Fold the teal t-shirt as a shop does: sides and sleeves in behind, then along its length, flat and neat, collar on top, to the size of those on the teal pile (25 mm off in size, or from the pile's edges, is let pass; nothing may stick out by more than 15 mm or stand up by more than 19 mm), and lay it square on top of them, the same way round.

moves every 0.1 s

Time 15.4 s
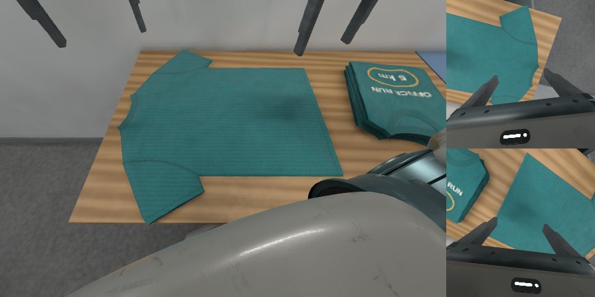C560 R560561356500600500407500464128e623480301 L445544336500600500407500464128e381490280 E478559

R499499499 L499499498
R499497499 L499498499
R499494499e499495502 L500494499e500496501
R500488498e499489502 L500488499e501490501
R500481498e499481502 L500481498e500482501
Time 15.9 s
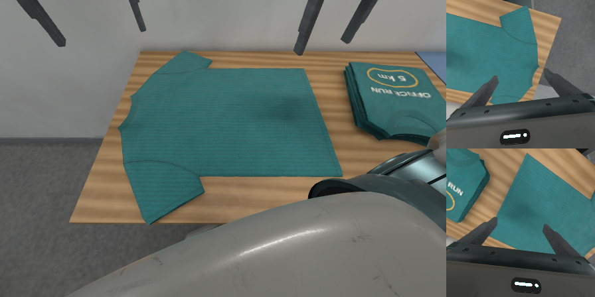C560 R560561356500600500407500464128e623480301 L445544336500600500407500464128e381490280 E478559

R500475498e499476502 L499475498e500477501
R499469498e498472501 L499470498e501474501
R499465499e498471500 L499466498e502472501
R499467499e498471501 L500467499e502473501
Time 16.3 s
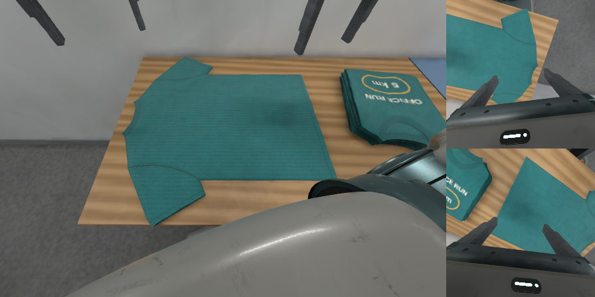C560 R560560356500600500407500464128e623480300 L445543336500600500407500464128e381490280 E478559

R500469499e498472502 L500469498e501473501
R500472498e498472502 L500472499e500474501
R500473499e499473502 L499474498e500474501
R499472498e498473502 L499473499e500474501
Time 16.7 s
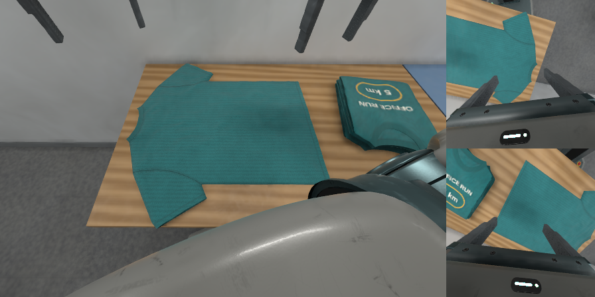C560 R560559356500600500407500464128e623480300 L445542336500600500407500464128e382489280 E478559

R499473498e499473502 L499473498e500475501
R499472498e498473502 L499472498e500475502
R500473499e499473502 L499473498e500475502
R500471499e499473502 L499472499e500474501
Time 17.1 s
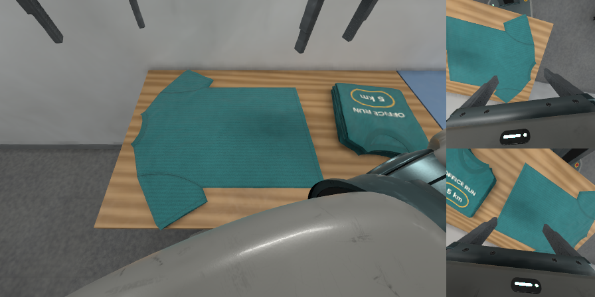C560 R560559356500600500407500464128e623480300 L445542335500600500407500464128e382489280 E478559

R500473499e499473503 L499473499e500474502
R499471498e498472502 L500471499e501473501
R499473498e498473503 L500473498e500474502
R499471498e498472502 L500472498e500474501
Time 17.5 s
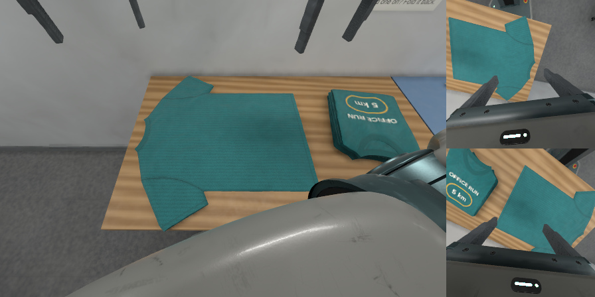C560 R560560356500600500407500464128e623480300 L445542336500600500407500464128e382489280 E478559

R500471498e498472502 L499472498e500474501
R500471499e498472502 L499472498e500474501
R500472499e498473502 L499472498e500474501
R499473499e498474503 L499473498e500475502
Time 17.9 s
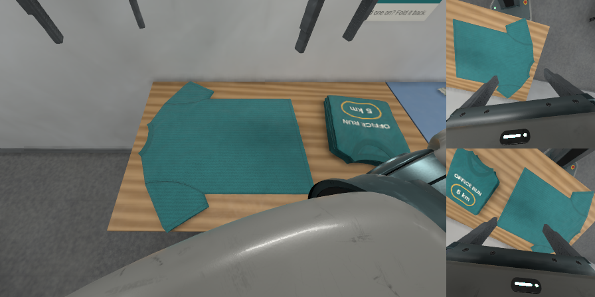C560 R560559356500600500407500464128e623480300 L445542335500600500407500464128e382489280 E478559

R499474498e499474503 L499474498e500475502
R499478498e499474504 L499478499e499476502
R499483498e499479504 L500483498e499481502
hold
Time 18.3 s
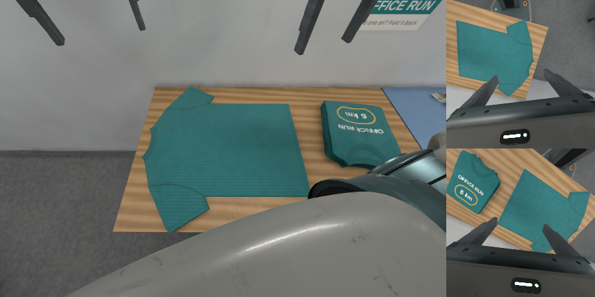C560 R560561356500600500407500464128e623480300 L445544336500600500407500464128e381490280 E478559

hold
L499498499
hold
hold
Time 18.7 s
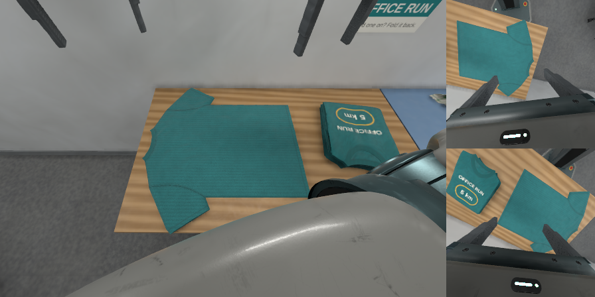C560 R560561356500600500407500464128e623480300 L445544335500600500407500464128e381490280 E478559

hold
hold
B497500493
B491499479
B484498462
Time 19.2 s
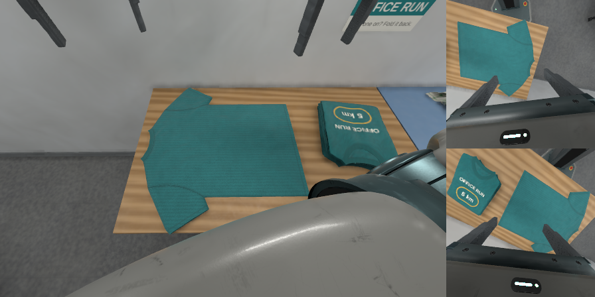C560 R560561356500600499407500464128e624480300 L445544335500600500407500464128e382490279 E478559

B478498447
B473498436
B470497430
B470497430
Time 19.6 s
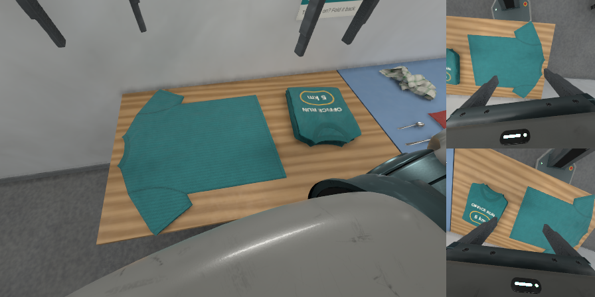C560 R560561356500600500407500464128e623480300 L445544335500600500407500464128e381490280 E478559

B473498434
B477499442
R496498500 B482499455
B488499472
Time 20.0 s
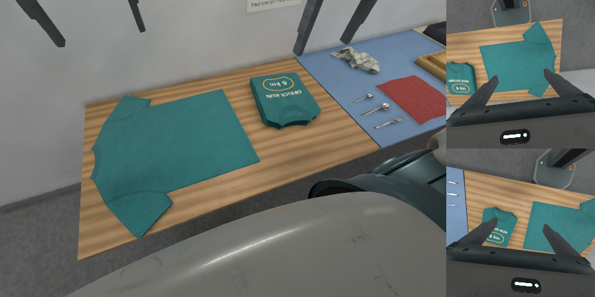C560 R559561356500600500407500464128e622480301 L444544336500600500407500464128e380490281 E478559

hold
hold
hold
hold
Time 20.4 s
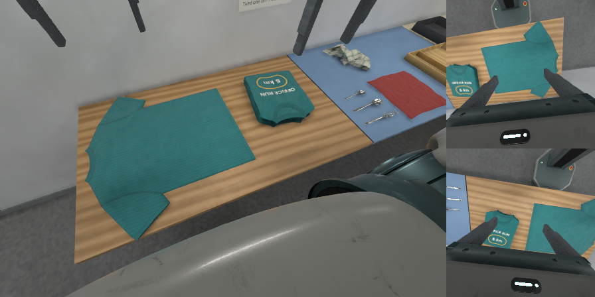C560 R559561357500600500407500464128e622480301 L444544336500600500407500464128e381490280 E478559

hold
hold
hold
hold
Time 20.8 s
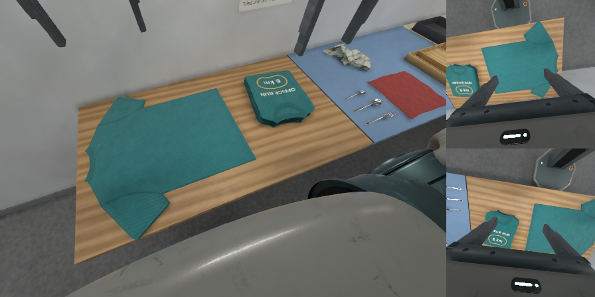C560 R560561356500600500407500464128e623480300 L445544335500600500407500464128e381490280 E478559

hold
hold
E512500
E537500
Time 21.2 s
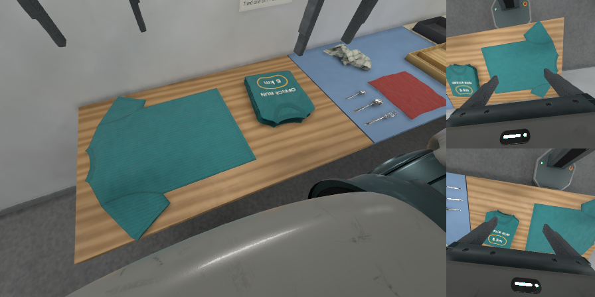C560 R560561356500600500406500465128e623480299 L445544336500600500407500464128e382490281 E479559

E566500
E581500
E575500
hold
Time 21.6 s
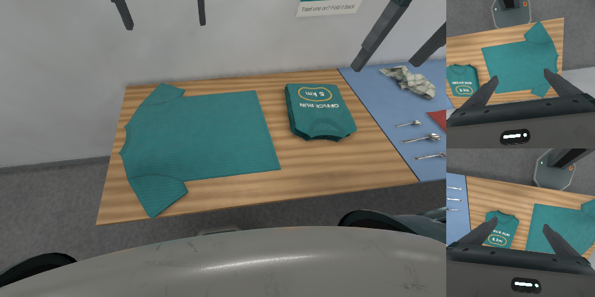C560 R593561334500600500400500492128e637480262 L476544347500600500400500492128e400490312 E495559

hold
L499499498
hold
hold
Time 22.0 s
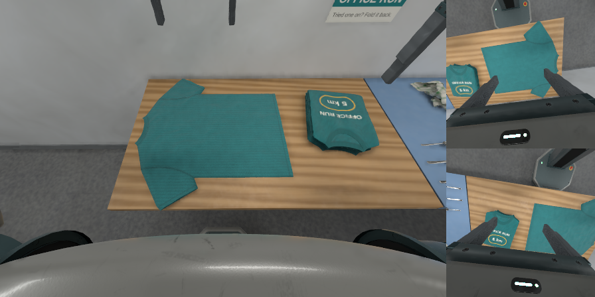C560 R601561325500600500400500500128e639480250 L486544348500600500400500500128e407490320 E500559

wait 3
R500499498
R502500497
R506501496
R510503494501500501500
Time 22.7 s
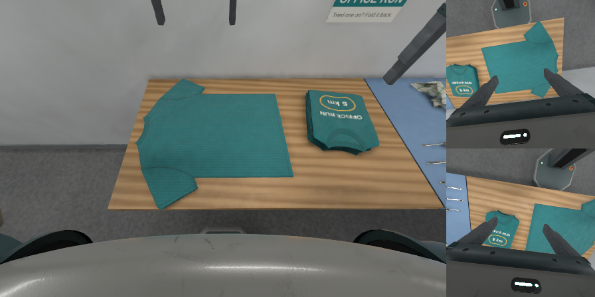C560 R602561325500600500400500501128e640481250 L486544348500600500400500500128e407490320 E500559

R514504493e509509490
R517506491501500501500e510510487
R520508490501500501500e511512486
R521511488501500502500e514516484
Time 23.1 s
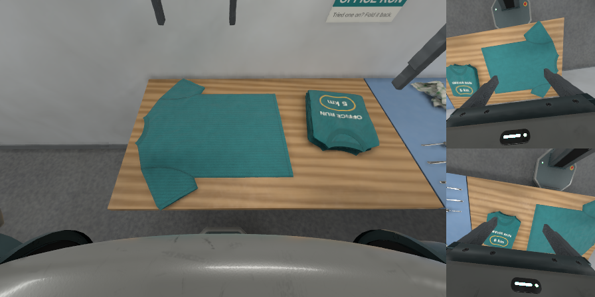C560 R607564323498600501400498501128e644484245 L486544348500600500400500500128e407490320 E500559

R522514487501500502500e517521482
R523517486501499503500e518524482
R523521485501498503500e519528481
R522524485501497503500e519532482
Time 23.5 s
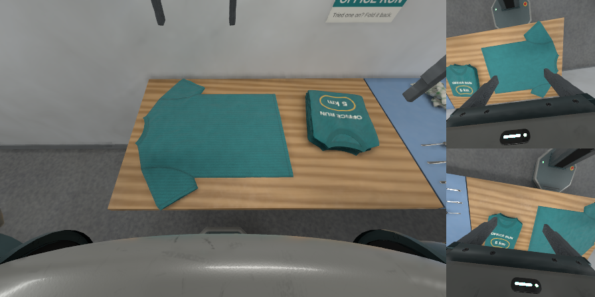C560 R614568319495600502400495500128e650493238 L486544348500600500400500500128e407490320 E500559

R520528484501496504500e520537483
R517532485501495504500e520540485
R512535486500494505500e520542487
R508539487500492505500e519545491
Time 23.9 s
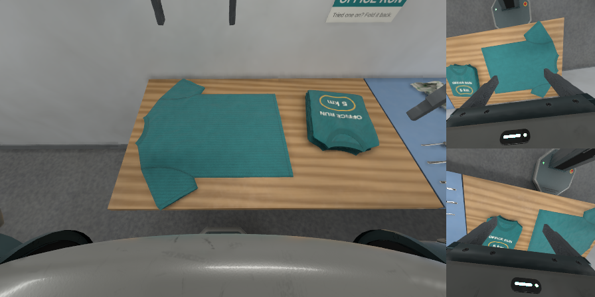C560 R621579314489599503401489494128e656506232 L486544348500600500400500500128e407490320 E500559

R502541489500491505500e518549495
R497543492501489505500e517552499
R491544495501487505500e515553505
R485545497501485505500e513555511
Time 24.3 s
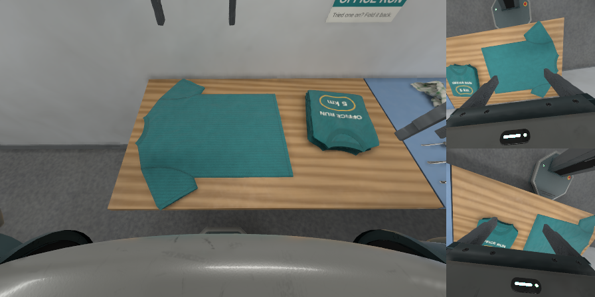C560 R622594312482598502403483483128e662521230 L486544348500600500400500500128e407490320 E500559

R479545500501483505500e511556517
R473543503501482505500e509556522
R469541506502480504500e507553526
R465538507502479504500e503550532
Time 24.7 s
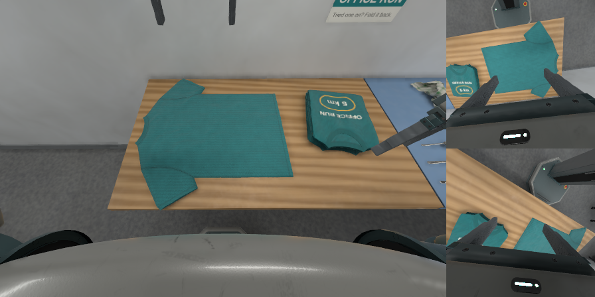C560 R614608313476597499410477464128e665539235 L486544348500600500400500500128e407490320 E500559

R462535509503477503500e500548535
R459532510503476502500e497542539 Le501501501
R458528512504476501500e495536543
R457525513505475500500e492531546
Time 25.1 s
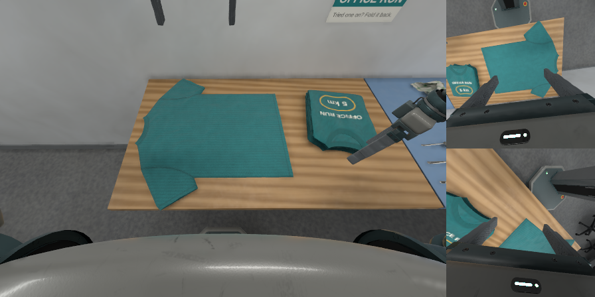C560 R603619316474596496422476442128e665552246 L486544348500600500400500500128e407490320 E500559

R454523514505473498500e490526552
R457519513505473497500e488521551
R462514513505474496500e487514549
R465512511505475496500e485510547
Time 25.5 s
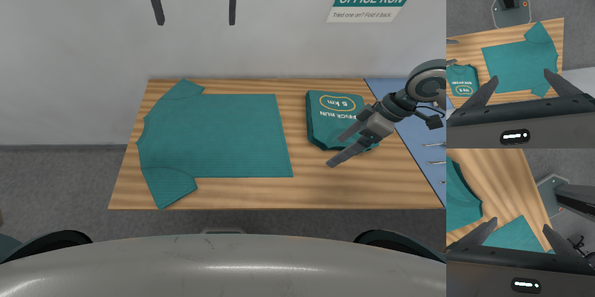C560 R589627321478597494443482420128e661560262 L486544348500600500400500500128e407490320 E500559

R468509511505476496500e485503545
R471507510505477495500e484501543
R474505510505479494500e484498541
R478503509505480494500e483496538
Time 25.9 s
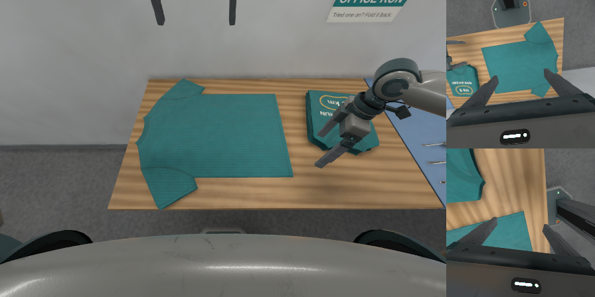C560 R579630324485599494466489407128e656561277 L486544348500600500400500500128e407490320 E500559

R481502508505481494500e483493535
R484501507504483494500e485491531
R487500507504485494500e486488528
R489499506504487494500e488489524
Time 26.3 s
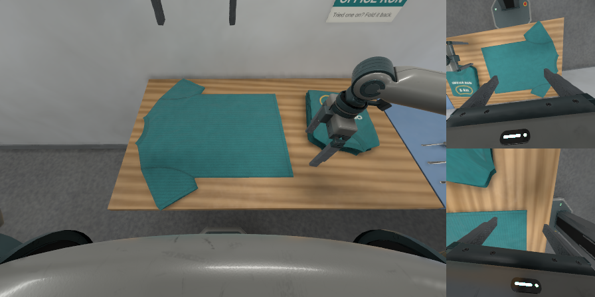C560 R574631327493600496485495401128e652558287 L486544348500600500400500500128e407490320 E500559

R491499506503488495500e489489521
R493499504503490496500e489492517
R494498503502492496500e491493515
R496498502502494497500e493494511
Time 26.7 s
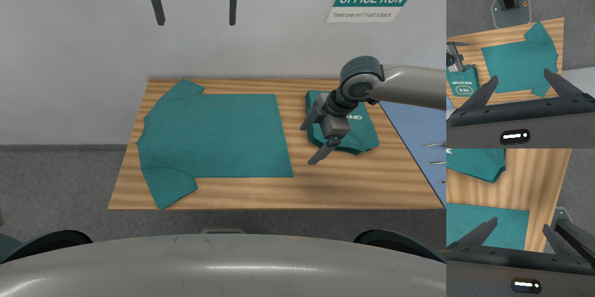C560 R572631329498600499497499400128e649555293 L486544348500600500400500500128e407490320 E500559

R497499501501496498500e495497508
hold
hold
hold
hold
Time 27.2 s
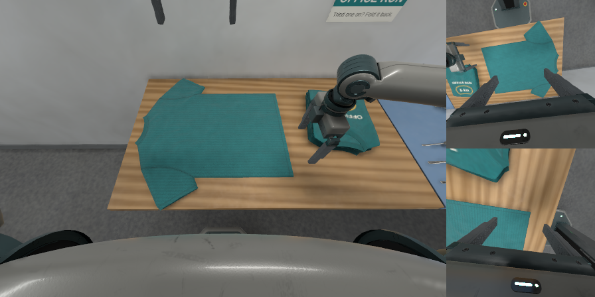C560 R571630330500600500500500400128e647553295 L486543348500600500400500500128e407490320 E500559

hold
R498498498
R498498497
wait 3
R499501499500500500497 L495508498500499500500
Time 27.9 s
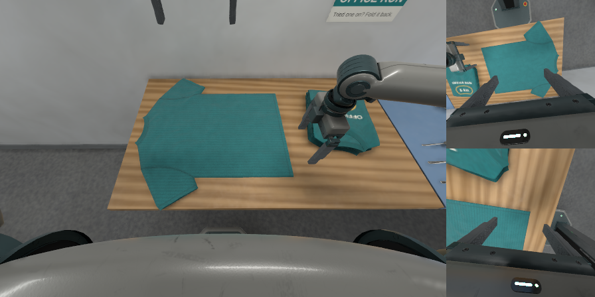C560 R571630330500600500500500400128e647553295 L486543348500600500400500500128e407490320 E500559

R498503498500500500493 L491516497500498500495
R498505498 L487526496500497500500
R497506497500500500495 L485530496500496500492
R497507497 L483535495500495500500e481515503
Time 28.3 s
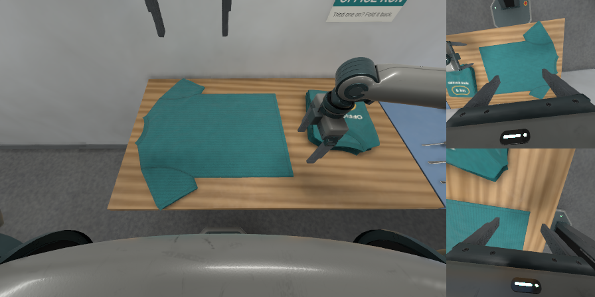C560 R571631329500600500500500400116e647554295 L483550347500600500400500497118e403493320 E500559

R497508497500500500494 L482538494500494500496e480516502
R498509497 L480541492500494500500e478517501
R497510496500500500494 L479544491500493500495
R497511496 L478547490500493499500
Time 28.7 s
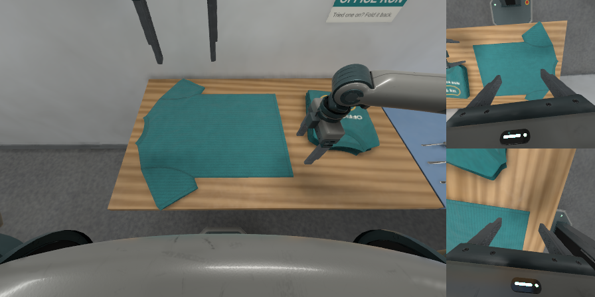C560 R570635328500600500500500400104e647556295 L478564345500600500400500491109e396498321 E500559

R497511496500500500493 L478549489500493499494
R497512496 L477552487500493500500e475525500
R497513496500500500492 L476553486500492500494e478526500
R497514496 L476555484500491500500e478526499
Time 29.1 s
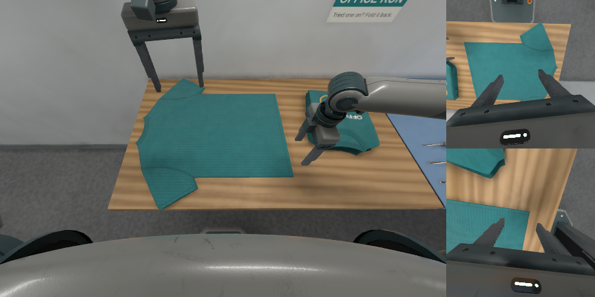C560 R569639327500600500500500400089e647558295 L471581342500600500402500482097e389506321 E500559

R497514496501500500492 L476556483500491500494e478529499
R497514497 L476556481500491500500e479529499
R497515496500500500492 L477556480500491500493e480531499
R498515496 L477556479500490500500e479531498
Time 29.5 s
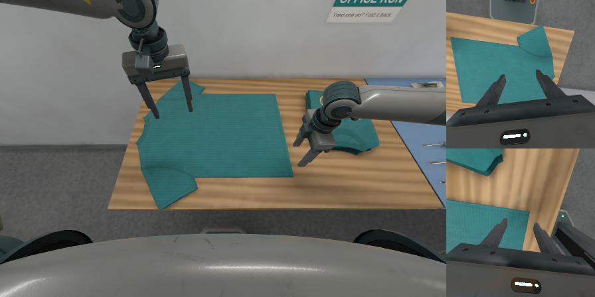C560 R569644327500600500500500400073e646561296 L464597337500600500404500473084e381516320 E500559

R498516497500500499491 L478556478500490500494e481533498
R498516497 L478556477500490500500e483535498
R498516497500500500492 L479555476500491500493e482535497
R499515497 L480554475500492500500e484536497
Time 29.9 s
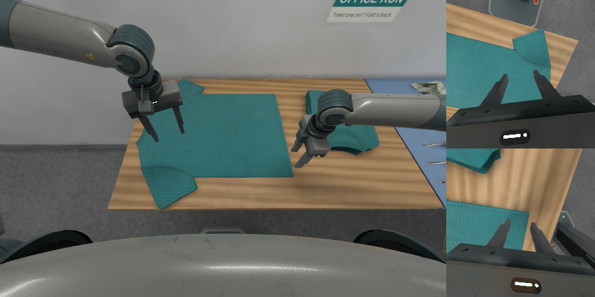C560 R568650326500600500500500400056e645563297 L456619330500600500408500461071e375527319 E500559

R499515498500500500492 L481552472500493500493e485536496
R499515498 L482550469500494500500e485536495
R499515499501500500497 L483549465500494500493e486539494
R499515499 L483547463500494500500e487538493
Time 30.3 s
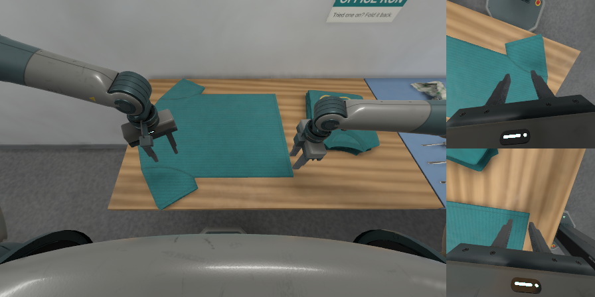C560 R568655326500600500500500400045e645566297 L450636321500600500411500454057e370539318 E500559

R499515499 L484546461500495500494e489538493
R500514498500500500500 L486542463500495500500
R500513499 L488539465500496500495
R500512499 L490535470500496500500
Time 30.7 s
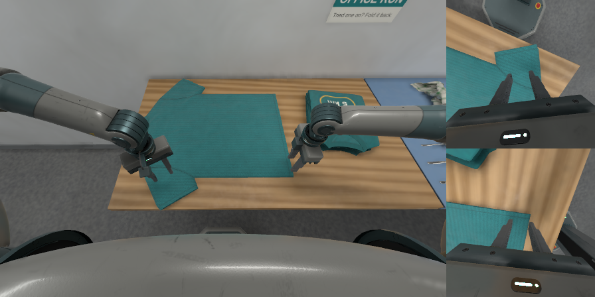C560 R568660326500600500500500400045e644569297 L445650309500600500414500449046e367551315 E500559

R500512499 L491532474500496500500
R500511499 L493528479
R500511499 L495525483500497500500
R500510499 L496522487e496524492
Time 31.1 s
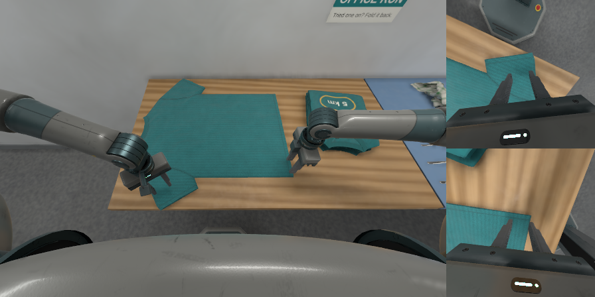C560 R568664326500600500500500400045e644571297 L442661301500600500416500446046e365561313 E500559

R500509499 L497519490500499500497e493525489
R500508499 L497516492e494522489
R499507499 L497513493501500500497
R499506499 L498511494
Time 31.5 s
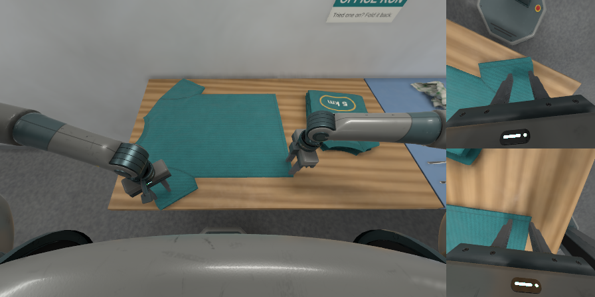C560 R568667326500600500500500400045e643572297 L441667299500600500416500445043e363569309 E500559

R500505499 L499509495
R500503499 L500506497
hold
hold
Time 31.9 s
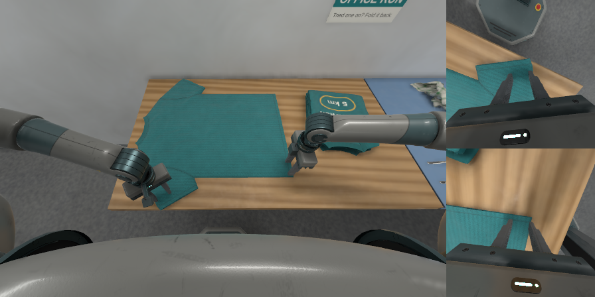C560 R568669326500600500500500400045e643573297 L441669298500600500416500445043e363571309 E500559

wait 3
L500499499
R501499500 L500499498
hold
hold
L500499499
hold
hold
R500504498 L500503499
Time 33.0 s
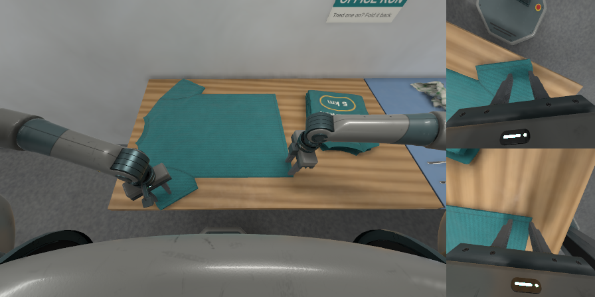C560 R568669326500600500500500400045e643573297 L441669298500600500416500445043e363571309 E500559

R500508497 L499507499
R500511496 L499510498499500500500
R500511497 L499511498
R500507497
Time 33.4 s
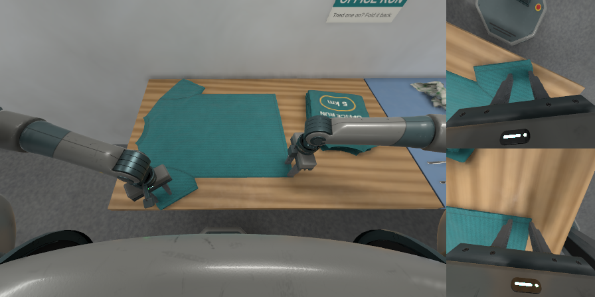C560 R568672325500600500500500400045e643575297 L441672297500600500416500445043e363573308 E500559

R499504498
L500501499
hold
R500499499
hold
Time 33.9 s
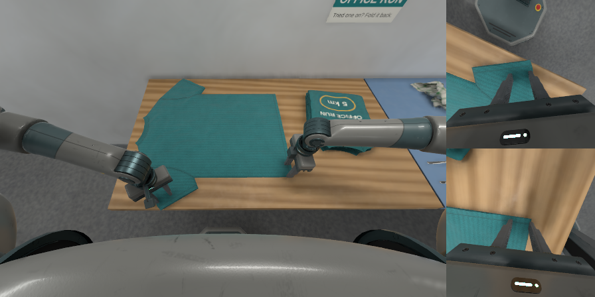C560 R568673325500600500500500400045e642576297 L441673297500600499416500445043e364573308 E500559

hold
R500501499 L500501499
R500502499 L500502499
R500503499
R500502499 L499502499
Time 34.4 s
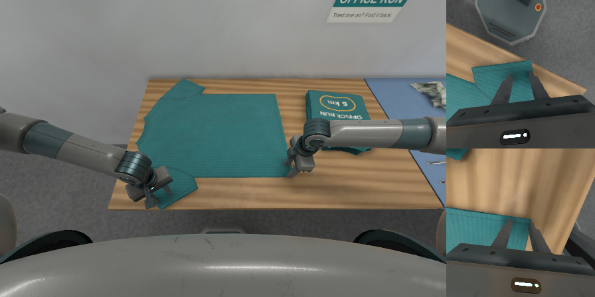C560 R568674325500600500500500400045e642576297 L441674297500600499416500445043e364574308 E500559

R500502499 L499502499
R500502499 L499503499
R500503499 L500503499
hold
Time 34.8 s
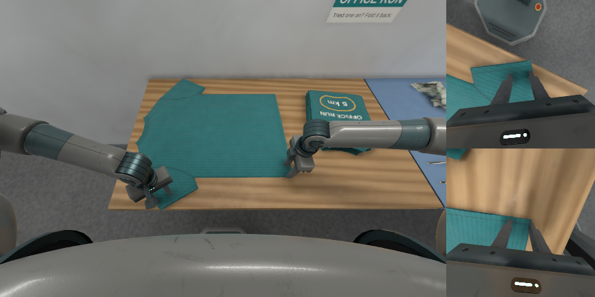C560 R568675325500600500500500400045e642576297 L441675297500600500416500445044e364574308 E500559

hold
hold
L500501499
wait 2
L500502499
R500501500500500500494 L501502500500500500496
R500502501
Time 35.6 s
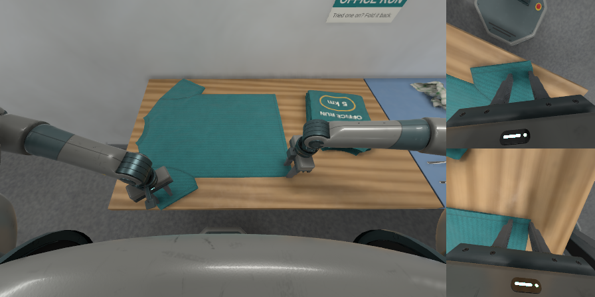C560 R568675325500600501500501400039e642577297 L441675298500600500416500445042e364575308 E500559

R500502501500500500496 L502501501500500500492
R500501502 L502501501
R500501502499500500495 L503501501500500500496
R500502503 L503502501
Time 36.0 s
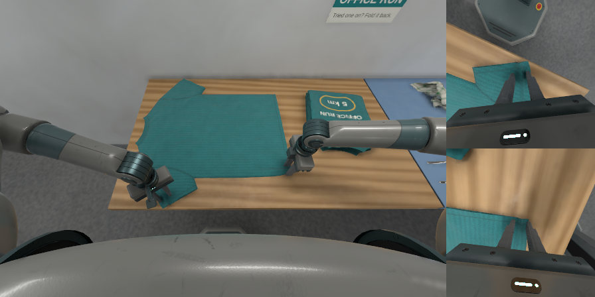C560 R568675326500600501500501400031e642577297 L442675298500600500416500445031e364575309 E500559

R500501503499500500496 L503502501500500500496
R500502503 L503501501
R500501503500500500496 L503501501500500500495
R500501503 L503502502
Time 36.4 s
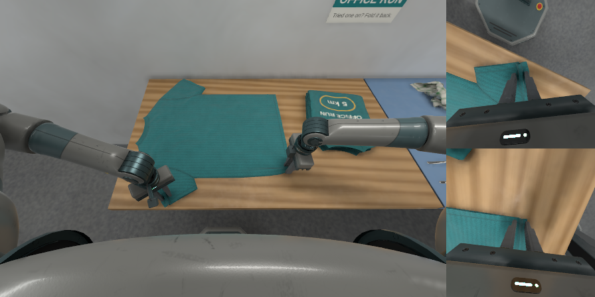C560 R568675327500600500500500400022e642576298 L443675299500600500416500445021e365575310 E500559

R500502502500500500495 L503502502500500500495
R500502503 L503501502
R500502502500500500496 L503501502500500500496
R500501503 L503502502
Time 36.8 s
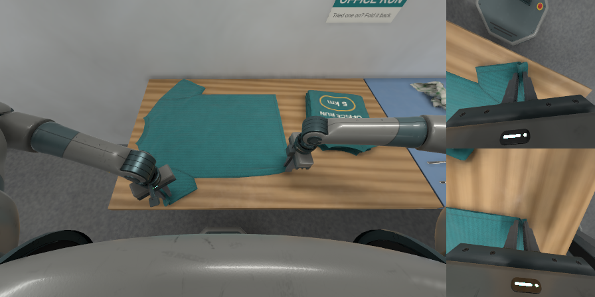C560 R568675328500600500500500400013e641576298 L443675299500600500416500445013e366575310 E500559

R500501504500500500493 L504502502500500500493
R500502506500500500493 L505502503500500500493
R500502505 L505502502
hold
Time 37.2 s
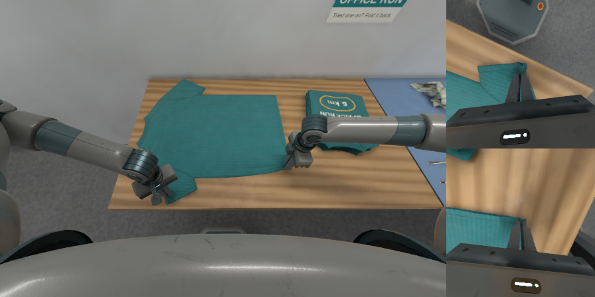C560 R568675330500600500500500400005e641576299 L445675300500600500416500446004e367575312 E500559

L502501501
R501501500500499500490
hold
L500502500
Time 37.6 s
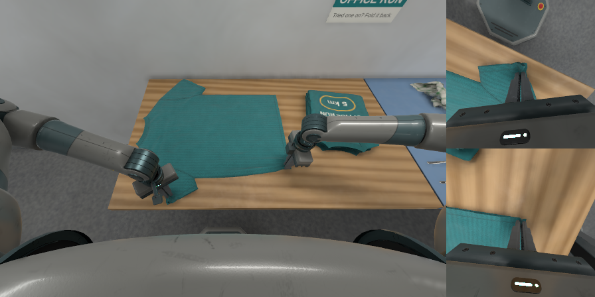C560 R568675330500600500501500400005e641576299 L445675300500600500416500445004e368575312 E500559

hold
hold
R500498500499500500500 L500493502499496500500
R500495501497500500500 L500485505498492500500
R500492502496500500500 L500476508497489500500
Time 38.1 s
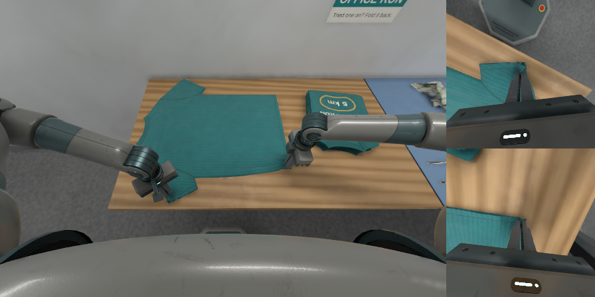C560 R568674330500600499501499400004e641576299 L445672301500600498419499441004e367574312 E500559

R500489503496500500500 L500471509496487500500
R500488503496500500500 L500469511496486500500
R499487504496500500500 L500468513496485500500
R499487505495501500500 L500467516496485500500e495475501
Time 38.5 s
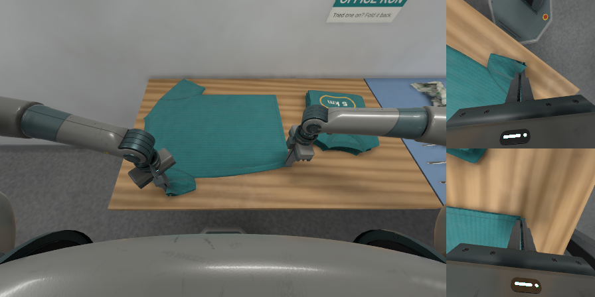C560 R568670332500600494501494400004e640574300 L445662305501600494429496429004e365568312 E500559

R500487506495500499500 L500467518495484500500e495474501
R501488507495500499500 L500467521495484500500e495473501
R500488508495500500500 L500467524495483500500e497475501
R500488509494500500500 L500468526495483500500e498477501
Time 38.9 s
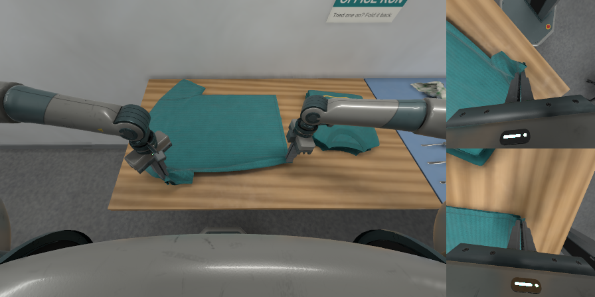C560 R568666334500599488500488401004e639572303 L445652312502599488444492418004e364559311 E500559

R500488509494500500500 L500469528495482500500e499479501
R500488510494500500500 L499471531495482500500
R500489511494500500500 L499473533495482500500
R500490512494500500500 L499476535495482500500
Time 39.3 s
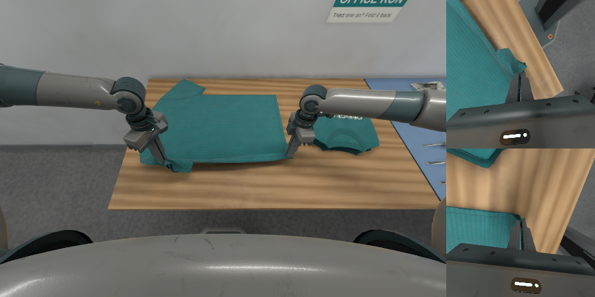C560 R568663338500598481501481402004e636570306 L445642323505598483461486409004e363553312 E500559

R499491512494500500500 L500479535495482500500
R499492512495500499500 L500482537495482500500
R499493512495500499500 L500484537495482500500
R500495512495500499500 L499488537495482500500e509494509
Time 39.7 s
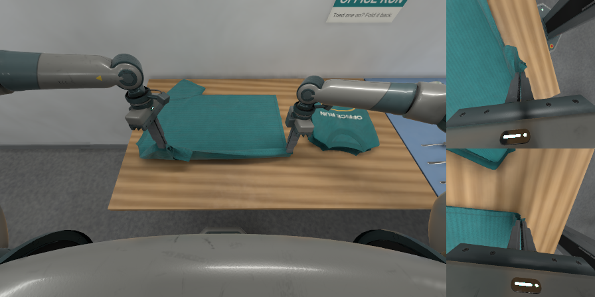C560 R568661342500597475500475403004e633569310 L445637335509597478481480404004e365550313 E500559

R500496512494500500500 L499491537495482500500
R500497512494500500500 L499494537495483500500
R500497512495500500500 L500496536496483500500
R500498512495500500500 L500499534496484500500
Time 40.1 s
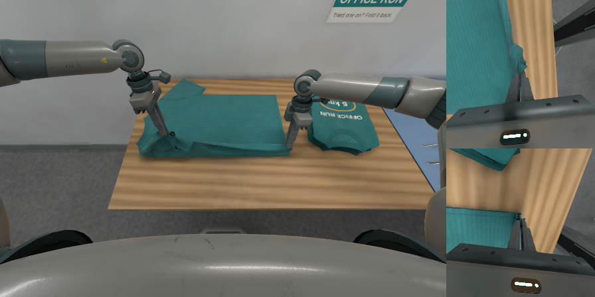C560 R568660346500595469500469405004e629569313 L445635346513596475498475403004e368549316 E500559

R500499511496500500500 L500502533496484500500
R499500510496500500500 L499505531496485500500
R500501509496500500500 L499506529496486500500
R500502508496500500500 L499507527497487500500
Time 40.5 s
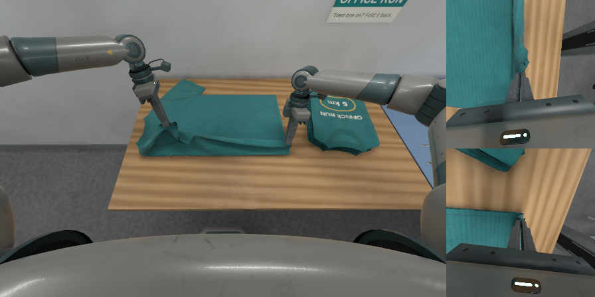C560 R568660350500593464501464407004e625570316 L445637358518594472516469406004e372551319 E500559

R500502508496500500500 L500507524498488500500
R500501505 L500506516
L500503508
L500500502500499500500
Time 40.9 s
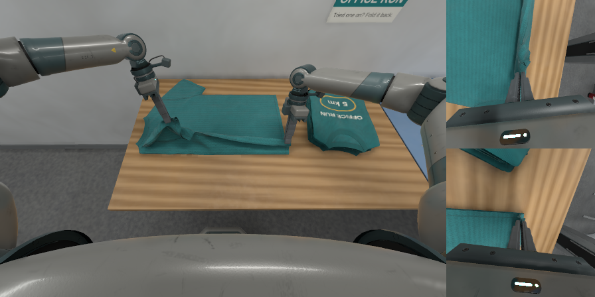C560 R568661352500592461501461408004e623571318 L445639363521594473524468409004e374553321 E500559

L500499499
hold
hold
hold
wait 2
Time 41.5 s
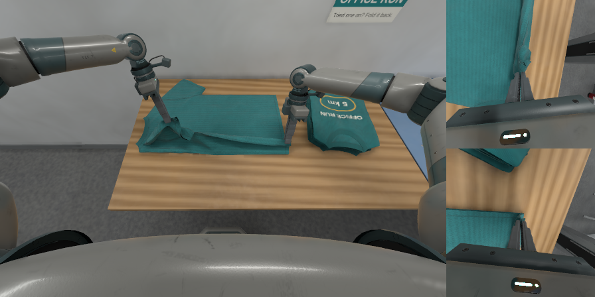C560 R568661352500592461501461408004e623571318 L445639363521594472524468409004e374553321 E500559

hold
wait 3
R500501501499500500500 L500503503499497500500
R500502503498500499500 L500508508499494501500
R500504505497500499500 L500514513498491501500e512508508
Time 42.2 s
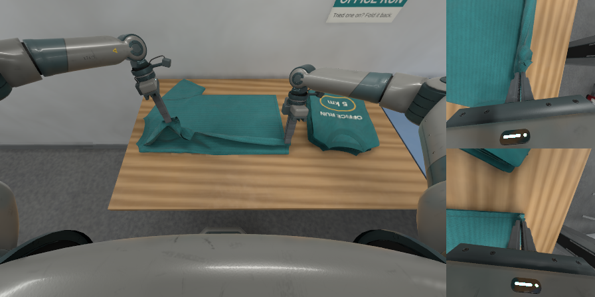C560 R568661353500592460500460408004e622572319 L445640365522594472528467410004e375554322 E500559

R500505506496500500500 L500517516497489501500e513509508
R500506507495500500500 L499520518497488500500e515512510
R501506508495500500500 L500522520497486500500
R501506509494500499500 L500523522497485501500
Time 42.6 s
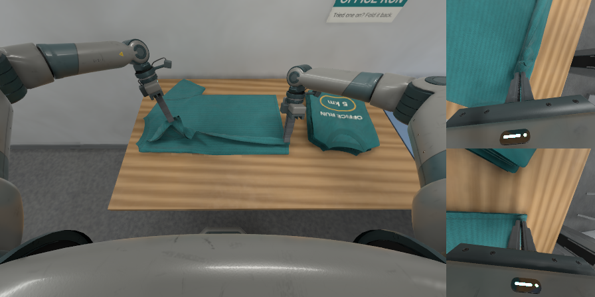C560 R568663355500589455500455411004e617573321 L445647371525593472540464416004e379557324 E500559

R500506510494500500500 L500524524497484501500
R500507510494500500500 L500526524496484501500
R500508510494500500500 L499527525496483501500
R501508510494500499500 L500527525496483501500
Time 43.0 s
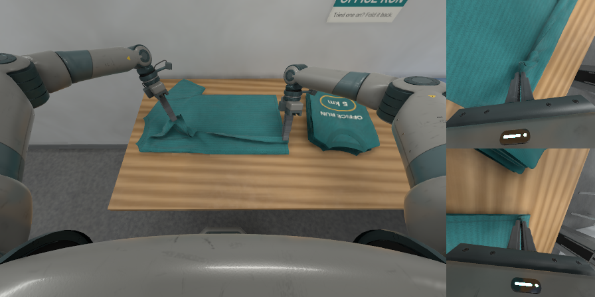C560 R568666359500586449500449414004e610576324 L445656379529591472555460427004e385563327 E500559

R501508510494500499500 L500526525497483501500
R500507509494500499500 L500525524497484501500
R500507509494500500500 L500523523497485500500
R500506508495500500500 L500522520497486501500
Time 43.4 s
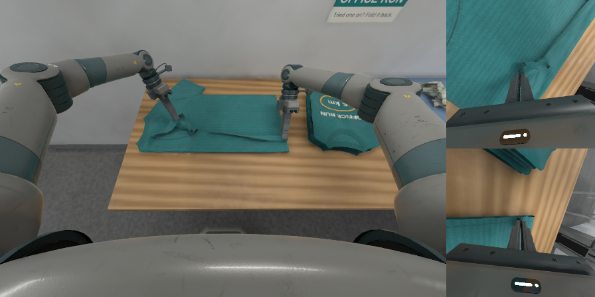C560 R569669362500582443500443418004e601580328 L445664388534590474568457440004e393570330 E500559

R500506507495500500500 L500520518498487501500
R500505505 L500518515498489501500
R500504504497500499500 L500514513499491501500
L500509508499494500500
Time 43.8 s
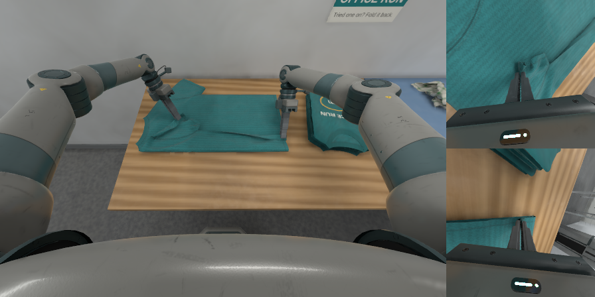C560 R569671365500579439500439421004e593583330 L445670393536590475575456450004e401576332 E500559

hold
hold
hold
hold
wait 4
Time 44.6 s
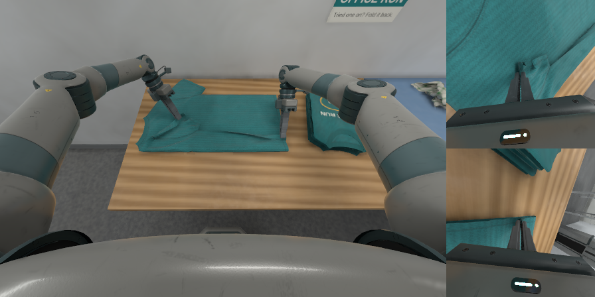C560 R569671365501579439499439421004e591583331 L445671394537590476576456451004e403577332 E500559

hold
R500498498500500500515 L500497498500500500515
R500497499 L500496498
R500496499 L501495498
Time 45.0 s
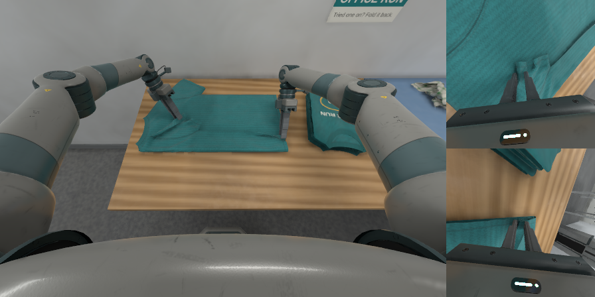C560 R569671365501579439499439421019e591583331 L445670394537590476576456451019e403577332 E500559

R500496499 L500496498
R500496503502500500500 L496496501502500502500
R500497508505500501500 L492497503503500504500
R500498514508500501500e500492502 L487497507504500506500
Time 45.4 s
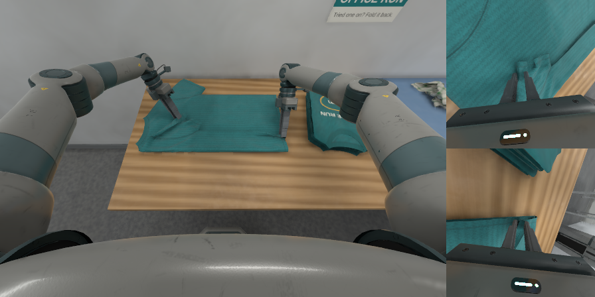C560 R568670367500581441500441419019e591582331 L443670395535591478577459451019e402576332 E500559

R500498517511500501500 L484498508505500507500
R501498520512500500500 L482498510505500508500
R500497520512500500504 L482498510506500509504
R500493519511500500500 L484493509505500508500
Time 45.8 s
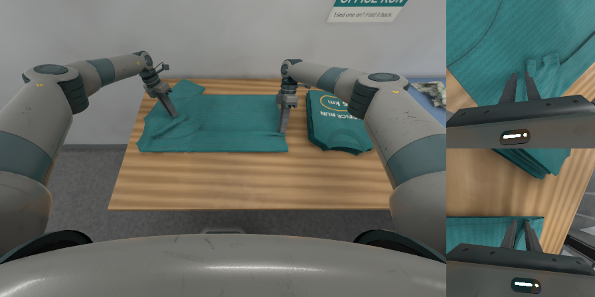C560 R569669374500588452500452412023e595579331 L438669398526595483580469449023e401573332 E500559

R500488516509500500508 L486487508504500507508
R500480512509500500500 L488479505504500506500
R500473510510500500509 L490473504505500507509
R500468509512499501500 L491467504506500508500
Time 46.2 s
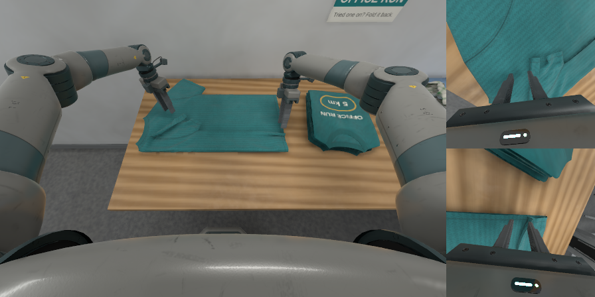C560 R569663378500592461500461408040e600574330 L434663401519597488582477447039e398568332 E500559

R500466508513500501505e527473494 L492465503506500509505
R501468507512500501500e525476492 L494467503505500508500
R500472505510500501500 L495472502504500507500
R500481503 L497482501503500505500
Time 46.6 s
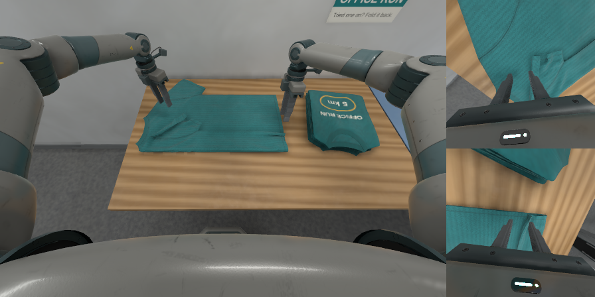C560 R569654381500597474500474403045e610566328 L432653402510599494583488446044e393558332 E500559

hold
R500496500501500500500
hold
hold
hold
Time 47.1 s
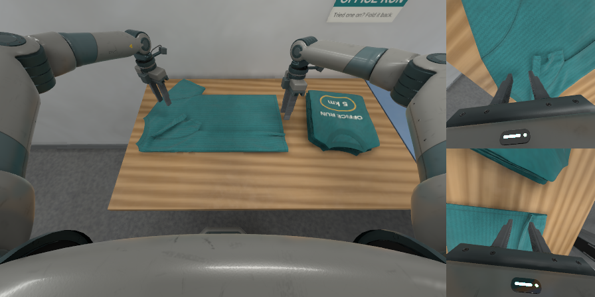C560 R569652381500597476501476403045e611564327 L431652402508600495584490446044e393556332 E500559

R500503490502500500494 L506502489500502500494
R499507481504500500485 L512506479501504501485e496496498
R499511472506500500500 L518510468502506502500
R499513468508500500489 L522512463502508502489
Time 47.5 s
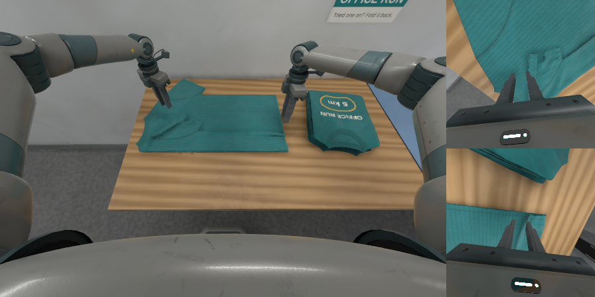C560 R569655377500598479501479402030e616565323 L434654397507600495582491443029e391555330 E500559

R500516467509500500500 L523515461502510503500
R500518468510500500490 L522518462502511503490
R499521471510500500500 L520521466503511503500
R499522476510500500493 L516522471503511503493
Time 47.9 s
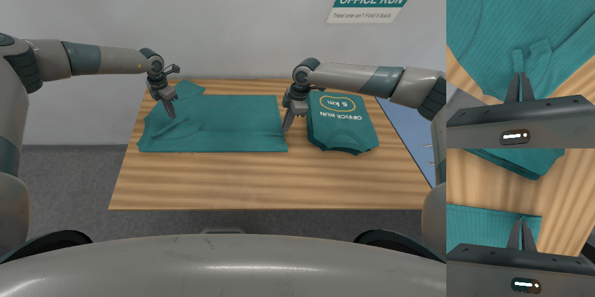C560 R568661367501599490500490401007e625567317 L441660386503600498575496434006e388555330 E500559

R499522483509500501500 L511522479502510503500
R499522489508500501500e508511491 L507522488502509502500
R500521495e503508496 L503521494
R499520497e497509501 L501520497
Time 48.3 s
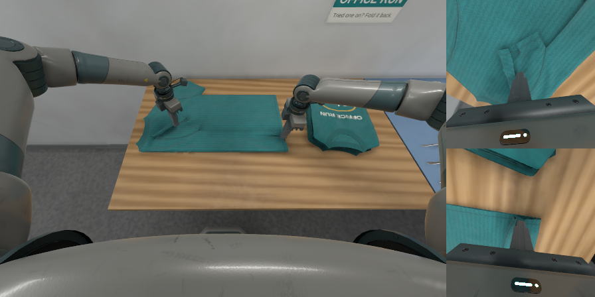C560 R568668363500600499500499400000e629570313 L444667381500600500568500426000e389558330 E500559

R499517499 L500517498
R499514499 L499515499
R500509503 L496509503500500500500
R500504508 L493504507
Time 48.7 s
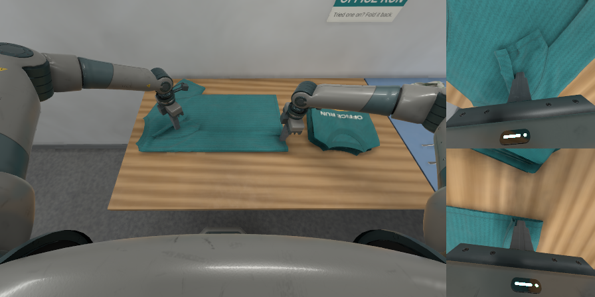C560 R568673363500600500500500400000e628572313 L444672381500600500567500426000e391561330 E500559

R500500513 L490500510
R499499515 L489499512
R499499515 L489499512
R499499515 L489499512
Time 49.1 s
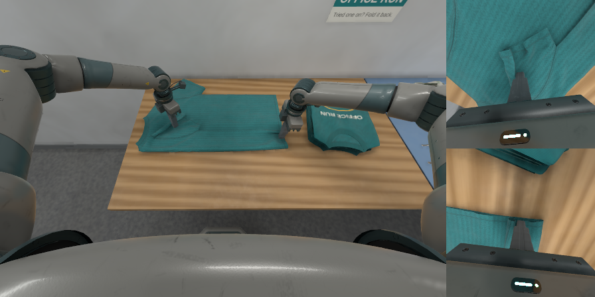C560 R568673368500600499500499400000e626573315 L441673385500600500567499426000e391562330 E500559

R500499514 L489499511
R500499514 L488499511
R500499514 L489499511
R500499514 L489499512
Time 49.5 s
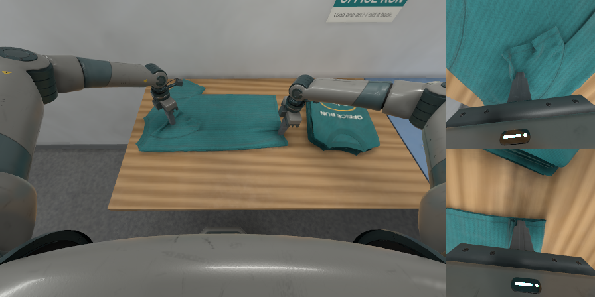C560 R568673372500600500500500400000e624573317 L437673389500600500567499426000e391563330 E500559

R500499515 L489499512
R500499514 L489499512
R500499515 L489499511
R499499514 L489499511
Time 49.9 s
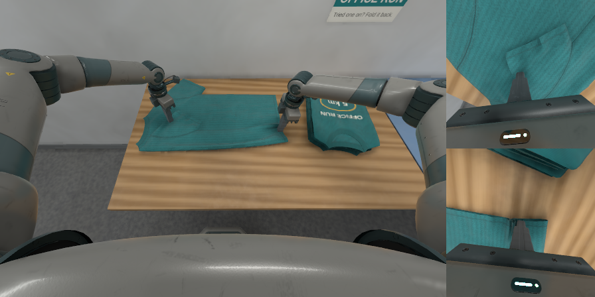C560 R568673377500600500501500400000e621573318 L434673392500600500567499426000e392564330 E500559

R499499514 L489499511
R500498514 L488498512
R500494514 L489494511
R500489513501500500527 L490488510500500500527e507496504
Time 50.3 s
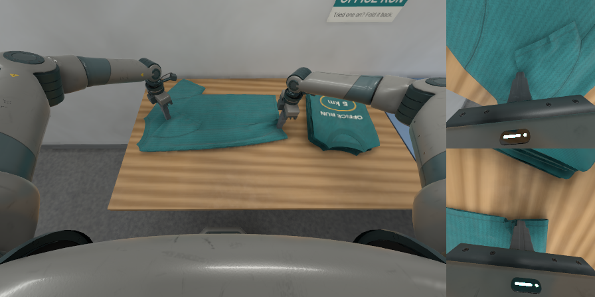C560 R568673382500600500500500400000e618574320 L430673397500600500567499426000e393565331 E500559

R500480512 L492480509
R500473510500500500527 L493473508500500500540
R500469508e496483507 L494469506500500500518
R500469506 L494469504
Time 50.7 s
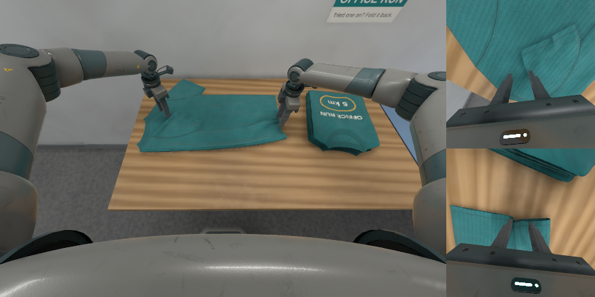C560 R568666386500600500500500400045e617570322 L428666400501600499567499426045e392561331 E500559

R500477504 L496477502
hold
hold
hold
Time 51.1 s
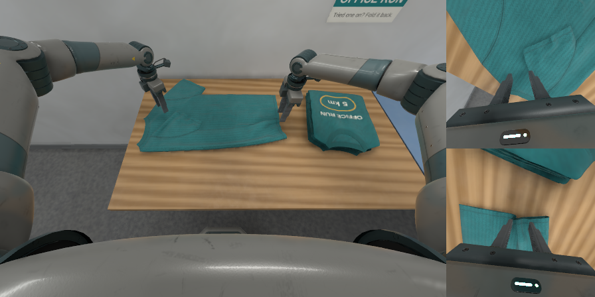C560 R568660388500600500501500400045e617567323 L427660401501600499567499426045e391558331 E500559

hold
hold
R499500491500499500491
R497501482501497500478
R496504474501495500500
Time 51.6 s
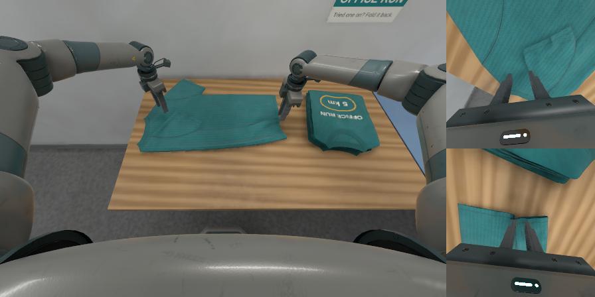C560 R568661386500600500501500400023e619567322 L427660401501600499567499426045e391558331 E500559

R496506470501494500486
R496509471500493500500
R496511474500493500492
R497513482500493500500
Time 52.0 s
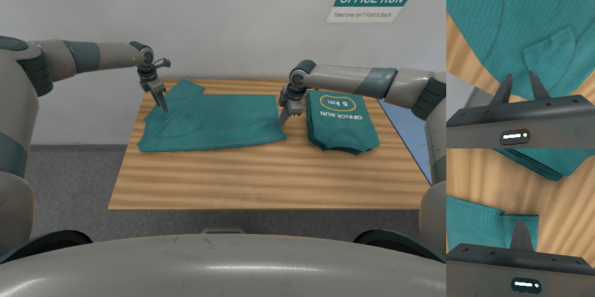C560 R566663377500600501509501400000e623568319 L427660401500600499567499426045e391558331 E500559

R499515489500495500500 L500499499
R499517494
R499518497
R499517499500499500500
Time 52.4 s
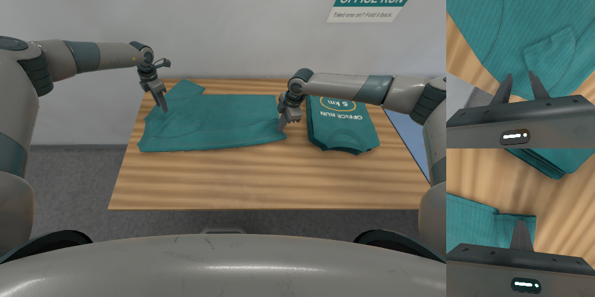C560 R566669374500600500513500401000e623571318 L427660401500600499567499426045e391558331 E500559

R500515498
R501510496500501499500
R501505493500502500500
R501501490500503500500e502498499
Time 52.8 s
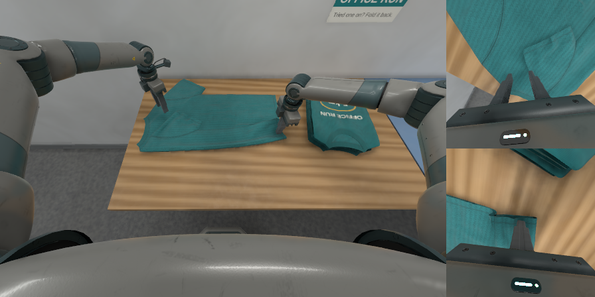C560 R566673373500600500513500401000e622573317 L427660401500600499567499426045e391558331 E500559

R501500487500503500500
R501499485500504500500
R501499484500505500500
R502499483500505500500
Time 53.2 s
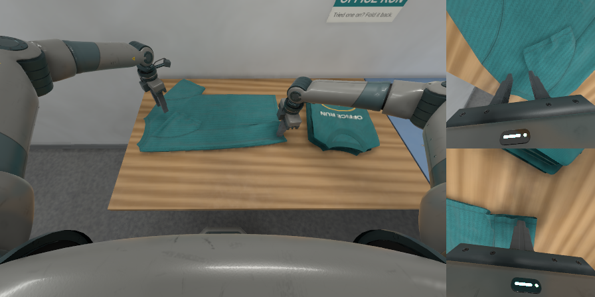C560 R566673369500600500509500400000e624572316 L427660401500600499567499426045e391558331 E500559

R502499482500505500500
R502499481500505500500
R501499481500505500500
R501499481500505500500
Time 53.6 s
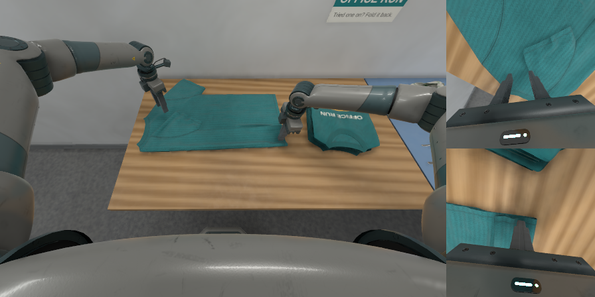C560 R567673364500600501503501400000e628573313 L427660401500600499567499426045e391558331 E500559

R502499482500505500500
R502500484500505500500
R501500485500504500500
R501500487500504500500
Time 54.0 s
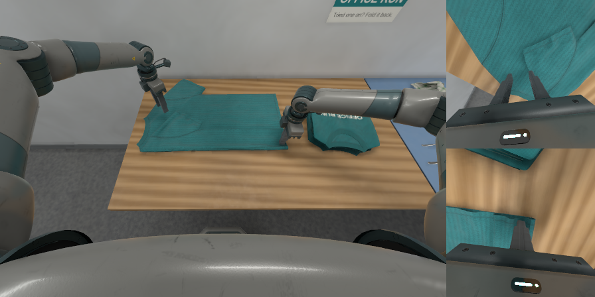C560 R567673359500600501497501400000e630573311 L427660401500600499567499426045e391558331 E500559

R501499488
R501499492499502500500
R500498495
R500493498
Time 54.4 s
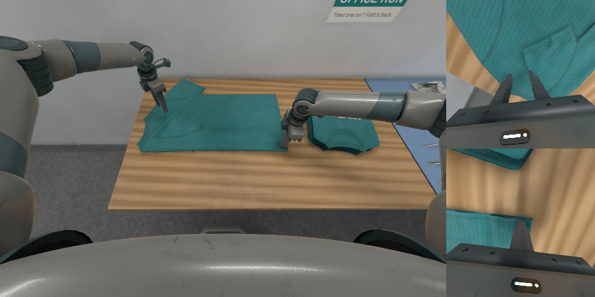C560 R568673356500600500495500400000e632573310 L427660401500600499567499426045e391558331 E500559

R499486499
R499475502500498500500
R499466506500496500540
R500461516500496500540e497480508
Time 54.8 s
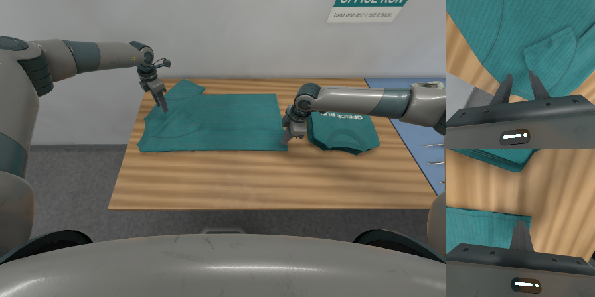C560 R568667356500600500496500400006e632570310 L427660401500600499567499426045e391558331 E500559

R500462523500496500539e494478511
R500473521e493485510
R499485512
hold
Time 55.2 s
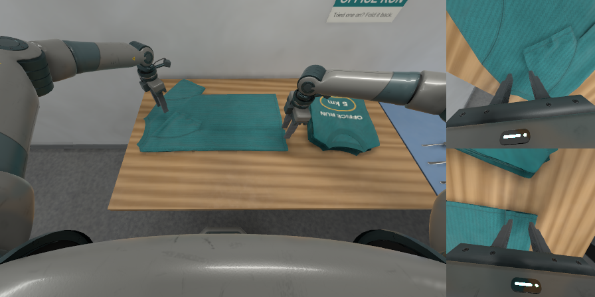C560 R568657363500600500500500400045e631564312 L427660401500600499567499426045e392558331 E500559

hold
hold
R500499499
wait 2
B503500500
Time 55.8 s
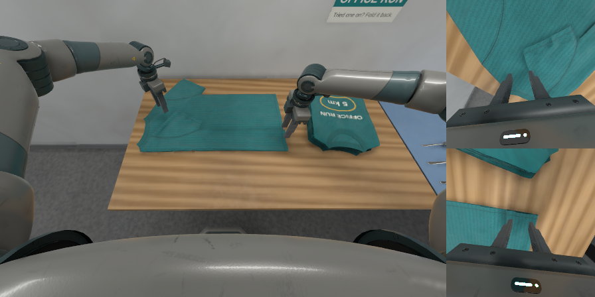C560 R568657363500600500500500400045e631564312 L427660401500600499567499426045e391558331 E500559

B511500500
B523500501
B534499501
B541499502
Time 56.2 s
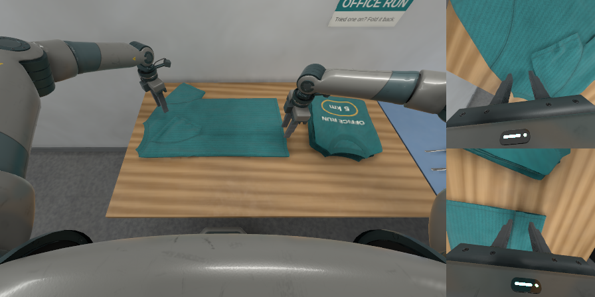C560 R568657364500600500500500400045e631565312 L427660402501600500567499426045e392558331 E500559

B543499502
B541500502
B534500501
L499496496501500500500 B524500501
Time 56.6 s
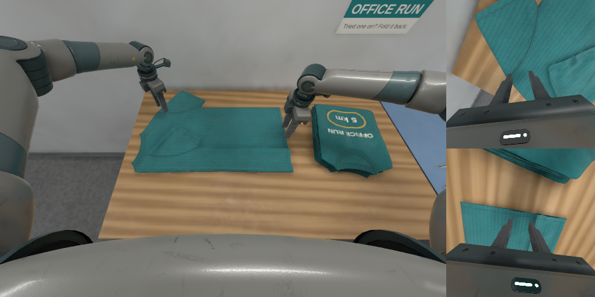C560 R568657362500600500500500400045e631564309 L427660400500600499567499426045e391557328 E500559

B511499500
hold
hold
hold
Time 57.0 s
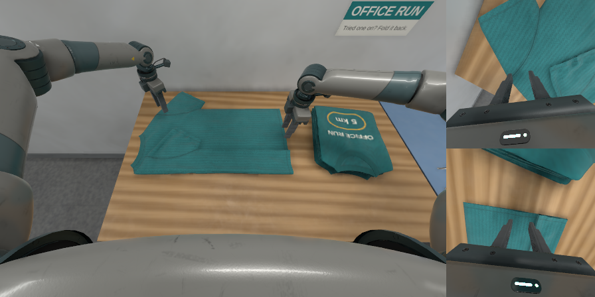C560 R568657363500600500500500400045e631564313 L427660401500600500567500426045e390557331 E500559

L500500500
hold
hold
hold
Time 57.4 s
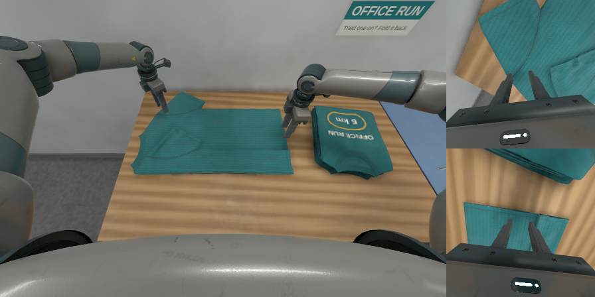C560 R568657363500600500500500400045e631564312 L427660401500600500567499426045e391558331 E500559

hold
hold
hold
hold
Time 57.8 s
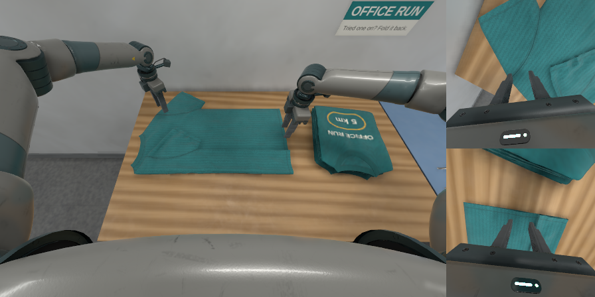C560 R568657363500600500500500400045e631564312 L427660401500600500567500426045e391557331 E500559

R500499509 L502499505501499499500
R500499518 L504499511503498498500
R500499529 L507499517505497496500
R500500536500500500497 L508499521506496495500
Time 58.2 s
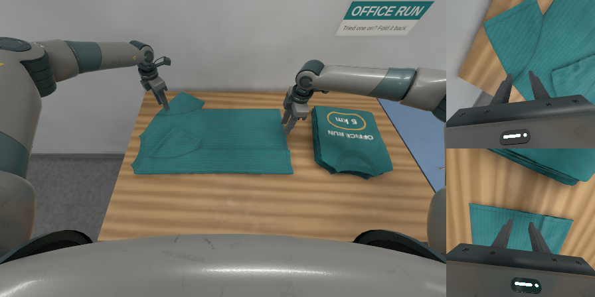C560 R568657369500600500500500400044e629565314 L428660405503600503569500427045e392558332 E500559

R500500542 L510499525507496495500
R501501545 L510499528507495494497
R501501547 L512499529508495494500
R501502548e466505522 L512499529509494493500
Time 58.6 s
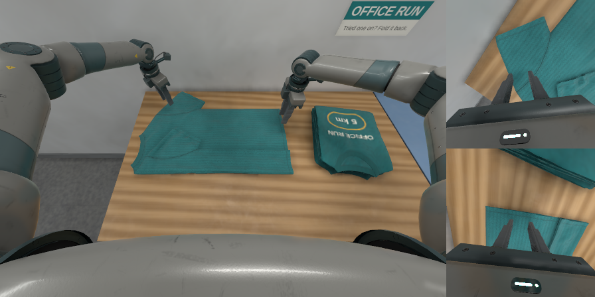C560 R568658384500600499500499400042e621566320 L432660414509599511573501431042e395561332 E500559

R501503547e464504522 L513499530510494492500
R501504544501500500496 L512499529510493492500
R501504540 L511500527510493492500
R501505535 L512500525511493492497
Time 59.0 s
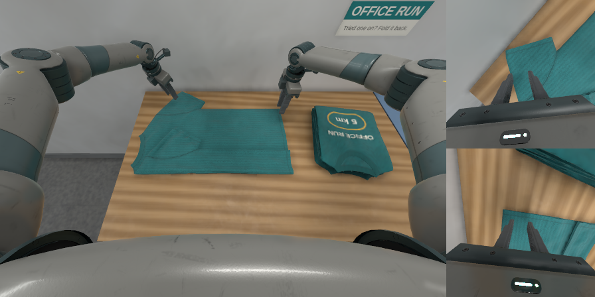C560 R569659399499600499500499400038e610567327 L436660424517596522578501437042e398565333 E500559

R501506528 L511499523511493491500
R500507521 L510500520511494491500
R500507513 L509500517509494492500
R500508507501500499497 L508502514508495494500
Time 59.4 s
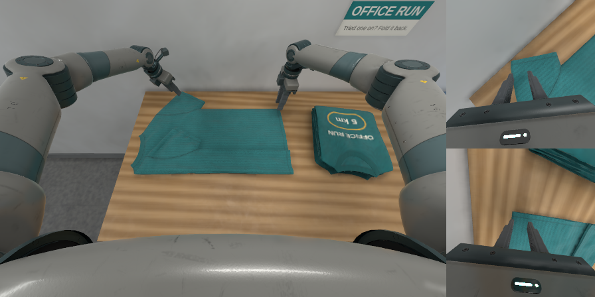C560 R569662406500600499500499400038e602570330 L439661431524591534582500443039e397568332 E500559

R501510503 L507505511
R500512500 L507510508
R500513499 L506514507
R500512499 L505515505
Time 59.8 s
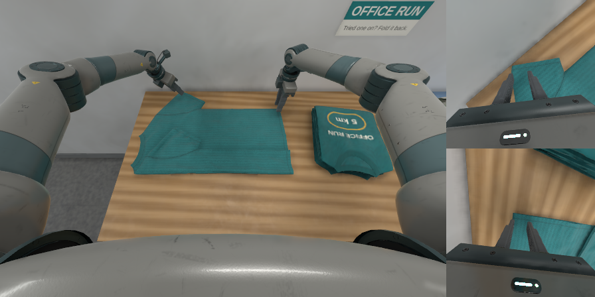C560 R569666407500600500500500400035e599573331 L441665434525589537583500445039e400572332 E500559

R500511499 L503515503
R500509499 L502512501
R500506498 L501507500
hold
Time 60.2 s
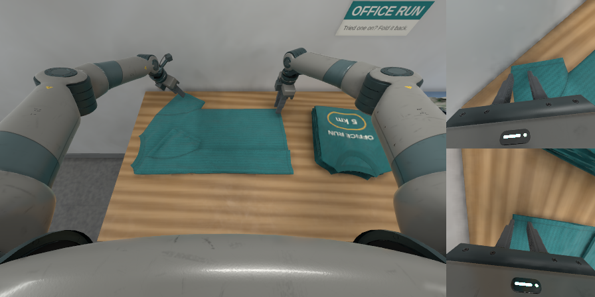C560 R569670407500600500500500400035e598575331 L442669435525589537583500445039e404576333 E500559

hold
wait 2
R500501499 L500500499
R500504499 L500502500
R500507499501501501500 L500505500
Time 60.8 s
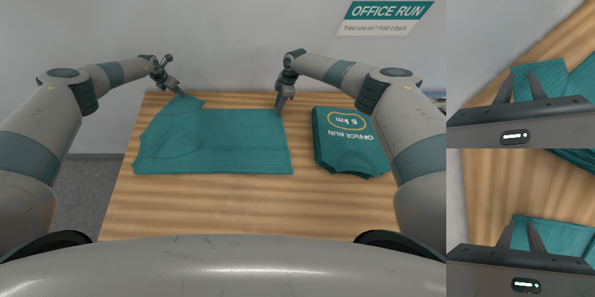C560 R569670407500600500500500400035e598575331 L442669436525589537583500445039e405577333 E500559

R500508500 L500506501501500500500
R500507500 L500506501
R500506499 L500505501
R499504499
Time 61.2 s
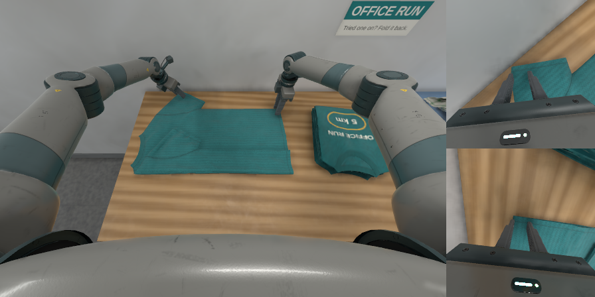C560 R569673407499600501499501400035e597577331 L442672437525589538583500445039e408579333 E500559

hold
hold
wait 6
R500499498
R500501498 L500499498
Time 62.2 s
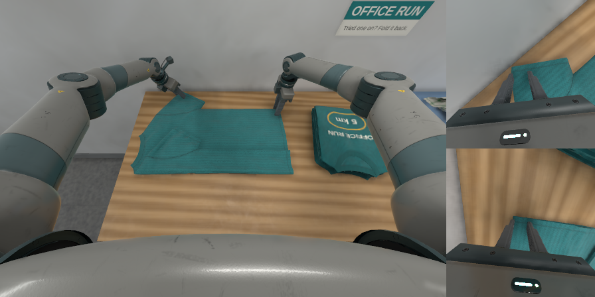C560 R569674407500600501499501400035e596578331 L442672437525589538583500445039e409579333 E500559

R500502498
R500503498 L501500498
R500502498
R500502498 L501500498
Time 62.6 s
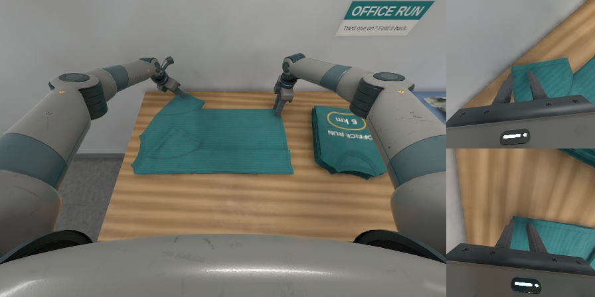C560 R569674408500600501499501400035e596578331 L442673437525589538583500445039e409580334 E500559

hold
hold
R500502498500500500497 L501499498500500500495
R500502497 L502500498
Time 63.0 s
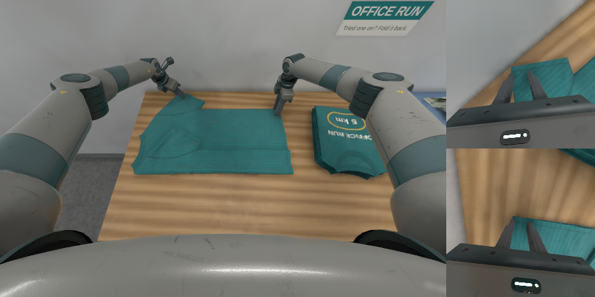C560 R569674408500600500499500400034e596578331 L442673437525589538583500445038e410580334 E500559

R500502496500500500493 L503500497500500500491
R500501496 L504500497
R500502496500500500497 L504500497500500500497
R500502495 L504500497
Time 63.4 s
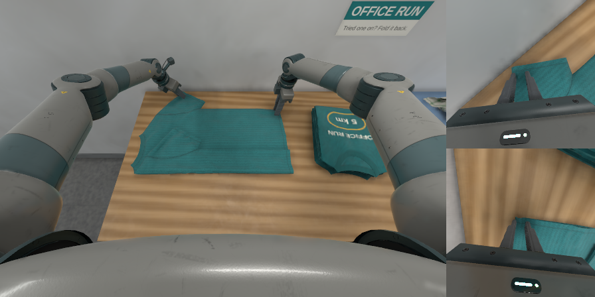C560 R569674407500600500499500400024e596578331 L443673437525589538583500445026e410580334 E500559

R500502495500500500497 L504500496500500500496
R500502495 L504500496
R500502495500500500496 L503501496500500500495
R500502495 L503501496
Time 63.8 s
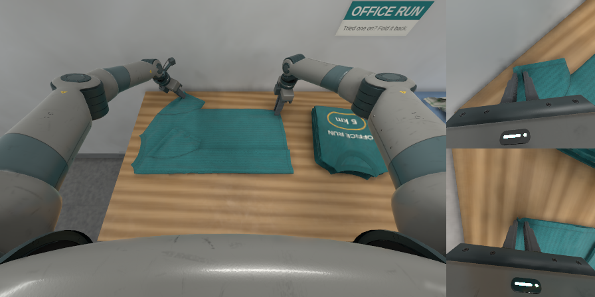C560 R569675406500600500499500400017e597578330 L444673437525589538583500445017e410580334 E500559

R500502495500500500496 L503501496500500500496
R500502495 L504501496
R500502495500500500494 L504501496500500500494
R500502493500500500494 L505501495500500500494
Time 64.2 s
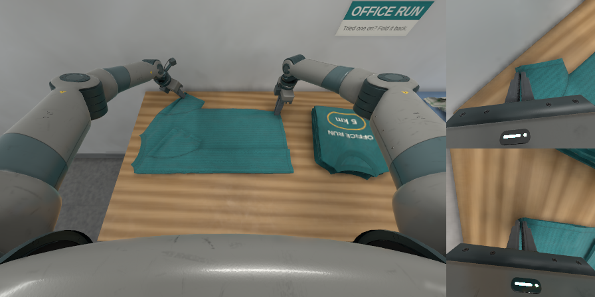C560 R569674405500600500499500400007e599578330 L445673436525589538583500445005e409580334 E500559

R500503493 L504501495
hold
R501502496 L502501496
hold
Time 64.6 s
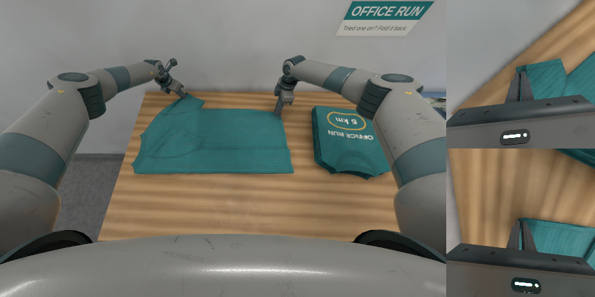C560 R569674404500600501499501400007e600578330 L446673436525589538583500445005e408579334 E500559

hold
hold
R501501496 L500497493500502502500
R501499494501500500500 L500492489500505503500
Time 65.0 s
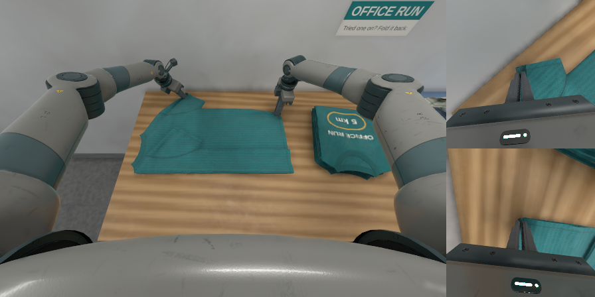C560 R569674404500600500499500400007e600578329 L446673435525589538583501444004e408579333 E500559

R501497493 L500487484500507505495
R500495492 L500482482501509506500
R500493492501500500500 L500480480501509506500
R500492492502500500500 L500479480501510507500
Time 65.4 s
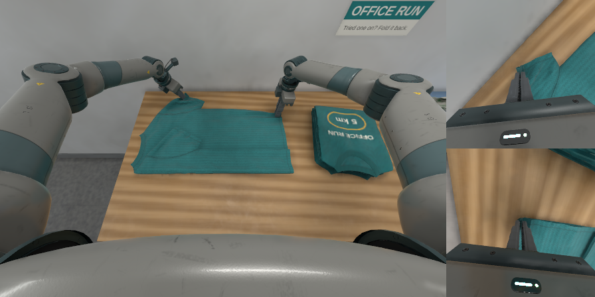C560 R569673402500600502499502400007e604577328 L446668429522590537577507436003e401573332 E500559

R500492492 L500479479501510507500
R500492492502499500500 L500478478501511508500
R500491491 L500477477500512508500
R500490491502500500500 L500476476500512508500
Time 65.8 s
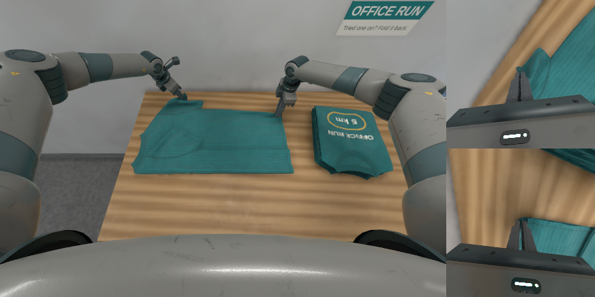C560 R569671399500600504499504400007e608575326 L446661423519592535567514428003e394564331 E500559

R500490491 L500475475500513508500
R500490491502500500500 L500474474501513509500
R500490490502500500500 L499473474501513509500
R500489490502500500500 L500472473501514510500
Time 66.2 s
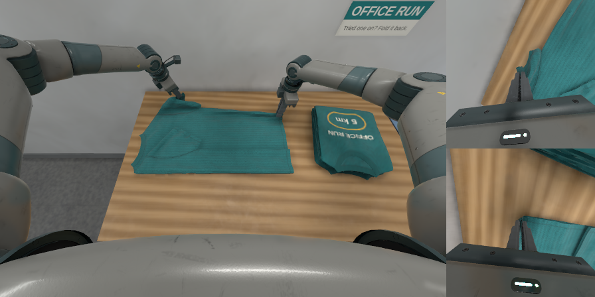C560 R569668397500600506499506400007e612574324 L446653415515593534554521419003e389556330 E500559

R500489490502500500500 L499472472501514510500
R500489490502500500500 L500471472501515510500
R501489489502500500500 L499471471501515510500e493472496
R500489489502500500500 L500471471500515510500
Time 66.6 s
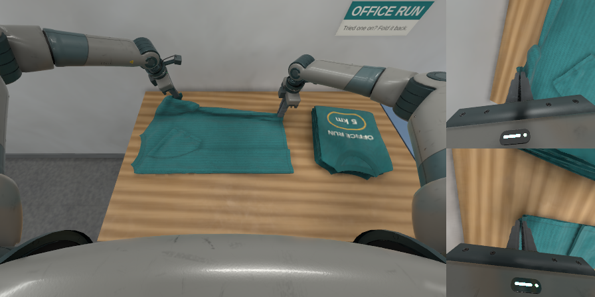C560 R569665394500600509499509400007e617572322 L446644406510594534537528412003e385547328 E500559

R500489489502500500500 L500471470500515511500
R500489489502500500500 L500472469500515511500
R500490489502500500500 L499476469501516511500
R500492489503500500500 L499481469501516511500
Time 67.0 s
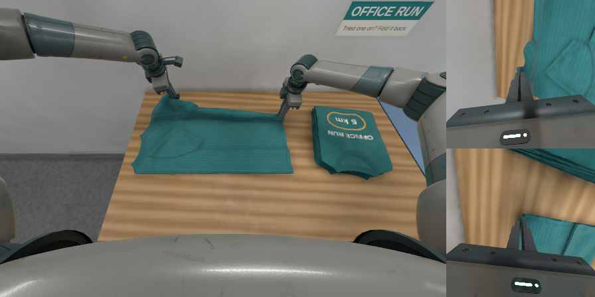C560 R569662390500599511499511401007e620570320 L446636396504594534518532407003e382538326 E500559

R500494489 L499488469500517510500
R500497489502500500500 L500494469499518508500
R500499490502500500500 L500501469497518505500
R500501489503500500500 L500507469496519503500
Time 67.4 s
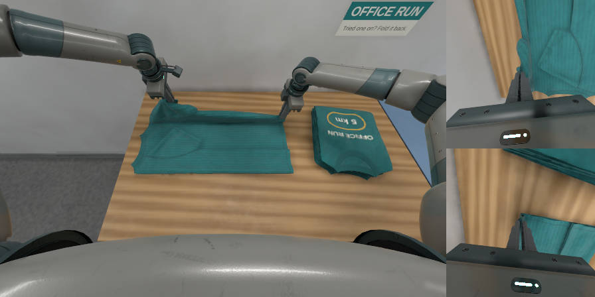C560 R569661387500599514499514401007e623569318 L446634387503595532496532405003e379534323 E500559

R499503489 L500514469494519502500e492504495
R500505489503499500500e505501496 L499519469494520502500e494506496
R500507489 L499524469494519501500e496508498
R501507489502500500500 L499526470494519501500e495511498
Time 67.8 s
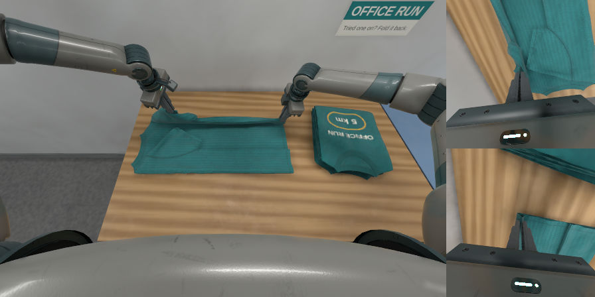C560 R569663384500599517500517401007e626569316 L445640377507597525474526407003e376535321 E500559

R500507489502500500500 L500526470494519501500
R500507490503500500500 L500526471495519501500
R500508490 L500526471495518501500e496520499
R500508490502500500500 L500525472495517501500e495525498
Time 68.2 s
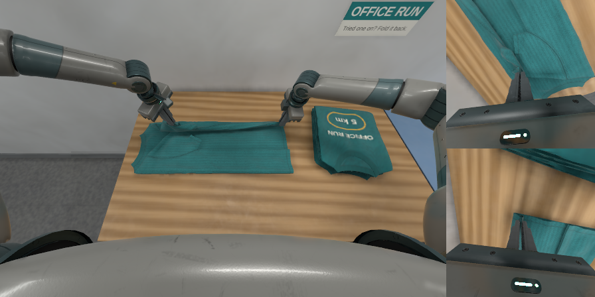C560 R569666381500598519500519402007e628571314 L445649368510598517455520413003e374540320 E500559

R500507490502500500500 L500524473495517501500e494524497
R500507490502500500500 L500524474495517501500
R500506491502500500500 L500522475495516501500
R500506491502500500500 L500522475495515501500
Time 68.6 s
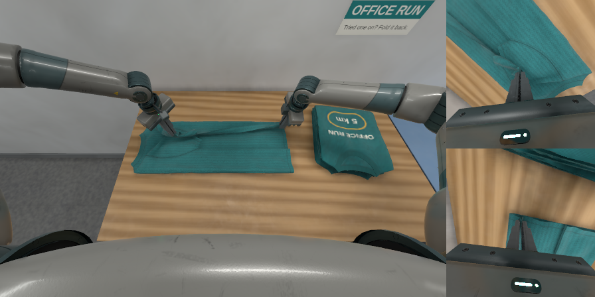C560 R569667378500598521500521402007e630572312 L445656360512599509439515422003e372545320 E500559

R500506492502500500500 L500521476496515501500
R500506492502500500500 L499520477496515501500
R500505492502500500500 L499519478496514501500
R500504492502500500500 L500518480496513501500e503514502
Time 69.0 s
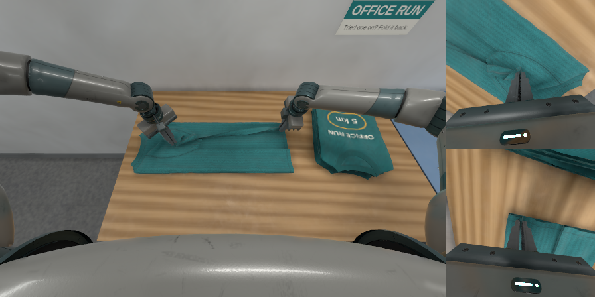C560 R569669376500597524500524403007e631573310 L445663352511599503427510433003e373549320 E500559

R501504493 L500517481497512501500e501518500
R500504493502500500500 L500516482497511501500e500519499
R500505493 L499515483497510501500
R499503494 L499513484497509501500
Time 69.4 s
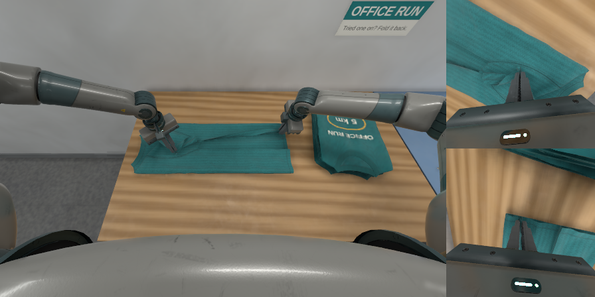C560 R569672374500597525500525403007e632575309 L445669347511599498419507442003e373555320 E500559

R500502496 L500509489498507501500
hold
hold
L500500498
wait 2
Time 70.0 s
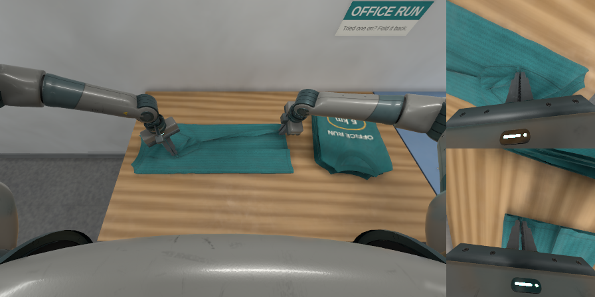C560 R569672373500597525500525403007e632575309 L445671345510599496416506446003e373557320 E500559

hold
hold
R500499499501500500513 L500499499500500500516
R500498499
hold
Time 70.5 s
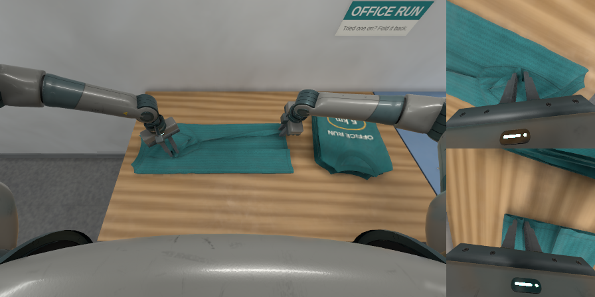C560 R569672373500597526500526403020e632575308 L445671345510599496416506446019e373557320 E500559

R500498499500500500500 L500499499
hold
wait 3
R500498497498500500500 L497500497
R500498492495500500500 L493499495501500502500
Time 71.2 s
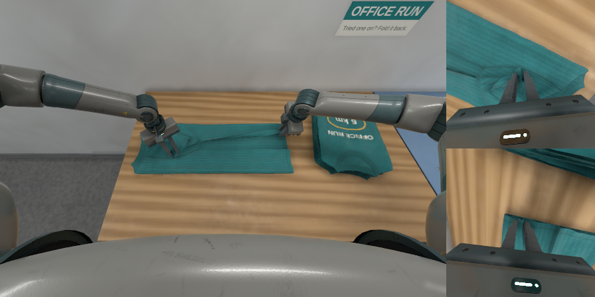C560 R569672373500597525500525403020e632575308 L445671345510599496416506446019e373557320 E500559

R499498487492500500500 L488499491502500503500
R499498482489500500500 L484499489502500505500
R499499478487500500500 L480499486502500506500
R500499476485500500500 L478499485502500507500e489506490
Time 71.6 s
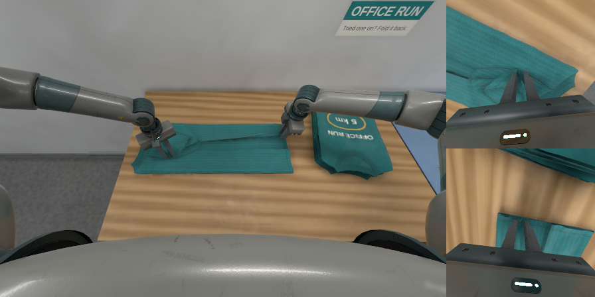C560 R569672368500599513500513401020e631574310 L440671341504600498416503446019e371556318 E500559

R500497477487500500500 L480496486502500506500e485507487
R500492481491500500500 L483493488
R500486484 L487486490
R500479487498500500500 L489480492
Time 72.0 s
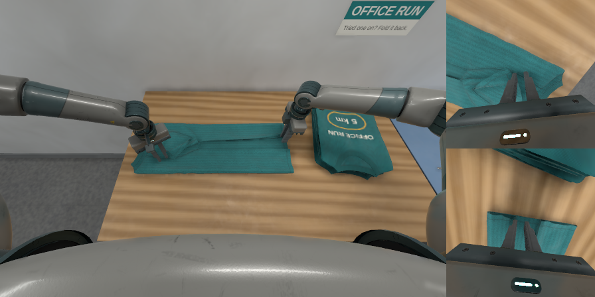C560 R569669362500600503500503400020e632572310 L434668338500600500416500446019e366557314 E500559

R500475487498500500500 L491474493
R500471489e505484499 L491471494
R501472490498500500500 L492472494
R500474492 L494474495
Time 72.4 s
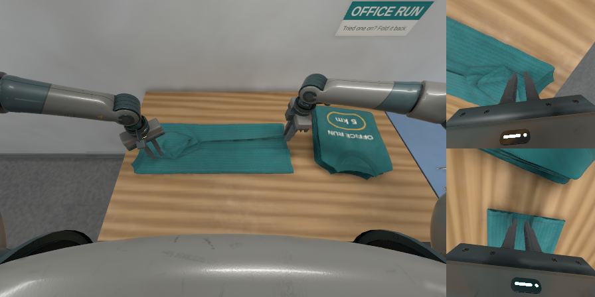C560 R569661358500600501500501400020e634568309 L431660336500600500416500446019e362552310 E500559

R500481493 L496481495
L498488497
hold
hold
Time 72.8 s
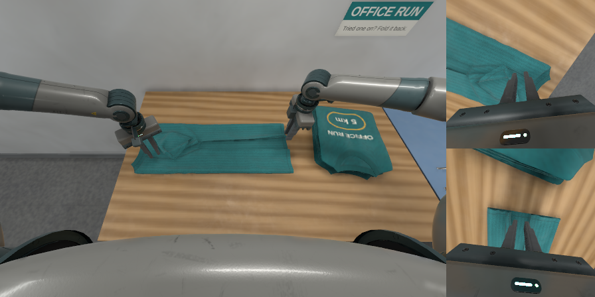C560 R569657357500600501500501400020e635566308 L431656335500600500416500446019e360550308 E500559

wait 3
L500500500
L500501500
hold
hold
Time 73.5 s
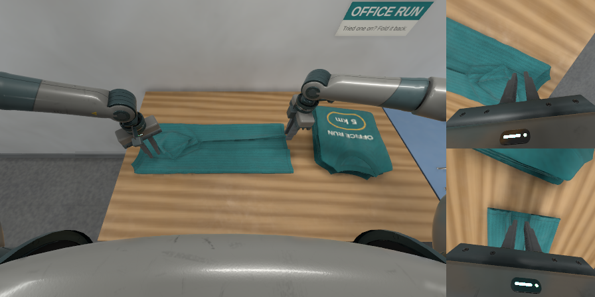C560 R569657357500600501500501400020e635566308 L430657336500600500416500446019e360550308 E500559

hold
hold
L509499510
L518499522500501500504
L528500535500502500500e531498531
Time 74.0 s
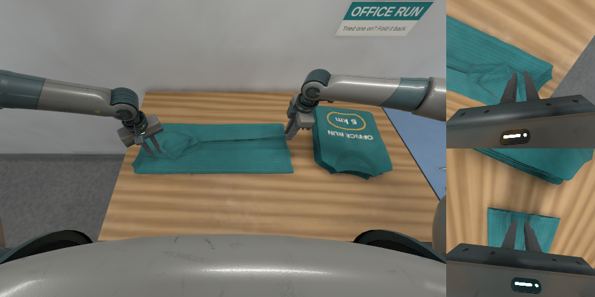C560 R569657357500600501500501400020e635566309 L433657339500600500416500446022e363550311 E500559

L533501541500502500503
L536501544501503500500
L537502545501503500503
L536503545501503500500
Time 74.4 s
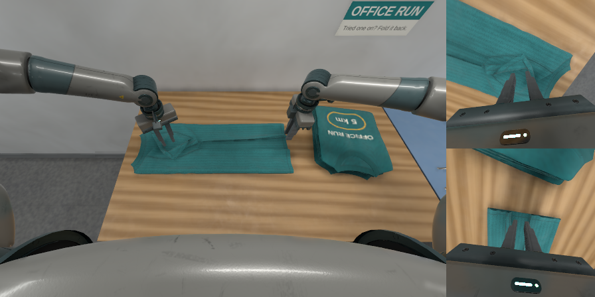C560 R569657357500600501500501400020e635566308 L444657352500600500414500449028e375550322 E500559

L534505543501503500500
L531506539501503500500
L526508533501504499505
L520509525501504499500
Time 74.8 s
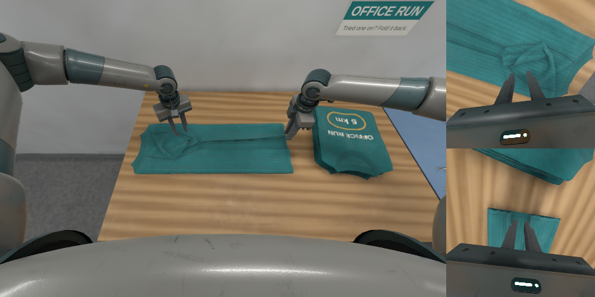C560 R569657357500600501500501400020e635566308 L454660366500600500412499452033e388553330 E500559

L513510517501504499500
L507512509e515508507
L503514503
L500516500
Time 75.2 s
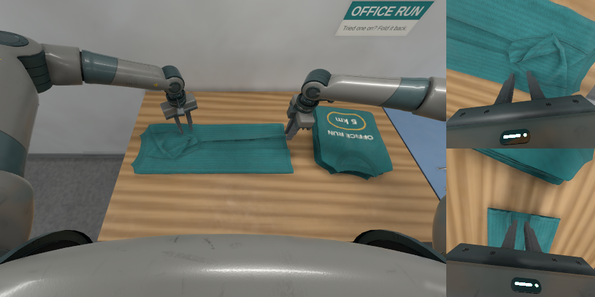C560 R569657357500600501500501400020e635566308 L458664370500600500411500455033e393556332 E500559

L500518499
L499518499
L500517498
L501511495
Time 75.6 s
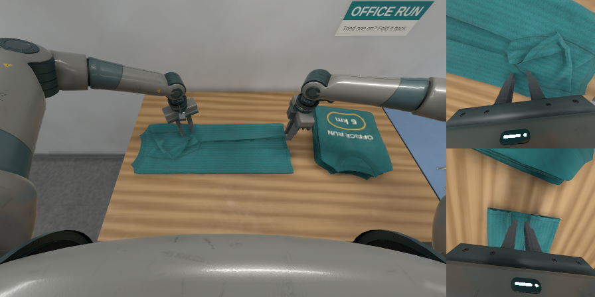C560 R569657357500600501500501400020e635566308 L458670370500600500411500455033e394560332 E500559

L503505490
L505501486
L506500484
L507499483
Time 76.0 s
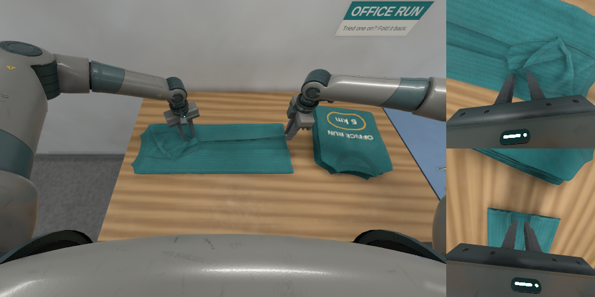C560 R569657357500600501500501400020e635566308 L459671367500600501411501455033e394561332 E500559

L507499482
L508499480
L508499479
L508500479
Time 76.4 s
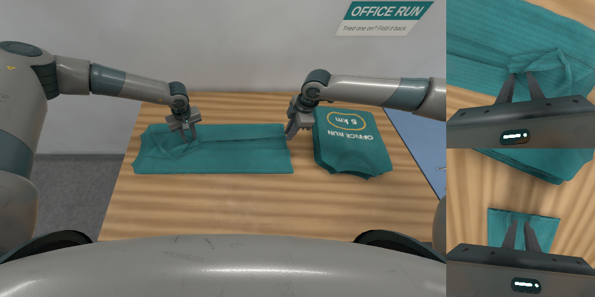C560 R569657357500600501500501400020e635566308 L461671362500600501411501455033e394561332 E500559

L508500479
L508500479
L508499478
L508499479
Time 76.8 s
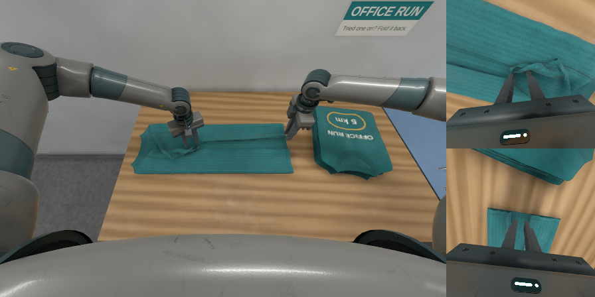C560 R569657357500600501500501400020e635566308 L465672355500600501411501455033e394561332 E500559

L508499480e507501503
L507500481
L506499482
R500498499 L506499483
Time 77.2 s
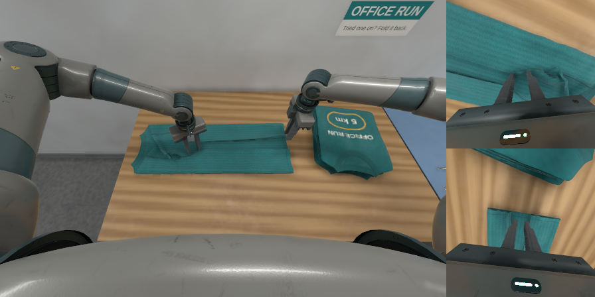C560 R569657357500600501500501400020e635566308 L467671348500600501411501455033e395561333 E500559

L505498485
L505493487
L504486490
L504475490
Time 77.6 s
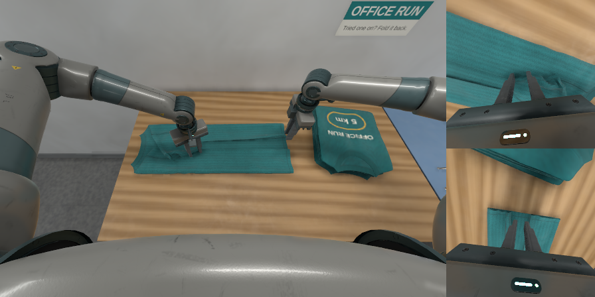C560 R569657357500600501500501400020e635566308 L469670344500600501411501455033e395561333 E500559

L504466490
L508461489
L512462489e506476504
L511473491
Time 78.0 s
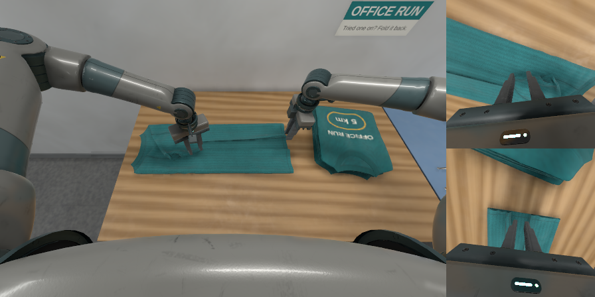C560 R569657357500600501500501400020e635566308 L471659341501600501411501455033e395554333 E500559

hold
hold
L500498499
hold
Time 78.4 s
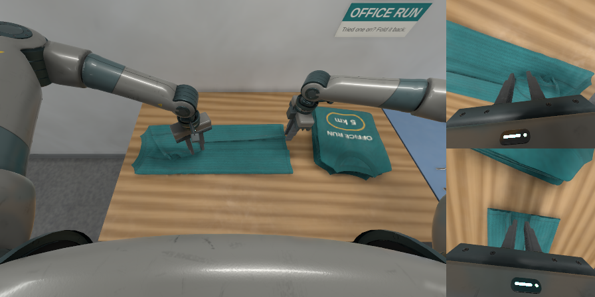C560 R569658357500600501500501400020e635566308 L473656340500600500411501455033e396553334 E500559

hold
hold
L490500505500502500500
L479500512500505500497
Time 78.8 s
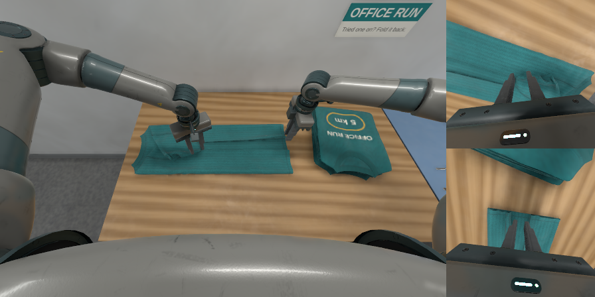C560 R569658357500600501500501400020e635566308 L472656341500600500410500456033e396553334 E500559

L468502519500508500500
L463503522500510500500
L460505523500511500500
L459506524500512501495
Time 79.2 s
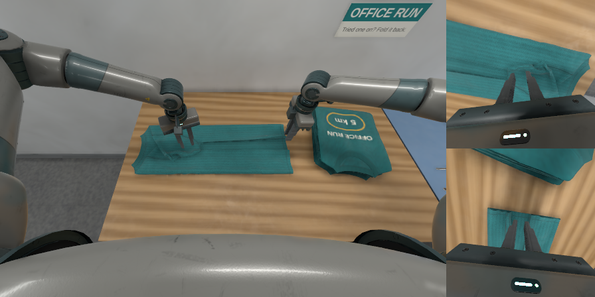C560 R569658357500600501500501400020e635566308 L460658348500600500406500466025e388552330 E500559

L461509523500513501500
L465511521500514501500
L471513516500515500500e491504494
L477514512500515500497
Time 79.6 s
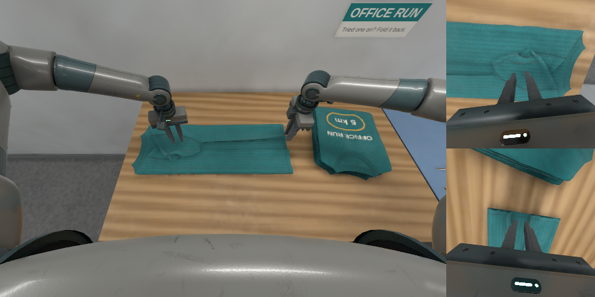C560 R569658357500600501500501400020e635566308 L449662355500600499402500482022e382552326 E500559

L486515507500512500500
L493517504501509500500
L497518501
L499519500
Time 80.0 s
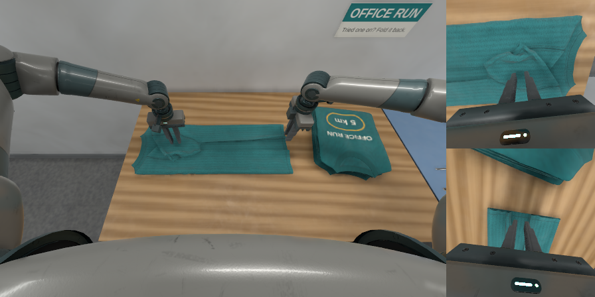C560 R569658357500600501500501400020e635566308 L447668357500600500400500492022e381555326 E500559

L499519499
L500517498
L499511495500500500500
L499505490
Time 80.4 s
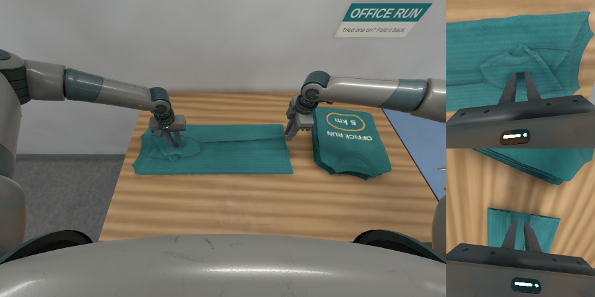C560 R569658357500600501500501400020e635566308 L447673356500600500400500492022e382559326 E500559

L498501486
L498499483
L497499482
L497499480
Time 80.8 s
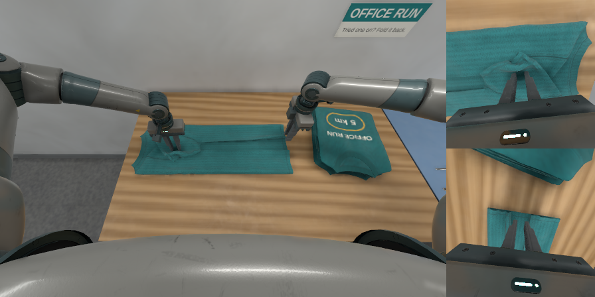C560 R569658357500600501500501400020e635566308 L446673351500600500400500492022e380559325 E500559

L496500480e495498497
L497500479e495498497
L497500479
L497499478
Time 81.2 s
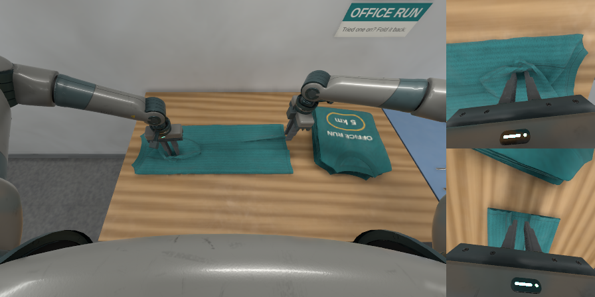C560 R569658357500600501500501400020e635566308 L445673345500600500400500492022e378558323 E500559

L496500478
L496500479
L497500480
L498500482
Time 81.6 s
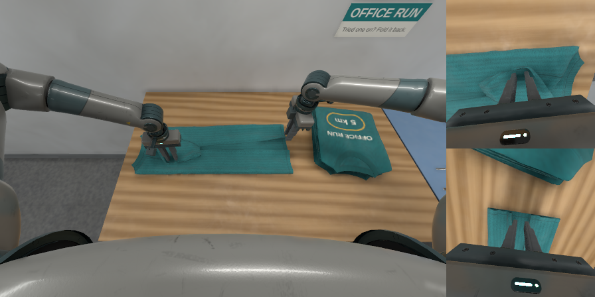C560 R569658357500600501500501400020e635566308 L444673338500600500400500492022e375559321 E500559

L498500483
L497499484
L497494487
L499487490
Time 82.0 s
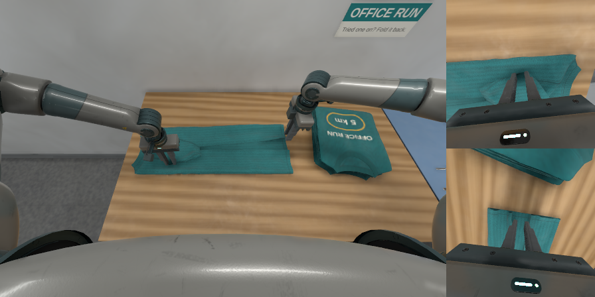C560 R569658357500600501500501400020e635566308 L443672334500600500400500492022e373560320 E500559

L504475493
L512465495
L525459496e515477513
L539460497e529479522
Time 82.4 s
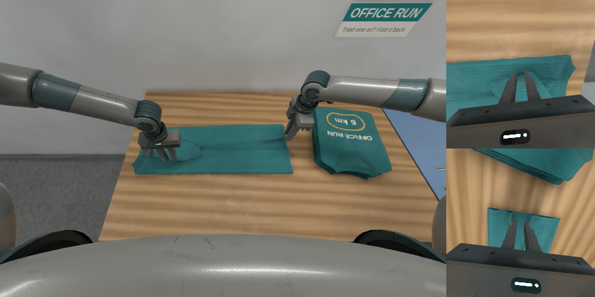C560 R569658357500600501500501400020e635566308 L448662332500600500400500492022e373554320 E500559

L553468497e544483531
L559477497e550493532
L545486498e540497524
L525493498
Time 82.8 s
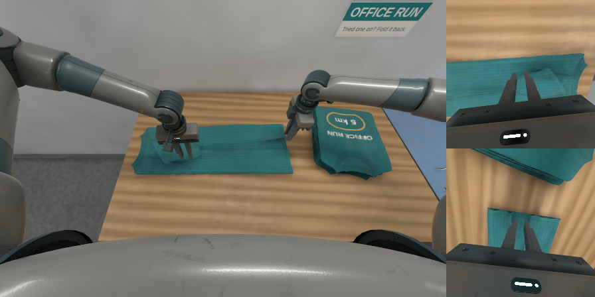C560 R569658357500600501500501400020e634566308 L464654332499600500400499492022e387550329 E500559

hold
L500499498
hold
hold
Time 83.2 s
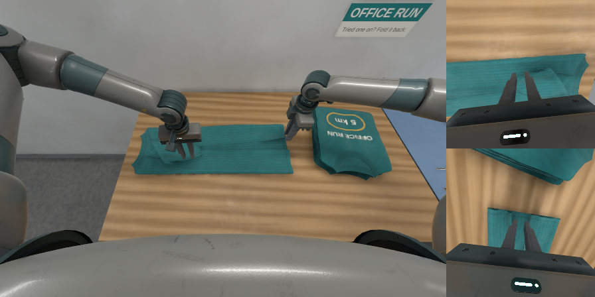C560 R569658357500600501500501400020e635566308 L465654332500600500400500492022e389550331 E500559

R491498496 L496499506500500500505
R482497493500500501497 L492499512500501500513
R472495490 L487499518
R467494488 L485500521500501500509
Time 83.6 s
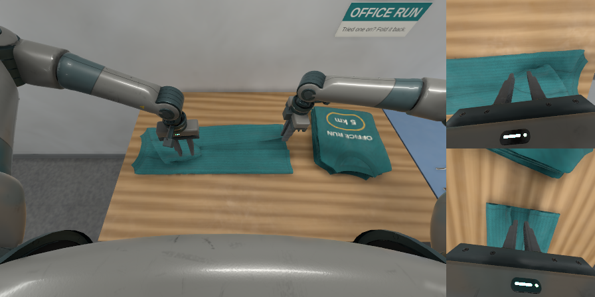C560 R563657355499600501500501400017e633567310 L463654336500600500400500493044e387549330 E500559

R463494486499500502500 L483500523500501500500
R460495485499500502496 L482500526500501500511
R456495484500500503500 L481499528501502500500
R453495483500500503500e476504519 L481499529501502500512
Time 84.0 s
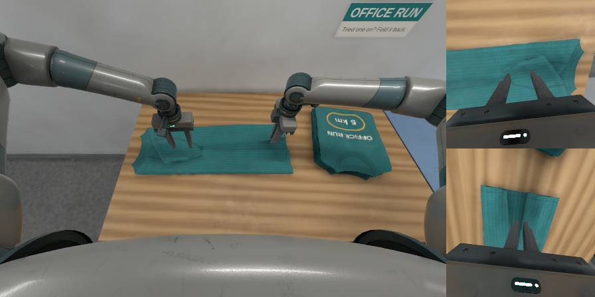C560 R550656351497600500500500400013e628568314 L457654344500600499400500494066e384549328 E500559

R451495482500500503500 L480500530501502500500
R449495482500500503496 L479500531500502500513
R446496482500500503500 L479500531
R445497482500500504500 L480500530500502500515
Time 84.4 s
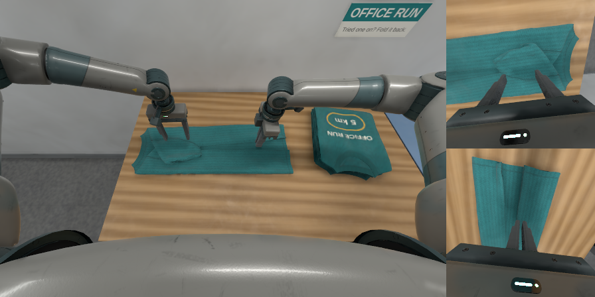C560 R536655346494600500500500400007e619570321 L452654354500600499400500496080e381548326 E500559

R443498481500500504500 L482500528501502500500e499499499
R443498481500500504493 L484501526501502500515
R442498482500500504500 L486500524501502500500
R443498483499500504500e457510518 L488501521501502500507
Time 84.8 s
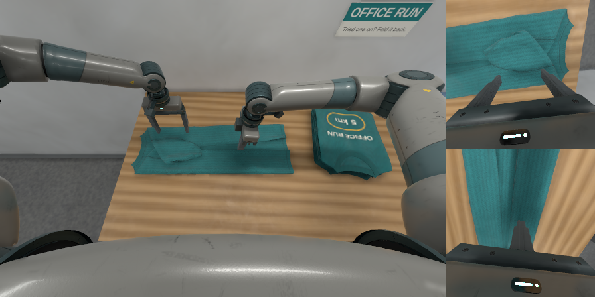C560 R515654340490599500500500400000e607574327 L446655364500600500400500499117e380548325 E500559

R442499483499500504500 L491501517501502500500
R442500484500500504500 L494502513501502500503
R439503484 L497504510
R437505485500500503500 L498506509
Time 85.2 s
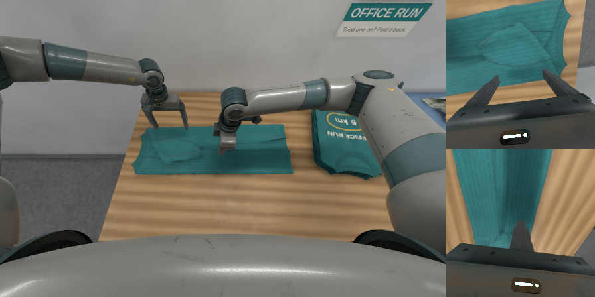C560 R495655335486599500500500400000e591578333 L443656368500600500400500501120e381549325 E500559

R436507485500500503500 L499509507
R436509485500500503500 L498510507500500500505
R439511486e444513504 L499511506
R443513487500500503500 L500512505
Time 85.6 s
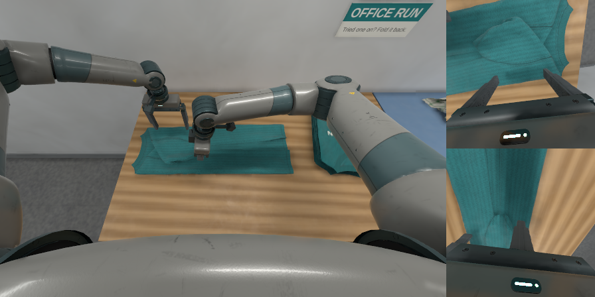C560 R474658331484599499499499400000e572584335 L443660371500600500400500501125e382551326 E500559

R450513489 L500512503
R458513491501500503500 L500512502
R468513493 L500511501
R476513494501500503500 L501511500
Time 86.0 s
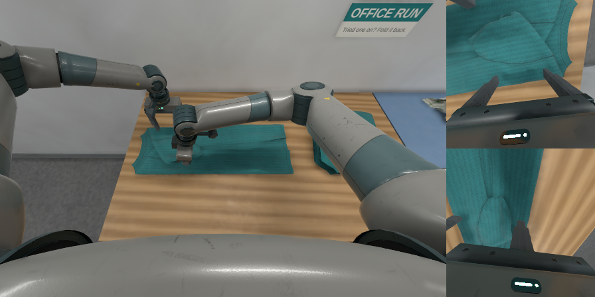C560 R461663328482598500500500400000e558588335 L443664372500600500400500501125e384554327 E500559

R485512496 L501510499
R493512497 L501510499
R498512498 L501509499
R500512499 L501509499
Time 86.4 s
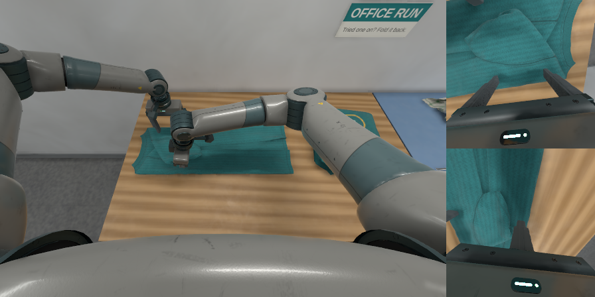C560 R458667327480598500500500400000e555591333 L443668372500600500400500501125e384557327 E500559

R501512499 L501509499
R501512499 L501509499
R501511499 L501508498
R501510499 L501507499
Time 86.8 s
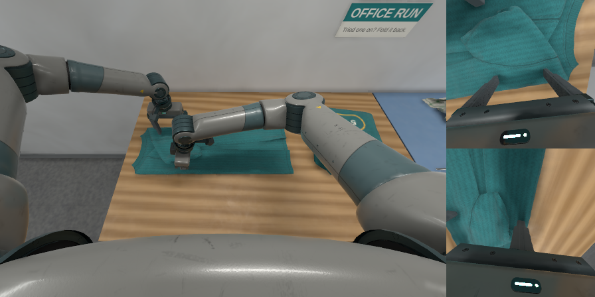C560 R458672327480598500500500400000e555594332 L443671372500600500400500501125e385559327 E500559

R501509499 L501506499
R501508499 L501505499
hold
hold
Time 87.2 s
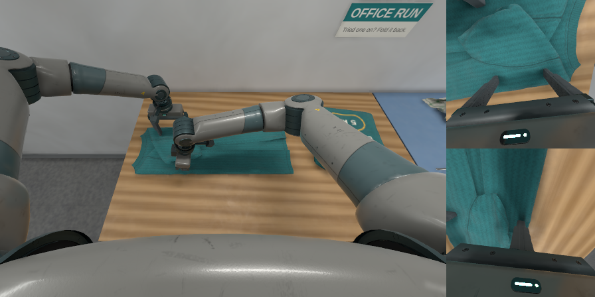C560 R458674328480598500500500400000e555595331 L443673372500600500400500501125e386560327 E500559

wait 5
R502499499 L502498499
hold
hold
L501499499
hold
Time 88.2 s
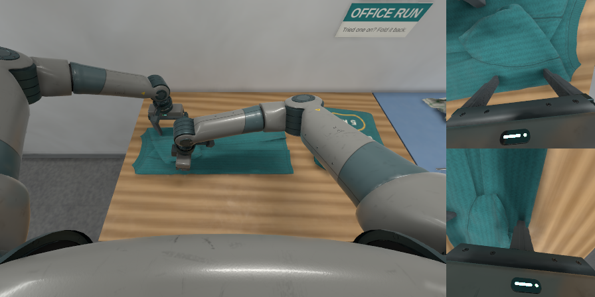C560 R458674328480598500500500400000e555595331 L443673372500600500400500501125e386560328 E500559

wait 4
R500500499
hold
hold
R501500499
hold
R501500499
hold
hold
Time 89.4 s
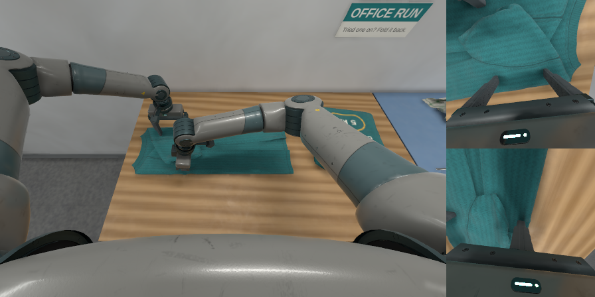C560 R458675328480598500500500400000e555596331 L443673372500600500400500501125e386560328 E500559

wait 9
R501500499 L501501499500499501500
R501501499 L501503499
L501504499
L501504499
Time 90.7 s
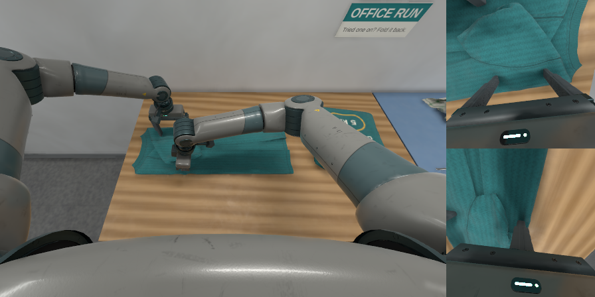C560 R458675328480598500500500400000e555596331 L443674372500600500400500500125e386561328 E500559

hold
hold
L501499501
L501499503
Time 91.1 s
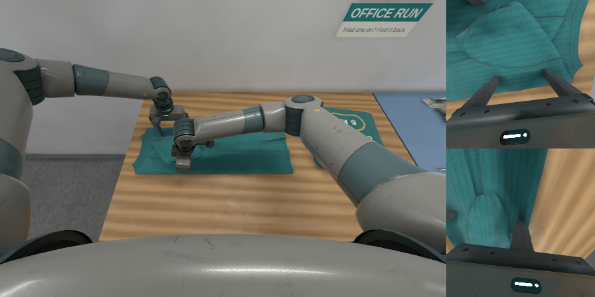C560 R458675328480598500500500400000e555596331 L443675372500600500400500500125e387561328 E500559

L501499506
L500499508
L500499510
L501499510
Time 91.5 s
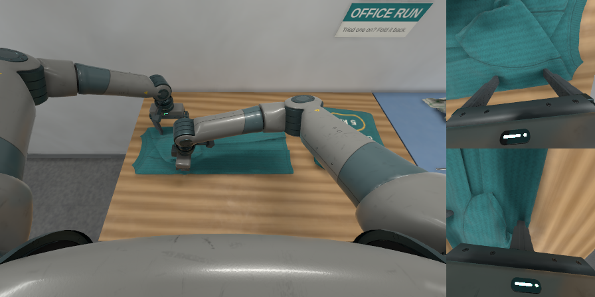C560 R458675328480598500500500400000e555596331 L443675375500600500400500500125e388562329 E500559

L501499511
L501499511e511500506
L501499511e511500506
L501498510e508501504
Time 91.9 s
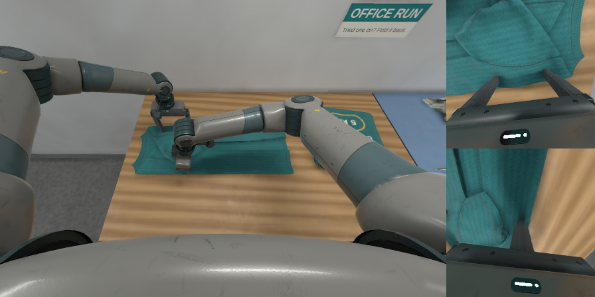C560 R458675328480598500500500400000e555596331 L443675379500600500400500500125e390562330 E500559

L500499509e508504504
L500499507
hold
hold
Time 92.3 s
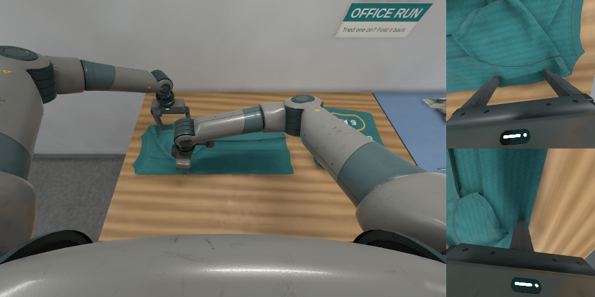C560 R458675328480598500500500400000e555596331 L443675381500600500400500500125e391562330 E500559

hold
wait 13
R501496499 L501495499
R501492499 L501491499
R501489499 L501487499
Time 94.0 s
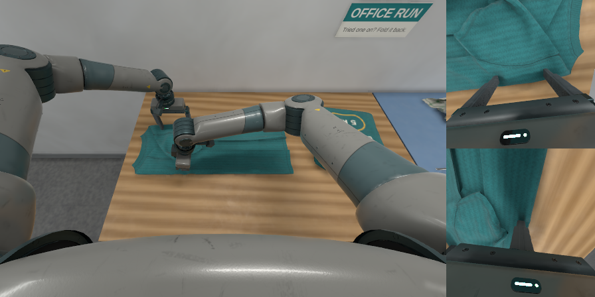C560 R458674327480598500500500400000e555595331 L443673381500600500400500500125e391561330 E500559

R501487499 L501486499
R502485499 L501485499
R503485500 L501485499
R503485500 L501485499
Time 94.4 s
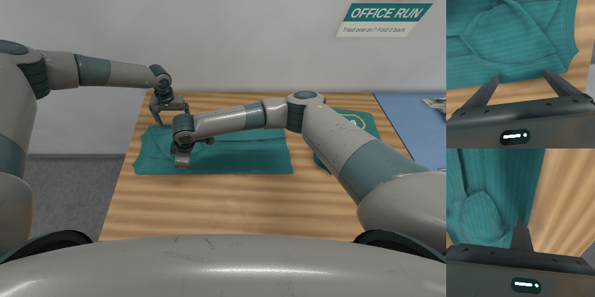C560 R458669328480598500500500400000e556593332 L443669381500600500400500500125e390559330 E500559

R504485500500499500510 L501485499
R506485499500495499506 L501485499500497500500
R510485500501490498500 L500486498500495500494
R518485502502486498506 L499486498500492500500
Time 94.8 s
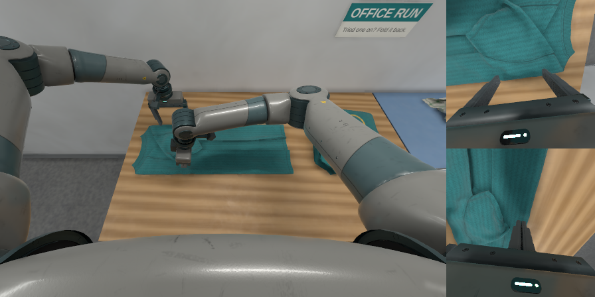C560 R460665328481598499506501400002e557590334 L443664381500600500400500497119e389556330 E500559

R525485504502484498508 L499486497500491500495
R535485506502483498500 L498485497500490500500
R542484507502482497503 L498485497500490500494
R550484509503482497500 L497486496500490500500
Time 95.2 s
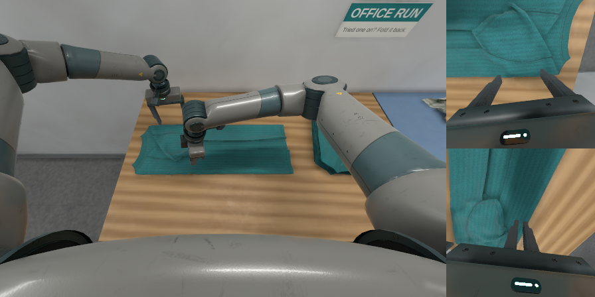C560 R471660330484599498525503403013e565584336 L442660381500600500401500485108e387554329 E500559

R555484510503482497504e544473504 L497486496500490500495
R560485512503481497500e550473501 L496486495500490500500
R563485514502481497503 L497486494500490500494
R566487515502481496500 L497487494500489500500
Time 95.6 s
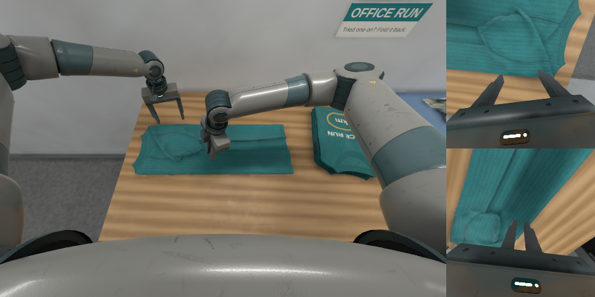C560 R490655334487599499545505411020e580575336 L441656379500600500403500474097e385551328 E500559

R566489515502481496504 L497488494500489500495
R564491516503480496500 L497488494500489500500
R560493516503480496503 L498489493500489500494
R555495517503481497500 L499490492500488501500
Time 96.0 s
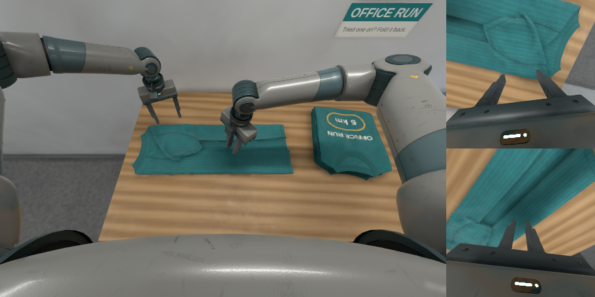C560 R511652340491600499564505424027e598568333 L440652378500600500408500462086e382548326 E500559

R551497517502481497500 L500491492500486501494
R547499518501482498500 L501491491500485500500e500494500
R544499519501482498505 L502491490500484500495
R542500520501483498500 L503491488500483500500
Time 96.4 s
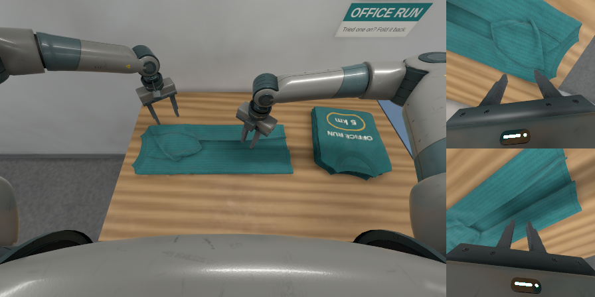C560 R526652346494600499579505439032e609564328 L440650375500600500415500447075e381546325 E500559

R541501521501483498500e522489489 L504492486500483500495
R540502522501483498500 L505492485500483500500
R539502523501483498504 L506493485500484500495
R537503524501484499500 L507493484500484500500
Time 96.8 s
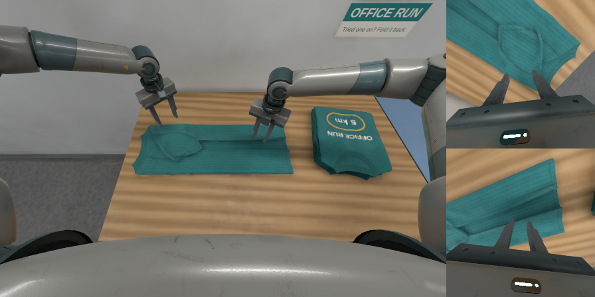C560 R539653353496600499589503455036e617561324 L441647371499600500427500431065e379544325 E500559

R536503524501485499500 L508494483500484500495
R534504524501485499500 L508494482500485500500
R533504524501485498504 L508494482500485500495
R531505523501486498500 L508495482500486500500
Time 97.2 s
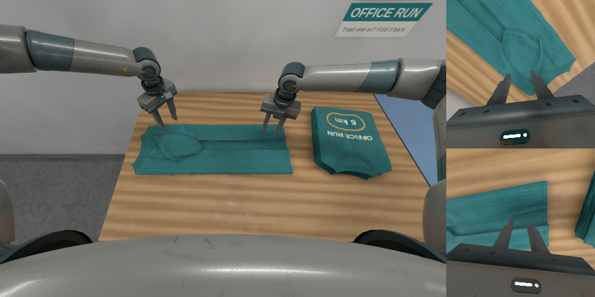C560 R550655361497600499596503471040e622560321 L444646365499600500440500420055e378543324 E500559

R529505523501486498500 L508495482500486499496
R527506523501487499500 L508496483500487499500
R525507523501488499504 L508496483500488500497e502495501
R523507522501489499500e498502501 L508497483500489500500
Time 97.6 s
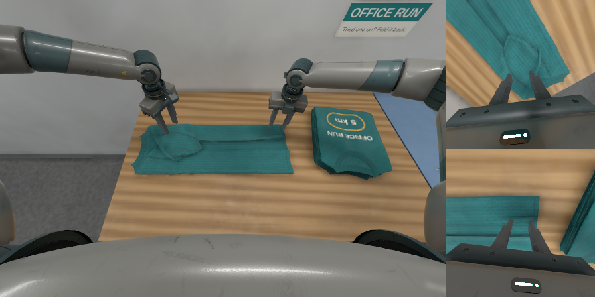C560 R559657369498600499599502486044e623560320 L446645360500600500453500412048e378542323 E500559

R522507521501489499500e497501502 L508497484500489500497
R520507520501489499500 L508497485500490500500
R518507518501490499500 L507498486500491500500
R512504512 L505498489500493500500
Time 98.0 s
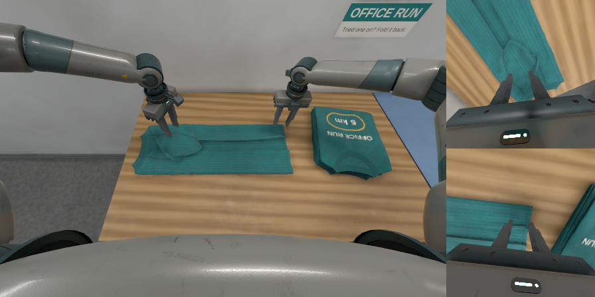C560 R566660376499600500600501498044e623561320 L449644355499600501463500407045e378541324 E500559

hold
hold
hold
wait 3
R499499499 L499500500
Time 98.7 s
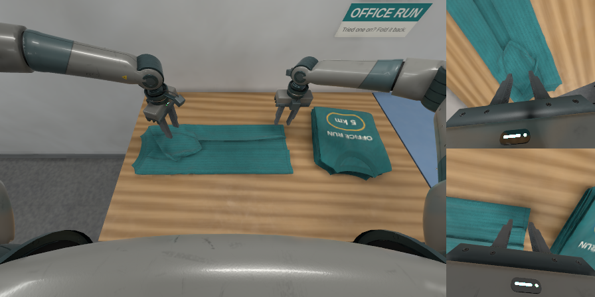C560 R567660377500600500600500499044e623561320 L449644354499600501466500406045e378541324 E500559

hold
L498500499
hold
hold
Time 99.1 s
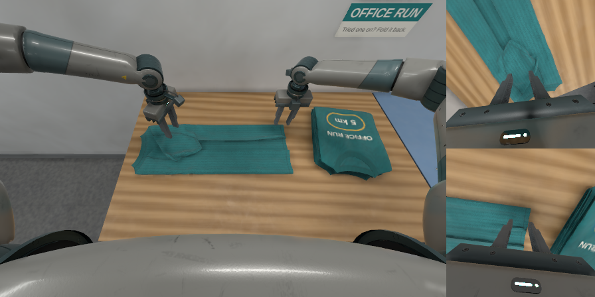C560 R567660377500600500600500499044e623561320 L449644355499600500466500406045e378541324 E500559

L500499499
hold
L505499497500498500500
L513499493500494500500
L522500489500490500500
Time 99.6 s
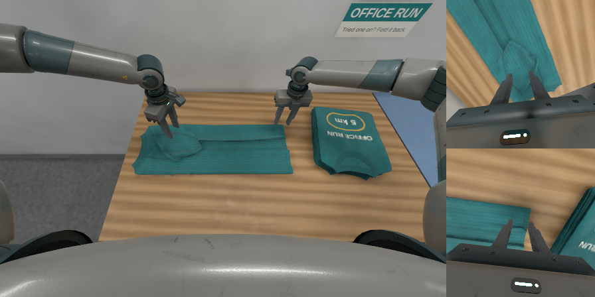C560 R567660377500600500600500499044e623561320 L450644354500600500468500405045e379541324 E500559

L528500487500488500500
L531500486500486500500
L533500486500485500500
L535501485500484500500
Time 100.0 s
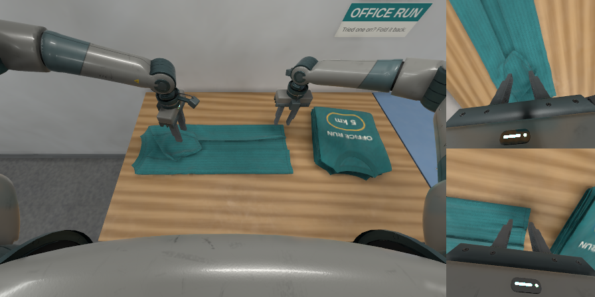C560 R566660377500600500600500499044e622561320 L460645350499600500482500402045e385542328 E500559

R499499499 L536501485500483499500
L538502484500483499500e532504516
L539502484500482499500e534504516
R499499499500499500500 L541502484500481500500e536507516
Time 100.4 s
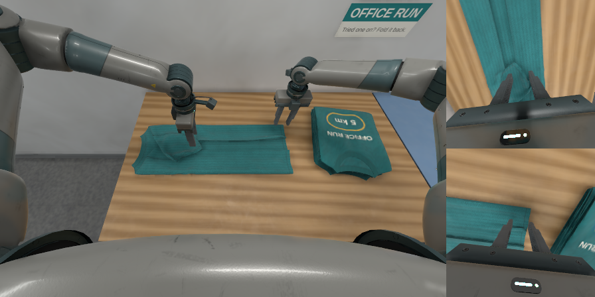C560 R566660377500600500600500499044e622562320 L472646345500600500502500400045e395544333 E500559

L542503484500480500500e536510515
L543504484500479500500e537512514
L543503484500479499500e540510513
L544504484500478499500
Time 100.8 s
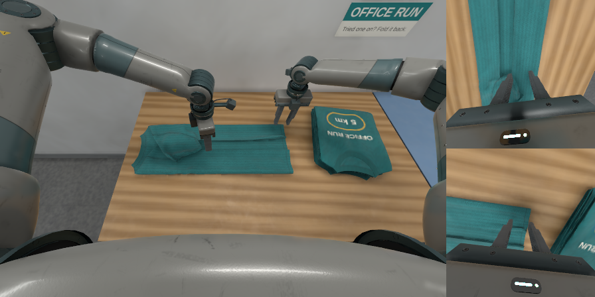C560 R566660377500600500600500500044e622561320 L486646340499600500525500403045e408546338 E500559

L545504485500478499500
L545506486500477500500
L546506488500477500500
R499499500 L546505489500477500500
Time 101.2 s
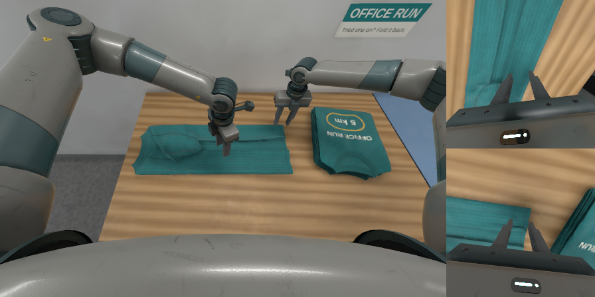C560 R566660377500600500600500500044e622562320 L501649336499600499549500413045e422551341 E500559

L546506490500477499500e545513504
L546506491501477499500
R499499499 L547506493501476499500
L547507494501477499500
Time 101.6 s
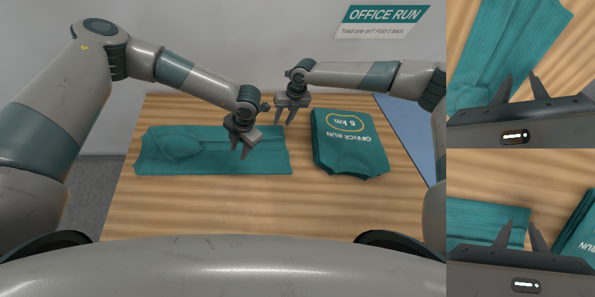C560 R566662377499600500600501500044e621562320 L516652333500600500570500429045e437556342 E500559

L549507495500478500500
L551507496500480500500
R499499499 L554508496500481500500
L555508497501481499500
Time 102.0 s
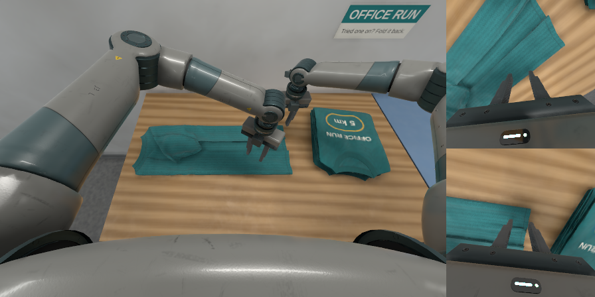C560 R566662377500600500600500500044e621562320 L533655332499600499585500448045e453561341 E500559

L555510496501481499500e552513489
R499500499500500499500 L553510497501481499500
R499501499 L550511497501482499500
R499502499 L545510498500482500500
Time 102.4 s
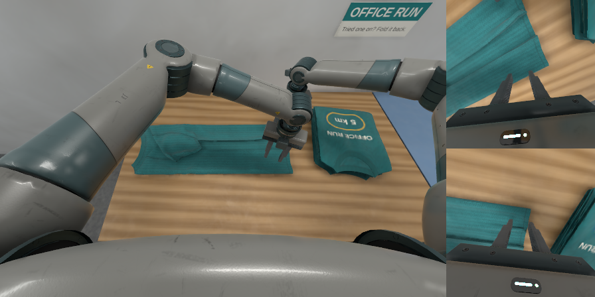C560 R566660377500600500600500500044e621562321 L551657331500600499594500467045e470564337 E500559

R499504499 L539511497500482500500
R499506499 L532511497500483499500
R499507499 L526511498501483499500
R499508499 L518511499501485499500
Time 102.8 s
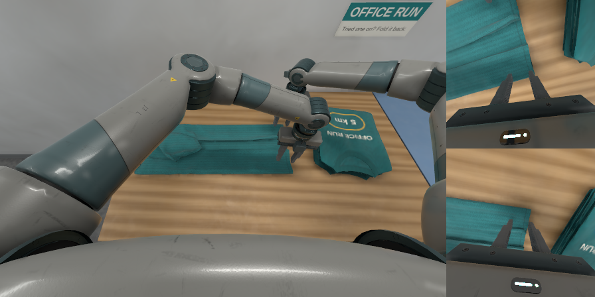C560 R566662377500600500600500500044e620563321 L562661331500600499599500486045e481568332 E500559

R499509499 L511510499501487500500
R499509499 L505510499501491500500
R499510499 L501510499
R499509499 L500511499
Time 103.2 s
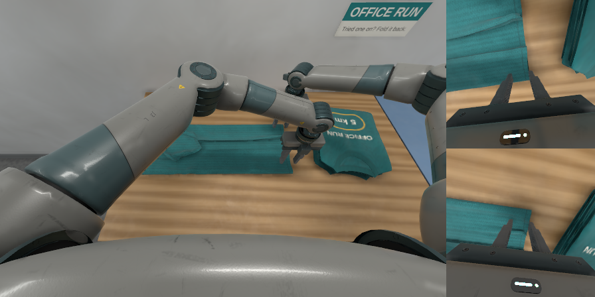C560 R566666377500600500600500500044e620565321 L566665331500600500600500499045e485571330 E500559

R499509498 L500511499500499499500
R499508499 L500511499
R499508499 L499510499
R499506499 L498507499
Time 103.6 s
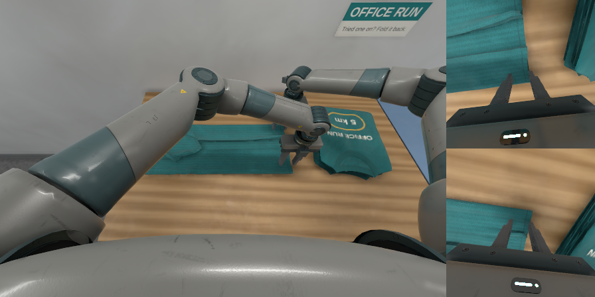C560 R566669377500600500600500500044e619567321 L566669331500600499600500500045e485574329 E500559

L499504499
L499501499
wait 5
L498498499
hold
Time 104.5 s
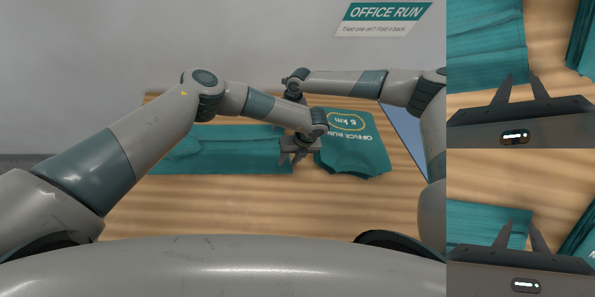C560 R566670377500600500600500500044e619567321 L566670331500600500600500500045e485574328 E500559

hold
hold
R499501499 L498502499
R499504499 L497505499
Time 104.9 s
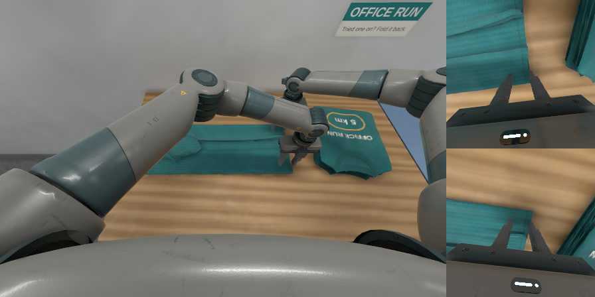C560 R566670377500600500600500500044e619567321 L565670331500600500600500500045e485574329 E500559

R499507499 L496508499
R500508499 L496510500
R500508499 L496510500
R500507499 L496508500501500500500
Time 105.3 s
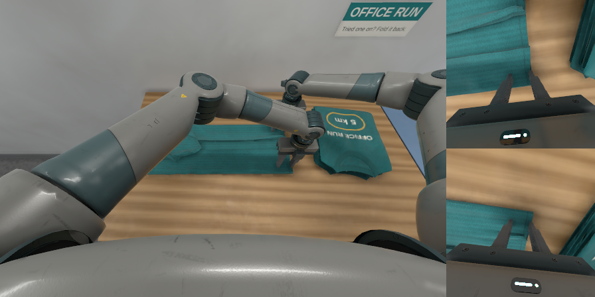C560 R566673377500600500600500500044e618569321 L565673331500600499600500500045e484576328 E500559

Re497502501 L497505499
hold
L499500499
hold
hold
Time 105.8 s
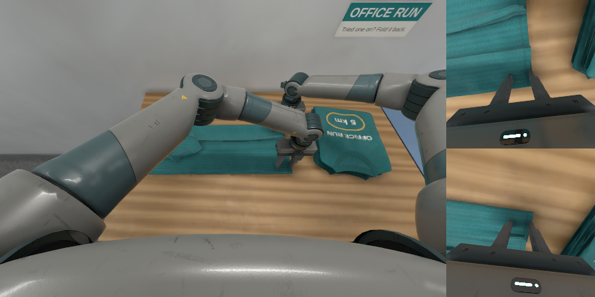C560 R566675377500600500600500500044e618570321 L564675331500600500600500500045e484577328 E500559

hold
R499500499
L499500499
R499501499 L499502499
R499502499 L499503499
L499503499
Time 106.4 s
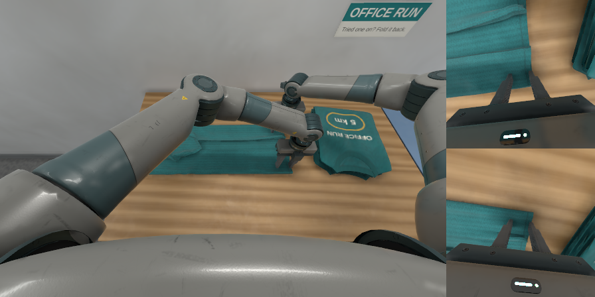C560 R566675377500600500600500500044e618570322 L564675331500600500600500500045e484578328 E500559

hold
R499501499
R499502499500500501500
R498502499500500501496 L498502499500500500494
L497502499
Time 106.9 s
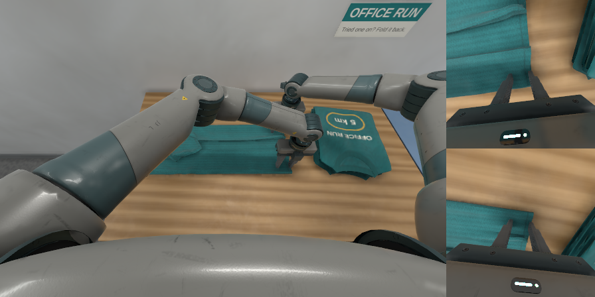C560 R566675378500600500600500500040e618570322 L564676331500600500600500500039e485578328 E500559

R497502499500500500495 L496502499500500501496
R496502499 L495501499
R495502498500500500495 L494502499500500501495
R495502498 L494502499
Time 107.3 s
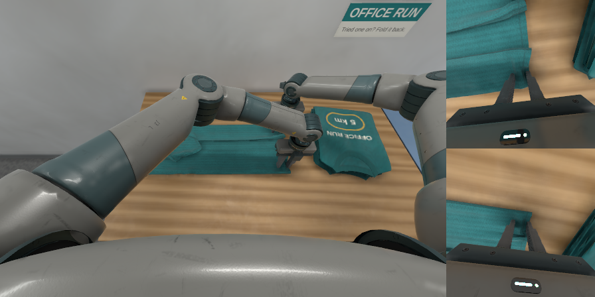C560 R565675378500600500600500500031e617570322 L564675331500600500600500500031e484578328 E500559

R495502498500500500495 L494502499500500500495
R495501498 L494502499
R496502498500500500495 L494502500500500500495
R496502498 L494502500
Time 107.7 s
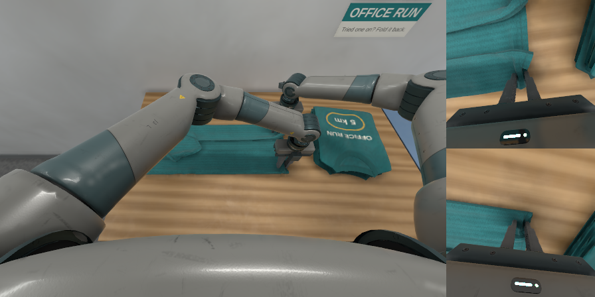C560 R564675378500600500600500500022e617570322 L562676331500600500600500499022e483578329 E500559

R496502498500500500495 L494502500500500501495
R495502498
R496502498500500500495 L495502499500500501495
R495502498 L494502499
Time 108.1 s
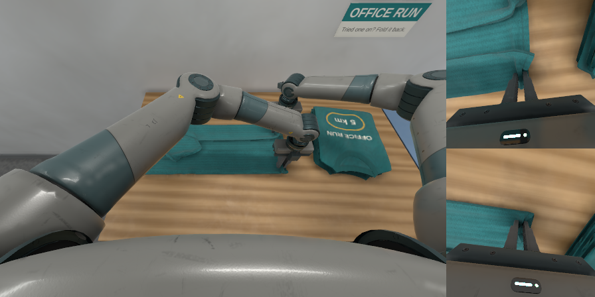C560 R563675378500600501600500500013e616571323 L562676331500600500600500499014e482578329 E500559

R496502498499500500493 L494502499500500500493
R495502498499500500493 L494502500500500500493
R496502498 L494502500500500500495
R496502498 L495502500500500500495
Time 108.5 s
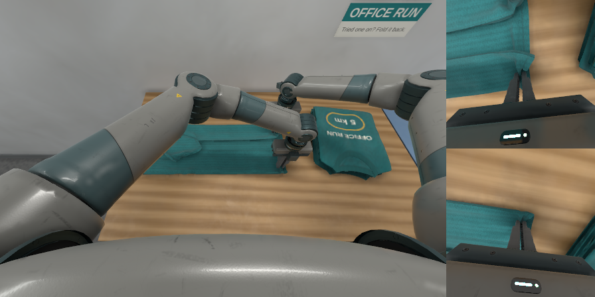C560 R562675378500600500600500500004e615571323 L560676331500600500600500499008e481577330 E500559

hold
hold
hold
hold
R500498499500500500512
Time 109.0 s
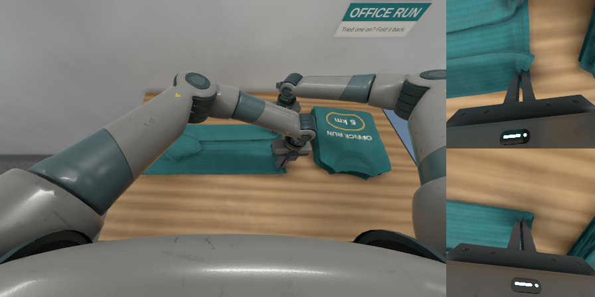C560 R561675378500600500600500500004e615571323 L560676331501600500600499499008e480577330 E500559

R502497499500500501525
R505496499500500503500
R508495499500500505513
R510496498500500508500
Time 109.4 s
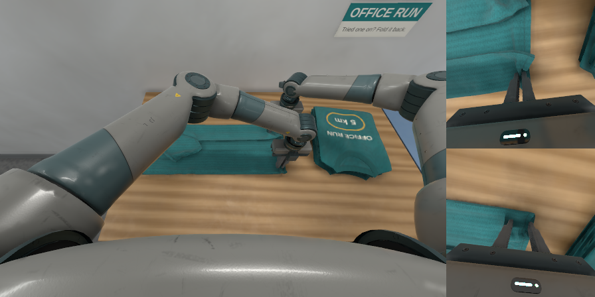C560 R563674377497600500600503500042e617571322 L560676331501600500600499499008e480577330 E500559

R510498498500500509500
R506501498500500508500
R503503499
R500504499
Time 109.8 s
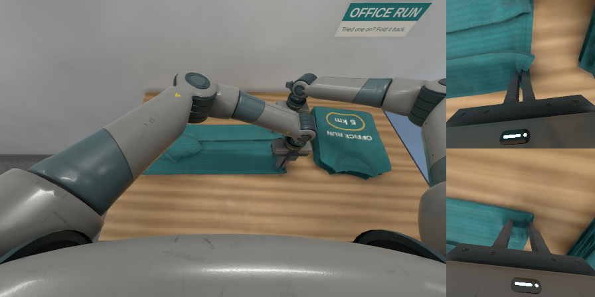C560 R565675377489599500599511500042e622572318 L560676331500600500600500499008e480577330 E500559

R500504500
R500504499
hold
hold
R500499499
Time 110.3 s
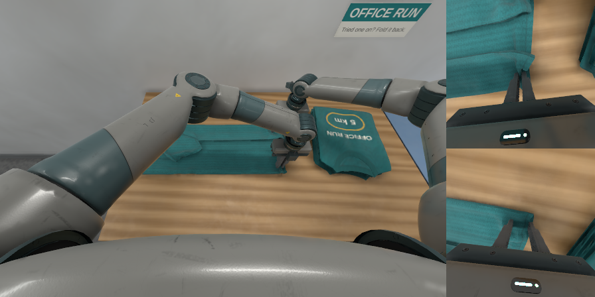C560 R565675378489599500599511500042e622572318 L560676331501600500600499499008e480578331 E500559

R500495499
R500494499
R500494499500501500510
R503496500500501498500
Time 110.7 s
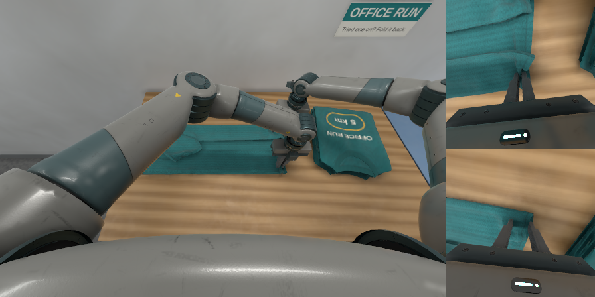C560 R566674377489599500599511500044e623571317 L560676331500600500600500499008e480577330 E500559

R507498500500500497500
R507500500500500497500
hold
R501502499
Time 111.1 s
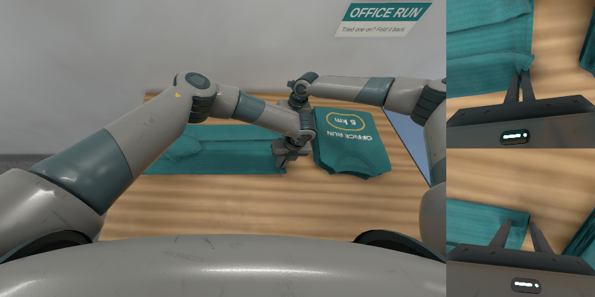C560 R568674377491600500600509499052e623571318 L560676331500600500600500499008e480577330 E500559

R500504499
R499506499
R499506499
R499504499
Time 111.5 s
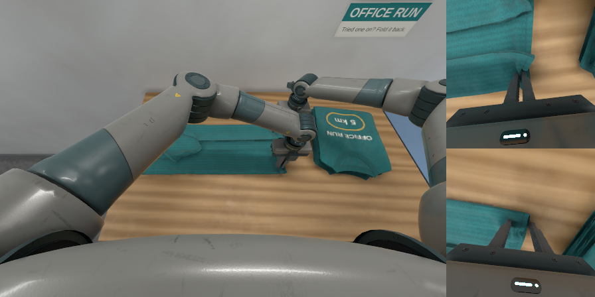C560 R568675377491600500600509499052e622572318 L560676331500600500600500499008e480577330 E500559

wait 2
R499501499
hold
R499502499
hold
R500501499
hold
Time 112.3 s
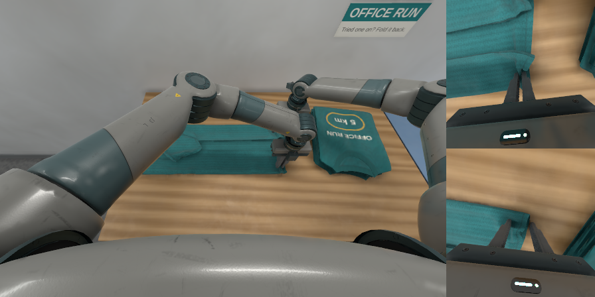C560 R568676378492600500600508499052e622572318 L560676331500600500600500499008e480577330 E500559

R499501499500500501496
R498501499
R496501499500500501494
R495501499500500502500
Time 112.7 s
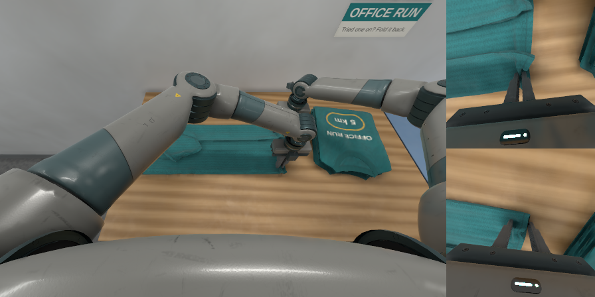C560 R568676378491600500600509499043e622572318 L560676331500600500600500499008e480577330 E500559

R495501499500500502494
R494501499
R494501499500500502495
R493500499500500503500
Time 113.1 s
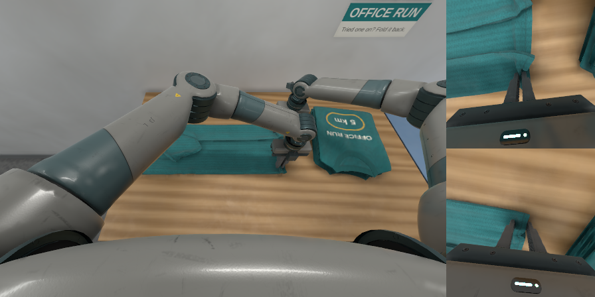C560 R566676378489599500599511499033e622573318 L560676331500600500600500499008e480577330 E500559

R494500499500500503494
R494500499500500504500
R495500499500500503495
R494501499500500504500
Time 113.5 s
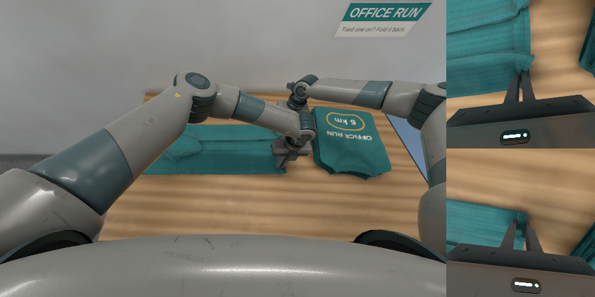C560 R565676378486599500599514499023e623573317 L560676331500600500600500499008e480577330 E500559

R495500499500500504495
R494500499500499505500
R494500499500499505494
R494500499
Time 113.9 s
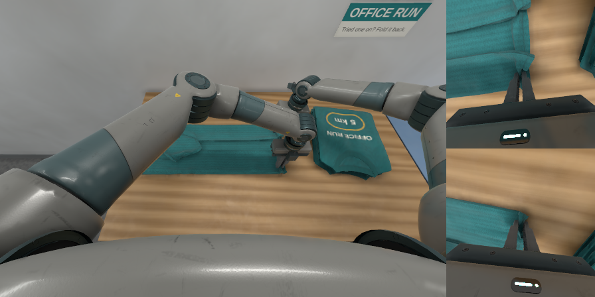C560 R564676378481598500598519499014e624574316 L560676331500600500600500499008e480577330 E500559

R495500499500500503493
R494500499500500501493
hold
R497500499
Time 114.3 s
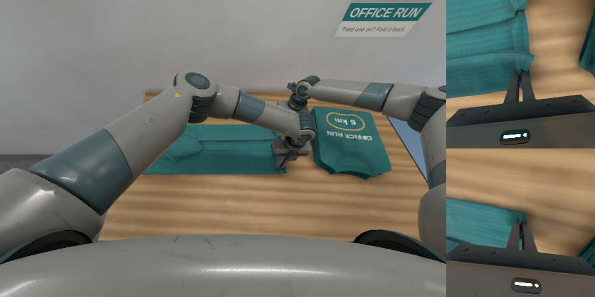C560 R563676377480598500598520499007e624575316 L560676331500600500600500499008e480577330 E500559

hold
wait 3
R496497499 L496499500
R494494499 L493495500
R490489500 L490491500
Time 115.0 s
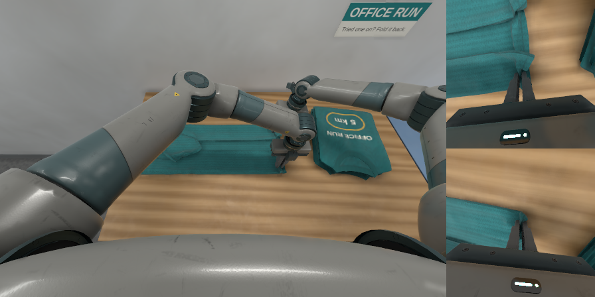C560 R561675377480598500598520499007e623575316 L559675331500600500600500499008e479577330 E500559

R489485500 L488487500
R486482499 L487484498
R485481498 L485482498
R482479499 L483480499
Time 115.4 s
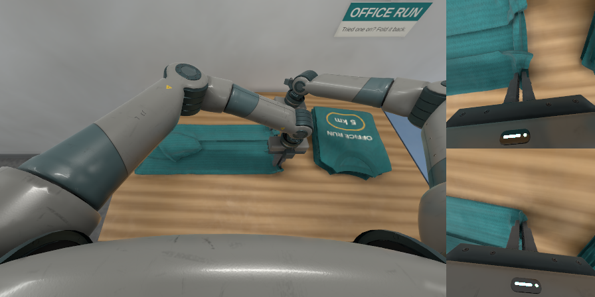C560 R557670377480598500598520499007e623573317 L555670331500600500600500499008e475574333 E500559

R479477500500500499500 L480478499
R476476500500500498500 L477477499
R474475498 L475475499
R472473499500500498500 L472474499
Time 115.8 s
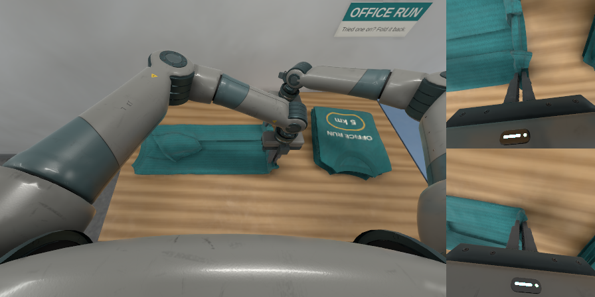C560 R550662377481598500598519499007e620569320 L548663331501600500600499499008e468568336 E500559

R470472499500500497500e482485515 L471473499
R469471499500500497500e479484517 L470472498
R468470499500500497500e478482517 L469471499
R467469498500500497500 L468470499
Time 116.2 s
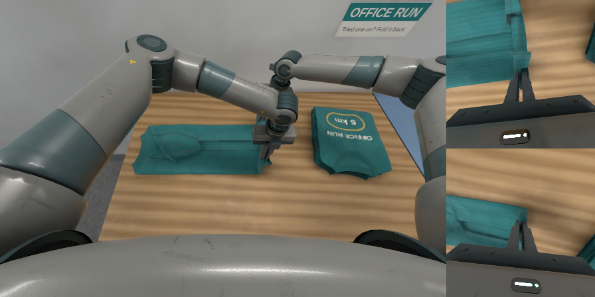C560 R540653377484599500599516499007e615564325 L538654331501600500600499499008e459562340 E500559

R465467499500500497500 L467469499500500501500
R465466499500500497500 L466468498
R464466499500500497500 L465468498
R464466499500500497500 L465468499
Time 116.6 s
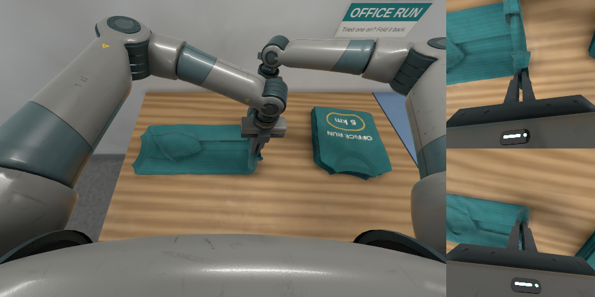C560 R529642377488599500599512499007e607558330 L528644331500600501600500500008e448554342 E500559

R465467498500500497500 L466468499
R465467498500500497500 L466468499
R465467498500500497500 L466468498
R465468499500500497500e466479514 L467469499
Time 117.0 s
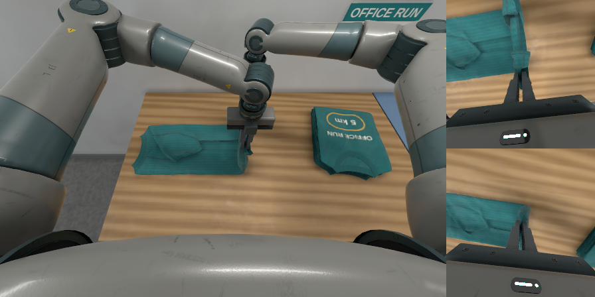C560 R518632377491600500600509499007e598553334 L517633331500600501600500500008e437547342 E500559

R466468499500500497500e465479512 L468469499e467477497
R467470499501499497500 L468470499499500501500e468478496
R468470498500500497500 L469471499e469479495
R470472499500500497500 L471473498e471481494
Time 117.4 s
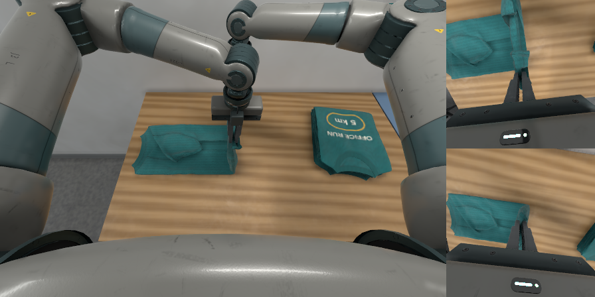C560 R507622377495600500600505499007e587545338 L507624331500600500600500500008e426539341 E500559

R472473499500500497500 L473474498
R474475499 L475476499
R476476498501500498500 L476477498
R478478498 L479479499
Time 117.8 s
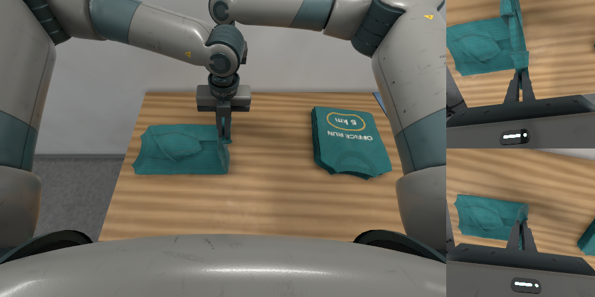C560 R499614377497600500600503499007e578540340 L498616331500600500600500500008e417533339 E500559

R480479499500500498500 L480481498
R482482499 L483483499
R484484499 L485485499
R486487499500500499500 L487487499
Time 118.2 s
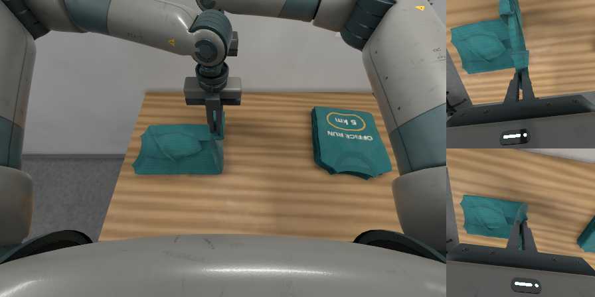C560 R493608378499600500600501499007e571537341 L493610331500600500600500500008e411529337 E500559

R489489498 L490489499
R493492498501500499500 L493492499
hold
hold
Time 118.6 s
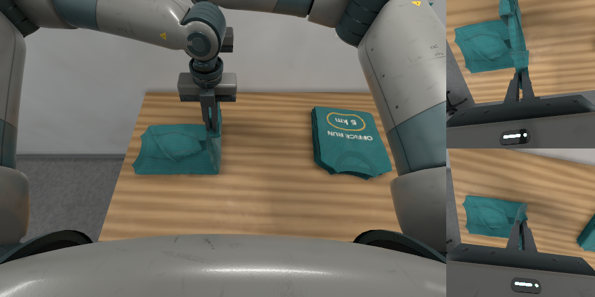C560 R491606377500600500600500499007e568535341 L490608331499600500600501500008e408528336 E500559

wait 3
L501499498
R501499499 L502499498
hold
hold
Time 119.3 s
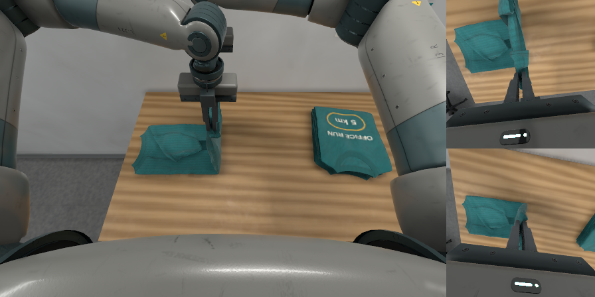C560 R491606377500600501600500499007e568535341 L491608331499600500600501500008e408528336 E500559

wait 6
R501499498 L501499499
R502499498 L502499499
R504499498 L504499499 B500500502
R507499499500501500500 L506499498500501500500 B500501504
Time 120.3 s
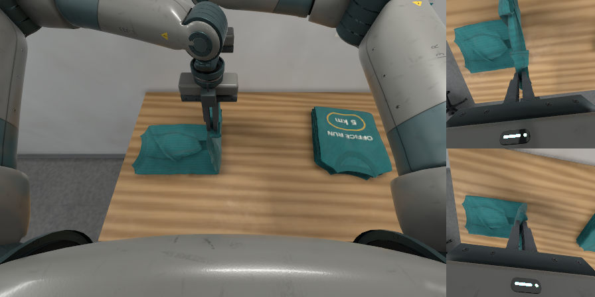C560 R491606377500600501600500499007e568535341 L491608331499600500600501500008e409528336 E500559

R510499499 L507499498 B501502507
R512499498500502500500e510500499 L509500498500502500500 B501502508
R515499498500502500500e511497499 L511500499500503500500 B501502510
R518499498500503500500 L514500498 B501502511
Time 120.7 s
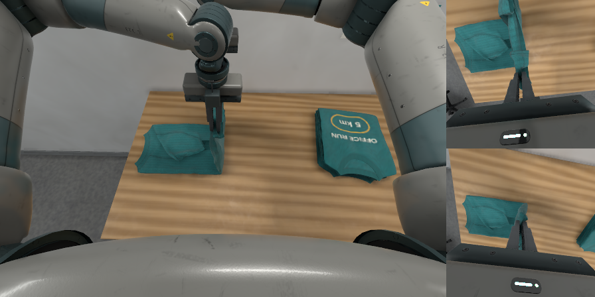C560 R495606377500600500600500498007e572535340 L494608331499600499600501498008e411528337 E500559

R522499497500503500500 L516499497501503500500 B501503513
R524499497500504500500 L518499497501503500500 B501503514
R526499497500504500500 L520499497501504500500 B502503516
R528499496500504500500 L521499496500505500500 B502504518
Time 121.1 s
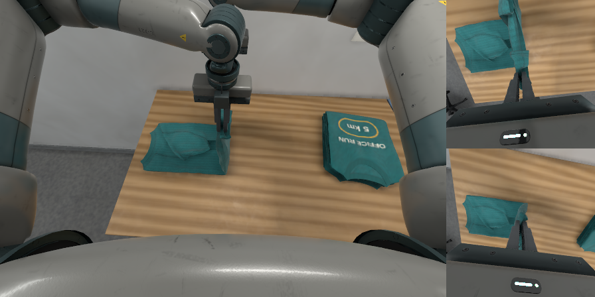C560 R502606377500600500600500494007e579535339 L499609330499600500600501494008e417528338 E500559

R531499496500504500500 L523499496500505500500 B502504519
R533499495499505500500 L524499496500505499500 B502504520
R534498494500505500500 L526499495500505499500 B502504521
R536499493500506500500e530499491 L527499494500505499500 B502505522
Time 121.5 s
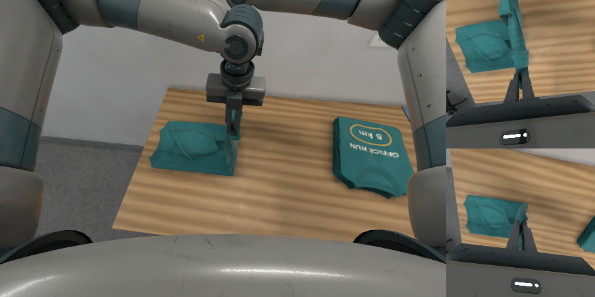C560 R512606376500600500599501488007e588535337 L507608329499600500599501488008e425528340 E500559

R537499492500506499500e530498490 L528499493500506500500 B502505523
R538499492500506499500e532497488 L528499493500506500500 B502505524
R539499491499506499500 L529499492500506500500 B502506525
R540499490499506500500 L530499492500506500500 B502506525
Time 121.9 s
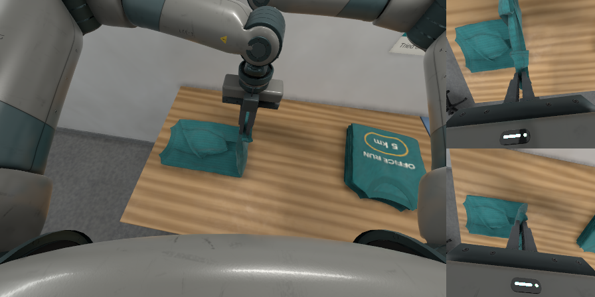C560 R525606373500600501598500482007e599534333 L516608327499600500598501482008e434529341 E500559

R540499489499506500500 L530499491500506499500 B503505525
R540499488500506500500 L530499491500506499500 B503505526
R540499487500506500500 L531499490501507499500 B502506526
R540499487500507500500 L530499489501507500500 B502506526
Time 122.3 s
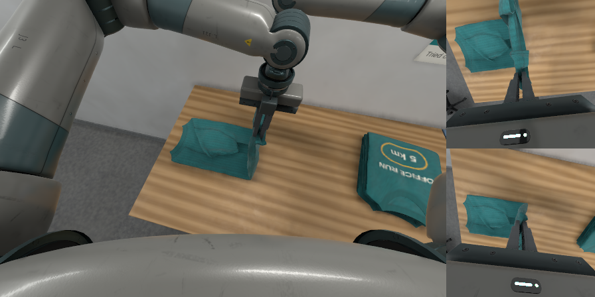C560 R538606370500600500597500475007e611535327 L526609325499600500597501475008e444529341 E500559

R538498486500507499500e532500480 L529499488501507500500 B502505525
R538498485500506499500e531499479 L528499488500506500500 B503505525
R538499485500506499500e529499479 L529499488500506500500 B502505525
R537499485500506500500e529502478 L527499488500506499500 B502505525
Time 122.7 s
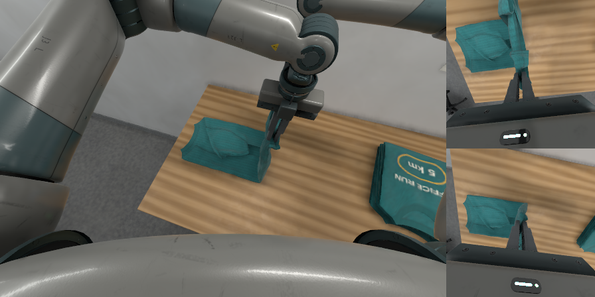C560 R551606366500600500595500468007e622535320 L536609321499600500595501468008e455530340 E500559

R535499485500506500500e529503477 L526499488500506499500 B502505524
R534498484500506500500e527502477 L525499487500506499500 B503505522
R532499484500505500500 L524499487500505500500 B502505521
R531499484499505500500 L523499488500505500500 B502505521
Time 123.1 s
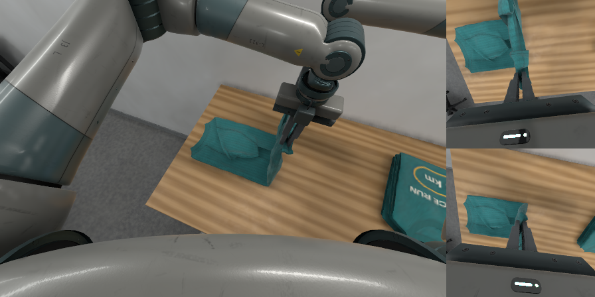C560 R563606361500600501592501461007e632535311 L545609318500600500592500462008e464530338 E500559

R529499484499505500500 L521499488500505500500 B502504520
R526498485500505499500 L519499488500505500500 B502504518
R524499487500504499500 L518499489500504500500 B501503517
R522499487500504499500 L516499489500504500500 B501503515
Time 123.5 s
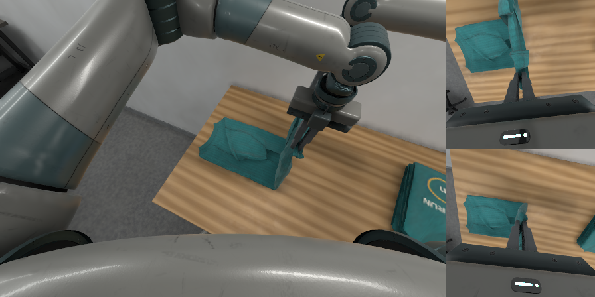C560 R572606356500600500590500456007e639536304 L552609314499600500590501457008e471531336 E500559

R520498487 L514499490501503499500 B501503514
R518498489500503500500 L513499491501503499500 B501503512
R515499490500503500500 L511499492500503499500 B501502511
R512499492 L509498493500503500500 B501502509
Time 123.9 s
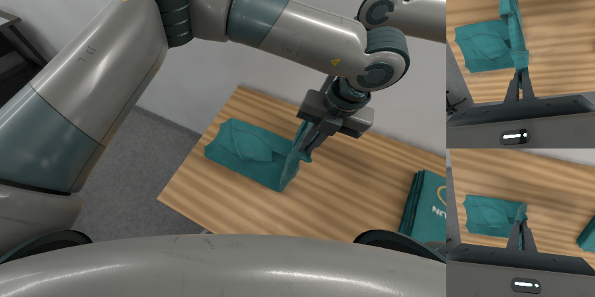C560 R578606353500600500589500454007e643537299 L556609312500600501589501454008e475531334 E500559

R510499493500502500500 L507499494 B501502507
R507499494 L505499495 B501501505
R504499495 L502499496500501500500
L501499497 B500500502
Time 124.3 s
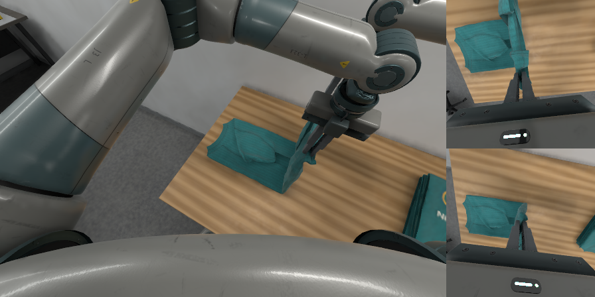C560 R581606351500600500588500452007e646538296 L559609310499600500588501452008e478531333 E500559

hold
hold
hold
hold
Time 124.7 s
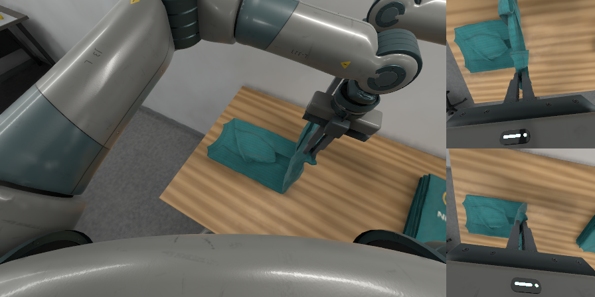C560 R581606351500600500588500452007e646538296 L559609310499600500587501451008e479531333 E500559

hold
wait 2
R495499500 L495500500
R492500503500500499500 L492500502500500499500
R487501505 L487501505
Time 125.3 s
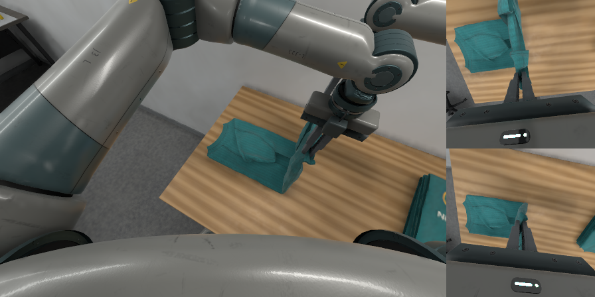C560 R580607352500600500588500452007e645538297 L558609310500600500587500451008e477531334 E500559

R485502507499500498500 L484502507499500498500
R482502508499500498500 L482502509499500498500
R481503509499500497500 L481504509498500498500
R480507509499500497500 L481508510498500498500
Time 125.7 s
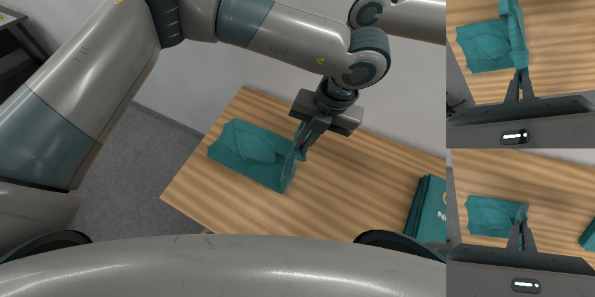C560 R575608355503600499588497452007e641537302 L553610314502600499587498451008e471532336 E500559

R480513509499500497500 L481513509498500497500
R480517509499500497500 L480517509499500497500
R479520510499500497500 L479519510499500497500
R478522510498500497500 L478521510498500497500
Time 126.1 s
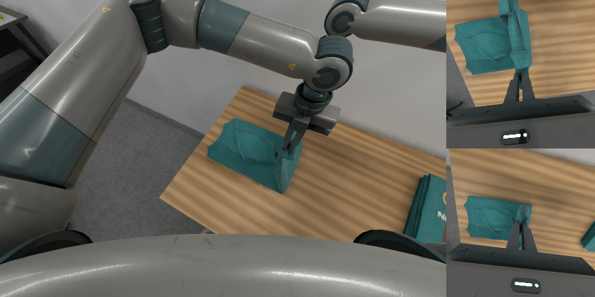C560 R569614358506600497587493452007e634539310 L547616317505600497587494451008e462537339 E500559

R477524511498500497500 L477523510498500496500
R475525511498500496500e470510527 L476525511498500496500
R474526512499500496500e468510527 L475526512498500496500
R473527513499500496500e467510526 L475526513498500496500
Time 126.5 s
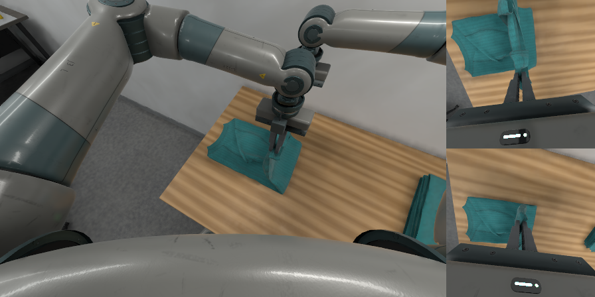C560 R561623362510599494587488452007e625542318 L539624321510599494587489452008e452544342 E500559

R473528513498500496500 L474527513498500496500
R473529513498500496500 L474528513498500496500
R472528514498500496500 L473528513498500496500
R472529514498500496500 L472529514498500495500
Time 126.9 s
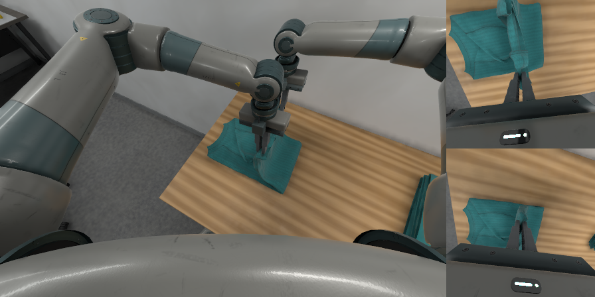C560 R553632367515599491586483452007e614546326 L531633326514599492586484452008e440551343 E500559

R472529514499500496500 L472529514498500495500
R471530514499500496500 L472529513498500495500
R471529513499500496500 L472528513498500496500
R472529513498500495500 L473528513498500496500
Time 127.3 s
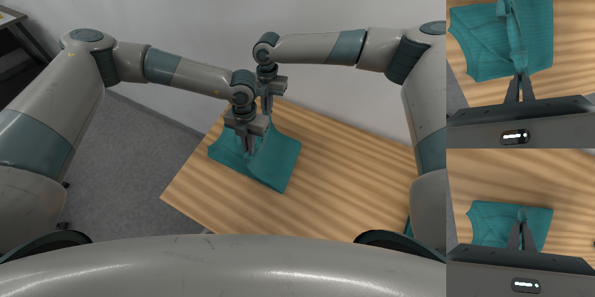C560 R544642372519598489585478453007e601553333 L522643331519598489585478453008e428559341 E500559

R473528513498500495500 L473528514498500496500
R473528513498500496500e452519514 L474527513498500495500
R474527513499501496500 L474527513498500496500
R474527512499500496500 L475526512498500496500
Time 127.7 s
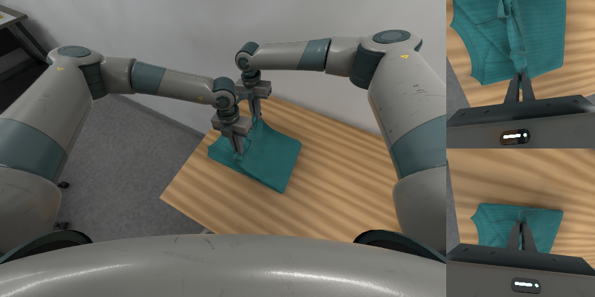C560 R535651377524596486584472453007e586559338 L514652335524596487584473453008e417566339 E500559

R476525512499500496500 L476525511498500496500e475517490
R477524511499500497500 L478523511498500496500e477515490
R479523511499500497500 L479522511498500496500
R480521510499500497500 L481521510
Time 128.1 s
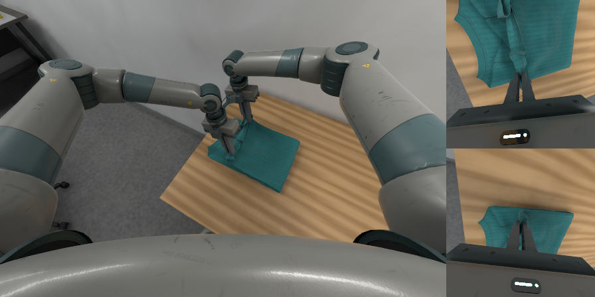C560 R528660381528595484582468453007e572566340 L507661339528595484583468454007e409572335 E500559

R481520509499500497500 L482520509499500497500
R483518508 L484518508
R485517507500500498500 L485516508499500497500
R487514507500500498500 L486514507
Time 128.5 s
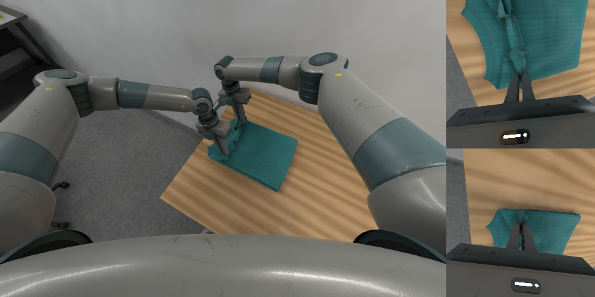C560 R522667384530594483581465454007e560571339 L502667342531594483582465454007e404577333 E500559

R488513505499500498500 L488512506499500498500
R489510505 L490510505
R491509503500500499500 L492508503499500499500
L495505502
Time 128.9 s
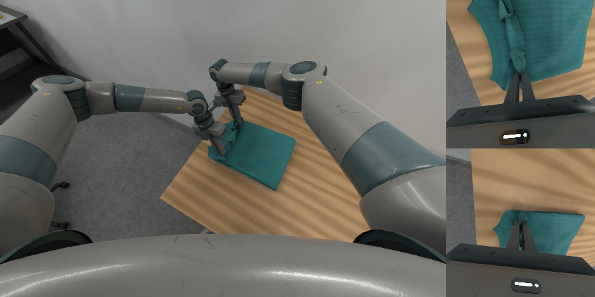C560 R519671386532593481581463454007e550576338 L498671344532593482581463455007e401579331 E500559

hold
hold
hold
hold
hold
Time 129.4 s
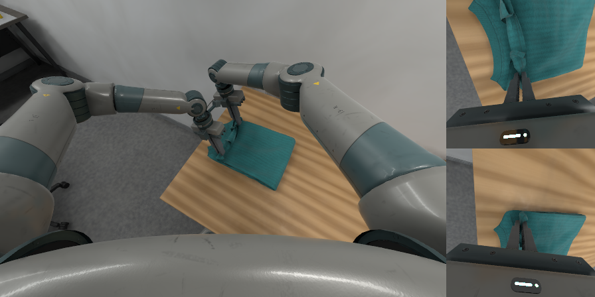C560 R518671386532593482581463454007e549576338 L498671345533593481581462455007e400580330 E500559

hold
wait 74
R500499498500500500519 L500499499500500500518
hold
R500500499 L501500499
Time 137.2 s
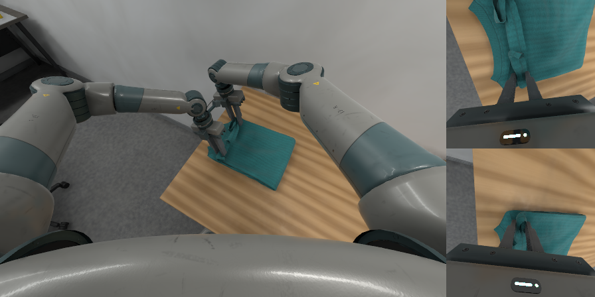C560 R518671386532593482581463454026e549576338 L498671345533593481581462455025e400580330 E500559

R501500499 L501500499
hold
hold
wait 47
R498500500501500502500 L498500500502500502500
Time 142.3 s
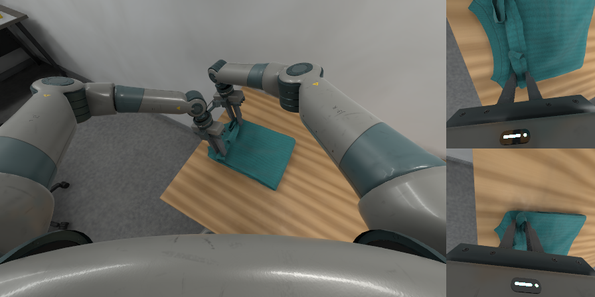C560 R518671386532593482581463454026e548577338 L498671345533593481581462455025e400580330 E500559

R493499503503500506500 L493500503504500506500
R488499506506500510500 L488499506506501510500
R484499508508500513500 L483498509508501514500
R482499510509500516500 L481499510509500517500
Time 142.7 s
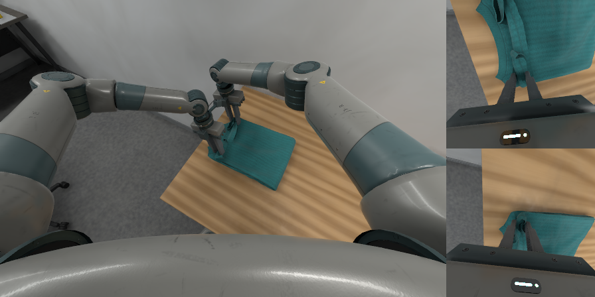C560 R515672388524596487583472452026e553576338 L495671346524596486583472452025e402577332 E500559

R479499511510500518500 L478499511510500518503
R480495510508500515503e521497501 L480496511509500515500
R483491508505500510508e507495501 L483491509506500510506e506483507
R486484506 L486485507
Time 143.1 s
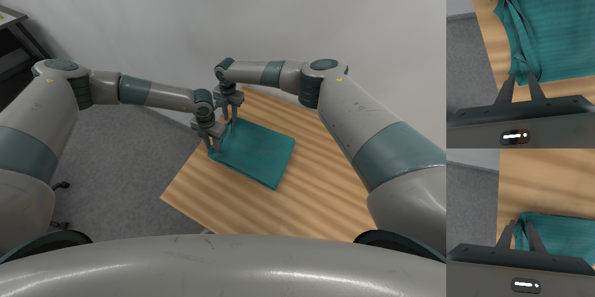C560 R508671392508600496587491451034e561574339 L488671350508600496587492451034e406571335 E500559

R488478505501500502507 L488479506501500502507
R489474504 L490474504
R491471504500500500504 L491471504500500500504
R493471503 L493471503
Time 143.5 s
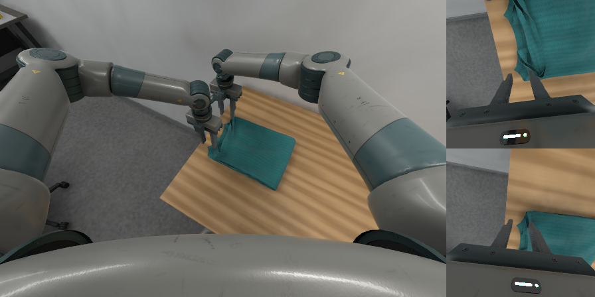C560 R505663394506600497587493451045e560570340 L484663352506600497587493451045e403565335 E500559

R495474502 L495474502
R496481501 L496481502
hold
R500495499
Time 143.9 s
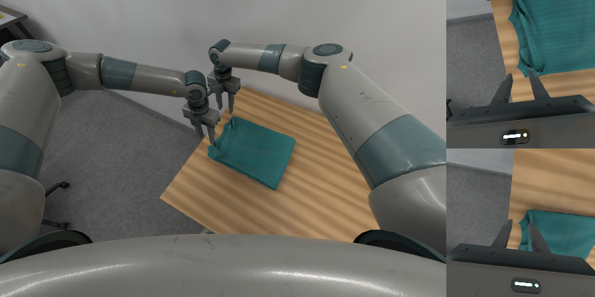C560 R503656395507600496587492451045e559567340 L483656353506600497587493451045e401561335 E500559

L501498499
hold
hold
hold
R506499495500500501494 L508499495500500500494
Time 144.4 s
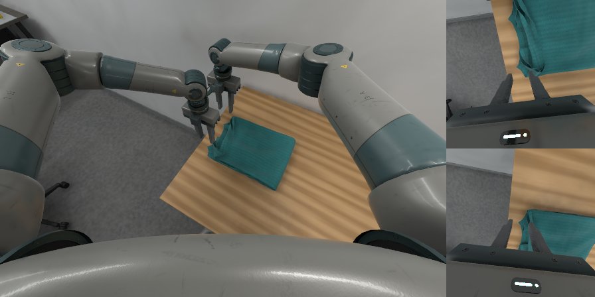C560 R503656395507600496587492451045e559567340 L483656353506600497587493451045e401561335 E500559

R512500492501500501485 L517500491500500501486
R519500488501500502500 L526500486
R523501486501500502490e531496499 L532501484501500502489
R526501485501500502500e535497497 L534501483502500502500
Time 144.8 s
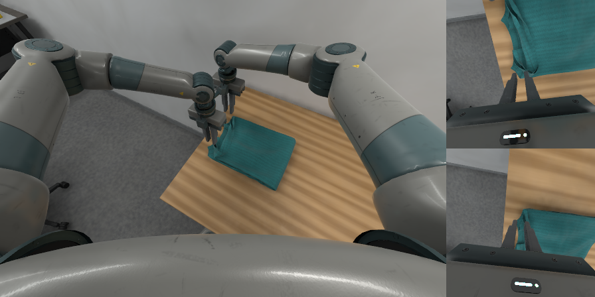C560 R508657392505600497587494451020e567566340 L489656350505600497587494451020e407562337 E500559

R525502485501500502489 L535503483502500503489
R524503485501500503500 L532504484502500503500e538503509
R522505486501500503492 L530505485501500503492
R519507488501500503500 L524507487501500502500
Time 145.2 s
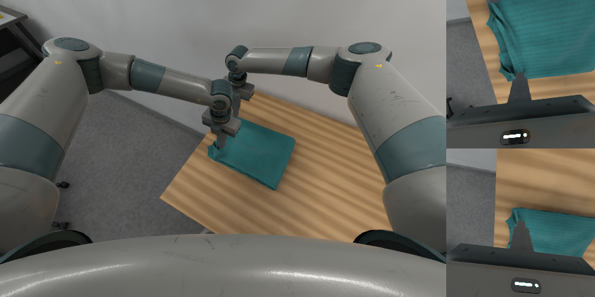C560 R515658387502600499587498451000e579565339 L500658345502600499587498451000e419563340 E500559

R515509489501499503500 L519508489501500502500
R512513492 L514513491
R509518493501500501500 L510517493
R507523495 L507522494
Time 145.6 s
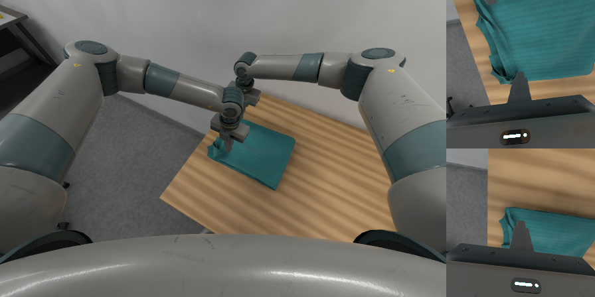C560 R520662385500600500587500451000e585568337 L505662342500600500587500451000e425566340 E500559

R505525496 L505524496
R504525497 L503524497
R502522497e493513499 L501521498
R498514500 L496514500
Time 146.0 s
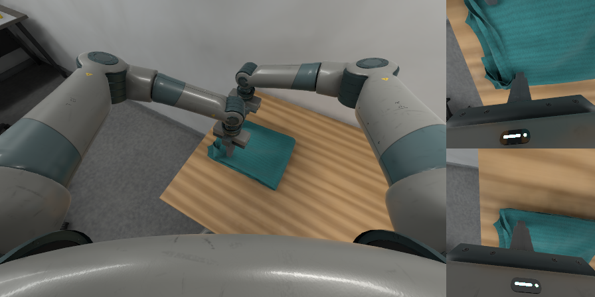C560 R522670384500600500587500451000e586573336 L507670341500600500587500451000e428571340 E500559

R493507501 L491507502
R489501503 L486502505
R487500503 L484499505
R487499504 L483499506
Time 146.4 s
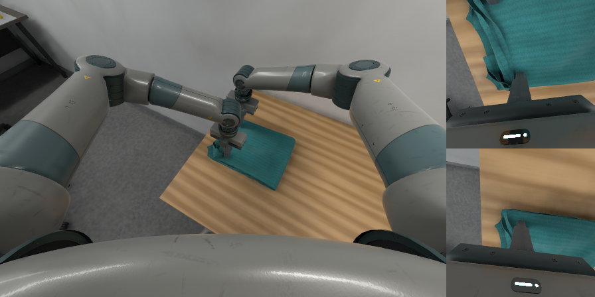C560 R519672385500600500587500451000e582574336 L503672342500600500587500451000e425572339 E500559

R487499505 L482499506
R486498505 L481499507
R485498505 L480499507
R485499505 L479499507e484495498
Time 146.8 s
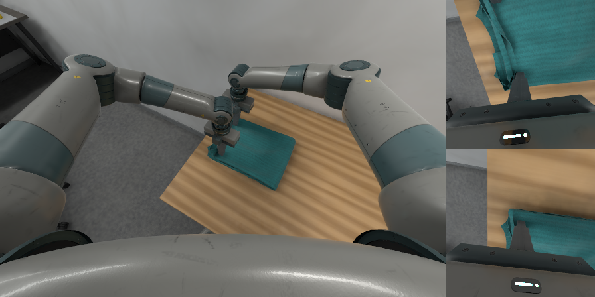C560 R515672387500600500587500451000e577575337 L497672345500600500587500451000e419571338 E500559

R485499505 L479500507
R486499506 L479500507
R485499506 L480500507
R485499505 L480499507
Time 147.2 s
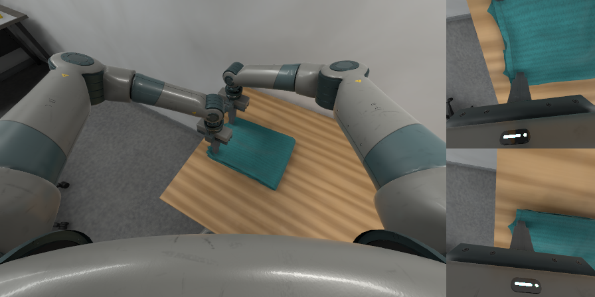C560 R510672389500600500587500451000e572575338 L491672348500600500587500451000e414570337 E500559

R486499505 L481499507
R487499504 L482499506
R488499505 L483499506
R488499504 L484499505
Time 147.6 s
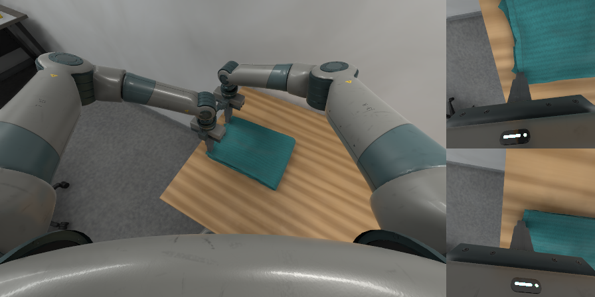C560 R505672391500600500587500451000e567576338 L485672350500600500587500451000e409569336 E500559

R490498504 L486498505
R492493503 L489494504
R494487502500500500528 L493487503500500500528
R497478500e497486503 L496479501
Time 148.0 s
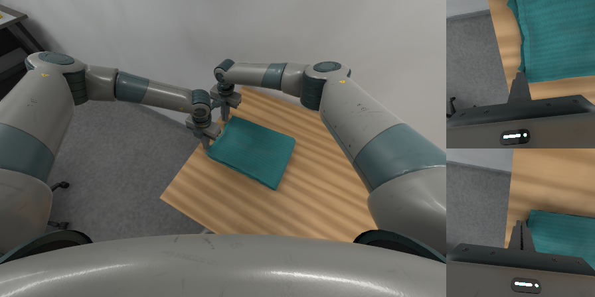C560 R502671392500600500587500451018e563576338 L481670352500600500587500451000e405568335 E500559

R501472498500500500538 L500473499500500500540
R505470496 L504472496500500500528
R508474495 L508475495
R507482496 L507483495
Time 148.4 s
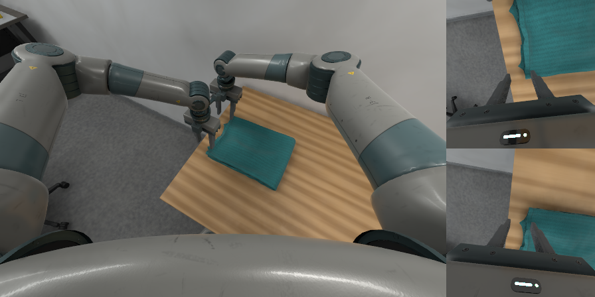C560 R503663392500600500587500451056e566570340 L481662352500600500587500451056e404563336 E500559

Le506493503
hold
hold
hold
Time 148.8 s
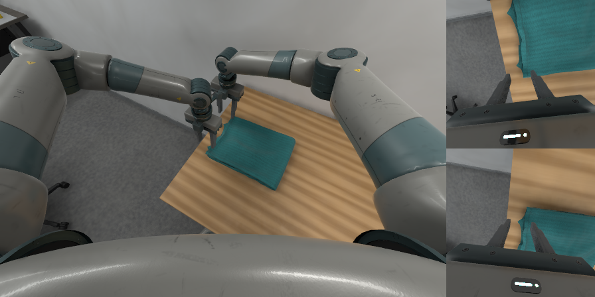C560 R504660392500600500587500451056e568569340 L482660351500600500587500451056e405561336 E500559

hold
hold
R505501498500500499500 L503501497
R509503498499500498500 L505504495499500498503
R516507499498500496500 L509508492498500497500
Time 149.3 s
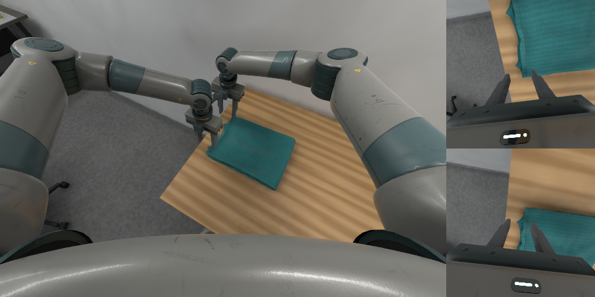C560 R505661391501600500587499451056e568569340 L483661350501600499587498451059e405561336 E500559

R519510499497500495503 L510511490497500495500
R521514499497500494500 L511514489497500494500
R519516499496500493500 L510516489497500493500
R514518499497500493500 L508518492497500494500
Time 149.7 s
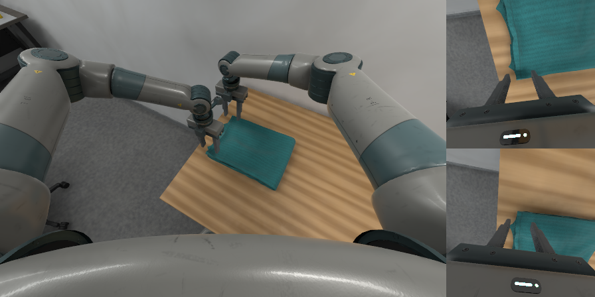C560 R512666392508600495587491451059e567571339 L486666347508600495587491451059e404566335 E500559

R508518499 L505519495498500495500
R504518499499500497500 L502519497
R502517499 L501518498
R502515499 L501514498
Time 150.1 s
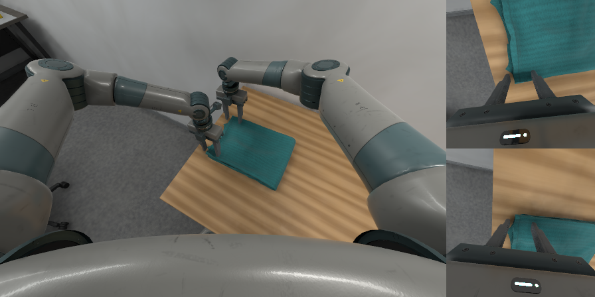C560 R513672392511599493586487451059e562575339 L487672346511599494586487451059e404571334 E500559

R501511499 L501511499
L501506499500500500500
L500503499
L500500499
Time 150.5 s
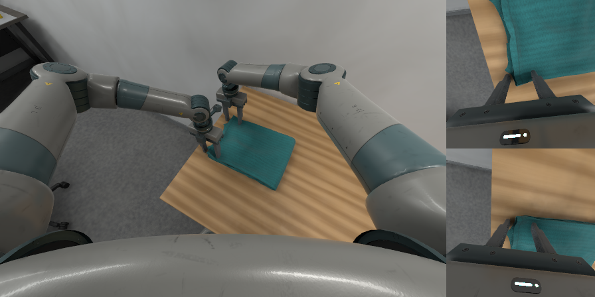C560 R513674392511599494586487451059e561577338 L487675346511599494586487451059e404573334 E500559

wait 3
R501501498 L500500499
L501501499
R501502498 L501503499
R501502499 L501503499
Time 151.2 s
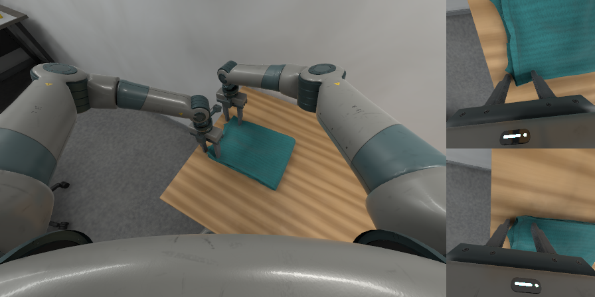C560 R513675392511599494586487451059e561577338 L487675346511599494586487451059e404574334 E500559

L501503499
hold
R500501499
R500502499
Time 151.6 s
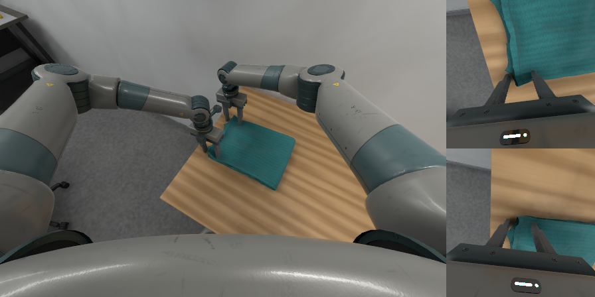C560 R513675392512599494586487451059e561578338 L487675346511599494586487451059e404574334 E500559

hold
R501502498500500500496 L501502499500500500495
hold
R502502498500500499495 L502502498499500499490
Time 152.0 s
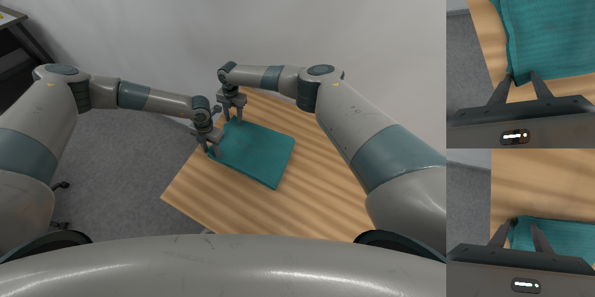C560 R514675392512599494586487451051e560578338 L488676346511599494586487451049e404574334 E500559

R503502497499500499500 L503502498
R504501497499500499494 L503502497499500498496
R505501496499500499500 L503502497
R504501497499500499496 L503501497499500498495
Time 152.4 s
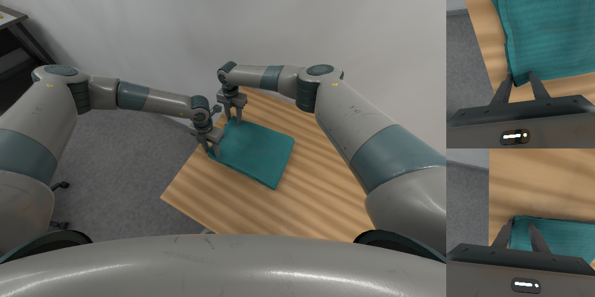C560 R515675391514599493586485451042e560578338 L489675346513599493586485451041e404574334 E500559

R504501497499500498500 L504502496499500498500
R504502497499500498495 L504501497499500498495
R504501497499500498500 L504501496499500498500
R504501497499500498495 L503502497498500498495
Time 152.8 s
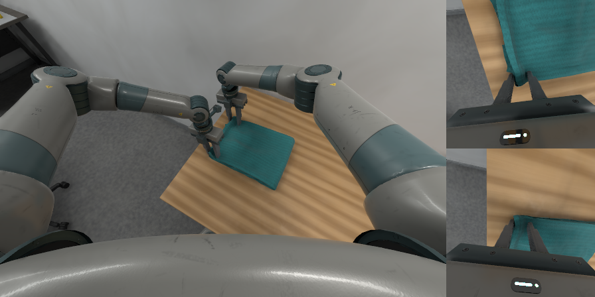C560 R515675391516598491586482452033e559578338 L490675345516598492586482451033e403575333 E500559

R505501497498500497500 L503502497498500497500
R504502497498500497495 L503502497498500497495
R504502497498500497500 L504502496498500497500
R504501497498500496494 L503501497498500497495
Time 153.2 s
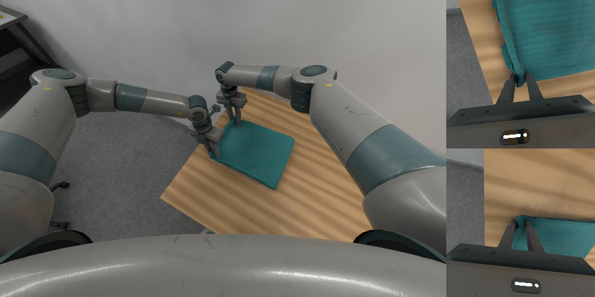C560 R516675390520597489585478452024e557578338 L491675345519598489585478452024e402576333 E500559

R505501497498500496500 L504502496498500496500
R504501497498500495495 L503501497497500496494
R504501496498500496500 L503501497497500496500
R504501497498500497490 L503501497498500497490
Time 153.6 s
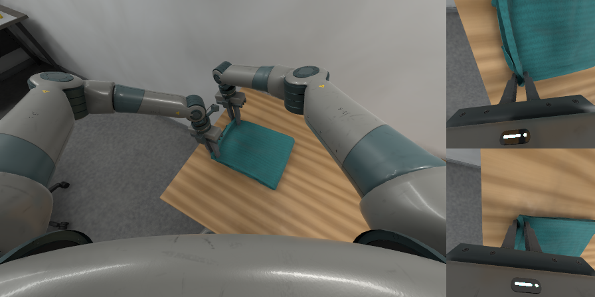C560 R517675390524596487584472453015e553579338 L492675344524596486584473452013e401577332 E500559

R505501497499500498490 L504501497499500498490
R505502497499500499493 L504502496499500499494
R504501497500500500493 L503502497499500500494
R503502498500500500494 L502502498500500500495
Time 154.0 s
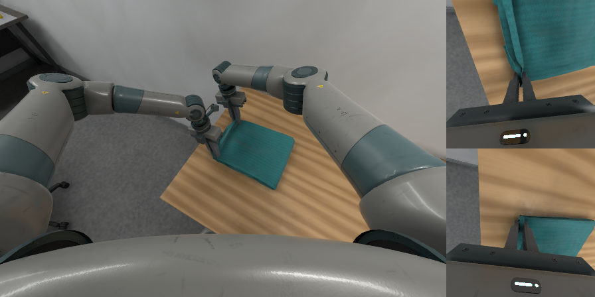C560 R518674389526596486583471453011e552579338 L492675344525596486583471453008e400578331 E500559

R502502498500500500494 L501502498500500500495
R502503498500500500494
hold
hold
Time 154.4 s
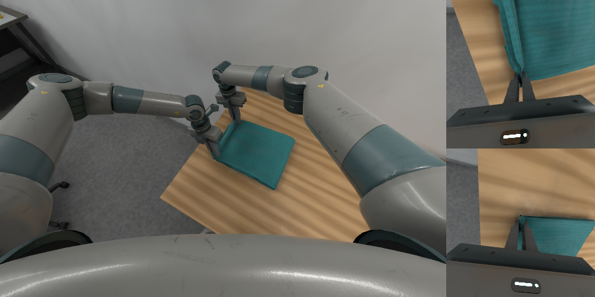C560 R518674389526596486583470453011e552579338 L492675344526596486583471452008e400578331 E500559

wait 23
R503499497 L502499498
R505495496 L504495497
R507489495 L507489495
R509485494500500501500 L509484494
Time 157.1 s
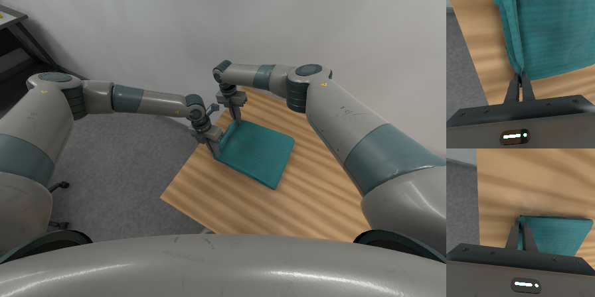C560 R519673389526596486583471453010e554577338 L493673343526596486583471453007e400577331 E500559

R511480493 L511479493500500501500
R513475492500500501500 L512475492
R515471492500500501500 L514472491500500502500
R516469491500500502500 L515470490
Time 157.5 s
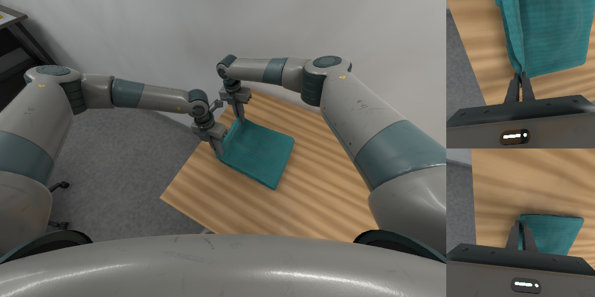C560 R522666386525596487584472453009e564572339 L497666341525596486583472453007e402573333 E500559

R516469491 L516469490501500502500
R516468491501500503500e531478501 L516469490501500502500
R516469490 L516469490501500503500
R516470490501500503500 L516470490501500503500
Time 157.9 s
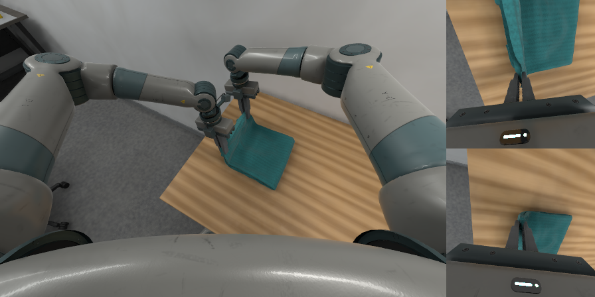C560 R527656384522597488584475453009e575565339 L502656338522597487584474452007e406568335 E500559

R516472490501501503500 L515472491501500504500e518481509
R515474491501500503500 L514475491501500503500e518482508
R513478492501500503500 L512478492501500503500e517483507
R510482493501500502500 L510482493501500502500
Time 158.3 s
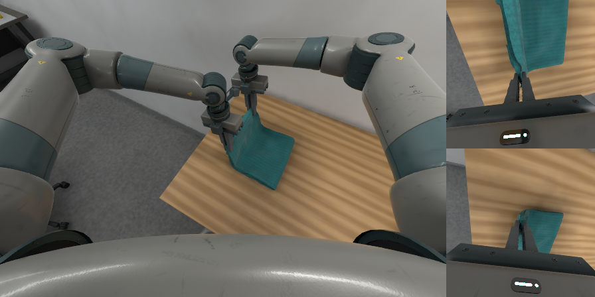C560 R532647381519598489585478452009e585560338 L506648336519598488585478452007e411561338 E500559

R506488495 L506488495
L503494497
hold
hold
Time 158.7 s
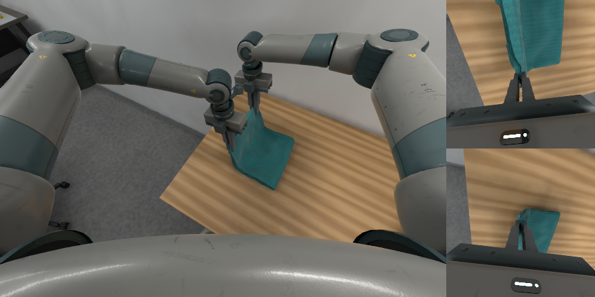C560 R534645380518598490585479452009e588558337 L508645335518598489585479452007e413559339 E500559

hold
hold
L500499499501500500500
hold
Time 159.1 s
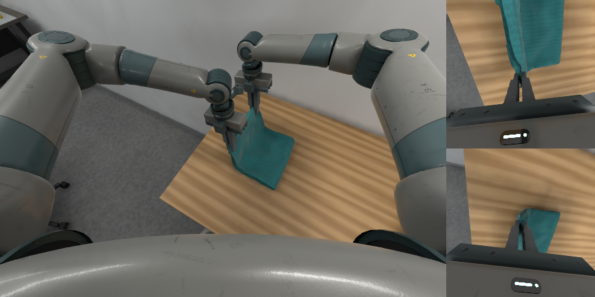C560 R534645380518598489585479452009e588558337 L508645335518598489585479452007e414559339 E500559

hold
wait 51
R503496497 L502496497500500501500
R505492496501500501500 L505493495
R508489494 L508489494501500501500
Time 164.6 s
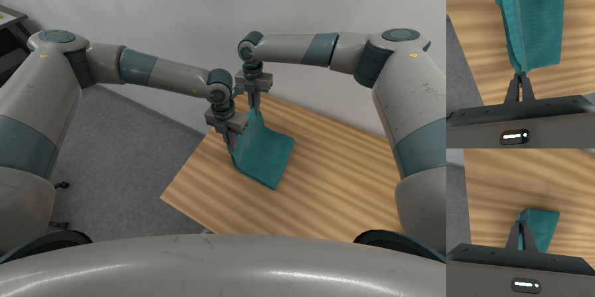C560 R534644380518598490585480452009e589558337 L509644334517598490585480452007e415558339 E500559

R510487494501500502500 L510488493501500502500
R511487493 L511486493
R512486493501500502500 L511486492501500502500
R512485492501500502500 L512485492501500502500
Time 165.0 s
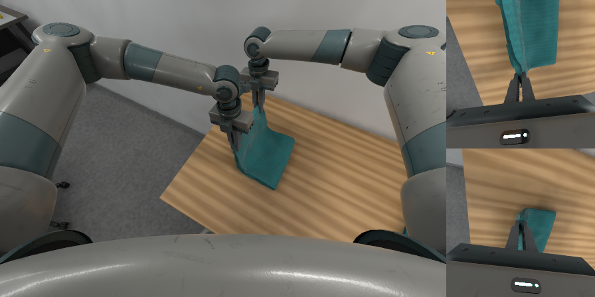C560 R538640378516598491586482452009e595555335 L512640332515598491586482452007e419556340 E500559

R512483492501500502500 L512484491501500502500
R513482492501500502500 L513482491501500502500
R513481491501500502500 L513481491502500502500
R514481491501500502500 L514481491502500502500
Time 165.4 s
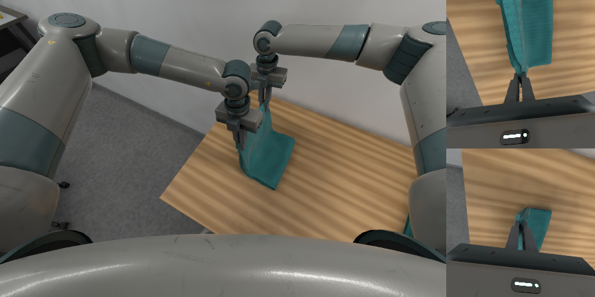C560 R542635376513599492586485452009e602552333 L516635330513599492586485452007e424552342 E500559

R514481491501500502500 L514481491502500503500
R514480491502500503500 L514480491
R514479491502500503500e521488490 L514479490501500503500
R514478491502500503500 L513478491502500503500
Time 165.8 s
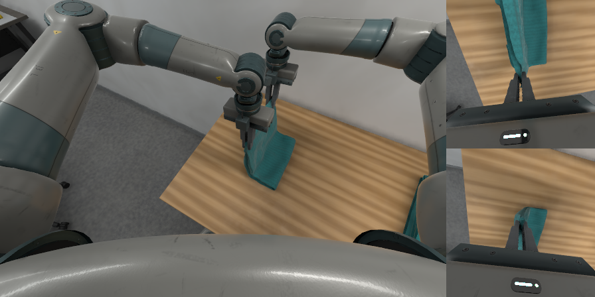C560 R547629373510599494587488451009e609549329 L521629327510599494587488452007e431547342 E500559

R513477491501500503500 L513478491502500503500
R513477491501500503500 L513478491502500503500
R512477492502500503500 L513478491502500503500
R512477492502500503500 L512477491502500503500
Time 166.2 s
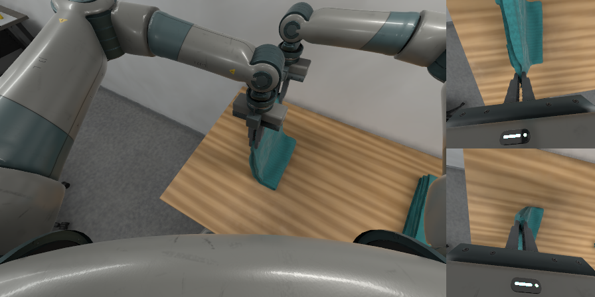C560 R551622370507600496587492451009e616546325 L525623325507600496587492451007e439542342 E500559

R512476492502500503500 L511476491502500504500
R511475492502500504500 L510476492502501504500
R511475492502501504500 L510476493502501504500
R511476492502501504500 L509475493503501504500
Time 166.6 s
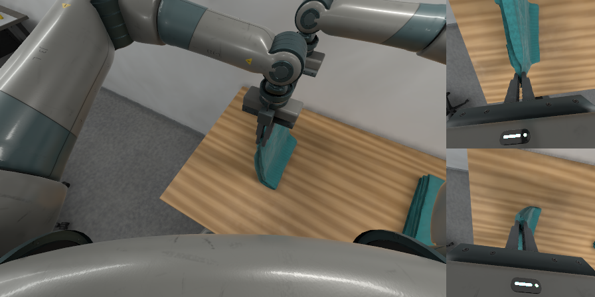C560 R555615368502600499587497451009e623543320 L529615323502600498587497451007e446535342 E500559

R511475493502502504500 L509474494503502504500
R512474493503503504500 L507474495503503504500
R513474493503504504500 L507475496503504504500
R513474492503505504500e517489483 L505475497503505504500
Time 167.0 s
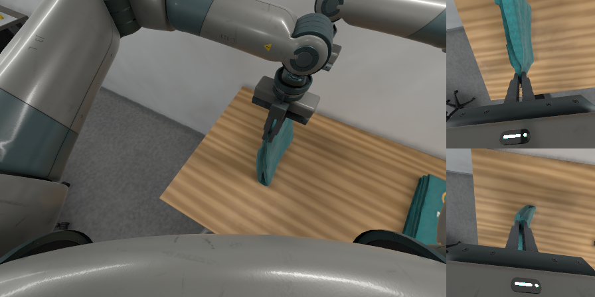C560 R559607366498600502586503448009e629541315 L532607321498600502586503448007e452529340 E500559

R513476493502506504500 L504475498503506504500e515478492
R511476493502506504500 L502477499503506505500e512480493
R510478494502507504500 L500477501503507504500
R508479495503507504500 L498480502503507504500
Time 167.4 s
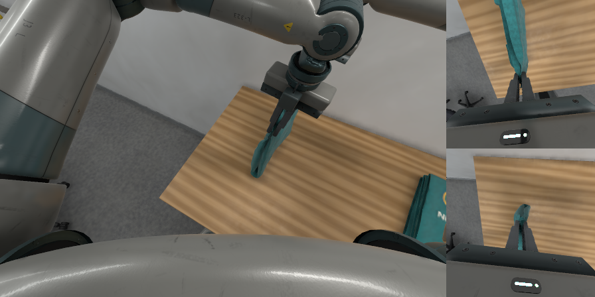C560 R563599364493600505582508443009e634536309 L533599321493600505582509443007e456521338 E500559

R508482496503508503500 L496481504502508503500
R507482497503509503500 L494483507502510503500
R507483497502511503500 L491484509502511503500
R507484497502513503500 L489485512503513503500
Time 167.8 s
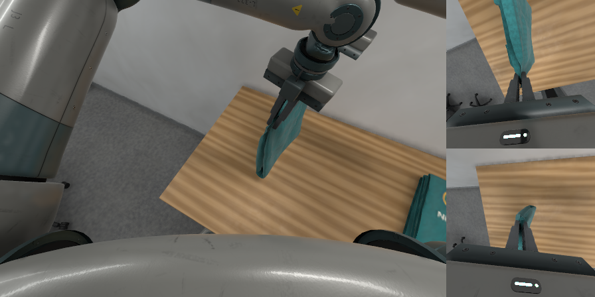C560 R566593364490599509575513435009e638535305 L532593324490599509575513435007e456517336 E500559

R507485496502515502500 L488485514503514503500
R507486496503516502500 L487485517503516503500
R506486496503517502500 L487486518502516502500
R506487496502517502500 L487487520502517502500
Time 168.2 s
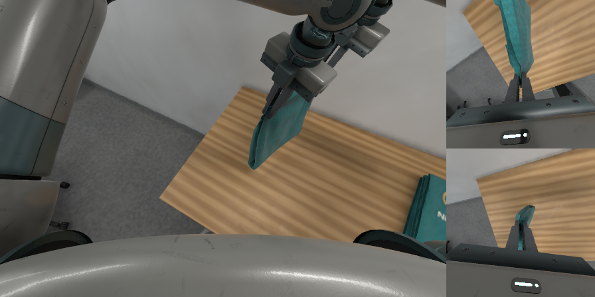C560 R569589363489599513562517424009e641534301 L529589329489599513562517424007e453515336 E500559

R505488495502517502500 L487489520502517502500
R505490495502517501500 L488490521503517502500
R504491494502516501500 L489491520503516501500
R504492494502515501500 L490492519503515501500
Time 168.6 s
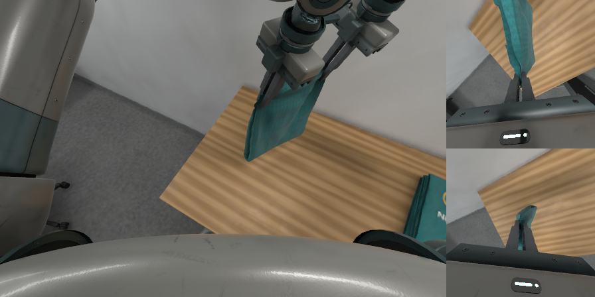C560 R571586361490598517547520414009e643533298 L525586336490598518546520414007e448514337 E500559

R503493495502515501500 L490493518502515501500
R502494495502514500500 L492494518502514501500
R501495495501514500500e501495498 L493495518502513501500
R500495495501513500500 L493495518502513501500
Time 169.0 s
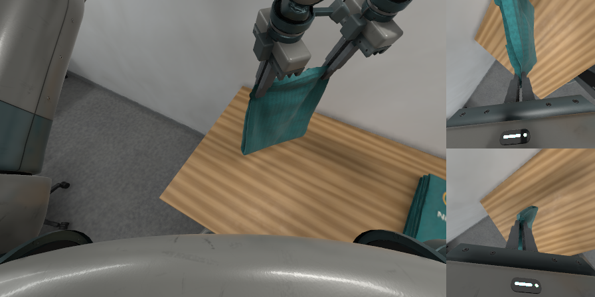C560 R572584360493598521532522408009e644532297 L523584343493597521532522408007e443514337 E500559

R500496495501513501500 L493496517502513501500
R500495495502512500500 L494496516502512500500
R500496496502511500500 L494496516502511500500
R499496496501511500500 L495496515501511500500
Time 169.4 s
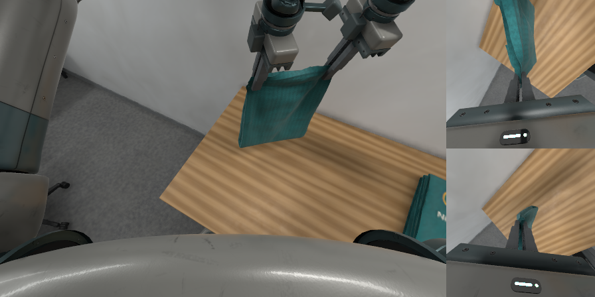C560 R573583359495597523519524405009e645531296 L521583349495597524519524405007e439515337 E500559

R498497496501511500500 L495497515501511500500
R498497496501510500500 L496497514501510500500
R498497497501510500500 L496497514501509500500
R497497497501509500500 L497497513501509500500
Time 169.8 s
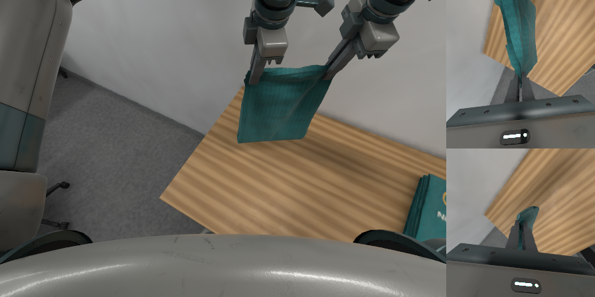C560 R572583358498597525507525403009e644530296 L520582354498597525507525403007e436517338 E500559

R497497497501509500500 L497497512501509500500
R497498497501508500500 L497498511501508500500
R498498497501507500500 L497498510501507500500
R498499497500507500500 L497499509501507500500
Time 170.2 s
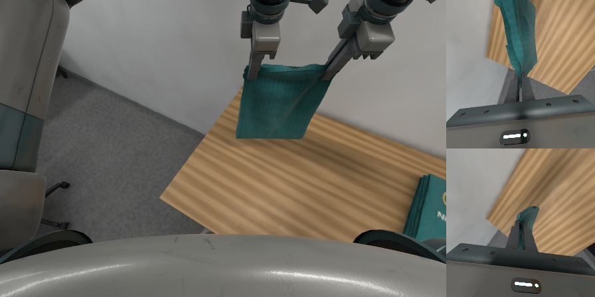C560 R572582358500597526498526403009e643529297 L520582358500597526499526403007e434518338 E500559

R498498497500506500500 L498499508501506500500
L498499505
R498498498 L498499502501502500500
hold
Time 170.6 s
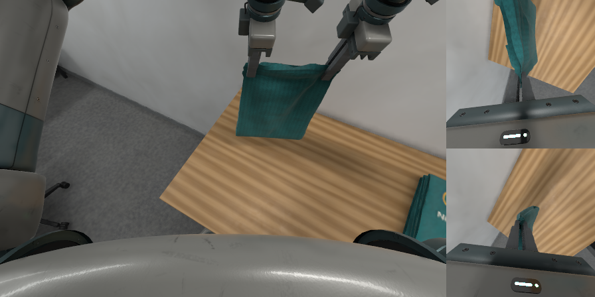C560 R572582357502597526493526404009e643529298 L519582360501596526494526404007e433518338 E500559

hold
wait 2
R498499499 L498498499
R497498498 L497498499
hold
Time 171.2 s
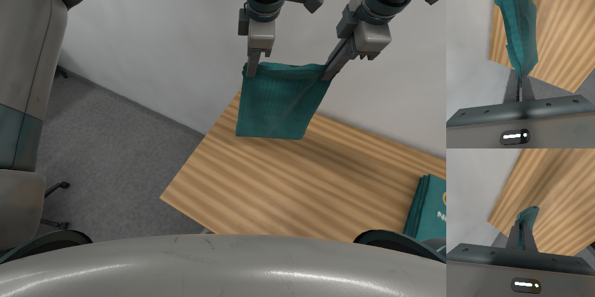C560 R571582357502597526493526404009e643529298 L519582361501596527493527404007e433518338 E500559

hold
hold
R499499499
hold
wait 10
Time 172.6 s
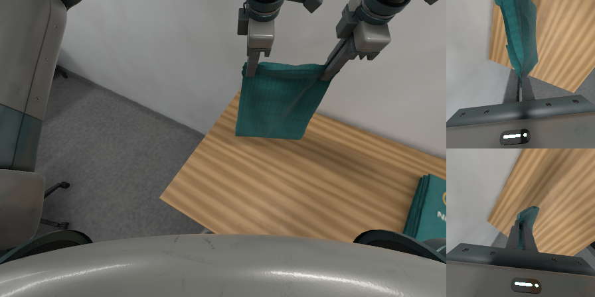C560 R571582357502597526493526404009e643529298 L519582361501596527493527404007e433518338 E500559

B499498499
B497493495
B494485489
B490476482
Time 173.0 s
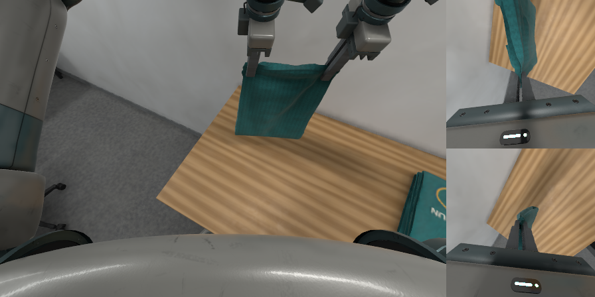C560 R572582357502597526494526404009e643529299 L519582360502596527493527404007e433518338 E500559

B486468476
B483461471
B480455466
B477449462
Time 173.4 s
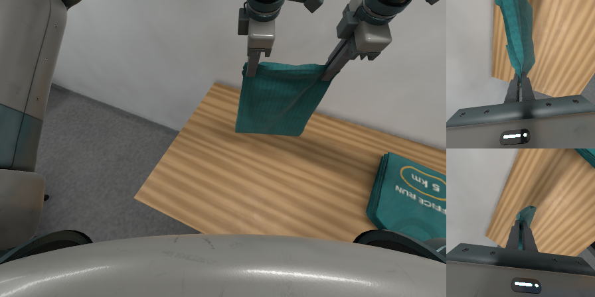C560 R571582357502597526493526404009e639529300 L519582360502596527493527404007e429518338 E500559

B475444458
B473440455
B471436452
B470434450
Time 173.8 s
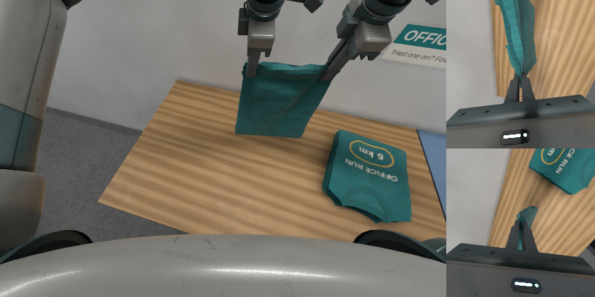C560 R571582357502597526493526404009e638529301 L519582360502596527493527404007e428518338 E500559

B469433449
B469433448
B469433449
B470435451
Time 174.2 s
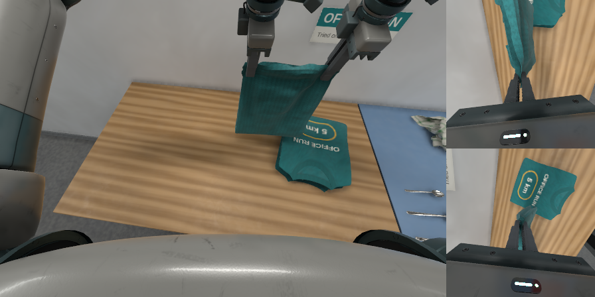C560 R571582357501597526493526404009e637529302 L519582360501596527493527404007e427518338 E500559

B471438453
B473441455
B476446458
B479451463
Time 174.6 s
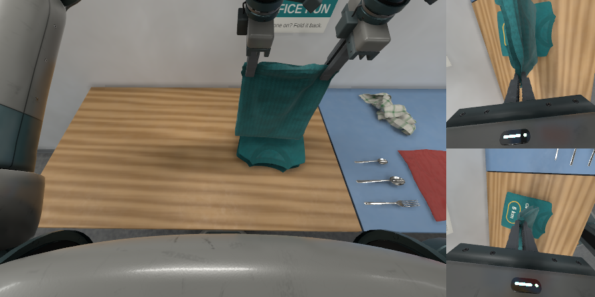C560 R571582357501597526493526404009e638529301 L518582361501596527493527404007e427518338 E500559

L497499499 B481458468
B484464473
B488472479
B492479485
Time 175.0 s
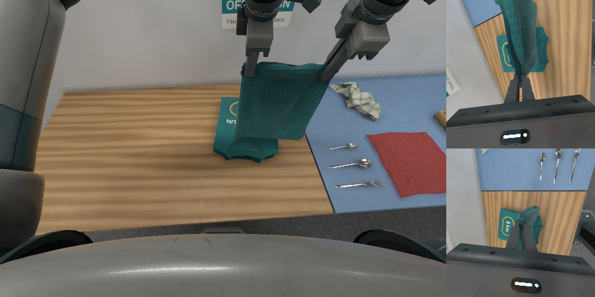C560 R570582357501597526493526404009e640529300 L518582361501596527493527404007e429518339 E500559

B495488491
hold
hold
hold
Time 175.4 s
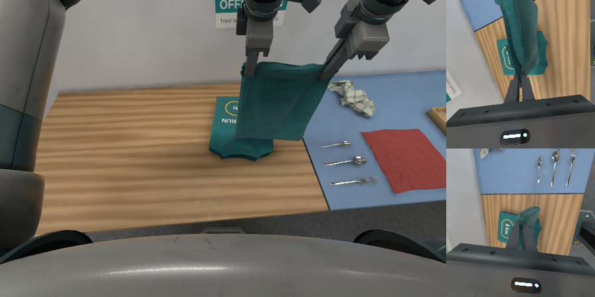C560 R570582357502597526494526404009e642529299 L518582361501596527493527404007e432518338 E500559

hold
hold
hold
L499499499
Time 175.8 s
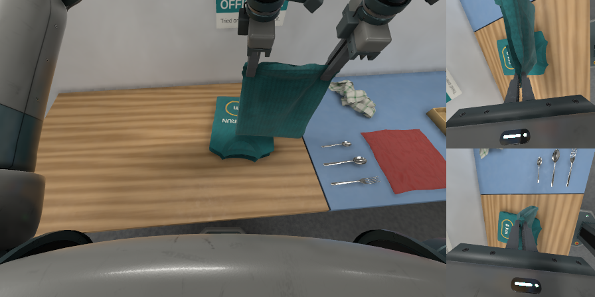C560 R571582357501597526493526404009e642529298 L519582360501596527493527404007e433518338 E500559

R497499499
hold
hold
R499499500 L499499499
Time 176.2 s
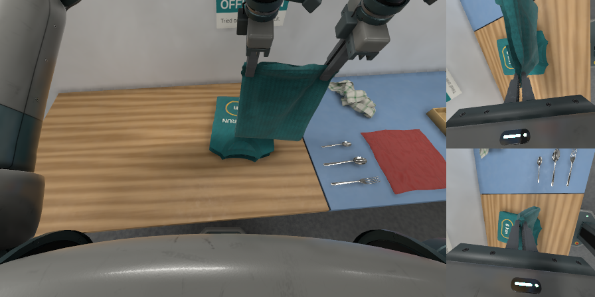C560 R571582357502597526493526404009e643529298 L518582361502596527493527404007e433518338 E500559

R499499501 L499499501
R498499505 L498499504
R496499508 L496500508
R494499512 L493500512
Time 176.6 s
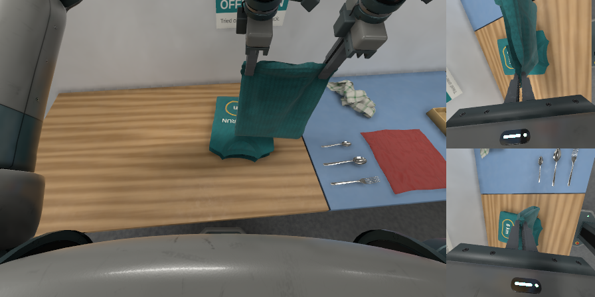C560 R570582359501597526493526404009e642529299 L518582363501596527493527404007e432519338 E500559

R493500515501500500500 L492500516501500500500
R492500519 L491500520
R491501522502500500500 L491500523
R490500525 L490501526501500500500
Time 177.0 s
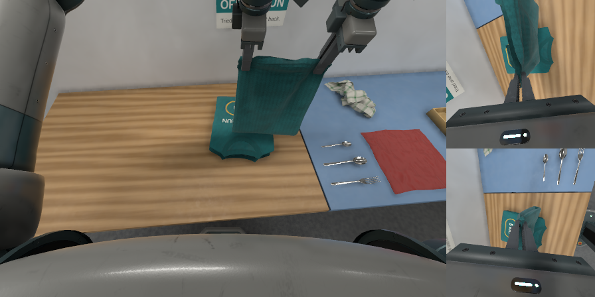C560 R568583366501596526494526404009e639529303 L516582369501596527493527404007e431520339 E500559

R489501528502501499500 L489501528502501500500
R488501531502501499500 L488502531
R488501533 L488502533
R487501534502500500500e481501519 L487502534502500499500
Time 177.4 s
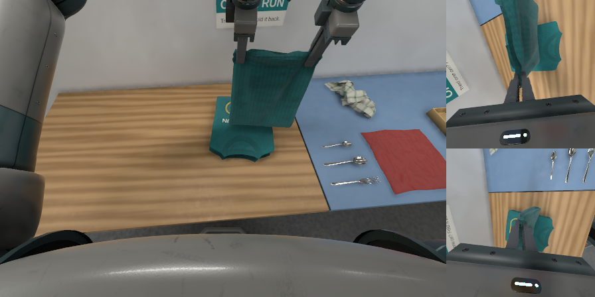C560 R565584376502596527493528404009e633530309 L513583380502596528493528404007e429522339 E500559

R487501535503500500500e480501519 L487502535
R487501536e479501519 L487501536
R487501536503501500500e477501520 L487501537502500500500
R487501537 L486501537502501500500
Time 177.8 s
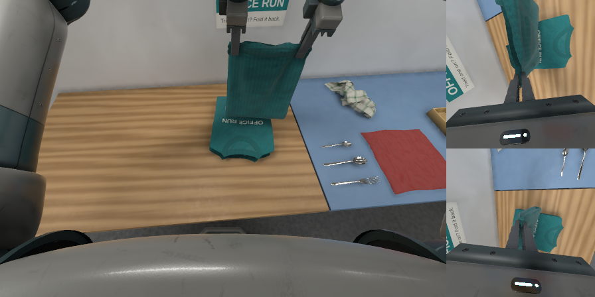C560 R561585388502595530493530405009e627530315 L509584392502595530493530405007e428524339 E500559

R487501537503501500500 L486502537
R487501536 L486502536502501500500
R487501534 L487502535503500500500
R487501532502500500500 L488501533
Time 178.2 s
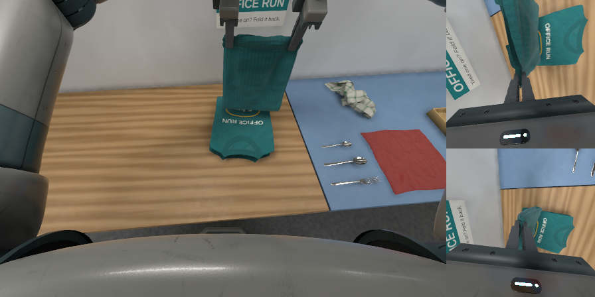C560 R557586401502595531493531405009e619530321 L505586405502595531493531405007e429527340 E500559

R488501530 L488501531
R489501528503501500500 L489500529502501500500
R490501526 L490501526
R491500523e478500512 L491500523
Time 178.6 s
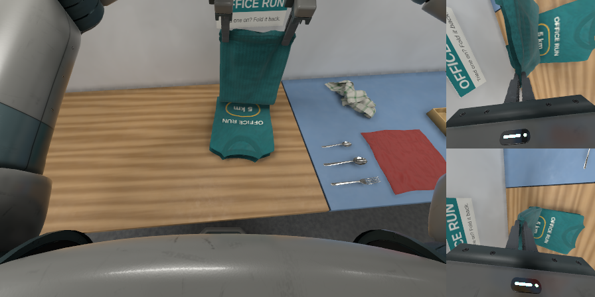C560 R554587410502594533492533406009e612532326 L502586414503594533492533406007e432528340 E500559

R492500520 L492500520502500500500
R494499516501500499500 L493500517
R494499512 L494499513
R496499508 L496499509
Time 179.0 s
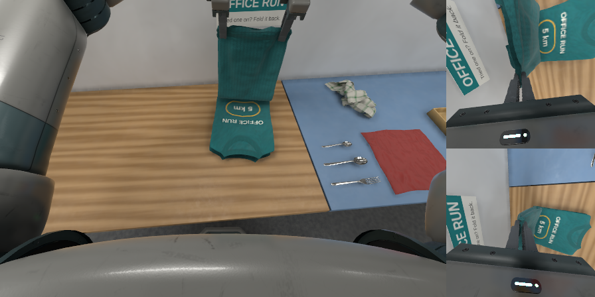C560 R552586416503594533492533406009e606531329 L500586420503594534492534406007e434529340 E500559

R497499505501500500500 L497499505
R498499502 L498499502
L498499500501500500500
hold
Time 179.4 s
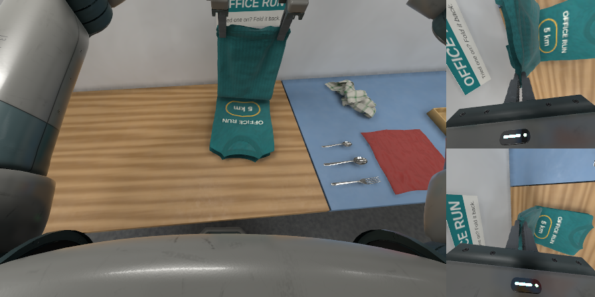C560 R552587417503594534493534406009e605531329 L500586422503594534492534406007e435530340 E500559

hold
hold
hold
L499498498
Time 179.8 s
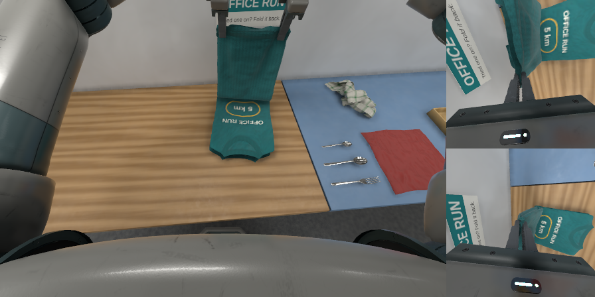C560 R552587417503594534493534406009e605531329 L499587422503594534492534406007e435530341 E500559

hold
hold
hold
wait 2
R499499501 L498499501
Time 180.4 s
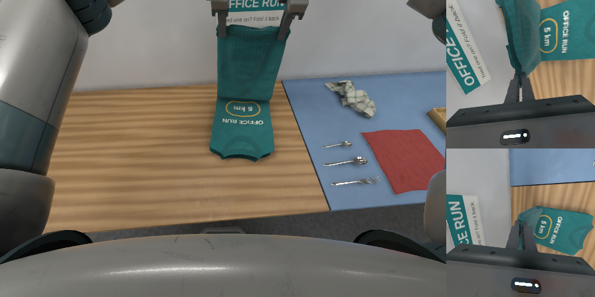C560 R552587417503594534493534406009e605531329 L499586422503594534492534406007e435530341 E500559

R499499503 L498499503
R498499505 L498500504
R498499505 L498500505
R498500505 L498500505
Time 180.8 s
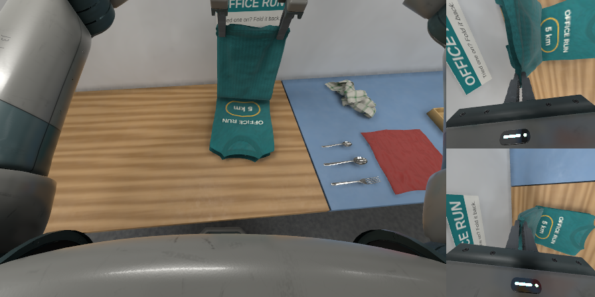C560 R552587419502594534492534406009e604531330 L499587424503594534492534406007e436530341 E500559

R498500505 L498500504
R498501504 L498501504
R498501503 L499501503
R499501502 L499502502
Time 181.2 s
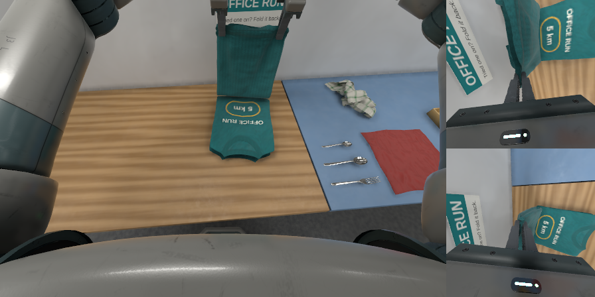C560 R551588421503594534493534406009e602532331 L499587425503594534492534406007e437531341 E500559

R499502502 L499502501
R500503501 L498503500
R499504500 L498504499
R499505499 L499506499
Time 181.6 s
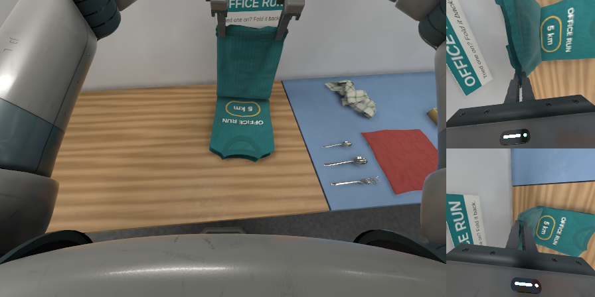C560 R551589422503594534492534406009e602533331 L499589426502594534492534406007e438531341 E500559

R499507499 L499508499
R500508499 L499509499
R500509498 L499509498
R499509495 L499508495
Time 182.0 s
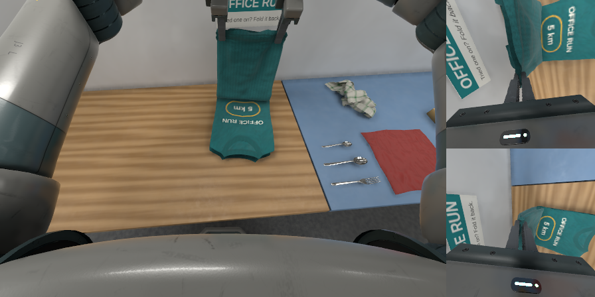C560 R551592422503594534493534406009e602534331 L499592426502594534492534406007e438533341 E500559

R498509491501500500500 L498508491
R498509486 L498509486501500500500
R498509482502500500500 L497510481
R498510478502501500500 L497511477502500499500
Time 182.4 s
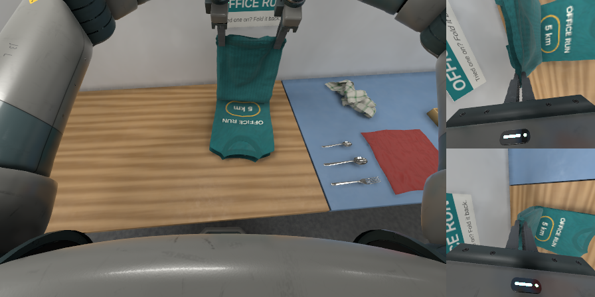C560 R551596418503593536493536407009e605536330 L499595422502594535493535407007e434534341 E500559

R498511476502501500500e513503494 L497512476502500499500
R497513475502500500500e513504494 L497513475502501499500
R497514476502500500500 L497514476502501500500
R497516476502500500500 L497516476502500500500
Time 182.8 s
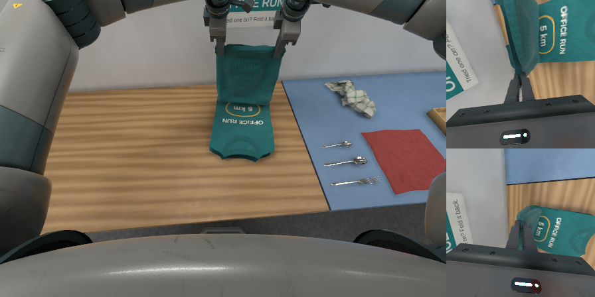C560 R550600410503592538492538408009e611537327 L498600415503593538492538408007e426536341 E500559

R498517476502500500500 L498517476502500500500
R498518476502500500500 L498519475502500500500
R498519476502500500500 L497520475502500500500
R497521475502500500500 L497521474502500500500
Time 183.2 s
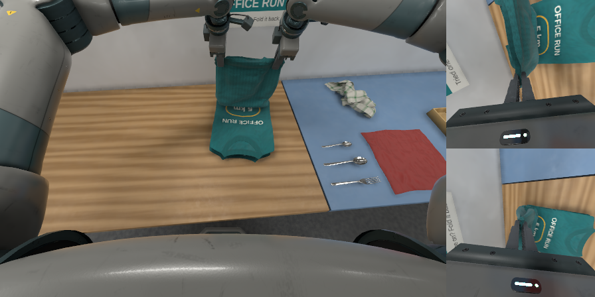C560 R550607403503591540492540409009e615540325 L497607407503592540493540409007e420538340 E500559

R497522474503500500500 L497522474503500500500
R497523473 L497523473
R498524473503500500500 L497524473503500499500
R497525473 L497524473
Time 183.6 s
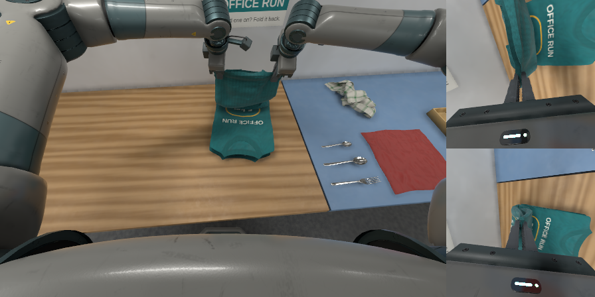C560 R549615395503590543493543410009e619545323 L497615399503590543493543410007e416542340 E500559

R498524474502500499500 L497524474503500499500
R497523474502501499500 L497524474e494511499
R497523474502501499500e501509499 L498524474502500500500e495512499
R497523475503500500500 L498523475502500500500
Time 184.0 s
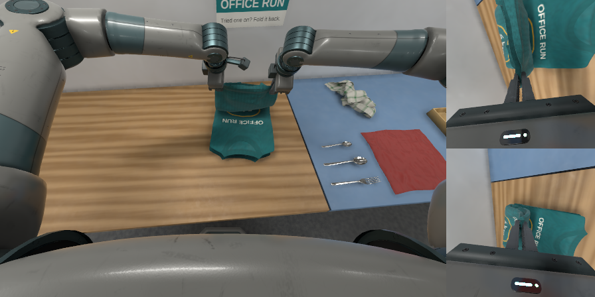C560 R548623387504589545493545411009e622549321 L496623391504589545493546411007e413546339 E500559

R498522475 L498523475502501500500
R498522476502500500500 L497521476502501500500
R498521476502500500500 L497520476502500500500
R498520477 L497520477502500500500
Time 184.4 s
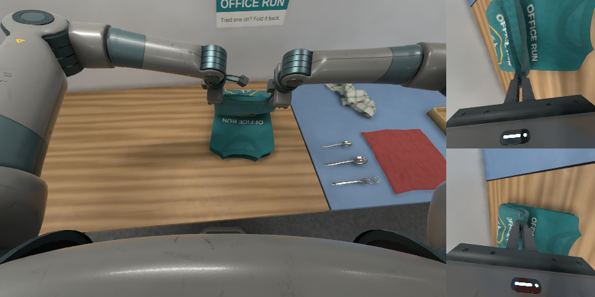C560 R548630379504588548493548412009e623553320 L495630383504588547493548412007e411550339 E500559

R498520477502500500500 L497520477502500500500
R498519478 L498519478502500500500
R497519478502500500500 L498519478
R497518479502500500500 L498519479502500500500
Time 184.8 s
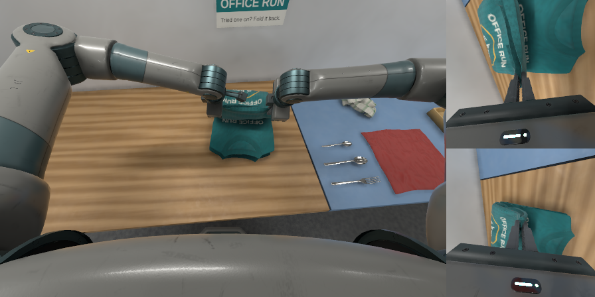C560 R547637372504587549493549413009e624558319 L495637376504587549493549413007e410555339 E500559

R498518479 L498518479
R498517480502500500500 L498518479502500500500
R498517480 L498517480
R498516480502500500500 L498516481502500500500
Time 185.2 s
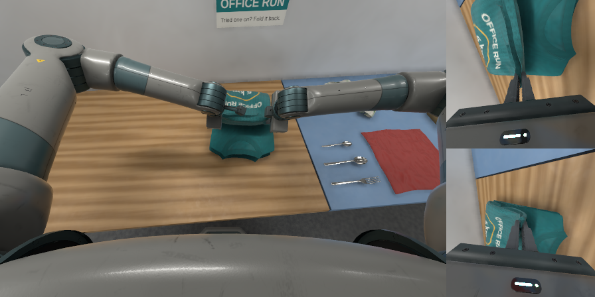C560 R547643366504586551493551414009e625563318 L494643370504586551493551414007e410561338 E500559

R498516481 L498516481
R498515482 L498515482e501513498
R499515483501501499500 L498515482501500500500e502513498
R498514483 L498514483e501512498
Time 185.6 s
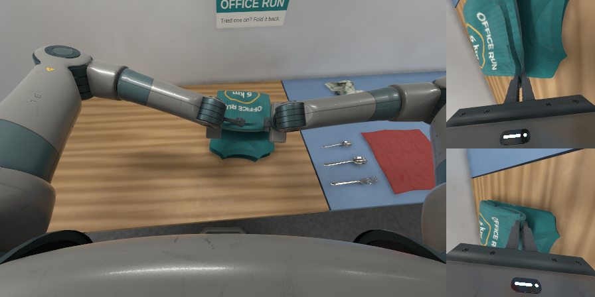C560 R546649361504585552493552415009e625569317 L494649365504585552493552415007e410566338 E500559

R498514483502500500500 L498514483502500500500e501513498
R498513484502500500500 L498513484e502513498
R499513485 L498513485e502512498
R499512485 L499512485501500500500
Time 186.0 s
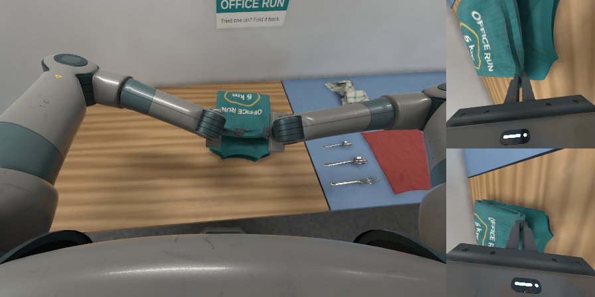C560 R546654356504584553493554416009e624573316 L494653360504584553493554416007e411570337 E500559

R498511486501500500500 L499512486
R498511487 L498511487501500500500
R498510488 L498510489
R499506491 L498507491
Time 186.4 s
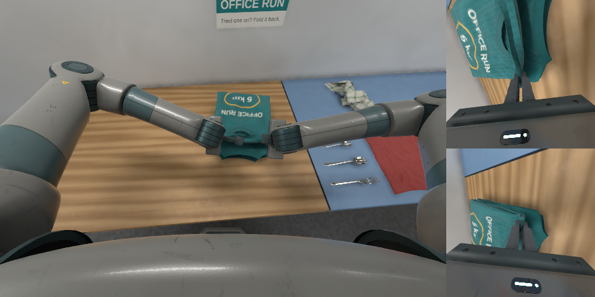C560 R546657352504584554493554416009e624577315 L493657356504584554493554416007e412574336 E500559

R499503494
hold
hold
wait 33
R500501497 L500501498
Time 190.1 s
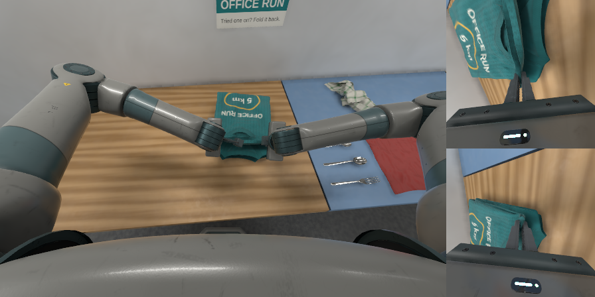C560 R545658351504584554493554416009e624578315 L493658355504584554493554416007e412575336 E500559

R500503496500500499510 L500503497500500499510
R500504495499500500508 L500504496499500500500
R499503496496500500512 L499503496496500500518
R499501498493500500500 L499502497493500501500
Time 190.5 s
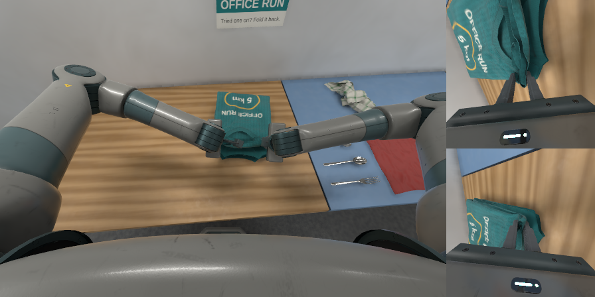C560 R546659350504585553493553416018e624579315 L493659354504585553493553416030e412576336 E500559

R499500499491500500500 L499500498491500500500
R500499499493500500500 L500500499493500500500
L499499499
L500499498498500500500
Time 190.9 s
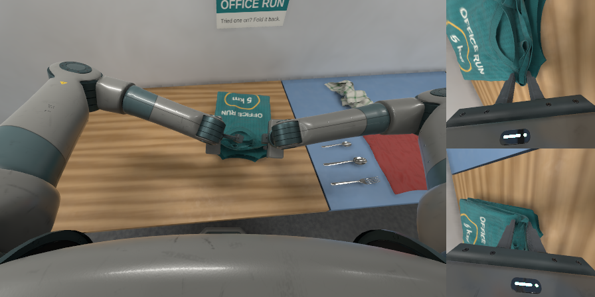C560 R546660350504589546493546411031e624576315 L493660354504589546493546412030e411574336 E500559

hold
R499499499
hold
hold
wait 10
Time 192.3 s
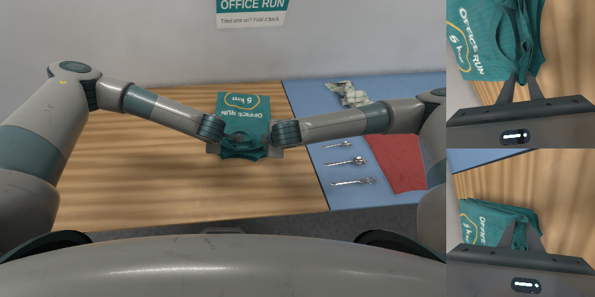C560 R546660350504589546493546411031e624576316 L493659354504589545493545411030e411574336 E500559

R499499496495500501511 L499499496495500500510
R499499493490500502516 L499499493490500501515
R499499491485500502500 L498499491486500502500
R499500489483500502500 L499500489484501502500
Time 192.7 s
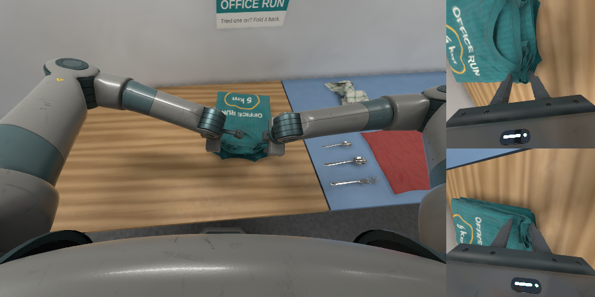C560 R545660348503593536492536407047e624574316 L493660352502593535493536407045e411572336 E500559

R498500485482500501500 L499500486483501501500
R498500482484500501500 L499500483484500501500
R497500479485500501500 L498501480485500501500
R498500477487500501500 L498501478487500501500
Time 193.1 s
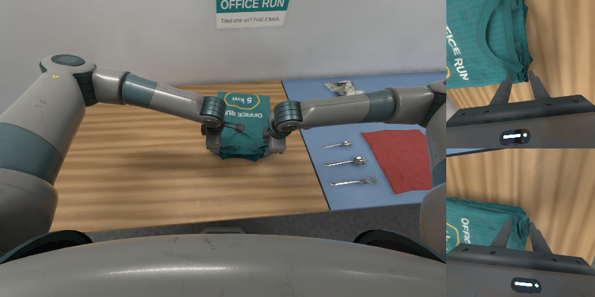C560 R545660343501598518492518402047e624571316 L493660347501598518492518402046e410570337 E500559

R498500477488500501500 L498501476488500501500
R498500476490500501500 L497501476490500500500
R498500476491500501500 L497500476491500500500
R498499476492500500500 L497499477493500500500
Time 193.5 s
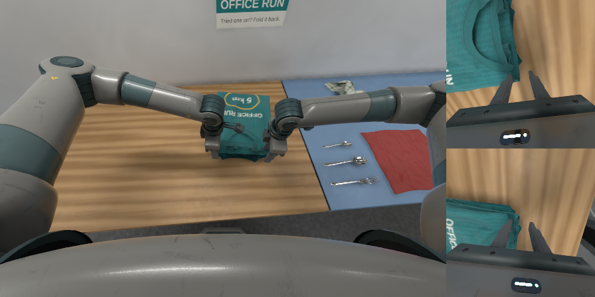C560 R544660335500600507492506401047e625571316 L492661339501600507492507401046e410571336 E500559

R498496478493500500500 L498496478493500501500
R498492481494500500500e499494502 L498491481494500501500e502494502
R498483485 L499483485
R500474489 L498474489
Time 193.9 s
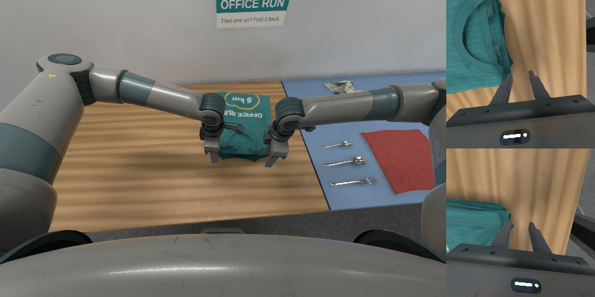C560 R544657329500600500492500400047e625570317 L492657334500600501492501400045e410570337 E500559

R506464494 L492465494
R515459497 L483459499
R527460500 L472460504
R536465501 L463464507
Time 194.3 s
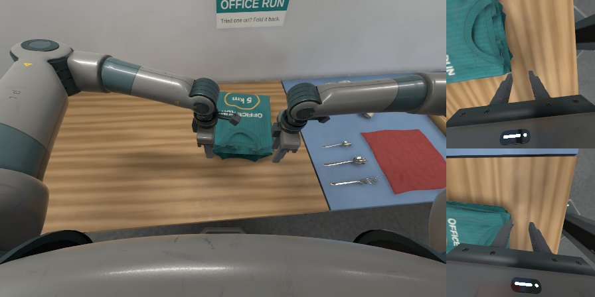C560 R549645329500600500492500400047e630562314 L486645334500600501492501400045e404562336 E500559

R540473501 L460473507
R538481502 L462480507
R527489501 L473489505
hold
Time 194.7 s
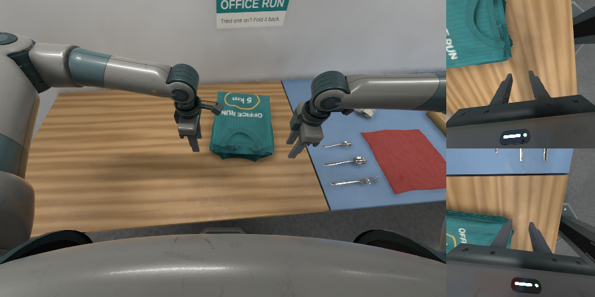C560 R561639330499600500492500400047e640557304 L475639337500600501492501400045e392556332 E500559

hold
hold
hold
hold
hold
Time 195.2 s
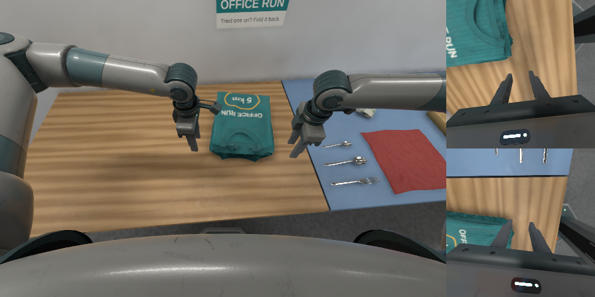C560 R562639330500600500492500400047e641556303 L474639337500600500492500400045e391556331 E500559

R496500501 L502501500
R493502504501500500503 L506503503501500500503
R488505509 L512506506
R484508512502500500500 L516508509502500500500
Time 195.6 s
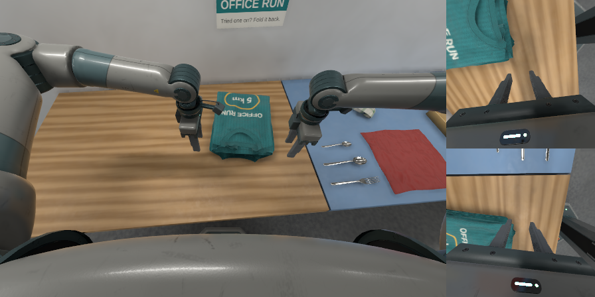C560 R559640332500600501492501400050e639557305 L477640338500600501492501400048e393557332 E500559

R481510514503500500500 L520510511503500499500
R478512516504500500504 L523512512503500499504
R477514517504500499500 L524514513504500499500
R476515517504500499500 L525515512504500499503
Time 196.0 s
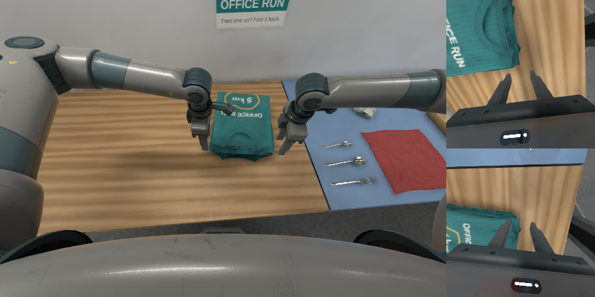C560 R552644337500600504492504400054e633560311 L484644342500600504492504400056e400560335 E500559

R477517516504500499500 L523517512505500499500
R480517515505500500505 L521517511505499499503
R484518512505500500500 L517518508505499499500
R488518508505500500500 L512518506505500500500
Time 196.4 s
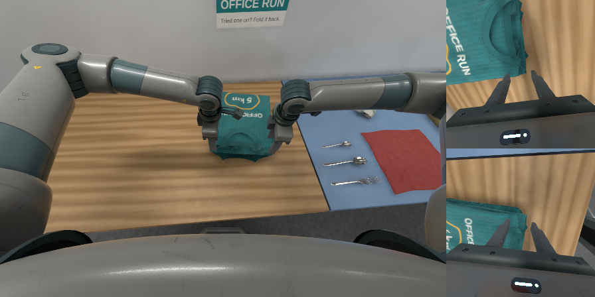C560 R546650342501600509492509401059e627564316 L491650346501600509492509401058e407564337 E500559

R492518504504500500500 L507518502
R496517501 L503518501
R498516500 L501517500501500499500
R499515500501500500500 L500515499
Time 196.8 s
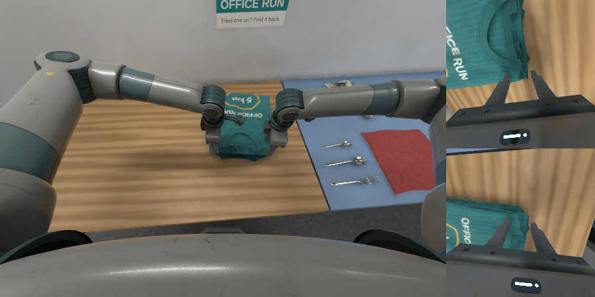C560 R545656343501599512492512401059e625568317 L493656347501599512492512401058e410568337 E500559

R499513499 L500513499
R499511499 L499511499
R500508499 L499508499
R500506499 L499506499
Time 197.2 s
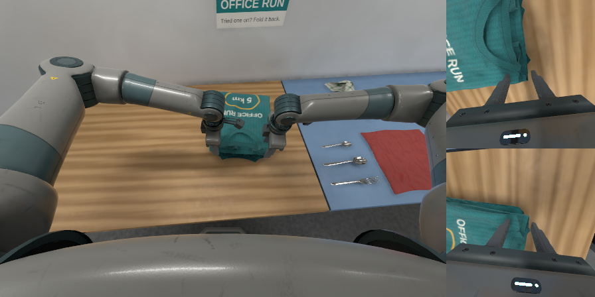C560 R545660343501599512492512401059e624571317 L492660347501599512492512401058e410571336 E500559

R500504499
hold
L500500499
hold
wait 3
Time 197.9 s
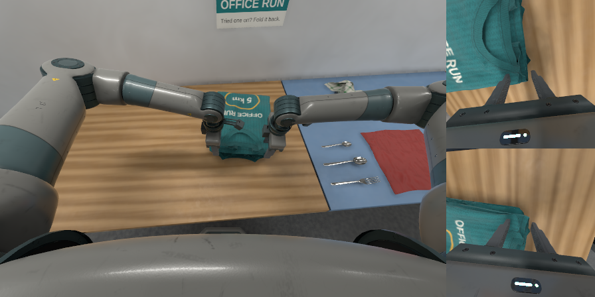C560 R545661343501599512492512401059e624572317 L493661347501599512492512401058e410572336 E500559

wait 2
L500500499
R499500499 L500501499
hold
R499501499 L500502500
hold
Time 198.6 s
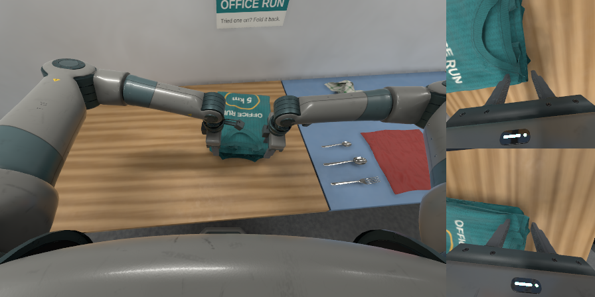C560 R545661343501599512492512401059e624572317 L493662347501599512492512401058e410572336 E500559

L499502499
L499502499
R500500499 L499502499
L500502499
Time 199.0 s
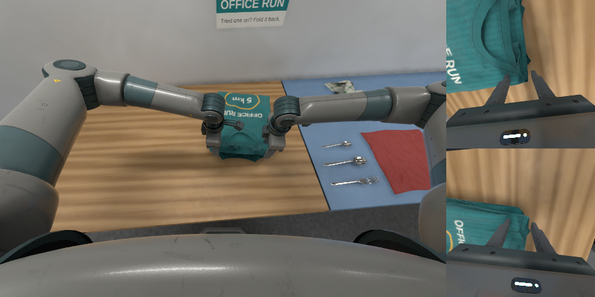C560 R545662343501599512492512401059e624572317 L493662347501599512492512401058e410573336 E500559

L500502499
R499500499 L500502499
R499501499
hold
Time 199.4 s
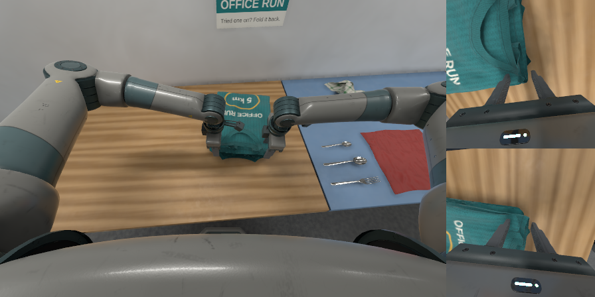C560 R545662343501599512492512401059e624572317 L493663347501599512492512401058e410573336 E500559

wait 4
L499500499
R500500500 L499501500
R500501500
hold
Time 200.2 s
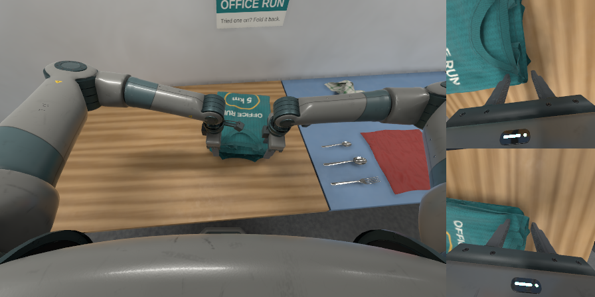C560 R545662343501599512492512401059e624573317 L493663347501599512492512401058e410573336 E500559

L500501499
R499500499
R499500499 L500501499
R499501499 L499502499
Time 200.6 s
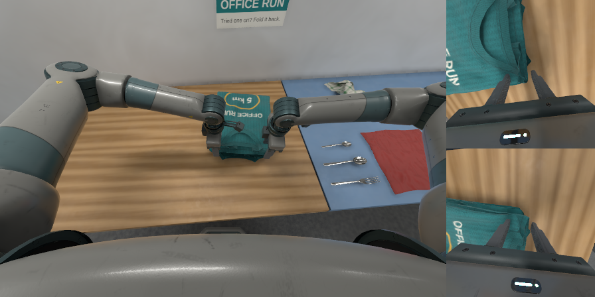C560 R545663343501599512492512401059e624573317 L493664347501599512492512401058e410574336 E500559

L499502500
L499503500
R499500499 L499502500
L499502499
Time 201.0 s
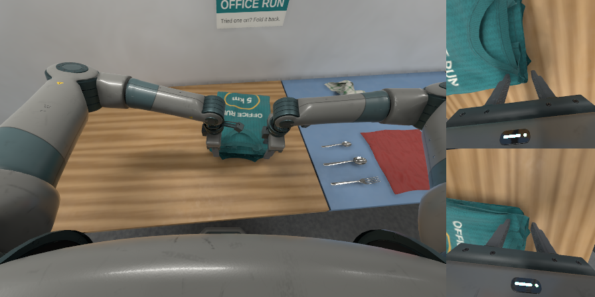C560 R545663343501599512492512401059e624573317 L493665347501599512492512401058e410574336 E500559

R499501499
hold
hold
L500500499
hold
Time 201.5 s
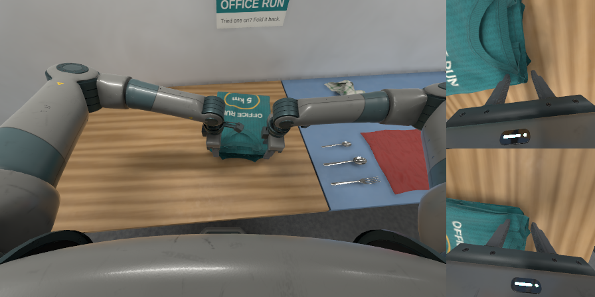C560 R545664343501599512492512401059e624573317 L493665347501599512492512401058e410575336 E500559

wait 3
R500500499
L499501499
R500501500
L499502500
R499501500
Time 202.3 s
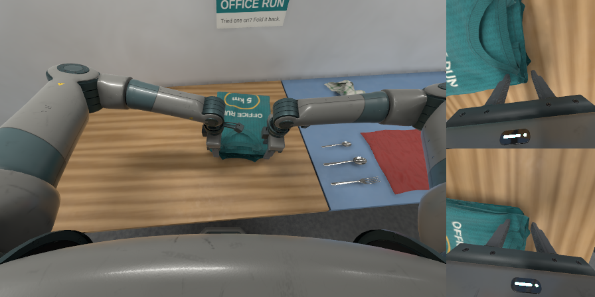C560 R545664344501599512492512401059e624574317 L493666347502599512492512401058e410575336 E500559

R499501499
L500501499
R500501499
L500501499
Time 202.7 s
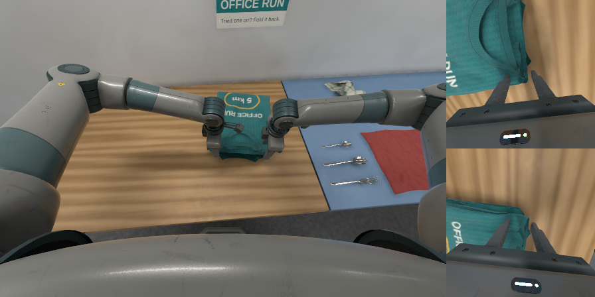C560 R545664344501599512492512401059e623574317 L493666347502599512492512401058e410575336 E500559

R500501499 L499501499
L499501499
R499501499 L499501499
R499501499 L499501499
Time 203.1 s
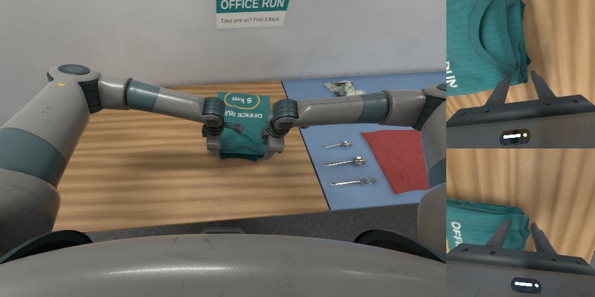C560 R545665344501599512492512401059e624574316 L493667347502599512492512401058e410575336 E500559

L500502499
R500501499
hold
L499500499
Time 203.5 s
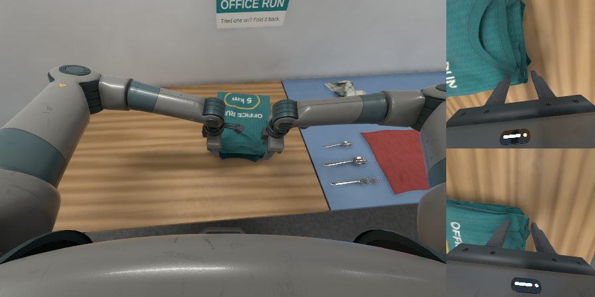C560 R545665344501599512492512401059e623574316 L493667347502599512492512401058e411576336 E500559

hold
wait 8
R500500499502497500500 L499500499500501501500
R500500499503495499500 L499500499501504501500
R501501499506491499500 L498500499501506501500
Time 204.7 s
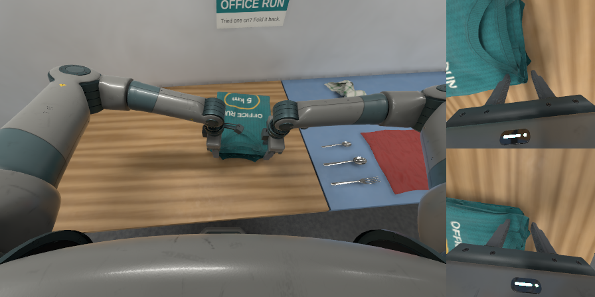C560 R545665344501599514494514401059e624574316 L493667347501599512491512401058e411576336 E500559

R502501500507489500500 L497500499501508500500
R503501500508488500500 L497500500500509500500
R503501500507488500497 L497500500500509500497
R501500500505492500500 L498499501
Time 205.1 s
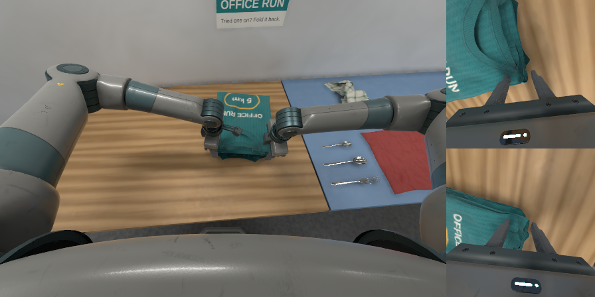C560 R546666344499598522507522403059e626575314 L492667348502599513481513403059e410575336 E500559

R500500501 L499499501
R499499502 L500499502
R499499502 L500499502500500500489
R499498503500500500492 L500499502
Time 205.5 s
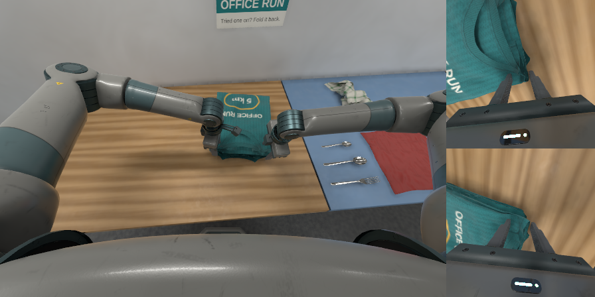C560 R546666344498597524510524403056e627575313 L492667348502599513479513403048e410574336 E500559

L500499502
hold
hold
hold
hold
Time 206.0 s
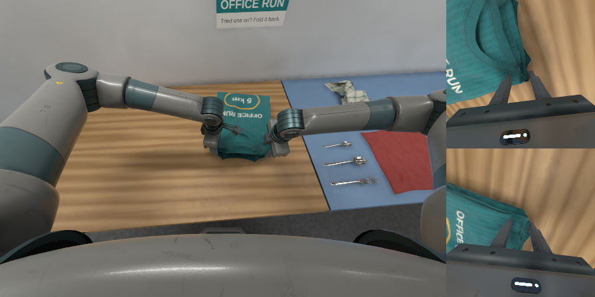C560 R546666345498597524510524403048e627575314 L492667349502599513479513403048e410574336 E500559

hold
R500500500
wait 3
R499499500500500500495 L500499500500500500495
R499498502500500500490 L500498501500500500490
L500496502
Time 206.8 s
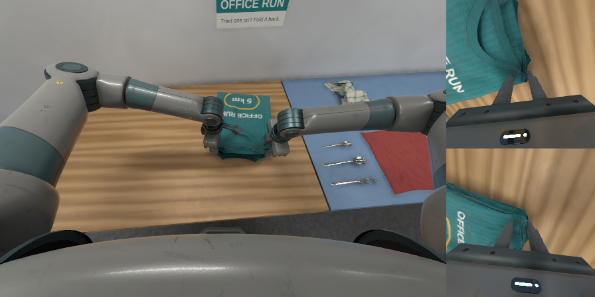C560 R546666346498597524510524403038e627574314 L492667349502599513479513403038e410574336 E500559

R499497503500500500495 L500496502500500500495
R499497502 L500496503
R499496503500500500495 L500496503500500500494
R499497502 L500497503
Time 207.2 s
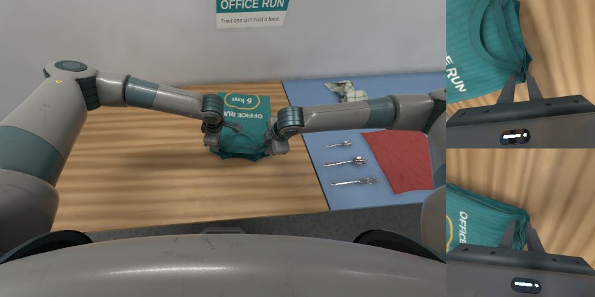C560 R546665347498597524510524403028e627574314 L492666350502599513479513403027e410573336 E500559

R499498502 L500498503
R499499501
R499499501
R499499500
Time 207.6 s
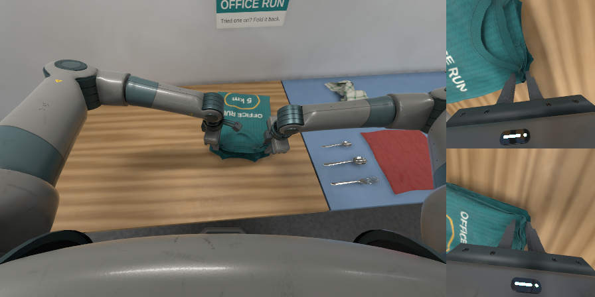C560 R546665348498597524510524403028e626574314 L493665351502599513479513403027e410573336 E500559

hold
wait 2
L499499498500502500507
L499499496500503500513
L498499495500505500500
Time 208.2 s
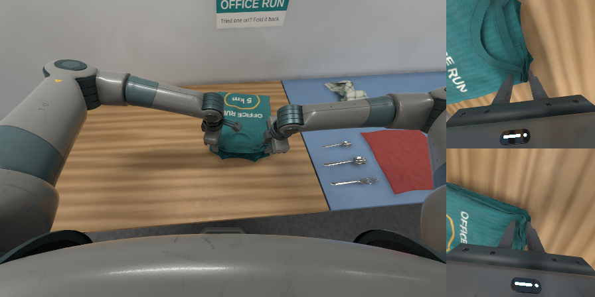C560 R546665348498597524510524403028e626574314 L492665351502599512477513403040e410573336 E500559

L497499495500505500506
L497499495500505500500
L497498495500505500500
L498498496500504500500
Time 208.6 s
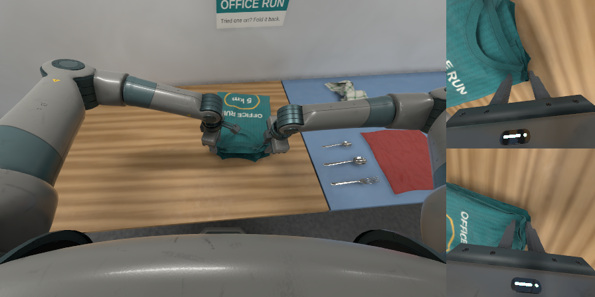C560 R546665348498597524510524403028e626574314 L492665350503599512472513405046e409572336 E500559

L498497498500504500500
L499497499
L499496499
hold
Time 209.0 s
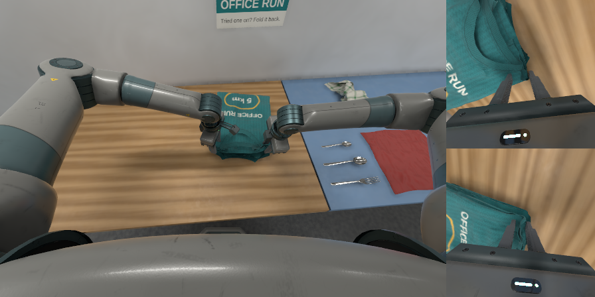C560 R546665348498597524510524403028e626574314 L492664349503599512469513406046e409572336 E500559

hold
hold
hold
L500499501502500499495
L501499502504500498490
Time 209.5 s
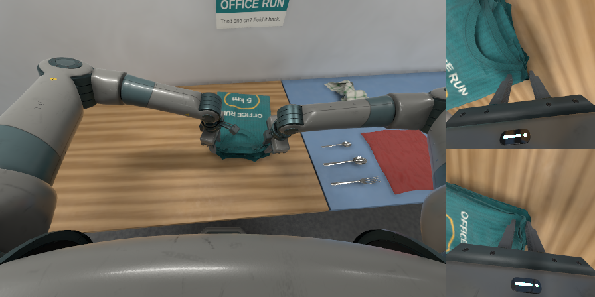C560 R546665348498597524510524403028e626574314 L492664349503599512469513406045e408571336 E500559

L501499502504500498500
L500499502504500499496
L500499502
L500499502502500500495
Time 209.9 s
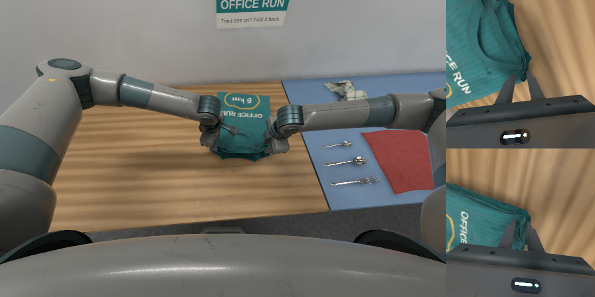C560 R546665348498597524510524403028e626574314 L492664350505598517469517407032e408572336 E500559

L501498502
L501498502501500499500
hold
hold
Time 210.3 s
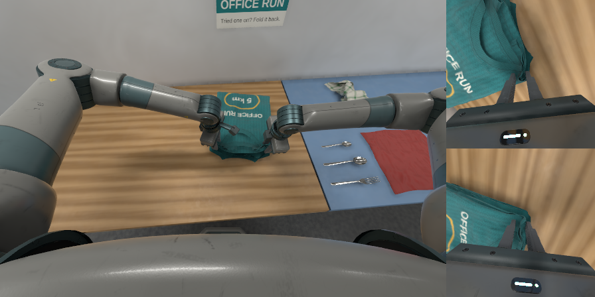C560 R546665348498597524510524403028e626574314 L492664351506598518469518407027e408572336 E500559

hold
hold
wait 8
R499498500501500500495 L500499500502500500496
R499498501501500500490 L500499501503500499490
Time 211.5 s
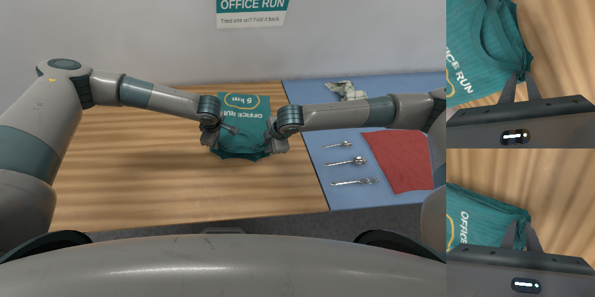C560 R546665348498597524510524404018e626574314 L492663352506598519469520407018e407572336 E500559

R499497502 L500499502504500499500
R499497502500500500497 L500498502504500499497
R499497503 L500498503504500499500
R499497502500500500492 L500498502504500499492
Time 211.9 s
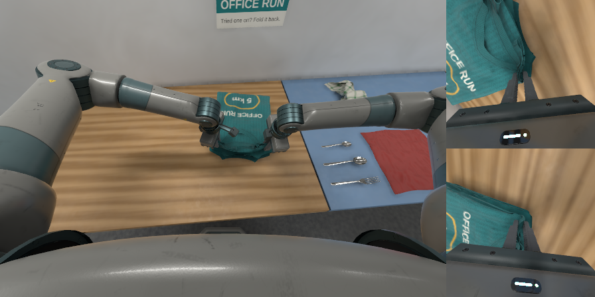C560 R546664349497597524510524404008e626573314 L493663353507597523469524408008e407572335 E500559

R499498502500500500492 L501499502503500499492
R499498502 L501499501
hold
hold
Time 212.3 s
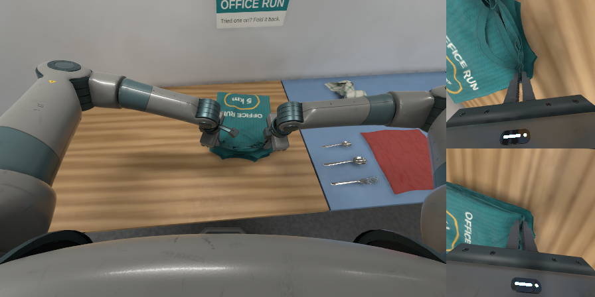C560 R546664350497597524510524404008e626573315 L493663353508597525469526408008e407573335 E500559

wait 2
R500497500 L499497500
R500495501 L499495501
R500492502 L499492502
R499491502 L500491502
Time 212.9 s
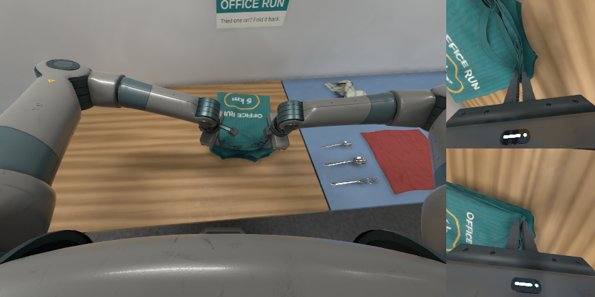C560 R546662350497597524510524404008e626572315 L493662354508597525469526408008e407572335 E500559

R499489502 L500489502
R500489502 L500489502
R500490502 L500490502
R500492502 L499492502
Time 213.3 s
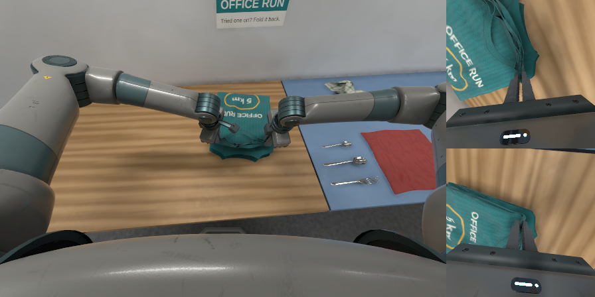C560 R546659351497597524510524404008e627570315 L493659355508597525469526408007e407570336 E500559

L499495501
hold
hold
R499498499
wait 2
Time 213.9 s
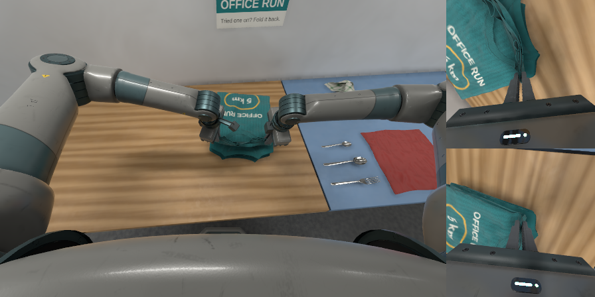C560 R546658352497597524510524404008e627570315 L493658355508597525469526408007e406569336 E500559

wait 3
R500497499 L500497499e500496501
R500495499 L500494499e500495501
R500491500 L500491499e500491502
R499488500 L499488500e499493501
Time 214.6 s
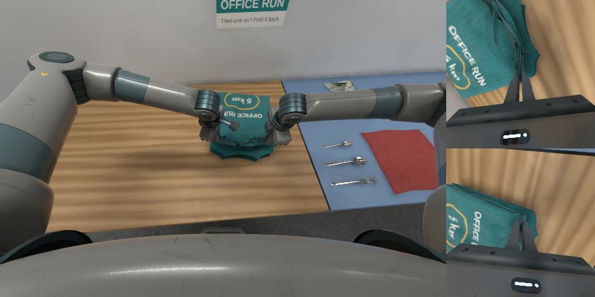C560 R546657352497597524510524404008e627569315 L493657355508597525469526408007e406568336 E500559

R499485500 L499485501e498492501
R499483500 L499483501e498490501
R500481501 L500481501
R500479502 L500480501
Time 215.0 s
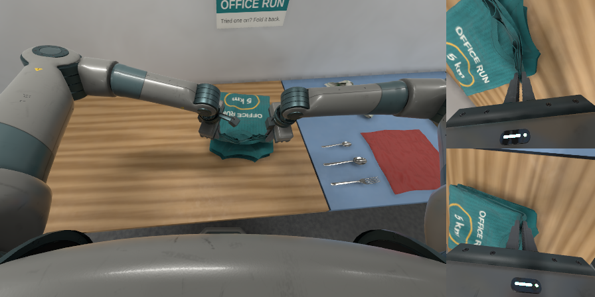C560 R546652352497597524510524404008e627566315 L493652356508597525469526408007e406564336 E500559

R500478502 L500478503
R500478503 L499478503
R499478504 L499478504
R499479505e500485503 L499478505
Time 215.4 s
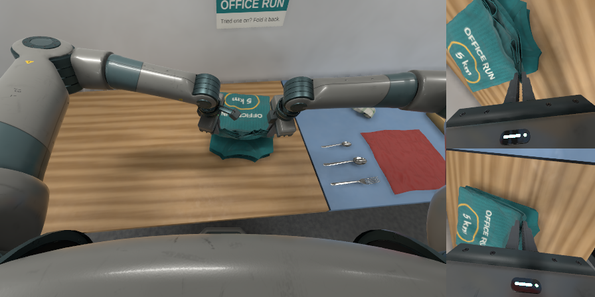C560 R546645353497597524510524404008e628562316 L493645357508597525469526408007e406560337 E500559

R500480505 L500479505
R500481506 L500481505
R500483505 L500484505
R500485505 L500486505
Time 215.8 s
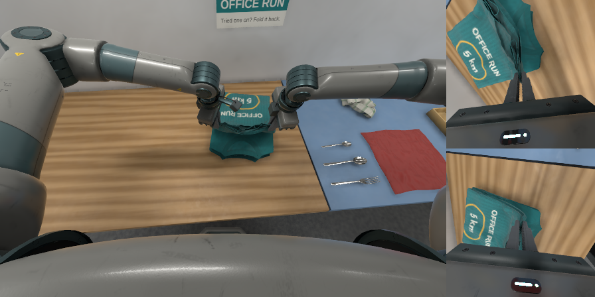C560 R546639355497597524510524404008e628557316 L493638359508597525469526408007e405556337 E500559

R500488503 L500489504
R500491503 L499491503
R499494501 L499494501
hold
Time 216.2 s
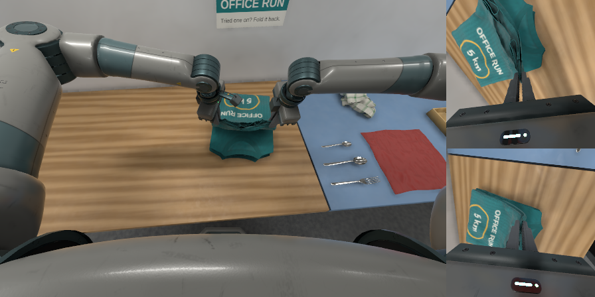C560 R546636357497597524510524404008e628556316 L493636360508597525469526408007e405554337 E500559

hold
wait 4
R500497500 L500497500
R500495502 L500495502
R500493504 L500493504
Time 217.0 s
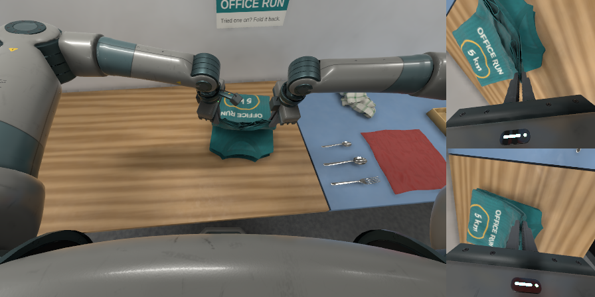C560 R546635357497597524510524404008e628555316 L494635361508597525469526408007e405554337 E500559

R500491505 L500491506
R500490507 L500490507
R500488508 L500488508
R500486510 L500487509
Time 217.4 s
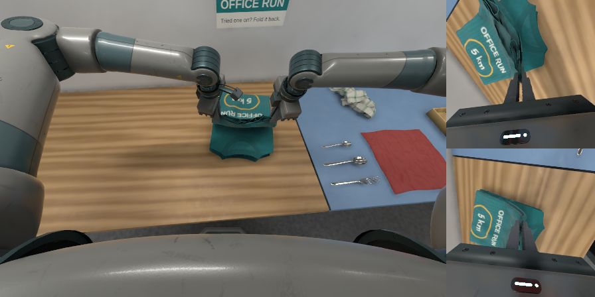C560 R547633359497597524510524404008e628554317 L494632363508597525469526408007e406552337 E500559

R500484511 L500485511e502489501
R500483513 L500483513
R500482513 L500482514
R501482515 L501481515
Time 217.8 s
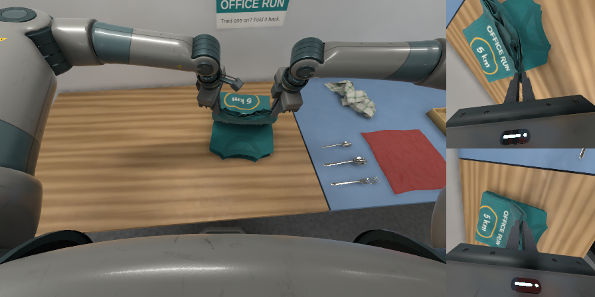C560 R547629363497597524510524404008e627551317 L494628367508597525469526408007e406548338 E500559

R501480516 L501480517
R501479518 L501479518
R500478519 L501479519
R500478520 L501478519
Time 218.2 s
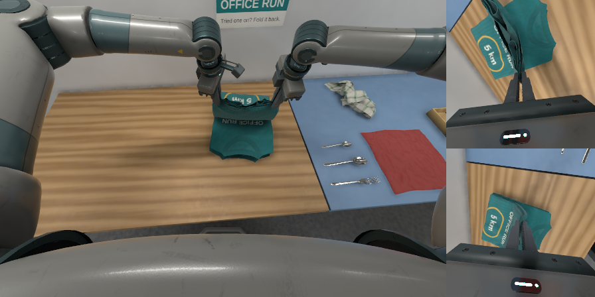C560 R547622370497597524510524403008e626548318 L495621373508597525469526408007e407545338 E500559

R500477521 L501477521
R501477522 L500477522
R502477523e491486506 L500477524
R502477525 L501477525
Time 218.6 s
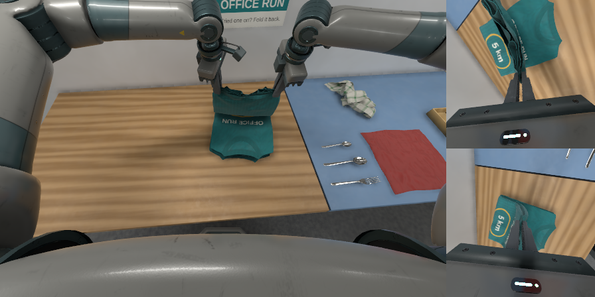C560 R548615377497597524510524403008e624544320 L495614381508597524469526408007e409541338 E500559

R501477526 L501477526
R501477526 L502477526
R501476526 L501478526
R501477527 L501477527
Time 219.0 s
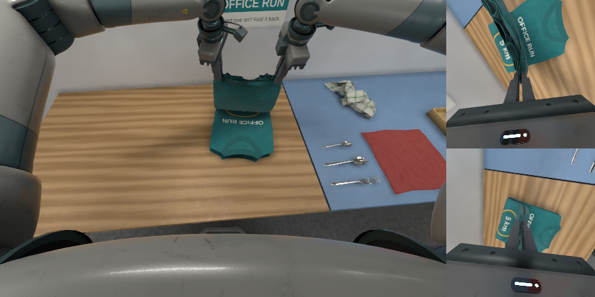C560 R549607386497597524510524403008e621540322 L496607390508597524469526408007e413538339 E500559

R501477527 L501477527
R501477528 L501477527
R502477527 L501478527
R501478526 L501478527
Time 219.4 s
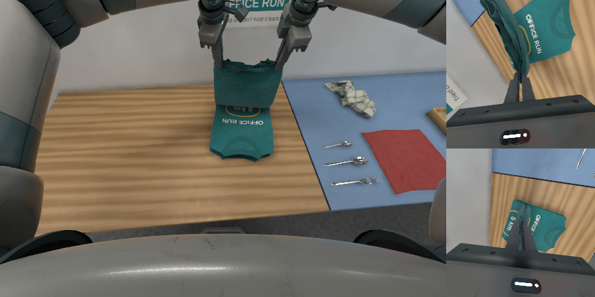C560 R549600395497597524510524403008e616537324 L496600399508597524469525408007e417535339 E500559

R501478526 L501478526
R501478525 L501477525
R501477525 L501478524
R501478524e479489510 L501479524
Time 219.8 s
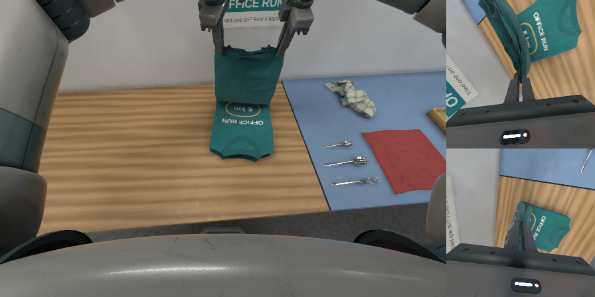C560 R550593404497597524510524403008e611534327 L497593408508597524469525408007e424532340 E500559

R501480523 L501481523
R501483523 L501483523
R501486522 L501485522
R501488522 L501488522
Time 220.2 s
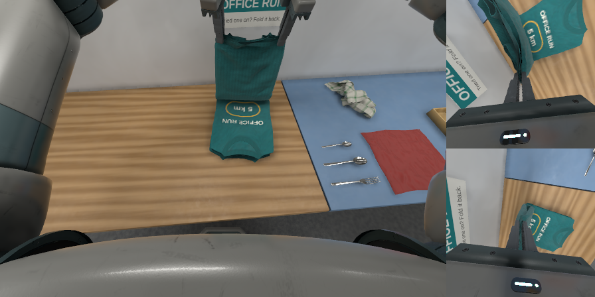C560 R551588412497597524510524403008e605531329 L498588416508597524469525408007e431530340 E500559

R500490521 L501490520
R500492519 L500492519
R500493518 L500493518
R501494516 L500494517
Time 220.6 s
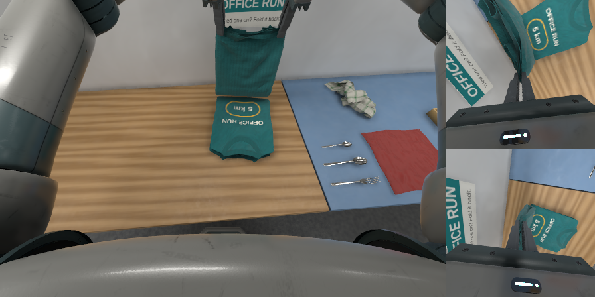C560 R551585419497597524510524403008e599531332 L498585423508597524469525408007e439530341 E500559

R500495515 L500495515
R501496513 L500496513
R500497511 L500497511
R500497509 L500498508
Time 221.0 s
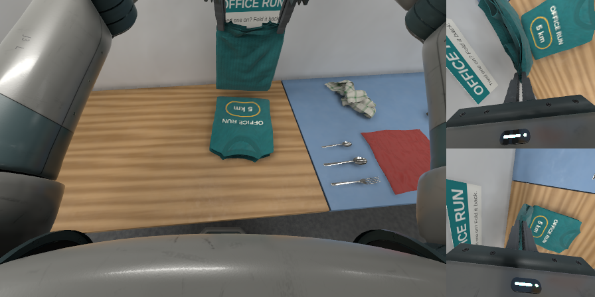C560 R552584424497597524510524403008e594531334 L499584428508597524469525408007e447530340 E500559

R500498507 L499498506
hold
R499498501
hold
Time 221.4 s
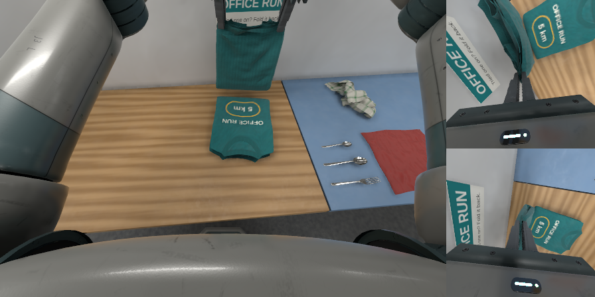C560 R552584427497597524510524403008e592531335 L499584431508597524469526408007e452530340 E500559

hold
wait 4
R499498497 L498498496
hold
hold
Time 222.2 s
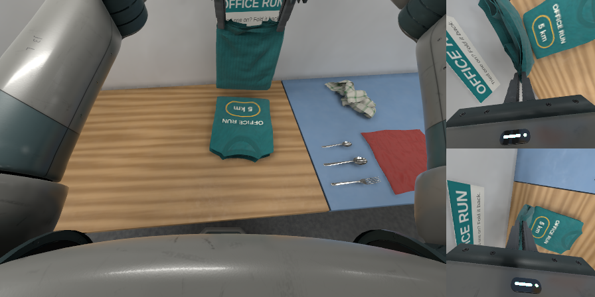C560 R552584426497597524510524404008e592531334 L499584431508597525469526408007e451530340 E500559

L498499496
R499498498
hold
hold
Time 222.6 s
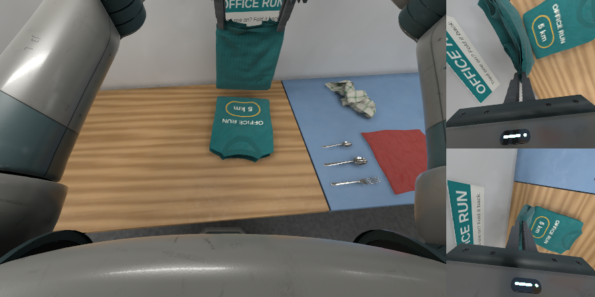C560 R552584426497597524510524404008e592531334 L499584430508597525469526408007e451530340 E500559

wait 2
R499502499 L499503498e513508499
R499507500 L499507499
R500511501 L499511500
R500512501 L499512500
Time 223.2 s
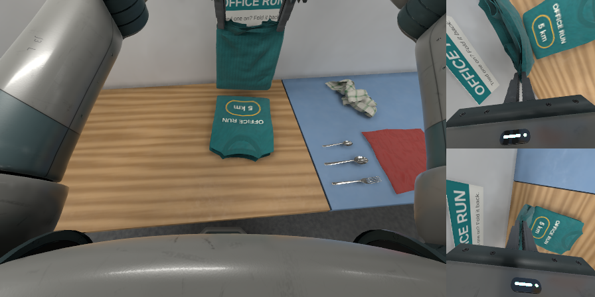C560 R552584427497597524510524404008e592531335 L499584431508597525469526408007e452530340 E500559

R500514500 L499514499
R500515498 L499516497
R500517496 L499517494
R500517493 L499517492
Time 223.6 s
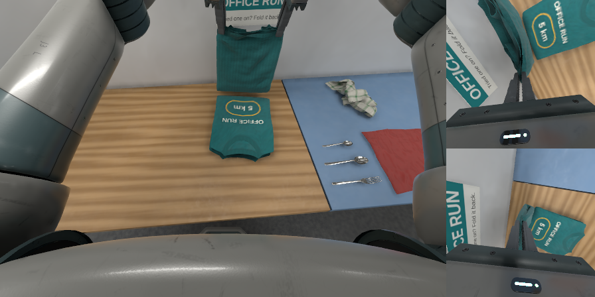C560 R552590427497597524510524404008e593534335 L499589431507597525469526408007e451533340 E500559

R499516490 L499516489
R498515487 L499515486
R498513484 L497513482
R498511481 L497511479
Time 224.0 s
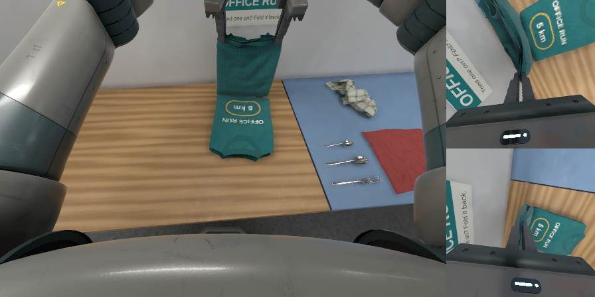C560 R552595424498597524510524404008e597537334 L499595428507597525469526408007e444536341 E500559

R498509477 L497509476
R497508474e516504494 L497509473
R497509472e516501493 L497509472
R497510472e516504493 L497510471
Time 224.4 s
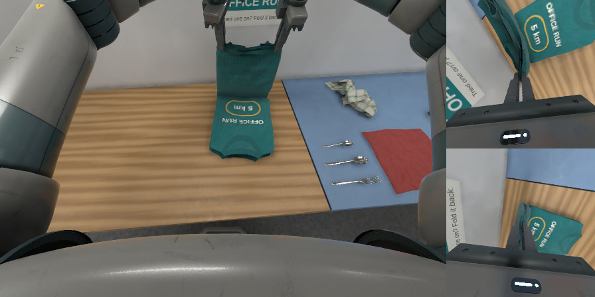C560 R551599418497597524510525404008e604538331 L499598421507596525469526409007e434536341 E500559

R497511472e514506494 L497511472
R498511473 L497512472
R498513472 L497514472
R498515472 L497514472
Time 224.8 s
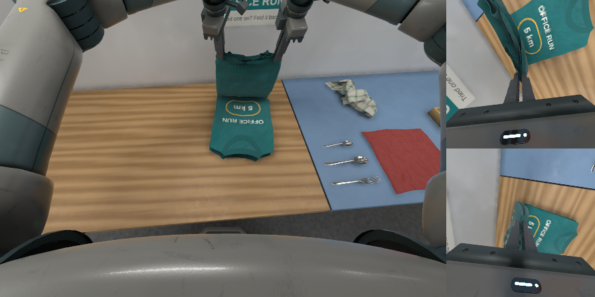C560 R551603408498597525510525404008e610540328 L498603412507596525469526409007e426538341 E500559

R497515472 L497515472
R497516472 L497516472
R497516472 L497517472
R498517472 L497517472
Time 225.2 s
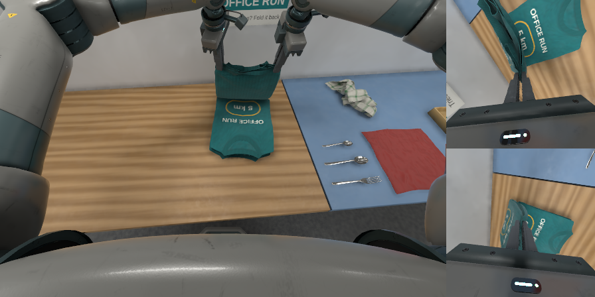C560 R550608399497597525510525404008e615543325 L497608403508596525469526409007e419540340 E500559

R498518472 L498517472
R498518472e510507494 L497518472
R497518472 L497519472
R497518473 L497519472
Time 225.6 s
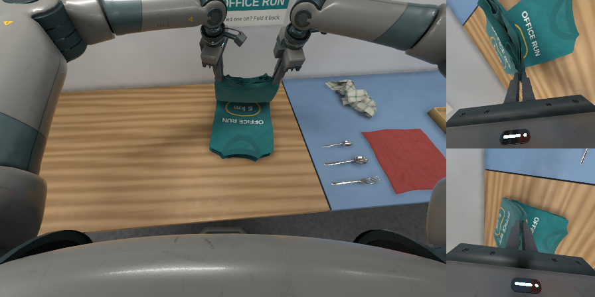C560 R550615391498597525510525404008e619546323 L496615394508596525469526409007e415543340 E500559

R497520473 L497520472
R498520473 L498520473
R498520474 L498520474
R498520474 L498520474
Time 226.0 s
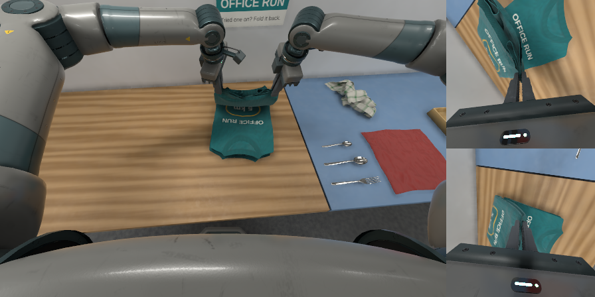C560 R549622383498597524510525404008e622549321 L496622386508596525469526409007e411546339 E500559

R498521475 L497520475
R497520475 L497521475
R497521476 L498521476
R497521477 L498521477
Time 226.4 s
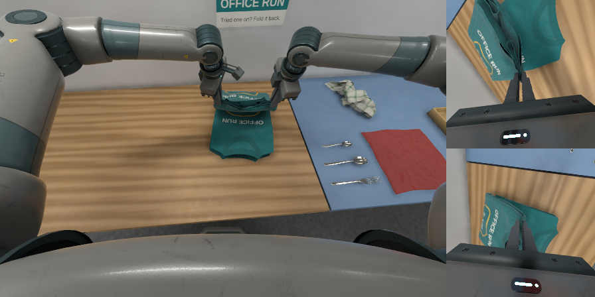C560 R548630375497597524510524404008e625554319 L495629378508597525469526409007e409550338 E500559

R498521478 L498521478
R498521478 L498521479
R498521479e502509498 L498521479
R498520480e500509499 L498520480
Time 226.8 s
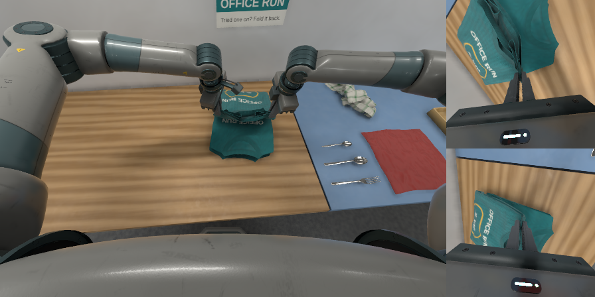C560 R548637368497597524510524404008e626557318 L495637371508597525469526408007e408555338 E500559

R498520481 L498520480
R498518481 L498519481
R499519482 L498519482
R499518483 L498518483
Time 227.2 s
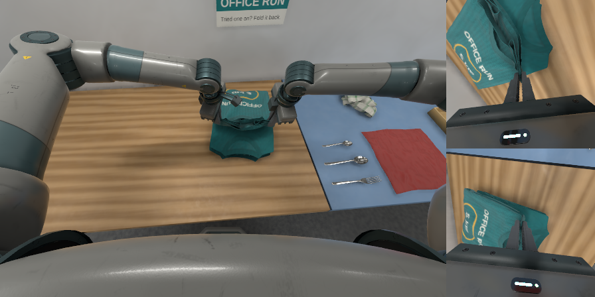C560 R547643362497597524510524404008e627560317 L494642366508597525469526408007e407559337 E500559

R499518484 L498518484
R498517484 L498517484
R498515485 L498516485
R498515485 L499515485
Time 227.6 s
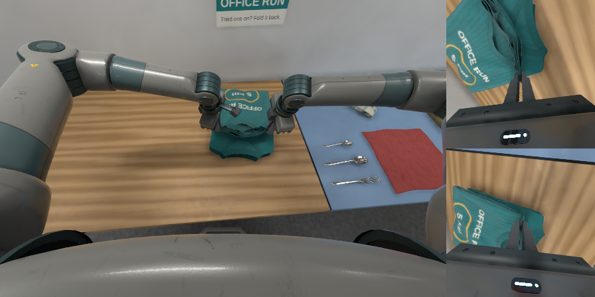C560 R547649357497597524510524404008e627564316 L494648361508597525469526408007e406563337 E500559

R499514487 L499514487
R499513487 L499513488e501508499
R499512488 L499512488e500507499
R499511489 L499512488e500507499
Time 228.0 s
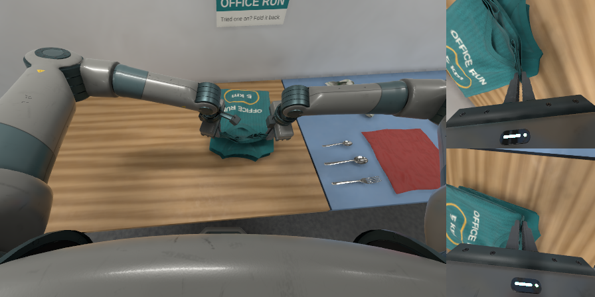C560 R547654354497597524510524404008e627567315 L494653357508597525469526409007e407566336 E500559

R499510490 L498511489
R499509491 L498509491
R499506493 L499505494
hold
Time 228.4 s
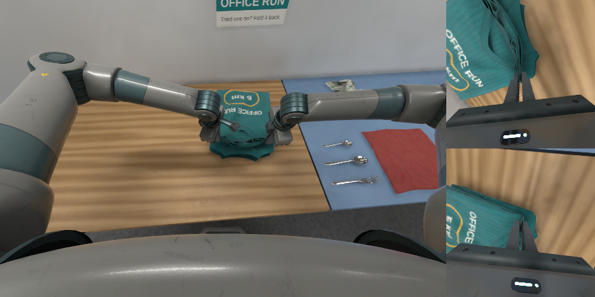C560 R547657351497597524510524404008e628570314 L493657354508597525469526408008e407568336 E500559

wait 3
R499499499
L500500500
R499500500
hold
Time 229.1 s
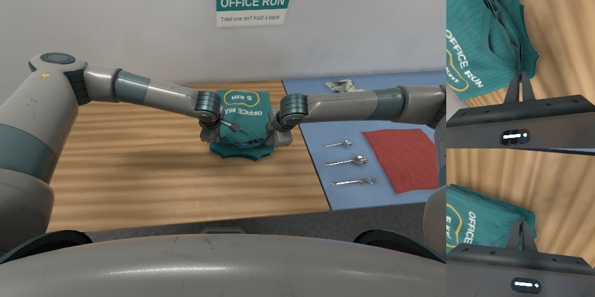C560 R547657351497597524510524404008e628570314 L494657354508597525469526408008e407569336 E500559

hold
hold
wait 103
R499500498 L499501498
R499501497500499499500 L499503497499500499500
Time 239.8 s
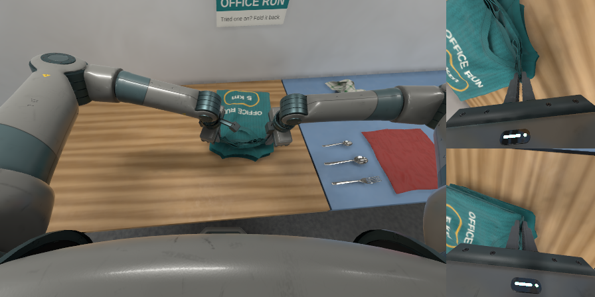C560 R547658351497597524510524404008e627570314 L494657354508597525469526408008e407569336 E500559

R500504495 L499505495
R500505494 L498506495
R500506494 L498507494
R500505494499500500507 L498506494500500500507
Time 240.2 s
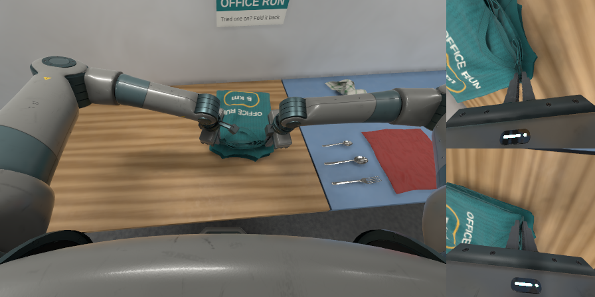C560 R547660350498597524511524404008e627571314 L493660353508597524470525408010e406570335 E500559

R500503494 L499504495499500500500
R500501494500500500512 L499502495499500501508
R500500494 L498501495498500501500
R500500494500500500509 L498500494498500501509
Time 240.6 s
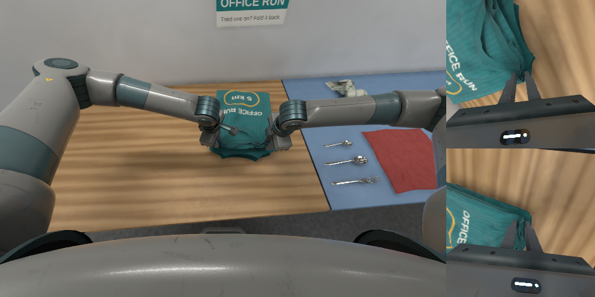C560 R547660348498597524511524404031e628572314 L493661352508597523469524408032e406571335 E500559

R500500494499500500500 L497500494
R500500493498500500509 L497500493499500500509
R500500493498500500500 L497501492498500500500
R500500492498500500509 L497501492498500501509
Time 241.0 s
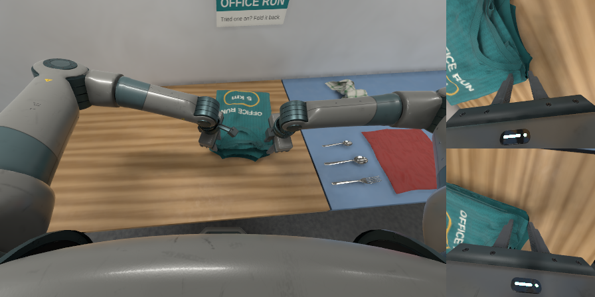C560 R547661346498598522511522403049e628572313 L492661350507598521469522407050e406572335 E500559

R500500492497500499500 L497500492497500501500
R500500492497500499508 L498500493497500501508
R500500493497500499500 L498499493497500501500
R500500493497500500507 L497500493497500501507
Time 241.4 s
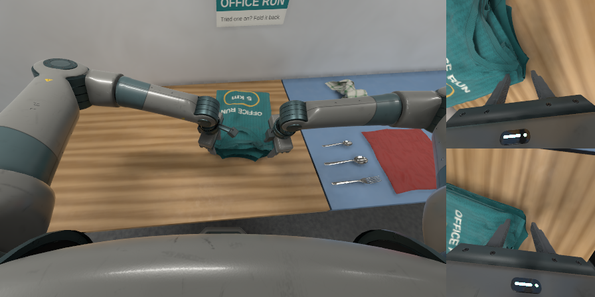C560 R547661344499598519511519402065e628572313 L492661348506598517469518407065e406571335 E500559

R500500493497500500500 L497499493497500501500
R500499494497500500500 L498499494
R500499496 L498499496
R500498497 L499499497499500500500
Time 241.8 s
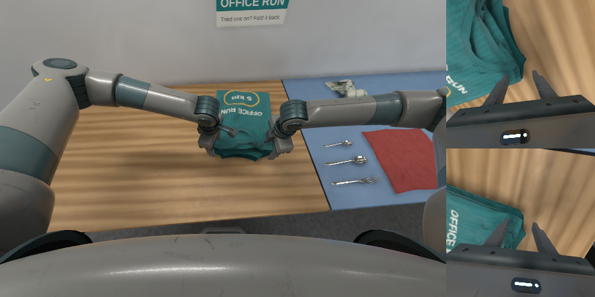C560 R547661342498599516512516402064e628572313 L491661346505599515469516406065e406571335 E500559

R500496498 L499497498
R500493499 L499493499
R499487499 L499487499
R499482499501501500500 L499482499501500500500
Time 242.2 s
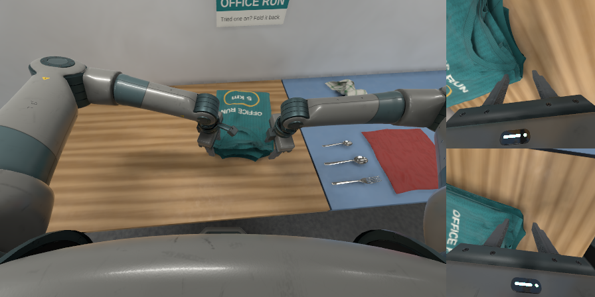C560 R548660342498599516511516402064e628571313 L491660346505599515469516406065e405570335 E500559

R499476499503502500500e502486502 L500476499503498499500
R499473498504503500500 L500472499504497499500
R499470499506503500500 L499470499505496498500
R499470498506503500500 L499470499506496498500e498481502
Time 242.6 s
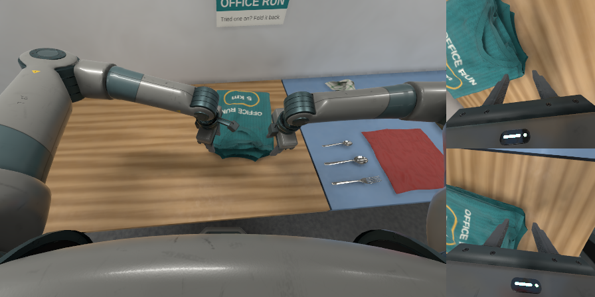C560 R547650342499598521508521402064e629566314 L491650346506598519472520406065e404566336 E500559

R499472499506503500500 L499473499506496498500e498485501
R500477499505503500500 L500477499505497499500
R500485500 L500485499
hold
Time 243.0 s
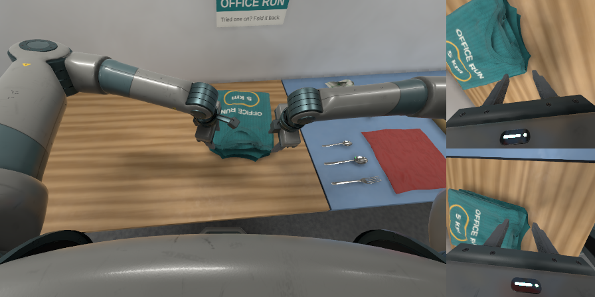C560 R548644342499597526506526404064e630564313 L491644346507597524476525406065e404562336 E500559

L499497499501499500500
R499499499
hold
L499500499500500500500
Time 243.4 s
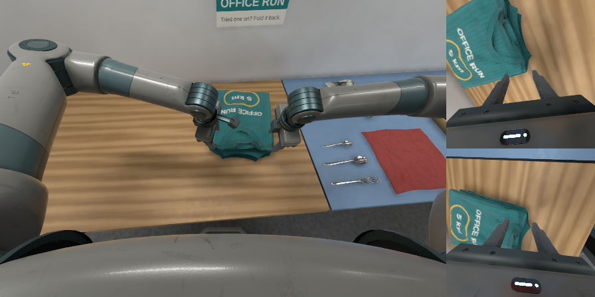C560 R547643342499597526505526404064e630563313 L491643346507597525476526406065e404562336 E500559

L501500502499501500500
L504500508498501500500
L508499516497502501497
L512498525496503502500
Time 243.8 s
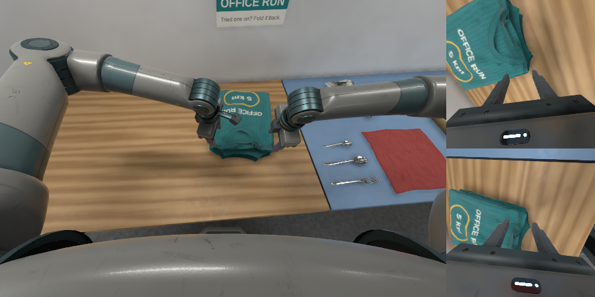C560 R547643342499597526506526404064e630563313 L493644349506597523475523406062e405561337 E500559

L515498532495504502496
L517498535495504502500
L516499533495504501500
L513499527496503501500
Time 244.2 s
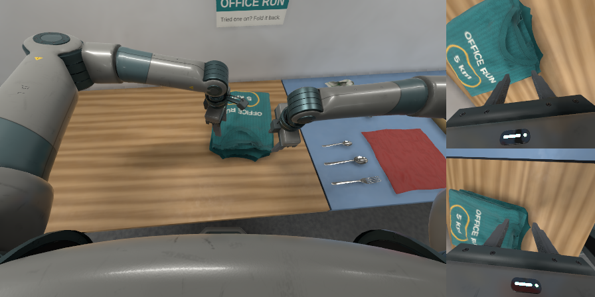C560 R547644342499597526506526404064e630563313 L498644360505599516470517406060e411560339 E500559

L509499518
hold
hold
hold
hold
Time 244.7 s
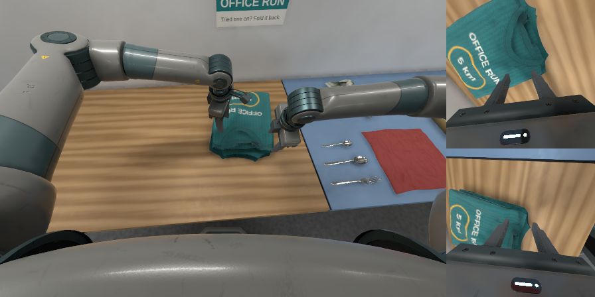C560 R547644342499597526506526404064e630563313 L500643364505599515469515406060e415559340 E500559

L501499504500501500500
L504499509499502500500
L508499516498503501500
L510499521498503501497
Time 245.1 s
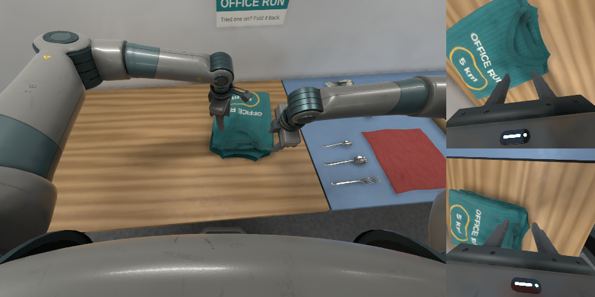C560 R547644342499597526506526404064e630563313 L501644366505599514467514407060e416559340 E500559

L513500526498504501500
L515500529498505501500
L516501531497506501500
L516501533496506502497
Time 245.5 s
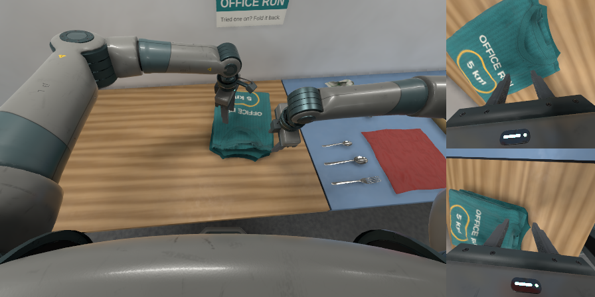C560 R547644342499597526506526404064e630563313 L505644374504599511463511408057e425560341 E500559

L516502532496506502500
L516503531496507502500
L514504527496508502500
L512505524496508502497
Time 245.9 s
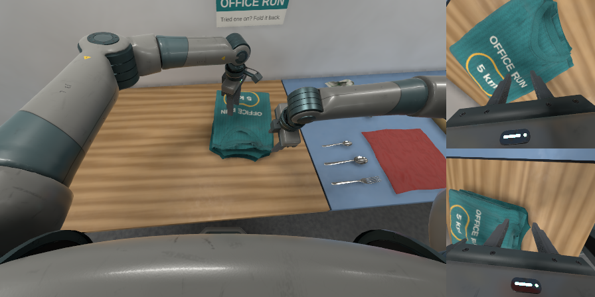C560 R547644342499597526506526404064e630563313 L511645386501600504455504411054e437561342 E500559

L509507518497506501500
L507510514498505501500
L505515509
L504518506
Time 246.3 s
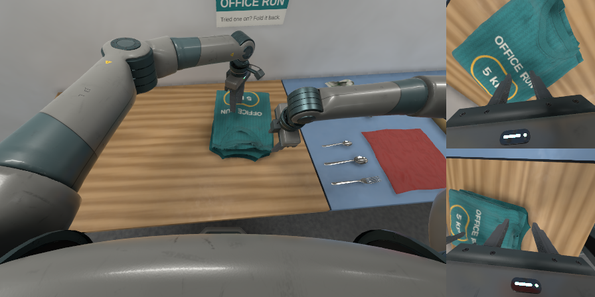C560 R547644342499597526506526404064e630563313 L514649392500600500449500414051e447564341 E500559

L502520503
L500519501
L499518499
L499515499
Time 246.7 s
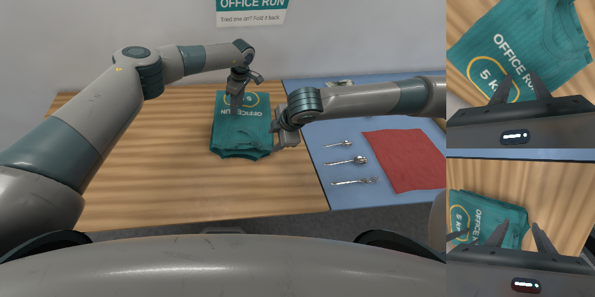C560 R547644342499597526506526404064e630563313 L515655393500600500449500414051e450568340 E500559

L499513498
L499512498
L499510499
L499508499
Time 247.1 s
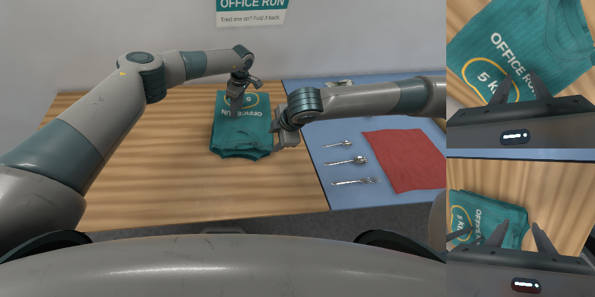C560 R547644342499597526506526404064e630563313 L515660393500600500449500414051e451571340 E500559

hold
hold
hold
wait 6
L499496498
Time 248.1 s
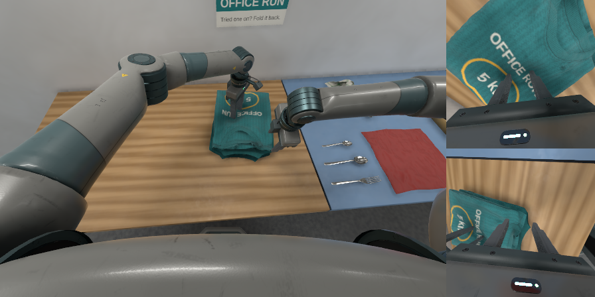C560 R547644342499597526506526404064e630563313 L515661393500600501449501414051e451571340 E500559

L498491498
L498484499
L498478499
L499474499
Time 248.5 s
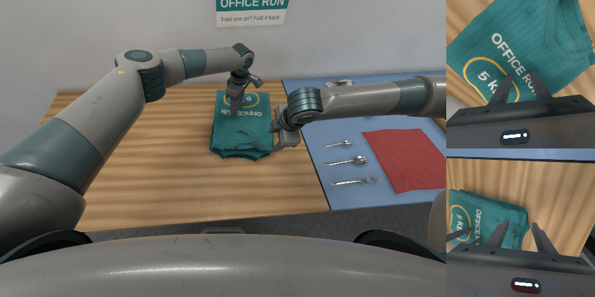C560 R547644342499597526506526403064e630563313 L515657393500600501449501414051e450569340 E500559

L499473498
L499476498
L499481499
L499489499
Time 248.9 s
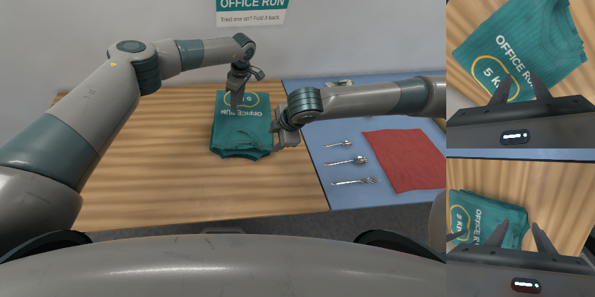C560 R547643342499597526506526404064e630563313 L515649393500600501449501414051e448565341 E500559

L499494499
hold
hold
hold
R500499509 L495499502500499500500
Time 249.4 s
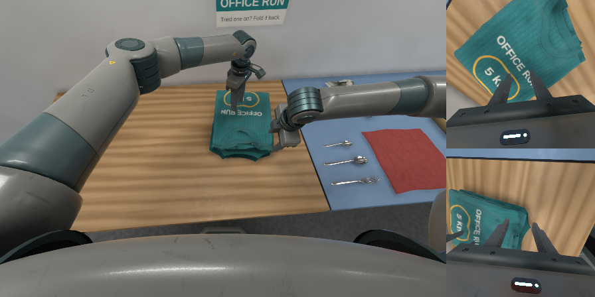C560 R547644342499597526506526404064e630563313 L515648393500600501449500414051e448564341 E500559

R500499520499501500497 L492499505500497500500
R501499533 L489498509501495499500
R501499539498502500500 L487498510501494499500
R501499544498502500500 L485498512502494499500
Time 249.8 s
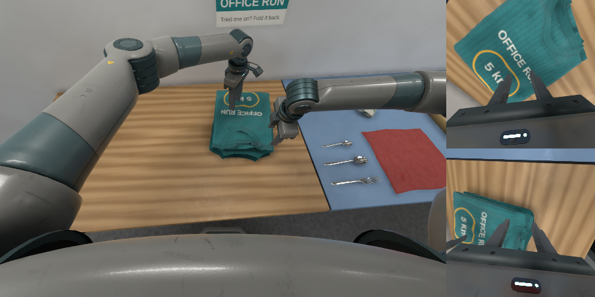C560 R548644351500597524504524403061e629562315 L512648395501600501453501412051e447564341 E500559

R501499548498502500497 L484498513502493500497
R502499551498502500500 L483499514502492500497
R502499554498502500497e482496515 L483499515502491499500
R502499555498503501500e480495516 L483499515502491499500
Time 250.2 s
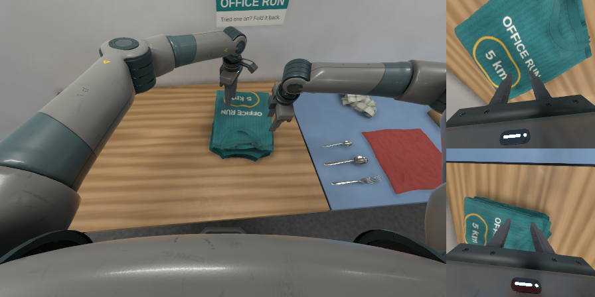C560 R549644367500598521502521402055e624561318 L507648400501600503460503408048e445564341 E500559

R502500555498503500500 L483498515502490499500
R502501553497503500500 L483498515502490499500
R502501551497503500495 L484498514503489499500
R502501549497504500500 L485499513503489499500
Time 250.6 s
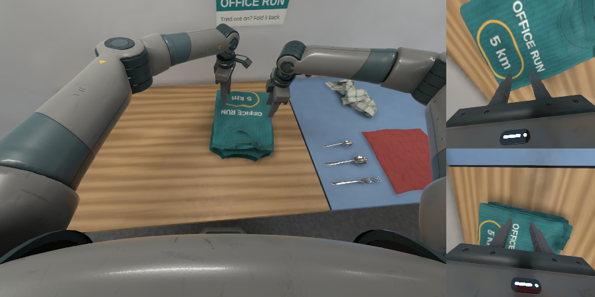C560 R550644385500599517499517401050e617560324 L502647406501600505471505404048e443564341 E500559

R502502545497504500497 L485499513503489499500
R501503541497504500500 L487499512503489500500
R501504536497503500500 L488499511502489500500
R501505532498503500500 L491499509502489500500
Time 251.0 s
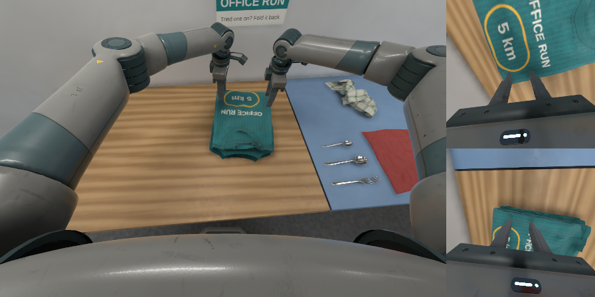C560 R551646400500599512494512401047e607562329 L498648410501600508484508402048e442564341 E500559

R502507527498503500500 L492501508502491499500
R501512523 L494507506502494499500
R501517518 L494515505
R500521512 L496520504
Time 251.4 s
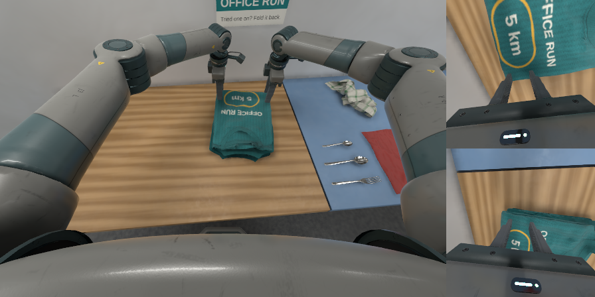C560 R552649408500600510492510401047e599565332 L496650413501599510492510401048e442565341 E500559

R500522507e484512504 L497521502
R500520504 L499519500
R500518502 L500517499
R499516500501500500497 L499516499500500500497
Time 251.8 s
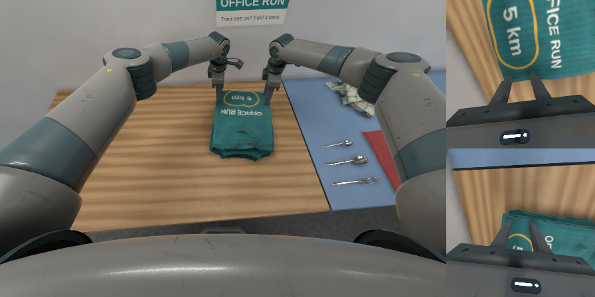C560 R552656410500599510492510401047e595568333 L496656414501599510492510401048e445569340 E500559

R500515500501500500496 L499515499
R499513499 L499513499
R499510500 L500510499
R499507499 L499507498
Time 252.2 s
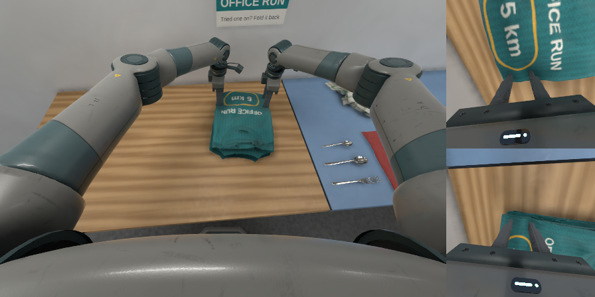C560 R552661411500599511492511401043e594571333 L496661414501600510492510401045e448572339 E500559

hold
R499502499500500500503
hold
R499500499500500500497
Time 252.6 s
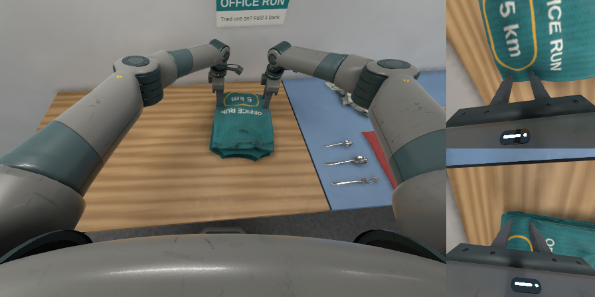C560 R552662411500599511492511401046e594572333 L496662414501600510492510401045e448573339 E500559

hold
hold
hold
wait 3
R500496498500500499503 L499496498
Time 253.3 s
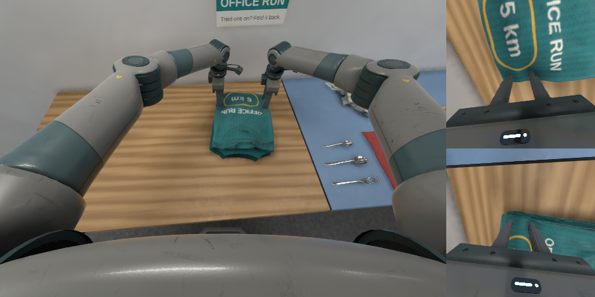C560 R552662411500599511492510401043e594572333 L496662414501600510492510401045e448573339 E500559

R500493498 L500493498
R500490499 L500490498
R500489499 L500488498
R500487499500500500497 L499487498
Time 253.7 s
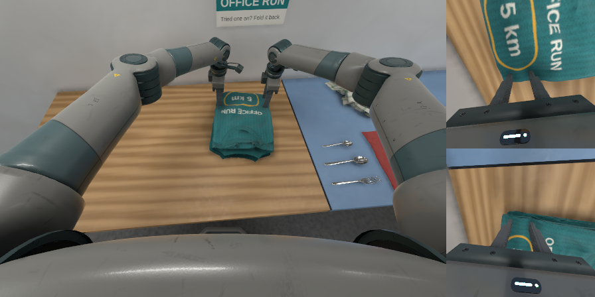C560 R552660411501599510492510401046e594570333 L496660414501600510492510401045e447571340 E500559

R500486498 L499486498501501500500
R499485498 L499486497
R499485497 L499485497
R499485497 L499485496
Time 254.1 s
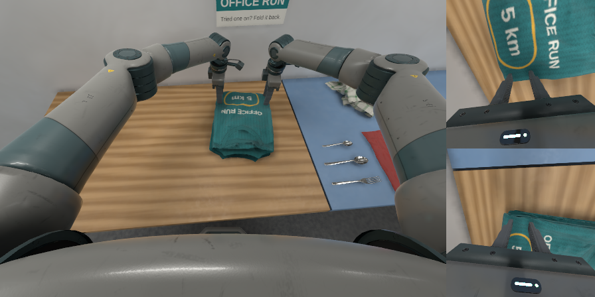C560 R552656411501599510492510401043e596568333 L496656414501599511492511401045e444569340 E500559

R499485495 L499485494
R499484489500500499503 L499484489
R498484483e509491498 L498484482
R498486477499500500500e513492496 L497487476499500500500
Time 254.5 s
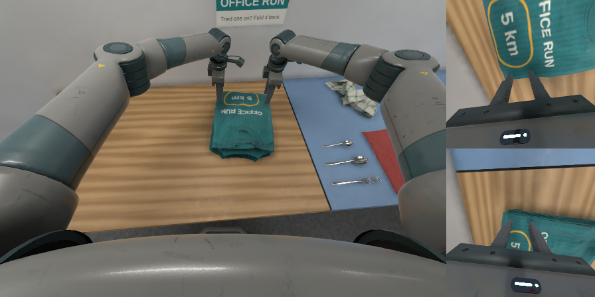C560 R552651408502599510492510401046e599565332 L496651411501599511492511401045e440566341 E500559

R497490473498500500500e513494495 L497491472498500500500
R497495469496500500500e512496495 L497495471496500501500
R497498467495500500500 L497497470495500501500
R497499466494500501500 L497498469494500500500
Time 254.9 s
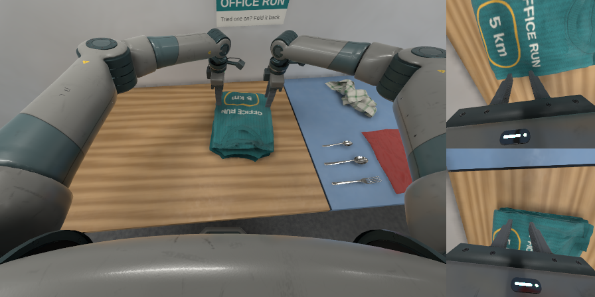C560 R551649399502600507492508401046e604563331 L495649403500600508491508401045e433564341 E500559

R497499466493500501500 L497499468493500500500
R497500467 L497500470494500500500
R497502469495500500500 L497502471495500500500
R498506473 L497507474e492502499
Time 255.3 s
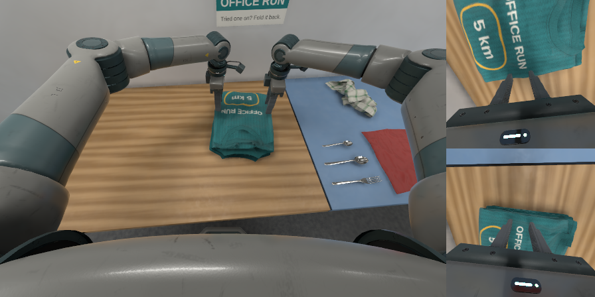C560 R550649389501600502492502400046e609563328 L495649393500600502491502400045e428564341 E500559

R498510477 L497511477
R498513483 L498513483
R498514489 L498513488
R499513494 L499512494
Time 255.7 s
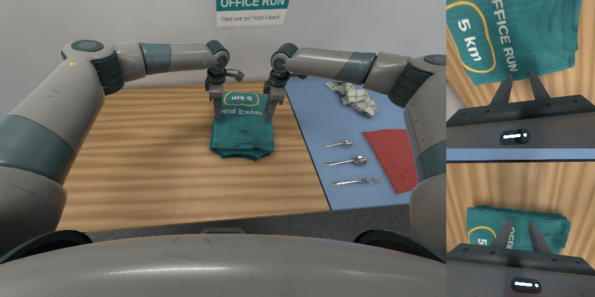C560 R550653383501600500492500400046e610566327 L494653387500600500492500400045e425565340 E500559

R499511497 L499512497
R500511498 L499511498
R500510498 L499511498
R500510498 L499510498
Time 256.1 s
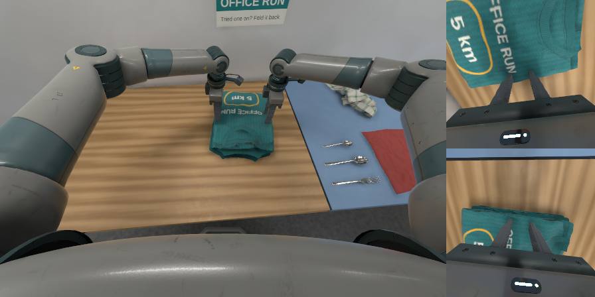C560 R550657382501600500492500400046e610568327 L494657387500600500492500400045e425567340 E500559

R499509498 L499509498
R499508498 L499508499
R499508499 L500507499
L500505499
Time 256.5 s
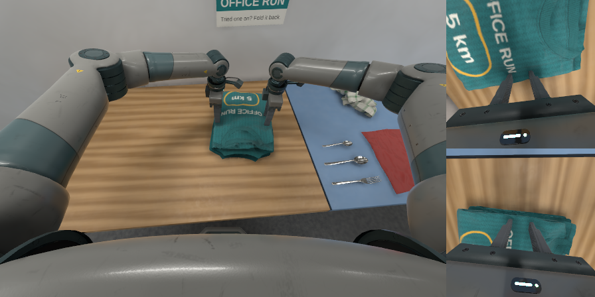C560 R550660382501600500492500400046e610570327 L494660387500600500492500400045e426569340 E500559

hold
hold
hold
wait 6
R500497499 L499497499
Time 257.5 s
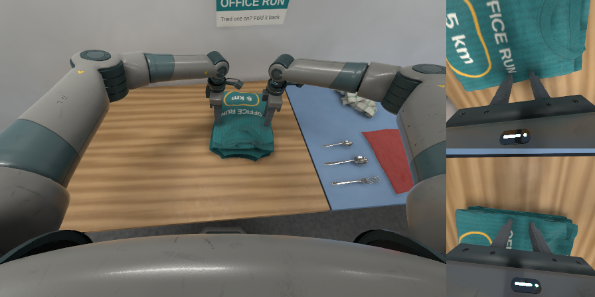C560 R550661382501600500492500400046e610570327 L494661387500600500491500400045e426569340 E500559

R500494499 L499494499
R500490499 L499490499
R499487498e501491501 L499487499
R499484498501500501500 L499485498
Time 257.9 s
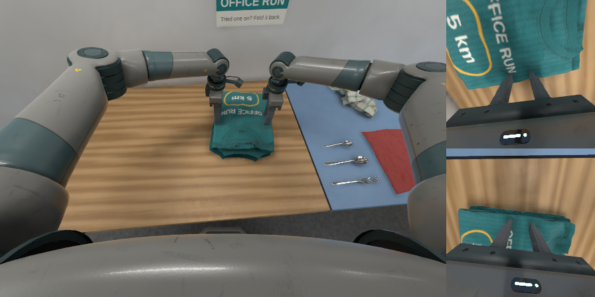C560 R550658382501600500492500400046e610569326 L494658386500600500491500400045e426568340 E500559

R499482498 L499483498
R499481497500500501497 L499481496500499500500
R499481494 L499480494
R499480488 L499480488
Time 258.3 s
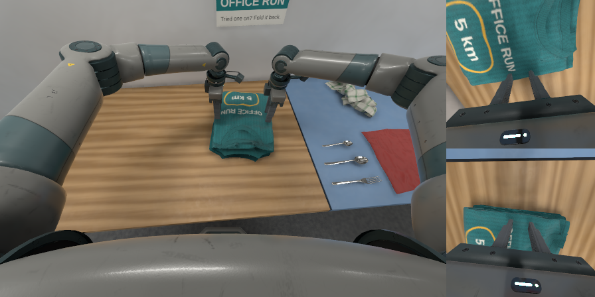C560 R550653381500600500492500400043e612565326 L494653386500600500492500400045e424565340 E500559

R498480482 L498481482
R497483477 L498483477
R497486475500500500497 L497486475500500500495
R498490475 L497490475
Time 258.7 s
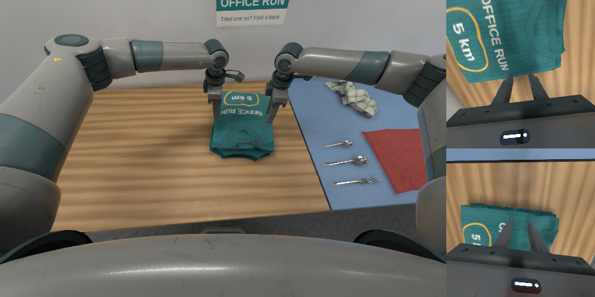C560 R549647374500600500492500400040e616563324 L493647379500600501492501400040e420561340 E500559

R498492476500500500497 L498492476500500500496
R498494477 L498495477
R498496479 L498496479
R497497481 L498497481
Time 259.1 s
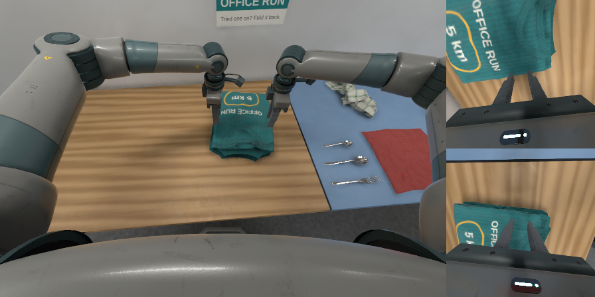C560 R549646367500600501492501400037e619562322 L493646372500600501492501400037e416560340 E500559

R498498485 L498498485
R499499490 L499499490
Re499497501 L499500495499500500497
L499500497499500500497
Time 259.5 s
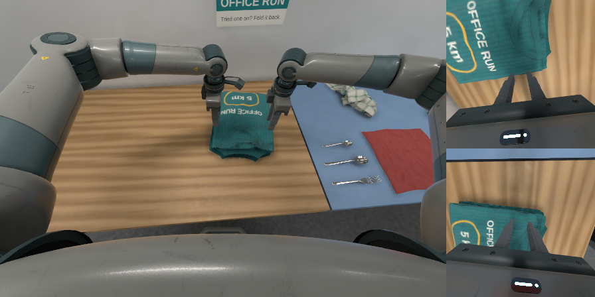C560 R548646364500600500492500400037e620562321 L492646369500600500492500400034e414560339 E500559

hold
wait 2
L500498499
hold
hold
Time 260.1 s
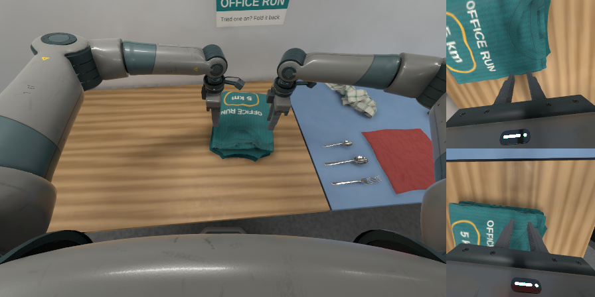C560 R548646364499600500492500400037e620561321 L492646369500600500492500400034e415560339 E500559

hold
R498499495501500500496 L500500494501500500500
R497499490502500499491 L501500489502500500494
R496501485503500499500 L502502483504500500500
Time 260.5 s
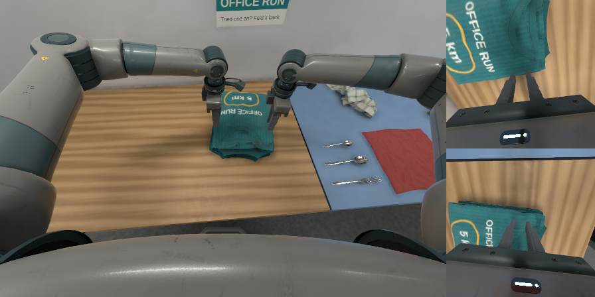C560 R548646362500600501492501400028e621561321 L493646367500600501492501400028e414560339 E500559

R496503482504500499494 L502503478505501500494
R495506479505500500500 L502506475505501499500
R495508479506500500493 L503509474506501499493
R496511478507500499500 L502512475506500499500
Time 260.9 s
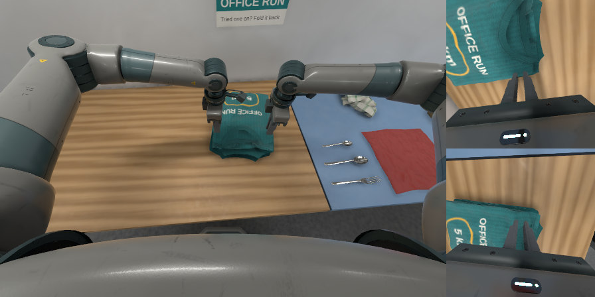C560 R547648357500600507492507401015e623563320 L494649360500600508492508401015e412561339 E500559

R496515479507500499500 L502515476507500499497
R497519481505500499500 L501519479505500500500
R497522484504500500500 L500522482504500500500
R498524488 L500524487
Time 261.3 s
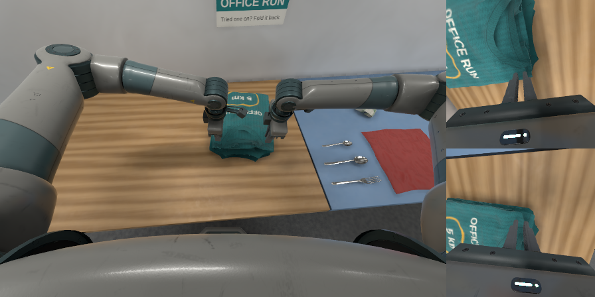C560 R546655351501599513492513401015e624567318 L494655353501599514492514401012e412565338 E500559

R499525492501500500497 L499525492
R499523495 L499523495
R499520497 L499520498
R499515499 L499515499e503508499
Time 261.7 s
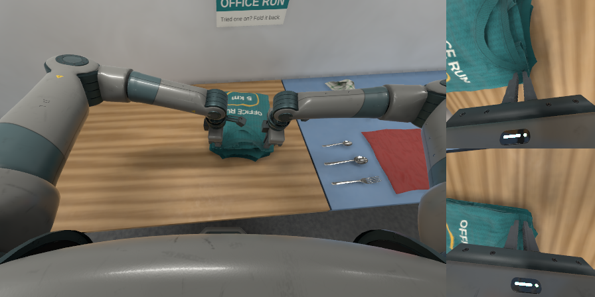C560 R546662349501599514492514401012e623572317 L494663352501599514492514401012e412571337 E500559

R499511499 L499512499
R500506499
R500503499
hold
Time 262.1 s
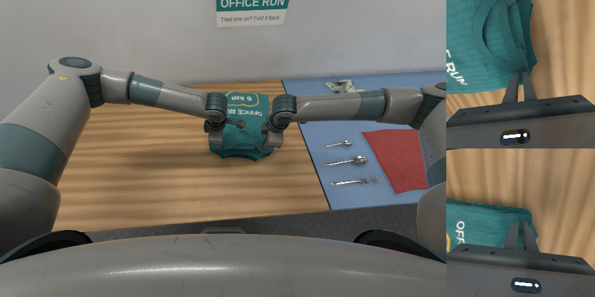C560 R546665350501599514492514401012e623574317 L494665352501599514492514401012e413572337 E500559

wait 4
R500500498 L500500498
hold
R499500497 L499500497
R499500496 L499500496
R499499495 L499500495
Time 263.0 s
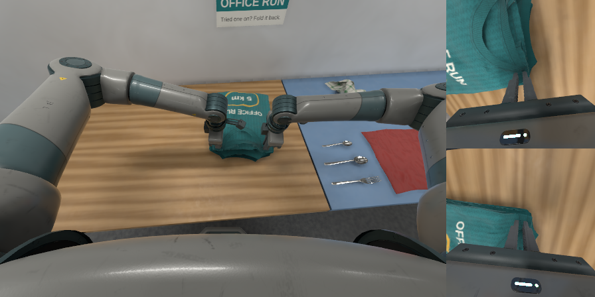C560 R546665349501599514492514401012e623574317 L494665351501599514492514401012e413572337 E500559

R499499494 L499500495
R499499494 L499500495
R499500494 L499500495
R499500495 L499499495
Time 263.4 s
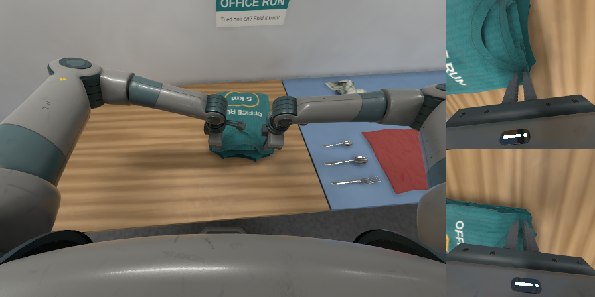C560 R545665348501599514492514401012e623574317 L494665350501599514492514401012e413572337 E500559

R499500495 L499499496
R499499496 L499499496
R499499496
L499500497
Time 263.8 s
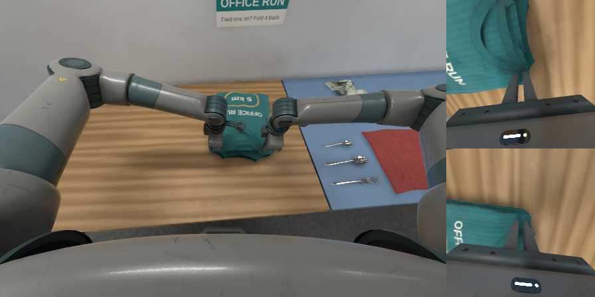C560 R545665347501599514492514401012e623575316 L494665349501599514492514401012e413572337 E500559

hold
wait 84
R500500498
L500500498
R499500496 L500500497
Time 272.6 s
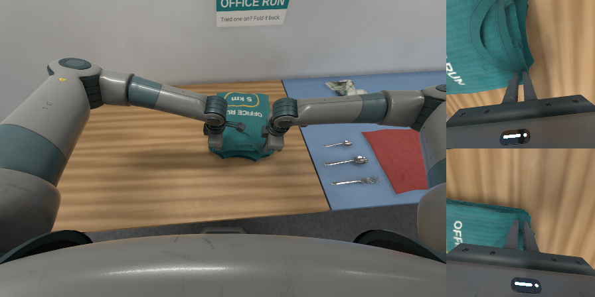C560 R545665346501599514492514401012e623575316 L494665349501599514492514401012e412572337 E500559

R499500496 L499500496
R499500495 L499500495
R499500495 L499500495
R499500495e499498502 L499501496
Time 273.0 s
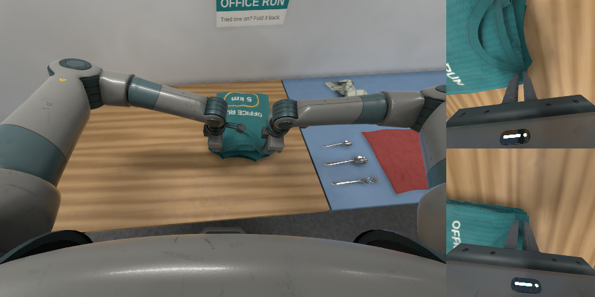C560 R545665345501599514492514401012e623575316 L494665348501599514492514401012e412573337 E500559

R499500495 L499501496
hold
R499500497 L499500497
hold
R499500498
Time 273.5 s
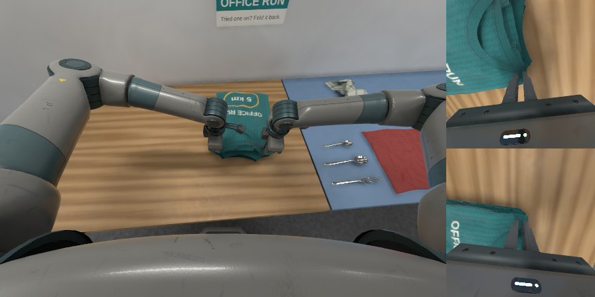C560 R545665344501599514492514401012e623574316 L494665347501599514492514401012e412573337 E500559

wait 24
R500498499 L499498498
R500496499 L499496498
R500493499 L499493499
R499491498 L500491499
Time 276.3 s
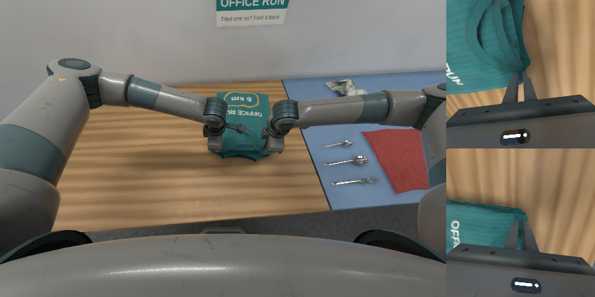C560 R545664344501599514492514401012e624574316 L494664347501599514492514401012e412572337 E500559

R499488499 L500488499
R499484499500500500505 L500485499500500500505
R500480499501500500500 L499481500501500500500
R500477499502500500512 L499478500502500500512
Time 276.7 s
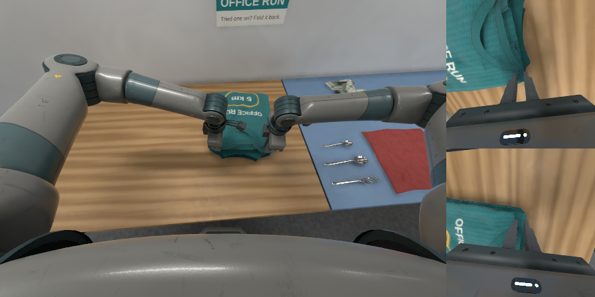C560 R545660344501599514492514401017e624571317 L494660347501599514492514401017e412570337 E500559

R501474499504500499500 L498474499504500499500
R502471499505500499512 L497471499505500499512e495480502
R503469499506500499500 L495469499506500499500e493480501
R504470499506500500511 L494469499506500499511e493481500
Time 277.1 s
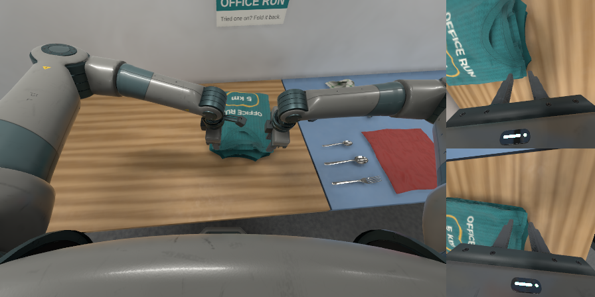C560 R546651344502598519492519402041e626567316 L493651347502598519492519402041e410564338 E500559

R506472498506500500500 L493472499506500499500e490484499
R507475497506500500508 L491475498506500500508e492486499
R508479496505500499500 L490480498505500500500e492486499
R508482496505500499504 L490482497504500500504e491490498
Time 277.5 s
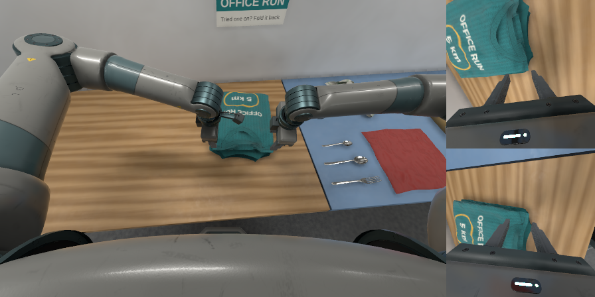C560 R548643343502597526492526404060e629563314 L491643347502597526492526404060e407559338 E500559

R507486497 L491486498503500500500e492492498
R506490497503500500500 L493489498503500500500e492496498
L495494498e496497499
hold
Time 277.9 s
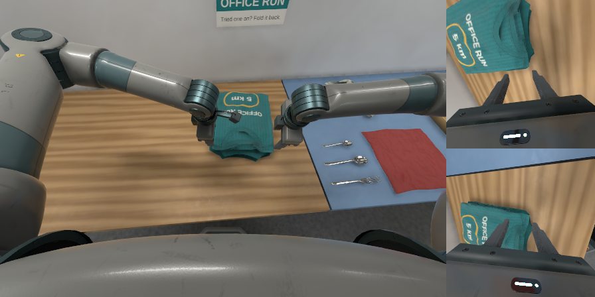C560 R550639343502596529492529405064e632561312 L488639346503596529492529405064e404557337 E500559

hold
hold
hold
R497498509499500500500 L498499499
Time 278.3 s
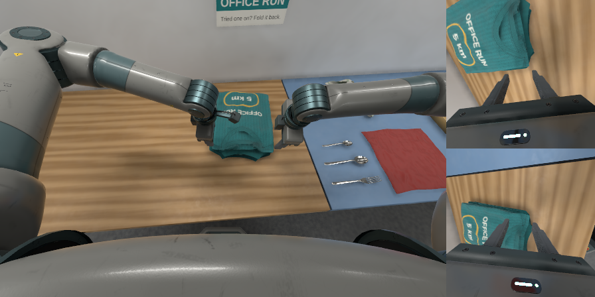C560 R551639342502596529492529405064e632561312 L488639346502596529492529405064e404556337 E500559

R495499519498500500500 L497498499
R492499530497500501500 L495498499
R490500536497500501500 L493498498499500500500
R489500542496500501500e484494515 L491497498
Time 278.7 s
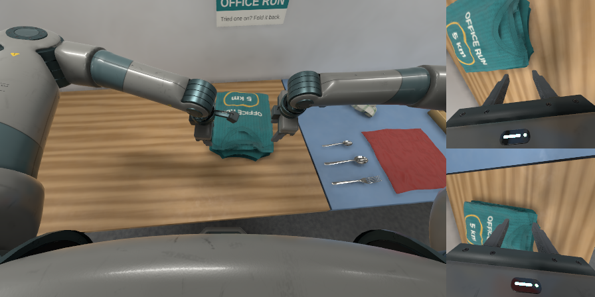C560 R548639352501597526492526404064e629560315 L487639346502596529492529405064e403556337 E500559

R489500545496500501500 L488496497498500500500
R488500549496499502500 L485495497
R488501550495499502497 L482495497498500500500
R487502552495500502500 L480494496498500500500
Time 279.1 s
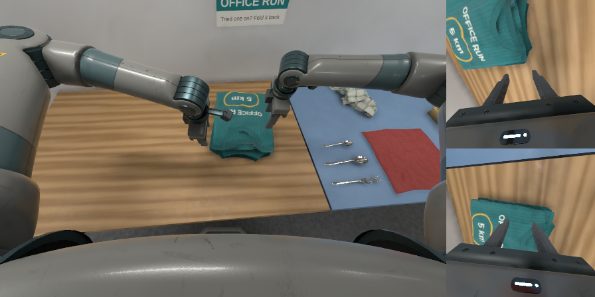C560 R545640368499598520492520402061e623559320 L482637346502596527492527404064e399555335 E500559

R487503552495500502500 L477493496497500500500
R487504552495500503500 L475492495497499500500
R488505551494500503500 L473492496496499500500
R488506549494500503500e461504521 L472492495496500500500
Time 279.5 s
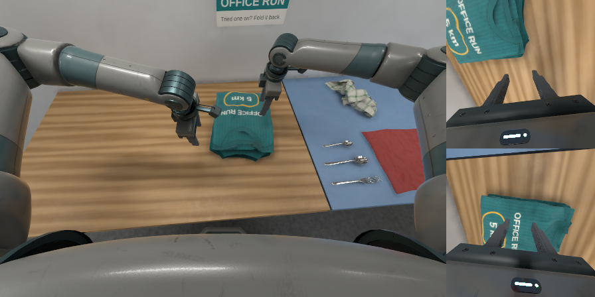C560 R541641386496599512492512401061e613560327 L474635344502597523493523403064e391553331 E500559

R488507546494500502500 L472492495496500500500
R489508543494500502497 L473492495497500500500
R490508539494500502500 L475492496497500501500e477489487
R491510535494500502500 L478493496497500501500
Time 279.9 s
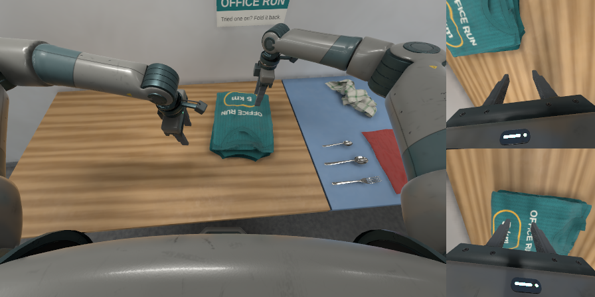C560 R538644400494600504492504400058e599562333 L465633343502598520492520402064e382550326 E500559

R492511531495500502500 L482494496
R493515526 L486496496
R494519523499500501500 L490496497499500500500
R496523517
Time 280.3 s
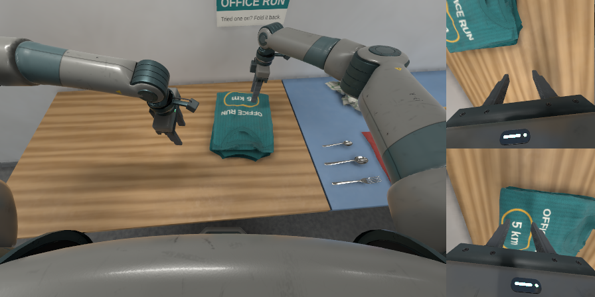C560 R535650409492600500492499400058e586566337 L461632342502598518492518402064e377548323 E500559

R498524511 L498498499
R499522506
R500520502
R501517501
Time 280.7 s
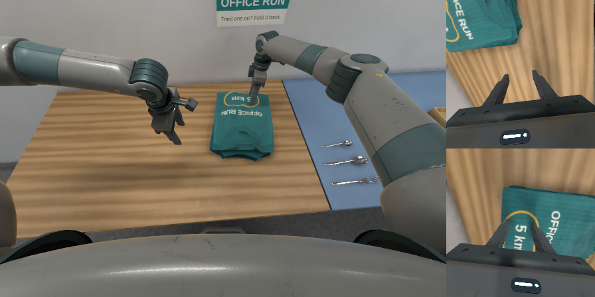C560 R535657412492600500492499400058e579571338 L460632343502598517492517402064e377548322 E500559

R501515499
R501513499
R500511498
R501507499
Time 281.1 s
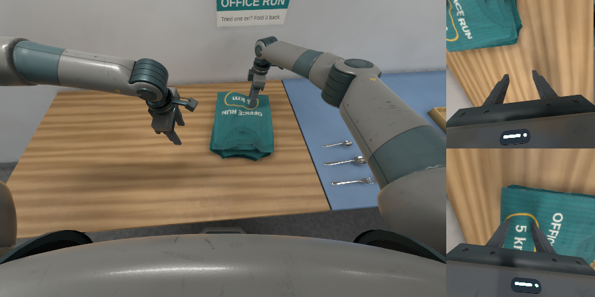C560 R535662412492600500492499400058e577574337 L460632343502598517492517402064e377548323 E500559

hold
hold
hold
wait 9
L502499499
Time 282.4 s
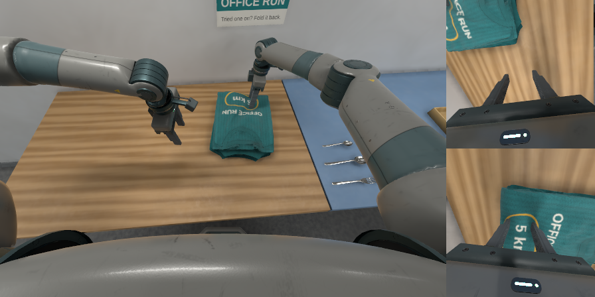C560 R535662412492600500492500400058e577574337 L460632343502598517492517402064e377548323 E500559

hold
hold
hold
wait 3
R500495498
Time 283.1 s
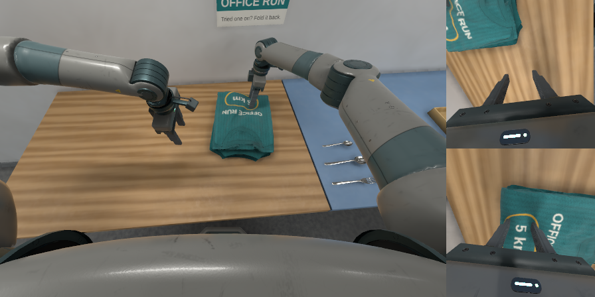C560 R535662412492600500492500400058e577574337 L461632343502598517492517402064e377548323 E500559

R500491498
R500487499
R500485499
R500483499e498490503
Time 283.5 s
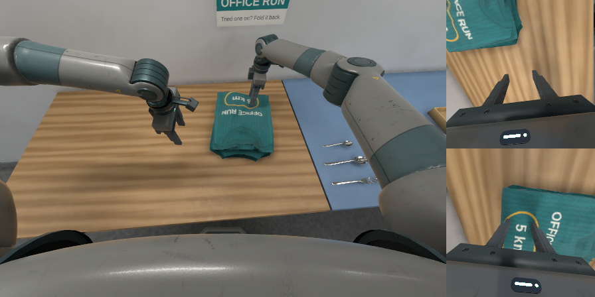C560 R535659412492600500492500400058e578573337 L461632343502598517492517402064e377548323 E500559

R499483498
R498484498
R496486498
R490486500
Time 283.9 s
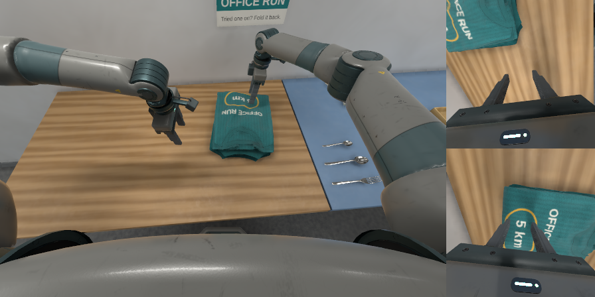C560 R534654412492600500492500400058e579569338 L461631343502598517492517402064e377548323 E500559

R484488500
R478490500
R475493500
R473496500
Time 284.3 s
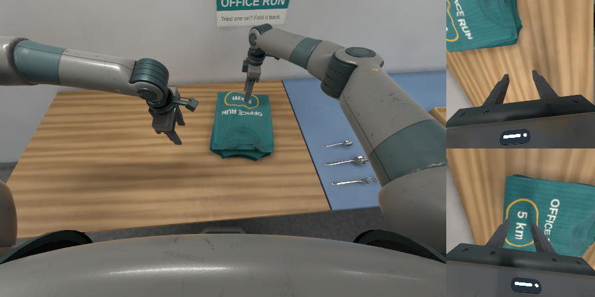C560 R527651413492600500492500400058e575568339 L461631343502598517492517402064e377548323 E500559

R474500500
R474505500
R477508500
R483510500
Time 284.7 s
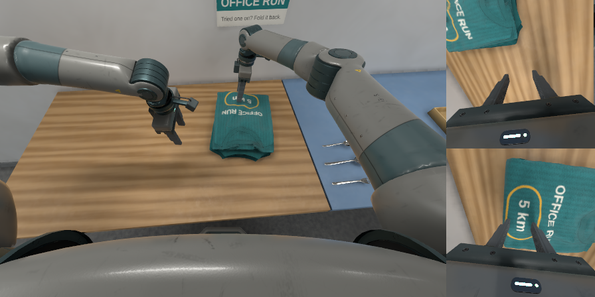C560 R519653414492600500492499400058e566569340 L461631343502598517492517402064e377548323 E500559

R489511499
R495512499
R498512498
R500513498
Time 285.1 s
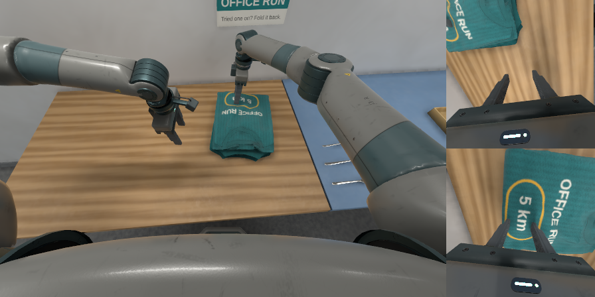C560 R516657414492600500492500400058e561572339 L461631343502598517492517402064e377548323 E500559

R500513498
R501513498
R501512498
R501508498
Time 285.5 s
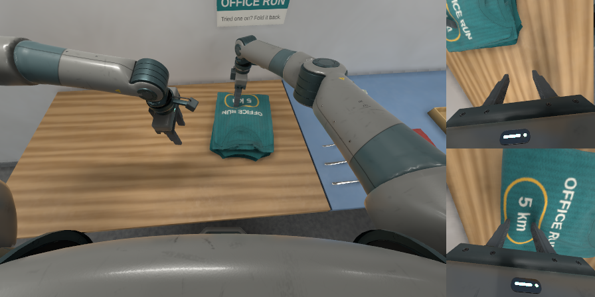C560 R516661414492600500492500400058e559574339 L461631343502598517492517402064e377548323 E500559

R501504498
hold
hold
hold
R501500498
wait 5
R501496498
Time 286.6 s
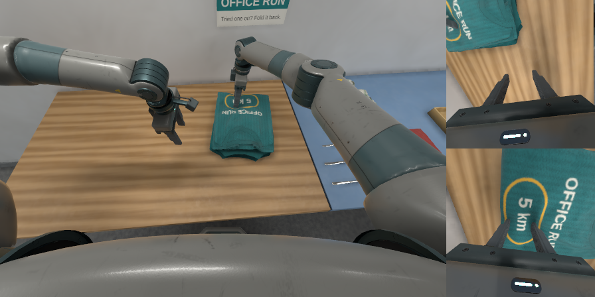C560 R516662414492600500492500400058e559575339 L461631343502598517492517402064e377548323 E500559

R501492498
R501489498e499492502
R501487498
R501486498
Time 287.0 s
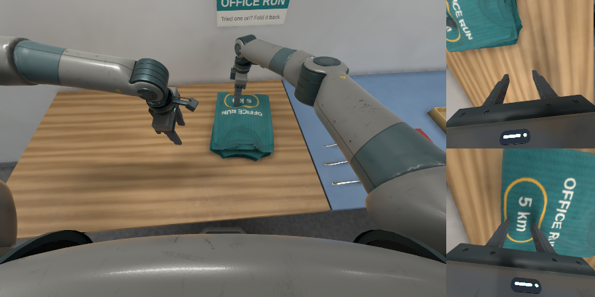C560 R516660414492600500492500400058e560573339 L461631343502598517492517402064e377548323 E500559

R501485497
R501486496
R501486496500500500497
R500487494
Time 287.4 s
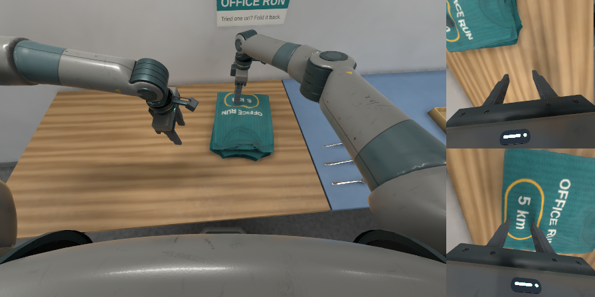C560 R516656413492600500492500400055e563570340 L461631343502598517492517402064e377548323 E500559

R500487490
R500488483
R500489477500500500494
R501492472
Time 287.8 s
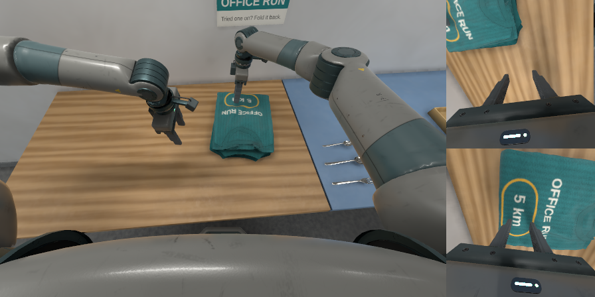C560 R516652409493600501492500400049e569568340 L461631342502598517492517402064e377548323 E500559

R500494470500500501497
R500497470
R500500470500500501497
R499503471e515501498
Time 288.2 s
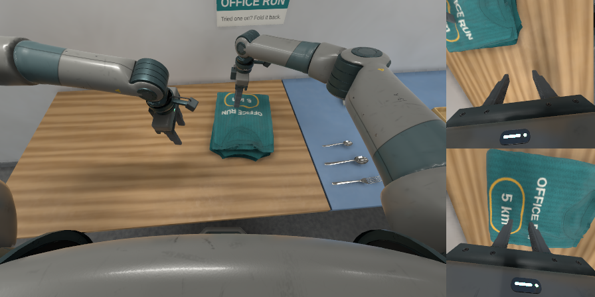C560 R516651400492600501492501400043e579568338 L461631343502598517492517402064e377548323 E500559

R499506472499500500497
R499508476
R500509481
R501510488
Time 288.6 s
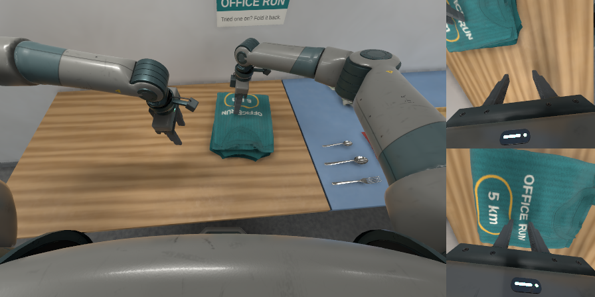C560 R515654392492600501492500400040e584568337 L461632343502598517492517402064e377548323 E500559

R501510493
R500510496
R500510498
R500510498
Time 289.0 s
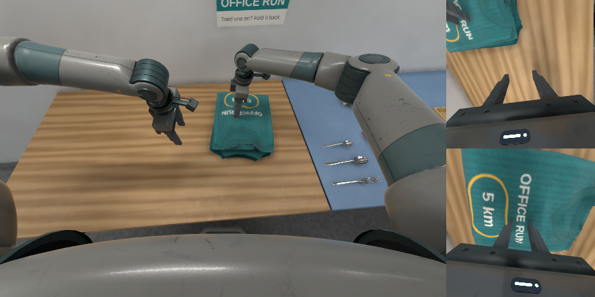C560 R515657391492600500492500400040e584571337 L461632343502598517492517402064e377548323 E500559

R500510498
R501510498
R501509499
R501507499
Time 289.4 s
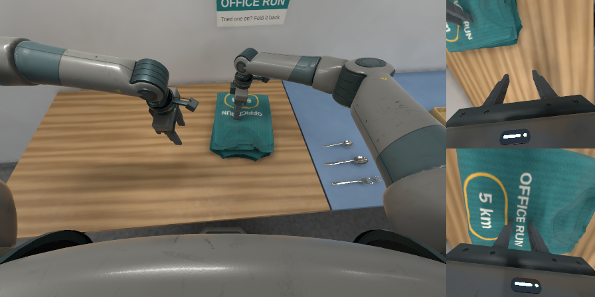C560 R515661391492600500492500400040e584573336 L461632343502598517492517402064e377548323 E500559

hold
hold
hold
hold
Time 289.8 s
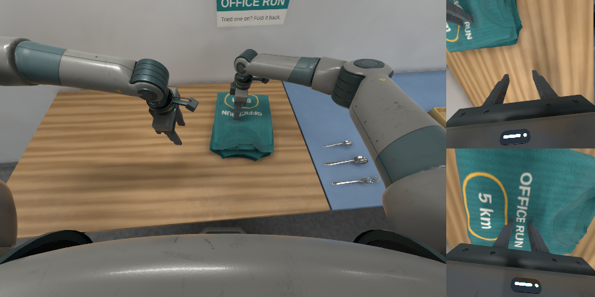C560 R515661391492600500492500400040e583573337 L461632343502598517492517402064e377548323 E500559

hold
hold
hold
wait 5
R501497499
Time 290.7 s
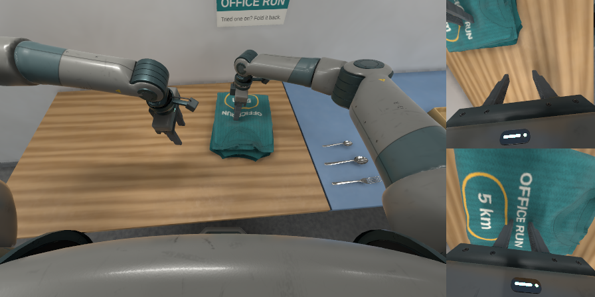C560 R515662391492600500492500400040e583573336 L461632343502598517492517402064e377548323 E500559

R501493499
R501488499
R501484499
R501481498501499501500
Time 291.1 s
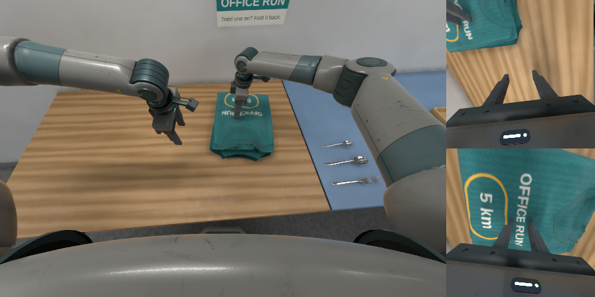C560 R515659391492600500492500400040e584572336 L461632343502598517492517402064e377548323 E500559

R502478498501499501505
R503477496
R505476495500500500504e508486500
R507479492e509486500
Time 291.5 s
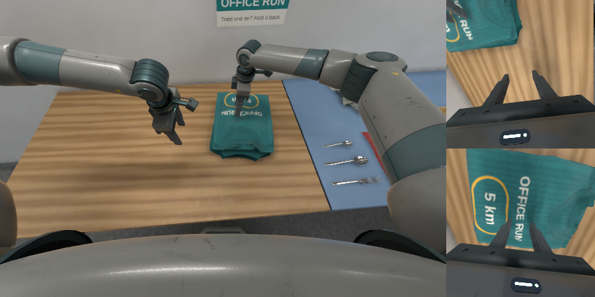C560 R516652390491600501492501400050e587568336 L461632343502598517492517402064e377548323 E500559

R508481490
R507485490
R506488492
hold
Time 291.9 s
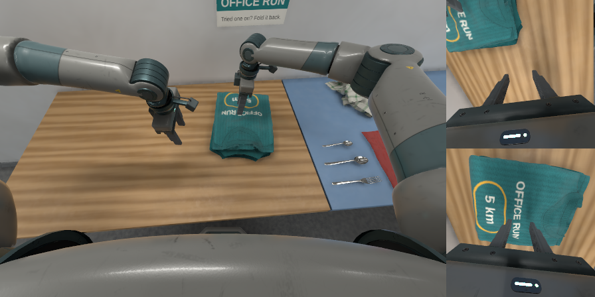C560 R518647387492600501492500400050e591564336 L461632343502598517492517402064e377548323 E500559

R502496497
hold
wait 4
R502499499
hold
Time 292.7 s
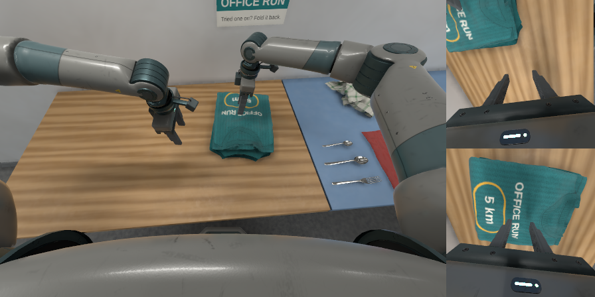C560 R519646387492600501492500400050e592564336 L461632343502598517492517402064e377548323 E500559

hold
hold
hold
R501499491
R503499483501500500494
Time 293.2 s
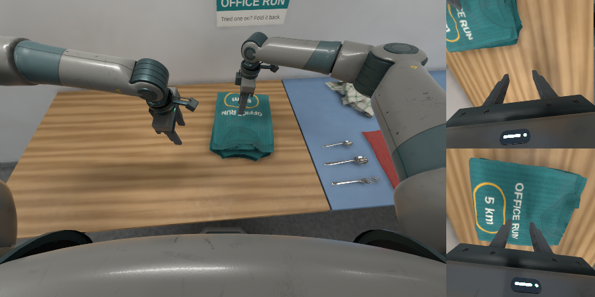C560 R519646387492600501492500400050e592564336 L461632343502598517492517402064e377548323 E500559

R505499474501500499500
R506500468502501499492
R506501462502500498500
R507502459502500498492
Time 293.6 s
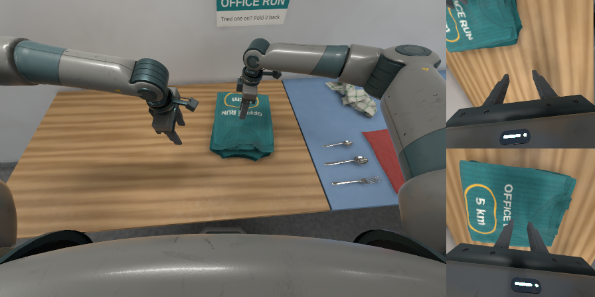C560 R521646377493600503492503400038e598564333 L461632343502598517492517402064e377548323 E500559

R507504457502500497500e517499493
R508505456502501497492
R507507457503501497500
R507508459503500497491
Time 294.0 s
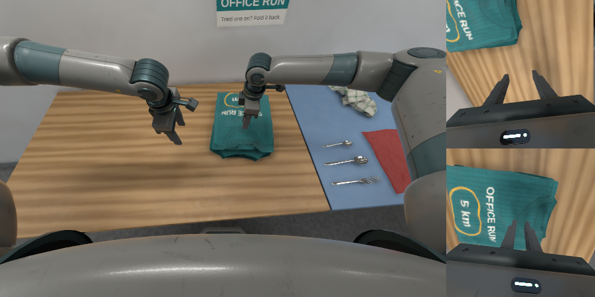C560 R523648364496600506491506401022e604564331 L461632343502598517492517402064e377548323 E500559

R506510463503500497500
R506511468502500497500
R505514474502500497500
R504516480
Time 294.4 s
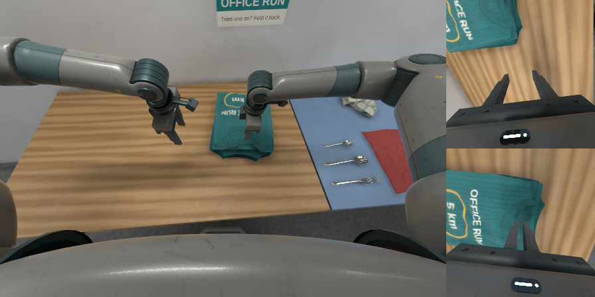C560 R525652353499600510492510401013e606566330 L461632343502598517492517402064e377548323 E500559

R503519485
R502522489500500499503
R501523492
R500521496500500500495
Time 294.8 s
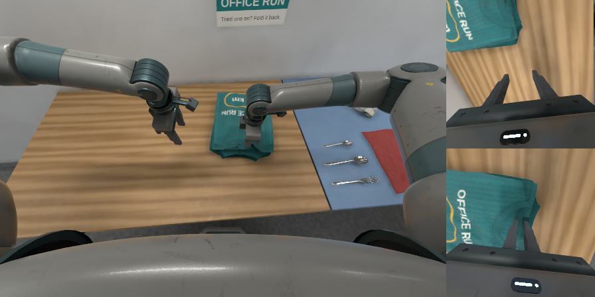C560 R525659349501599510492510401016e606571329 L461632343502598517492517402064e377548323 E500559

R500518497e497509499
R500515498
R500512499
R501510499
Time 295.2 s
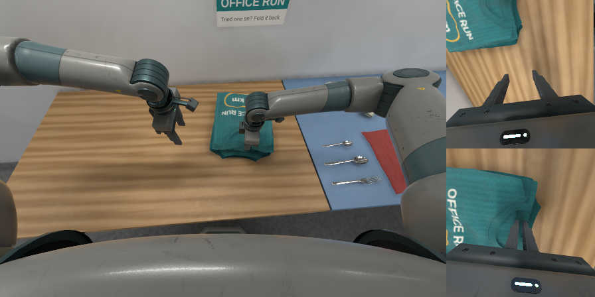C560 R525664348501599510492510401011e605574328 L461632343502598517492517402064e377548323 E500559

hold
hold
R500501498
R500501497
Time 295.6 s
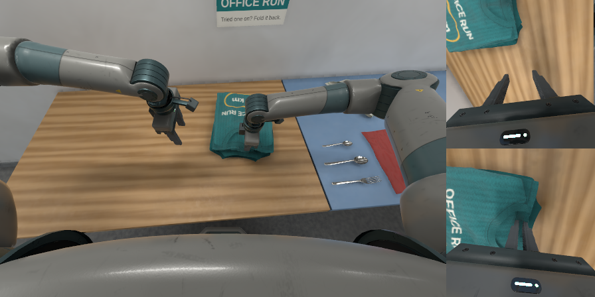C560 R525666349500599510492510401011e605575328 L461632343502598517492517402064e377548323 E500559

R500501496
R500501495
R500500495
R500500494
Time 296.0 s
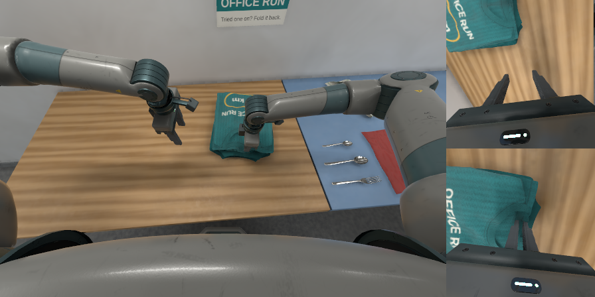C560 R525666348500599510492510401011e605575328 L461632343502598517492517402064e377548323 E500559

R500500494
R500500493
R500500493
R500500493
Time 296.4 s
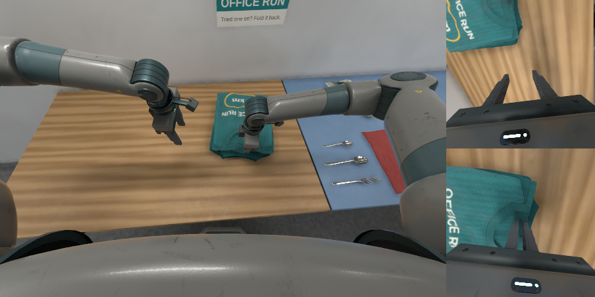C560 R525666346500599510492510401011e605575328 L461632343502598517492517402064e377548323 E500559

R500500493
R500500494
R501500494
hold
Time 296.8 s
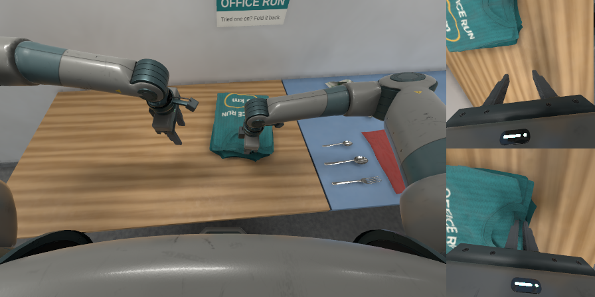C560 R525666345500599510492510401011e606576328 L461632343502598517492517402064e377548323 E500559

hold
R500500498
R500500498
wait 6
R500498499
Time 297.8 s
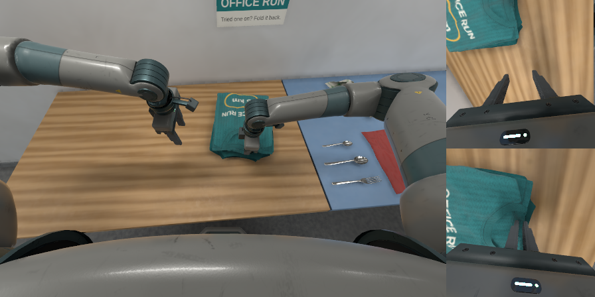C560 R525666344500599510492510401011e606576328 L461632343502598517492517402064e377548323 E500559

R500496499
R500492499
R500489498
R500486499
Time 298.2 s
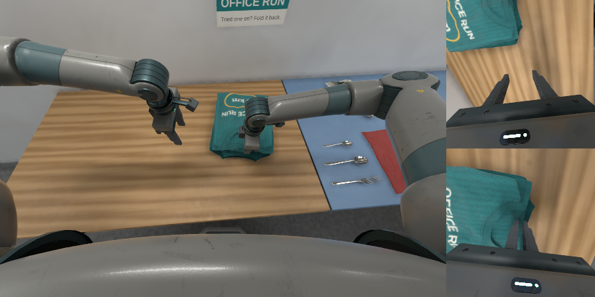C560 R525664344501599510492510401011e606575328 L461632343502598517492517402064e377548323 E500559

R500483499
R500480499
R501477499500500500508
R504474498502500500500
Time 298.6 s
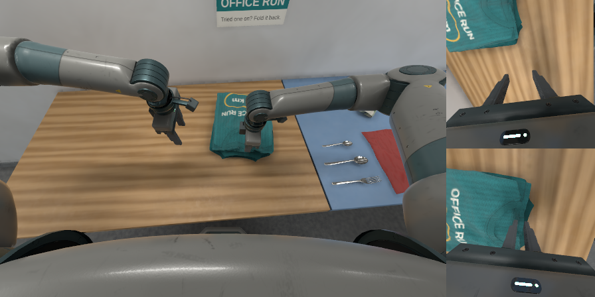C560 R525658344500599510492510401019e607572328 L461632343502598517492517402064e377548323 E500559

R508471496503500499511
R515469494504500499500
R521467492504500499509e522477493
R527468490504500500500e527478488
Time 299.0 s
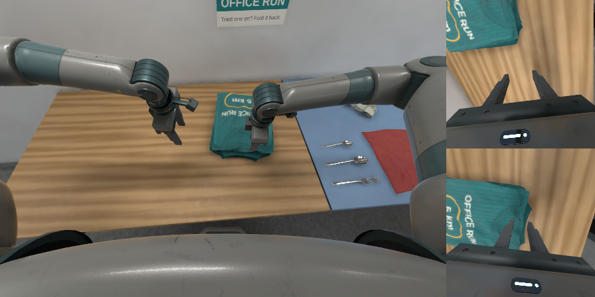C560 R530648342501599515492515401038e611566327 L461632343502598517492517402064e377548323 E500559

R530469488504500500508e530478485
R533473488504501499500e531481483
R535476488504500499507
R537480488503500499500
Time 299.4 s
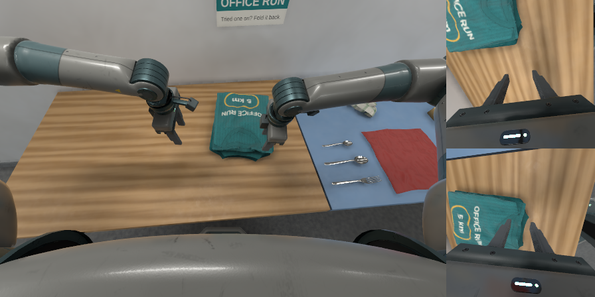C560 R540639339502598520492520402053e621559322 L461631343502598517492517402064e377548323 E500559

R538482489503500500506
R537484489
R536487490502500500504
R533489490502500499500
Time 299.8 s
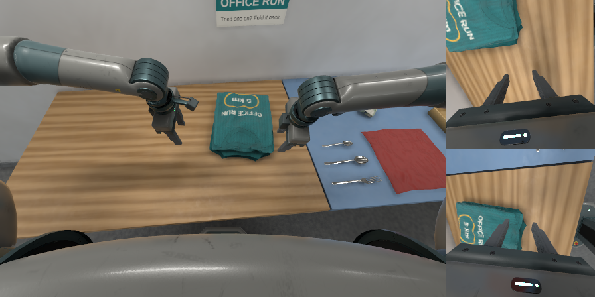C560 R552634336501597522492522403063e633555312 L461631343502598517492517402064e377548323 E500559

R529492491502500499500
R524494492
R518495494
R511497496
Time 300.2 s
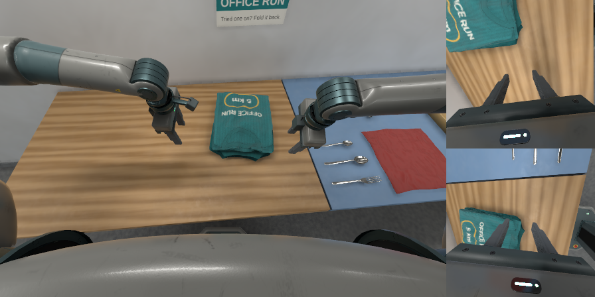C560 R560632333502597524492524403063e641554304 L461631343502598517492517402064e377548323 E500559

R505498498501500500503
hold
hold
hold
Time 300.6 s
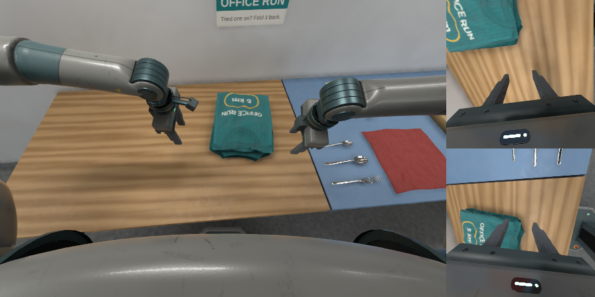C560 R561632333502597524492524403066e642553302 L461631343502598517492517402064e377548323 E500559

hold
hold
hold
hold
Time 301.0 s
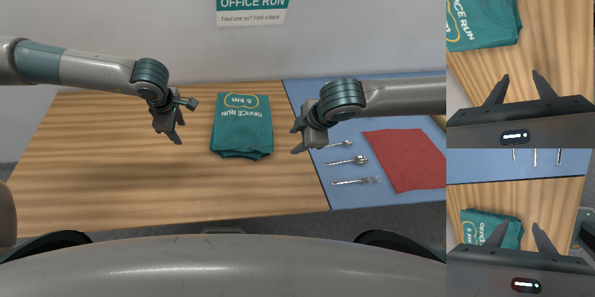C560 R561632333502597524492524403066e642553302 L461631343502598517492517402064e377548323 E500559

R499499499
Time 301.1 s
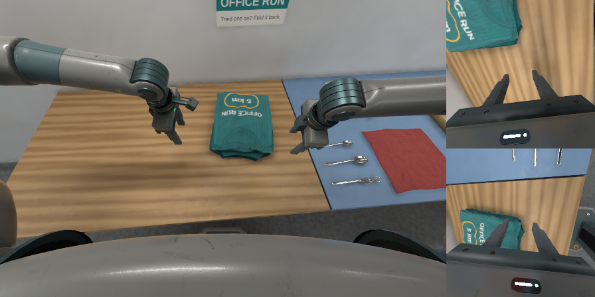C560 R561632333502597524492524403066e642553302 L461631343502598517492517402064e377548323 E500559

hold
hold
R499499499
done
